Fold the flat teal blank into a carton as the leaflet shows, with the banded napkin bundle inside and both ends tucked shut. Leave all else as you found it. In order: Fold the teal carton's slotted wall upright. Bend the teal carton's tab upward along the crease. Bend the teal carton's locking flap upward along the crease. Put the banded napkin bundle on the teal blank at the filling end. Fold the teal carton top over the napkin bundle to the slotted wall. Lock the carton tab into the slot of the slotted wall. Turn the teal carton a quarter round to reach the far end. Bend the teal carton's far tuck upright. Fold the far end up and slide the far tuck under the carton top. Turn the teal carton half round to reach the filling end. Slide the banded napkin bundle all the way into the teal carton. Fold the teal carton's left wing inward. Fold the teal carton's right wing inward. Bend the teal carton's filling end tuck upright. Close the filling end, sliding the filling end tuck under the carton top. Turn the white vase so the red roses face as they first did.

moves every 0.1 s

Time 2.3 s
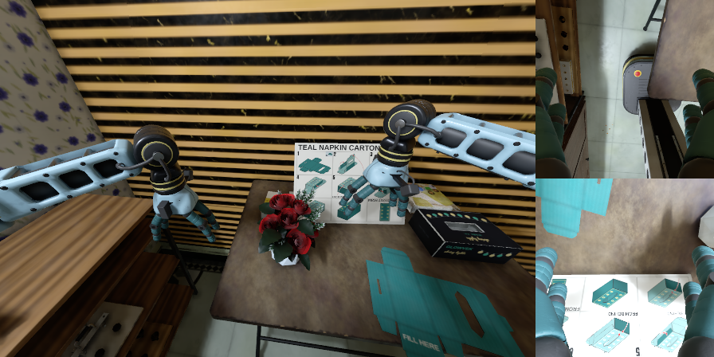C533 R565579337500600500400500503112t519434631i519566631m481566631r481434631e606535274 L448587326500600500600500497112t519566631i519434631m481434631r481566631e388544280 E501534

R500499499 L500500499
hold
hold
L500499499
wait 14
R500500499500499500500 L500499499t500499500i500501500m500501500r500499500
R499501498500492500500 L502496498t500488500i500512500m500512500r500488500
R499502497500483500500 L506492497500501499500
R499503495500470500500 L510486497500502498500t500489500i500511500m500511500r500489500
R499504493500460500500 L514482496500503497500t500489500i500511500m500511500r500489500
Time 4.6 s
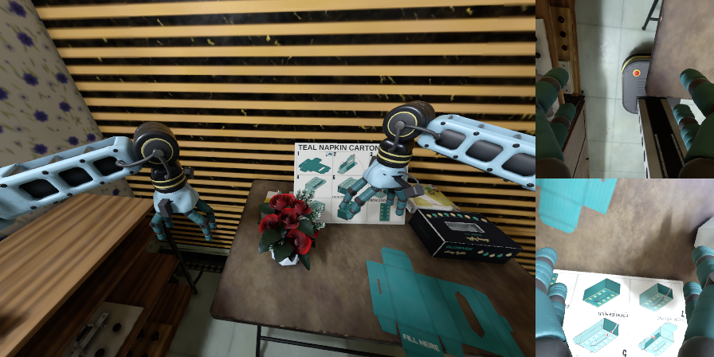C533 R564579337500600500401500486112t519434631i519566631m481566631r481434631e607536274 L450585325501600500600499496093t519554631i519445631m481445631r481555631e389543280 E501534

R498505493500453500500 L516479495500504496500t500489497i500511499m500511499r500489499
R498506493500450500500 L517478495500504496500t500489493i500511495m500511495r500489495
R498505493500449500500 L517477495499504496500t500486485i500511488m500511488r500489488
R498505492500449500500e503503498 L517478495499503496500t500485483i500517482m500517482r500483482
R498505492500450500500 L517478495500503496500t500487486i500514484m500514484r500485484
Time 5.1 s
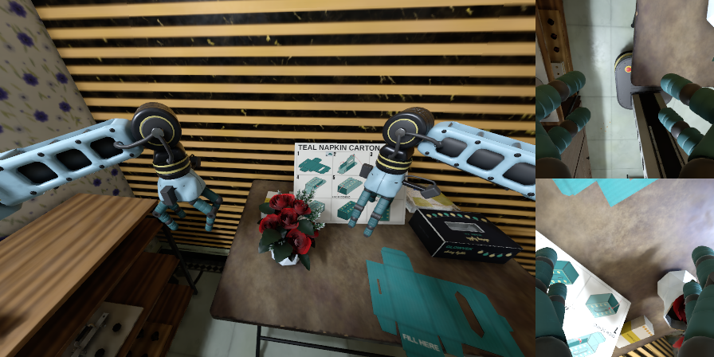C533 R564582334500600500434500425112t519434631i519566631m481566631r481434631e608539273 L457576324506600499599494491054t519533618i519463622m481463622r481537622e392540283 E501534

R498505493500451500500 L516478494500503496500t500491491i500511488m500511488r500489488
R498505494500458500500 L513481495500503497500t500491496i500509493m500509493r500491493
R498504495500467500500 L511485496t500490498i500508496m500508496r500492496
R499502496500479500500 L506491498500502499500t500489499i500510498m500510498r500490498
L503495498500501499500t500495500i500507499m500507499r500494499
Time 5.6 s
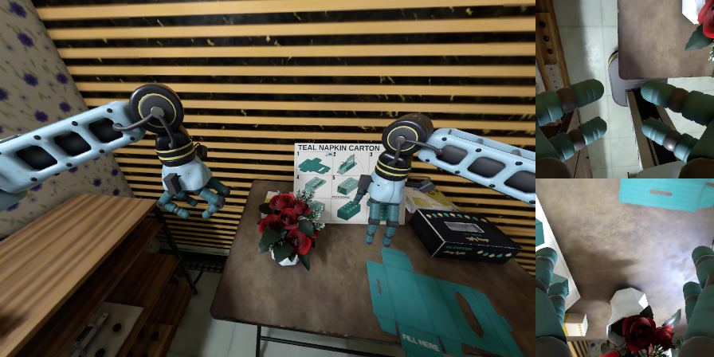C533 R563584332500600500484500401112t519434631i519566631m481566631r481434631e609541273 L462569322510600499599490487023t519518609i519478610m481478610r481521610e395538285 E501534

Lt500496500i500505500m500505500r500495500
R499499499 Lt500498500i500505500m500505500r500495500
Lt500499499i500502499m500502499r500498499
Lt500495497i500507496m500507496r500493496
Lt500498499i500502498m500502498r500498498
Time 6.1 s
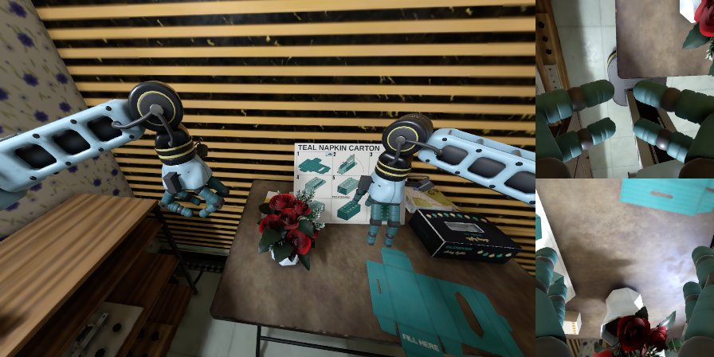C533 R563584332500600500487500401112t519434631i519566631m481566631r481434631e610541273 L463569322510599499599490487011t519513608i519485608m481485608r481515608e395538285 E501534

Lt500496498i500506497m500506497r500494497
R500499498 Lt500502502i500500502m500500502r500500502
Li500499502m500499502
hold
hold
hold
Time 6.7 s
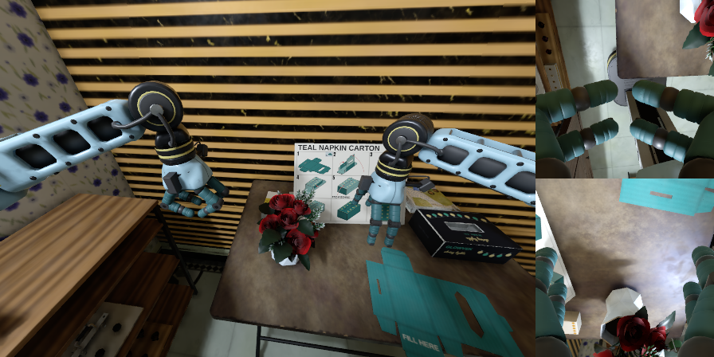C533 R563584332500600500487500401112t519434631i519566631m481566631r481434631e610541273 L462569322510599499599490487010t519513609i519487609m481487609r481512609e395538285 E501534

B499494498
B497483494
B494472489
B492462485
B491453482
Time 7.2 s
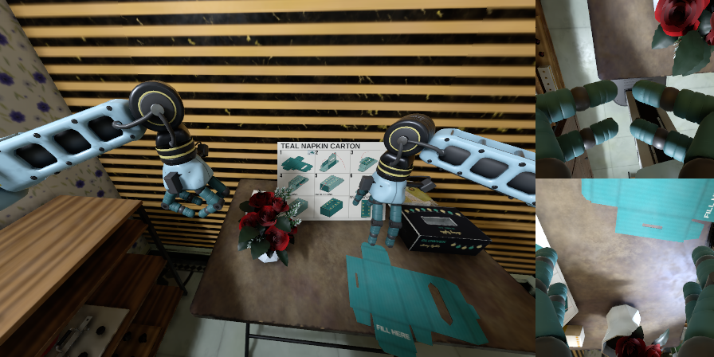C534 R564584332500600500487500401112t519434631i519566631m481566631r481434631e608541273 L463569322511599499599489487010t519513609i519487609m481487609r481512609e393538285 E501534

B490446480
B488441478
B487439477
B488439477
R500499498 B488442478
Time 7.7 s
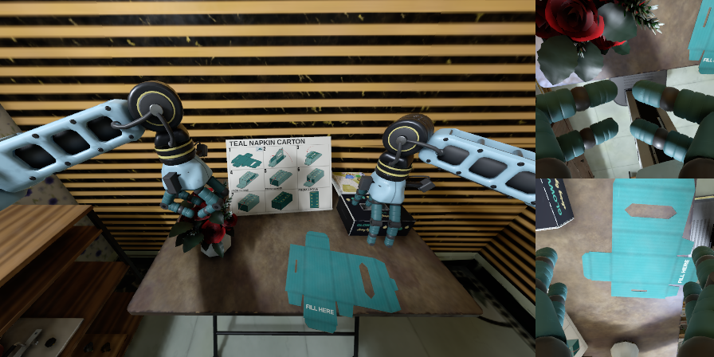C533 R563584332500600500487500401112t519434631i519566631m481566631r481434631e606541274 L462569322510599499599490487010t519513609i519487609m481487609r481512609e390538285 E501534

B489446480
B491453482
B493462485
B494472489
L496500499 B496482493
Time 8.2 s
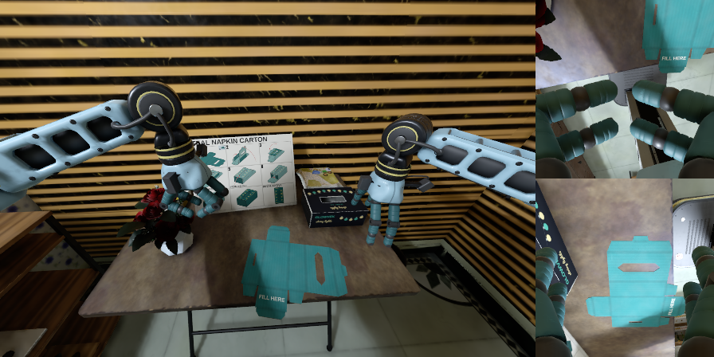C533 R562584332500600500487500401112t519434631i519566631m481566631r481434631e607541273 L462569322510599499599490487010t519513609i519487609m481487609r481512609e392538285 E501534

hold
hold
hold
hold
hold
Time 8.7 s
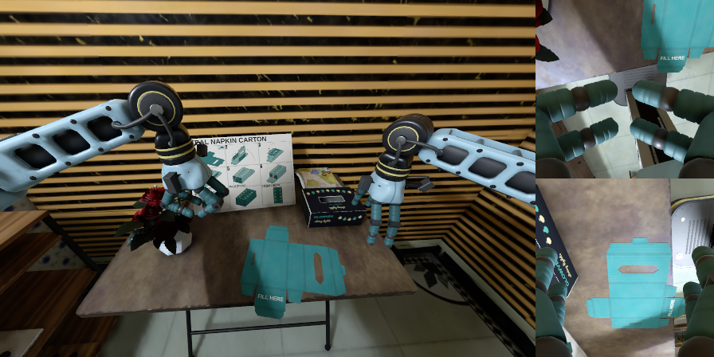C534 R563584332500600500487500401112t519434631i519566631m481566631r481434631e610541272 L463569322510599499599489487010t519513609i519487609m481487609r481512609e395538285 E501534

hold
hold
hold
hold
E499509
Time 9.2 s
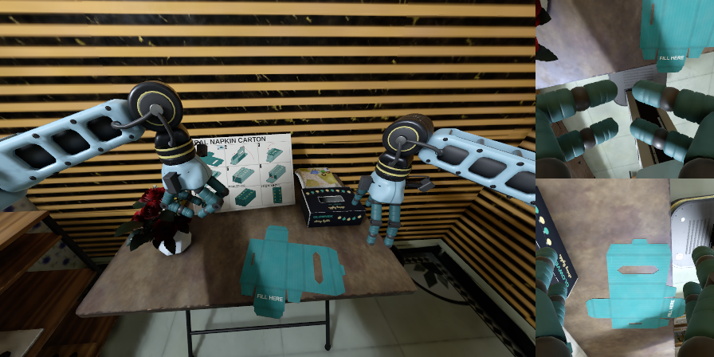C534 R563584332500600500487500401112t519434631i519566631m481566631r481434631e610541273 L462569322510599499599490487010t519513609i519487609m481487609r481512609e395538285 E501534

E497529
E494548
E494550
E496534
hold
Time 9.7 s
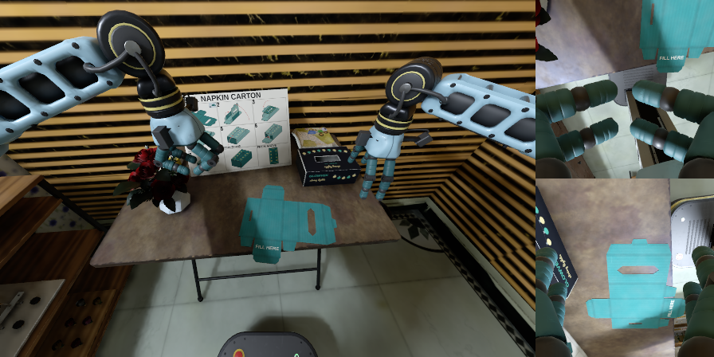C545 R560580335500600500489500401112t519434631i519566631m481566631r481434631e609537277 L460565323510599499599490489010t519513609i519487609m481487609r481512609e393534284 E500545

hold
hold
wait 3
R492504497 L505509501
R483509495 L512521503
R471516493 L520538506
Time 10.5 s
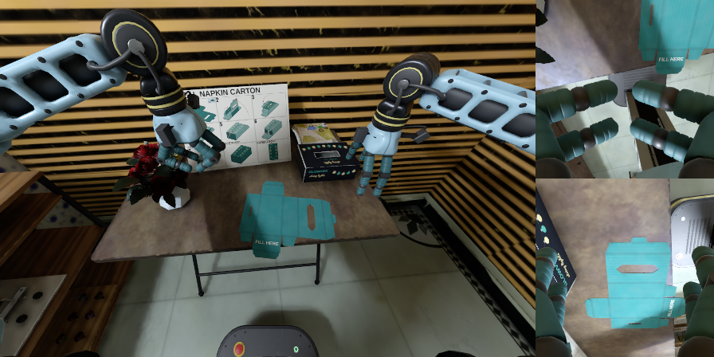C546 R558581335500600500489500401112t519434631i519566631m481566631r481434631e608537278 L462567324510599499599490489010t519513609i519487609m481487609r481512609e394534285 E500546

R461521491 L526550509
R456526490 L529559509
R455529489 L529563509
R458534490 L525566507e516522516
R464539491 L520568506
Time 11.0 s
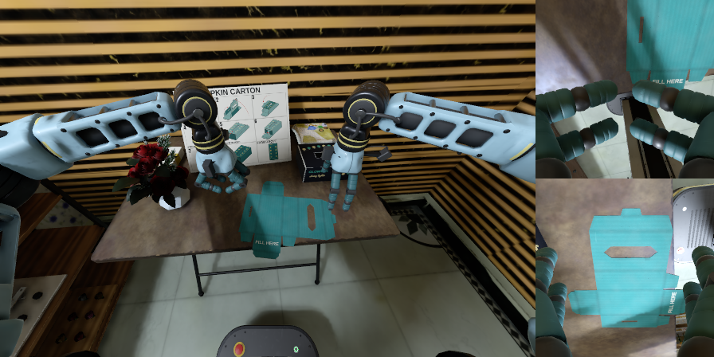C546 R541592332501600500489500401112t519434631i519566631m481566631r481434631e602538285 L473591328510599498599490489010t519513609i519487609m481487609r481512609e400542292 E500546

R473545492 L514569503
R482548494e490513511 L509568502
R489543496e493512508 L505560500
R494535497e495512506 L502547500
R497521498 L501529499
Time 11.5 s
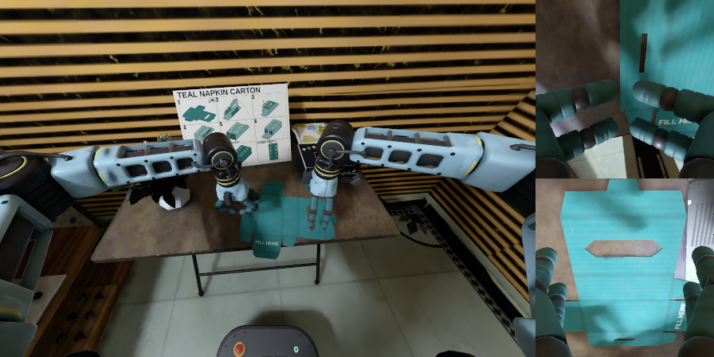C546 R533610330501600499489499401112t519434631i519566631m481566631r481434631e597543290 L477617329510599498599490489010t519513609i519487609m481487609r481512609e404552295 E500546

R499510499
R500503499
hold
hold
hold
R500508499 L500502499
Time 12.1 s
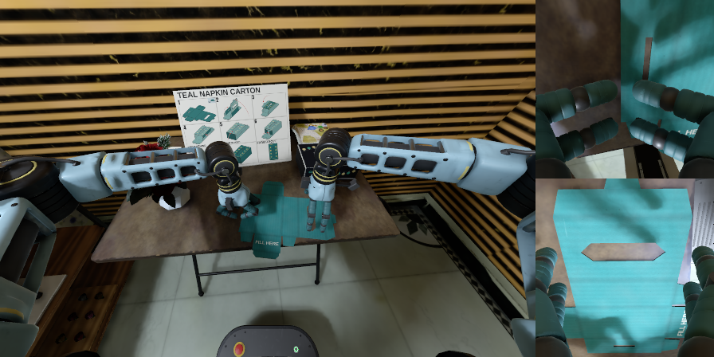C546 R533613330500600500489500401112t519434631i519566631m481566631r481434631e597545290 L477621329510599499599490489010t519513609i519487609m481487609r481512609e404554295 E500546

R500516499 L500505499
R500523499 L500507499
R500524499 L500508499
R500520499 L500508499
R500515499 L500508499
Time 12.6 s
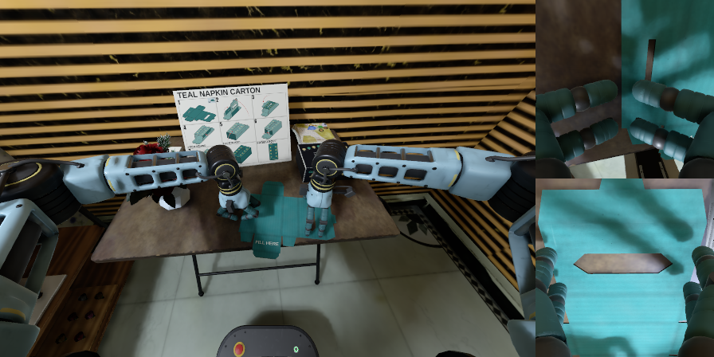C546 R533621330500600499489500401112t519434631i519566631m481566631r481434631e597548291 L477623329510599499599490489010t519513609i519487609m481487609r481512609e404555296 E500546

R500511499 L500507499
R500509499 L500507499
R499506499
L500503500
hold
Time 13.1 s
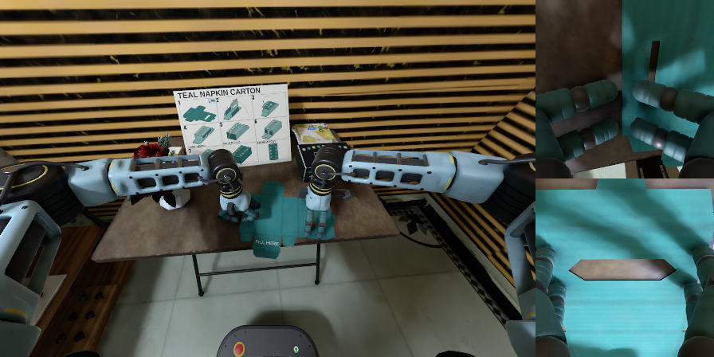C546 R533623330500600500489500401112t519434631i519566631m481566631r481434631e596550292 L477626330510599499599490489010t519513609i519487609m481487609r481512609e405557296 E500546

R500505499
hold
hold
L500502499
L500505499
L500508499
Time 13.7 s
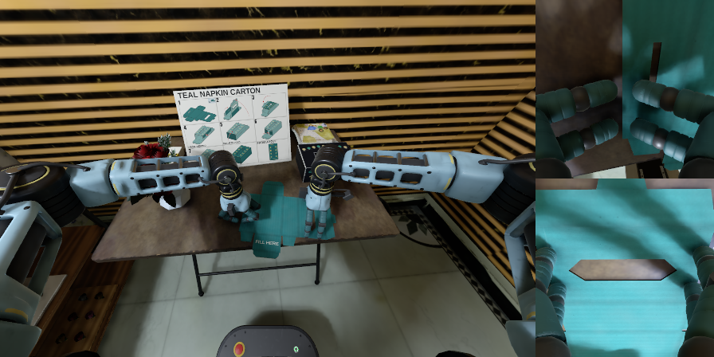C546 R533623330500600500489500401112t519434631i519566631m481567631r481434631e596550292 L477627330510599499599490489010t519513609i519487609m481487609r481512609e405557296 E500546

L501508500
L503506500
Rm500499500 L505503499
R500505499500500500500i500499500 L507503499i500500501m500500501r500501501
Ri500499501m500499501 L508502499
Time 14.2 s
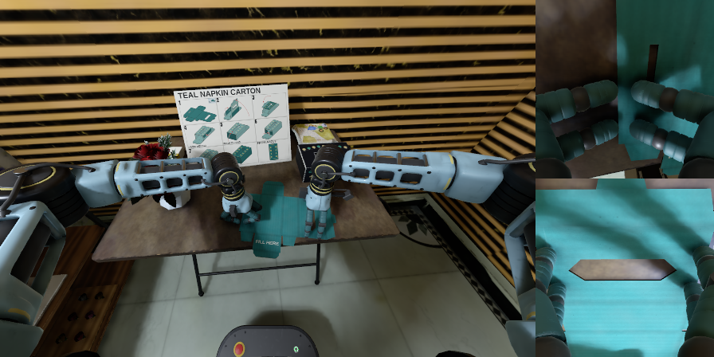C546 R533624330500600500489500401112t519434631i519566631m481566631r481434631e597550292 L479628330510599499599489489008t519512608i519487608m481487608r481512608e406558297 E500546

L506501499500500499500r500502501
L504498499500500497500r500502502
Rm500498501 L502496499499500495500t500501501
Rt500501500 L502494500499500493500i500500501m500500501r500501500
Ri500498500 L502492500499500490500r500500499
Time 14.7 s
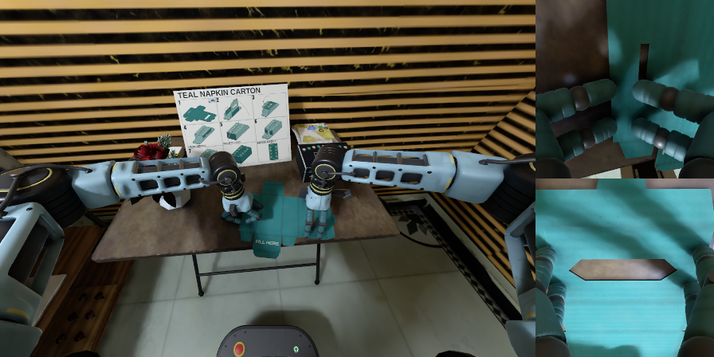C546 R533623330500600500489500401112t519434631i519567631m481566631r481434631e597550292 L480627329516599498598484489011t519513609i519486610m481486610r481514610e405558296 E500546

L502490499499500488500
L503489499499500486500
Rt499501501 L505487499498500485500i500502499m500502499
Rr500501501 L506487499498500486500
L509486499499500487500i500503498m500503498
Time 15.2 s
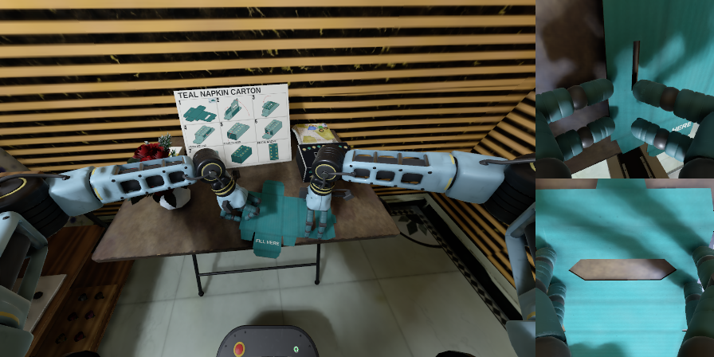C546 R534623330500600500489500401112t518434631i519566631m481566631r481434631e597550292 L481622329535594496593465490013t519513609i519484611m481484611r481513609e399560292 E500546

L511487499499500491500i500504497m500505497
L513488498i500506497
Rm500498500r500501500 L514491498m500506497
Ri500498501 L514493498i500504498
L512496499
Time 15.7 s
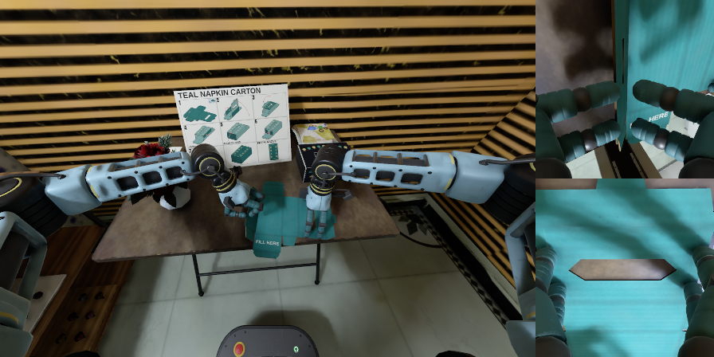C546 R533623330500600500489500401112t518434631i519566631m481566631r481434631e597550292 L486617329541591496591459490007t519513609i519489607m481489607r481513609e398560292 E500546

Li500501501m500501501
Rt500501500 Lm500500502
Li500498503m500498503
Rm500498501 Li500497504m500497504
Li500496504
Rt500501501 L504501499i500496504m500496504
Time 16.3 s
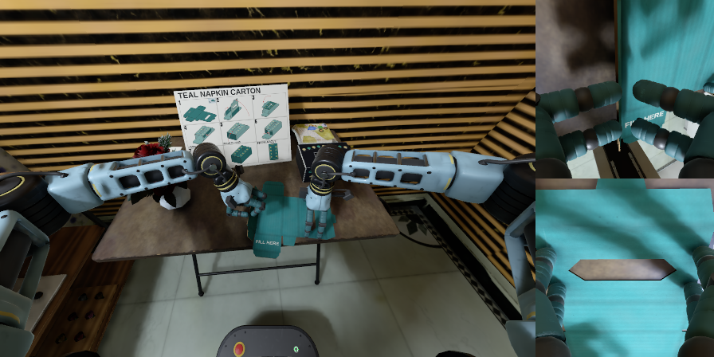C546 R533624330500600500489500401112t518434631i519566631m481566631r481434631e597550292 L487617329541591496591459490007t519513609i519490607m481490607r481513609e399559293 E500546

Ri500498502 L509499499i500495504m500495504
Rm500497502 L513498498i500495505m500495505
L516498498e510496507
Ri500498501 L517500498i500495505m500496505
L517502498m500495504
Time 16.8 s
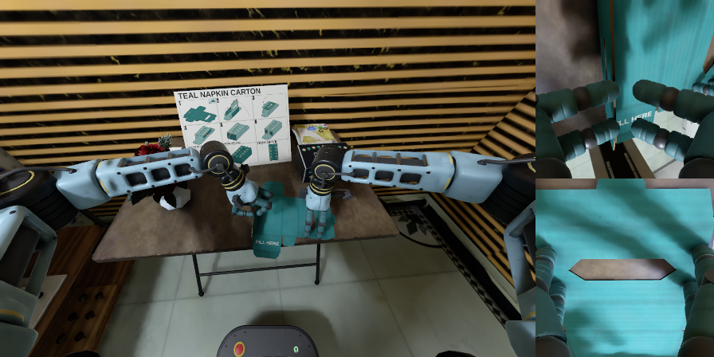C546 R533624330500600500489500401112t519434631i519566632m481566631r481434631e596550293 L492615328541591496591459490009t519513609i519488608m481488609r481513609e402558295 E500546

L516504498500500502500
Ri500498500r500502501 L516506498500500505500i500495504m500495504
L515508499501500509500
Rt500502500 L513510499501500511500i500494504
L512512499501500512500m500494504
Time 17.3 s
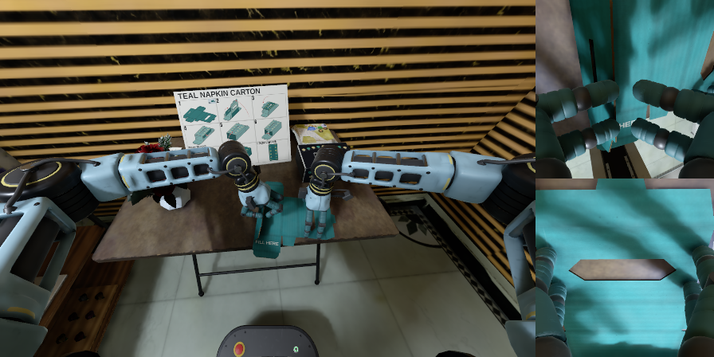C546 R533624331500600500489500401112t519434631i519566631m481566631r481434631e596550293 L498617328532595497594468490009t519513609i519488608m481488609r481513609e409557299 E500546

L511514499501500512500
Rm500498501 L510515499501500513500i500493505
L510512499502500512500i500497502m500498501
Rm500497501 L509511498502500511500i500499501m500502498
L508512498i500500499m500504497
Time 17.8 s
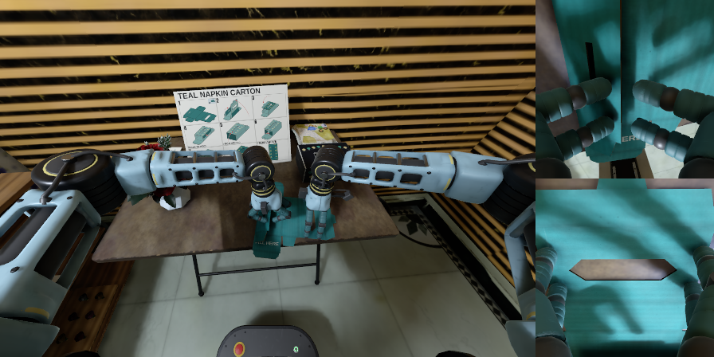C546 R533624330500600500489500401112t519434631i519567631m481567631r481434631e596550292 L501622327515599498598485489015t519513609i519482612m481484611r481513609e421556303 E500546

Ri500497501 L506512499501500505500i500502499
Rt500501501 L505512499i500503498
Rr500501500 L504511499500500502500
L504511499500500501500i500504499
L504510499i500505499
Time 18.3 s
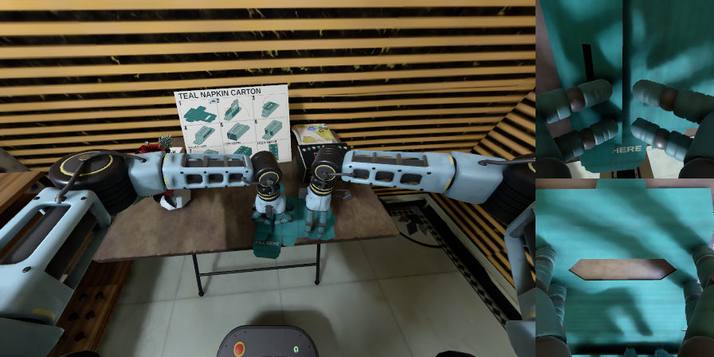C546 R533624330500600500489500401112t519434631i519566631m481566631r481434631e597550292 L503626327511599499599489490013t519513609i519484609m481487608r481513609e426557304 E500546

Rm500497500 Li500505500
L504508499i500505501
Rr500502501 Li500505501m500500502
Rm500497501 Li500503502
Lm500500503
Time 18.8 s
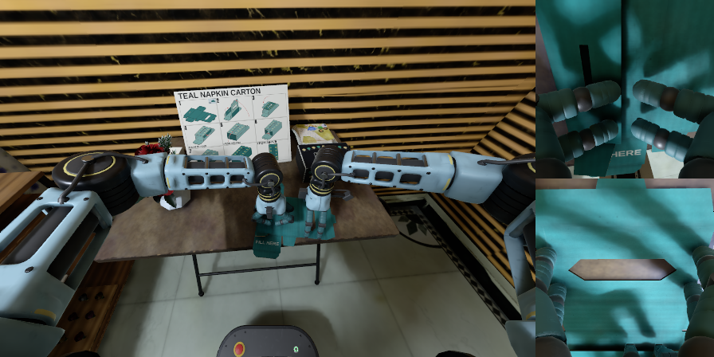C546 R533624330500600500489500401112t519434631i519566631m481566630r481434631e597550292 L503627327511599499599489490008t519513609i519489608m481487608r481513609e426557304 E500546

L502504499500500500500
Li500499503
Rm500497502 Lm500500503
Li500498502
Li500497503
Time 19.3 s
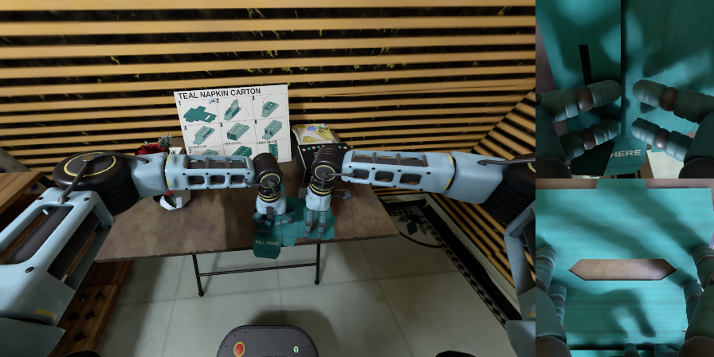C546 R533624330500600500489500401112t519434631i519566631m481566631r481434631e597550292 L503627327511599499599489490007t519513609i519490608m481487608r481513609e426557304 E500546

Rr500502501
L500499500500500501500i500496503
L497490500m500499504
Ri500497502 L491477500500500503500m500499503
L485463501500500504500i500497502
R500503499r500502501 L490456496500500505500i500500499
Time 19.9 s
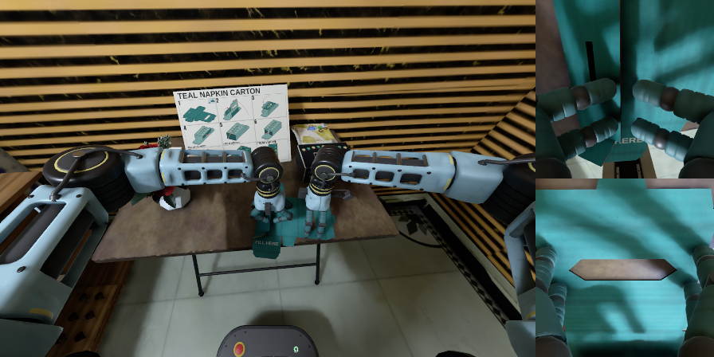C546 R533624330500600500489500401112t519434631i519567631m481566631r481434631e596550292 L501621327508600499599492489011t519513609i519486611m481487611r481513609e425554304 E500546

R501500499 L505458488501500506500i500501498
R502494499500499500500t500512500i500487500m500487500r500512500 L519466481501500506500m500500499
R504487499500498500500m500488500 L524477480m500500498
R505481499500489500500t500510499i500490499m500489499r500511499 L520486484500500503500
R506478499501475500500t500510499i500491499m500490499r500510499 L512493490
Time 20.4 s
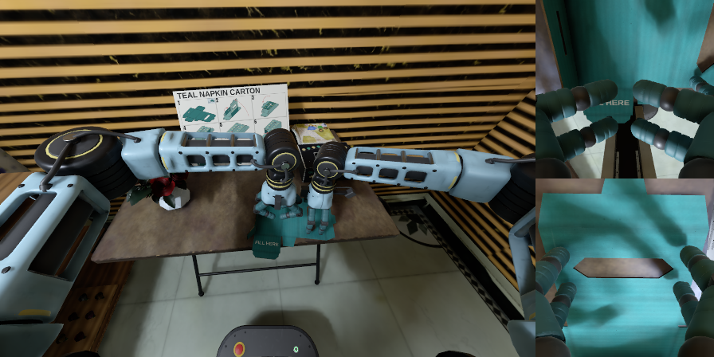C546 R534620330500600500493500400093t519446631i519555632m481555631r481445631e597548291 L505608321501600500599499489010t519513609i519487609m481487610r481513609e430546304 E500546

R509479499500462500500t500511498i500490499m500489499r500511499 Lm500500499
R512482500500455500500t500512493i500489496m500488493r500512494
R517487501500453500500t500515486i500489490m500487488r500513488
R520493502500452500500t500516484i500484484m500483483r500517483
R522498503500452500500t500512486i500485484m500486485r500514485e512499489
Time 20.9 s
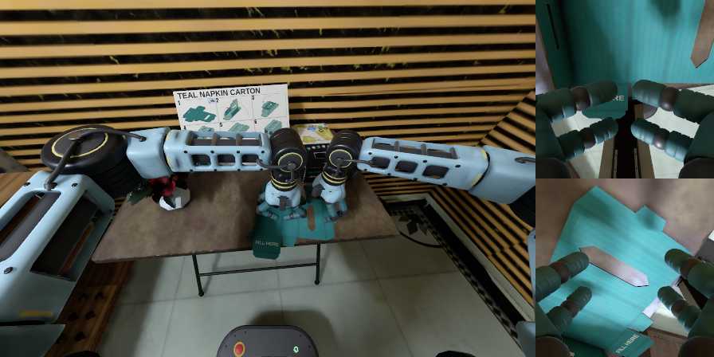C546 R540614330500600500551500414055t519467619i519538623m481536621r481464621e602547287 L507607320500600500599500490010t519513609i519487609m481487609r481513609e432546304 E500546

R522501503500451499500t500509491i500488487m500490489r500511489 Le502498500
R522503503500451499500t500508495i500492491m500492493r500508493
R521504503500451499500t500509498i500492495m500492496r500508496
R520504503500456500500t500510499i500491497m500491498r500509498
R516503502500463500500t500506499i500490499m500492499
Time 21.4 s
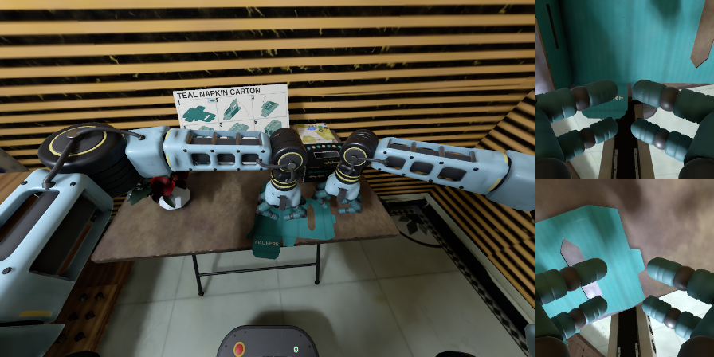C546 R549615332500600500594500467025t519481609i519522610m481521609r481479610e606547283 L507607320500600500599500490010t519513609i519487609m481487609r481513609e432545304 E500546

R511502501501474500500t500505500i500494500r500506500
R506501500t500503500i500495500m500495500r500505500
Rt500502499i500496498m500496498r500504498
R500500499500498500500t500507495i500489492m500489493r500511492
Rt500502499i500497498m500497499r500503498
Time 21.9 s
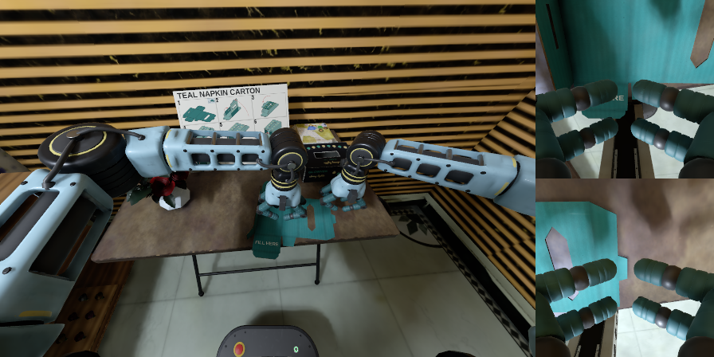C546 R552616332500600500599500489009t519488608i519513607m481513607r481487607e608548281 L507607320500600500599500490010t519513609i519487609m481487609r481513609e432545304 E500546

Rt500504498i500494497m500494497r500507497
Rt500497503i500503504m500504504r500497504
Lr500500501
Rm500504503 Lt500506507i500494507m500495507r500505508
Lt500521519i500478519m500479519r500521520
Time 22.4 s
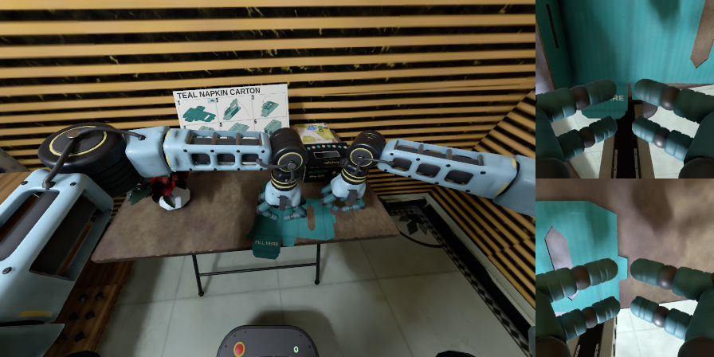C546 R552616332500600500599500490009t519487609i519512609m481513609r481488609e608548281 L507607320500600500599500490016t519516614i519485613m481484613r481516613e432545304 E500546

Lt500539522i500459522m500459522r500541522
Rr500499500 Lt500545513i500457515m500457515r500543515
Li500465505m500465505r500535505
Lt500516499
hold
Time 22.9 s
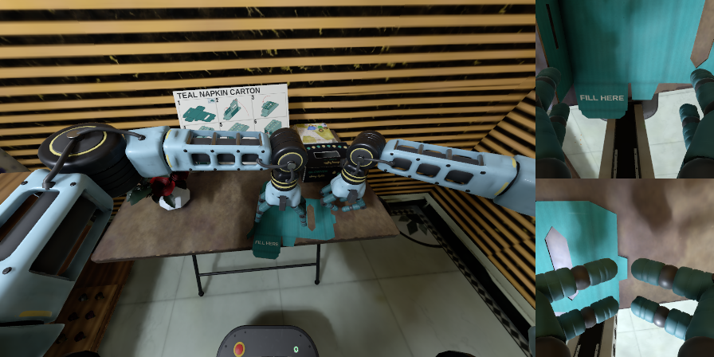C546 R552616332500600500599500490009t519487609i519512609m481513609r481487609e608548281 L507607320500600500599500490112t519565631i519436631m481436631r481564632e432545304 E500546

Lr500503499
L499500498
R499502499 L502506498
R499505499 L504514499
R499509499 L506526499
R499511500 L505535499
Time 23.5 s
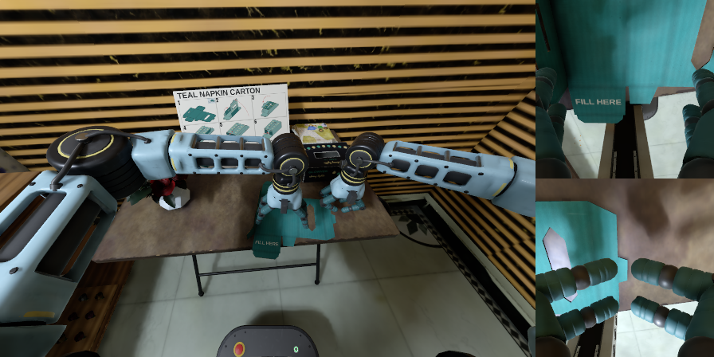C546 R552617332500600500599500489009t519487609i519512609m481513609r481487609e608549281 L508611320500600500599500489112t519566631i519434631m481434631r481566631e434547304 E500546

R499513500 L503535499
R499514499 L501529499
R499515499 L499521499
R499514499 L499514499
R500512499 L499511499
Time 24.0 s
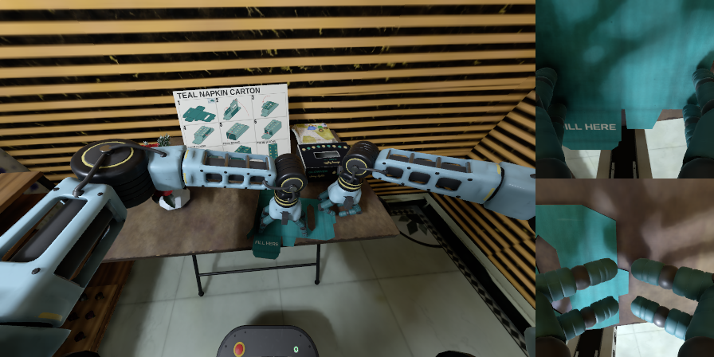C546 R552623333500600500599500490009t519487609i519512609m481513609r481487609e607551282 L509623320500600500599500489112t519566631i519434631m481434631r481566631e435553305 E500546

R500509499 L499509499
R500505499 L499507499
hold
R499501500
hold
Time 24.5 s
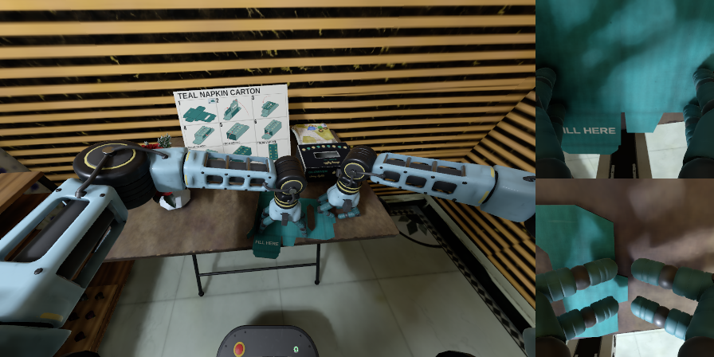C546 R552626333500600500599500490009t519487609i519512609m481513609r481487609e607552283 L509624320500600500599500490112t519566631i519433631m481433631r481566631e436553305 E500546

hold
Lm500501501
Li500502501
hold
Lr500500501
R499500501 Lm500502501
hold
Li500502501
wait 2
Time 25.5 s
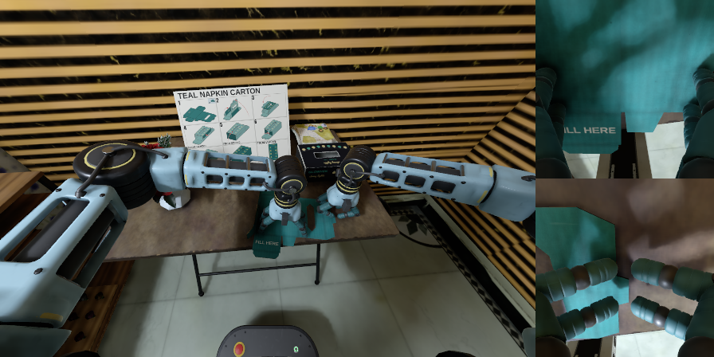C546 R552626333500600500599500489009t519487609i519512609m481513609r481487609e607552283 L509623320500600500599500490112t519566631i519433631m481433631r481566632e436553305 E500546

R500505500
R499510500 Lt500500499i500503501
R496510501500500503500 Lr500500499
R494506501501500507500
R493502501 Lm500502500
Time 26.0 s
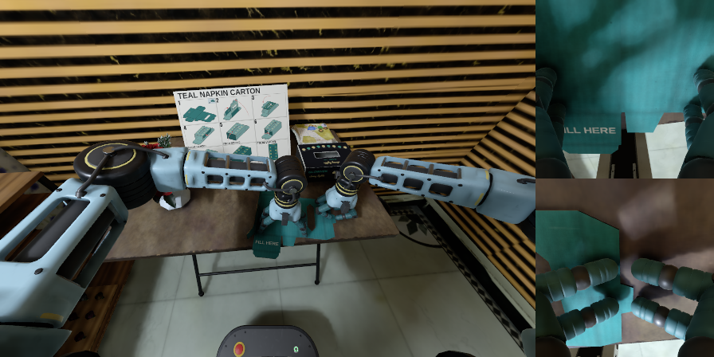C546 R551629334495600501599505490009t519488609i519512609m481513609r481487609e607553283 L509624320500600500599500490112t519566630i519434631m481433631r481566631e436553305 E500546

R494501500 Lt500499501r500499500
R495500500499500498500
R497499500499500493500t500499501 Lm500503501
R497498500499500488500 Li500503502
R497498500499500484500e480491519 Lr500499501e500503501
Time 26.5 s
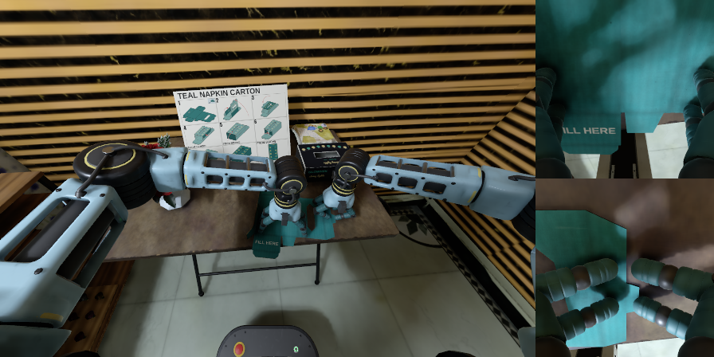C546 R550628334502600500599498490009t519488609i519512609m481515610r481487609e605553285 L509624321500600500599500490112t519566631i519433631m481433630r481566631e436553305 E500546

R496497500499500482500m500498499 Lt500499501
R496497501498500482500t500498501m500497499 Li500504502m500503502
R494498501498500485500m500496498 Li500504501
R493498501499500490500
R495495500500500500500m500494496 Li500504501
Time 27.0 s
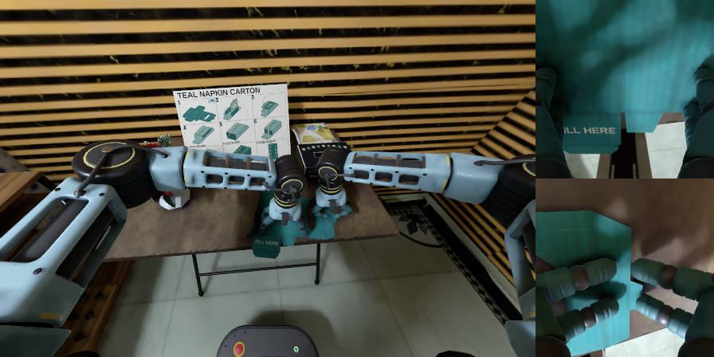C546 R549627334522598498597478490010t519486609i519512609m481518612r481487609e596550292 L509623320500600501599500490112t519566631i519433631m481433631r481566631e436553305 E500546

R499493500501500509500
R505495499502500516500t500500499m500491494
R510500498502500519500t500501499m500496497
R509502499502500515500m500501500 Lm500503501
Rt500501500m500502502
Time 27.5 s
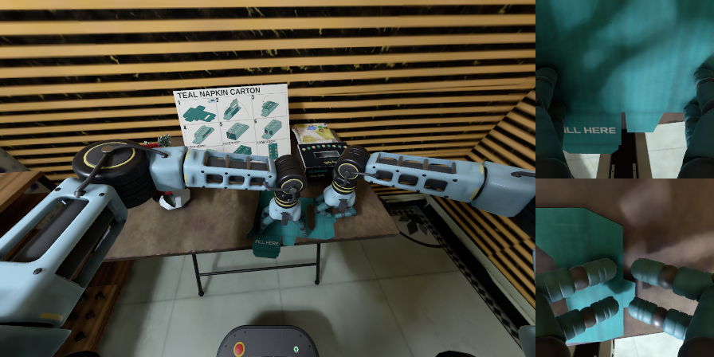C546 R551627333501600500599499490010t519487609i519512609m481511607r481487609e604551285 L509623321500600500599500490112t519567631i519434631m481434631r481566631e436553305 E500546

Rm500502502
R500500500 Lt500498500r500498501
hold
hold
hold
R500502499500500504500
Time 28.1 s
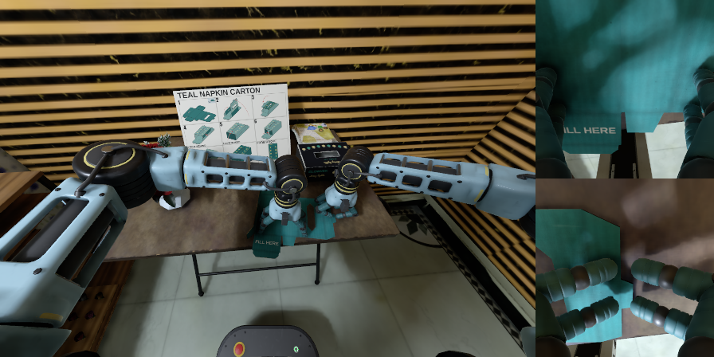C546 R551627334500600500599500490009t519487609i519512609m481512609r481487609e606552284 L509623320500600500599500490112t519566631i519434631m481434631r481566631e436553305 E500546

R501504499500500508500 Lm500504501
R500505500501500510500 Lt500498501
R499505500501501509500 Li500504502
R497503500501501506500
R496502500
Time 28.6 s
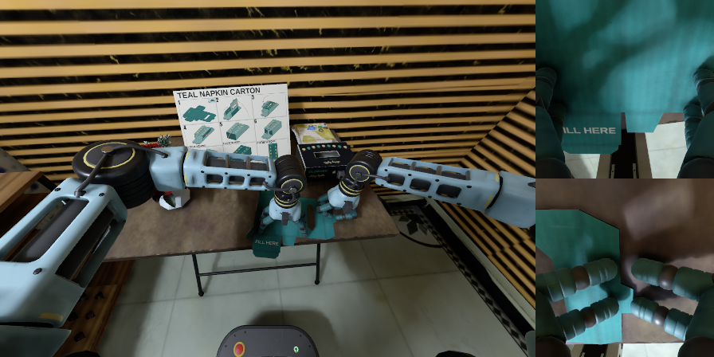C546 R551628334489599501599511489009t519487609i519512609m481512609r481487609e609554281 L509623320500600500599500489112t519566631i519433631m481434631r481566631e436553305 E500546

R495501500 Lm500504502
R495501500500499501500 Lt500498501i500505501
R495500500500500503500 Lr500498501
R497499500501500506500
R497498500501500510500
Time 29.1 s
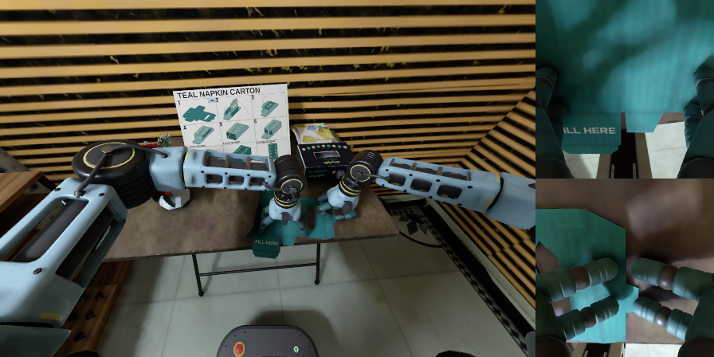C546 R550628334485599501598515490009t519487609i519512609m481515609r481487609e609554280 L509623321500600500599500490112t519566631i519434631m481434631r481566631e435553305 E500546

R497497500502500512500 Li500505502
R497496500502500513500
R497496500501500513500m500497499
R496496500501500510500m500496498 Lr500497500
R495496500m500494498 Lt500499501
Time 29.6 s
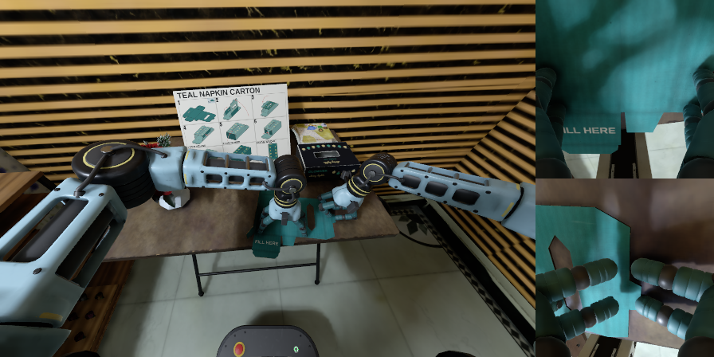C546 R549627334469595503594532490009t519487609i519512609m481517611r481487609e613556275 L509623320500600500599500490112t519566631i519433631m481433631r481566631e435553305 E500546

R494496500501500503500m500493497 Lm500505502
R494497500 Li500506503r500498501
R494498500m500491495
Rm500490495
R495500500m500489494
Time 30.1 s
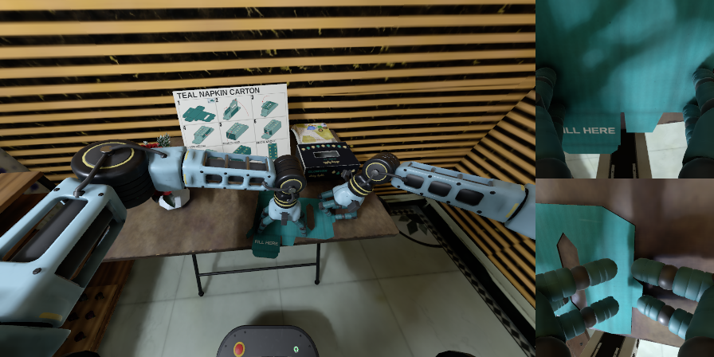C546 R548625334466594504594534491009t519487609i519512609m481518611r481487609e613556275 L509623321500600501599500490112t519566632i519433631m481433631r481566631e435553305 E500546

Rm500488494
Rm500488494
Rm500491496 Li500507502m500506502
Rm500501501
Rm500505503
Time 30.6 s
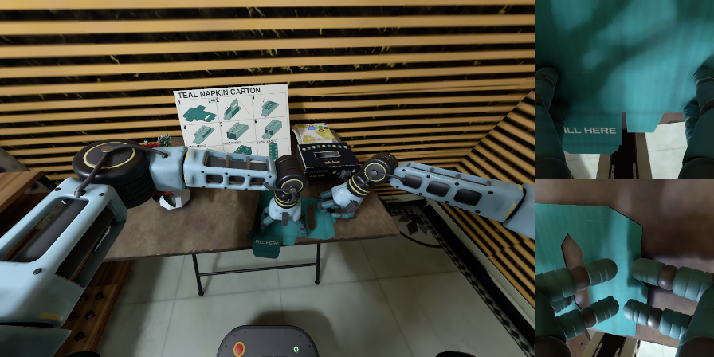C546 R547626334466594504594534491009t519487609i519512609m481506605r481487609e613556275 L509623320500600501599500490112t519567631i519434631m481434631r481566631e436553305 E500546

R502500500499501497500m500506504 Lr500498502
R506500499499500490500
R509501499498500484500m500503501 Lt500498500m500505502
R510504499498500480500 Lr500497501
R508507500498500481500e486493519 Lt500497500i500505502
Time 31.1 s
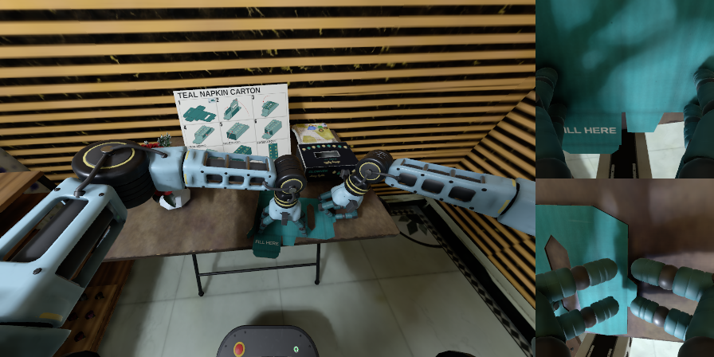C546 R550626334480598502597520490009t519487609i519512609m481513609r481487609e611555278 L509623321500600500599500490112t519566631i519434631m481434631r481567632e436553305 E500546

R504508500499500485500e486494517
R500506500499500489500 Lt500498501r500497501
R497503500
R495501500
R495500500500500498500
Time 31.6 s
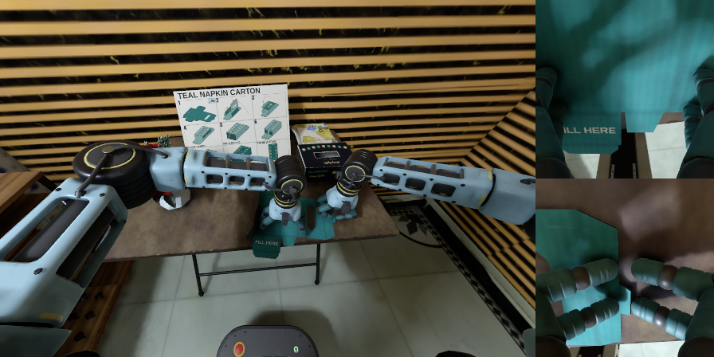C546 R551629334495600500599505490009t519488608i519512609m481513609r481487608e607553283 L509623321500600500599500490112t519566631i519434631m481434631r481566631e436553305 E500546

R495500500500500494500t500499501 Lt500498501
R495499500499500488500r500499501
R495498500498500483500m500499500
R495497501498500480500 Lt500498501
R494498501498500482500t500499501
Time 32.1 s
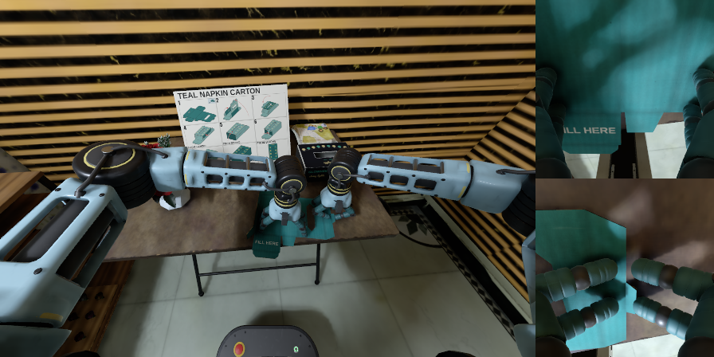C546 R550628334511599499599489490009t519487609i519512609m481515609r481487609e601552289 L509623321500600500599500490112t519566631i519434631m481434631r481566631e436553305 E500546

R493498501499500486500 Lr500497500
R492500500500500495500m500497499 Li500506502
R491501500501500507500
R491502500502500519500t500500499m500496499 Lm500505503r500497501
R491503500503500528500
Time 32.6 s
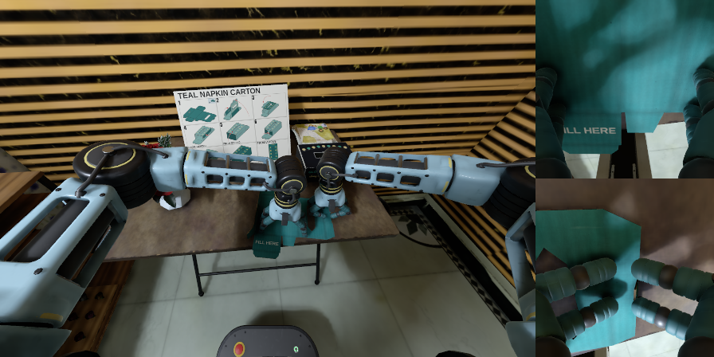C546 R547628334514599499599486490010t519487610i519512609m481513608r481487609e598552291 L509623320500600500599500490112t519566631i519434631m481434631r481566630e436553305 E500546

R493502500503501527500
Lr500497502
R497501501501500508500m500499501 Lm500506502
Rm500500501
L499507499m500506501
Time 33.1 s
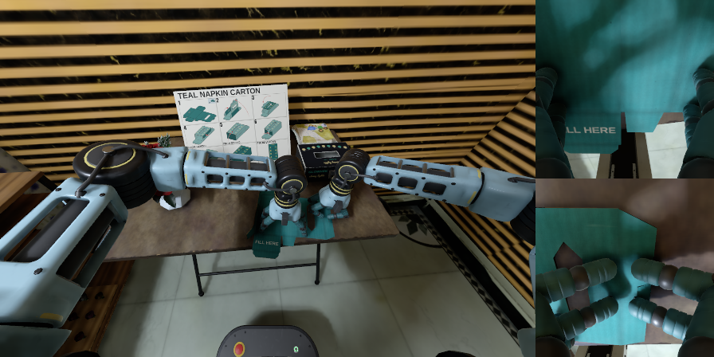C546 R545628334490599501599510490010t519487609i519512609m481511608r481487609e605554285 L509623321500600500599500490112t519566631i519434631m481434632r481566631e436553305 E500546

R500500500m500502502
Ri500501501
hold
R500499500i500501500m500503502
R501493500
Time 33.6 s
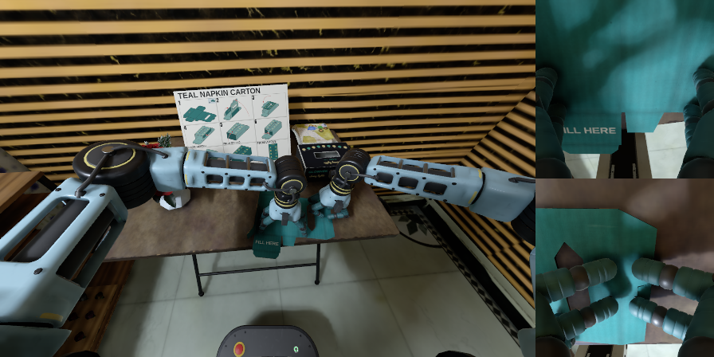C546 R545628334490599501599510490010t519487609i519513609m481511609r481487609e606554284 L509623320500600500599500490112t519566631i519434631m481434631r481566631e436553305 E500546

R503486500m500503502
R506485505500500501500m500503501
R510488511500500502500m500501500
R512492516500500503500m500500499 Lr500496501
R512494517500500503500m500499499 Lt500497501
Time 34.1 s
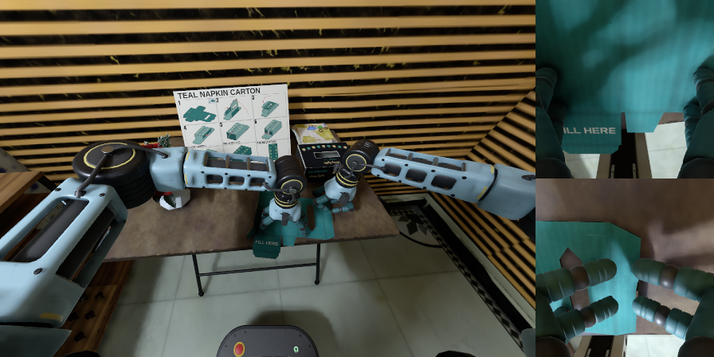C546 R548623338487599501599513490011t519487609i519513609m481514610r481487609e607553283 L509623320500600500599500490112t519566631i519434631m481434631r481566631e436553305 E500546

R509496512 Li500506503
hold
Li500506503
Lr500497502
Lt500498501m500506503
hold
R499505499 Li500506502
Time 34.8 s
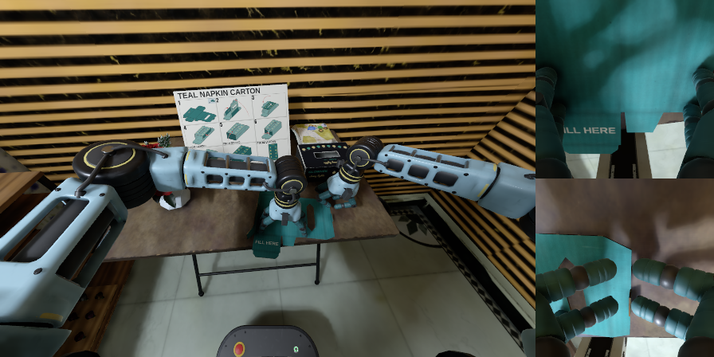C546 R550622340486599501599514490011t519487609i519513609m481513609r481487609e607553283 L509623320500600501599500490112t519566631i519434632m481434631r481566631e436553305 E500546

R498514498500500499500
R498520498500500498500e496503505
R498519499 Lm500506502
R497513500
R495507500
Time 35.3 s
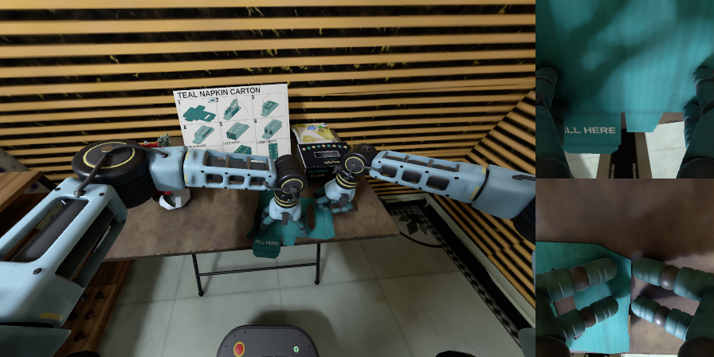C546 R549628340488599501599512490011t519487609i519513609m481513609r481487609e606554284 L509623320500600500599500490112t519566631i519434632m481434631r481566631e436553305 E500546

R494503500 Li500506501
R493502500 Lr500496501
R494501500500500501500i500500501
R495499500
R496498500500500504500 Lm500506502
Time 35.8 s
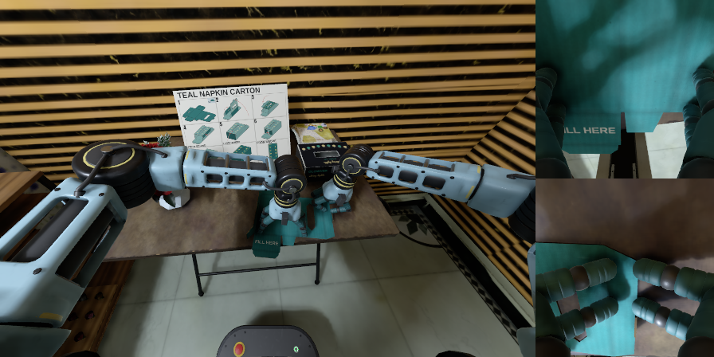C546 R548628340487599501599513490011t519487609i519514609m481514609r481487609e605554285 L509623321500600500599500490112t519566631i519434631m481434631r481566631e435553305 E500546

R496496500501500506500 Lt500498500
R496495500501500509500 Lr500497501
R496494500501500512500i500498500m500498500 Lm500507502
R496493500501500513500i500497499m500497499 Li500506503
R495491500502500515500i500496498m500496498
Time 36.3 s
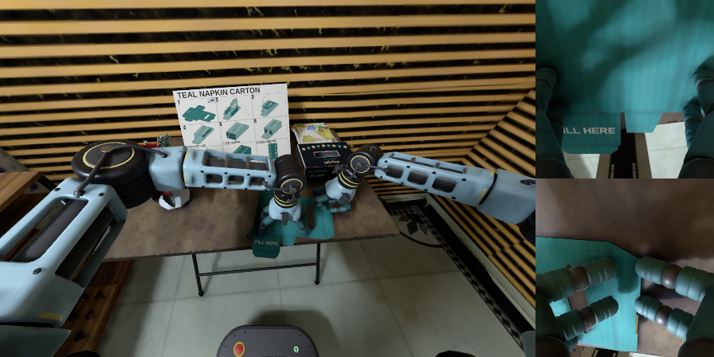C546 R547626340475597502596525490013t519487609i519516611m481516611r481487609e608555282 L509623320500600500599500490112t519566631i519434630m481433631r481566631e435553305 E500546

R494491500502499514500i500495498 L499506499500501500500t500499501
R493491500502500512500i500494497m500494497
R491492500501500509500
R490493500i500493496m500493496 Li500507503
R489495499i500493496
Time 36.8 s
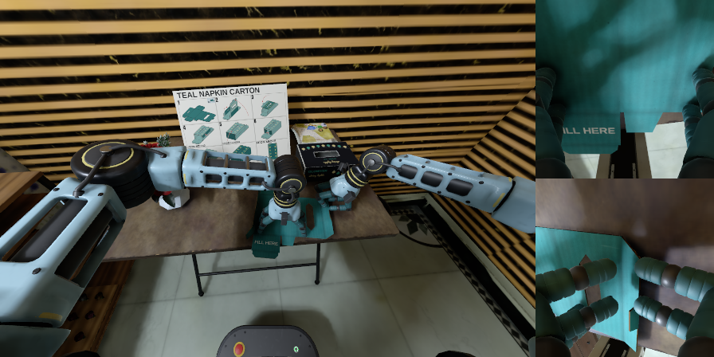C546 R545623340461592504591540490011t519487609i519514610m481515610r481487609e610556278 L509623320500600500599500490112t519565631i519433631m481434631r481565631e435553305 E500546

R491498499m500494497
Lm500507503
Ri500501501m500500501 Li500507503m500507503
Ri500503502m500503502 Li500507502r500497502
Ri500504502m500504502 Lt499499501
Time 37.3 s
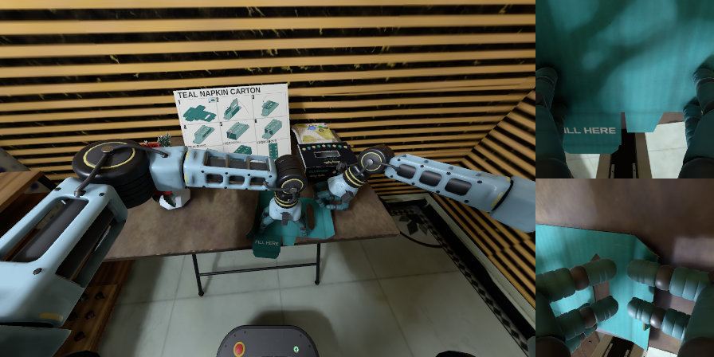C546 R543622340460591504591540490007t519487609i519510608m481510608r481487609e611556278 L509623320500600500599500490112t519566631i519434632m481434631r481566631e436553305 E500546

R501500500500500499500
R505501499499500494500 Lr500497501
R511503499499500487500
R515507499498500482500
R516511499498500480500
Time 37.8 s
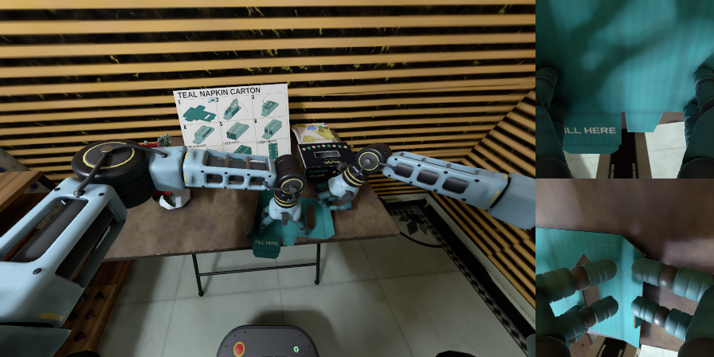C546 R546623340470595503595530490010t519487609i519513609m481513609r481487609e610555280 L509623320500600500599500490112t518566631i519434631m481434631r481566631e436553305 E500546

R512513499499500484500 Lt500499500m500506502
R505513500500500489500 Li500506502
R498509500500500493500
R494504500
R493500501
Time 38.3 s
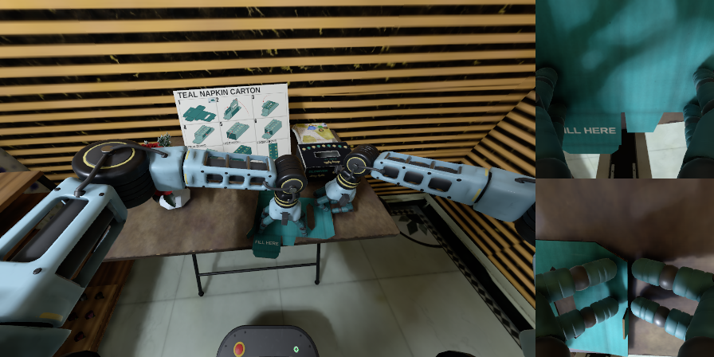C546 R549628340486599502598514490010t519487609i519513609m481513609r481487609e606555284 L509623320500600500599500490112t519566631i519434631m481434631r481566631e436553305 E500546

R493498502
R494495502 Lt500498500
R493492501
R492491501m500499500 Lm500506502r500497501
R490490501e496494505
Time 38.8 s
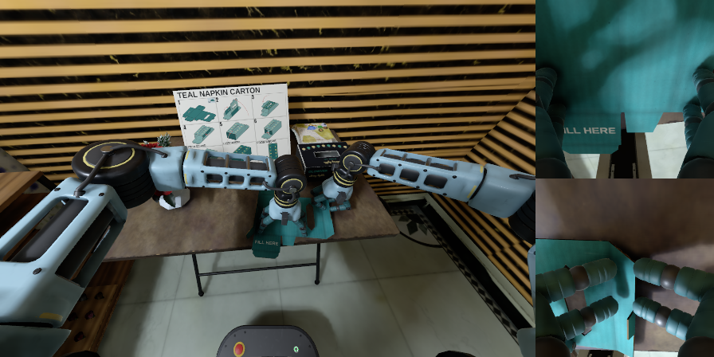C546 R547626340487599502599514490011t519487609i519514609m481514609r481487609e605554285 L509623320500600500599500490112t519566631i519434631m481434631r481566631e436553305 E500546

R488491501e493494506
R486493501i500498500m500498500
R484496501
R484498502m500497500 Lt499499501
R484501502
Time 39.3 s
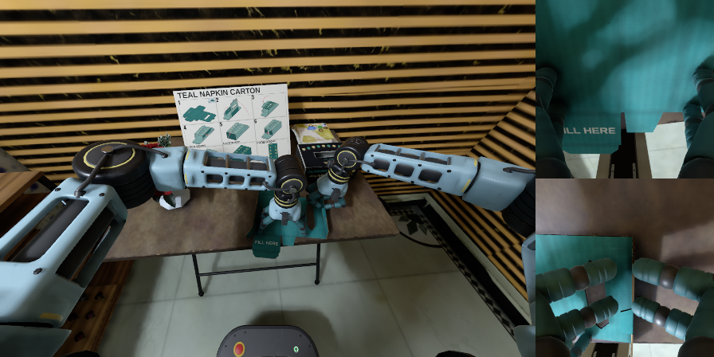C546 R542623341487599502599514490010t519487609i519513609m481513609r481487609e602552288 L509623321500600500599500490112t519566631i519434631m481434631r481566631e436553305 E500546

R485503501i500499500
R487505501m500499500
R489506501 Lt500499501
R492505500i500501500m500499499
R496502500
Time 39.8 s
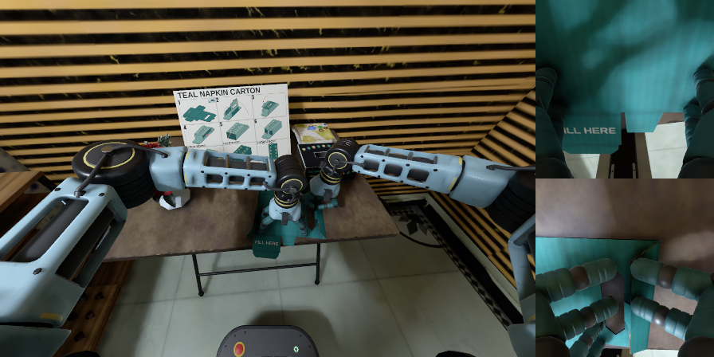C546 R537625341486599502599514490009t519487609i519512609m481513610r481487609e599553290 L509623320500600500599500490112t518566631i519434631m481434631r481566631e436553305 E500546

R501494500
R507486499
R515484498
R521487498 Lr500497502
R518493498m500501500
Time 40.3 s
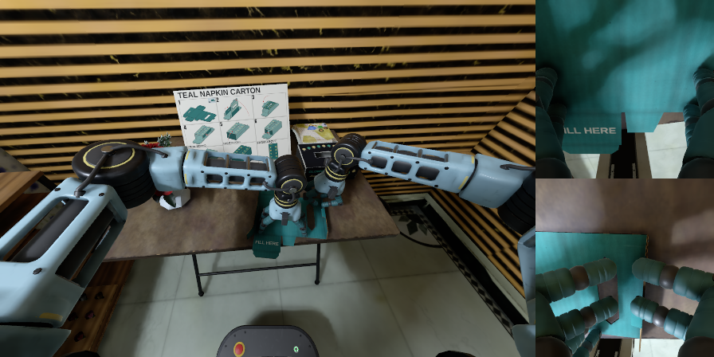C546 R541620341486599502599514490010t519487609i519513609m481512609r481487609e602552288 L509623320500600500599500490112t519566631i519434631m481434631r481566631e436553305 E500546

hold
hold
hold
hold
Lt500498500r500496501
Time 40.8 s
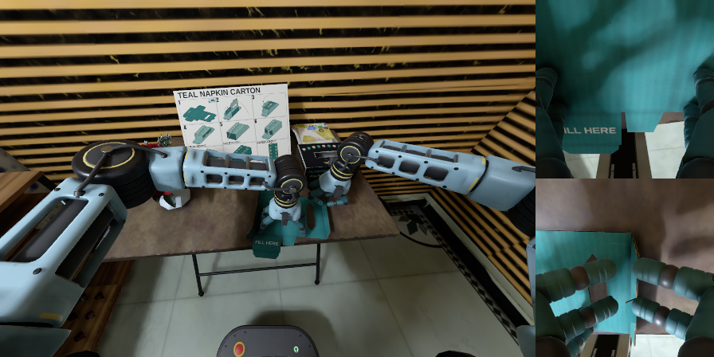C546 R543620341486599502599514490010t519487609i519513609m481513609r481487609e604552286 L509623320500600500599500490112t519566631i519434631m481434631r481566631e436553305 E500546

R500500500
R501500500
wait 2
Li500506503r500496501
hold
Lm500505503
hold
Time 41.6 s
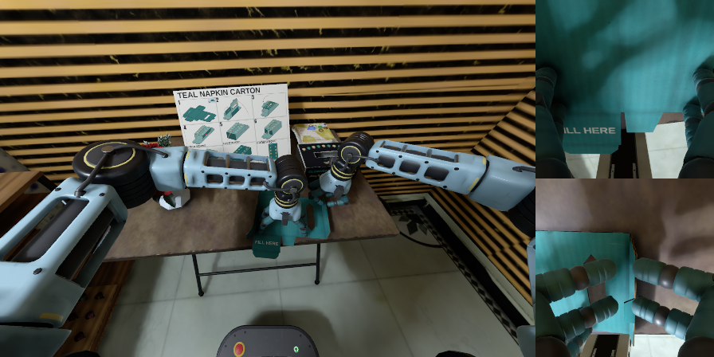C546 R543620341486599502599514490010t519487609i519513609m481513609r481487609e604552286 L509623320500600500599500490112t519566631i519433631m481434631r481566631e436553305 E500546

R499498500t500493500i500507500m500507500r500493500 L499499499
R499495500 L499486499i500507502m500506502
R499489499500500499500 L499476499t500487501i500514500m500513500r500487501
R499483497500500498500 L499470499t500488500i500510499r500488500
R499478496 L499465498t500489499i500507498m500506498r500490499
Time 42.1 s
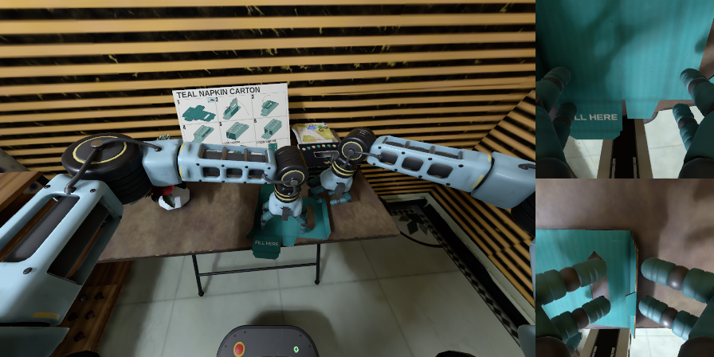C546 R543616340487599502599513490024t519480609i519520609m481520609r481480609e604550285 L509616320500600500599500489092t519554632i519446632m481445633r481554632e435550304 E500546

R498476496500500498500 L498458498t500492499i500507498m500507498r500492499
R498477495499500497500 L495453498500492500500t500496500i500502499m500501499r500497499
R498478494 L490450499500478500500t500497500i500504499m500503499r500497499
R497478491499499497500 L483451499500462500500t500495501i500507501m500506501r500493501
R496479488e499487499 L477453499500449500500t500484500i500523500m500523500r500478500
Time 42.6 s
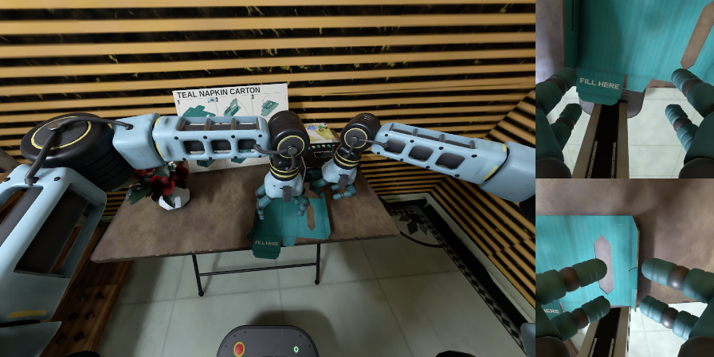C546 R543607338491600501599509490024t519480609i519520609m481520609r481480609e604547285 L506596320500600501599499517077t519546632i519453631m481452632r481546631e431541303 E500546

R496481486500500497500e500488498 L471455499499440500500t500501500i500501500m500502500r500500501e476473490
R495483484500500497500 L467458500499436500500t500505499i500495499r500505499
R495484482 L464460500499435500500
R495485481499500498500 L462462500499435501500
R494486481499500498500 L461463500499434501500t500501500
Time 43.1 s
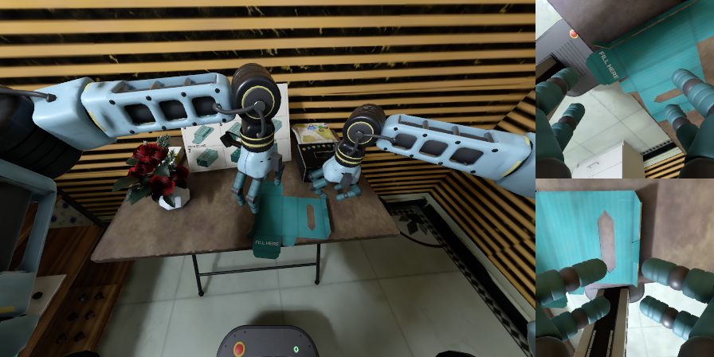C546 R541600331494600501599506490024t519480609i519520609m481520609r481480609e605543283 L492579320501600500547499588079t519548631i519453631m481453631r481547631e420531298 E500546

R494487481499500497500 L460463500499434501500i500499500r500501500
R494488480 L460464500500434501500
R494488480500500497500 L459464500500434501500e474480478
R494488480500500497500 L459465500500434500500e475480476
R494488480 L459465500499435500500
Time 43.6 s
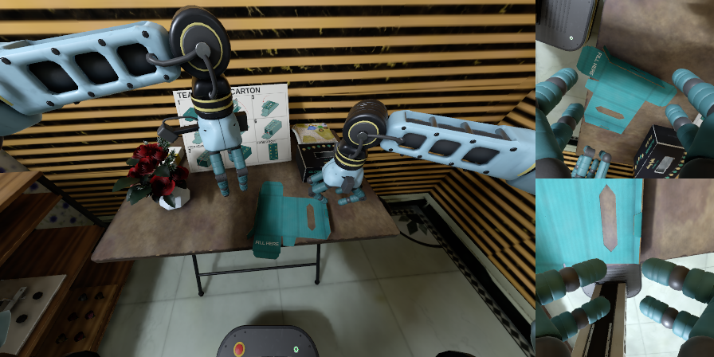C546 R539595323498600501600502490024t519480609i519520609m481520609r481480609e605540283 L475564321500600501455500589080t519548631i519452631m481452631r481548631e408523289 E500546

R495489481499499498500 L463468500499440500500
R496491484499500498500 L469473500499450500500
R498494489 L479482500500465501500
R499497494 L488490500500481501500
hold
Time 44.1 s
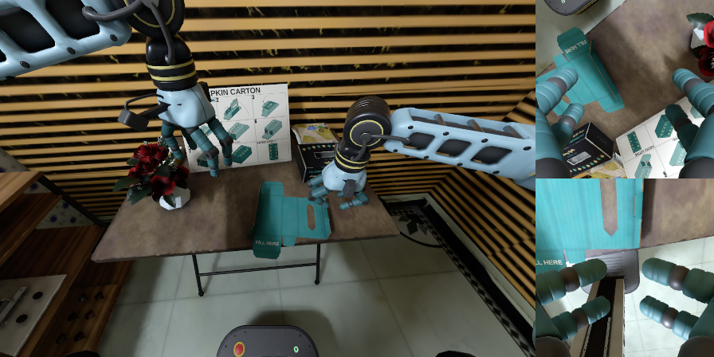C546 R538592319500600500600500490024t519480609i519520609m481520609r481480609e605539282 L465556321500600500414500551080t519548631i519452631m481452631r481548631e402518283 E500546

R500499498
hold
hold
L500500498500500500500
hold
hold
R499499499
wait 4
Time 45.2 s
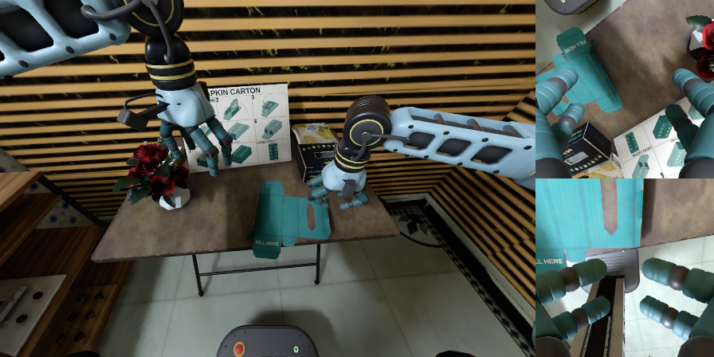C546 R538592318500600500600500490024t519480609i519520609m481520609r481480609e605538282 L465556321500600500414500550080t519548631i519452631m481452631r481548631e401518282 E500546

B506505504
B516512512
B527521521
B536528528
L495501503 B543533532
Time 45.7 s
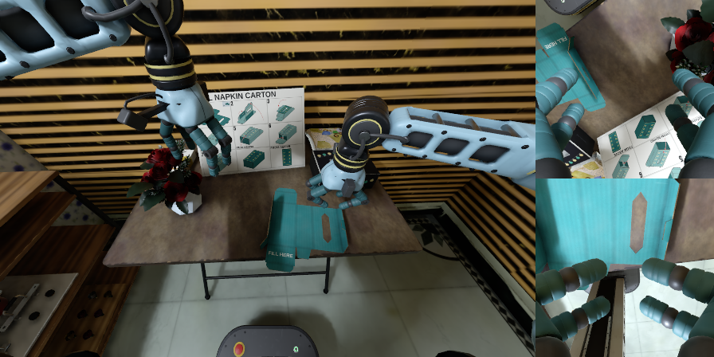C546 R537592319500600500600500490024t519480609i519520609m481520609r481480609e604539284 L465555321500600500414500550080t519548631i519452631m481452631r481548631e400518283 E500546

B546536535
B546537536
B544535534
B539531530
B531525524
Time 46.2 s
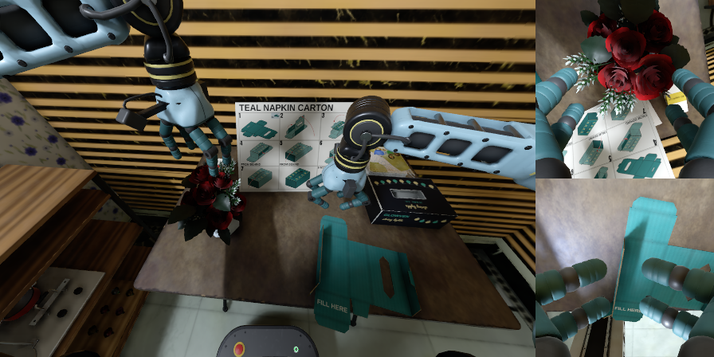C546 R538592318500600500600500490024t519480609i519520609m481520609r481480609e606538281 L465556321500600500414500550080t519548631i519452631m481452631r481548631e402518281 E500546

B522517517
B512509509
hold
hold
hold
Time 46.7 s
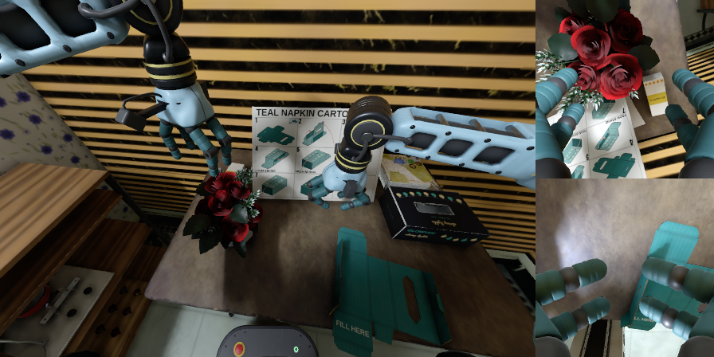C546 R538591318500600500600500490024t519480609i519520609m481520609r481480609e605538282 L465555320500600500414500551080t519548631i519452631m481452631r481548631e401518282 E500546

hold
hold
hold
hold
hold
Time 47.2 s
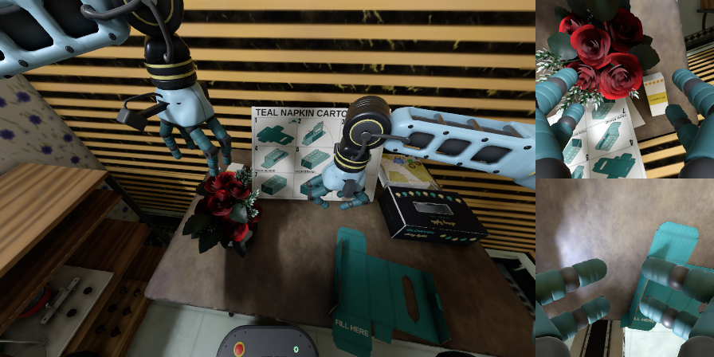C546 R538592318500600500600500490024t519480609i519520609m481520609r481480609e605538282 L465555321500600500414500550080t519548631i519452631m481452631r481548631e402518282 E500546

hold
R500500499
hold
hold
L500499501t500498500i500502500m500501500r500498500
L499499510501499500500t500497500i500505500m500504500r500495500
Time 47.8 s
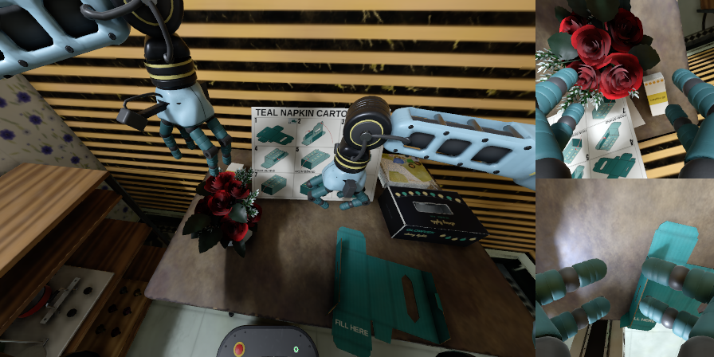C546 R538592318500600500600500490024t519480609i519520609m481520609r481480609e605539282 L465555321500600500414500550080t519548631i519452631m481452631r481548631e402518282 E500546

L497499523502497500500t500492500i500512500m500511500r500488500
L495499542503494499500t500499500i500501500m500501500r500499500
L494500556504492499500
L493504565504491499500i500495500r500505500
L493510567505491499500
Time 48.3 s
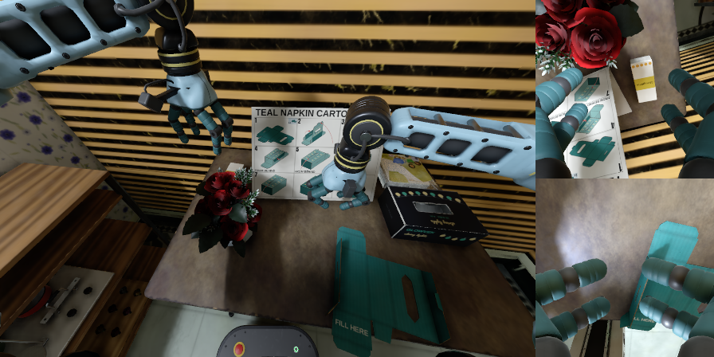C546 R538592318500600500600500490024t519480609i519520609m481520609r481480609e605539282 L464555339501600503410500543073t519545631i519456631m481455631r481545631e408519287 E500546

L494525560505491499500
L495540549506491499500
L497555534506491498500
L497564521506491498500
L499569510506491498500e488524505
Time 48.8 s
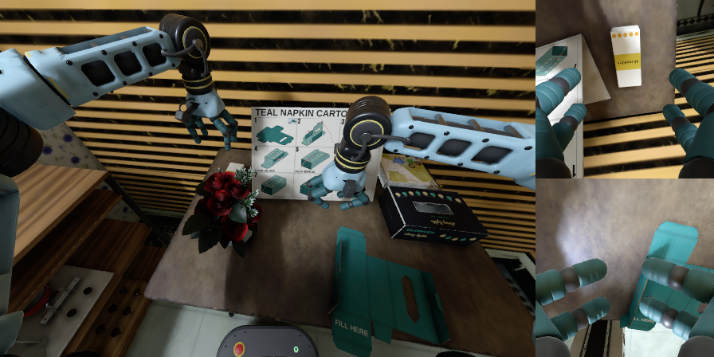C546 R538592318500600500600500490024t519480609i519520609m481520609r481480609e605538282 L462572358502600509405499531075t519546631i519455631m481454631r481546631e412527294 E500546

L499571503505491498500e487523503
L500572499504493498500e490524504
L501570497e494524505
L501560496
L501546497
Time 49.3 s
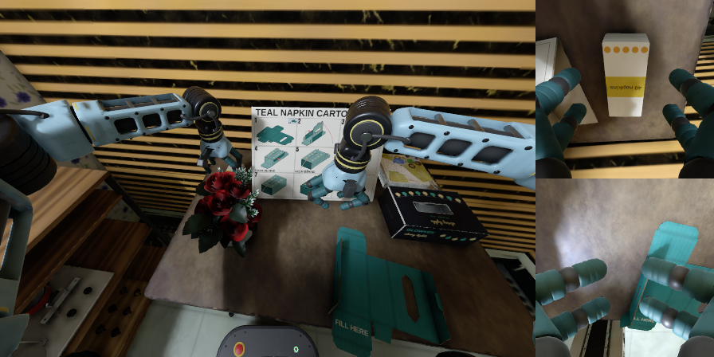C546 R538592318500600500600500490024t519480609i519520609m481520609r481480609e605539282 L462601359503599513403500523075t519546631i519455631m481454631r481546631e409537296 E500546

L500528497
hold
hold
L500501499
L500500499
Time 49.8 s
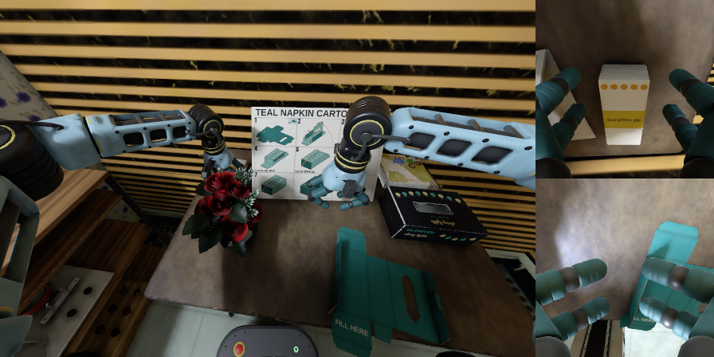C546 R538592318500600500600500490024t519480609i519520609m481520609r481480609e605539282 L462609359503599514403500523075t519546631i519455631m481454631r481546631e408539296 E500546

hold
hold
L502500506
L505501514
L509504525
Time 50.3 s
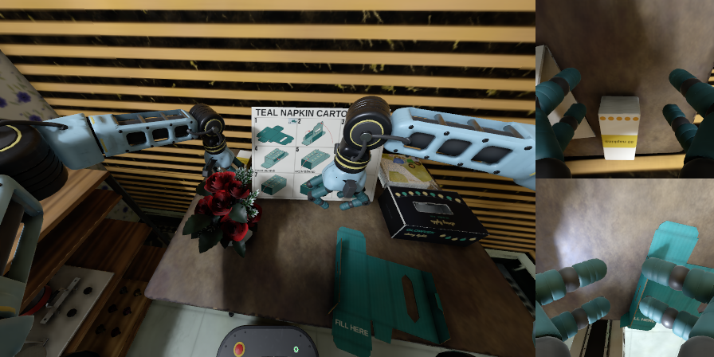C546 R538592318500600500600500490024t519480609i519520609m481520609r481480609e605539282 L463609361503599514403500523075t519546631i519455631m481454631r481546631e410540297 E500546

L512509532
L511518531
L509527524t500494500i500506500m500505500r500494500
L505530514t500488500i500512500m500511500r500488500
L502527507t500488500i500512500m500511500r500488500
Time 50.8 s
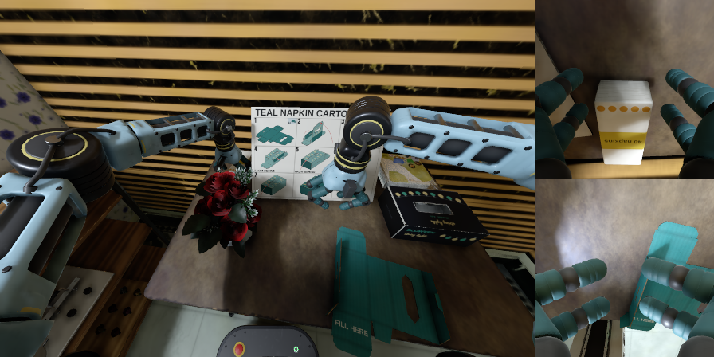C546 R538592318500600500600500490024t519480609i519520609m481520609r481480609e605538282 L467617372503599513403500523065t519540631i519459631m481458631r481541631e422547302 E500546

L500517502t500490500i500511500m500511500r500489500
L500508500t500495500i500505500m500505500r500495500
Lt500499500i500501500m500502500r500498500
Lt500497499i500506499m500508499r500492499
Lt500492498i500514497m500516497r500484497
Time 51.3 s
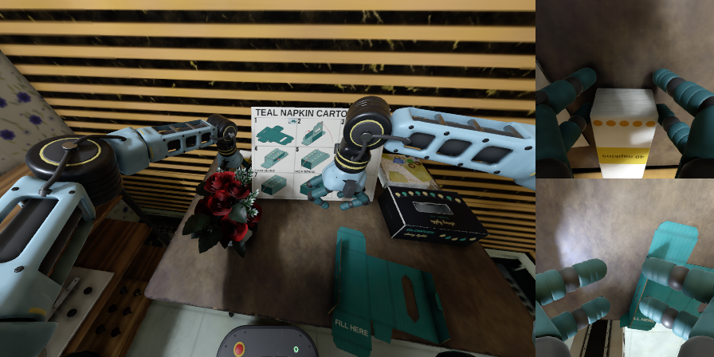C546 R538592318500600500600500490024t519480609i519520609m481520609r481480609e605539282 L467621373503599514403500523046t519531631i519468631m481464631r481535631e423550303 E500546

Lt500486497i500522494m500525494r500475494
Li500517495m500523494r500476494
Lt500506502i500491502m500505500r500496500
hold
Lm500505500r500496500
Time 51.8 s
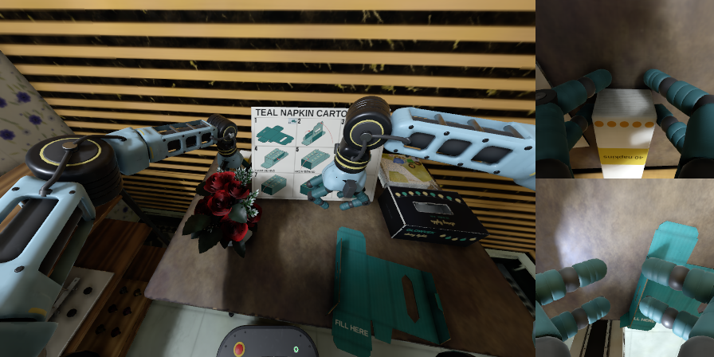C546 R538592318500600500600500490024t519480609i519520609m481520609r481480609e605538282 L467621373503599514403500523033t519526631i519477630m481466631r481533631e423550303 E500546

Lm500506500r500495500
Lm500507500r500494500
Lm500508500r500493500
Lm500509500r500492500
Lm500510499r500491499
hold
L499498499m500511499r500490499
L499494499m500511498r500489499
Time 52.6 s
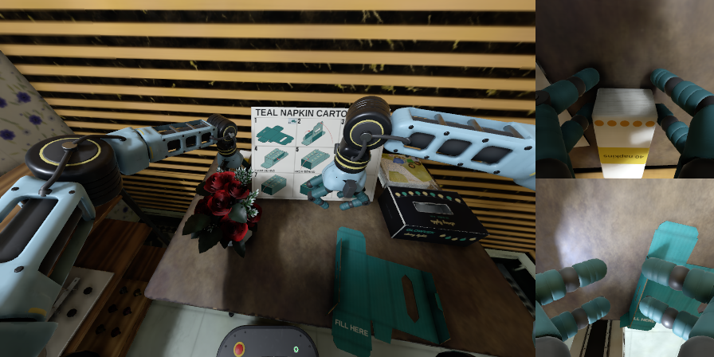C546 R538592318500600500600500490024t519480609i519520609m481520609r481480609e605539282 L467621373503599514403500523043t519530631i519470631m481467632r481534632e423549303 E500546

L499485499m500512498r500489498
L498474498m500512498r500488498
L496459496m500513498r500487498
L494443495m500513497
L494431495m500514497r500486497
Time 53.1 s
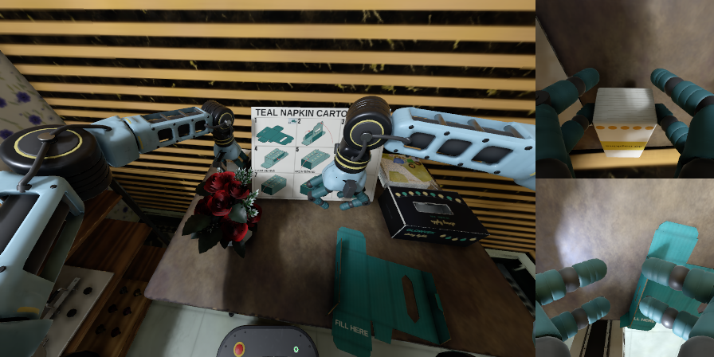C546 R538592318500600500600500490024t519480609i519520609m481520609r481480609e605538282 L466609372503599514403500523043t519530631i519470631m481467632r481533632e421544302 E500546

L495424495
L496422495m500514497r500485497
L497421495r500485497
L497422491m500515497r500484497
L498422486500501500500m500515496r500484496
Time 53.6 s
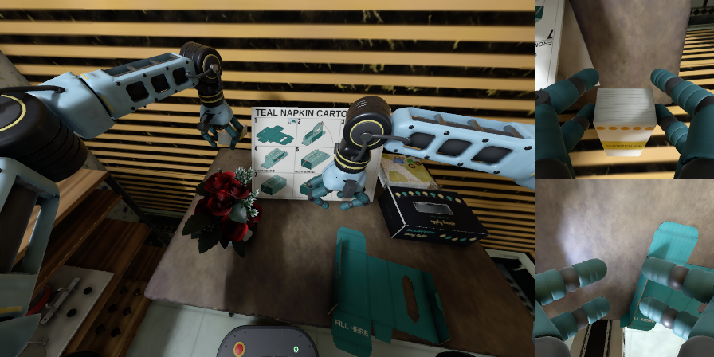C546 R538592318500600500600500490024t519480609i519520609m481520609r481480609e605538282 L464577370503599514403500523043t519530631i519470631m481468631r481533632e421531298 E500546

L499429473500503500500m500516496r500483496
L500440458500504501500e486470481
L501456443500505501500m500517496r500483496
L501472431500506501500
L501486424499506501500r500482496
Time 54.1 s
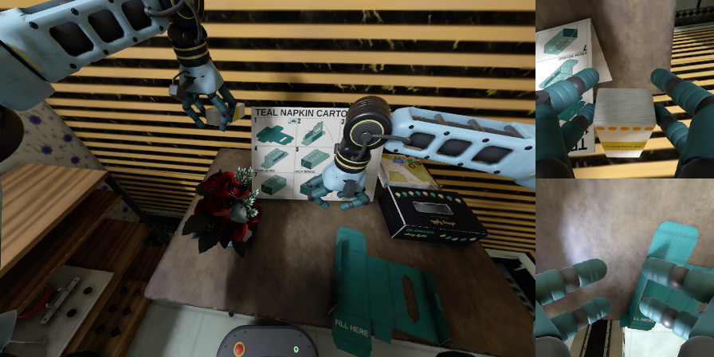C546 R538592318500600500600500490024t519480609i519520609m481520609r481480609e605538282 L464554353503599515404499528043t519530631i519470631m481468631r481532631e413519290 E500546

L502496421499506501500m500518496
L502500427499506501500
L502502439r500481496
L501502456499503500500m500519496
L501502475498502500500
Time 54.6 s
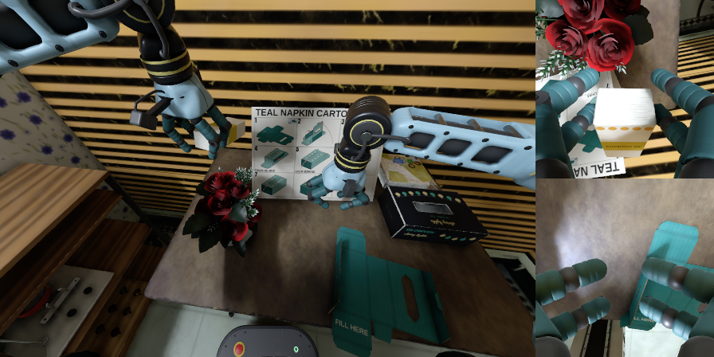C546 R538592318500600500600500490024t519480609i519520609m481520609r481480609e605539282 L465553326503599515406498535043t519530631i519470631m481468631r481532631e400518281 E500546

Lm500520495r500480495
hold
L500500498
Lm500521495r500479495
hold
hold
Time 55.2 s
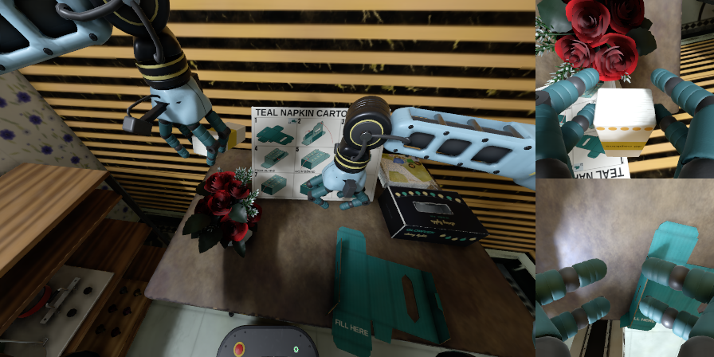C546 R538592318500600500600500490024t519480609i519520609m481520609r481480609e605539282 L465554324503599513407498536043t519530631i519470631m481468631r481532631e399518280 E500546

Lm500522495r500478495
L500495499t500497499i500504499m500510498r500490498
L500488499t500492498i500511498m500513497r500486497
L500480499t500487497i500520495m500521495r500479495
L500476499t500487496i500520494m500525493r500475493e506490497
L500480498t500506502i500492502m500505500r500496500
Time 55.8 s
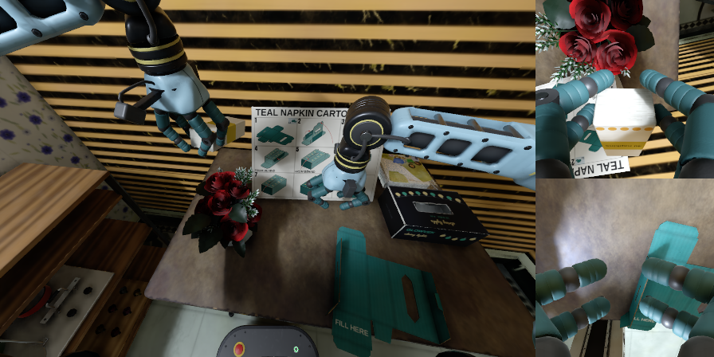C546 R538592318500600500600500490024t519480609i519520609m481520609r481480609e605539282 L465549324503599513407498536015t519518628i519486627m481468631r481532631e400516280 E500546

L500487498t500510503m500505500r500495500
Lm500506500r500494500
Lm500508500
Lm500510499r500491499
Li500499500m500511499r500490499
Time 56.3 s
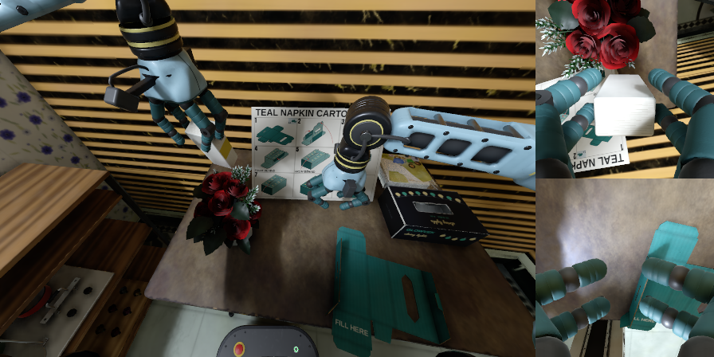C546 R538592318500600500600500490024t519480609i519520609m481520609r481480609e605539282 L465545324503599513407498536039t519528631i519472631m481467632r481534632e401515279 E500546

Lm500511498r500489498
Lm500512498r500488498
Lm500513498r500487498
Lm500514498r500486498
Lm500515497r500485497 B499499500
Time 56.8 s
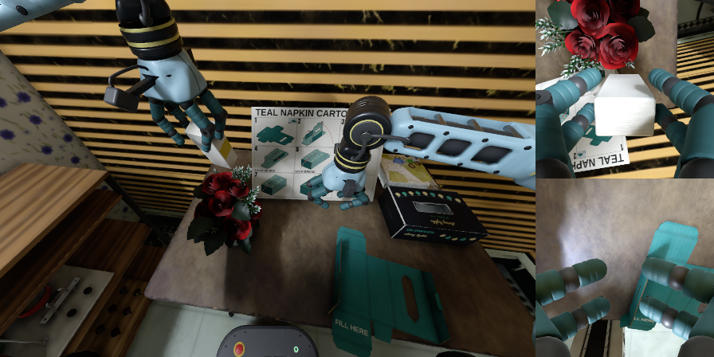C546 R538592318500600500600500490024t519480609i519520609m481520609r481480609e605539282 L465545324503599513407498536039t519528631i519472631m481467632r481533632e401515279 E500546

Lm500516497r500484497 B497498500
Lm500517497r500483497 B496498500
Lm500517496r500483496 B495497500
Lm500518496r500482496 B494496500
Lm500519496r500481496 B492496500
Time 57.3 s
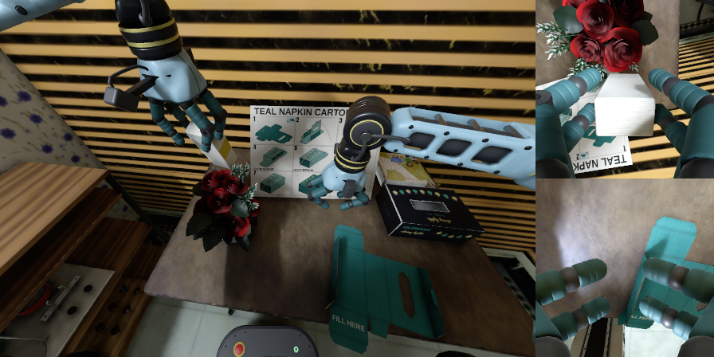C546 R538592318500600500600500490024t519480609i519520609m481520609r481480609e605539282 L465545324503599513407498536039t519528631i519472631m481468632r481532632e401515279 E500546

Lr500480496 B492496499
Lm500520495r500480495 B492495499
Lm500521495r500479495 B491495500
B491495500
Lm500522494r500478494 B492495500
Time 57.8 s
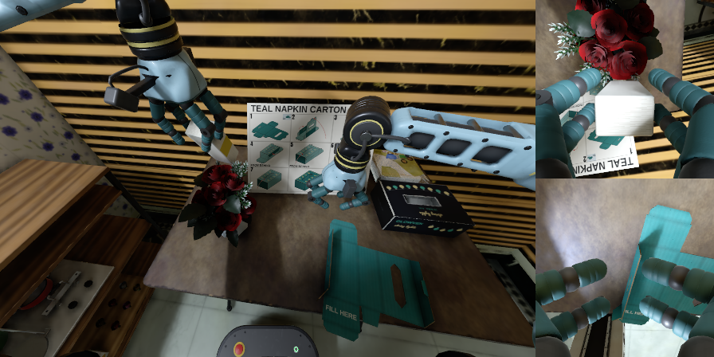C546 R538592318500600500600500490024t519480609i519520609m481520609r481480609e605539282 L465545324503599513407498536039t519528631i519472631m481468632r481532632e401515279 E500546

Lm500523494r500477494 B492495500
B492496500
Lm500524494r500476494 B493496499
Lm500524493 B494497499
Lm500525493r500475493 B495497500
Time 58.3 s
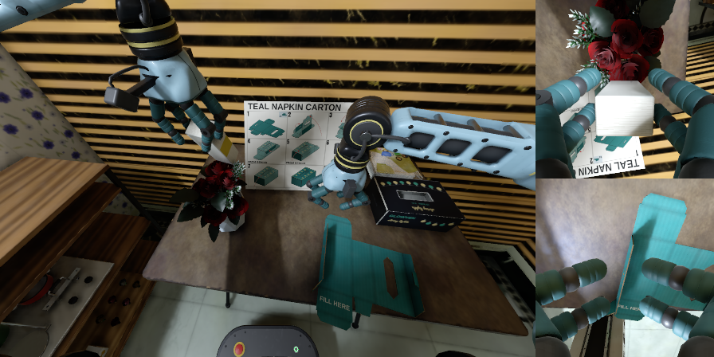C546 R538592318500600500600500490024t519480609i519520609m481520609r481480609e605539282 L465545324503599513407498536039t519528631i519472631m481468632r481532631e401515279 E500546

B497498500
Lm500526492r500474493 B498499500
Lr500473492
Lm500527492
Lr500472492 B498499500
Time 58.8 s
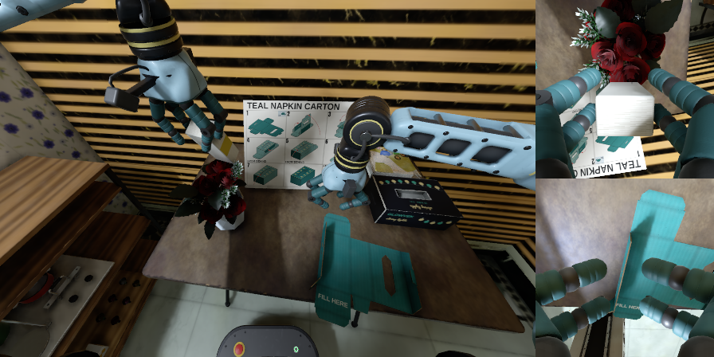C546 R538592318500600500600500490024t519480609i519520609m481520609r481480609e605539282 L465545324503599513407498536039t519528631i519472631m481469631r481531631e401515279 E500546

Lm500528491 B496498500
Lr500471491 B495497500
Lm500529491 B494496500
Lr500470491 B493496500
Lm500530490r500470490 B493496500
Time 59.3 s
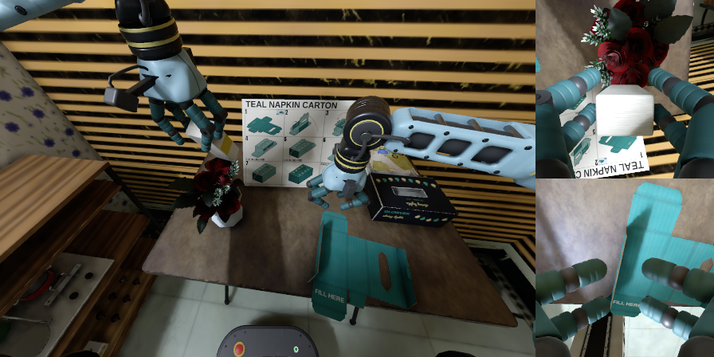C546 R538592318500600500600500490024t519480609i519520609m481520609r481480609e605539282 L465545324503599514407498536039t519528631i519472631m481469631r481531631e401515279 E500546

Lr500469490 B492495499
Lm500531490 B491495499
Lr500468490 B491495500
Lm500532489r500468489 B492495500
B492495500
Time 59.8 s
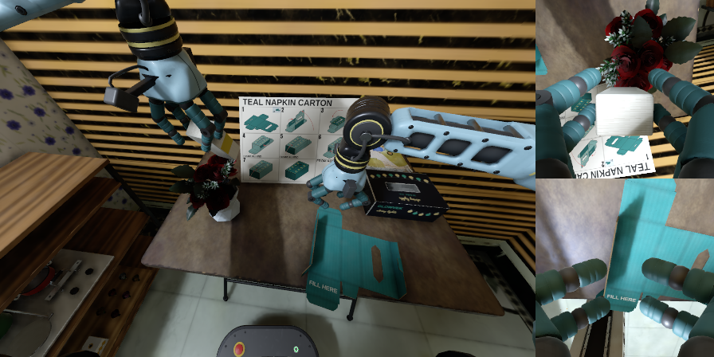C546 R538592318500600500600500490024t519480609i519520609m481520609r481480609e605539282 L465545324503599514407498536039t519528631i519472631m481469631r481531631e401515279 E500546

Lm500533489r500467489 B492496500
B493496500
Lm500533488r500466488 B494496500
Lm500534488 B495497500
B496498499
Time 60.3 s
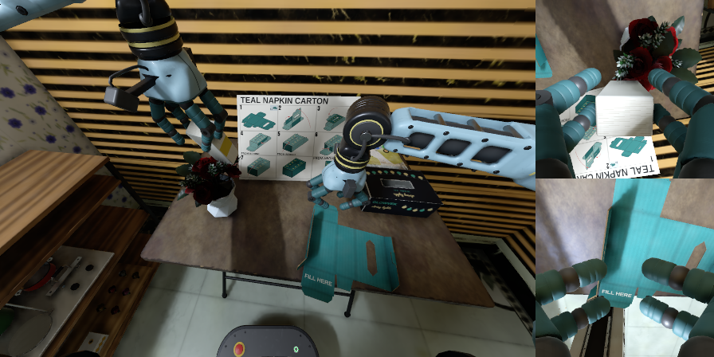C546 R538592318500600500600500490024t519480609i519520609m481520609r481480609e605539282 L465545324503599514407498536039t519528631i519472631m481469631r481531631e401515279 E500546

Lm500535487r500465487 B497499499
hold
B499499501
Lm500536487r500464487
Lm500536486r500464486 B497498500
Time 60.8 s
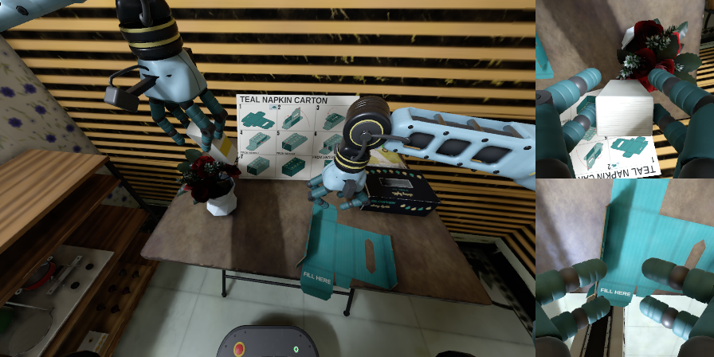C546 R538592318500600500600500490024t519480609i519520609m481520609r481480609e605539282 L465545324503599513407498536039t519528631i519472631m481469631r481531631e401515279 E500546

Lm500537486 B495498499
Lr500463486 B494497499
Lr500463485 B494496500
Lm500538485 B493495500
Lr500462485 B492495500
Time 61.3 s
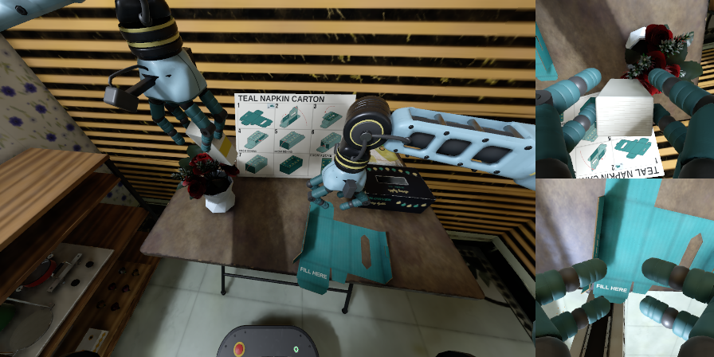C546 R538592318500600500600500490024t519480609i519520609m481520609r481480609e605539282 L465545324503599513407498536039t519528631i519472631m481469631r481530631e401515279 E500546

B491495500
Lm500539484r500461484 B491495500
B491495499
B492496499
Lm500540484 B492496500
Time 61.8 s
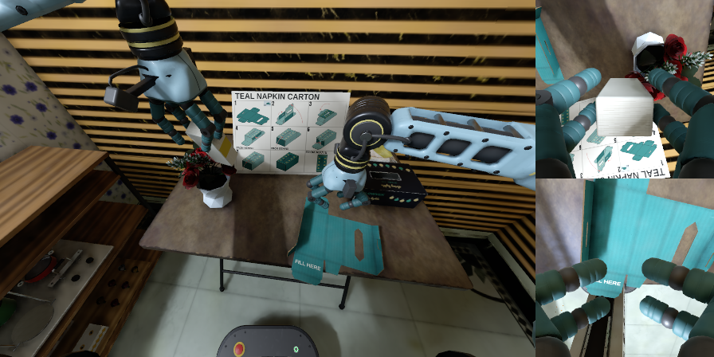C546 R538592318500600500600500490024t519480609i519520609m481520609r481480609e605539282 L465545324503599513407498536039t519528631i519472631m481470631r481530631e401515279 E500546

Lm500540483r500460483 B493496500
B494496500
Lm500540483 B494497500
B495497500
B497498500
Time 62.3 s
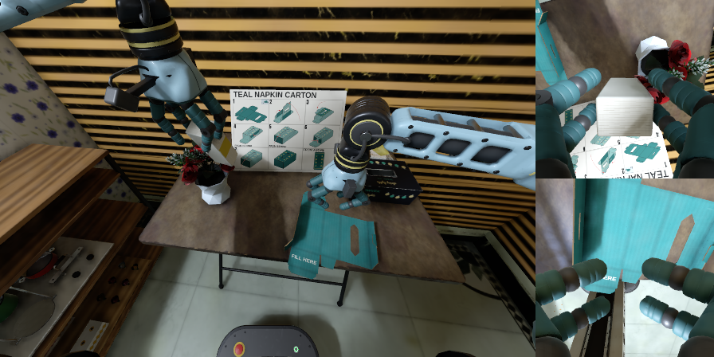C546 R538592318500600500600500490024t519480609i519520609m481520609r481480609e605539282 L465545324503599513407498536039t519528631i519472631m481470631r481530631e401515279 E500546

hold
hold
B499499500
B497498500
B496498500
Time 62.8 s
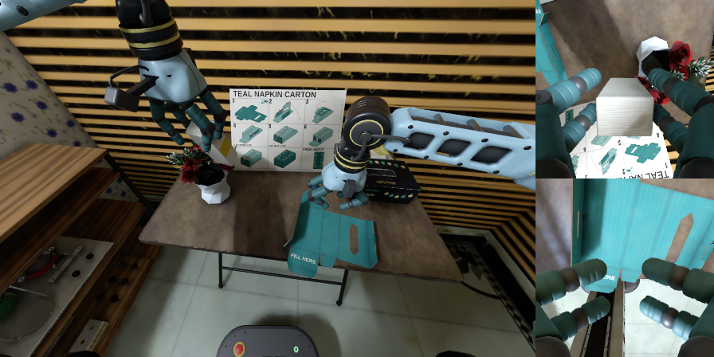C546 R538592318500600500600500490024t519480609i519520609m481520609r481480609e605538282 L465546324503599513407498536039t519528631i519472631m481470631r481530631e401515279 E500546

B495497499
B494497499
B493496500
B492496500
B492495500
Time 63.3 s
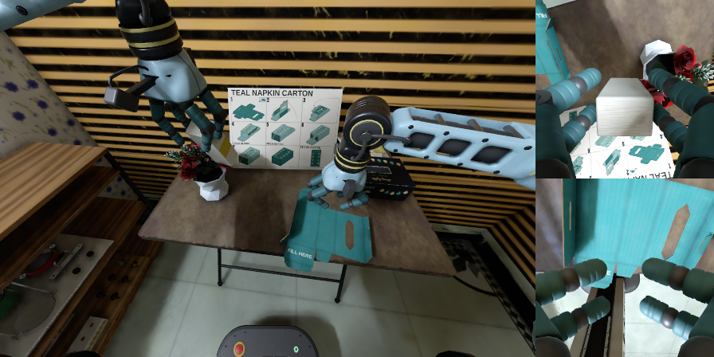C546 R538592318500600500600500490024t519480609i519520609m481520609r481480609e605538282 L465546324503599513407498536039t519528631i519472631m481470631r481530631e401515279 E500546

B491495500
B491495500
B491495500
B492495500
B493496499
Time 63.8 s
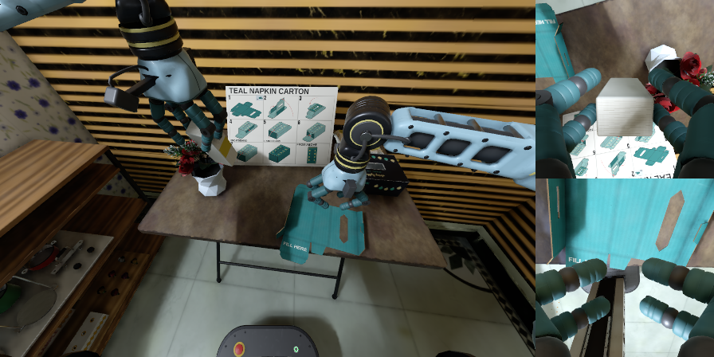C546 R538592318500600500600500490024t519480609i519520609m481520609r481480609e605539282 L465545324503599513407498536039t519528631i519472631m481470631r481530631e401515279 E500546

B493496499
B494496500
B495497500
B496498500
hold
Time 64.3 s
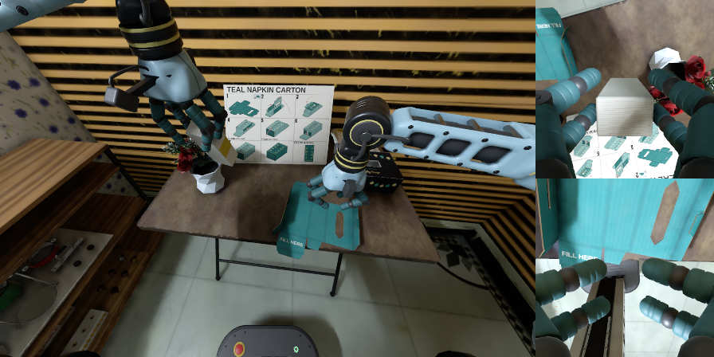C546 R538592318500600500600500490024t519480609i519520609m481520609r481480609e605539282 L465545324503599513407498536039t519528631i519472631m481470631r481530631e401515279 E500546

hold
B499500500
B498499500
B497498500
B495497500
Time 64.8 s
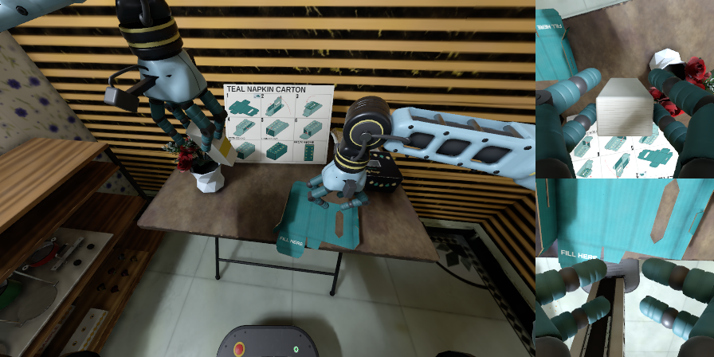C546 R538592318500600500600500490024t519480609i519520609m481520609r481480609e605538282 L465546324503599513407498536039t519528631i519472631m481470631r481530631e401515279 E500546

B494496500
B493496499
B493496499
B492496500
B491495500
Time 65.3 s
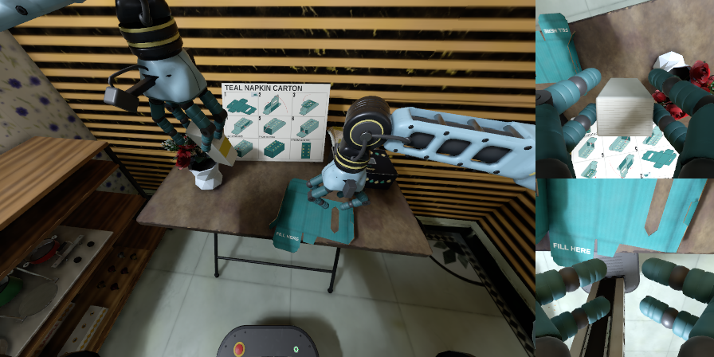C546 R538592318500600500600500490024t519480609i519520609m481520609r481480609e605539282 L465545324503599513407498536039t519528631i519472631m481470631r481530631e401515279 E500546

B491495500
B492495500
B492495500
B492495499
B493496499
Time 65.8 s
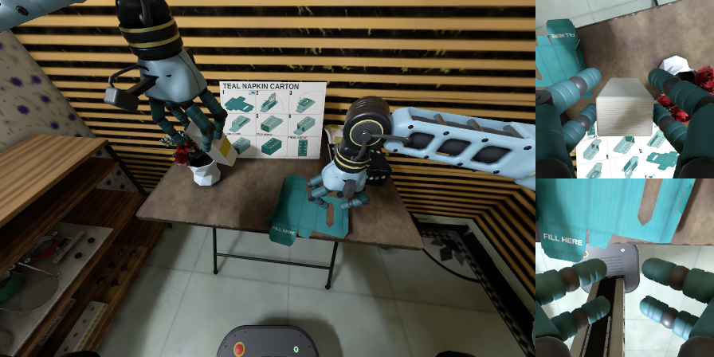C546 R538592318500600500600500490024t519480609i519520609m481520609r481480609e605539282 L465545324503599513407498536039t519528631i519472631m481470631r481530631e401515279 E500546

B494497500
B495497500
B496498500
B497499500
hold
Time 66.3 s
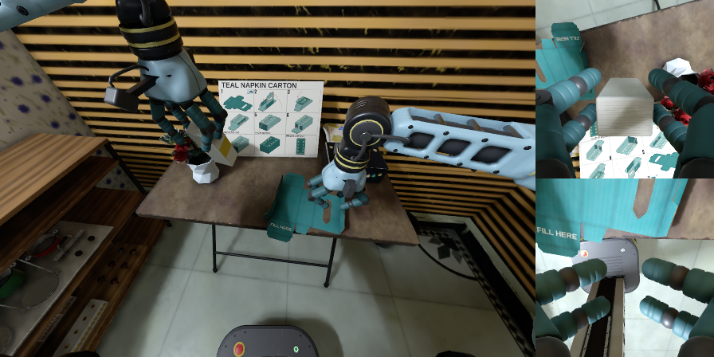C546 R538592318500600500600500490024t519480609i519520609m481520609r481480609e605539282 L465545324503599513407498536039t519528631i519472631m481470631r481530631e401515279 E500546

B499499500
B497498500
B496497500
hold
hold
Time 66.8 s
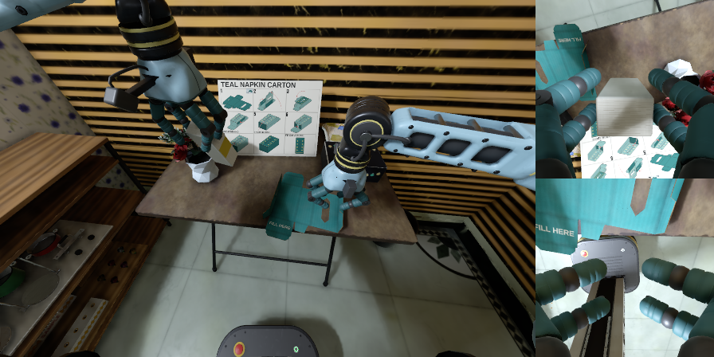C546 R538592318500600500600500490024t519480609i519520609m481520609r481480609e605539283 L465545324503599513407498536039t519528631i519472631m481470631r481530631e401515279 E500546

hold
hold
hold
hold
hold
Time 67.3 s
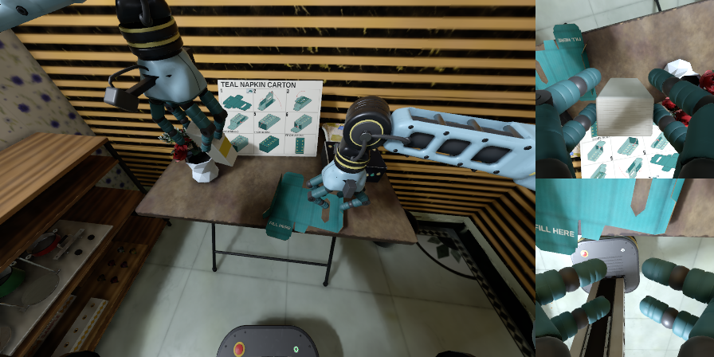C546 R538592318500600500600500490024t519480609i519520609m481520609r481480609e605539282 L465545324503599513407498536039t519528631i519472631m481470631r481530631e401515279 E500546

hold
hold
R504501503500501501500 L508502500
R509503508 L518505502
R515505515501503502500 L533509504500499500500
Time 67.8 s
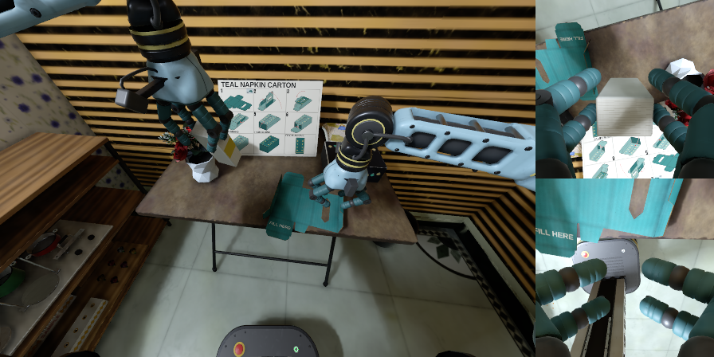C546 R540592320499600500599501490024t519480609i519520609m481520609r481480609e606539282 L469546324503599513407498536040t519528631i519472631m481470631r481530631e403514280 E500546

R520507520501503503500 L544513506
R524508524501504503500 L550515507499498500500
R525509525501504503500 L552516507
R524509525502505503500 L552517507
R524510524502505504500 L551519507500499499500
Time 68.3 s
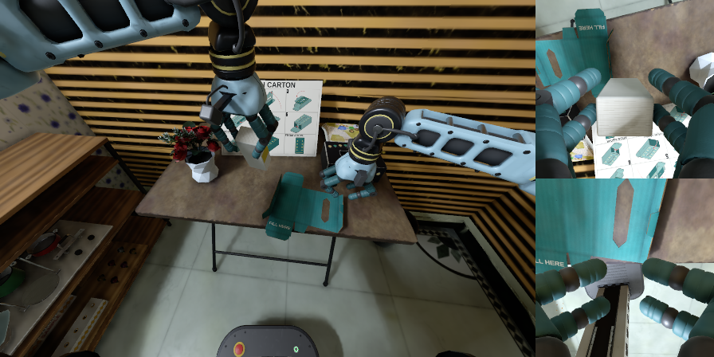C546 R549596330494600501598506483024t519480609i519520609m481520609r481480609e609542279 L489553327502599512406498534040t519528631i519472631m481470631r481530631e418513288 E500546

R523511524502505504500 L549522507500498499500
R523513524501504503500 L547526506
R522516523501504503500 L542533506500498499500
R519520521501504503500 L535539505
R515525517502504503500 L525546504500498499500
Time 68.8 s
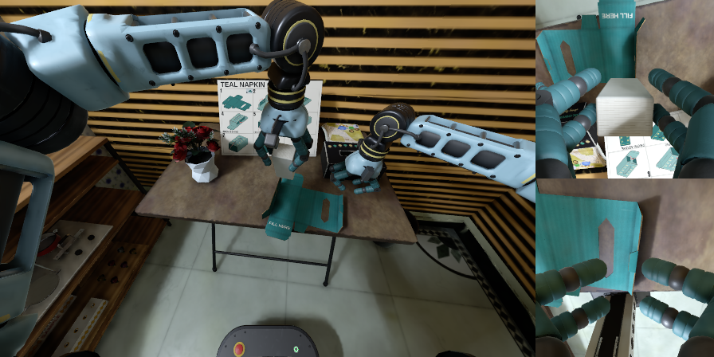C546 R558603340489599503597511477024t519480609i519520609m481520609r481480609e610546278 L507566330502599511405498532040t519528631i519472631m481470631r481530631e434516294 E500546

R512529513502504503500 L516550503
R508532509501504503500 L508553502500499499500
R505533506501505504500 L503553500499499499500
R503529504e499508502 L500546500
R502523502501503503500 L500535499500499499500
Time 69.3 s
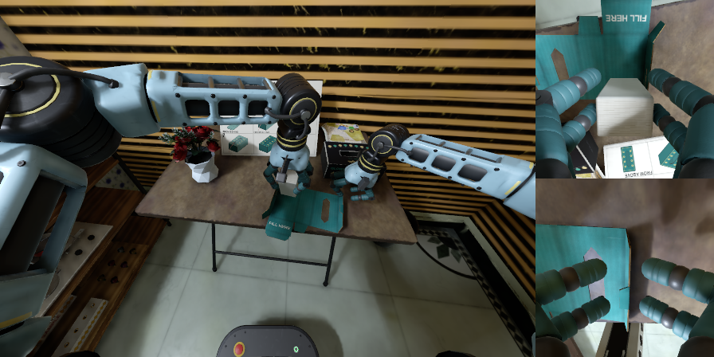C546 R561616344484599504595516472024t519480609i519520609m481520609r481480609e611551278 L511587331502599510405499530040t519528631i519472631m481470631r481530631e438525298 E500546

R501513501 L499521499
R500506499 L499510499
R499501499
hold
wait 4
L498499498
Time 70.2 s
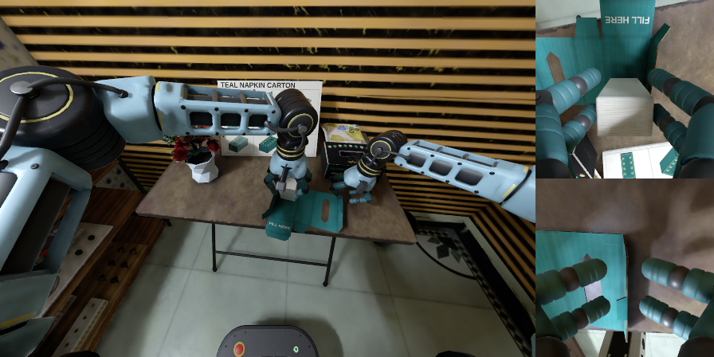C546 R561619344483598505594518471024t519480609i519520609m481520609r481480609e611552277 L511592331503599510404500530040t519528631i519472631m481470631r481530631e438527299 E500546

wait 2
L499499499
R499499499
hold
R498500499 L499499500
R498508499 L500500502
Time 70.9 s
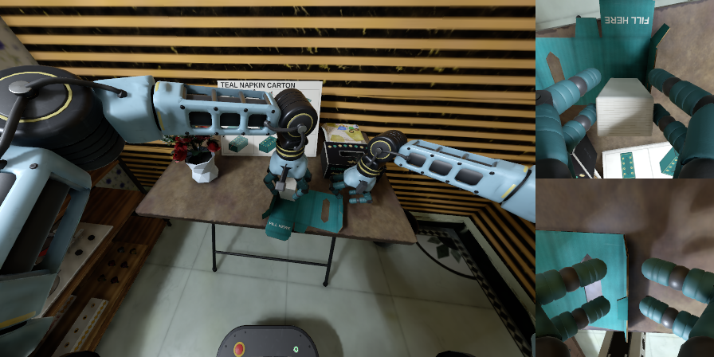C546 R561619344483598505594518471024t519480609i519520609m481520609r481480609e611552278 L511592332503599510404500530040t519528631i519472631m481470631r481530631e437527299 E500546

R497517499 L501501504
R497522500 L501502506
R497520500t500505500i500495500m500495500r500505500 L501503505
R497513499 L500504501
R498506499t500505500i500495500m500495500r500505500 L499505497
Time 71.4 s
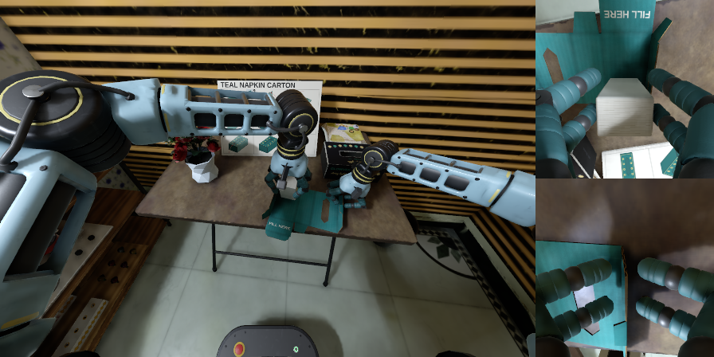C546 R560627344483598505594518471016t519484609i519516609m481517609r481483609e610555279 L511593333503599510404500530040t519528631i519472631m481470631r481530631e439528300 E500546

Rt500505500i500495500m500495500r500505500 L497507491
Rt500505500i500495500m500495500r500505500 L495509486
Rt500505500i500495500m500495500r500505500 L493511479
Rt500505500i500495500m500495500r500505500 L491512475
Rt500505500i500495500m500495500r500505500 L490513472e490496497
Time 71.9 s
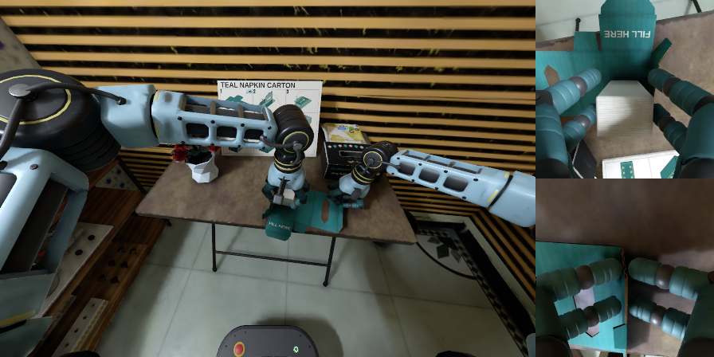C546 R560627345483598505594518471002t519491609i519510609m481510609r481490609e610555279 L509597327503599511404500530040t519528631i519472631m481470631r481530631e436527300 E500546

Rt500505500i500495500m500495500r500505500 L490515472
Rt500502500i500495500m500495500r500505500 L491520472499499500500
Rt500502498i500496497m500496497r500504497 L491524473
Rt500504495i500492492m500493493r500507493 L492528474
Rt500507493i500489489m500490489r500510489 L492530476
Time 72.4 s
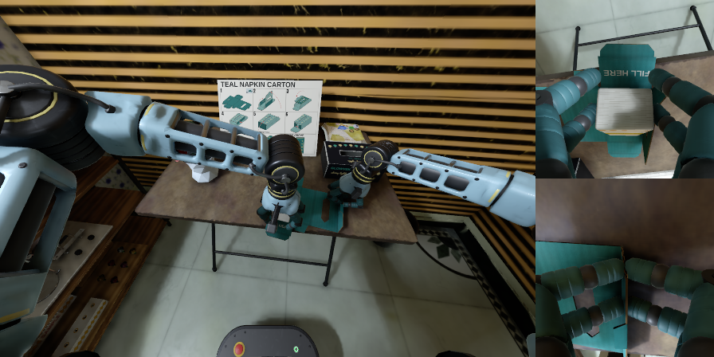C546 R560626345483598505594518471000t519493608i519507609m481507608r481493608e610555279 L506606316503599510404500529040t519528631i519472631m481470631r481530631e432526299 E500546

Rt500506495i500490491m500490491r500510491 L493531479
Rm500491493r500509493 L494530482
Ri500491493 L495527486
L496523490
L497519493
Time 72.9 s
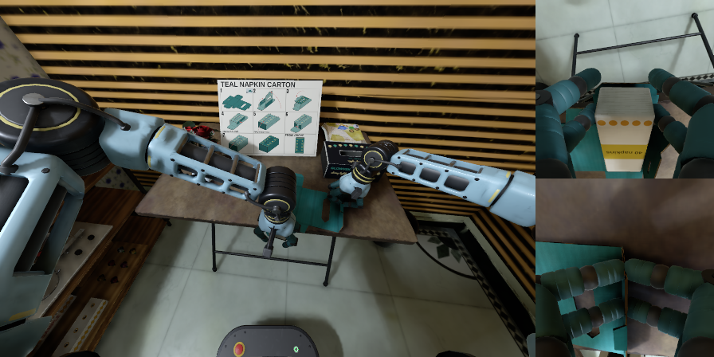C546 R560626345483598505594518471000t519494607i519506608m481506608r481494608e610555279 L504618310503599510404500529040t519528631i519472631m481470631r481530631e433530301 E500546

L498515495
hold
L499504498
hold
hold
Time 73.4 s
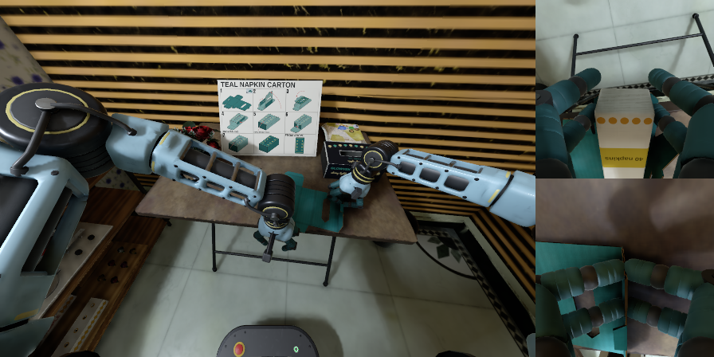C546 R560626345483598505594518471000t519494607i519506608m481506608r481494608e610555279 L504621309503599511404500529040t519528631i519472631m481470631r481530631e434531301 E500546

hold
hold
Lt500512500i500488500m500530489r500470489
Lt500513500i500487500m500527491r500473491
Lm500525492r500475492
Lm500524492r500476492
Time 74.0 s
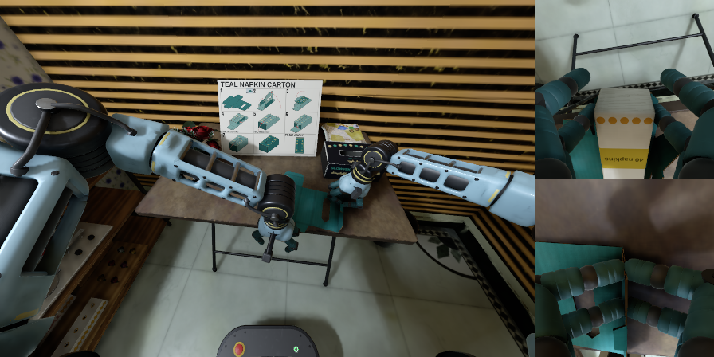C546 R560626345483598505594518471000t519494607i519506608m481506608r481494608e610555279 L504621309503599511404500529062t519539631i519461631m481469631r481531631e434531301 E500546

Lm500522493r500478493
Lt500501500m500521494r500479494
Lm500519494r500481495
Lm500517495r500483496
Lm500516496r500484496
Lm500514497r500486497
Lm500513497r500487497
Lm500511498r500489498
Lm500510499r500491499
Lm500508499r500492499
Lm500507499r500494499
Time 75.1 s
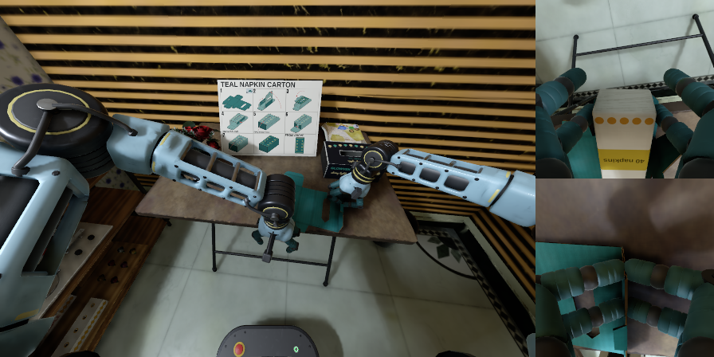C546 R560626345483598505594518471000t519494607i519506608m481506608r481494608e610555279 L504621309503599510404500529065t519541631i519459631m481467631r481533630e434532301 E500546

Lm500505499r500495500
Lm500504500r500496500
Lm500503500r500497500
Lm500502500r500499500
Lm500501500r500500501
Lm500499500r500501500
Lm500498500r500502500
Lm500497500r500502500
Lm500497500r500503500
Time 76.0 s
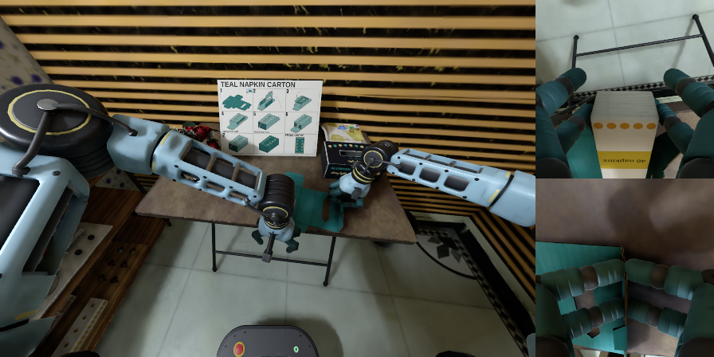C546 R560626345483598505594518471000t519494607i519506608m481506608r481494608e610555279 L504621309503599510404500529065t519541631i519459631m481464631r481536631e434532301 E500546

Lm500496500r500504500
Lm500496500r500504500
hold
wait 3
L501499504
L503499511502500499500
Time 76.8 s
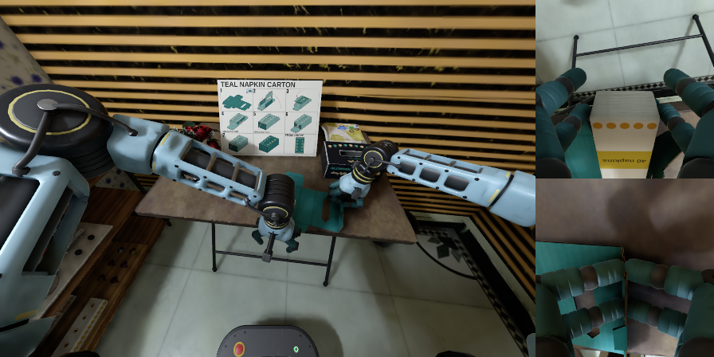C546 R560626345483598505594518471000t519494607i519506608m481506608r481494608e610555279 L504621309503599510404500529065t519541631i519459631m481459631r481541631e434532301 E500546

L505499518
L506499522503500499500
L505498519
hold
L501499504
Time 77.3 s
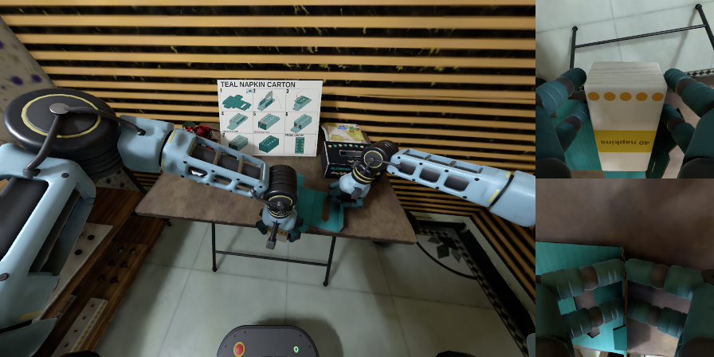C546 R560626345483598505594518471000t519494607i519506608m481506608r481494608e610555279 L506621317504599512404500529065t519541631i519459631m481459631r481541631e435533302 E500546

hold
hold
L499499499501500500500
hold
hold
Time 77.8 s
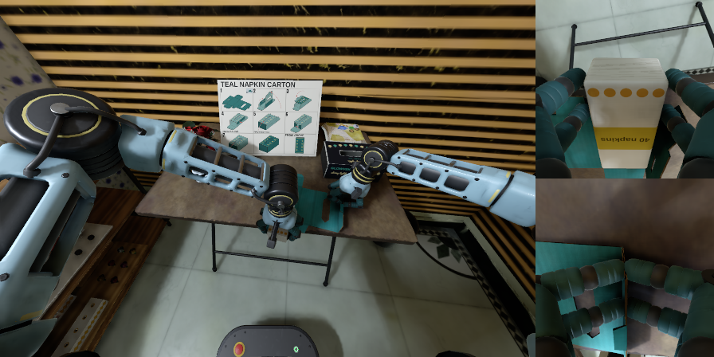C546 R560626345483598505594518471000t519494607i519506608m481506608r481494608e610555279 L506620317504599513404500529065t519541631i519459631m481459631r481541631e435533302 E500546

Rt500505497i500491492m500491493r500508494 L500500499t500494500i500506500m500506500r500494500
Lt500499500i500502500m500503500r500498500
Lt500494499i500510499m500511499r500490499
Lt500495500i500505500m500505500r500495500
Li500505500m500505500r500495500
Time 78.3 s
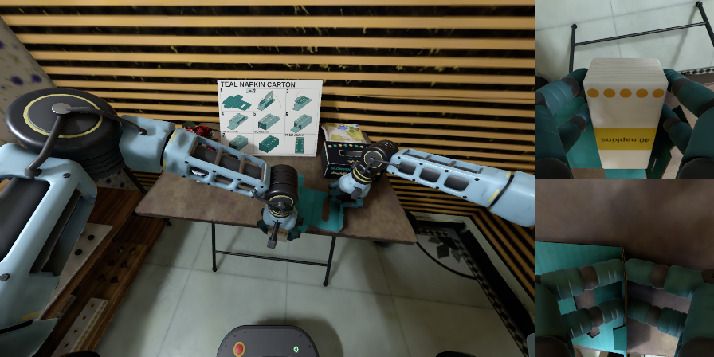C546 R560626345483598505594518471000t519494607i519506608m481506608r481494608e610555279 L507621317504599513404500529055t519536631i519465631m481465631r481536631e436533302 E500546

Lt500497500i500505500m500505500r500494500
Lt500492499i500515498m500515498r500485498
Lt500486497i500524495m500524495r500476495
L500501499t500485497i500524494m500524494r500475494
L500503499
L499504499
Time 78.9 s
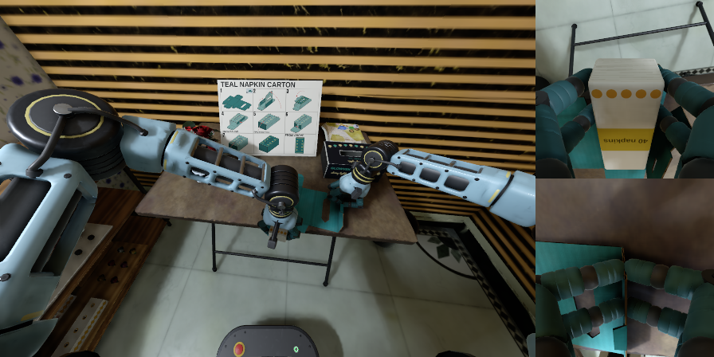C546 R560626345483598505594518471000t519494607i519506608m481506608r481494608e610555279 L507621317504599513404500529046t519532630i519470631m481470630r481532631e436533302 E500546

R499498499 L499504499i500520495m500520495
R498492499500500498500 L499504499i500519496r500479495
R496483500499500495500 Lt500489498i500518496m500518496r500480496
R493474501497500489500e486485515 L499504499e501502501
R490468502495500483500 Li500517496r500481496e502502501
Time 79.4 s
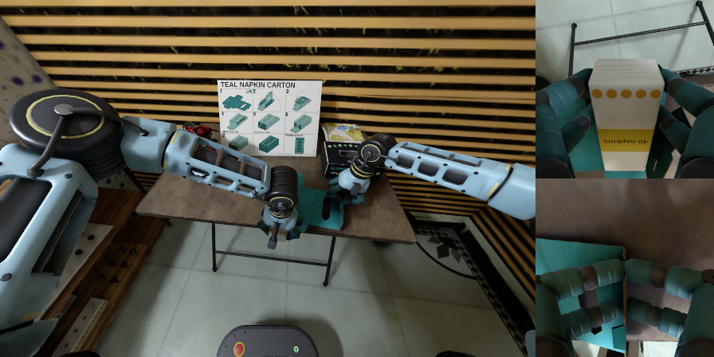C546 R559621345490599503595510471000t519494608i519506608m481506608r481494608e608553281 L507621317504599514404500529046t519532630i519470631m481470630r481532631e436533302 E500546

R486466503493500479500 Lt500490498m500517496
R484466504493500477500
R482469505493500477500
R482473505494500479500
R486481503496500485500
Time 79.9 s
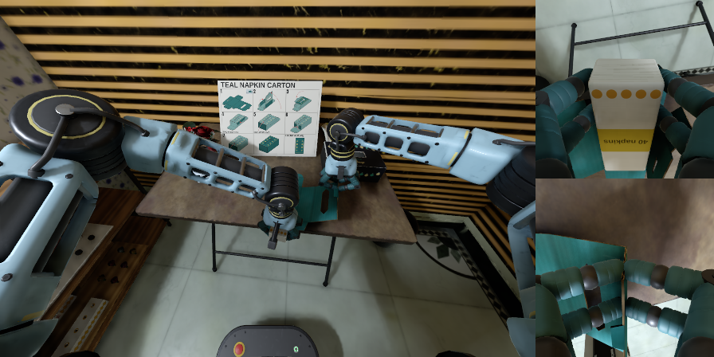C546 R554609347520598494593479471000t519494608i519506607m481506607r481494608e595545293 L507621317504599514404500529046t519532630i519470631m481470630r481532631e436533302 E500546

R492490501498500493500i500492493m500492493r500508494
R503505497501500504500
R511517495504500514500
R515525494506500519500
R514525495506500520500t500504497i500494496m500494496r500506496
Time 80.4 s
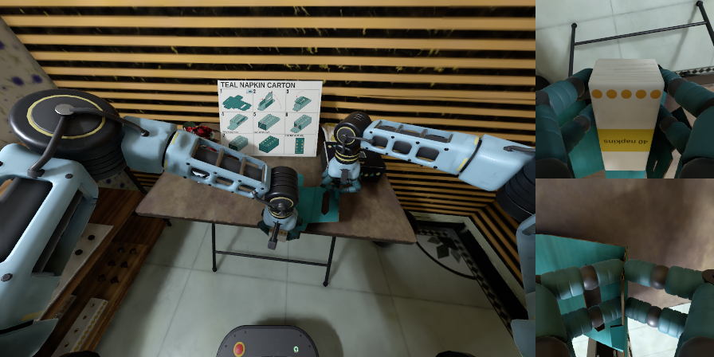C546 R556613346509600497595490471000t519494608i519506607m481506607r481493608e598546290 L507621317504599514404500529046t519532630i519470630m481470630r481532631e436533302 E500546

R510520496505500516500t500501499i500498499m500498499r500502499
R505513497504500513500t500499500i500501500m500501500r500499500 Lt500489498i500518496m500518496r500480495
R502507498503500509500t500497500i500503500m500503500r500497500
R501504499503500508500t500495500i500505500m500505500r500495500
R501503499502500507500t500485500i500517500m500517500r500482499
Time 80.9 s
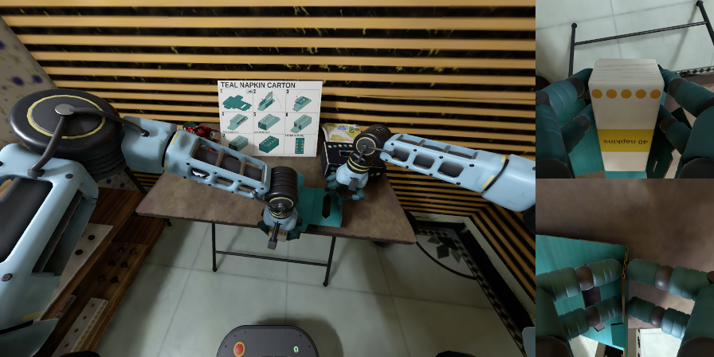C546 R558618345492600502595508471005t519489608i519510608m481510608r481489609e606551283 L507621317504599514404500529046t519532630i519470631m481470630r481532630e436533302 E500546

R500502500502500507500t500480504i500521504m500520504r500480503
R500501500502500506500t500485505i500516505m500516505r500484504
R500501499502500506500
R501501499502500506500i500503502r500497502
R501501499502500506500t500499500
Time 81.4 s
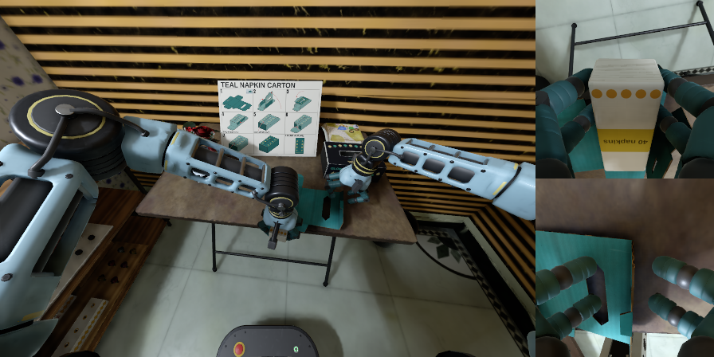C546 R558619345483598505594518471041t519472613i519528613m481528613r481471613e609552280 L507621317504599514404500529046t519532630i519470631m481470630r481532630e436533302 E500546

hold
hold
R499500499500500501500
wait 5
R499500500
hold
hold
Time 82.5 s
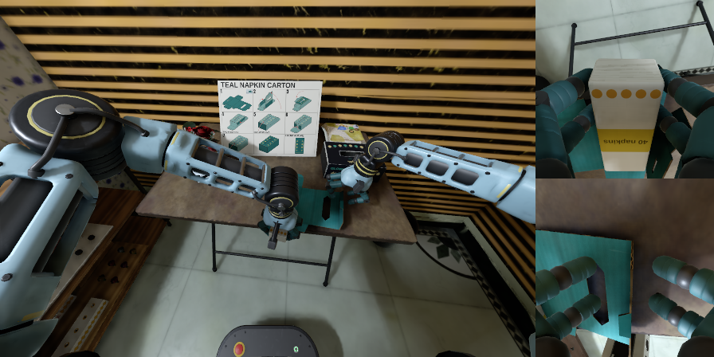C546 R559619345480598506594521472041t519471613i519528613m481528613r481471613e610553279 L507621317504599514404500529046t519532630i519470631m481470630r481532630e436533302 E500546

R498509499
R497517499
R494520500
R490517502
R487511503
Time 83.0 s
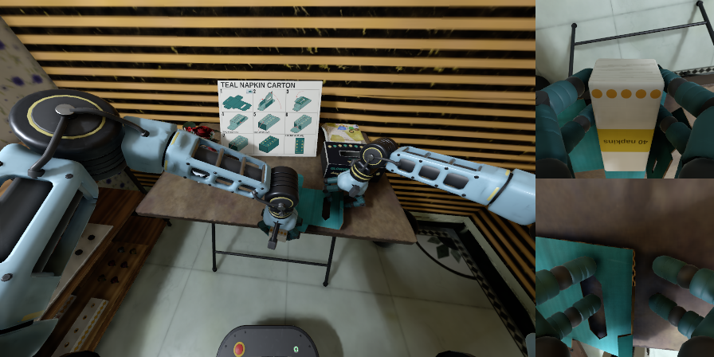C546 R557625346480598506594521471041t519471613i519528613m481528613r481471613e609555280 L507621317504599514404500529046t519532630i519470631m481470630r481532630e436533302 E500546

R485505503
R485501504
R486498503
R489492503e494494507
R491484502
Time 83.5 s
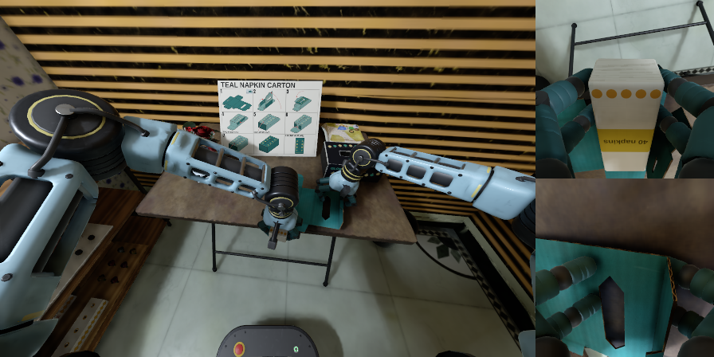C546 R552626347480598506594521471041t519471613i519529613m481529613r481471613e606555283 L507621317504599514404500529046t519532630i519470631m481470630r481532630e436533302 E500546

R490473502
R487467503
R482465505500500498500
R477467506499500497500
R472468507499500497500
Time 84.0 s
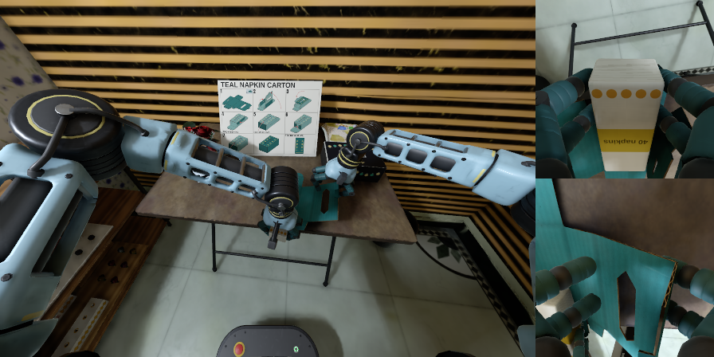C546 R546613349482598506594519471041t519471613i519529613m481529613r481471613e603550286 L507621317504599514404500529046t519532630i519470631m481470630r481532630e436533302 E500546

R469469509
R464470510
R461473511
R457478511m500499499
R455483512
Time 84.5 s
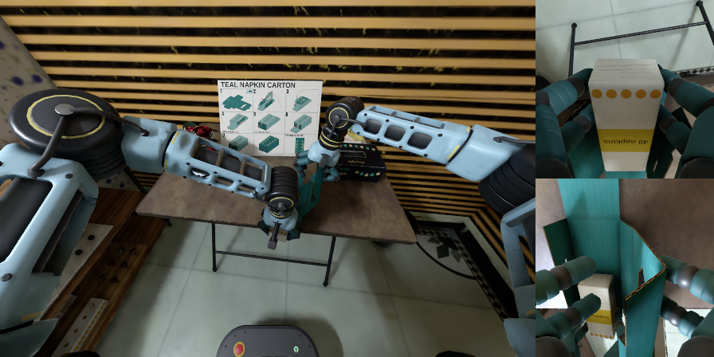C546 R531602353483598505594518471041t519471613i519529613m481529613r481471613e592545294 L507621317504599514404500529046t519532630i519470631m481470630r481532630e436533302 E500546

R454490513
R454497513
R456503512
R459508511
R466511509499500502500
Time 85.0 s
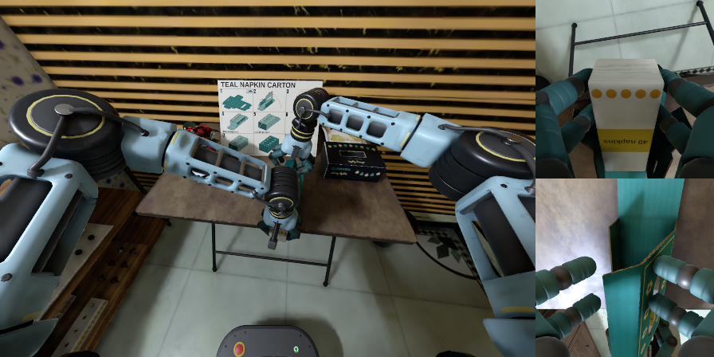C546 R513600359483599505594517471041t519471613i519529613m481528613r481471613e576545302 L507621317504599514404500529046t519532630i519470631m481470630r481532630e436533302 E500546

R472513507498499505500
R479514505497499507500
R484514504497499507500m500501500
R491510502
R495506501
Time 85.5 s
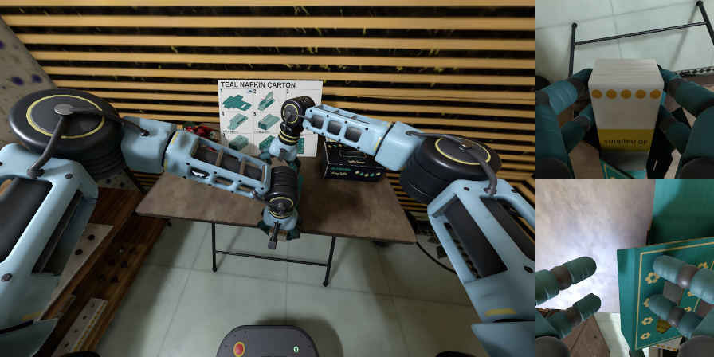C546 R504606361476597500593523472042t519471613i519529613m481528612r481471613e568550304 L507621317504599514404500529046t519532630i519470631m481470630r481532630e436533302 E500546

R498502500500500502500i500499499
hold
hold
hold
hold
R501500499 Lt500490499r500481496
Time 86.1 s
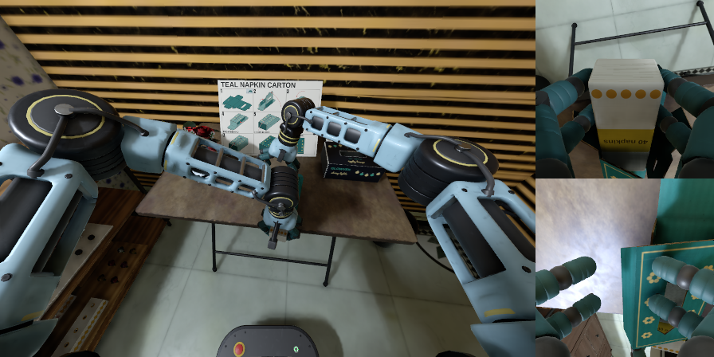C546 R504606362475597500593524471040t519471613i519528612m481528612r481471613e568551304 L507621317504599514404500529046t519532630i519470631m481470630r481532630e436533302 E500546

Ri500501501
hold
hold
R499504499499499502500
R499509500498499504500
R499512500497499506500 Lt500491499i500517496m500517496r500482496
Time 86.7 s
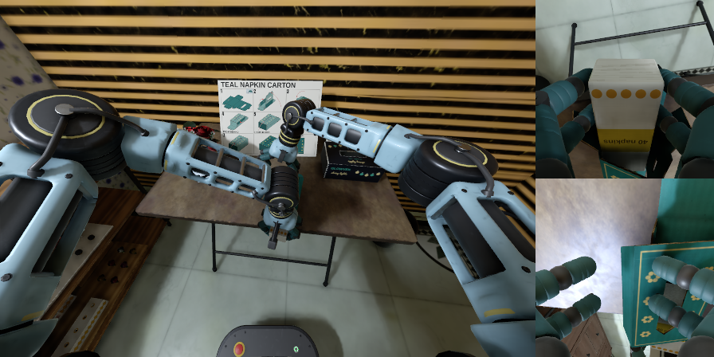C546 R504607362473596499592526472041t519471613i519528613m481528612r481471613e568551304 L507621317504599514404500529046t519532630i519470631m481470630r481532630e437533302 E500546

R500512500496499507500i500501501
R500509499496499506500
R500507499497499504500
R500506499497499502500i500502501
R500505499498499501500
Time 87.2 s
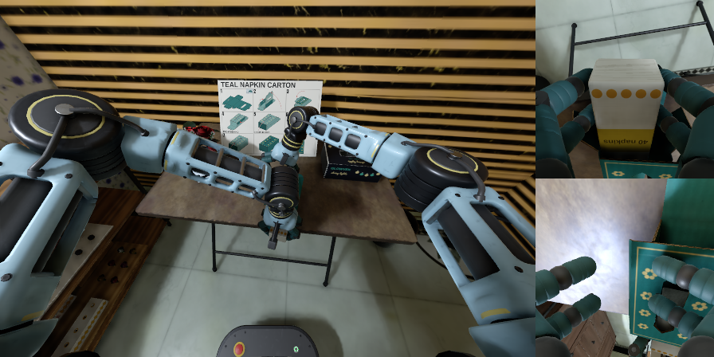C546 R504611361466594494591531472041t519471613i519528613m481528612r481471613e568555304 L507621317504599514404500529046t519532631i519470631m481470630r481532630e436533302 E500546

hold
R500503499499499500500
hold
Ri500503502
Lt500490499m500518496r500480496
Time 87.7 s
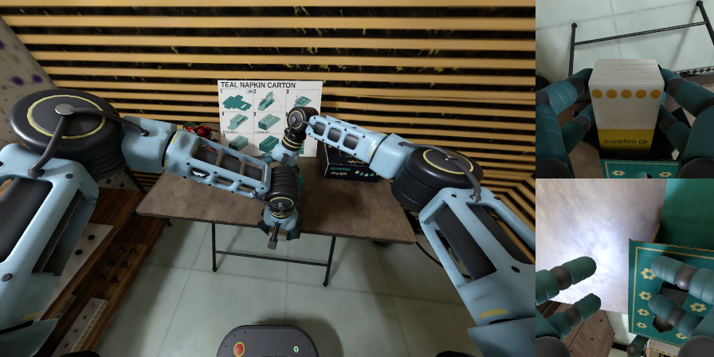C546 R504612362466594493591530472040t519471613i519527612m481528612r481471613e567556304 L507621317504599514404500529046t519532631i519470631m481470630r481532630e436533302 E500546

Ri500504502
R501501499
R502501499
R504500498i500505503
R506500498 Lm500517496r500481496
R506500497
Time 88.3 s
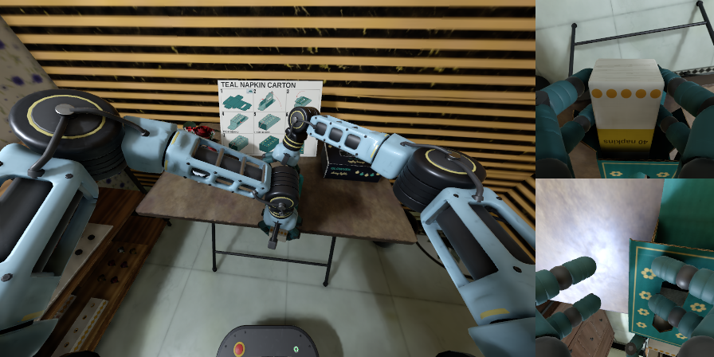C546 R505611361466594493591531473040t519471613i519528612m481528612r481471613e569555304 L507621317504599514404500529046t519532631i519470631m481470630r481532630e437533302 E500546

R506501497i500505503
R505501498
Ri500505502
hold
hold
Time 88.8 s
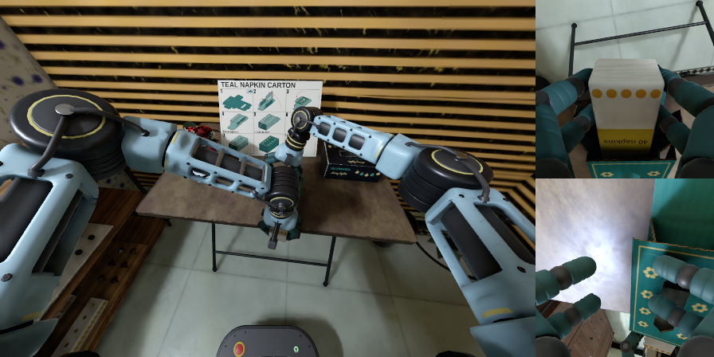C546 R506611361466594493591531473042t519471613i519529613m481528612r481471613e570555303 L507621317504599514404500529046t519532631i519470631m481470630r481532630e437533302 E500546

hold
R500500499
R500498499 Lt500493499i500512498m500512498r500486498
Lt500498499i500504499m500504499r500495499
Ri500503501 Lt500501500i500499500m500499500r500501500
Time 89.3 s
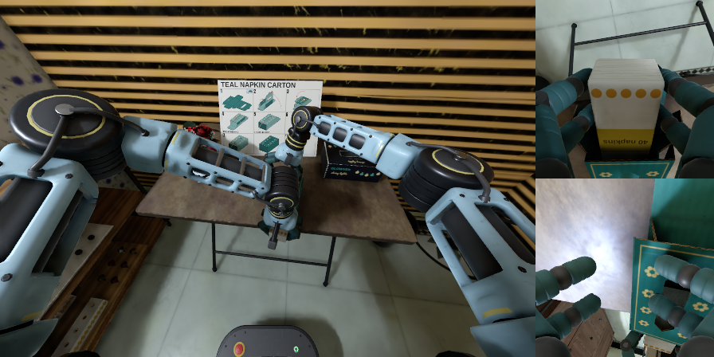C546 R506611361466594492591531473043t519471613i519530614m481528612r481471613e570555303 L507621317504599514404500529048t519533631i519469631m481469630r481533630e437533302 E500546

Ri500502500 Lt500503500i500497500m500497500r500503500
Lt500505500i500496500m500496500r500505500
Lt500517500i500483500m500483500r500516500
Ri500501499 Lt500526499i500470498m500470499r500528499
Lt500519500i500477500m500468498r500520500
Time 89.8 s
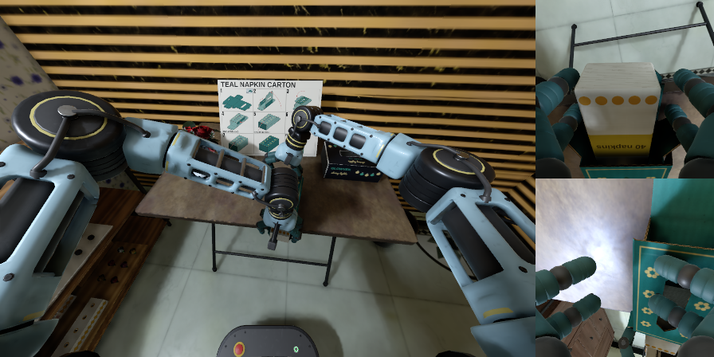C546 R506611360466594492591531472042t519471613i519530614m481528612r481471613e571555303 L507622317504599513404500529090t519554631i519448631m481448631r481552631e437534302 E500546

Ri500501499 Lt500509500i500488500m500474496r500511500
Lm500483496r500503500
Lm500501500
Li500501500m500510502
Ri500502500 Lm500512503
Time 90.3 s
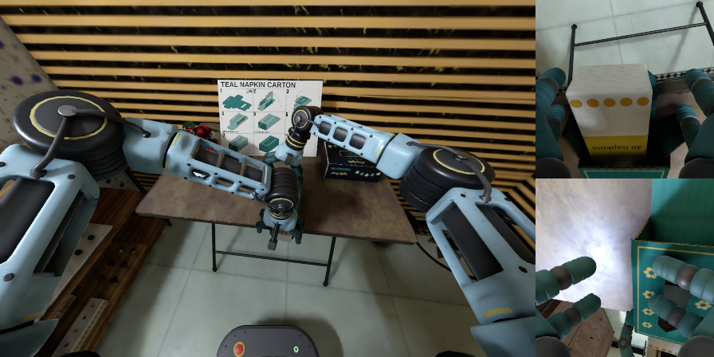C546 R506611360466594492591531472041t519471613i519529613m481528612r481471613e571555303 L507622317504599513404500529101t519559631i519442631m481436629r481558631e437534302 E500546

hold
L500499499
L499492499
L499483499499500499500m500502501
L499470500498500499500r500499500
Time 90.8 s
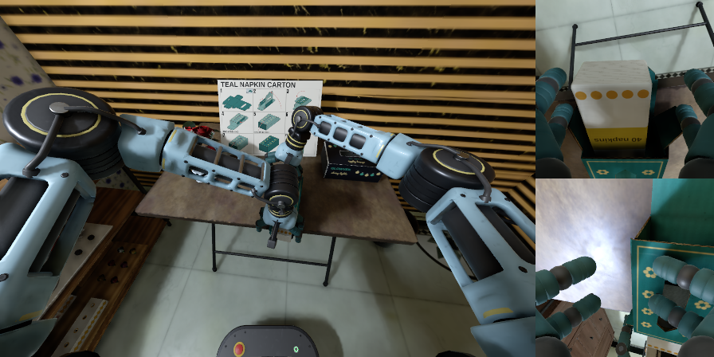C546 R506611360466594492591531472041t519471613i519529613m481528612r481471613e571555303 L507619317504599513404500529100t519559631i519442631m481441631r481559631e436533301 E500546

L500462503497500499500
L502464514496500499500
L504472526496500499500
L506484537496500499500
L507494542497500498500
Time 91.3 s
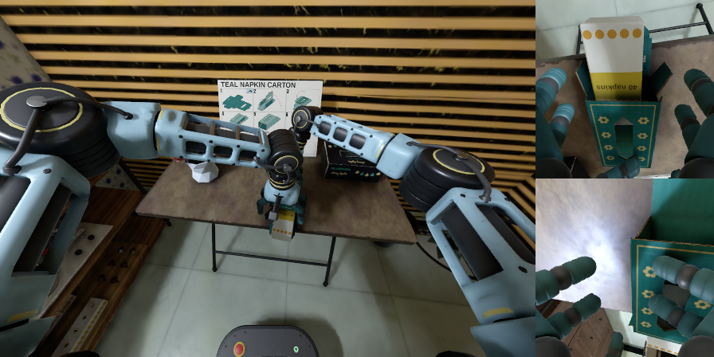C546 R506611360466594492591531472041t519471613i519529613m481528612r481471613e571555303 L508607326506600507404503529100t519559631i519442631m481442631r481558631e434531301 E500546

L506500538498501498500
L504502530498500499500
L502502518
Ri500503501
hold
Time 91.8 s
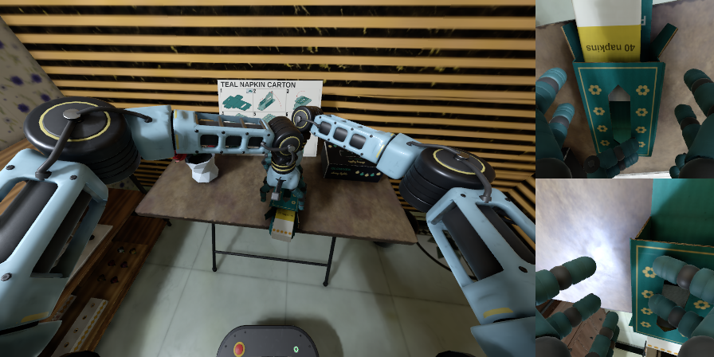C546 R506611360466594492591531472041t519471613i519529613m481528612r481471613e571555303 L510608336507600504404505529100t519559631i519442631m481442631r481558631e438536302 E500546

hold
hold
hold
Ri500502500
L501500499
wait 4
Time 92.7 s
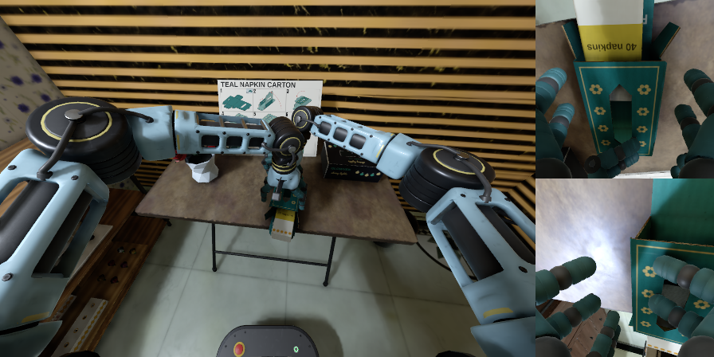C546 R506611360466594492591531472041t519471613i519529613m481528612r481471613e571555303 L510608336507600505404505529100t519559631i519442631m481442631r481558631e438536302 E500546

L501506500500498500500t500498501i500504501m500503501r500496501
L503512500500495500500t500494502i500510502m500508502r500490502
L503514500t500498500i500503500m500502500r500497500
L502513500t500496500i500506501m500506501r500494501
L501512499t500501499i500496499m500498499r500504499
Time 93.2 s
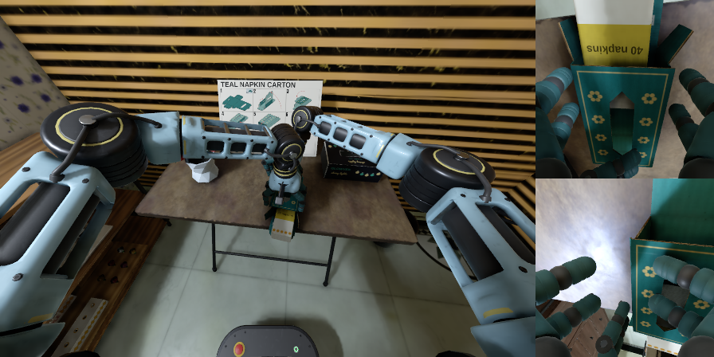C546 R506611360466594492591531472041t519471613i519529613m481528612r481471613e571555303 L511613336506600505403505524090t519554632i519448632m481448633r481551632e440538303 E500546

L500511499t500499500i500504500m500502500r500496500
Ri500501500 L500508499t500495500i500510500m500508500r500490500
L501504499t500493501i500513501m500511501r500487501
R500500499i500500499 L501502498t500493500i500512500m500511500r500487500
R500501499i500500499 L501502498
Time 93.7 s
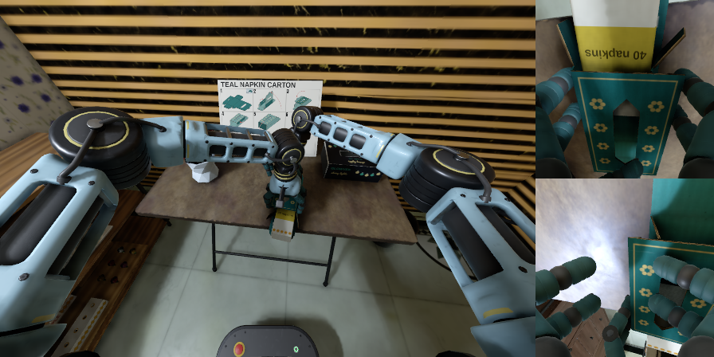C546 R506611360466594492591531472041t519471613i519529613m481528612r481471613e571555303 L512615336507600505403505524080t519549632i519453632m481452632r481548632e441539303 E500546

Ri500499500 L501502498501500500500t500497500
R500502499i500501500 Li500509501
L500502499t500500501i500506501m500504501r500493501
R500502498 L500502499t500501501i500504501m500501501r500495501
Ri500501501 Lt500502500i500503500r500496500
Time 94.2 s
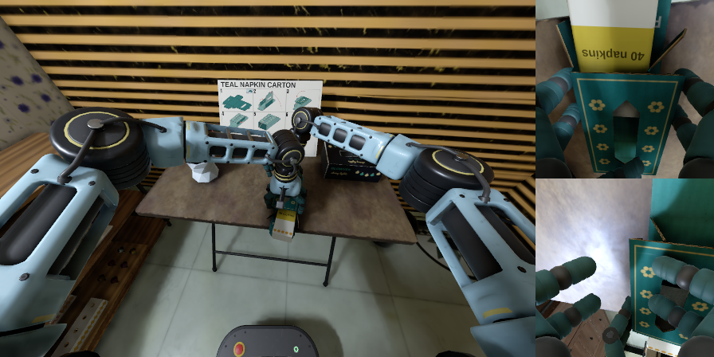C546 R506612360466594492591531472041t519471613i519528612m481528612r481471613e571555303 L512616336507600505403506524081t519550632i519452632m481452632r481549632e441539303 E500546

Lt500498500i500508501m500506501r500490501
R500500499 Lt500496500i500509500m500507500
Lm500507500
Lm500507500r500489500
Ri500502501
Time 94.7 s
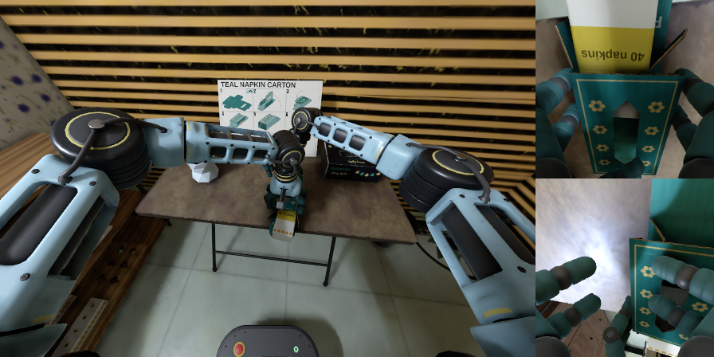C546 R507612360466594492591531472040t519471613i519528612m481528612r481471613e571555303 L512616336507600506403506524079t519549632i519453631m481453632r481548632e441539303 E500546

hold
Lr500491501
R499499499 L500500499500500501500t500499500i500507501m500505500r500493501
R499497499 L500499499501500503500t500501500i500506501m500504500r500494501
R500495499 Li500505501
R500494499i500502501 Lt500499500i500506500r500493500
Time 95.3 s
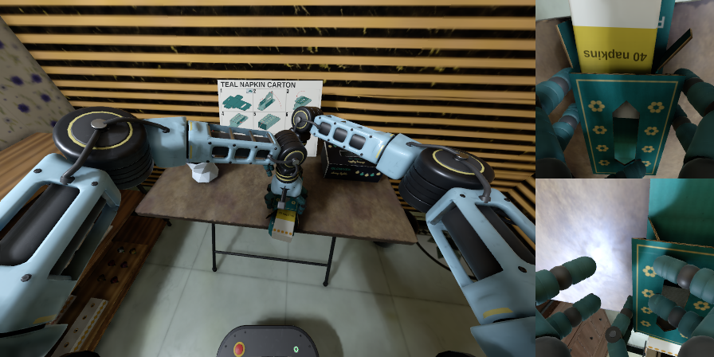C546 R506611360466594492591531472042t519471613i519529613m481528612r481471613e571555303 L512616336505600506403504524080t519549632i519453632m481453632r481548632e442539303 E500546

R500492498i500501500 Lt500499500i500503500m500502500r500496500
R499491499i500499500 Li500501500m500501500r500500499
R499491499 Lt500502500i500498500m500498500r500503500
hold
Lt500502500
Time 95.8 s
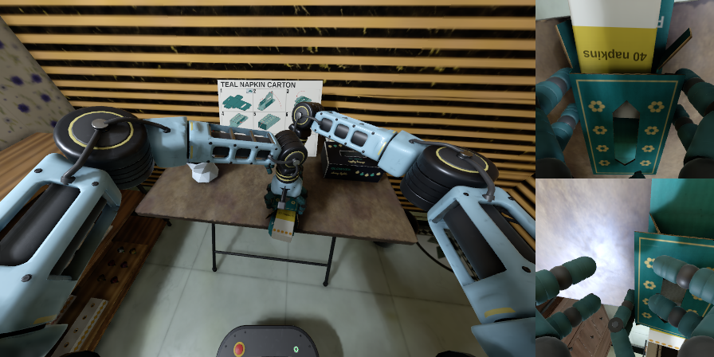C546 R506608360466594492591531472041t519471613i519529613m481528612r481471613e571554303 L512616336505600506403503524083t519550632i519451631m481451632r481550631e442539303 E500546

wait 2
Li500497500m500498500r500501500
Lt500501500i500496500
Lt500502499m500497499r500502499
R500499498
hold
Lr500501500
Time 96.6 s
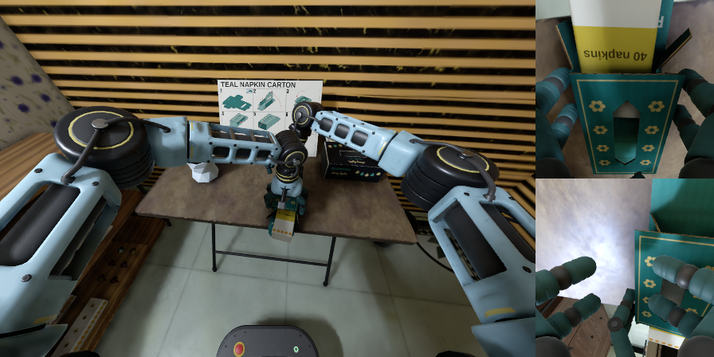C546 R506608360466594492591531472041t519471613i519529613m481528612r481471613e571554303 L512616336505600506403503524089t519553631i519448632m481448631r481553631e442539303 E500546

Lm500499500
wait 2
R499502499
R499505499 Lt500505500i500495500m500496500r500504500
R499507499
R500507498
R500505498 Lt500501500m500498500
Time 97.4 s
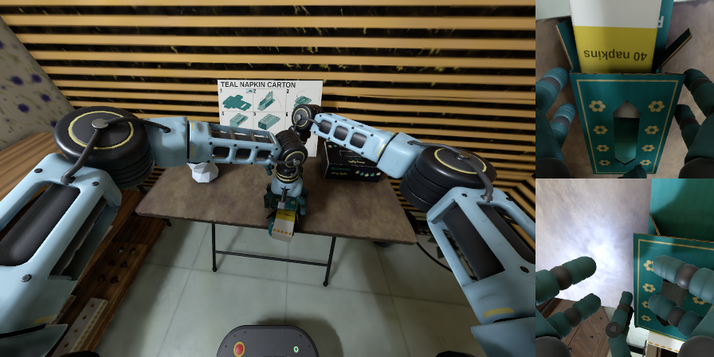C546 R506610360466594492591531472041t519471613i519529613m481528612r481471613e571555303 L512616336505600506403503524098t519557631i519443632m481443631r481557631e442539303 E500546

hold
hold
hold
hold
R505490500
R513481501502500499500e507488498 L500498500499500501500e501501499
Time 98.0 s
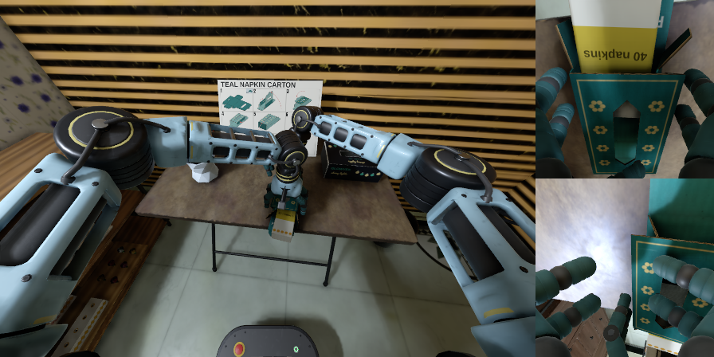C546 R507610360466594492591531472041t519471613i519529613m481528612r481471613e571555303 L512616336505600506403503524099t519558631i519443632m481442631r481557631e442539303 E500546

R526469500503500498500 L501495502497500503500e510503500
R538464497504500497500 L502491506494500504500e516503499
R548468489504500497500 L504491510494500504500e520506499
R554477481504500497500 L504492513t500494500i500505500m500506500r500494500
R557487474503500497500 L503495510t500488500i500511500m500512500r500488500
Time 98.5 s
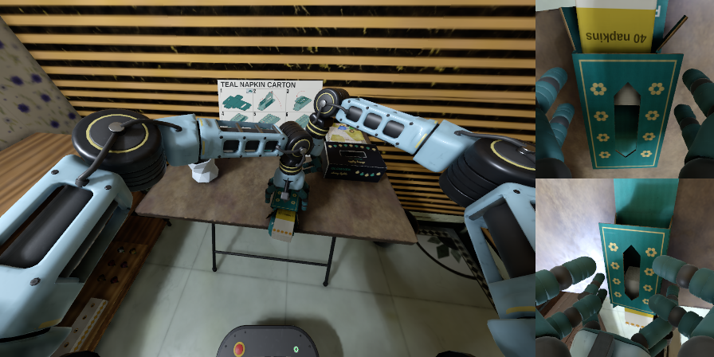C546 R522598358469595498592529474041t519471613i519529613m481528612r481471613e585547298 L513613339500600500403500524097t519556631i519443632m481443631r481556631e447540303 E500546

R558494470503500497500 Lt500488500r500488500
R558498467503500497500 Lt500489500i500510500m500511500r500489500
R558500466503500496500 Lt500501500i500498500m500499500r500499500
R558502466503500496500 Lt500495501i500507501m500508501r500493501
R556503467503499496500 Lt500490500i500516500m500517500r500484500
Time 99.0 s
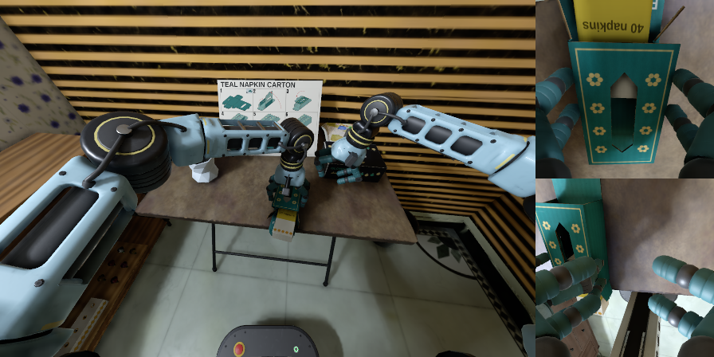C546 R547597346473596503593527475041t519471613i519529613m481528612r481471613e607547282 L513612341500600500403500524082t519548631i519450632m481450631r481547631e449541303 E500546

R548503471503499497500 Lt500485499i500523499m500525499r500478499
R537502477502499497500
R523501486 Lt500486500
Lm500522499
R503500497
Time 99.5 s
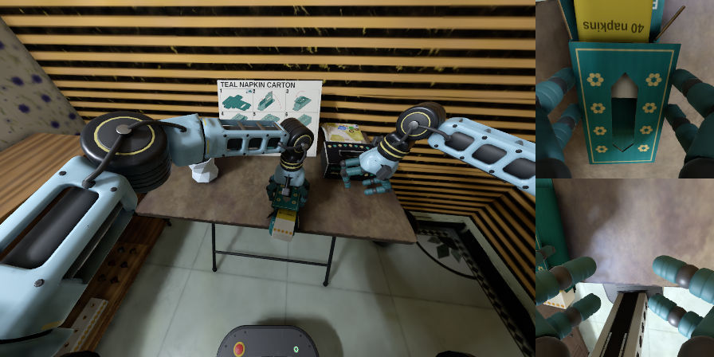C546 R561598338476597506594525477041t519471613i519529613m481528612r481471613e615549270 L513613341500600500403500524078t519547631i519452632m481452631r481546631e448541303 E500546

hold
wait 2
Rt500498502i500502501m500502502r500498502
Rt500490511i500510510m500510511r500490511
Rt500477517i500524517m500524518r500477517
Rt500470515i500532516m500532516r500469516
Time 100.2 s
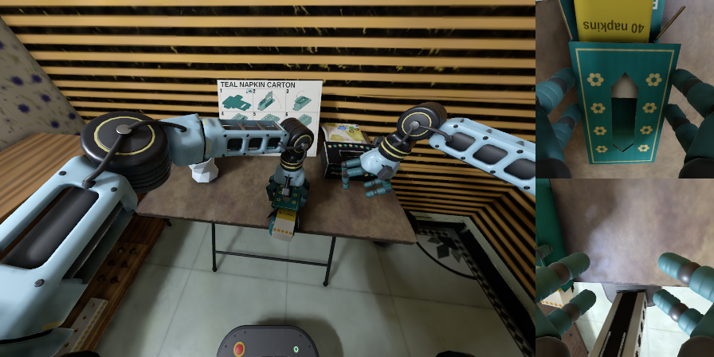C546 R562598337477597506594524477061t519461624i519538622m481538622r481462622e616549270 L513613341500600500403500524078t519547631i519452632m481452631r481546631e449541303 E500546

Rt500476508i500527509m500527509r500473509
hold
Rt500493500i500508500m500508500r500492500
hold
hold
Rt500512500i500488500m500488500r500512500 L499498499
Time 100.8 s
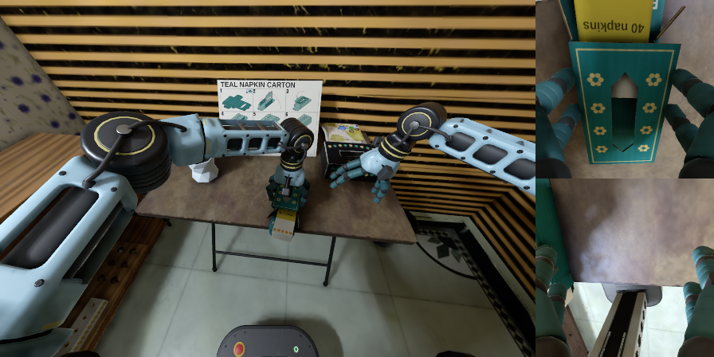C546 R561598337477597506594524477112t519434631i519566631m481566631r481434631e616549270 L513613341500600500403500524078t519547631i519452632m481452631r481546631e449541303 E500546

Rt500512500r500512500 L499497499500501500500
R499500498501501502500t500511500m500489500r500511500 L499497500500508500500
R500502497502501504500t500510499i500490499m500490499r500510499 L499498502500516500500
R500504496502501508500t500511500i500489500m500489500r500510500 L499499504500527499500
R501506495503501510500t500511500i500489500m500489500r500510500 L499499505500537499500
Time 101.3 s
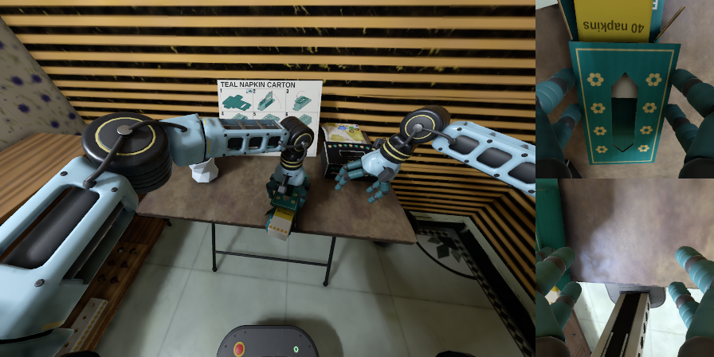C546 R562599337473596507593528476081t519452631i519550631m481549631r481451631e617550268 L513612342500600500408500539078t519547631i519452632m481452631r481546631e449541303 E500546

R501507495503501512500t500512500i500489500m500488500r500511500 L498499506500543500500
R502508494504501513500t500511500i500489500m500489500r500511500 L498499506500546500500
R502508494504501513500t500511500i500489500m500489500r500511500 L498499506501546500500
R502508494504502513500t500512500i500488500m500488500r500511500 L499499506501546500500
R501508495504502513500t500512500i500488500m500488500r500512500 L499499507500546500500
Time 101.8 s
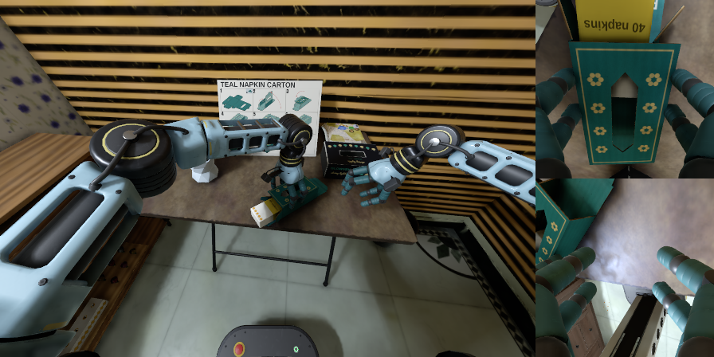C546 R562602335456589513586546477049t519469631i519534631m481533631r481466632e621553259 L513612345500600500450500586078t519547631i519452632m481452631r481546631e449544303 E500546

R501508495503501513500t500505500i500488500m500489500r500512500 L499499507500546500500
R501508495503501513500t500505500i500494500m500494500r500506500 L498499507500546500500
R501508495504501513500t500501499m500498499r500503499 L498499507500545500500
R501509494504501512500t500506498i500494498m500494498r500506498 L498499505500539500500
R502508494504501512500t500501500i500498500m500498500r500503500 L499500504500531500500
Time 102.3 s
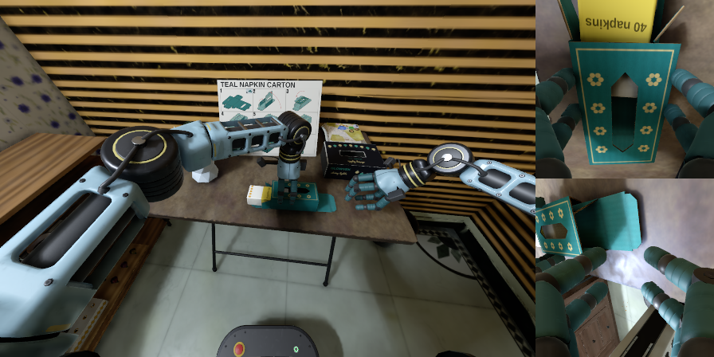C546 R562606333441578518575562478030t519478631i519524631m481523631r481476631e623555252 L513612348500600500512501599078t519547631i519452632m481452631r481546631e451546303 E500546

R501507495503501511500r500502500 L499501501501519500500
R501506496502501509500 L499502500
hold
L498501499500501500500
hold
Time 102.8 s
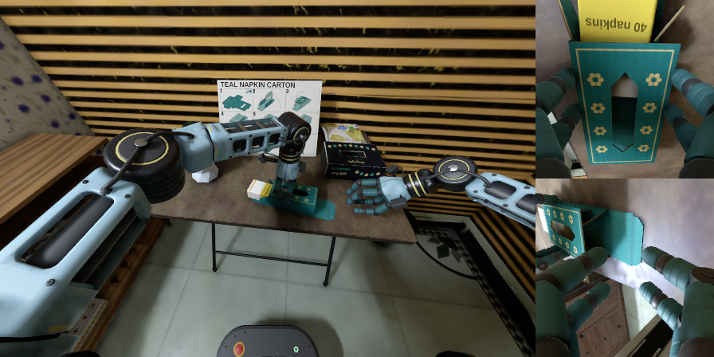C546 R563608332432571521568571479029t519478631i519522631m481522631r481478631e623555249 L513613349500600500529500596078t519547631i519452632m481452631r481546631e451547303 E500546

hold
L499500499
hold
hold
hold
R498499499
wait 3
R492501501501500502500
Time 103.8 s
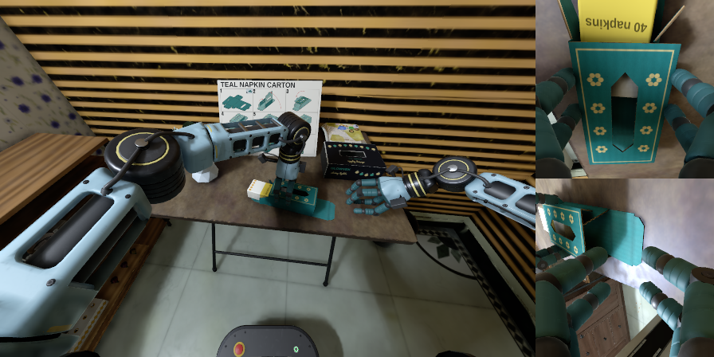C546 R563608332432571521568571479029t519478631i519522631m481522631r481478631e623555249 L513613349500600500529500596078t519547631i519452632m481452631r481546631e451547303 E500546

R484504503501500504500
R473507505502500506500
R465509507503501508500
R460510508503501510500
R458510509503501511500e493508522
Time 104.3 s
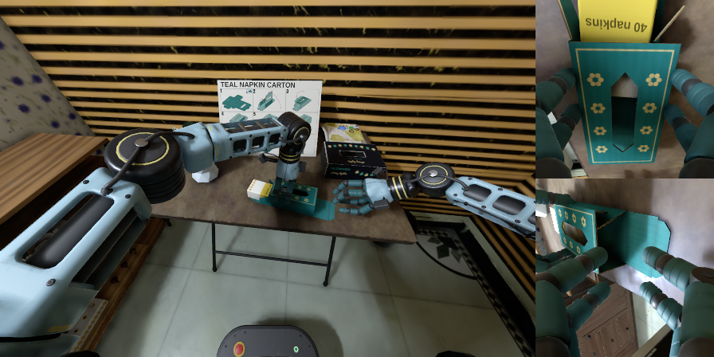C546 R552611335426564523561577481029t519478631i519522631m481522631r481478631e622557254 L513613349500600500529500596078t519547631i519452632m481452631r481546631e452547303 E500546

R457508510504501511500e492507523
R458506511504501511500
R464503509503500509500
R472501508502500507500
R483499507 L499499499500500499500
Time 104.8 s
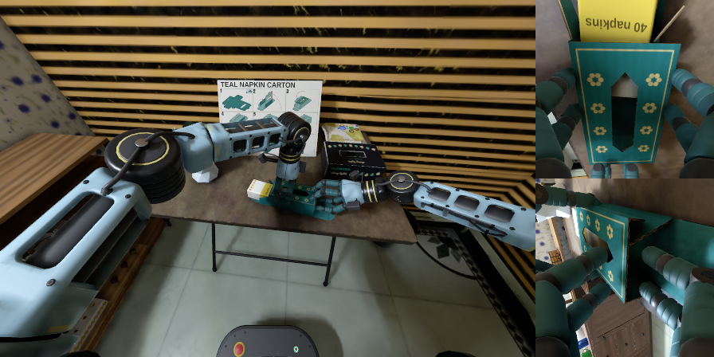C546 R536613339418552525549585484029t519478631i519522631m481522631r481478631e619561263 L513613349500600500529500596078t519547631i519452632m481452631r481546631e452547303 E500546

R492499506501501502500 L499499499501500499500
R498499506
R500499505 L499499499502500500500
R501499504
R500499502
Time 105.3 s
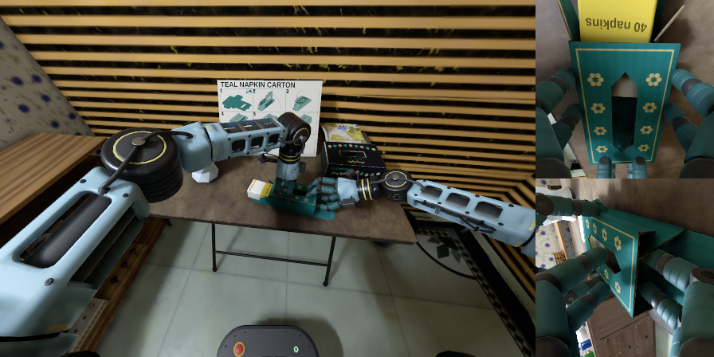C546 R534613342418550526548586484029t519478631i519522631m481522631r481478631e618562265 L513612349500600502529498596078t519547631i519452632m481452631r481546631e451547303 E500546

hold
hold
Ri500499499 L499499498500501499500
hold
R500499499
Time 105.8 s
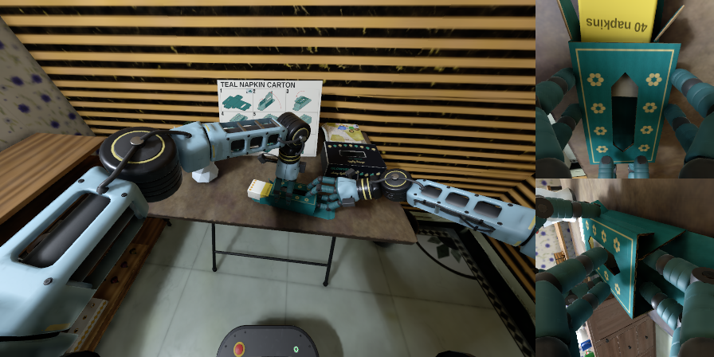C546 R535613342418550526548586484028t519478631i519522631m481522631r481478631e618562265 L513612349501600502529498596078t519547631i519452632m481452631r481546631e450547303 E500546

hold
hold
R500499501
R501498503
R501498504
R501497503
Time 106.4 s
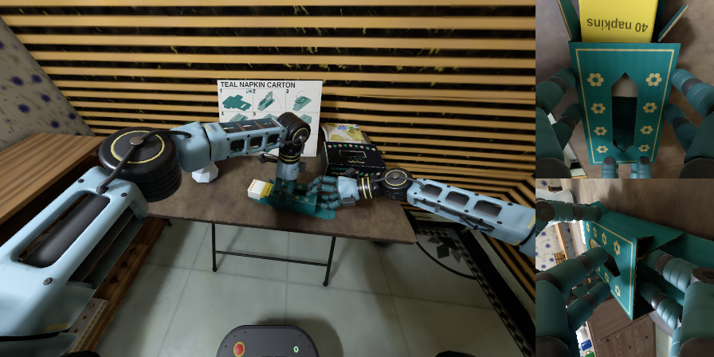C546 R535613343418550526548587484028t519478631i519522631m481522631r481478631e617562266 L513612349501600502529498596078t519547631i519452632m481452631r481546631e450547303 E500546

R500498502
Ri500500501
hold
hold
R500499501
R500499502
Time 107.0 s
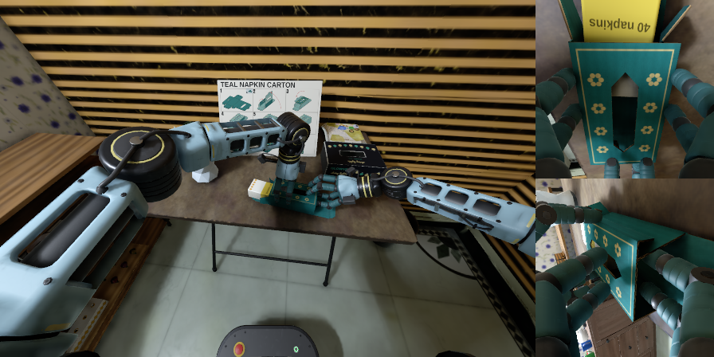C546 R535613344418550526548587484028t519478631i519522632m481522631r481478631e617562266 L513612349501600502528498596078t519547631i519453632m481452631r481547631e450547303 E500546

R501499503
R501499504i500500499
hold
hold
hold
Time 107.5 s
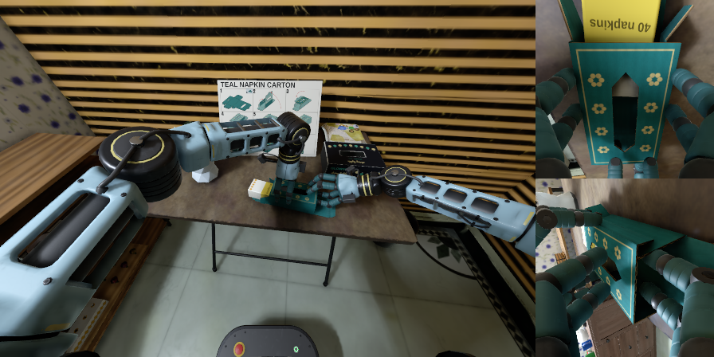C546 R535613345417550526548587484028t519478631i519522631m481522631r481478631e617562267 L513612349501600503528497596078t519547631i519453631m481453631r481547631e450547303 E500546

R500499500501500500500
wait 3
R499499497i500499500
R498500493
R497500489
R496500488
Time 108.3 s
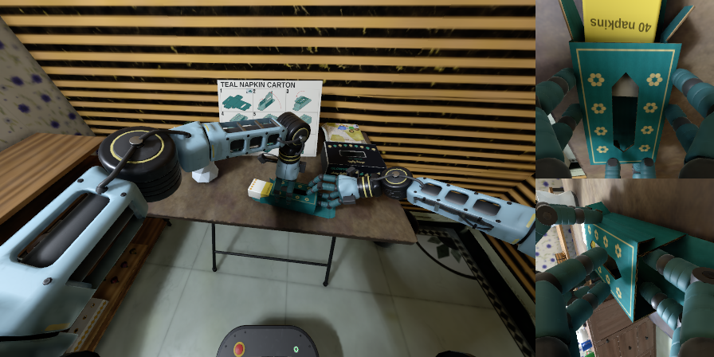C546 R535613343417550526547587485028t519478631i519522631m481522631r481478631e617562266 L513612349501600502529497596078t519547631i519453631m481453631r481547631e450547303 E500546

R496499490
hold
hold
hold
hold
R501499505
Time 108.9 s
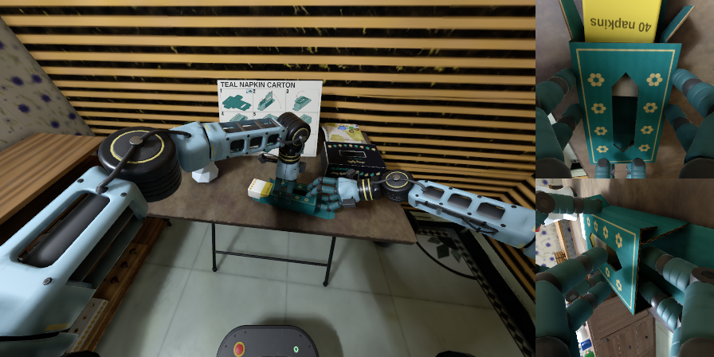C546 R534613341417550526547587485028t519478631i519522631m481522631r481478631e618562264 L513612349501600502529498596078t519547631i519453631m481453631r481547631e450547303 E500546

R502499511
R503499513 Lt500485500i500519500m500521500
R502499511
R502499508
R502499507i500501500
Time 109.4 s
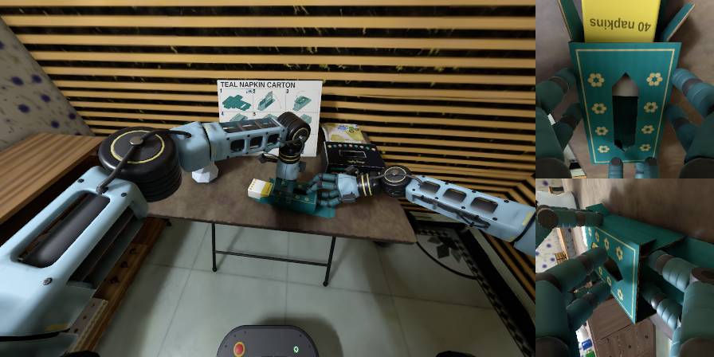C546 R535612345417550526547587485027t519478631i519521631m481522631r481478631e617562267 L513612349501600503528497596078t519547631i519453632m481453631r481547631e450547303 E500546

R502499506
hold
R501499503
hold
Ri500502501
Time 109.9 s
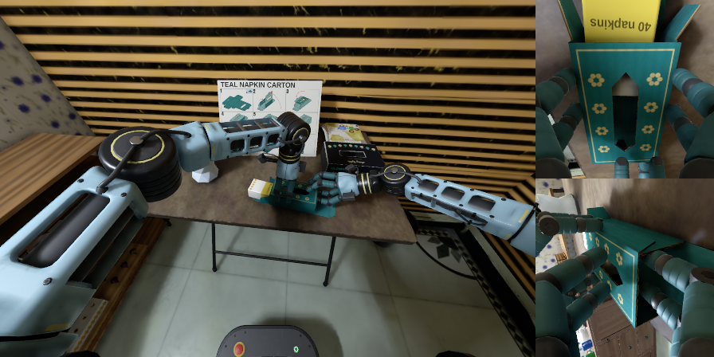C546 R536612347417550526547587485027t519478631i519521631m481522631r481478631e616563268 L513612349501600503528497596078t519547631i519453632m481453631r481547631e450546304 E500546

R500499501
hold
Ri500503500
R499499498
R498499493
R501499487500500498500
R508500482499500495500
R520499479497500490500i500501500
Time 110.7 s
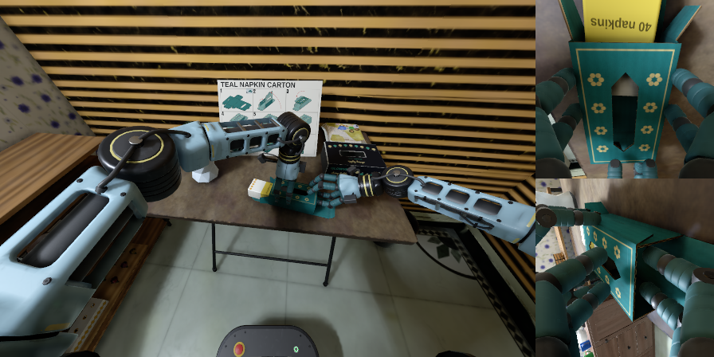C546 R537612344418552526549586484029t519478631i519523631m481522631r481478631e618562265 L513612349501600503529497596078t519547631i519453632m481453631r481547631e450546303 E500546

R534497478496500486500i500499500
R540497480495500484500
R538497484495500485500
R528498489496500489500
hold
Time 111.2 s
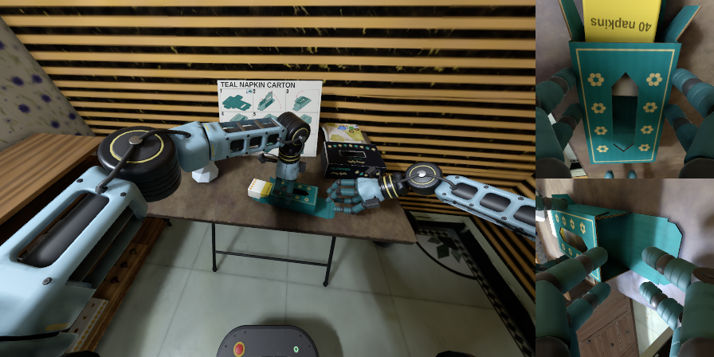C546 R551612336430567523564574479029t519478631i519523631m481522631r481478631e622557256 L513612349501600503529497596078t519547631i519453632m481452631r481547631e450546304 E500546

hold
hold
R500499499
hold
R500499499499501500500
R501498498492507501500 L499501499498500501500
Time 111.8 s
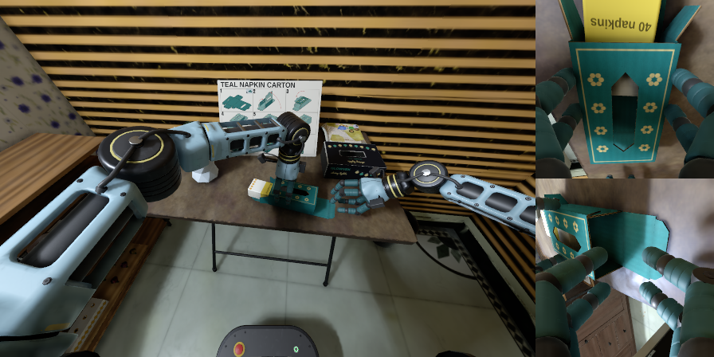C546 R553612336431569522565572478029t519478631i519522631m481522631r481478631e622557256 L513612349501600503529497596078t519547631i519453632m481452631r481547631e450546304 E500546

R503497496484516503500 L499502499497500501500
R506496493472528506500
R508496491463538508500
R510497492457545509500 L498500498
R510500494455548509500 L498498498
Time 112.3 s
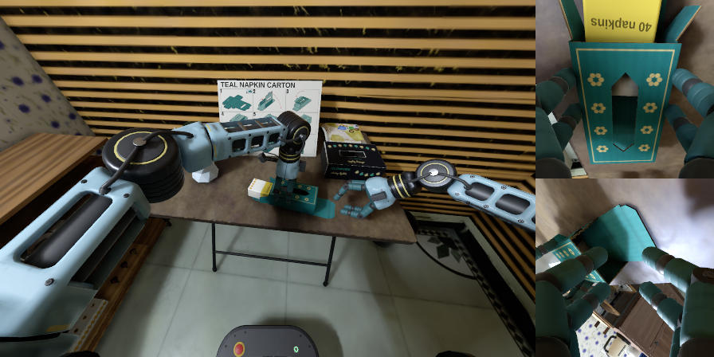C546 R556611333434572521535554423029t519478631i519522631m481522631r481478631e623556253 L513612349500600501529499596078t519547631i519453632m481452631r481547631e451547303 E500546

R506507498455549509500e500497504 L499495498
R501513502456549509500e498497511 L499493498
R495517506463543508500 L499490499
R493518507471534506500 L499489499
R493517505482521503500 L499490499
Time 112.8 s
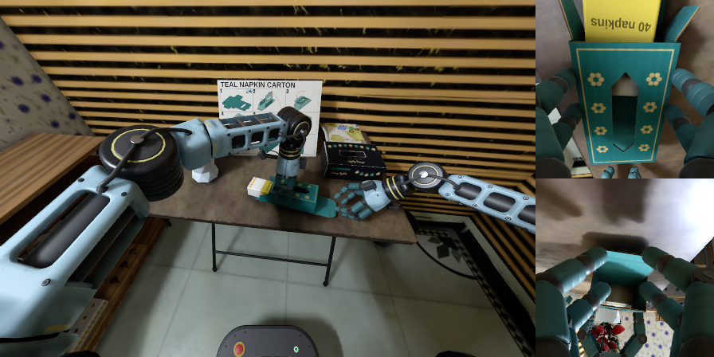C546 R556617335438576519475505403029t519478631i519522631m481522631r481478631e622555256 L513609349500600500529500596078t519547631i519453632m481452631r481547631e451546303 E500546

R494513502 L499492499
R495508500497504500500
hold
hold
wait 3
L498499498
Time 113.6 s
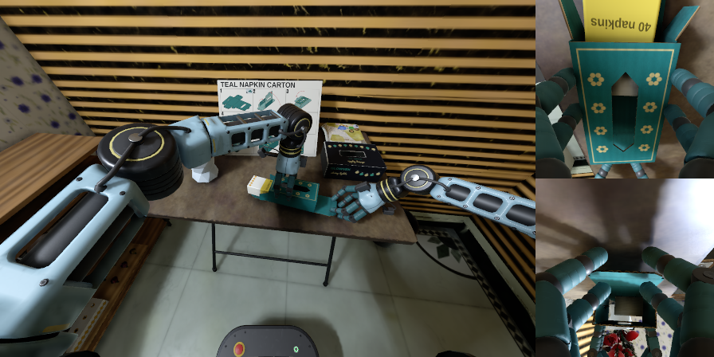C546 R555620335439577519470500405029t519478631i519522631m481522631r481478631e621556259 L513608349500600500529500596078t519547631i519453632m481452631r481547631e451545303 E500546

hold
hold
hold
R490499502499500497500
R482500504498500492500 L499500499
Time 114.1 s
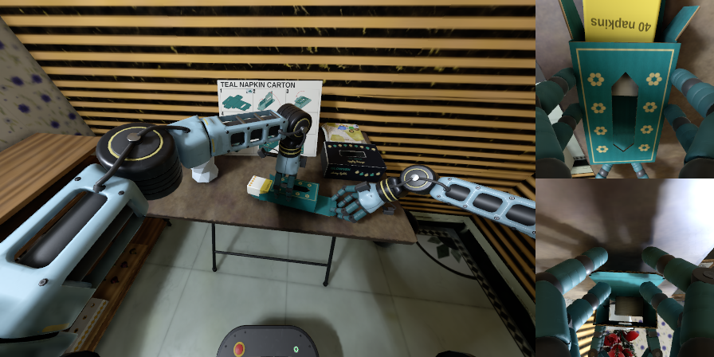C546 R554620336439577519470500405029t519478631i519522631m481522631r481478631e621556259 L513607349500600500529500596078t519547631i519453632m481452631r481547631e451545303 E500546

R480501504493499479500 L499503499
R484503503489500466500 L498507499
R489504503488500459500e463477559 L499510498
R492505503488501457500 L499513499t500505500i500494499m500494499r500508500
R494503503490501463500 L499511499
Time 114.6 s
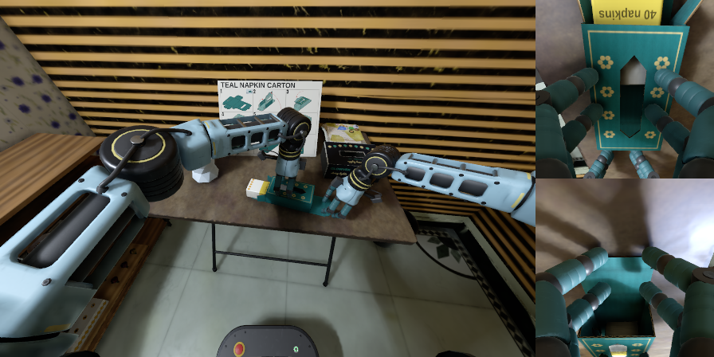C546 R549622337477597506470499405028t518478631i519522631m481522631r481478631e610549278 L513610349500600500529500596049t519534631i519469631m481471631r481529631e451546303 E500546

R501498499502500508500 L499499499i500489500m500486500
Lt500507500m500484500r500509500
R506497498 Lt500506500i500498500m500493500r500507500
R503499498503500507500 Lm500499500r500503500
Lt500501500r500501500
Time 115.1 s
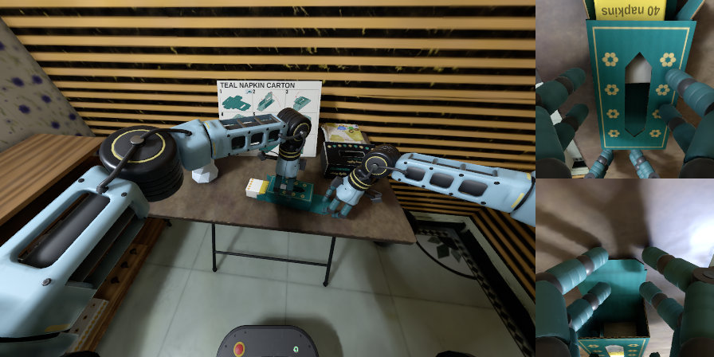C546 R549622337470595508470499404028t518478631i519522631m481522631r481478631e612551275 L512610349500600500529500596068t519543631i519459631m481457631r481542631e450546303 E500546

R498499499501500502500 Lt500508500i500491499m500493500r500508500
R501499500502500505500 Lt500513500i500485499m500486500r500514500
R503498501503500509500 Lt500512500i500486500
R504498502504500512500
R504498502504500513500 Lr500504500
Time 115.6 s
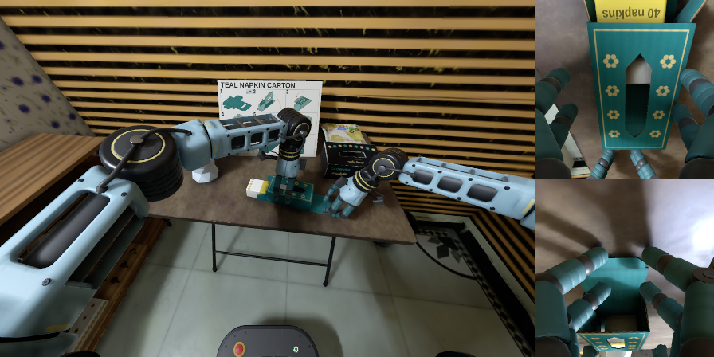C546 R550621337462592511471499404028t519478631i519522631m481522631r481478631e615552272 L513610349500600500529500596095t519556631i519445631m481445631r481555631e451546303 E500546

R504498502505500513500 L498499502
R504498502505500513500 L496499504
R504498502505500513500 L496499505
R505498502505499513500 L496499505
R504498502505499513500 L496499505
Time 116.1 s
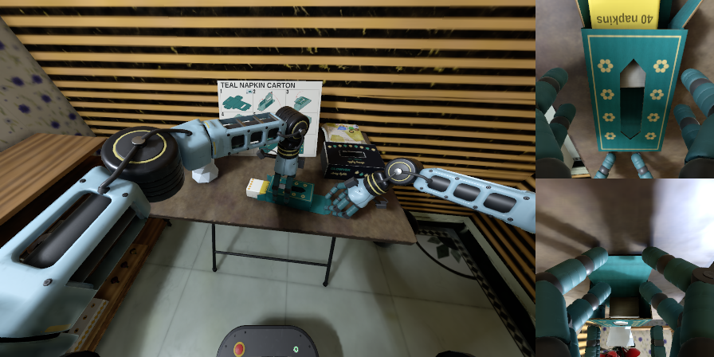C546 R551621338446582516471500404028t519478631i519522631m481522631r481478631e618555265 L512610350500600500529500596097t519556631i519443631m481444631r481557631e451546303 E500546

R504498501504500511500 L496500505
R503499501503500507500 L496504503
L497508501
L498510500
R499499499 L499510499
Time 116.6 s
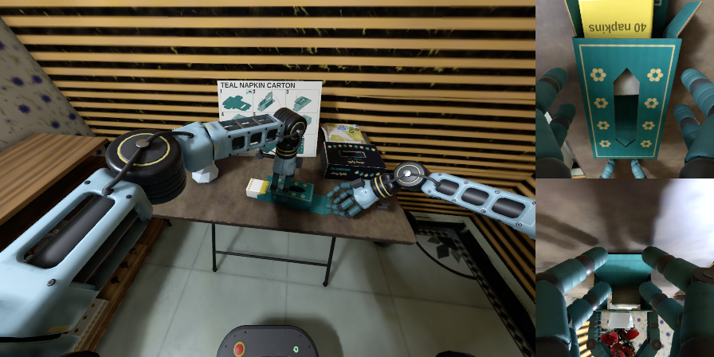C546 R552620339438576519472501404028t519478631i519522631m481522631r481478631e619557263 L511612352500600500529500596097t519556631i519443631m481444631r481557631e452548303 E500546

hold
L499503499
hold
Lt500491500i500508500m500509500r500491500
Lt500488500i500512500m500513500r500488500
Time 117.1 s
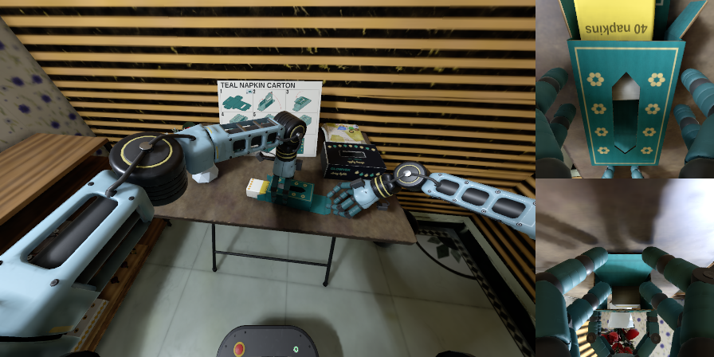C546 R552620339438576519472501404028t519478631i519522631m481522631r481478631e619557263 L511614352500600500529500596094t519555631i519445631m481445631r481555631e452549303 E500546

Lt500488500i500512500m500513500r500488500
Lt500499500i500501500m500501500r500499500
Lt500495501i500507501m500509501r500493501
Lt500490501i500516501m500518501r500485501
Lt500486500i500521500m500523500r500479500
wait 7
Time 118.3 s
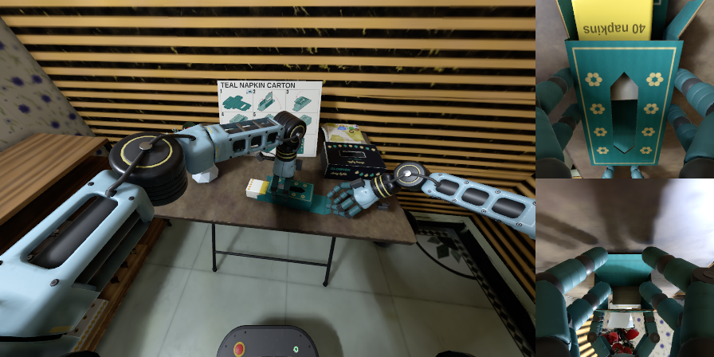C546 R552620339438576519472501404028t519478631i519522631m481522631r481478631e619557263 L511614352500600500529500596079t519547631i519452632m481452631r481548631e452549303 E500546

L499494498
L499489498
L499485499
L499484499
L499488499
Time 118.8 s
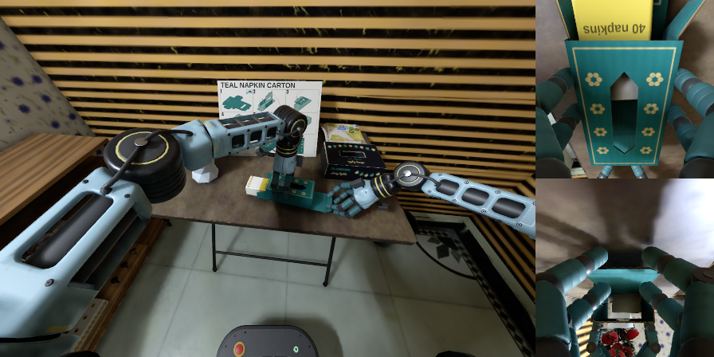C546 R552620339438576519472501404028t519478631i519522631m481522631r481478631e619557263 L511609352500600500529500596079t519547631i519452632m481452631r481548631e452547303 E500546

hold
hold
hold
hold
R490499503499500498500
R482500506498500493500 L499500498
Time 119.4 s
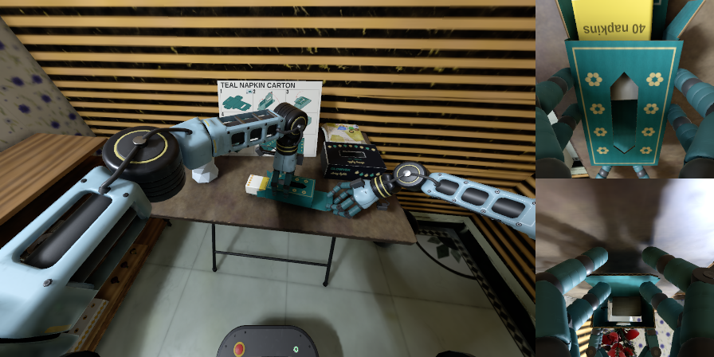C546 R552620339438576519471500404028t519478631i519522631m481522631r481478631e619557263 L511608352500600500529500596079t519547631i519452632m481452631r481548631e452546303 E500546

R480502506494500479500 L499504499
R484503505490500465500e471479547 L498508499
R489504504488501458500e461475555 L499511499
R491505503489501457500e453473555 L500512498
R493503503491501462500i500499500e452478548 L500510498
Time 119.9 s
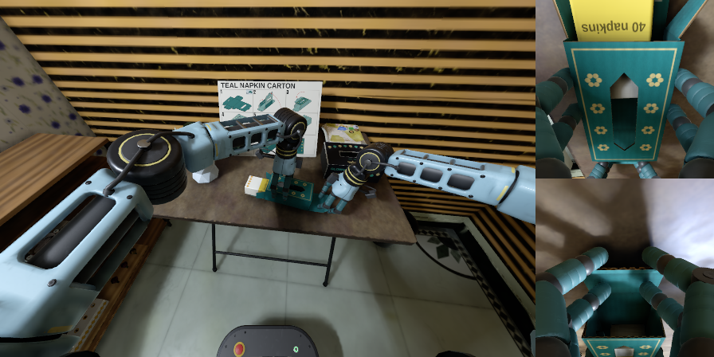C546 R547622341476597507472499404028t519478631i519523631m481522631r481479631e608549281 L511612352499600500529500596079t519547631i519452632m481452631r481547632e453548303 E500546

R493502503493501469500 L501507498
R492500503495500477500 L501503498
R491499502496500483500
R492499501i500498500
R495499500499500495500
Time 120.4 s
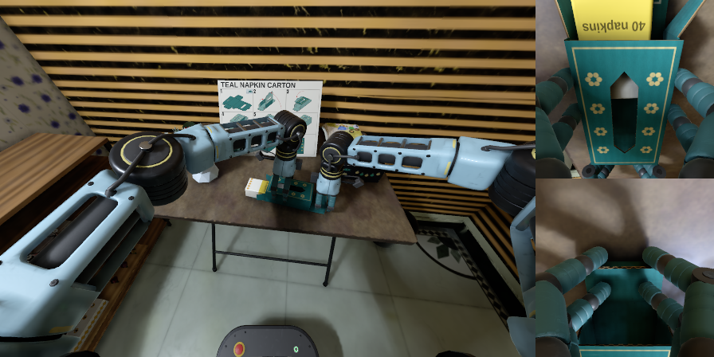C546 R545622342508600498472501404029t519478631i519523631m481521631r481478631e594544293 L511613352500600500529500596079t519547631i519452632m481453631r481548632e453549303 E500546

R502500498500500499500
R508498496501500503500m500501500
R512488495503500510500
R512479496505499517500i500498499m500502500 L500500498500500500500
R510479497506491519500m500501500
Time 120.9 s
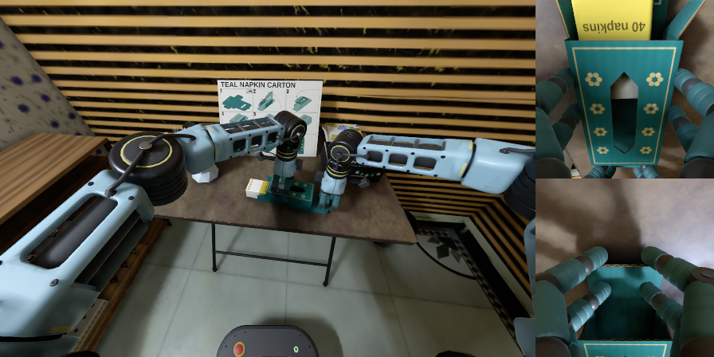C546 R547619341500600501472501404028t519478631i519522631m481522631r481478631e600544288 L511613352500600500529500596079t519547631i519452632m481452631r481547632e452549303 E500546

R508487499507481518500i500500499
R507494501511468519500i500501500
R507498501516458521500
R509497500522452523500
R511497499527450523500
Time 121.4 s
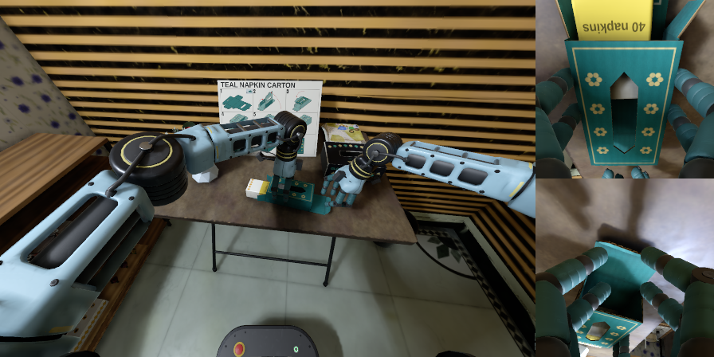C546 R550616342468594510515515402028t519478631i519522631m481523631r481478631e612550276 L511614352500600500529500596079t519547631i519452632m481452631r481547632e452549303 E500546

R512497498532451522500
R512498498537453521500
R508502496541456519500
R502505495543460518500
R499506495539468515500
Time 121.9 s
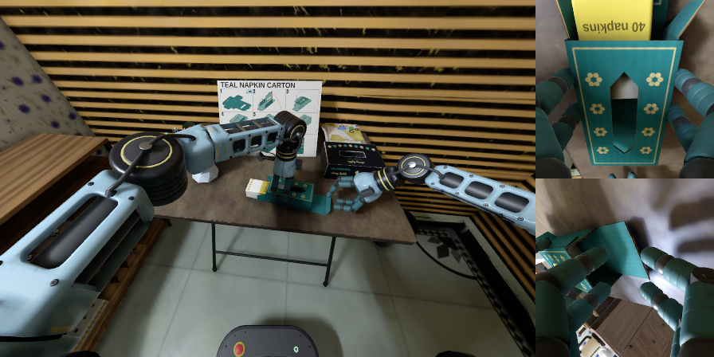C546 R553616341432571519556566450028t519478631i519522631m481523631r481478631e619558262 L511614352500600500529500596079t519547631i519452632m481452631r481547632e452549303 E500546

R497506495533476511500
R497503496521486507500
R498502498511493504500
hold
R499500499
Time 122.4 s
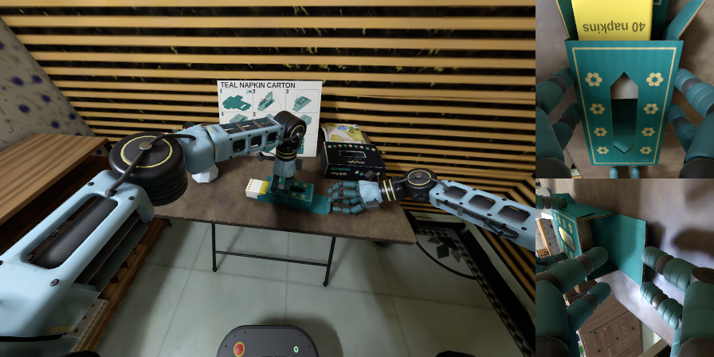C546 R552617340421557522555582484028t519478631i519522631m481523631r481478631e620561260 L511614352500600500529500596079t519547631i519452632m481452631r481547632e452549303 E500546

hold
hold
R495500500
R491500501
R489498501
R489496502
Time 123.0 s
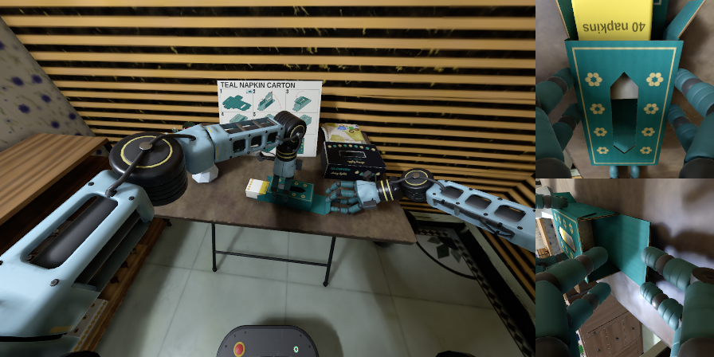C546 R550617341421557522555582485028t519478631i519522631m481523631r481478631e620562261 L511614352500600500529500596079t519547631i519452632m481452631r481547632e452549303 E500546

R489495502e497498508
R488496502e497498508
R487498502e496498510
R487501502e496501509
R488503502i500500501
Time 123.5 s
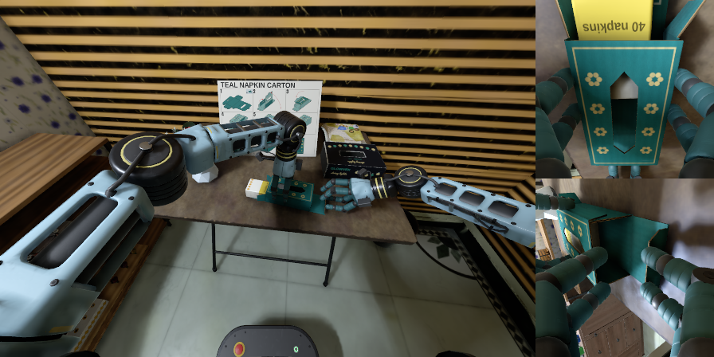C546 R546616342421557522555582485028t519478631i519522631m481522631r481478631e619561263 L511614352500600500529500596079t519547631i519452632m481452631r481547632e452549303 E500546

R489505502
R491507501i500500501
R493508501
R495506500
hold
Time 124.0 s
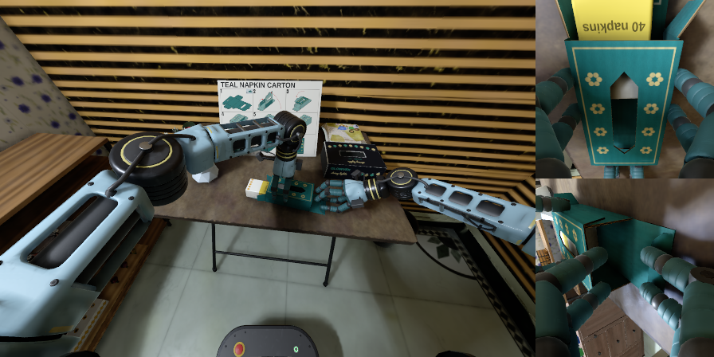C546 R543619343421557522555582485027t519478631i519521631m481522631r481478631e618562265 L511613352500600500529500596079t519547631i519452632m481452631r481547632e452549303 E500546

R504495498501500502500m500500501
R510489496502500505500i500502500 L499499499
R517488494503500508500 L499497499
R520491493503500510500 L499495499
R515495495503500508500
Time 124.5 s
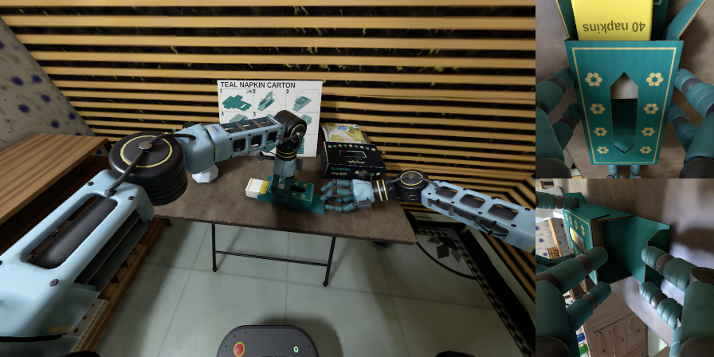C546 R547616341417550523549586487028t519478631i519522631m481522631r481478631e619562261 L511613352500600500529500596079t519547631i519452632m481452631r481547632e452548303 E500546

R508497497
Ri500499500
hold
hold
hold
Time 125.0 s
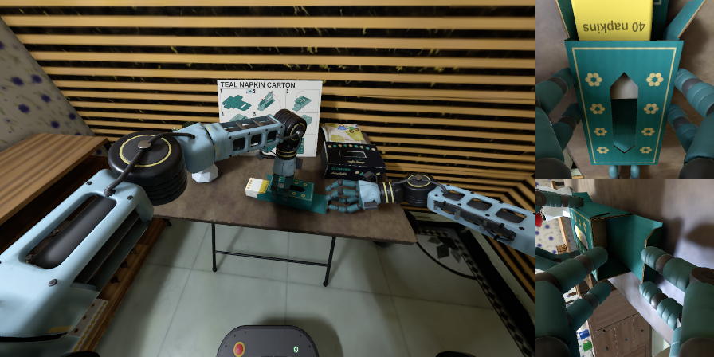C546 R549615341415547524545588488028t519478631i519522631m481522631r481478631e620562260 L511612352500600500529500596079t519547631i519452632m481452631r481547632e452548303 E500546

hold
hold
R498500498
hold
hold
R499500499
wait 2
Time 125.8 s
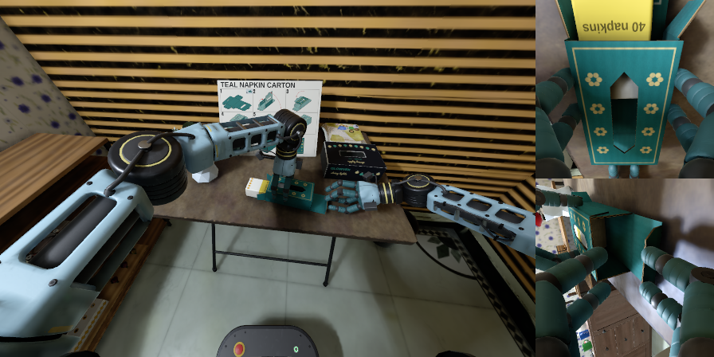C546 R549616341415547524545588488028t519478631i519522631m481522631r481478631e620563260 L511612352500600500529500596079t519547631i519452632m481452631r481547632e452548303 E500546

hold
R500505498 L499492499
R500510499 L499487499
R492510501 L499486499
R485506503
R484502503 L498500498
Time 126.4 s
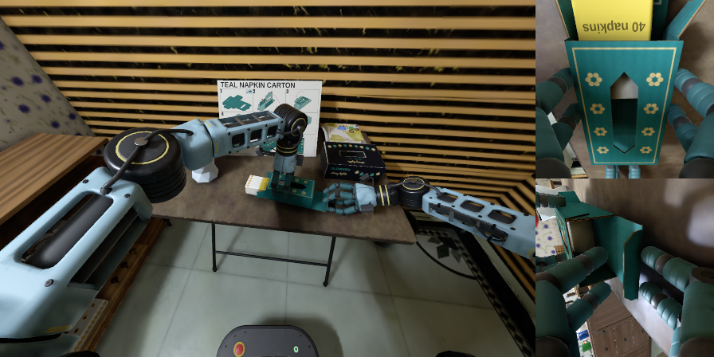C546 R547619341415546524545589488028t519478631i519522631m481522631r481478631e619564261 L511609352500600500529500596079t519547631i519452632m481452631r481547632e452547303 E500546

R489499502 L498508498
R493496501 L499513498
R494493500 L499513499
R493489501
R491485501t500505500m500499499r500505500 L499504498
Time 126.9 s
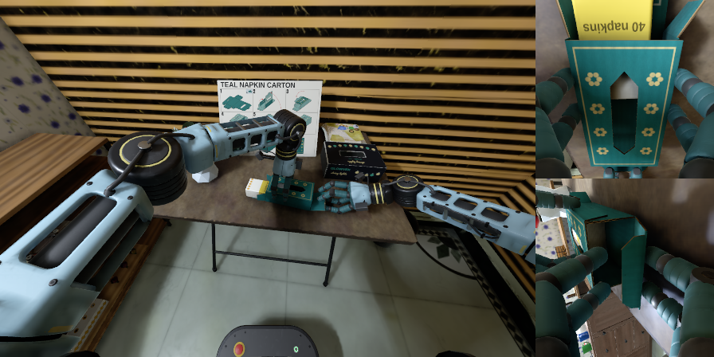C546 R544617342415547524545588488029t519478631i519523632m481523632r481478631e618564263 L511613352500600499529501596079t519547631i519452632m481452631r481547632e452549303 E500546

R490485502 L499501498
R491488501t500505500
Rt500505500m500499500r500505500
Rt500502500i500498499r500502500
R499499499t500503499i500492498m500494499r500505499
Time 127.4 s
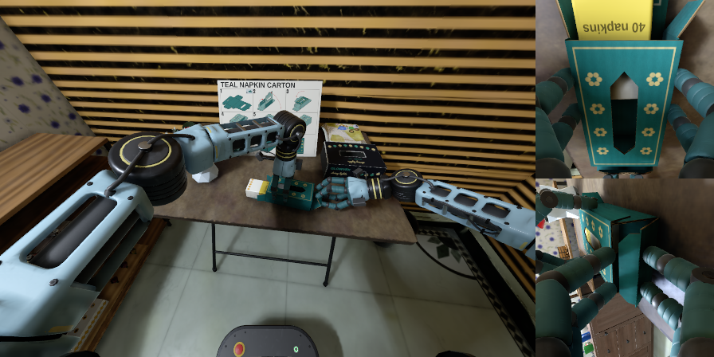C546 R541613343415547524545588488022t519485631i519523632m481523631r481485631e618563263 L511613352500600500529500596079t519547631i519452632m481452631r481547632e452549303 E500546

R499501499t500504498i500489497m500491497r500506497 L499500499
R500502499t500505498i500488497m500490497r500507497
R500502499
R500501499m500495499r500504499
Rt500502500
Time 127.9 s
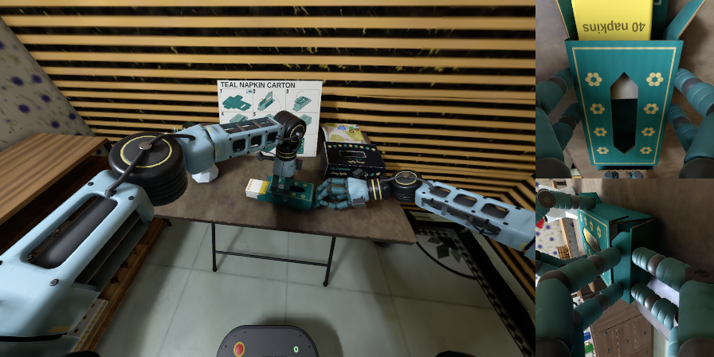C546 R542614343415547524545588488008t519490629i519514629m481513629r481491628e618563263 L511613352500600500529500596079t519547631i519452632m481452631r481547632e452549303 E500546

Ri500496499
Rt500502500m500498500r500502500
Ri500496499m500497500r500502500
Rt500502500r500502500
Rr500502500
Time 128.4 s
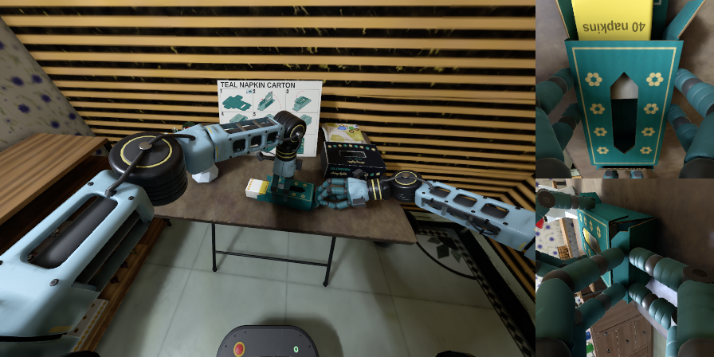C546 R542614343415547524545588488003t519492629i519511629m481511629r481493628e618563263 L511613352500600500529500596079t519547631i519452632m481452631r481547632e452549303 E500546

Rt500502499i500496499m500497499
Rr500503499
Lt499486501m501520499r501481500
Rt500500501i500499500m500500501r500500501
Rt500498501i500501501m500502501r500499501
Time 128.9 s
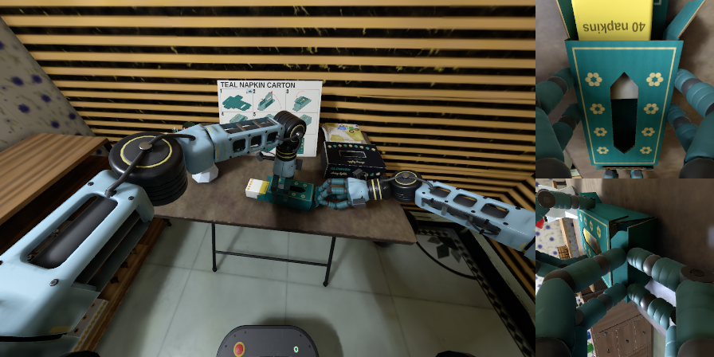C546 R542614343415547524545588488000t519494629i519510629m481510629r481494628e618563263 L511613352500600500529500596079t518547631i519452632m481452631r481547632e452549303 E500546

R497502499i500502501m500503501r500498501
R496504500t500499501r500498501
R495505500t500499501m500502501r500498501
R494505501i500502501m500502501r500498501
R493504501
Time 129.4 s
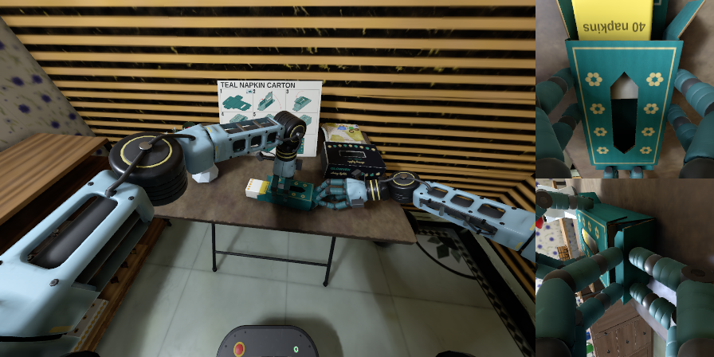C546 R541615343415546524545589488005t519491630i519512630m481513630r481491630e618564264 L511613352500600500529500596079t518547632i519452632m481452631r481547632e452549303 E500546

R493503501
hold
Rm500501500
Ri500501501r500501500
Rt500501500
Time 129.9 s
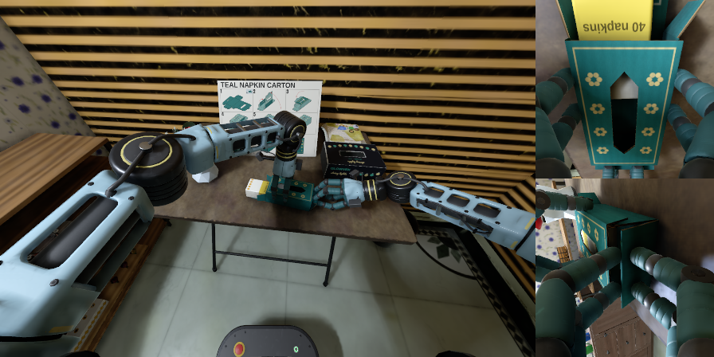C546 R540616344415546524545589488006t519490631i519513630m481514630r481489631e617564265 L511613352500600500529500596079t518547632i519452632m481452631r481547632e452549303 E500546

hold
Rr500501500
R497499499
R496496500t500501500i500501500
R495494500
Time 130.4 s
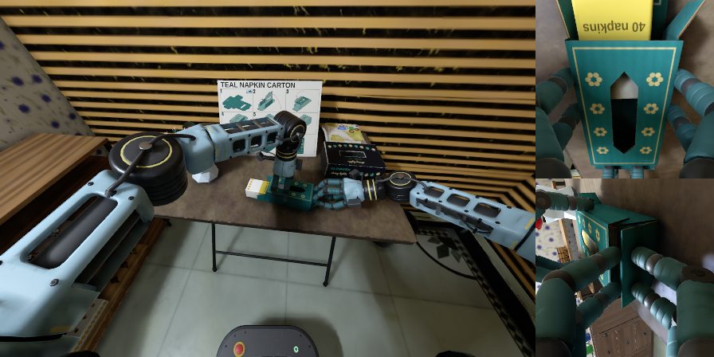C546 R539615344415547524545588488007t519491631i519514631m481514630r481490631e617564265 L511613352500600500529500596079t518547632i519452632m481452631r481547632e452549303 E500546

R494493500
R493493501
R492495501
R491496501500499500500
R491497501
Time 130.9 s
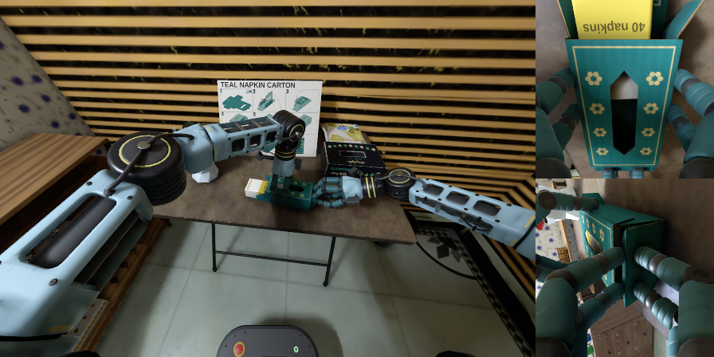C546 R538614344415547524546588488007t519493630i519516631m481516631r481492630e617564266 L510613352500600500529500596079t518547632i519452632m481452631r481547632e452549303 E500546

hold
R493498500
R498497498500499500500
R506495496499499498500
R517493493499500497500t500499501i500499500m500499500r500499501
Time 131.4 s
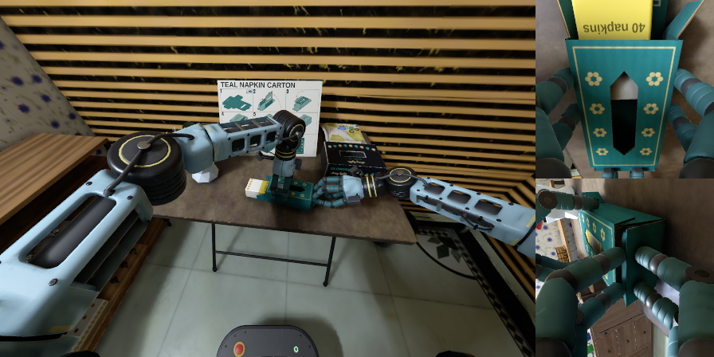C546 R539613344416549523547587487008t519493630i519517631m481516631r481492630e617563265 L511613352500600500529500596079t518547632i519452632m481452631r481547632e452548303 E500546

R526492491t500501500i500500499m500501500r500501500
R533493490500500499500t500499499i500503500m500503500r500499499
R534493489t500496499i500505500m500506500r500496499
R527494491t500487500i500509500m500509500r500488500
R516496494t500487501i500505500m500505500r500488501
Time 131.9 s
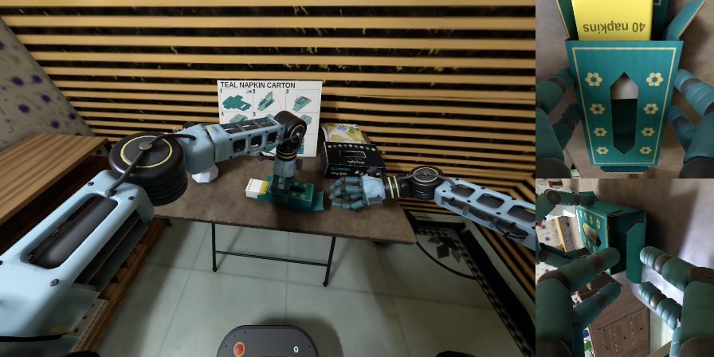C546 R551610340417550523548587487021t519485630i519522631m481522631r481486630e621561258 L511613352500600500529500596079t518547632i519452632m481452631r481547632e452549303 E500546

Ri500501500m500501500
Rr500495501
hold
Rt500499500r500498500
R499501499
R496506500501500502500r500499500
R492513500501500503500
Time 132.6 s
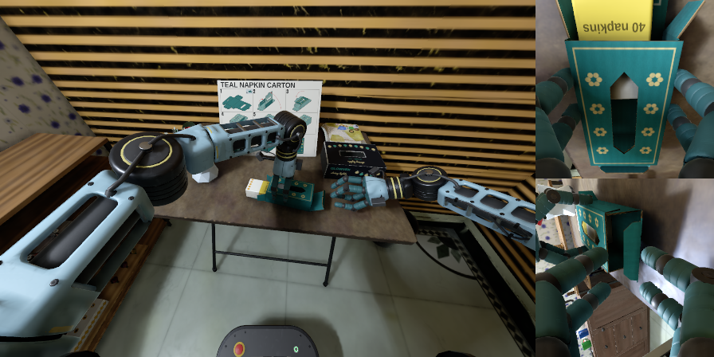C546 R552611340416549523548587487028t519478631i519522631m481522631r481478631e621561257 L511613352500600500529500596079t518547632i519452632m481452631r481547632e452549303 E500546

R489518501501500503500e495506512
R487520502
R486516503
R486512503
R487506502
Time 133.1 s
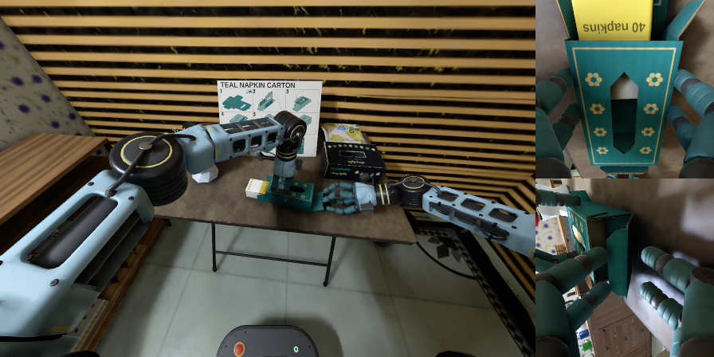C546 R547618341415547523545588488028t519478631i519522631m481522631r481478631e619563261 L511613352500600500529500596079t518547632i519452632m481452631r481547632e452549303 E500546

R490501502
R492497501
R493494501
R492489501
R491486501t500504500i500495500m500495500r500505500 Lt501486500
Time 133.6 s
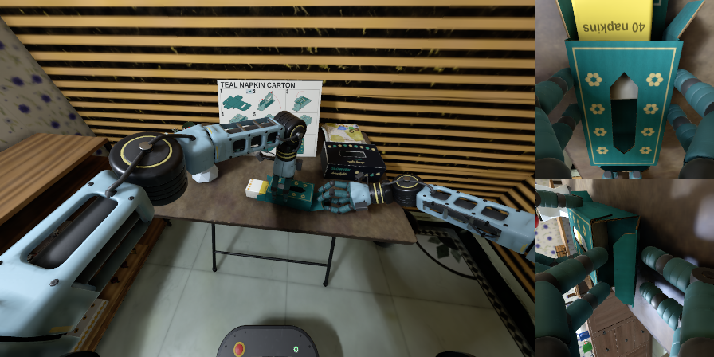C546 R544617342415547524545588488028t519478631i519522631m481522631r481478631e618563263 L511613352500600500529500596079t518547632i519452632m481452631r481547632e452549303 E500546

R491486501
R492489501t500504500i500495500
R494493501t500504500i500498500m500495500r500505500
Rt500504500i500500499m500495500r500505500
R498500499t500502500i500499499m500498500r500502500
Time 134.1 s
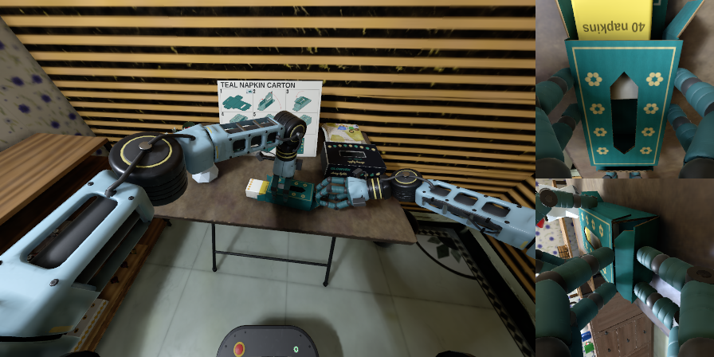C546 R541613343415547524545588488018t519484631i519518631m481517631r481485631e618562264 L511613352500600500529500596079t519547632i519452632m481452631r481547632e452549303 E500546

R500501499t500502499i500493498m500495498r500504498
R500502499t500503499i500491498m500493497r500506498
R500502499t500504499i500490498m500492497r500507498
R498503499t500503499
R496504500t500503500i500495499m500495499r500504499
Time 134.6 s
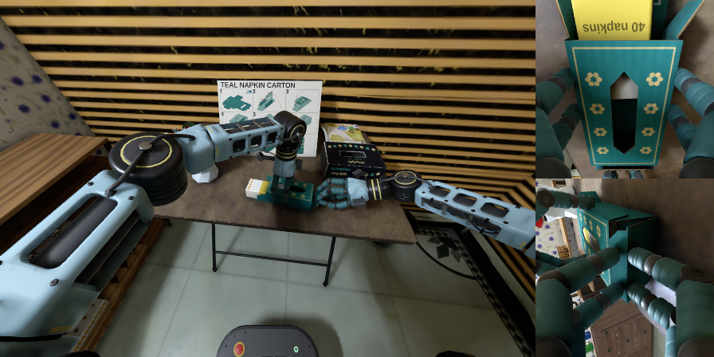C546 R541614343415547524545588488005t519489630i519510629m481510629r481491629e618563264 L511613352500600500529500596079t519547632i519452632m481452631r481547632e452549303 E500546

R495504500t500502499i500496499
R494503500t500502500i500496499m500497500r500504499
R494503500t500497502i500506503m500507503r500495502
R493501501t500496502i500508503m500509504r500495502
R494499501i500509504r500495502
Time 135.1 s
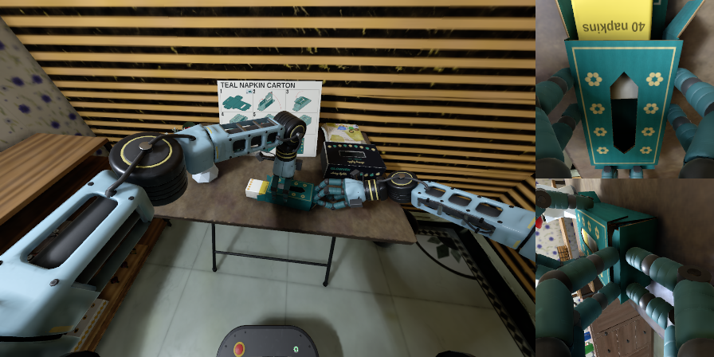C546 R540615343415547524545588488008t519487631i519511630m481511630r481487631e617564265 L511614352500600500529500596079t519547632i519452632m481452631r481547632e452549303 E500546

R494496501t500498501i500504501m500503501
R494494501i500500499m500499500
R493493500i500498499
R492494500m500498499
R491496501
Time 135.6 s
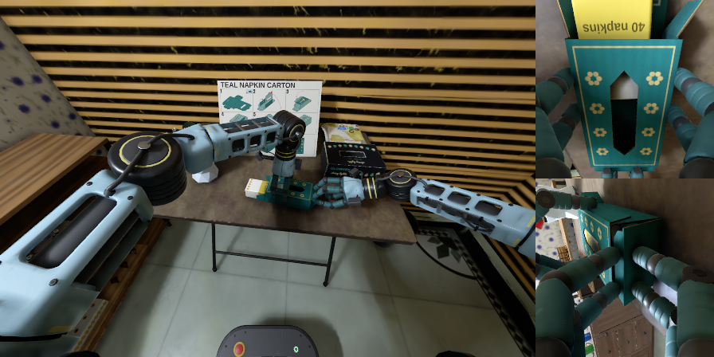C546 R539614344415547524545588488010t519489631i519515631m481514632r481488631e617563265 L510613352500600500529500596079t519547632i519452632m481452631r481547632e452549303 E500546

R490497501i500497500
R490498501t500495502m500497499r500495502
Rt500493502i500496499r500494502
Rm500496499r500493503
Rt499491503r500492503
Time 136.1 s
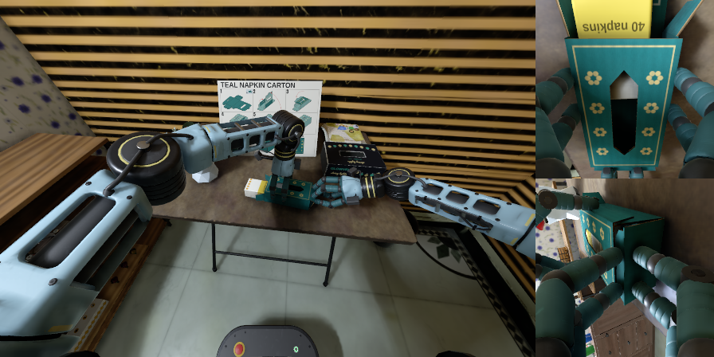C546 R538613344415547524545588487008t519491630i519515632m481515632r481490630e617563266 L510613353500600500529500596079t519547632i519452632m481452631r481547632e451549303 E500546

Rt499490503i500495498r500491503
Rm500496498
Rt500489503i500495498r500490503
Rt500489503r500490503
Rt500487503i500497499m500498499r500488503
R492499500t499481503i500503500m500505500r500482503
R491498500t499480503i500505500m500506500r500481503
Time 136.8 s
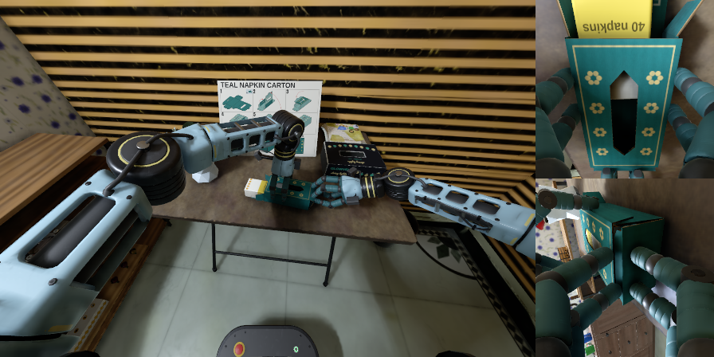C546 R537613344415547524545588487021t518477632i519515631m481514630r481484631e617563266 L510613352500600500529500596079t519547632i519452632m481452631r481547632e451549303 E500546

R491497501t500490501i500505500m500507501r500479504 L504501496
R493496500t501505499i500503500r500499500
R493496500t501509498i500502499r500507498 L502500498
R493497501r500509498
Rt500504499
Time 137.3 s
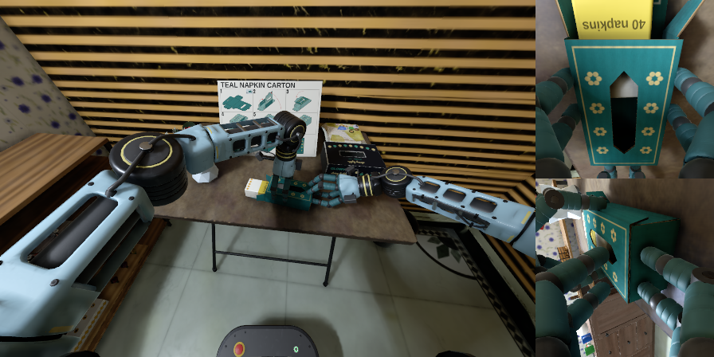C546 R535612345415547524546588488026t519480631i519522630m481521631r481479631e617563267 L511614352500600500529500596079t519547632i519452632m481452631r481547632e452549303 E500546

Ri500498500
Ri500497500m500498501
Ri500496500
Rm500497500
Ri500495500m500497500
Ri500495500
Ri500494500m500496500
R496499499
R500499498i500494500
R506499496t500497500i500497499m500499500r500498500
R515498494i500497499 L501500497
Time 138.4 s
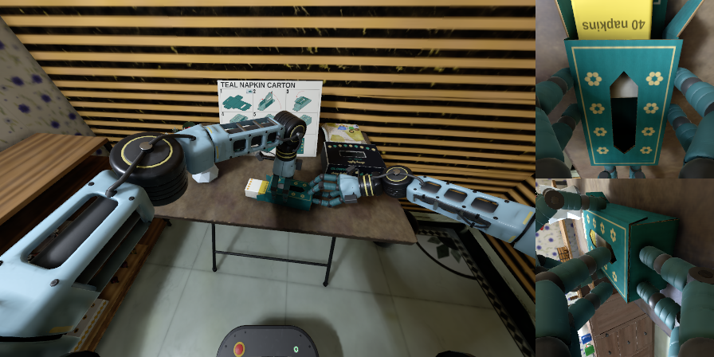C546 R536612344415548524546588488024t519481631i519520632m481519631r481480631e617563266 L511614352500600500529500596079t519547632i519452632m481452631r481547632e453549303 E500546

R525496491i500498499m500501500r500498500 L499500498
R538494488500500499500i500502500m500502500
R548493485i500503500
R555491483499500498500i500503500m500502500 Lt499487500i501520500m501521500r501481500
R555491483
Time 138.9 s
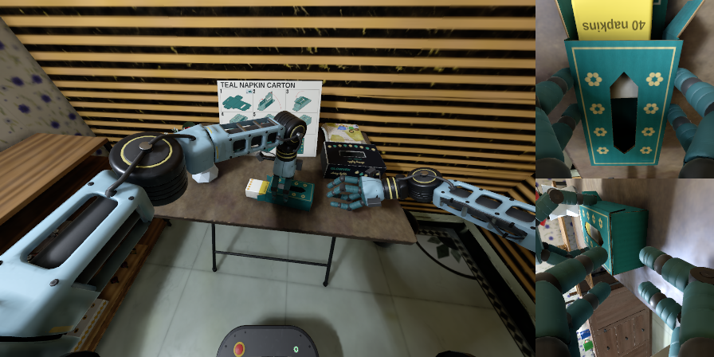C546 R552610340416548524546588487027t519478631i519521631m481521632r481478631e621560257 L511614352500600500529500596079t519547632i519452632m481452631r481547632e452549303 E500546

R548492485499499498500
R537494489
R522496493
hold
hold
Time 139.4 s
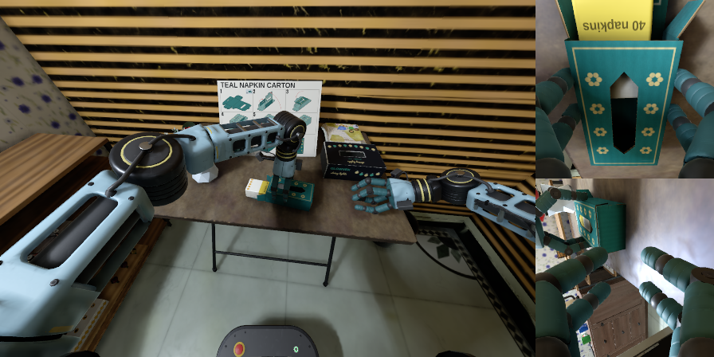C546 R566608335416550523548587487027t519478631i519522631m481522632r481478631e623558250 L511614352500600500529500596079t518547632i519452632m481452631r481547632e452549303 E500546

hold
hold
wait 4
R499499500 L499497499
L499495499500502500500
L499495500500510500500
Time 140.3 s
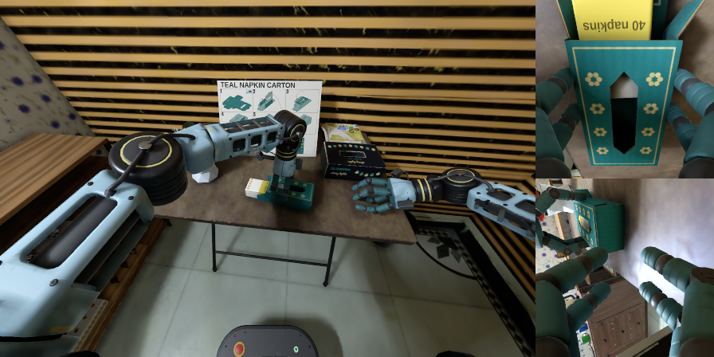C546 R567608336416550523548587487027t519478631i519522631m481522632r481478631e623558250 L511613352500600500530500595079t518547632i519452632m481452631r481547632e452549303 E500546

L499496502500520500500
L500498504500535500500
L501499506500547500500
L503499506500556500500
L504499505500559500500
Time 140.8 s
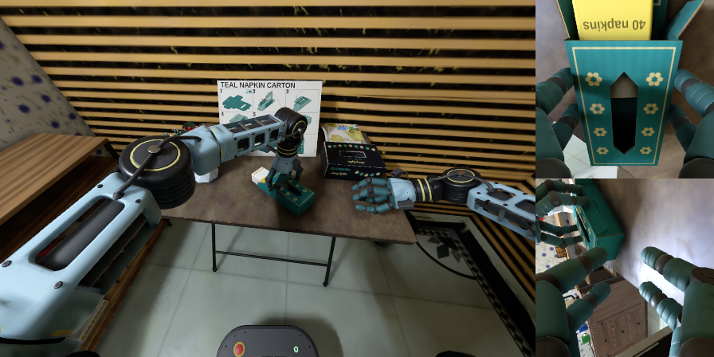C546 R567608336416550523548587487027t519478631i519522631m481522632r481478631e623558250 L512612355500600499578501563079t518547632i519452632m481452631r481547632e455550302 E500546

L505499503500560499500
L506500501500560499500
L507499499501560499500
L507499497501560500500
L506499494501560500500
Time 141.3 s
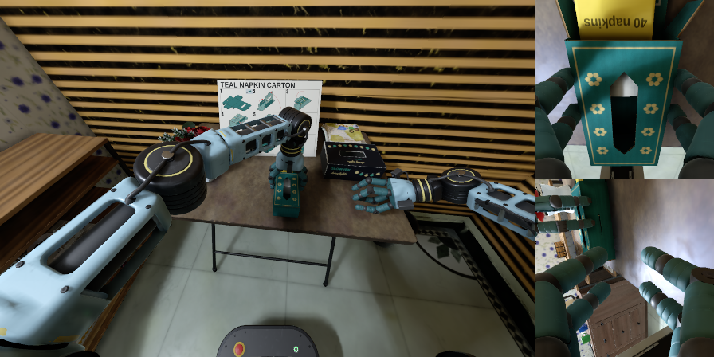C546 R567608336416550523548587487027t519478631i519522631m481522632r481478631e623558250 L515612355500600500598500481079t518547632i519452632m481452631r481547632e460552301 E500546

L506499492501560500500
L506499491500560500500
L506499490500560500500
L506499489500560500500
L505499488500560499500
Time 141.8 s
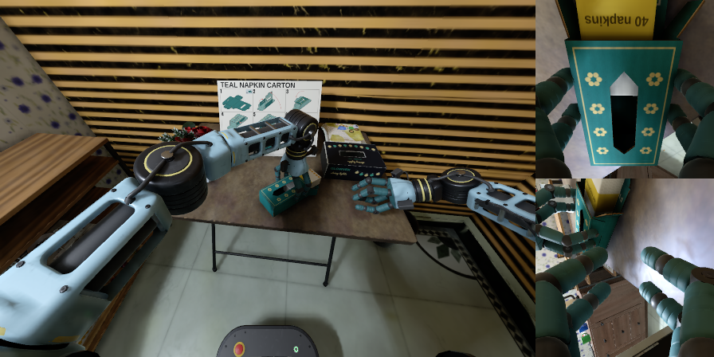C546 R567608336416550523548587487027t519478631i519522631m481522632r481478631e623558250 L518612352499600500549500413079t518547632i519452632m481452631r481547632e460552301 E500546

L502499487500560499500
L500500487500559500500
L499501488500551500500
L499501490500540500500
L498502493500524500500
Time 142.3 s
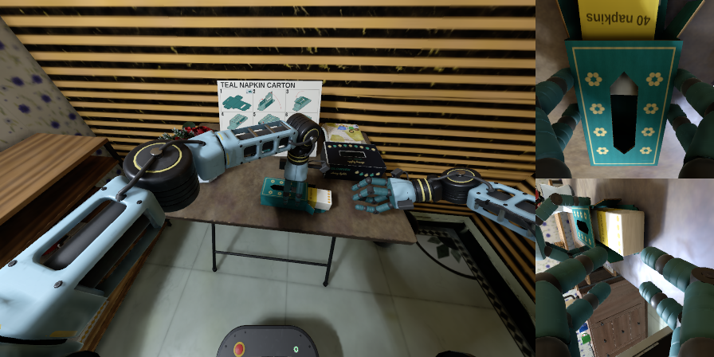C546 R567608336416550523548587487027t519478631i519522631m481522632r481478631e623558250 L518613348500600501478501402079t518547632i519452632m481452631r481547632e456551302 E500546

L498502496500512500500
hold
L499500499499501500500
hold
hold
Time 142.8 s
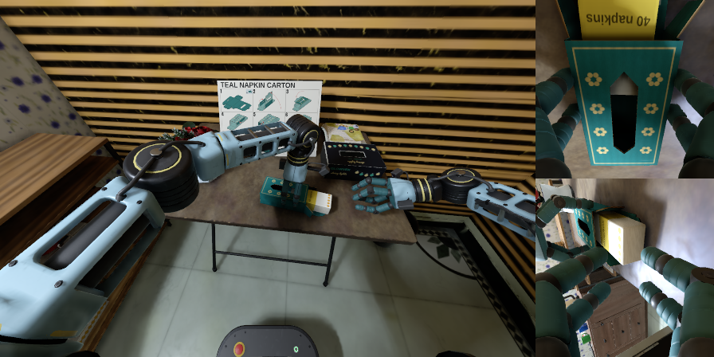C546 R567608336416550523548587487027t519478631i519522631m481522632r481478631e623558250 L518613347500600500471500404079t518547632i519452632m481452631r481547632e456552302 E500546

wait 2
L499500498t500493500i500510500m500511500r500490500
Lt500501500i500501500m500501500r500501500
Lt500502500i500498500m500498500r500502500
Lt500504500i500496500m500496500r500504500
Lt500509500i500491500m500491500r500509500
Lt500509500i500491500m500491500r500509500
Lt500506500i500494500m500494500r500506500
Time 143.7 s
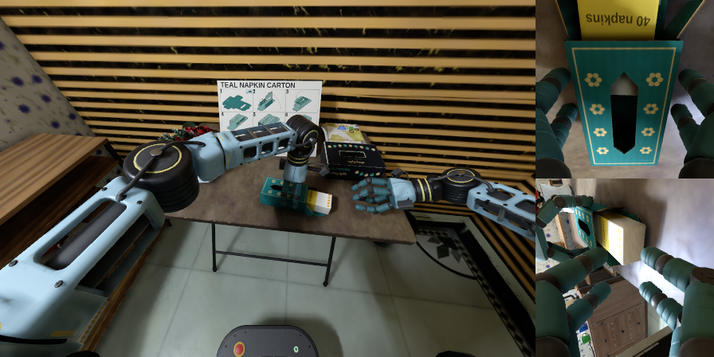C546 R567608336416550523548587487027t519478631i519522631m481522632r481478631e623558250 L518614347500600500472500404096t518556632i519444632m481444631r481556632e456552302 E500546

Li500498500
hold
hold
L499495499
L499487499
L498483499
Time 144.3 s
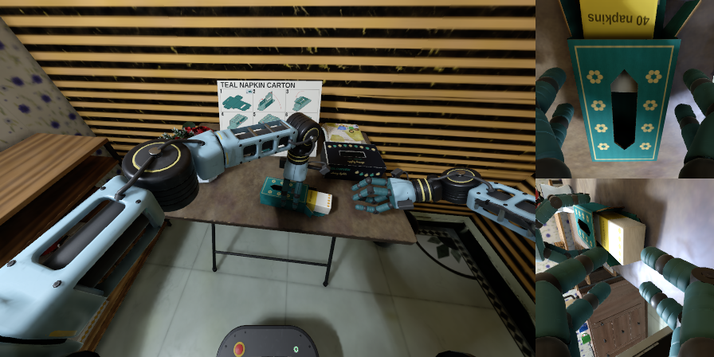C546 R567608336416550523548587487027t519478631i519522631m481522632r481478631e623558250 L518611347500600500472500404100t518558632i519442631m481442631r481558632e456551302 E500546

L497486499
L495491500500491500500
L494493501500475500500
L492494501500456500500
L491494501501441500500
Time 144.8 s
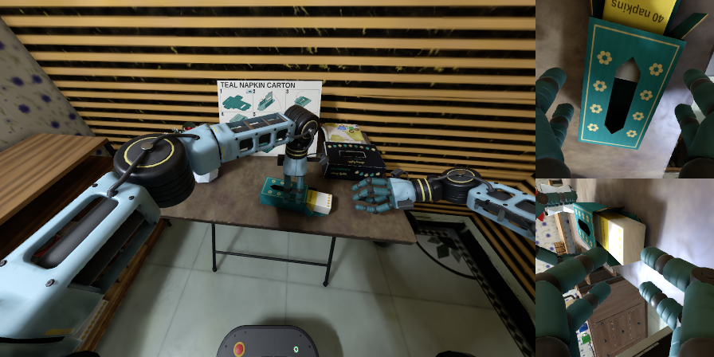C546 R567608336416550523548587487027t519478631i519522631m481522632r481478631e623558250 L516608348500600500503500400100t518558632i519442631m481442631r481558632e454549303 E500546

L490495501501431500500
L490496502500427500500e495493500
L490497502500425500500
L490498502500425500500
L490499501500425500500
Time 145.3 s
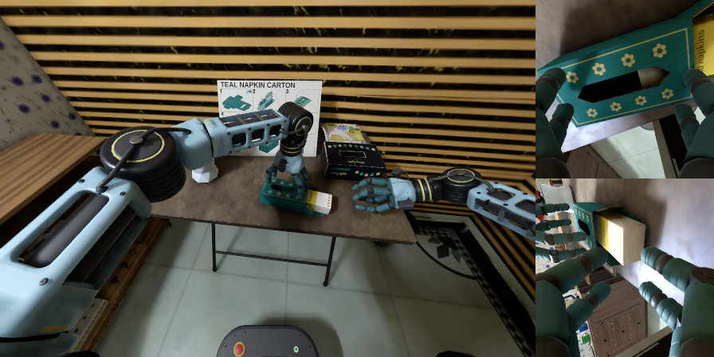C546 R567608336416550523548587487027t519478631i519522631m481522632r481478631e623558250 L513607349500600500588500453100t518558632i519442631m481442631r481558632e451546303 E500546

L489500501500425500500
L489501501500424500500
L489501501500424500500
L490500501500424500500
L490500502500424500500
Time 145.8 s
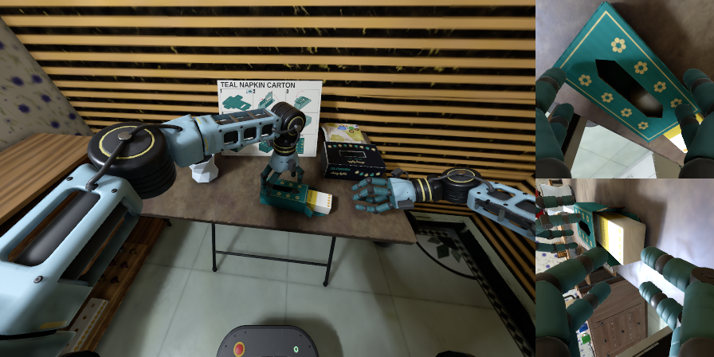C546 R567608336416550523548587487027t519478631i519522631m481522632r481478631e623558250 L509607350500600500582500557100t518558632i519442631m481442631r481558632e448545304 E500546

L490500502500431500500
L492500501500443500500
L494500500500460500500
L496500500500477500500
hold
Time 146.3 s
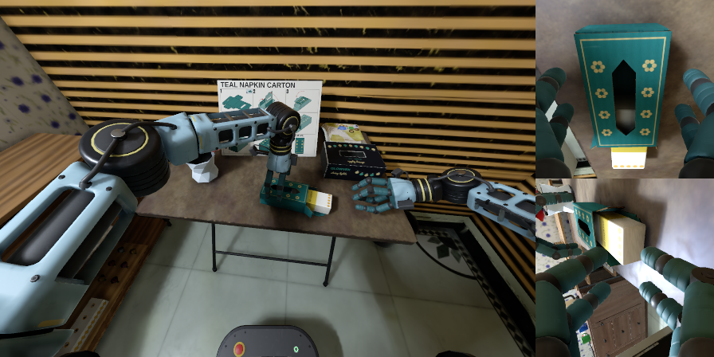C546 R567608336416550523548587487027t519478631i519522631m481522632r481478631e623558250 L506607351500600500530500595100t518558632i519442631m481442631r481558632e446544304 E500546

hold
hold
L499499498
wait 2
L498507499t500497500i500503500m500503500r500497500
L498514499500499500500i500505501m500506501r500495501
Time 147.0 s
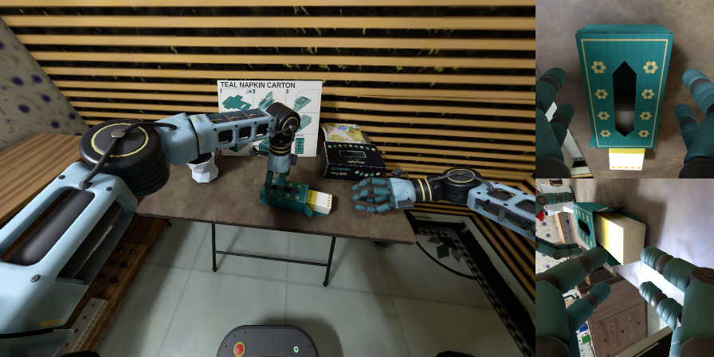C546 R567608336416550523548587487027t519478631i519522631m481522632r481478631e623558250 L506608351500600500528500596097t518557632i519443632m481443631r481557632e445544304 E500546

R496501499 L498518499i500503500m500503500r500498500
R493502500 L498515499t500497501i500505501m500506501r500495501
R488504501 L498510499t500497499i500502499m500503499r500498499
R484506501 Lt500490499i500510499m500510499r500491499
R481507501 Lt500491499i500509499m500510499r500491499
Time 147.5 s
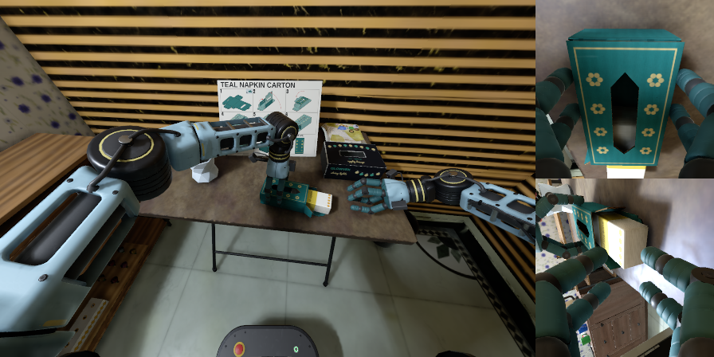C546 R563610336416550523548587487027t519478631i519522631m481522632r481478631e623559252 L506613351500600500528500596082t518549631i519451631m481451631r481550632e446547304 E500546

R480508502 Lt500490500i500510500m500504500r500490500
R480507502 Lt500497501i500504501m500506501r500497501
R480507502e497501511 Lt500492501i500513501m500515501r500489501
R481507502 Lt500487500i500522500m500525499r500481500
R481507502 Lt500486500m500523499r500480500
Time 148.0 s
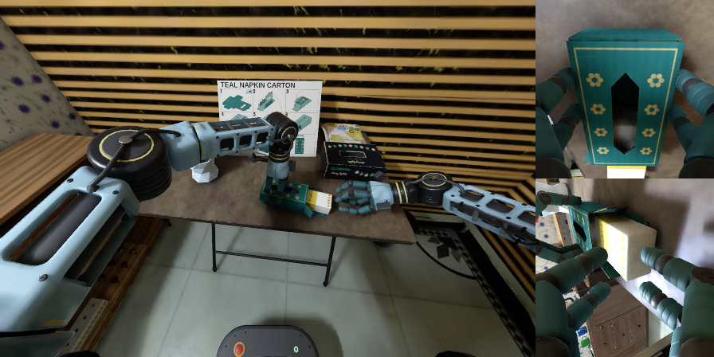C546 R555613338416550523548587487027t519478631i519522631m481522632r481478631e622560255 L506614351500600500528500596079t518548631i519452632m481453631r481548632e446547304 E500546

R484506502
R487505501
hold
R496501499
hold
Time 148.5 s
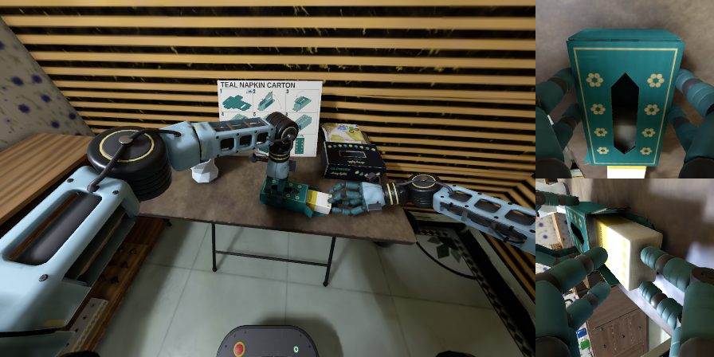C546 R551615338416550523548587487027t519478631i519522631m481522632r481478631e621561258 L506614351500600500528500596079t518547631i519452632m481453631r481548632e446547304 E500546

hold
hold
R495499500
R491499502
R483499504
R476499506
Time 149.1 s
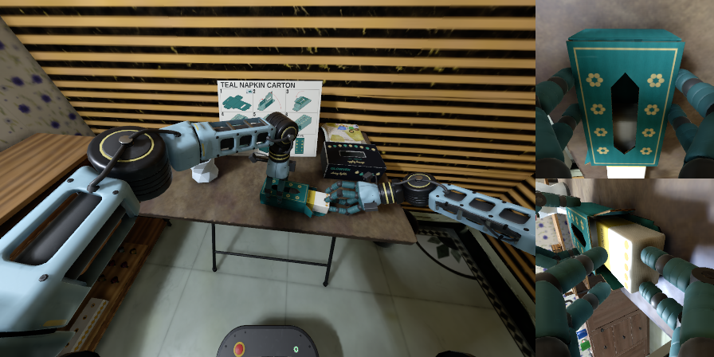C546 R548615339416550523548587487028t519478631i519522631m481522632r481478631e620561259 L506614351500600500528500596079t519547631i519452632m481453631r481548632e446547304 E500546

R471499507
R470499507
R470499507
R470499507
R470499508
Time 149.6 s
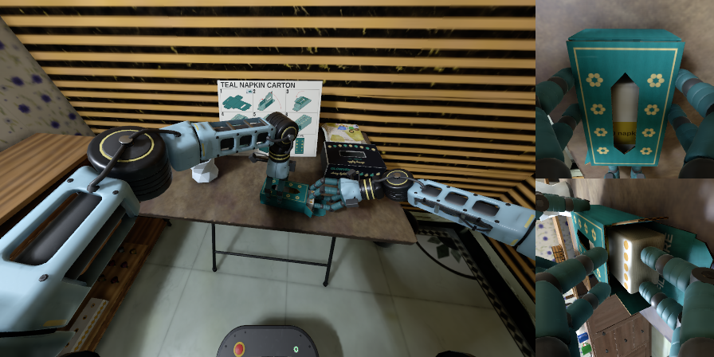C546 R536615343416550522548587487028t519478631i519522631m481522632r481478631e617563266 L506614351500600500528500596079t519547631i519452632m481453631r481548632e446547304 E500546

R471499507
R476499506
R485499503
R502499497
R518499491
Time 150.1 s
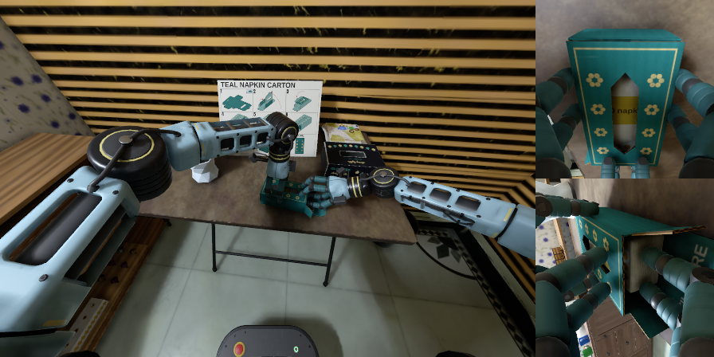C546 R530615344416550523548587487028t519478631i519522631m481522632r481478631e615564270 L506614350500600500528500596079t518547631i519452632m481453631r481548632e446547304 E500546

R529498487
R531498487
R523498491
hold
R503500497499500500500
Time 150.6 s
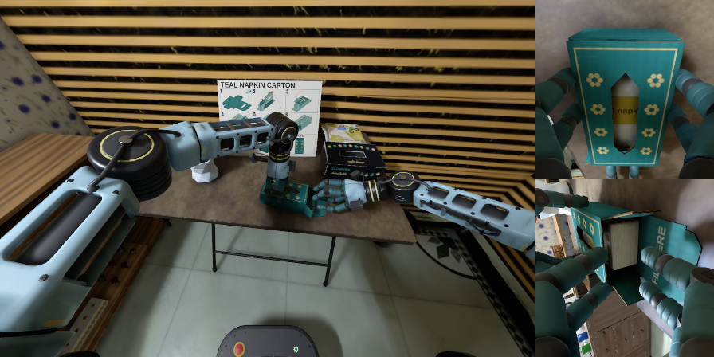C546 R540615341416550523548587487028t519478631i519522631m481522632r481478631e618563263 L506614351500600500528500596079t518547631i519452632m481453631r481548632e446547304 E500546

hold
hold
hold
R497499491
R494499482
R487499471
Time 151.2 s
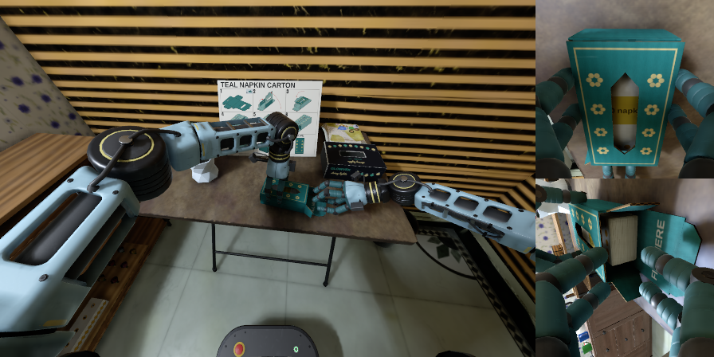C546 R539615338416550523548587486028t519478631i519522631m481522632r481478631e619562262 L506614351500600500528500596079t519547631i519452632m481453631r481548632e446547304 E500546

R480499467
R476500475
R476500488e498499506
R481500500e495500513
R489499506e495499513
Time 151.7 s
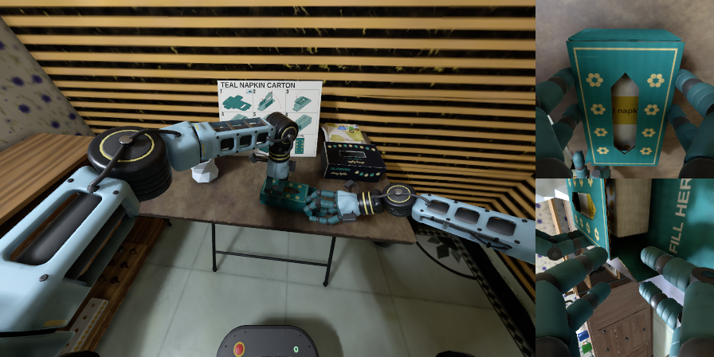C546 R531615331416550523548587486028t519478631i519522631m481522632r481478631e620561260 L506614351500600500528500596079t519547631i519452632m481453631r481548632e446547304 E500546

R497499508
R503499509
R505499510
R506499511
R504499512m500500499
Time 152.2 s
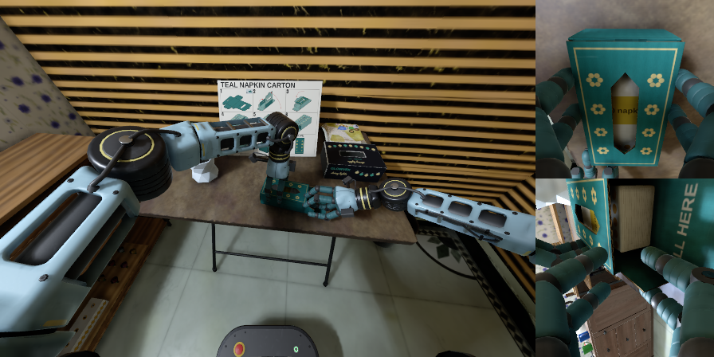C546 R532615335416550522548587486028t519478631i519522631m481522632r481478631e619561263 L506614351500600500528500596079t519547631i519452632m481453631r481548632e446547304 E500546

R503499514
R499499516
R494499517
R490499516
R487499514
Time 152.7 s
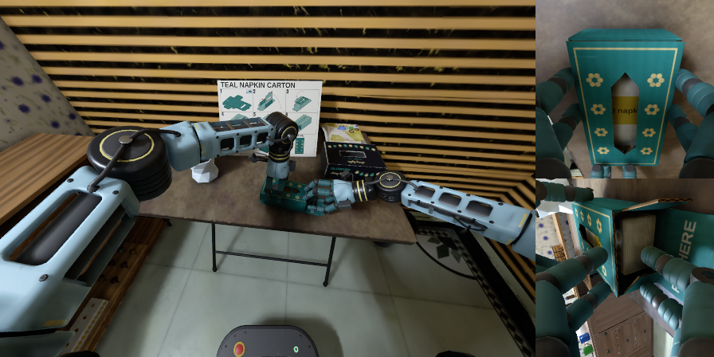C546 R531615341416550522548587486028t519478631i519522631m481523631r481478631e616563268 L506614351500600500527500596079t519547631i519452632m481453631r481548632e446547304 E500546

R488500509m500499500
R491500505
R494500502m500498500
R499499500
R510499497m500497500
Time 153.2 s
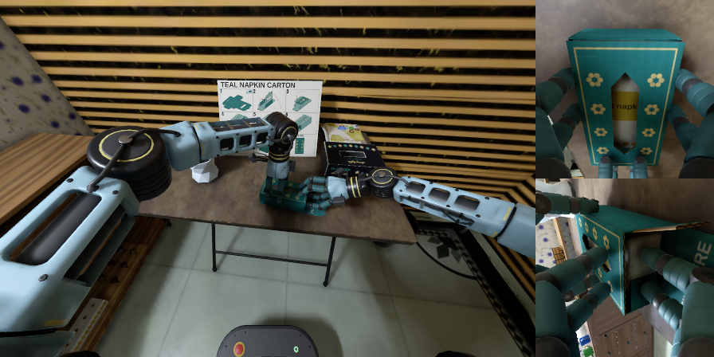C546 R528615344416550522548587486028t519478631i519522631m481524631r481478631e614563271 L506614351500600500528500596079t519547631i519452632m481453631r481548632e446547304 E500546

R523499497
R535499507
R539498521m500499500
R522500527m500501500
R500500525
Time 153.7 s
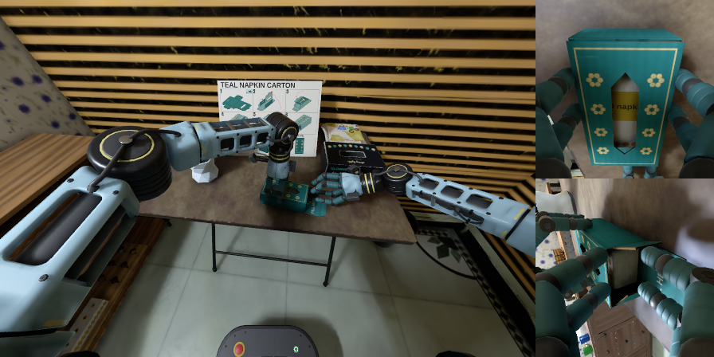C546 R540615349416550523548587486028t519478631i519522631m481521631r481478631e615564270 L506614351500600500528500596079t519547631i519452632m481453631r481548632e446547304 E500546

R487500512
R486499500
R488499489
R489500484
R488501482
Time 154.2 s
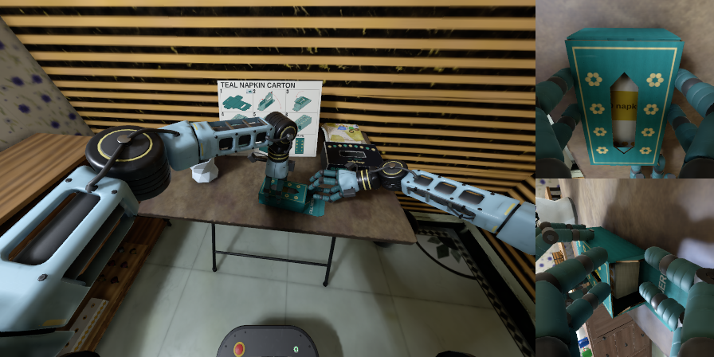C546 R538615351417551524549586486031t519478631i519525631m481522631r481478631e614564271 L505613351500600500528500596079t519547631i519452631m481452631r481547632e445547304 E500546

R486501483i500496501
R482501485i500495501
R479501487i500494501
R479501490
R481499492
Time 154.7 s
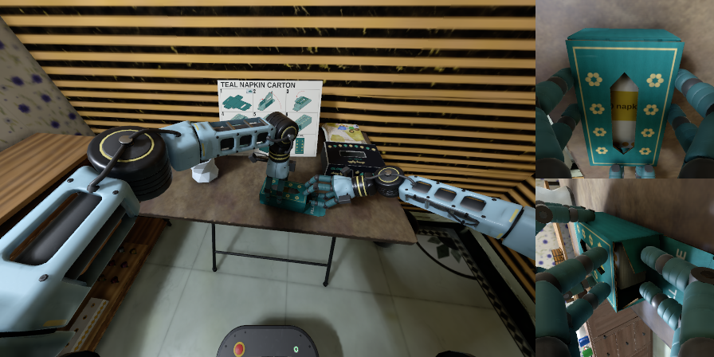C546 R532615345417550523548586486027t519478631i519521632m481522631r481478631e615564269 L506614351500600500528500596079t519547631i519452631m481452631r481547632e446547304 E500546

R484499494i500498500e497497506
R488499497e497497506
hold
R497499499500500499500
R504499497499500495500i500499499
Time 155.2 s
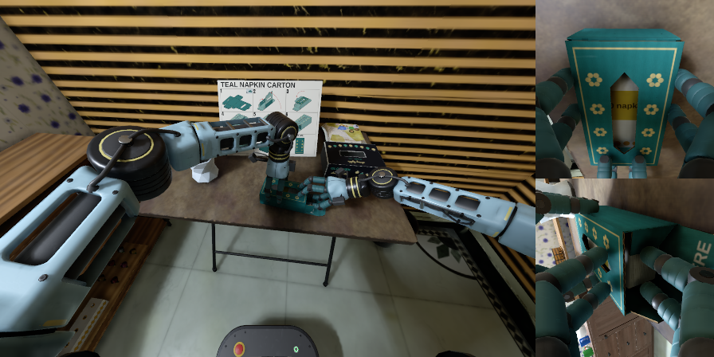C546 R528615344417550523548586486027t519478631i519521632m481523631r481478631e614563271 L506613351500600500528500596079t519547631i519452631m481452631r481547632e446547304 E500546

R513498495497500490500
R524495492495500483500i500500499
R531492490494500478500
R529489491494500478500i500501500
R523487493495500481500i500501500
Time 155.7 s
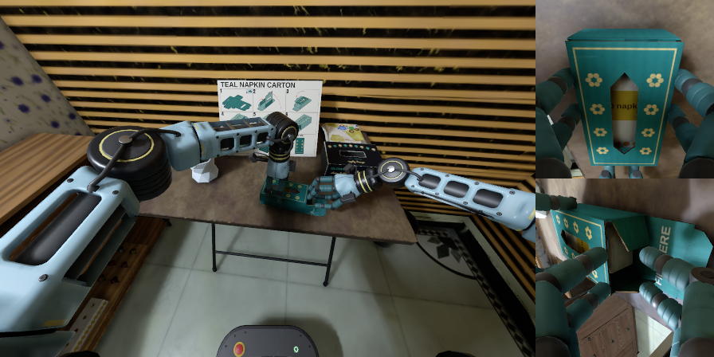C546 R537613341430568519566573481026t519478631i519521631m481522631r481478631e616555269 L506613351500600500528500596079t519547631i519452631m481452631r481547632e446547304 E500546

R514490496496500487500i500501500
R507494498498500493500
hold
hold
R499499499
hold
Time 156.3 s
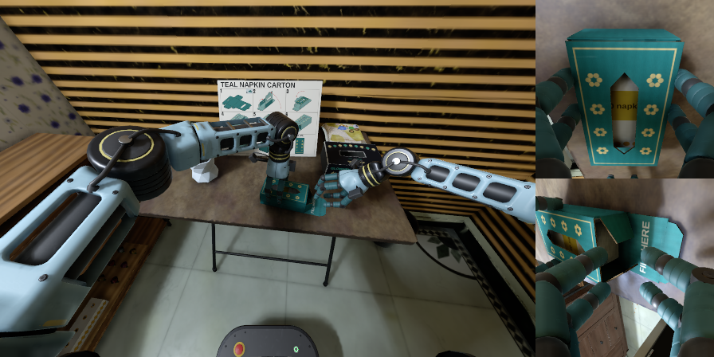C546 R541611340438576516574564479027t519478631i519522631m481522631r481478631e617553268 L506613351500600500528500596079t519547631i519452631m481452631r481547632e446547304 E500546

R497500497501500502500
R495503493502500506500
R491506489504500512500
R486510486505500519500
R483510488506500521500
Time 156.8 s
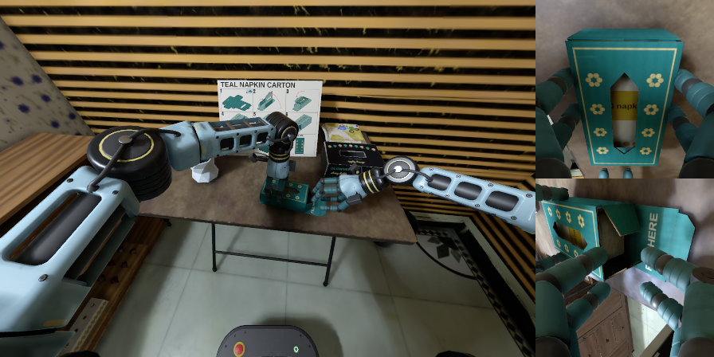C546 R539613337429568519566573482027t519478631i519522631m481522631r481478631e618555265 L506613351500600500528500596079t519547631i519452631m481452631r481547632e446547304 E500546

R484508493505500519500
R488505501504501514500
R495502508503501510500
R500500512502500507500
R502499514
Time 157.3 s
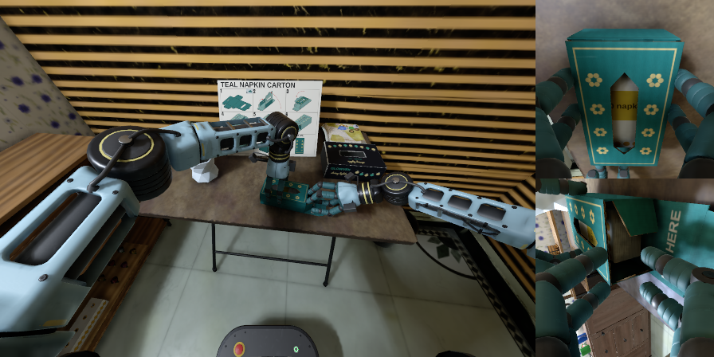C546 R535615338417551522549586486027t519478631i519522631m481522631r481478631e618561265 L506613351500600500528500596079t519547631i519452631m481452631r481547632e446547304 E500546

R500499512
R495499509
R491499506
R487499504
R486500503
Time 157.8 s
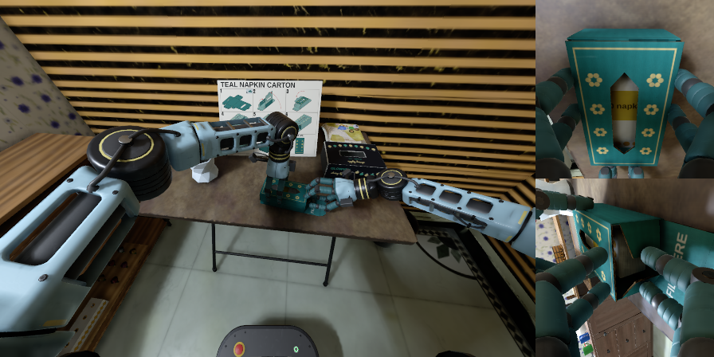C546 R533615342416550522548587486028t519478631i519522631m481522631r481478631e616562268 L506613351500600500528500596079t519547631i519452631m481452631r481547632e446547304 E500546

R486500503
R487499502
R490499502
R492499501i500501501
hold
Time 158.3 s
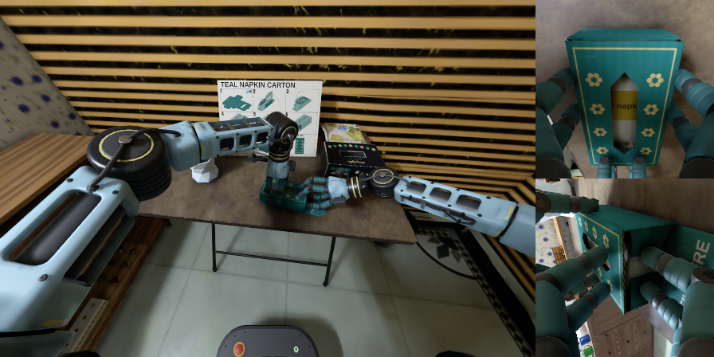C546 R528615344416550522548587486028t519478631i519522631m481523631r481478631e614563271 L506613351500600500528500596079t519547631i519452631m481452631r481547632e446547304 E500546

R501499498500500498500
R508499496499500493500m500498500
R518497493496500486500e504481497
R527494491494500480500i500499500e505473496
R530491490494500477500
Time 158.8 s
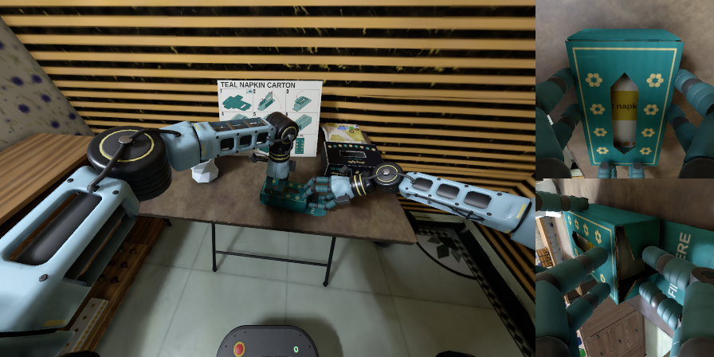C546 R533615342423561520558579484029t519478631i519523632m481522631r481478631e616558270 L506614351500600500528500596079t519547631i519452631m481452631r481547632e446547304 E500546

R527488492494500479500
R519488494496501484500m500501500
R510492497497500490500
hold
hold
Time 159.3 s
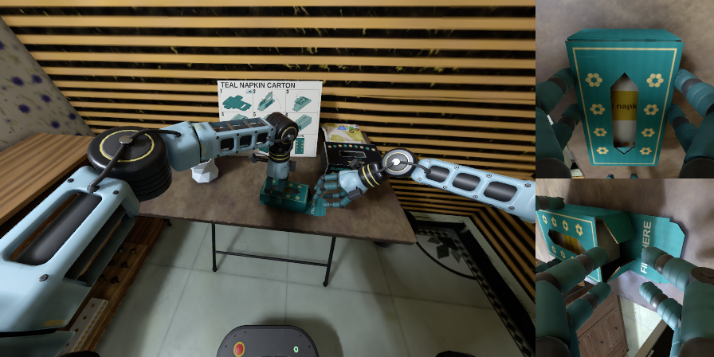C546 R541611340437576516573565479028t519478631i519522632m481522631r481478631e616551269 L506614351500600500528500596079t519547631i519452631m481452631r481547632e446547304 E500546

Lm500524499r500482499
hold
R499499499499502500500
R501499497494509502500
R505498495486518504500
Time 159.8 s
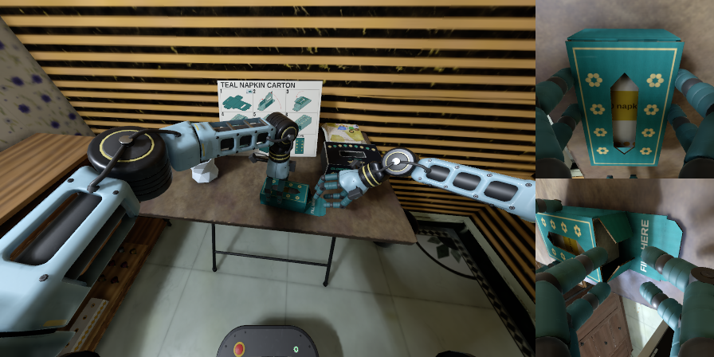C546 R542611340438576517572564473028t519478631i519522632m481522631r481478631e617551269 L506614351500600500528500596079t519547631i519452631m481452631r481547632e446547304 E500546

R509497492476531507500
R513497491467541509500
R515497491461548511500 L499498499
R517500492459550512500 L499496499
R515505495458551512500e503498492 L499493499
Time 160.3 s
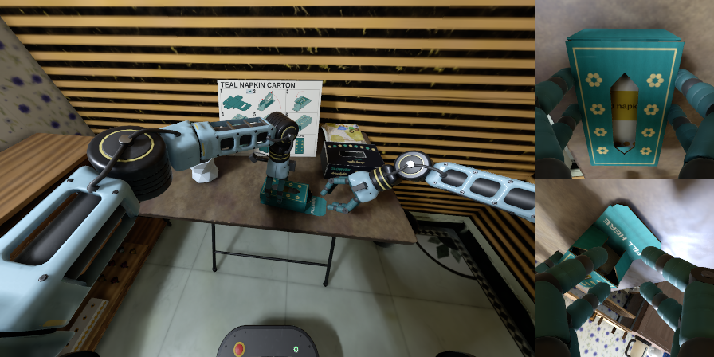C546 R548611337437576517526542413028t519478631i519522632m481522631r481478631e619551263 L506613351500600500528500596079t519547631i519452631m481452631r481547632e446547304 E500546

R511511498459550511500e501496497 L499490498
R504518501465544510500 L499489498
R497521504472535507500 L499489499
R493520504483521505500 L499490499
R491516503491511502500 L499492499
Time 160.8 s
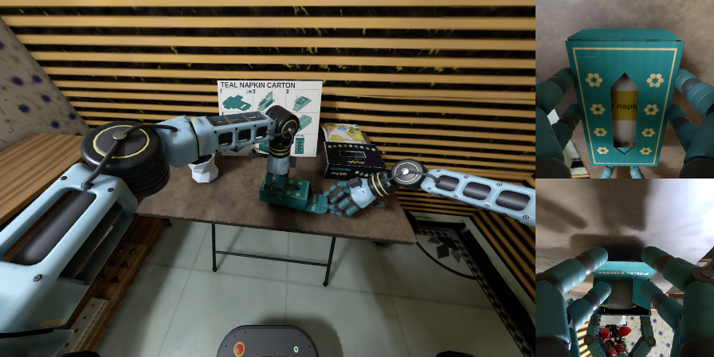C546 R548618338437576518474502403028t519478631i519522632m481522631r481478631e618551264 L506609351500600500528500596079t519547631i519452631m481452631r481547632e445545304 E500546

R486510503497504498500
R480504504497501492500
R480503503494499479500 L499502499
R484503503490499465500e464471547 L499507499
R489504503489500458500 L499511499
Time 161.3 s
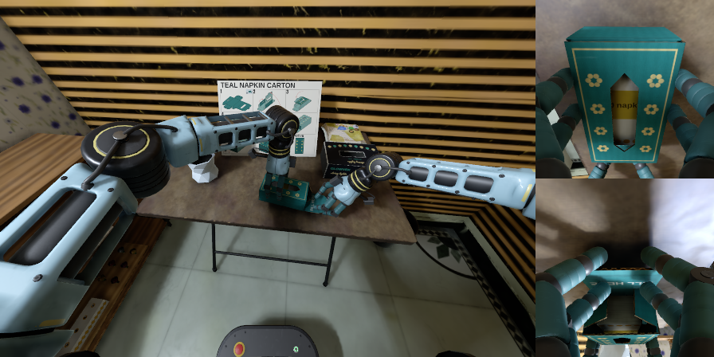C546 R542621339458590511473499404028t519478631i519522631m481522631r481478631e612546275 L506610351499600500528500596079t519547631i519452631m481452631r481547632e445545304 E500546

R492505503489501457500 L500512499
R492504503491501462500i500500499 L501510499
R492502502493500469500 L501507498
R491500502495500477500i500500499
R490499501496499483500r500498501
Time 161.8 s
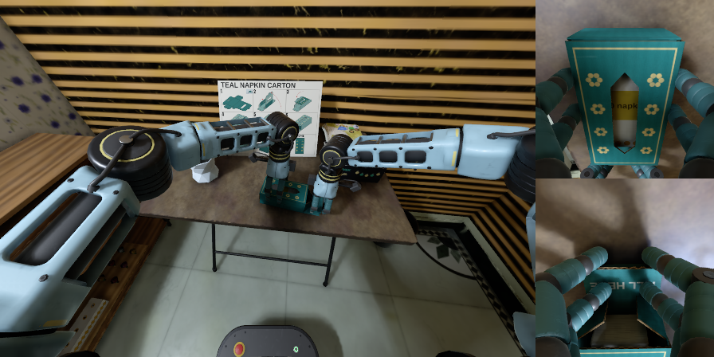C546 R541623340503600499472500404029t519478631i519523631m481522631r481479631e592536292 L506613351499600500527500596079t519547631i519452631m481453631r481548631e446547304 E500546

R492499501 L501501498
Rt499500500m500500501
R502500498500500500500i500499500r500498501
R508498496501500503500e514506494
R512489495503500510500r500498501e532508483
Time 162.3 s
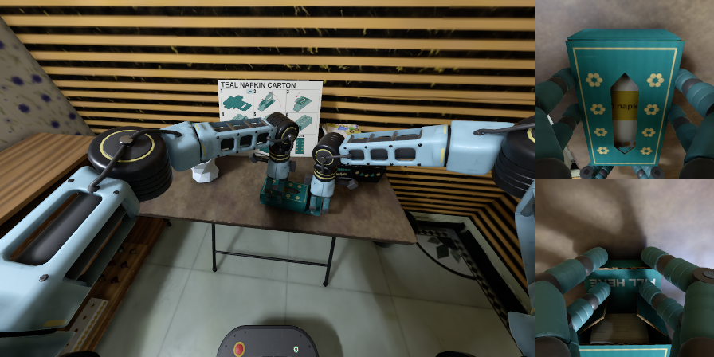C546 R541622340507600499472500404028t518478631i519522631m481522631r481478631e588535294 L506614350500600500527500596079t519547631i519452631m481453631r481547631e446547304 E500546

R513479495505498517500
R511480498506489520500r500500499
R509487499508477521500r500501499
R509494501514460523500t501500500
R510496501522448526500
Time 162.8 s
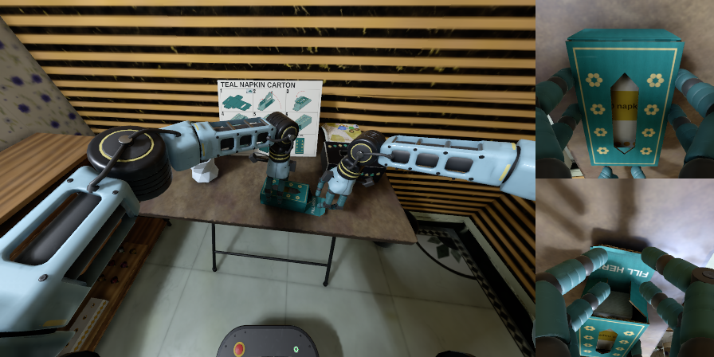C546 R544616340476597507502508400028t518478631i519522631m481522631r481478631e605540282 L506613350500600500528500596079t519547631i519452631m481453631r481547631e446547304 E500546

R513496499531441527500
R514497497538440527500
R512500496546443525500
R507504496550448524500
R503506495547459520500
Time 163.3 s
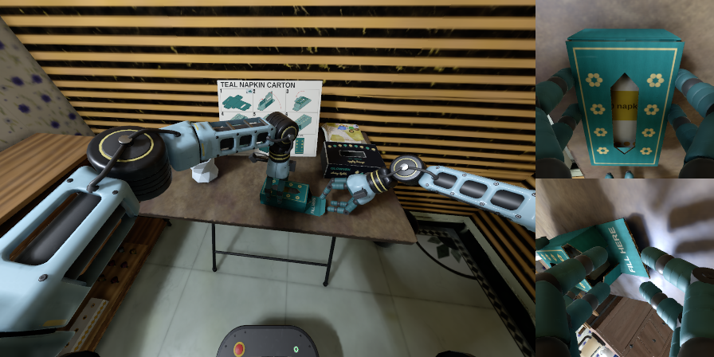C546 R547616339432571518556566451028t519478631i519522631m481522631r481478631e618554265 L506613351500600500528500596079t519547631i519452631m481453631r481547631e445547304 E500546

R500506495540470515500
R498504496526483509500
R498502498514492505500
hold
hold
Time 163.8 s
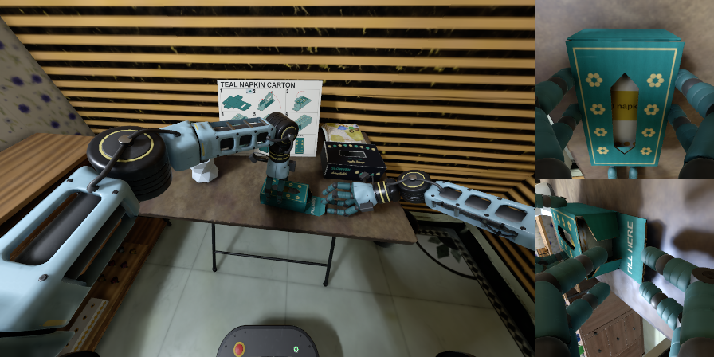C546 R547617338421557522555582484028t519478631i519522631m481522631r481478631e620559260 L506613351500600500528500596079t519547631i519452631m481453631r481547631e446547304 E500546

hold
hold
R495500500
R492501501
R490499501
R490496501
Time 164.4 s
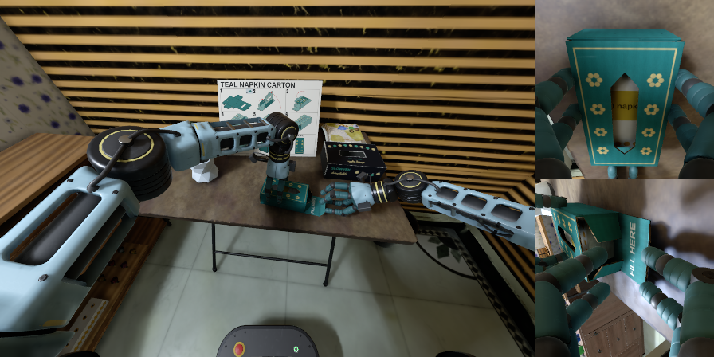C546 R546617339421557522555582484028t519478631i519522631m481522631r481478631e619560262 L506613351500600500528500596079t519547631i519452631m481453631r481547631e446547304 E500546

R488495502
R487496502m500501500
R487499502e496497510
R488501502501500502500e496499509
R489503502501500503500e496501508
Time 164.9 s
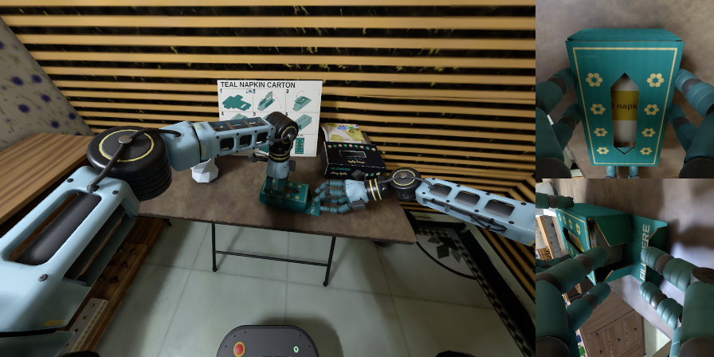C546 R541616340421557522554582484028t519478631i519522631m481522631r481478631e618559264 L506613351500600500528500596079t519547631i519452631m481453631r481547631e446547304 E500546

R490504502501500503500e496505507
R491507501501500503500
R493508501501500503500
hold
hold
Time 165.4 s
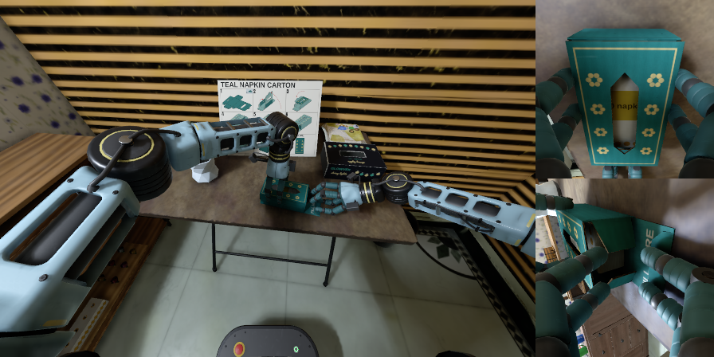C546 R538619341418553522551585485027t519478631i519521631m481521631r481478631e617561266 L506614351500600500528500596079t519547631i519452631m481453631r481547631e446547304 E500546

R503495498t500504499i500495499m500495499r500506499
R508489496t500508497i500488496m500488496r500512496
R514489495499500497500t500513495i500482493m500481493r500519493 L499497499
R517492494499500495500t500510497i500485495r500515495 L499495499
R513496495499500495500t500494502i500509503m500509503r500492503 L499495499
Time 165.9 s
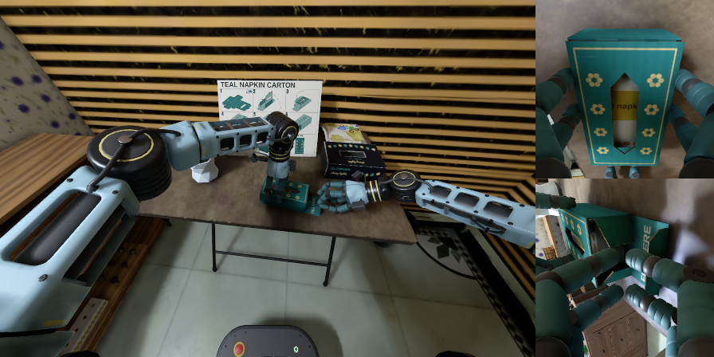C546 R542616340419555522553584485001t519489627i519506626m481506626r481493626e619559263 L506613350500600500528500596079t519547631i519452631m481453631r481547631e446546304 E500546

Rt500491504
hold
Rm500506502
hold
hold
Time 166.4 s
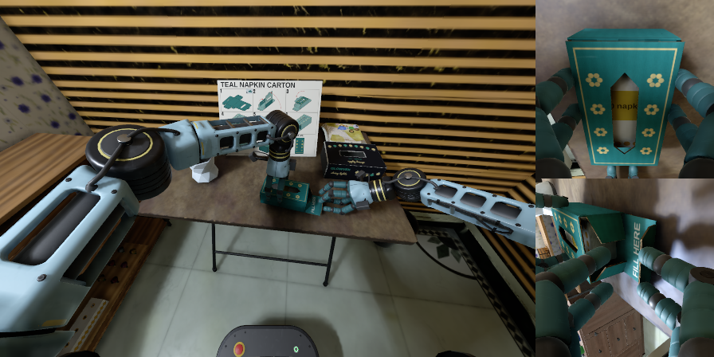C546 R544616339421557522555582484023t519481631i519520630m481520631r481481631e619559262 L506612351500600500528500596079t519547631i519452631m481453631r481547631e446546304 E500546

hold
R497505499498500493500 L499493499
R494510500496500486500 L499488499
R485510503494499479500 L499487499
R478507505493500476500 L498491499
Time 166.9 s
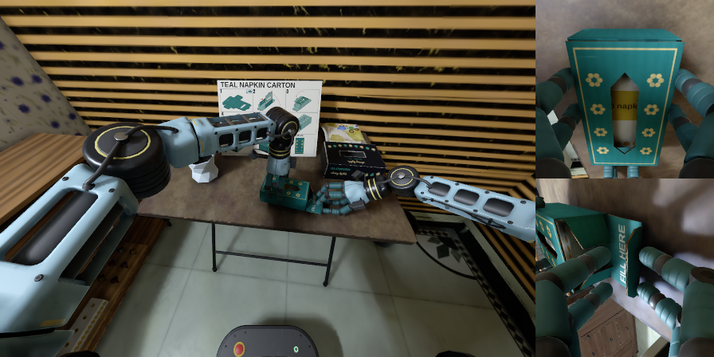C546 R543619339428567519564574482023t519481631i519520631m481520631r481480631e618557266 L506610351500600500528500596079t519547631i519452631m481453631r481547631e445545304 E500546

R481503505494500478500 L498499499
R488500504496501482500 L500507498
R492498502i500497500 L502512497
R493496501m500496499 L502513497i501520499m501523499r501481499
R493493500501500502500i500495500m500495499 L502509497
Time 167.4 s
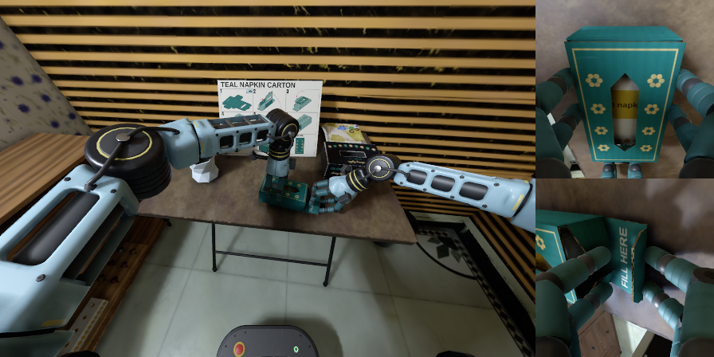C546 R539620341445583514579556477027t519481631i519524631m481524632r481480631e613552274 L506612351499600500527500596079t519547631i519452631m481453631r481548631e446546304 E500546

R492489500503499509500i500494500m500493499
R494489499506499520500i500492499m500492499
R500491498508499530500m500493499
R504492498509500533500i500495499m500495499 L500500499
R505492499509501531500t500505500i500497499m500498499r500504500 Li501520500m501522499r501481500
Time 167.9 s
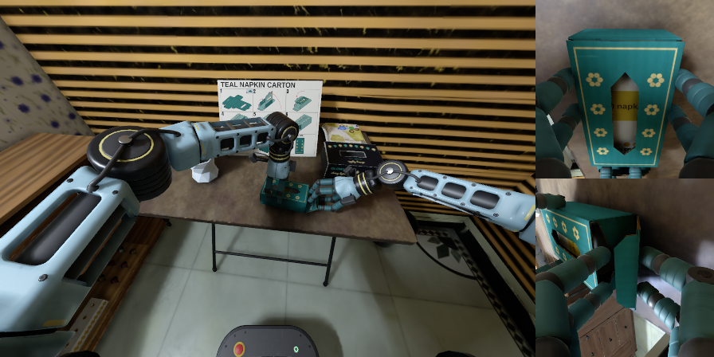C546 R537616341425563519561577483022t519480631i519519631m481518631r481480631e617558268 L506613350500600500528500596079t519547631i519452631m481453631r481548631e446547304 E500546

R502492500507502521500i500499500m500501500
R498493501i500500499m500501500r500504500 Li501520500m501523499r501481500
Rt500499500r500504500
R497497500501500502500t500503498i500490497m500491497r500505498
R498500500t500509496i500483494m500484494r500512495
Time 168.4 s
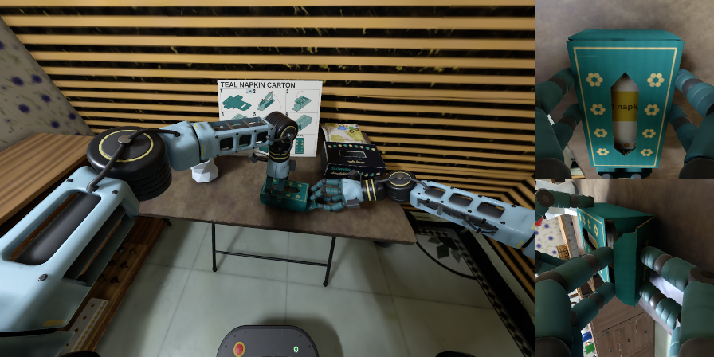C546 R537614341415547523545588487020t519484631i519520631m481520631r481485631e618562265 L506613351501600499527500596079t519547631i519452631m481453631r481548631e445547304 E500546

R500501499t500513495i500477492m500478492r500518492
Ri500479492m500480492
R499499499m500481493
Rt500506498i500484493m500486494r500510496
Rt500504499i500487494m500488495 Li501520499m501522499r501481500
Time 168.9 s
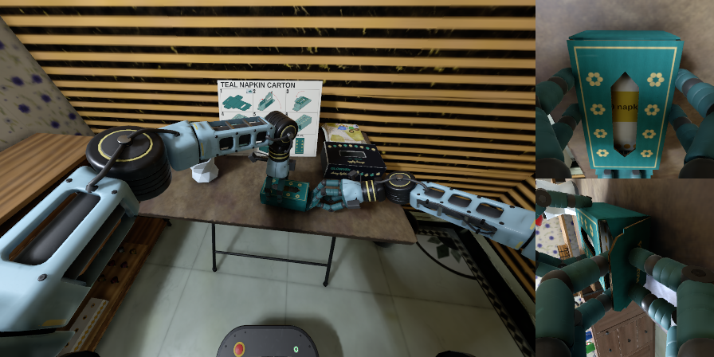C546 R537614341415547523545588487001t519494627i519511629m481510628r481494627e618563265 L506613351501600499527500596079t519547631i519452632m481453631r481548631e445547304 E500546

Rm500489496r500508497 Li501520499m501522499r501481500
Rt500503499i500488495m500490496 Li501520499m501522499r501481500
Rt500502499i500489496m500491497r500506497 Li501520499m501523499r501481500
Rt500501500i500491497m500493497r500505498 Li501520499m501523499r501481500
Ri500495498m500496499r500502499 Li501520499m501522499r501481500
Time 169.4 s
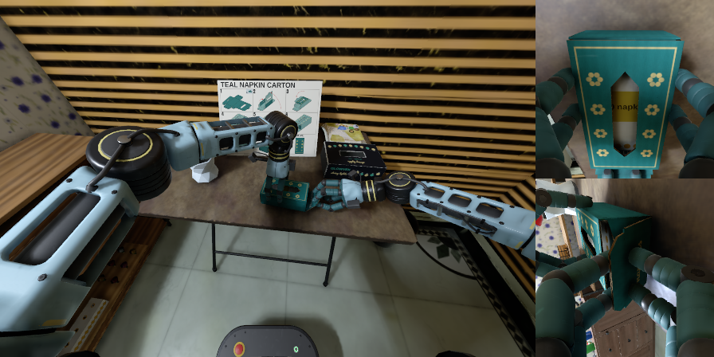C546 R537614341415547523545588487002t519493628i519511629m481511629r481493628e618563265 L506613351501600499527500596079t519547631i519452631m481453631r481548631e445547304 E500546

R498497499t500501500i500500499m500500499r500501500 Li501520499m501522499r501481500
R497496500t500498500i500502500m500502500r500498500 Li501520499m501522499r501481500
Rt500496500i500504500m500504500r500496500 Li501520499m501522499r501481500
R497497500t500488501i500508500m500509500r500489501 Li501520499m501522499r501481500
R497498500t500488502i500510501m500511501r500487502 Li501520499m501522499r501481500
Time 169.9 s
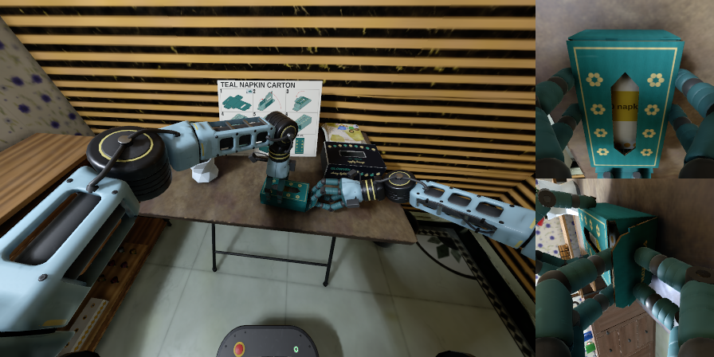C546 R537613341415547523545588487013t519488629i519517630m481517630r481489629e618562265 L506613351501600499527500596079t519547631i519452631m481453631r481548631e445547304 E500546

R496499500t500490502i500510501m500511501 Li501520499m501522499r501481500
R496499500i500508500m500509501r500493501 Li501520499m501522499r501480500
Rt500497501i500506501m500505501r500496501 Li501520500m501522499r501480500
Rm500500501 Li501520500m501522499r501480500
Rm500497500 Li501520500m501522499r501480500
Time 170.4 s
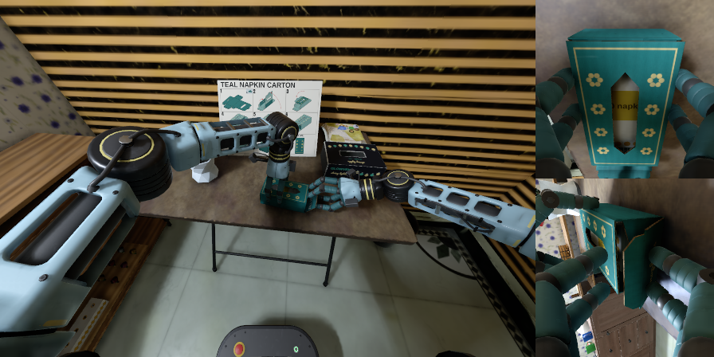C546 R536613342415547523545589487035t519478631i519529631m481528631r481478631e617562265 L506614351500600500528500596079t519547631i519452631m481453631r481548631e446547304 E500546

Rm500496500 Li501520499m501522499r501481500
Ri500496500 Li501520499m501522499r501481500
Ri500494500m500496500 Li501520499m501522499r501481500
Li501520500m501522499r501481500
R498499499m500497500 Li501520500m501522499r501481500
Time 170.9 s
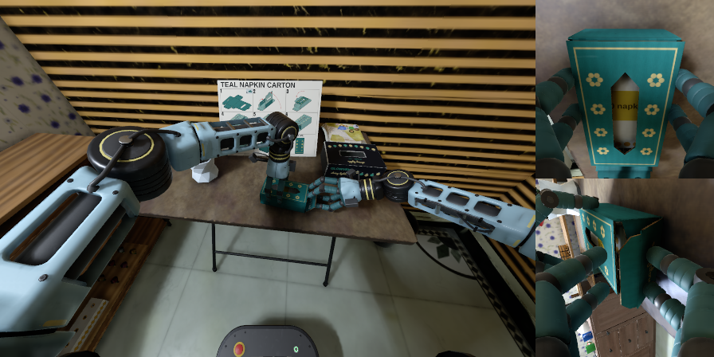C546 R536613342415547523545589487032t519477631i519526632m481525631r481477631e617562265 L506613351500600500528500596079t519547631i519453631m481453631r481548631e446547304 E500546

Ri500496499 Li501520499m501522499r501481499
Li501520499m501522499r501481500
Ri500496499 Li501520499m501522499r501481500
Li501520499m501522499r501481500
Li501520499m501522499r501481500
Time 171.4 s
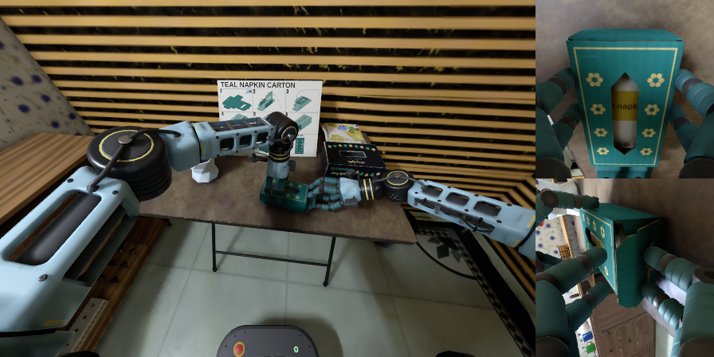C546 R535613342415547523545589487030t519477631i519524631m481524631r481477631e617562265 L506613351500600500528500596079t519547631i519453631m481453631r481548631e446547304 E500546

Li501520499m501522499r501481500
R499498499501500502500 Li501520500m501522499r501481500
R500496499501500505500 Li501520500m501522499r501481500
R500494499502500507500i500496499m500500499 Li501520499m501522499r501481500
R499493499502500508500e500502499 Li501520499m501522499r501481500
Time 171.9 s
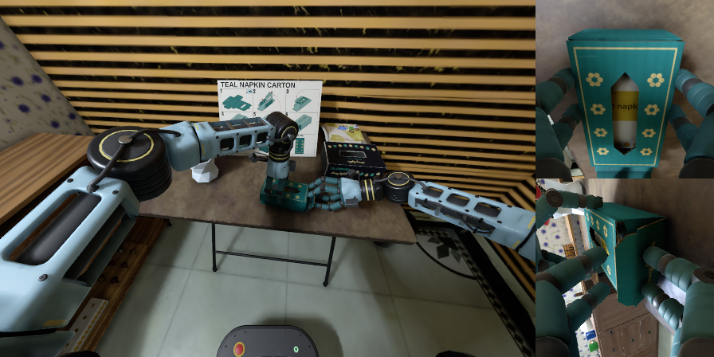C546 R536612342413543524541590488030t519477631i519524631m481524631r481477631e618563265 L506613351500600500528500596079t519547631i519452632m481453631r481548631e446547304 E500546

R498493499503500508500 Li501520499m501522499r501481500
R497494500502500507500m500501500 Li501520499m501522499r501481500
R497495500502500505500m500500501 Li501520499m501522499r501481500
R497496500i500497500m500499501 Li501520499m501522499r501480500
Li501520499m501522499r501480500
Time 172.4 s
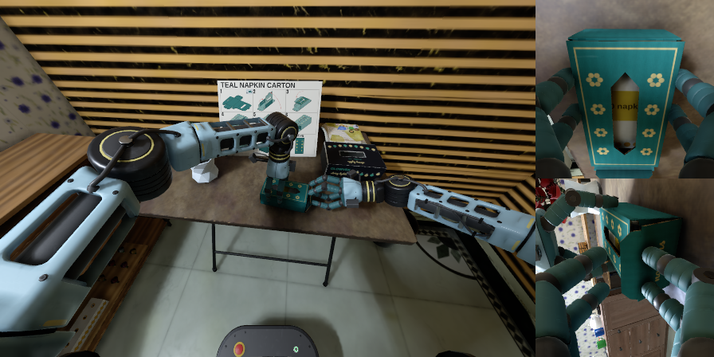C546 R535610342409534525533594491029t519477631i519523631m481524631r481477631e617564264 L506614351500600500528500596079t519547631i519453631m481453631r481548631e446547304 E500546

R498498499m500499500 Li501520499m501522499r501480500
R498499499 Li501520499m501522499r501480499
Li501520499m501522499r501480499
Li501520499m501522499r501480500
Li501520499m501522499r501481500
Rt500505500i500499500m500495500r500505500 Li502520499m501522499r502481500
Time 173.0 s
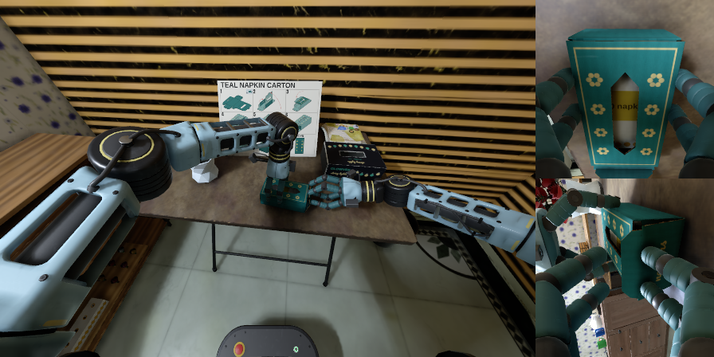C546 R535610342409534525533594491029t519477631i519522631m481523631r481477631e617565265 L506614351500600500528500596079t519547631i519452631m481453631r481548631e446547304 E500546

R499500499 Li502520499m501522499r502480500
R499501499t500505500m500495500 Li502520499m502522499r502480500
R500502499t500501499i500497499m500498499r500501499 Li502520500m502522499r502480500
R500502498t500504498i500492498m500492497r500506498 Li502520500m502522499r502480500
R500503498i500491497m500492497r500506497 Li502520499m502522499r502480500
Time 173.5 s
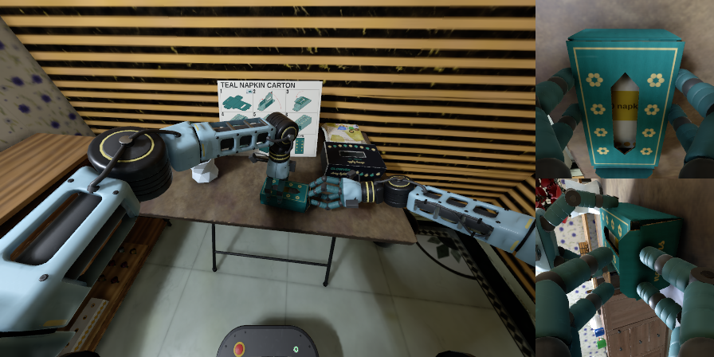C546 R535611342409534525533594491021t519483630i519520631m481519631r481482630e617565265 L506614351500600500528500596079t519547631i519452631m481453631r481548631e446547304 E500546

R500503499t500504499i500492498m500492498r500507498 Li502520499m502522499r502480500
R500502499500500499500t500503500 Li502520499m502522499r502480500
R501501499499500497500 Li502520499m502522499r502480499
R501501499499500496500 Li502520499m502522499r502480499
R501501499498500494500 Li502520500m502522499r502480500
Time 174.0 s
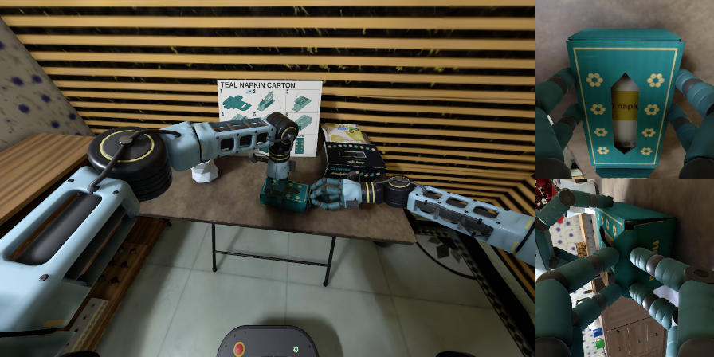C546 R535612342410536524535593490009t519488630i519513629m481512629r481489628e617565264 L506614351500600500528500596079t519547631i519452631m481453631r481548631e446547304 E500546

R501503498498500493500t500502499i500496499m500496499r500503500 Li502520500m502522499r502480500
R501503498498500492500r500502500 Li502520499m502522499r502480500
R501503498498500493500t500501500i500499500m500499500r500501501 Li502520499m502522499r502480500
R501503499498500494500i500502501m500502501r500498501 Li502520499m502522499r502480499
Rt500500501i500503502m500503502 Lt499486500i502520499m502522499r502480499
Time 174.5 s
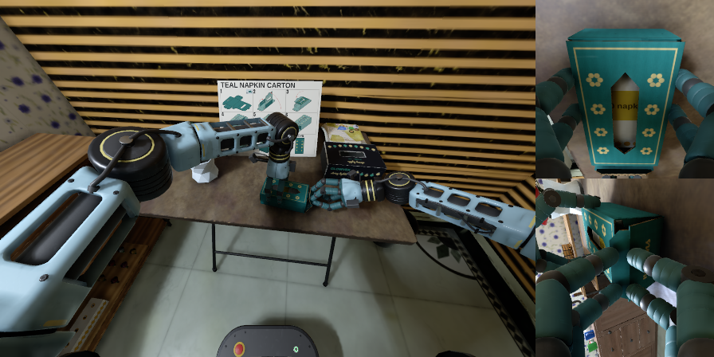C546 R536613342414545523543589488006t519487630i519510628m481509628r481490629e618562265 L506614351500600500528500596079t519547631i519453631m481453631r481548631e446547304 E500546

Ri500503502m500504502r500498501 Li502520500m502522499r502480500
Ri500503501r500497501 Li502520500m502522499r502480500
Ri500502501r500498501 Li502520500m502522499r502480500
Rt500498500m500502501r500497501 Li502520499m502522499r502480499
Li502520499m502522499r502480499
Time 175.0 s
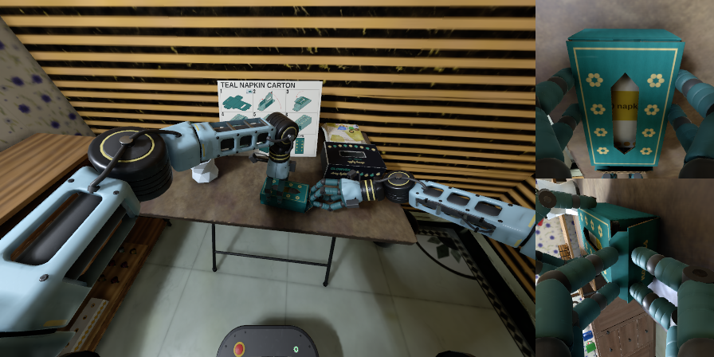C546 R537614342415547523545588487011t519487630i519514630m481513630r481487630e618562265 L506614351500600500528500596079t518547631i519452631m481453631r481548631e446547304 E500546

R500500499 Li502520499m502522499r502480499
R500502498i500501500m500501500 Li502520500m501522499r502481500
R500503498m500501500 Li501520500m501522499r501481500
R499504499501500501500t500499500 Li501520499m501522499r501481499
R498503499502500504500 Li501520499m501522499r501481499
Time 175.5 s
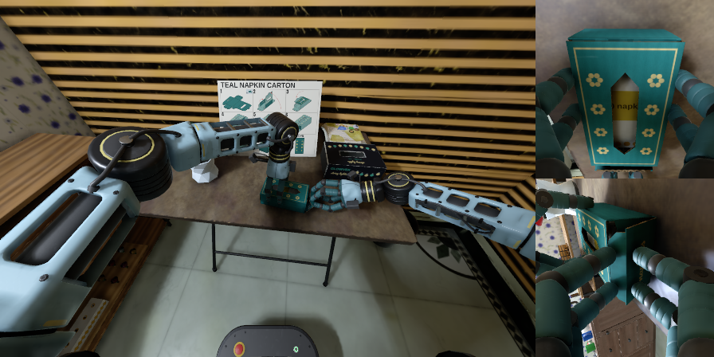C546 R537615341414546523544589488014t519485631i519515631m481514631r481486630e618562265 L506614351500600500528500596079t518547631i519452631m481453631r481548631e446547304 E500546

R496502499502500506500t500502500 Li501520499m501522499r501481500
R496501500502500508500 Li501520499m501522499r501481500
R495500500502500508500m500499500r500501500 Li501520499m501522499r501481500
R496499500502500507500 Li501519500m501522499r501480500
R496499500502500505500 Li501519500m501522499r501480500
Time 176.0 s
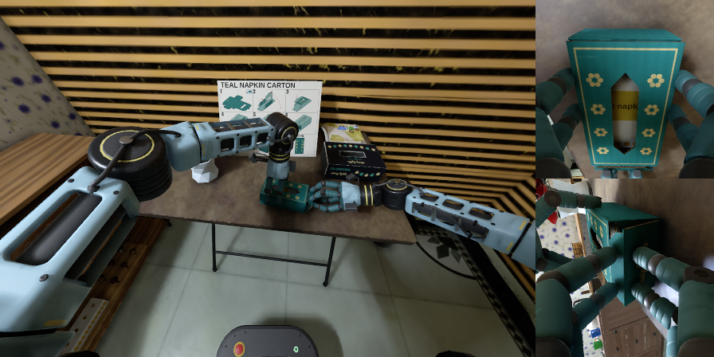C546 R536615342410536524535593490013t519486631i519515630m481514631r481486630e617566265 L506614351500600500528500596079t518547631i519453631m481453631r481548631e446547304 E500546

Li501519500m501522499r501480500
Li501520499m501522499r501481499
R498499499 Li501520499m501522499r501481499
Li501520499m501522499r501480499
Li501520500m501522499r501480500
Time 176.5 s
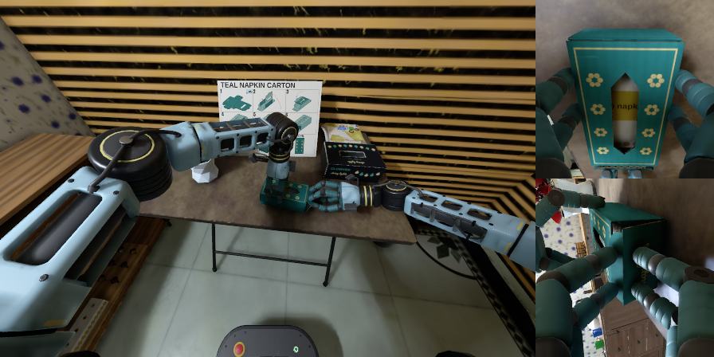C546 R535615342409534525533594491013t519486631i519515630m481514631r481486631e617567265 L506614351500600500528500596079t518547631i519453631m481453631r481548631e446547304 E500546

hold
hold
R500498499500500499500m500501500
R502498499499500497500
R503497498498500494500
R503497498498500492500t500502500i500498500m500497500r500502500
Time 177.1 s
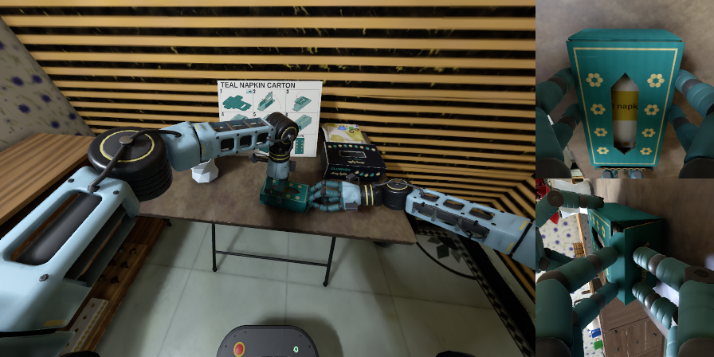C546 R536615342410537524536593490012t519487631i519515631m481515631r481486630e617565265 L506614351500600500528500596079t518547631i519452631m481453631r481548631e446547304 E500546

R502497498498500491500t500505498i500492497m500491497r500508497
R502499498498500492500
R501500499498500493500t500505499i500493498r500506498
R500502499498500495500i500497499m500497499
R499502499499500496500i500498500
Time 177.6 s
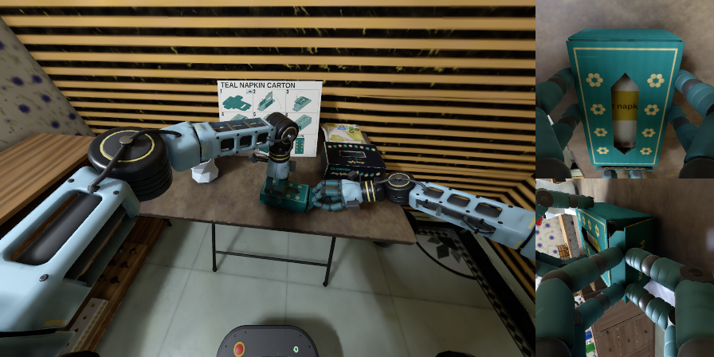C546 R537615341415547523545588487001t519491630i519508628m481508629r481492629e618562265 L506614351500600500528500596079t518547631i519452631m481453631r481548631e446547304 E500546

R498503500499500497500t500503499i500498500m500497500r500503500
hold
R497502500i500498500r500504499
R497502500500500499500t500504499
Ri500499500
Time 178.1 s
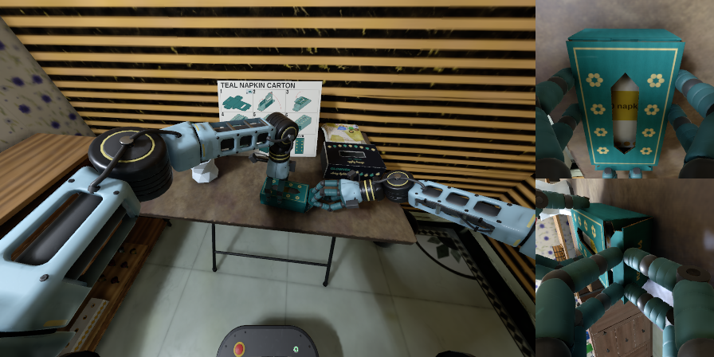C546 R537615342416549523548587487000t519491630i519507629m481507629r481492629e617562266 L506614351500600500527500596079t518547631i519452631m481453631r481548631e446547304 E500546

hold
hold
Rt500503499i500501501m500501500r500503499
Rt500502499i500502501m500502501r500501500
Rt500501499i500504501m500504501r500499500
R496501500i500504501
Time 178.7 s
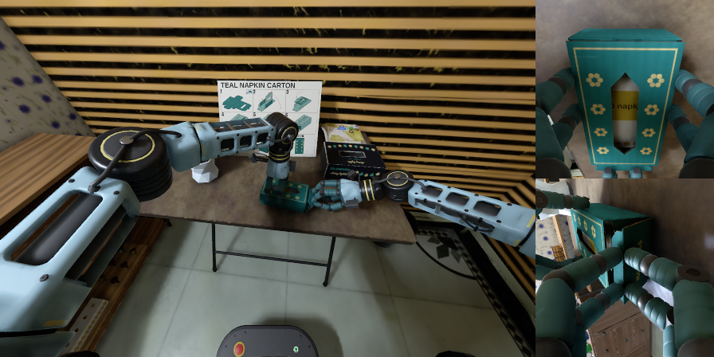C546 R537615342416550523548587487001t519491630i519508629m481508629r481491629e617562266 L506614351500600500527500596079t518547631i519452631m481453631r481548631e446547304 E500546

R495501500i500502501m500502501
R494500500t500504499i500496499m500496499r500505499
R494500500m500495498
R493500501
R493500501r500505498
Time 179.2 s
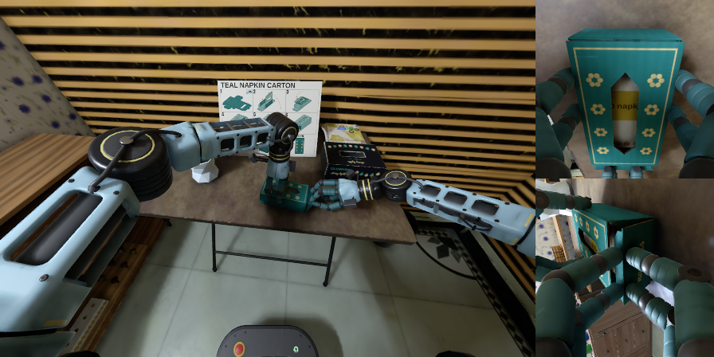C546 R535615342416550523548587487002t519491630i519509630m481509630r481492630e617562267 L506614351500600500527500596079t518547631i519452631m481453631r481548631e446547304 E500546

R493500501
Rm500497499r500505498
Rt500504498
Ri500497499
Ri500498499m500498499r500504498
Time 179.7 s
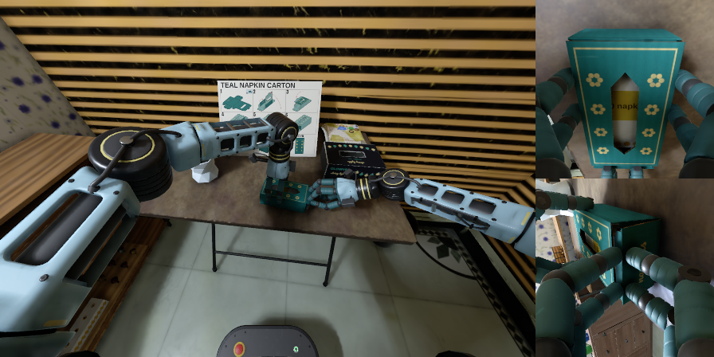C546 R534615342416550523548587487002t519491630i519509630m481508629r481491630e617562267 L506614351500600500527500596079t518547631i519452631m481453631r481548631e446547304 E500546

Rr500505498
Ri500497499r500506497
R497501499t500503499i500498499r500505498
R497498499t500501500i500499500m500499500r500501500
R497496499t500499500i500501500m500501500r500499500
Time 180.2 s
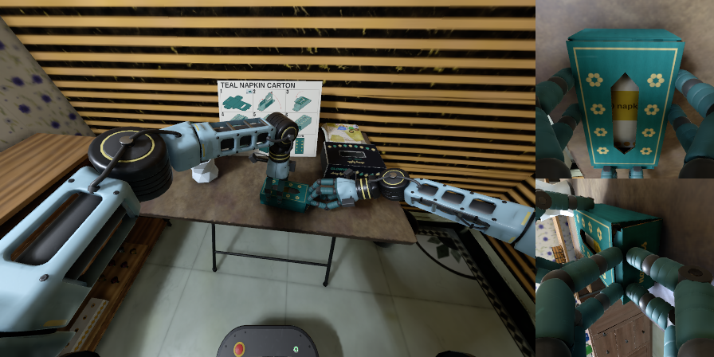C546 R534614342416550523548587487002t519491630i519510630m481509630r481491630e617562267 L506614351500600500527500596079t518547631i519452631m481453631r481548631e446547304 E500546

R496494500500500501500t500496500i500503500m500503500r500496500
R495493500501500502500t500494500i500505500m500505500r500494500
R494493500501500503500t500491501i500508501m500508501r500492501
R493494500501500503500i500508501m500508501
R492496501i500507501m500507501r500495501
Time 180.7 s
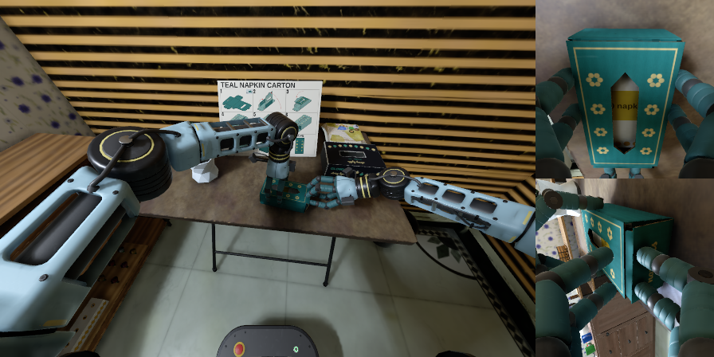C546 R533612343415548523546588487021t519482631i519519631m481519631r481483630e617562267 L506614351500600500528500596079t518547631i519452632m481453631r481548632e446547304 E500546

R492498501i500505501m500505501
R492499501i500504501
R492499501 L501499498
R493500500i500502501
R493500500i500501501
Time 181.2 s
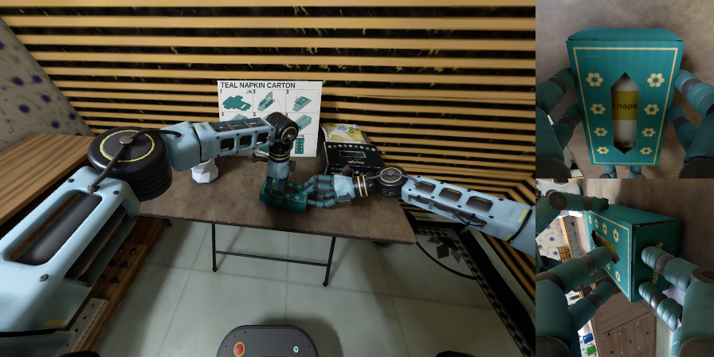C546 R531612343415547523546588487025t519482631i519522631m481522631r481481631e616562268 L506614351500600500527500596079t518547631i519452632m481453631r481548632e446547304 E500546

Ri500500501m500500501 L502500498
R493501500i500499501
Rm500499500
Ri500498500
Ri500498500m500498500
Ri500497500m500498501
Rm500498501
Rm500497501
R496500499i500497500 L502499498
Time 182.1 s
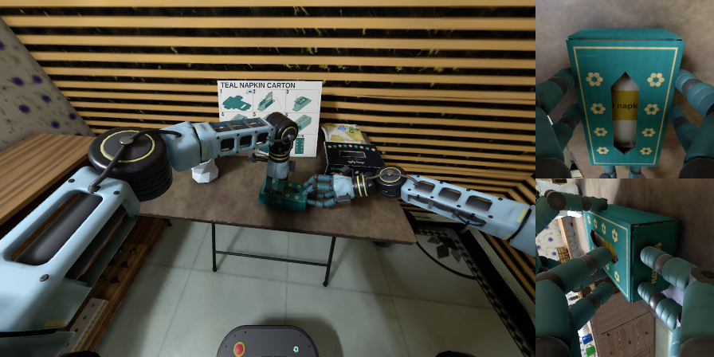C546 R531612343415548523546588487024t519482631i519521631m481521631r481481631e616562269 L506614351500600500527500596079t518547631i519452632m481453631r481548632e446547304 E500546

R502500497
R509498495t500496500i500499500m500501500r500497500 L501499498
R518495493500500499500i500501500
R530490490499500496500m500502500
R542486487498500493500 L498499499
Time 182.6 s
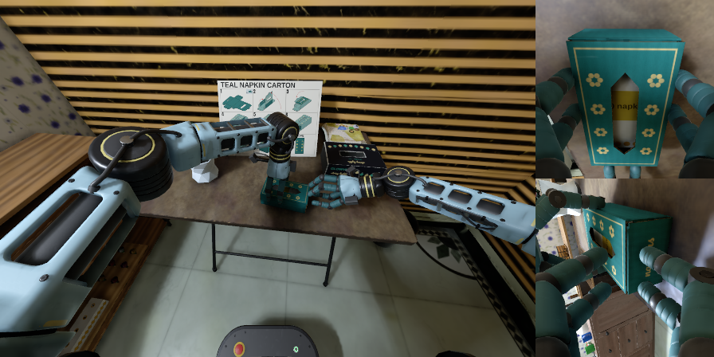C546 R537611341416549523547587487027t519478631i519521631m481521631r481479631e618561264 L506614350500600500528500596079t518547631i519452632m481453631r481548632e446547304 E500546

R545484486498500492500m500501500
R541486487498500493500
R529489490498499495500
R517494494
hold
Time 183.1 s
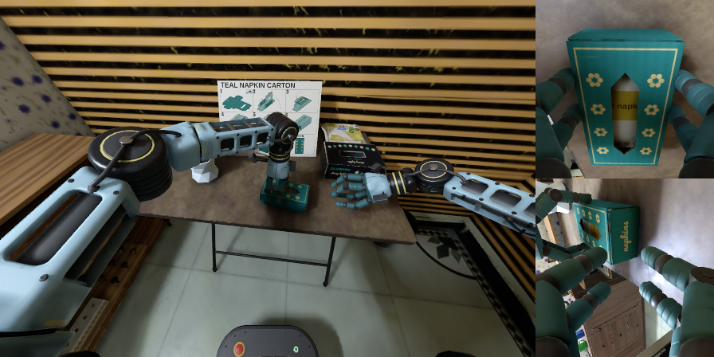C546 R552606337420556521554583484028t519478631i519522631m481522632r481478631e622557255 L506614351500600500528500596079t518547631i519452632m481453631r481548632e446547304 E500546

R501499499500500499500
R499499499
Lt501486500i499519499m499522499
hold
R500498498t500494501i500506500m500506500r500493501 Lt501490500i499515500m499517500r499485500
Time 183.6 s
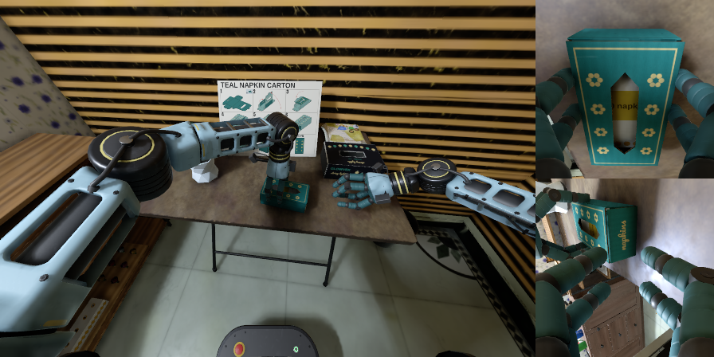C546 R552606337421557521555582484028t519477631i519522631m481522632r481478631e622557255 L506614351500600500528500596079t519547631i519452631m481453631r481548632e446547304 E500546

R505495494500500499500 Lt500497500i500505500m500506500r500495500
R513491488500500498500t500495500 Lt499501500i500499500m500499500r500501500
R523486480499500497500 Lt499503500i500497500m500497500r500503500
R530482473499500496500 Lt499505500i500495500m500495500r500505500
R535479470499500495500 Lt500513500i500487500m500488500r500513500
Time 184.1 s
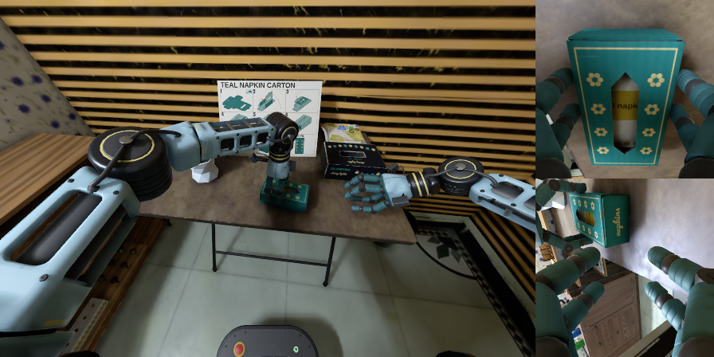C546 R560601330423560521558580484040t519472631i519527632m481528632r481472632e624555248 L506614351500600500528500596087t518552631i519448631m481449631r481552631e446547304 E500546

R536478469498499495500 L499498498t500510500i500490500r500510500
R532481472498499496500 L498489499i500494500m500493500r500506500
R525485478 L498477499
R515490486499500498500 L496460497t501500500
L492447494
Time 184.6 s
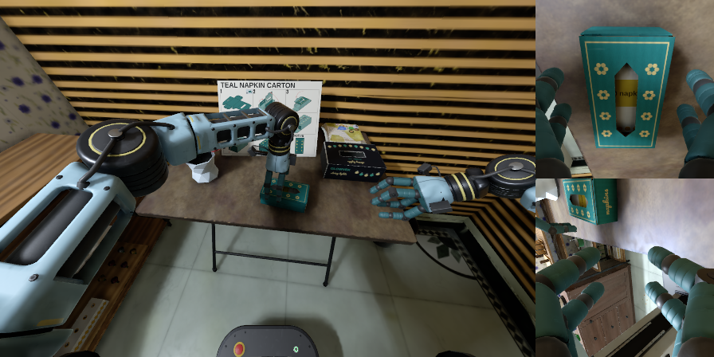C546 R571595321426564520561577482040t519472631i519528632m481528632r481472632e625553235 L505605350500600500528500596104t518561631i519440631m481440631r481560631e445544304 E500546

L485441491e485468495
L478439487
L473441484
L471443483
L474452484
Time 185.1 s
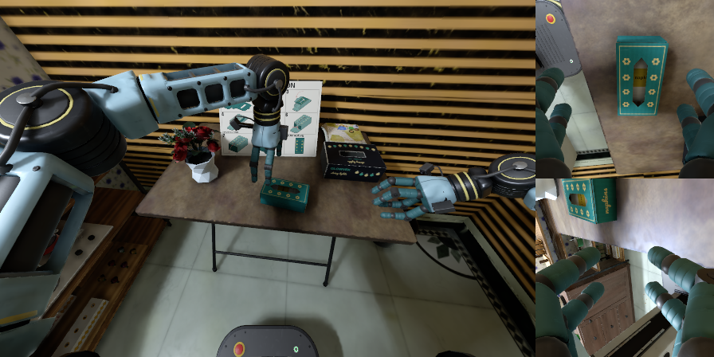C546 R572595321426564520562577482040t519472631i519528632m481528632r481472632e625553234 L496581345501600501528499596104t519561631i519440631m481440631r481560631e435530301 E500546

L478462487
L486477491
hold
L497496498
hold
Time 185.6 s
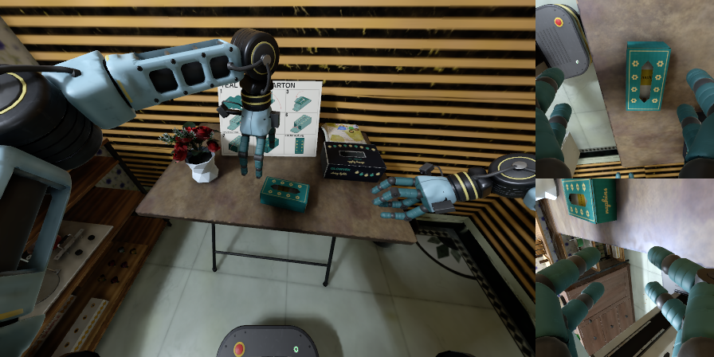C546 R572595321426564520562577482040t519472631i519528632m481528632r481472632e625553235 L492573343500600500528500596104t519561631i519440631m481440631r481560631e429526299 E500546

hold
hold
L488497492
L475494484
L456489474
L442485465
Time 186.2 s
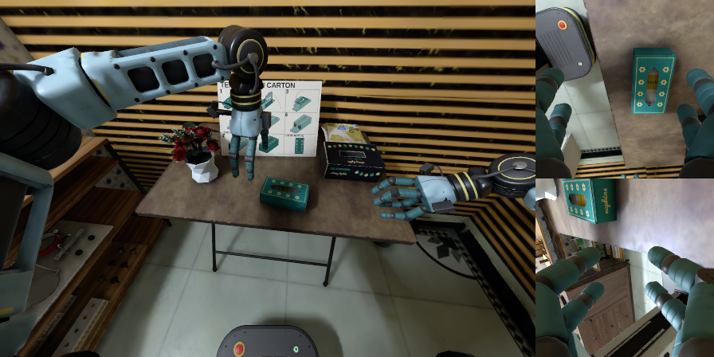C546 R572595321426564520562577482040t519472631i519528632m481528632r481472632e625553234 L485571339500600500528500596104t519561631i519440631m481440631r481560631e421525297 E500546

L433483460
L430482458e435498462
L429482457
L430483457
L429483456
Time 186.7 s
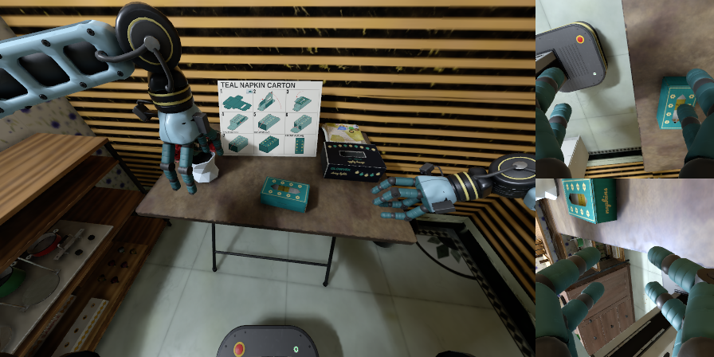C546 R572595321426564520562577482040t519472631i519528632m481528632r481472632e625553235 L458564323501600501528499596104t519561631i519440631m481440631r481560631e394525281 E500546

L429483457
L429482457
L431483458
L441485463
L454489471e482514463
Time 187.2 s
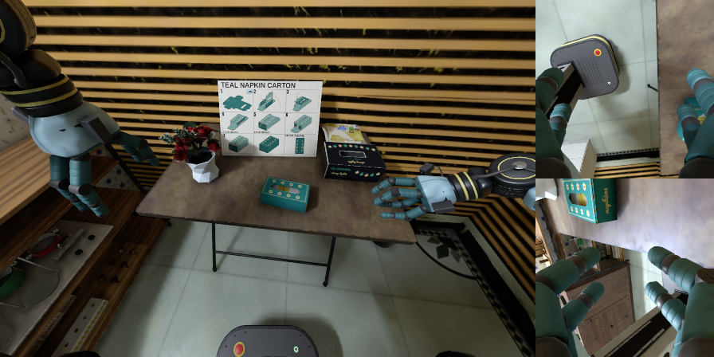C546 R572594321426564520562577482040t519472631i519528632m481528632r481472632e625553235 L430557306501600501528499596104t519561631i519440631m481440631r481560631e377535260 E500546

L471493482e491506477
Le496501488
hold
hold
hold
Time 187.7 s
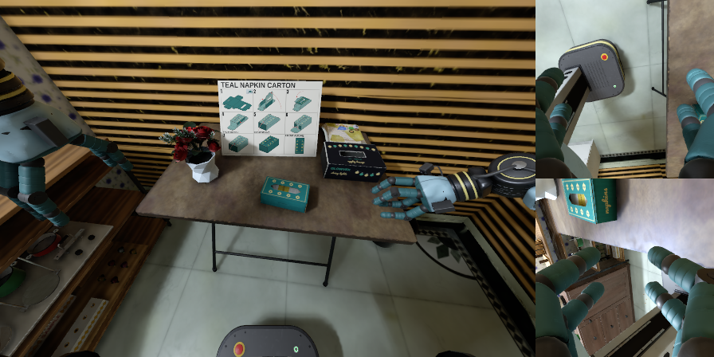C546 R572595321426564520562577482040t519472631i519528632m481528632r481472632e625553235 L423556302500600500528500596104t519561631i519440631m481440631r481560631e374536254 E500546

hold
B502503500
B507511501
B515522501
L495502501 B523532501
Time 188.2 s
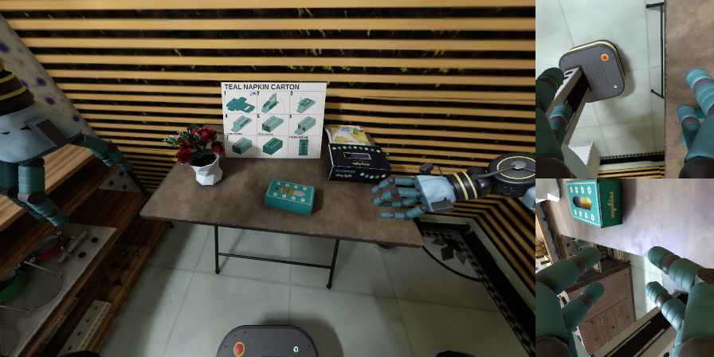C546 R571595322426564520561577482040t519472631i519528632m481528632r481472632e625553235 L422555302500600500528500596104t519561631i519440631m481440631r481560631e374536254 E500546

B528541501
B532547502
B534549502
B534549502
B531546502
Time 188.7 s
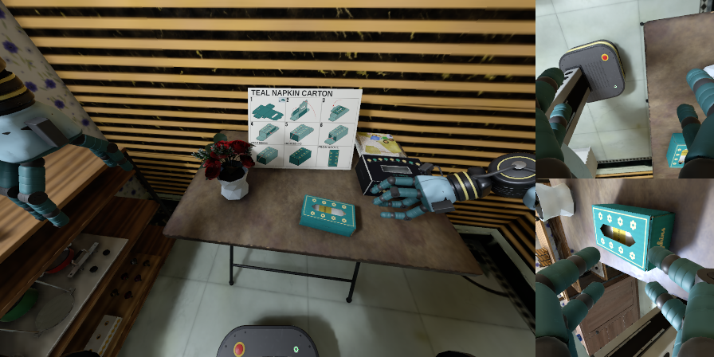C546 R572595321426564520562577482040t519472631i519528632m481528632r481472632e628553233 L423556302500600500528500596104t519561631i519440631m481440631r481560631e377536252 E500546

B527540502
B522531502
B515522501
B507511500
hold
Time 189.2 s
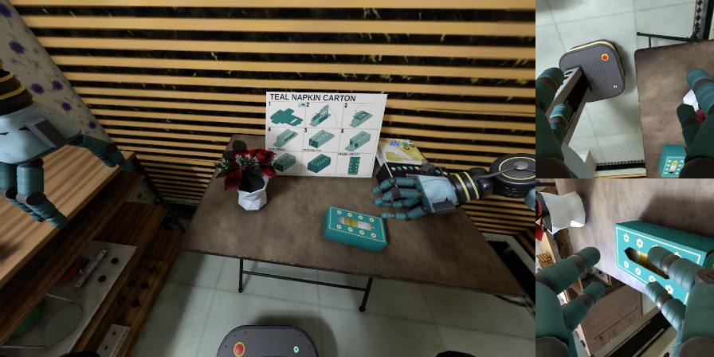C546 R573594321426565520562576482040t519472631i519528632m481528632r481472632e626553234 L423556301501600500528500596104t519561631i519440631m481440631r481560631e375536253 E500546

hold
hold
hold
hold
hold
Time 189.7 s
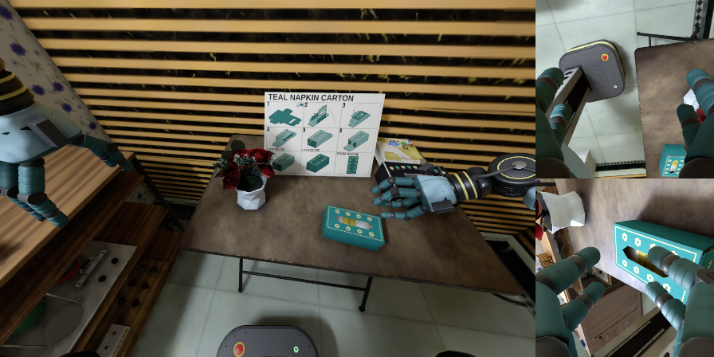C546 R572595321426564520562577482040t519472631i519528632m481528632r481472632e625553235 L423556302500600500528500596104t519561631i519440631m481440631r481560631e374536254 E500546

hold
hold
hold
hold
R494496500497504501500t500492500i500508499m500508499r500492499
R489492500494509501500t500480500i500520499m500520499r500480499
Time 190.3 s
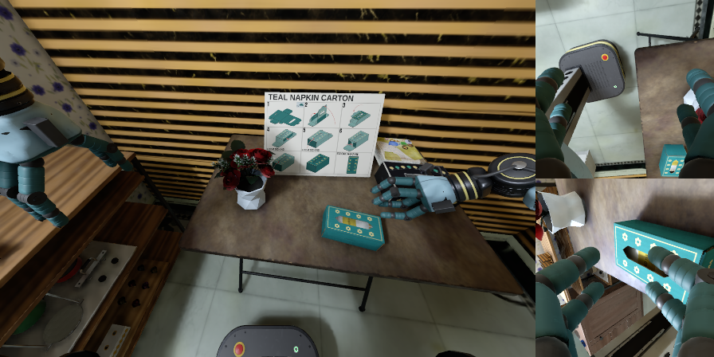C546 R572594321426564520561577481042t519470631i519529631m481529631r481471632e625553235 L423556302500600500528500596104t519561631i519440631m481440631r481560631e374536254 E500546

R481487500490515502500t500470500i500531500m500531500r500470500
R474484501487520503500t500473501i500529501m500528501r500472501
R469484502486523505500i500522499m500522499r500478499
R466486503485524506500t500491499i500512499r500488499
R465490503485524507500m500506499
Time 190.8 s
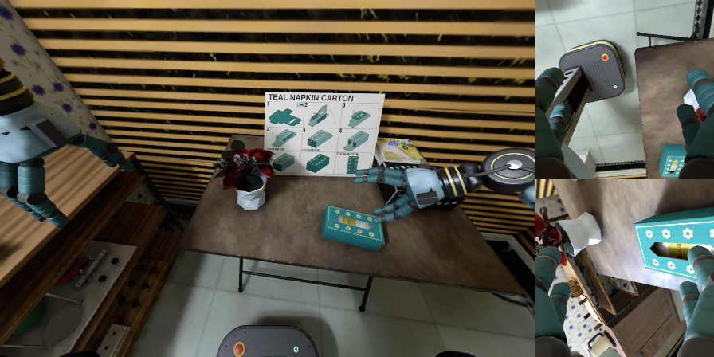C546 R562589323430565528549573452111t519437632i519564631m481564631r481436632e625552235 L423556302500600500528500596104t519561631i519440631m481440631r481560631e374536254 E500546

R464493503485524508500
R464497504485524509500
R463499504486524510500
R463501504486524510500
R463502503486524511500
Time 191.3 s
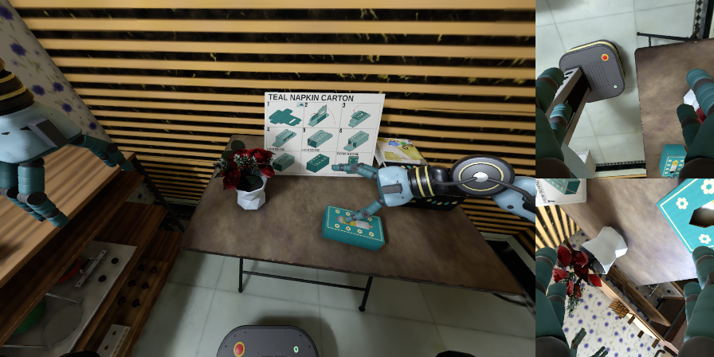C546 R546588325434564538519564425112t519434631i519566631m481566631r481434631e625553240 L423556302500600500528500596104t519561631i519440631m481440631r481560631e374536254 E500546

R464504502486524511500
R464505501487524512500
R464507501487523513500
R464509500488523513500
R465511498488522514500
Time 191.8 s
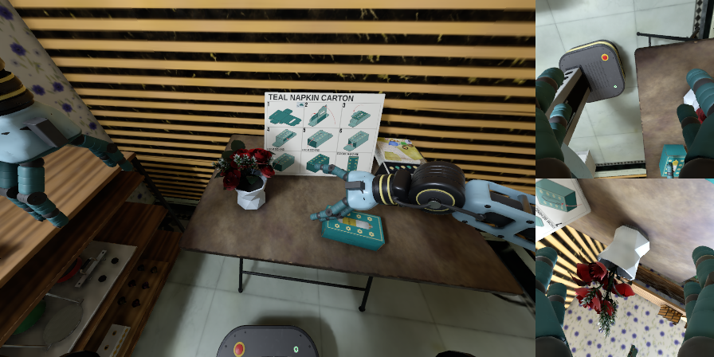C546 R532591327438562548482548414112t519434631i519566631m481566631r481434631e624555251 L423556302500600500528500596104t519561631i519440631m481440631r481560631e374536254 E500546

R465512497488522515500
R467514496488522516500e490510530
R467515496488522516500e487515532
R468516497489521516500e485519532
R468517498489520517500
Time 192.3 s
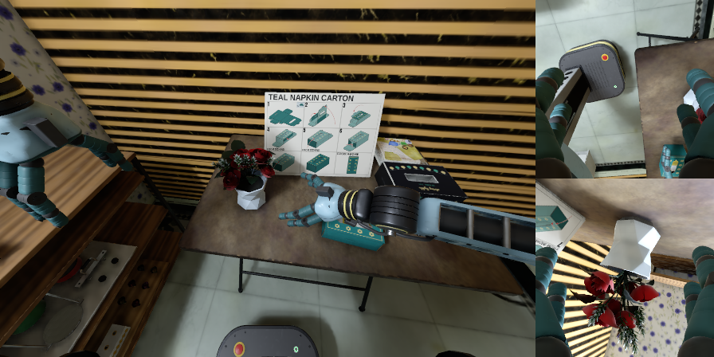C546 R517597326441558556448526419112t519434631i519566631m481566631r481434631e619561263 L423556302500600500528500596104t519561631i519440631m481440631r481560631e374536254 E500546

R469518500489520518500
R470519502490519518500
R472520504492515514500
R474522505495510509500
R479519506
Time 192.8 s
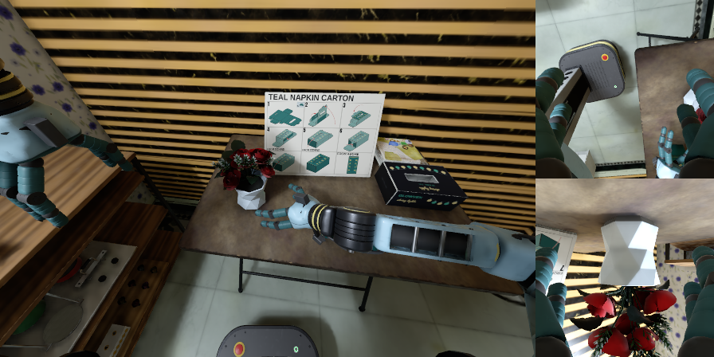C546 R505605327444554563427502432112t519434631i519566631m481566631r481434631e610574274 L423556302500600500528500596104t519561631i519440631m481440631r481560631e374536254 E500546

R483515505e484514513
R490509503
hold
R499502499
hold
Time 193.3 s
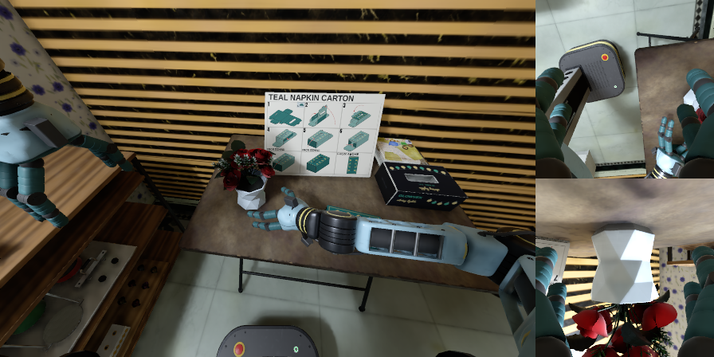C546 R501610329444553563425500433112t519434631i519566631m481566631r481434631e606578277 L423556302500600500528500596104t519561631i519440631m481440631r481560631e375536254 E500546

hold
R501499499
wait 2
R502499499500500501500
R503499499
hold
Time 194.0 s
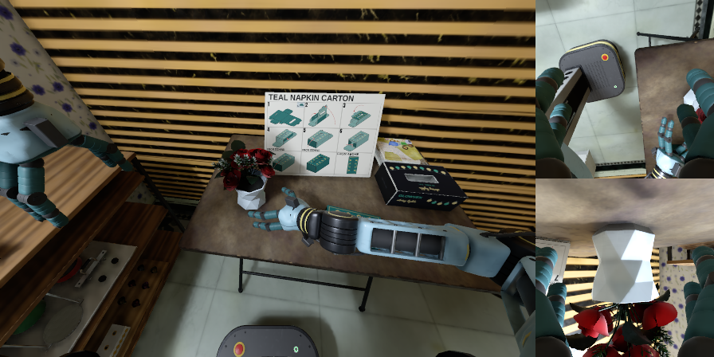C546 R501610329443553563425500433112t519434631i519566631m481566631r481434631e607577277 L423556302500600500528500596104t519561631i519440631m481440631r481560631e374536254 E500546

hold
hold
R497502503t500502500i500497500m500497500r500503500
R493505508t500504502i500495502m500495502r500505502
R487508514t500502500i500498500m500497500r500502500e485515508
R483511519t500504501i500495502m500495502r500505502
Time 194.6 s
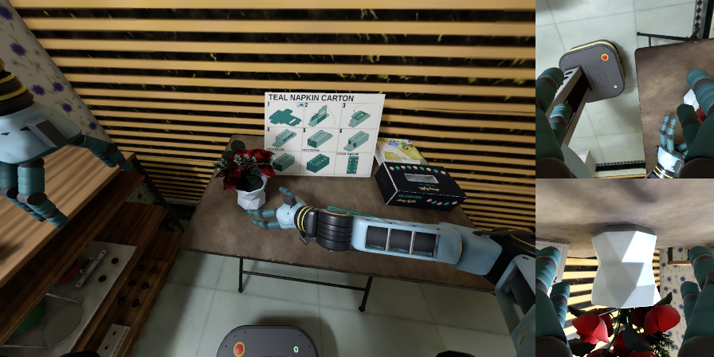C546 R499611331443553563425500433109t519437632i519563632m481563632r481437632e604579278 L423556302500600500528500596104t519561631i519440631m481440631r481560631e374536254 E500546

R480511521501500500500t500507502i500490503m500489503r500510503
R479509523501500501500t500501500i500499500m500498500r500501500
R478507523t500503501i500495501m500494501r500505501
R478504523501500501500t500497499i500504499m500504499r500496499
R481502521t500496499i500505498m500506498r500495498
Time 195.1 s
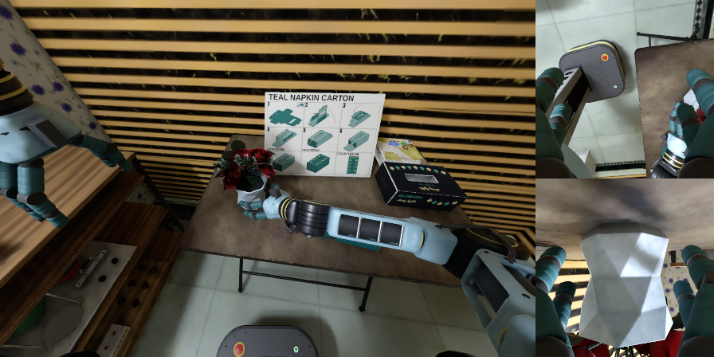C546 R490615341443552563426500433100t519441633i519557634m481556633r481442634e595585284 L423556302500600500528500596104t519561631i519440631m481440631r481560631e375536254 E500546

R485501516t500496498
R491500509
hold
hold
R501499500t500506500i500495499m500495499r500505499
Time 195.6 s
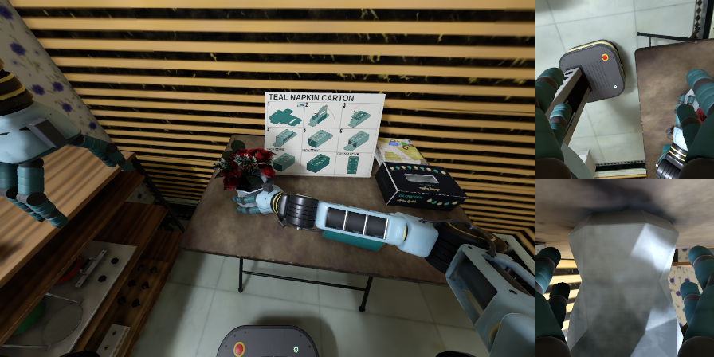C546 R486615345443552564426500433109t519438631i519563632m481563631r481437632e590585287 L423556301500600500528500596104t519561631i519440631m481440631r481560631e375536254 E500546

Rt500513500i500489499m500489499r500511499
Rt500512500i500489500m500489500r500511500
Rt500512500i500489500m500488500r500511500
Rt500506500i500488500m500488500r500512500
Rt500502501i500497501m500497501r500503501
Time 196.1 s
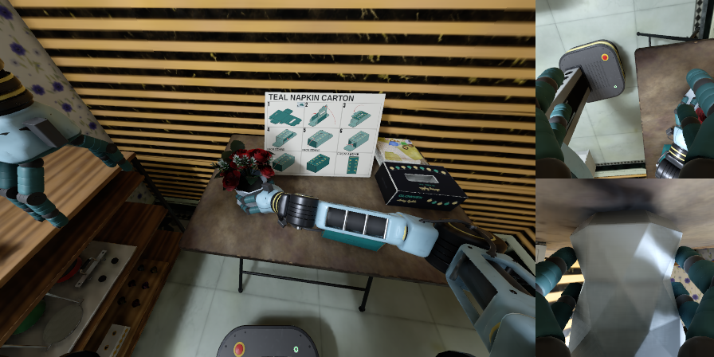C546 R486615345443552564426500433082t519451631i519549631m481549631r481451631e590585287 L423556302500600500528500596104t519561631i519440631m481440631r481560631e375536254 E500546

Rt500505501i500493501m500493501r500506501
Rt500507500i500492501m500492501r500507501
Rt500510500i500488500m500487500r500512500
Rt500510500i500486500m500486500r500512500
Rt500510500i500484500m500484500r500513500
Rr500513500
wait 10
R501499499500497500500e503493502
R502499499500493500500e506489503
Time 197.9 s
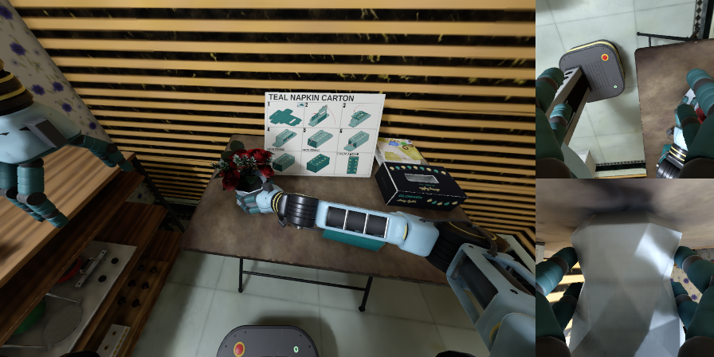C546 R486615345442552563427500432079t519454631i519549631m481548631r481453631e591585287 L423556301500600500528500596104t519561631i519440631m481440631r481560631e375536254 E500546

R502500500500487500500
R503500501500483500500
R503500502501480500500
R503500502500479500500e508463510
R502500501500478500500
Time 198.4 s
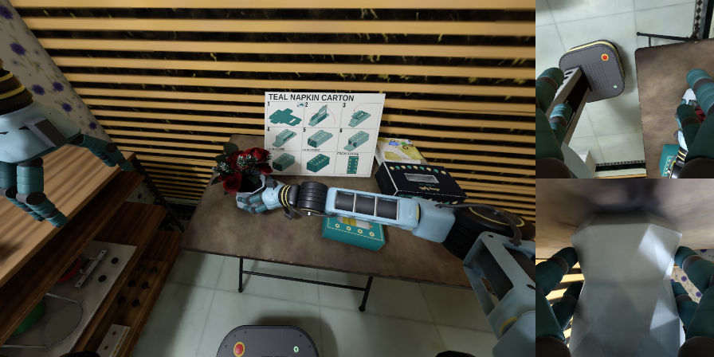C546 R486615346428552546447500416079t519454631i519549631m481548631r481453631e595575289 L423555302500600500528500596104t519561631i519440631m481440631r481560631e375536254 E500546

R504500503500479500500
R505500505501482500500e496467511
R505500507501483500500e496494504
R503500506501482500500
R502500503500480500500
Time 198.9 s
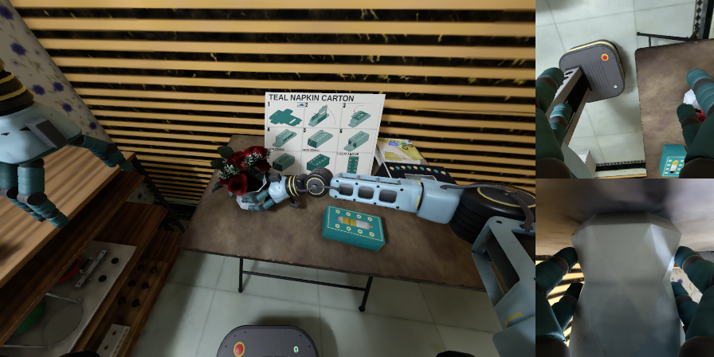C546 R487615347419552525471500404079t519454631i519549631m481548631r481453631e594566293 L423556302500600500528500596104t519561631i519440631m481440631r481560631e375536254 E500546

R501499501500481501500
R501499500500484501500
R500499499501488501500
Ri500485500m500485500
Rt500504500i500493500m500493500r500506500
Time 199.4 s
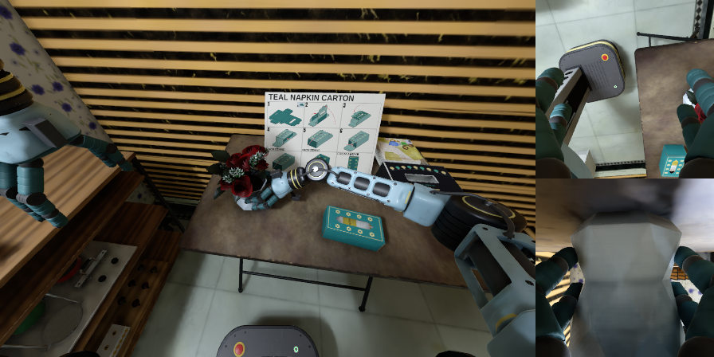C546 R487615347415552509489500401079t519454631i519549631m481548631r481453631e591573292 L423556301500600500528500596104t519561631i519440631m481440631r481560631e375536254 E500546

Rt500499500i500501500m500501500r500499500
Rt500498500i500502500m500502500r500498500
Rt500496500i500504500m500504500r500496500
Rt500487500i500512500m500512500r500489500
Rt500484500i500514500m500514500r500483499
Rt500489500i500509500m500510500r500488500
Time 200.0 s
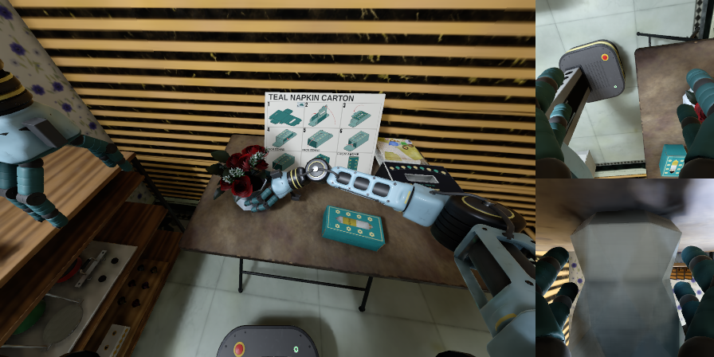C546 R487615347415552509489500401102t519441631i519560631m481559631r481442631e591573292 L423556301500600500528500596104t519561631i519440631m481440631r481560631e374536254 E500546

Rm500504500r500494500
hold
Rr500501500
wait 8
R501500499500503500500
R501500498500507500500
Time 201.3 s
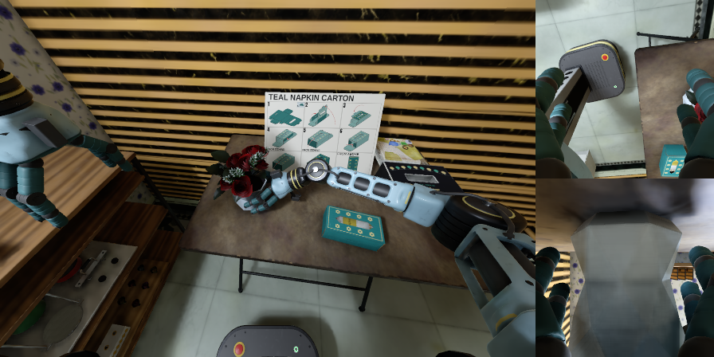C546 R487615347415552511488500401110t519437631i519563631m481563631r481437631e591573292 L423556301500600500528500596104t519561631i519440631m481440631r481560631e375536254 E500546

R500500497500513500500
R499500496500518500500
R499499496500520500500
R500499495500518500500e500459508
R499498494499515501500
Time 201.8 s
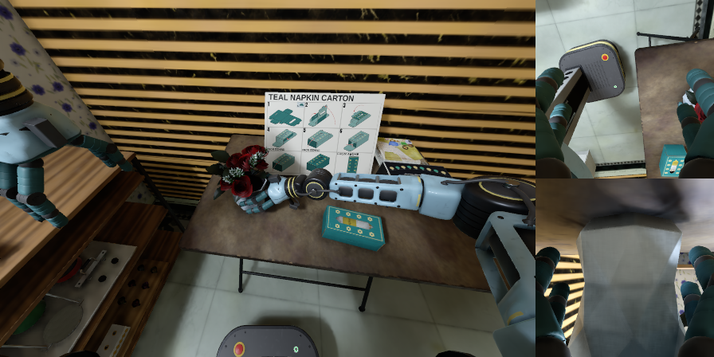C546 R487616347421552531464501407110t519437631i519563631m481563631r481437631e593562293 L423556301500600500528500596104t519561631i519440631m481440631r481560631e375536254 E500546

R499498493499513501500
R498499494500516501500
R499499497501521501500
R501498500501525501500e497551485
R501497500501527501500
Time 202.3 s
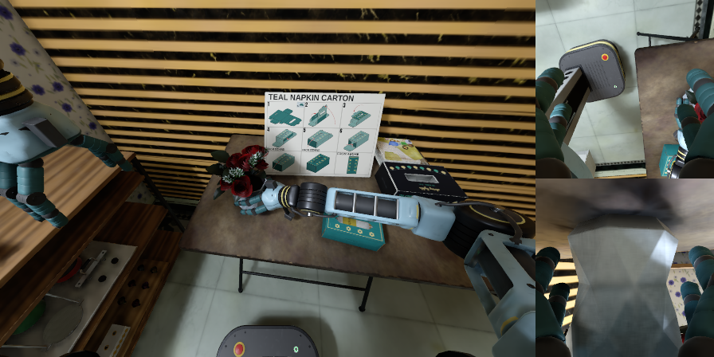C546 R486616345431553550441500419110t519437631i519563631m481563631r481437631e594574289 L423555301500600500528500596104t519561631i519440631m481440631r481560631e374536254 E500546

R500497500501524501500
R500497499501519501500
R500498499501512501500
hold
hold
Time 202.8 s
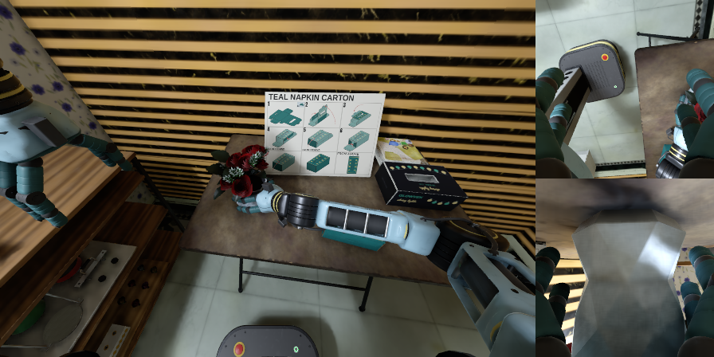C546 R486615346443552564426500433110t519437631i519563631m481563631r481437631e591584287 L423555302500600500528500596104t519561631i519440631m481440631r481560631e375536254 E500546

Rt500505500i500496500m500496500r500505500
Rt500512500i500489500m500489500r500512500
Rt500512500i500489500m500489500
Rt500511500i500489500m500490500r500511500
Rt500511500i500490500m500502500r500511500
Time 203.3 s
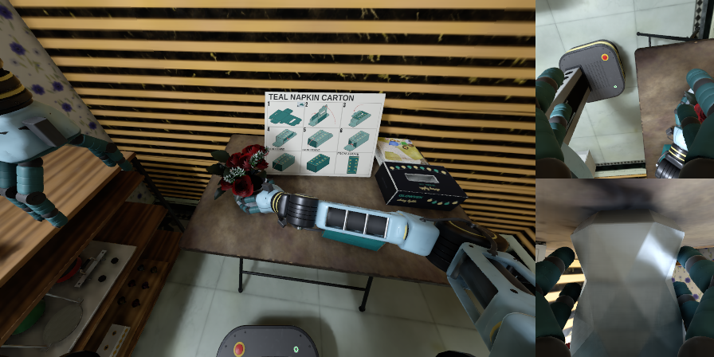C546 R486615345443551564425500433085t519451631i519551632m481552632r481450631e591585287 L423555302500600500528500596104t519561631i519440631m481440631r481560631e375536254 E500546

Rt500505500i500490500r500504500
Rt500499500i500502500r500499500
Rt500503500i500494500m500493500r500503500
Rt500508500i500488501m500485501r500511500
Rt500512500i500482501m500480501r500516500
Rm500485500
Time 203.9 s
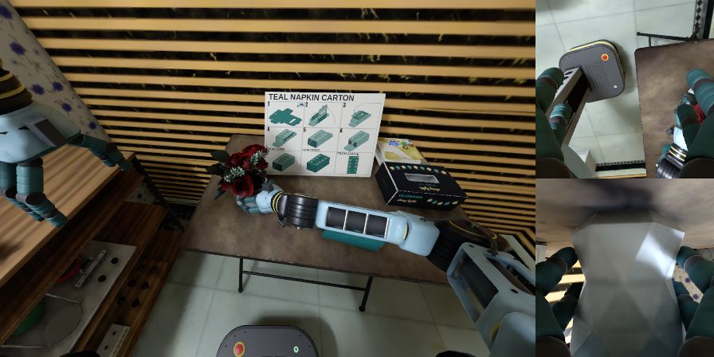C546 R486615345443552564425500433081t519453631i519550631m481550632r481454631e591584287 L423555301500600500528500596104t519561631i519440631m481440631r481560631e375536254 E500546

Rm500487500
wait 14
R500500498
hold
hold
hold
R501500499500496500500
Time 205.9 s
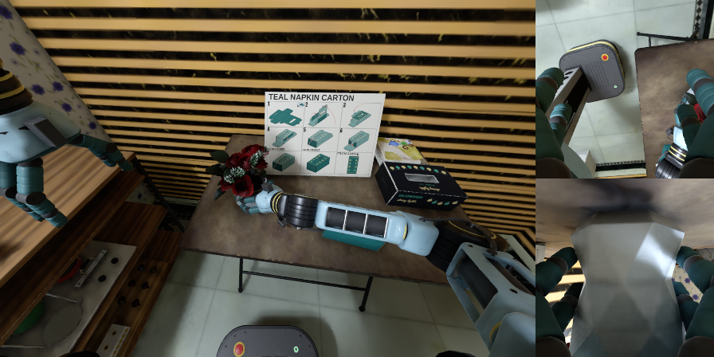C546 R486615345443552564425500433081t519453631i519550631m481550632r481454631e590585287 L423555302500600500528500596104t519561631i519440631m481440631r481560631e375536254 E500546

R502500500500492500500
R503501501500486500500e511481503
R503501502500482500500
R503501502500479500500
R503501502500478500500e506459512
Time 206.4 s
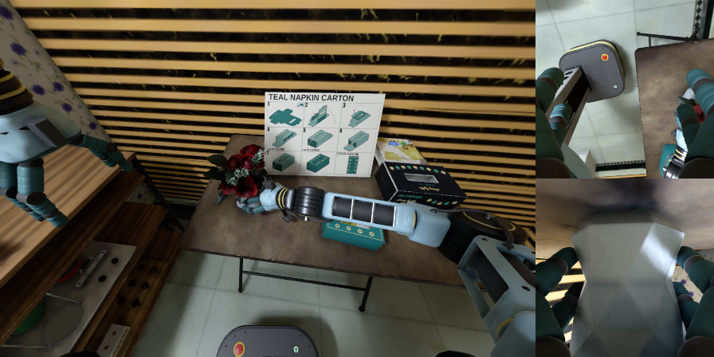C546 R486615345432552551440500420081t519453631i519550631m481550631r481455631e594577289 L423555302500600500528500596104t519561631i519440631m481440631r481560631e375536254 E500546

R503501502500479500500
R502502500500480500500
R504501504500483500500e488447517
R506501507501486500500e490466511
R504500509501488500500e496494503
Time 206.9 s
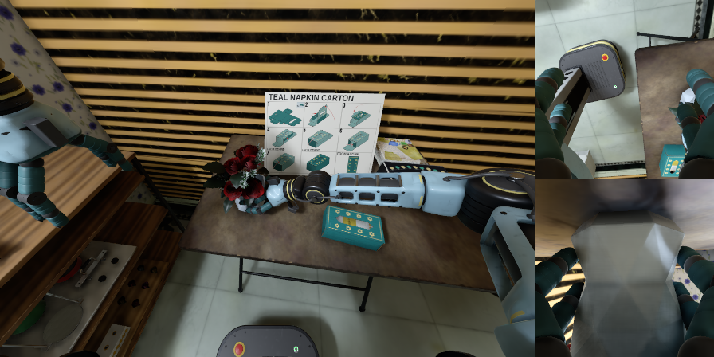C546 R487615345420552530464499407081t519453631i519550631m481550631r481455631e593558295 L423556302500600500528500596104t519561631i519440631m481440631r481560631e375536254 E500546

R502500507501487500500e499520498
R501500504501483501500e498535496
R502500503501480501500
R502500503501478501500
R502500503501477501500
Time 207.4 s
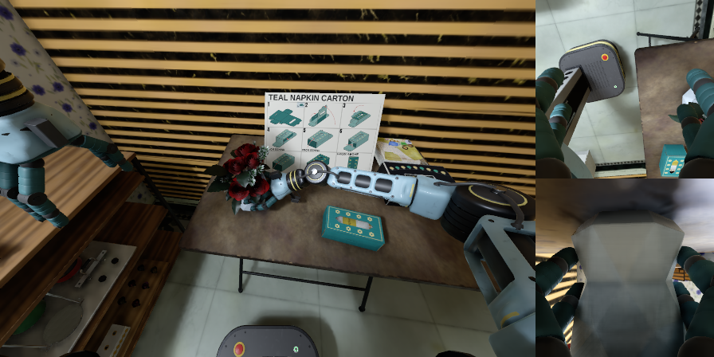C546 R487615347416552511487500401081t519454631i519550631m481550631r481455631e591568294 L423556302500600500528500596104t519561631i519440631m481440631r481560631e374536254 E500546

R501500503500477501500
R500500502500477501500
R500500502500477501500
R499500502501477501500
R499500503501477501500
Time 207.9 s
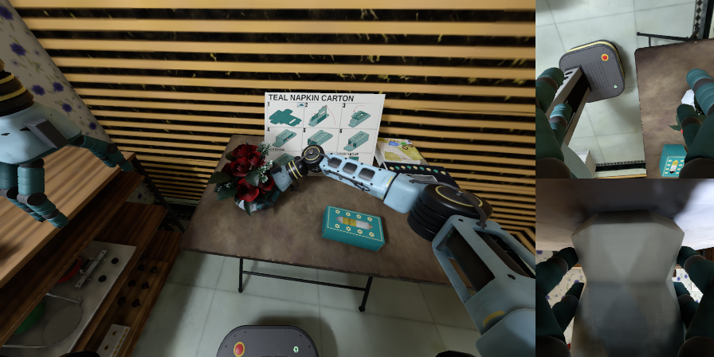C546 R487615348416552483520500402081t519453631i519550631m481550631r481455631e580572298 L423556302500600500528500596104t519561631i519440631m481440631r481560631e374536254 E500546

R499500503500478501500
R499500502500481500500
R499500500500485500500
R499500499501490500500
Rt500507500i500488500m500489501r500509500
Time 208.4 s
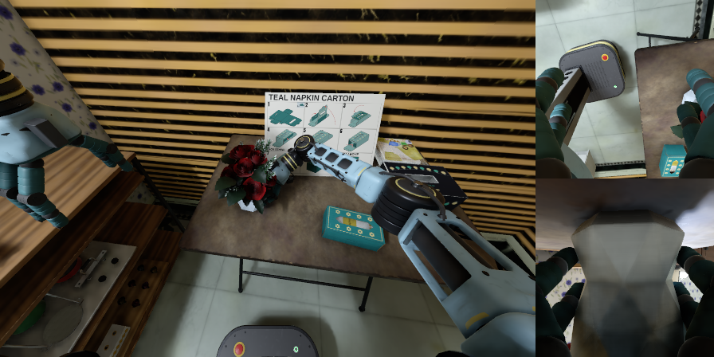C546 R487615349423552463544500410081t519453631i519550631m481550631r481455631e563571302 L423556301500600500528500596104t519561631i519440631m481440631r481560631e375536254 E500546

Rt500502500i500496500m500496500r500503500
Rt500499500i500501500m500501500r500499500
Rt500497500i500503500m500503500r500497500
Rt500495500i500505500m500505500r500495500
Rt500484500i500515500m500515500r500483500
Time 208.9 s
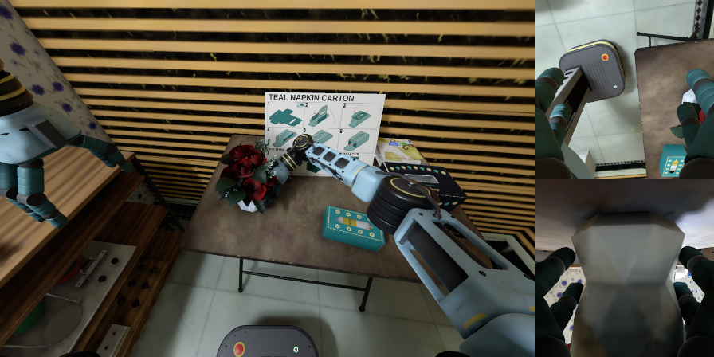C546 R487615348424552461545500411090t519449631i519555631m481554631r481451631e562571302 L423556301500600500528500596104t519561631i519440631m481440631r481560631e375536254 E500546

Rt500486500i500512500m500511500
Rt500492500i500505500m500505500r500489500
hold
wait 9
R502499499
R507500501
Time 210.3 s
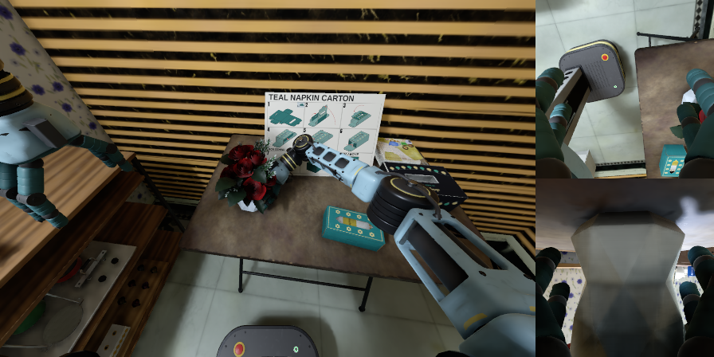C546 R487615348424552461545500411108t519438631i519562631m481562631r481437631e562571302 L423556301500600500528500596104t519561631i519440631m481440631r481560631e375536254 E500546

R512500504
R519500508
R525499511
R530498512500502500500
R532496511500504500500
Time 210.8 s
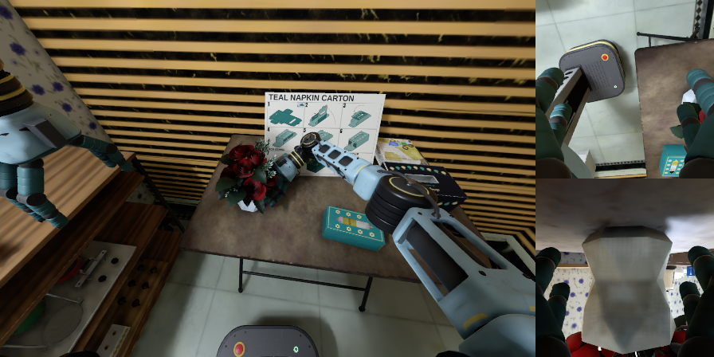C546 R495616352423552462545500411108t519438631i519562631m481562631r481437631e561571302 L423556301500600500528500596104t519561631i519440631m481440631r481560631e375536254 E500546

R535492509500507499500
R537487506501510498500
R538479502501512497500
R539472498502514496500
R540466493502515495500
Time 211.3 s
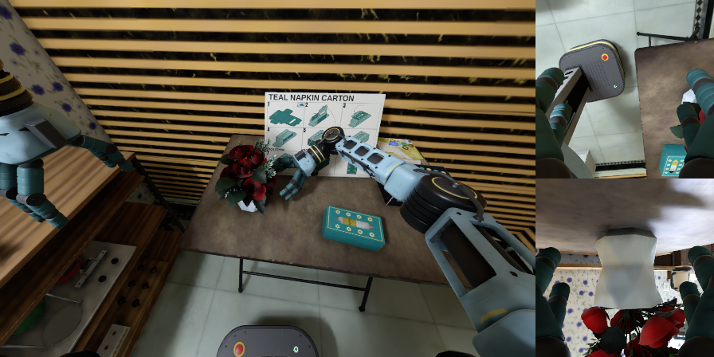C546 R509610355421555474531500405108t519438631i519562631m481562631r481437631e580568299 L423556301500600500528500596104t519561631i519440631m481440631r481560631e374536253 E500546

R541462488501517495500
R541460484501517495500
R539461481501517495500
R532467481500514496500
R524475483500511497500
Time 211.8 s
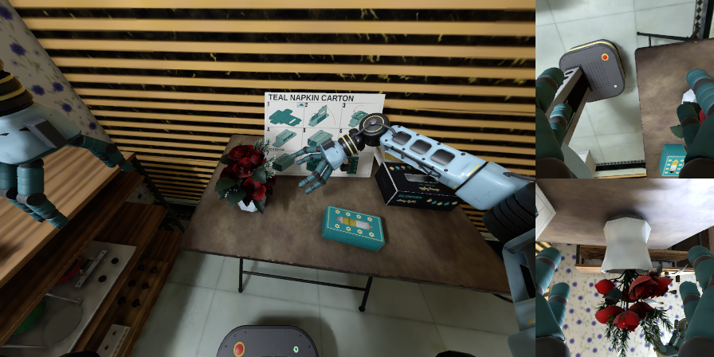C546 R525595350421562495507501400108t519438631i519562631m481562631r481437631e604559285 L423556301500600500528500596104t519561631i519440631m481440631r481560631e374536254 E500546

R514485488499507498500
R507493494
hold
hold
hold
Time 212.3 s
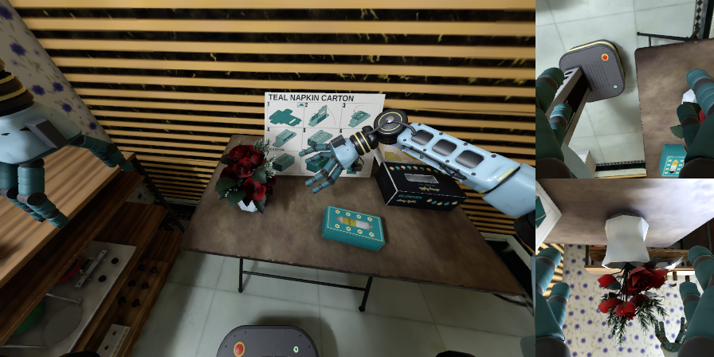C546 R529591348422563499501500400108t519438631i519562631m481562631r481437631e608557281 L423556302500600500528500596104t519561631i519440631m481440631r481560631e374536254 E500546

hold
hold
hold
hold
hold
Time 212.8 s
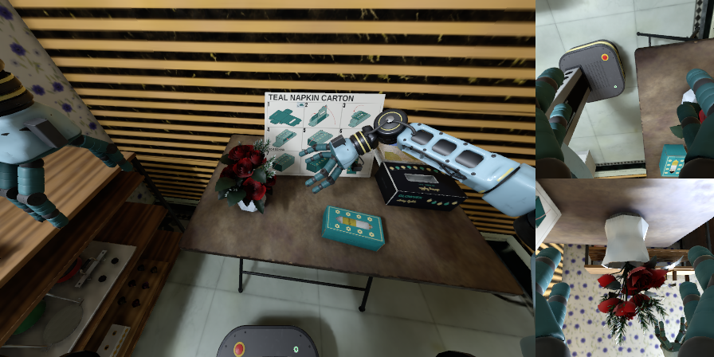C546 R529591348422563499501500400108t519438631i519562631m481562631r481437631e608557281 L423556301500600500528500596104t519561631i519440631m481440631r481560631e374536254 E500546

hold
hold
hold
hold
hold
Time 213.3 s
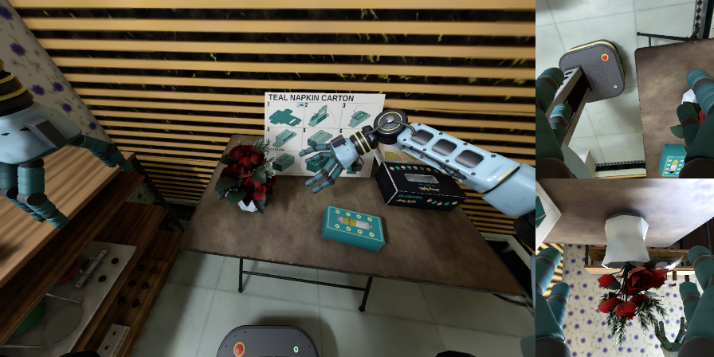C546 R529591348422563499501500400108t519438631i519562631m481562631r481437631e608557281 L423556301500600500528500596104t519561631i519440631m481440631r481560631e374536254 E500546

done
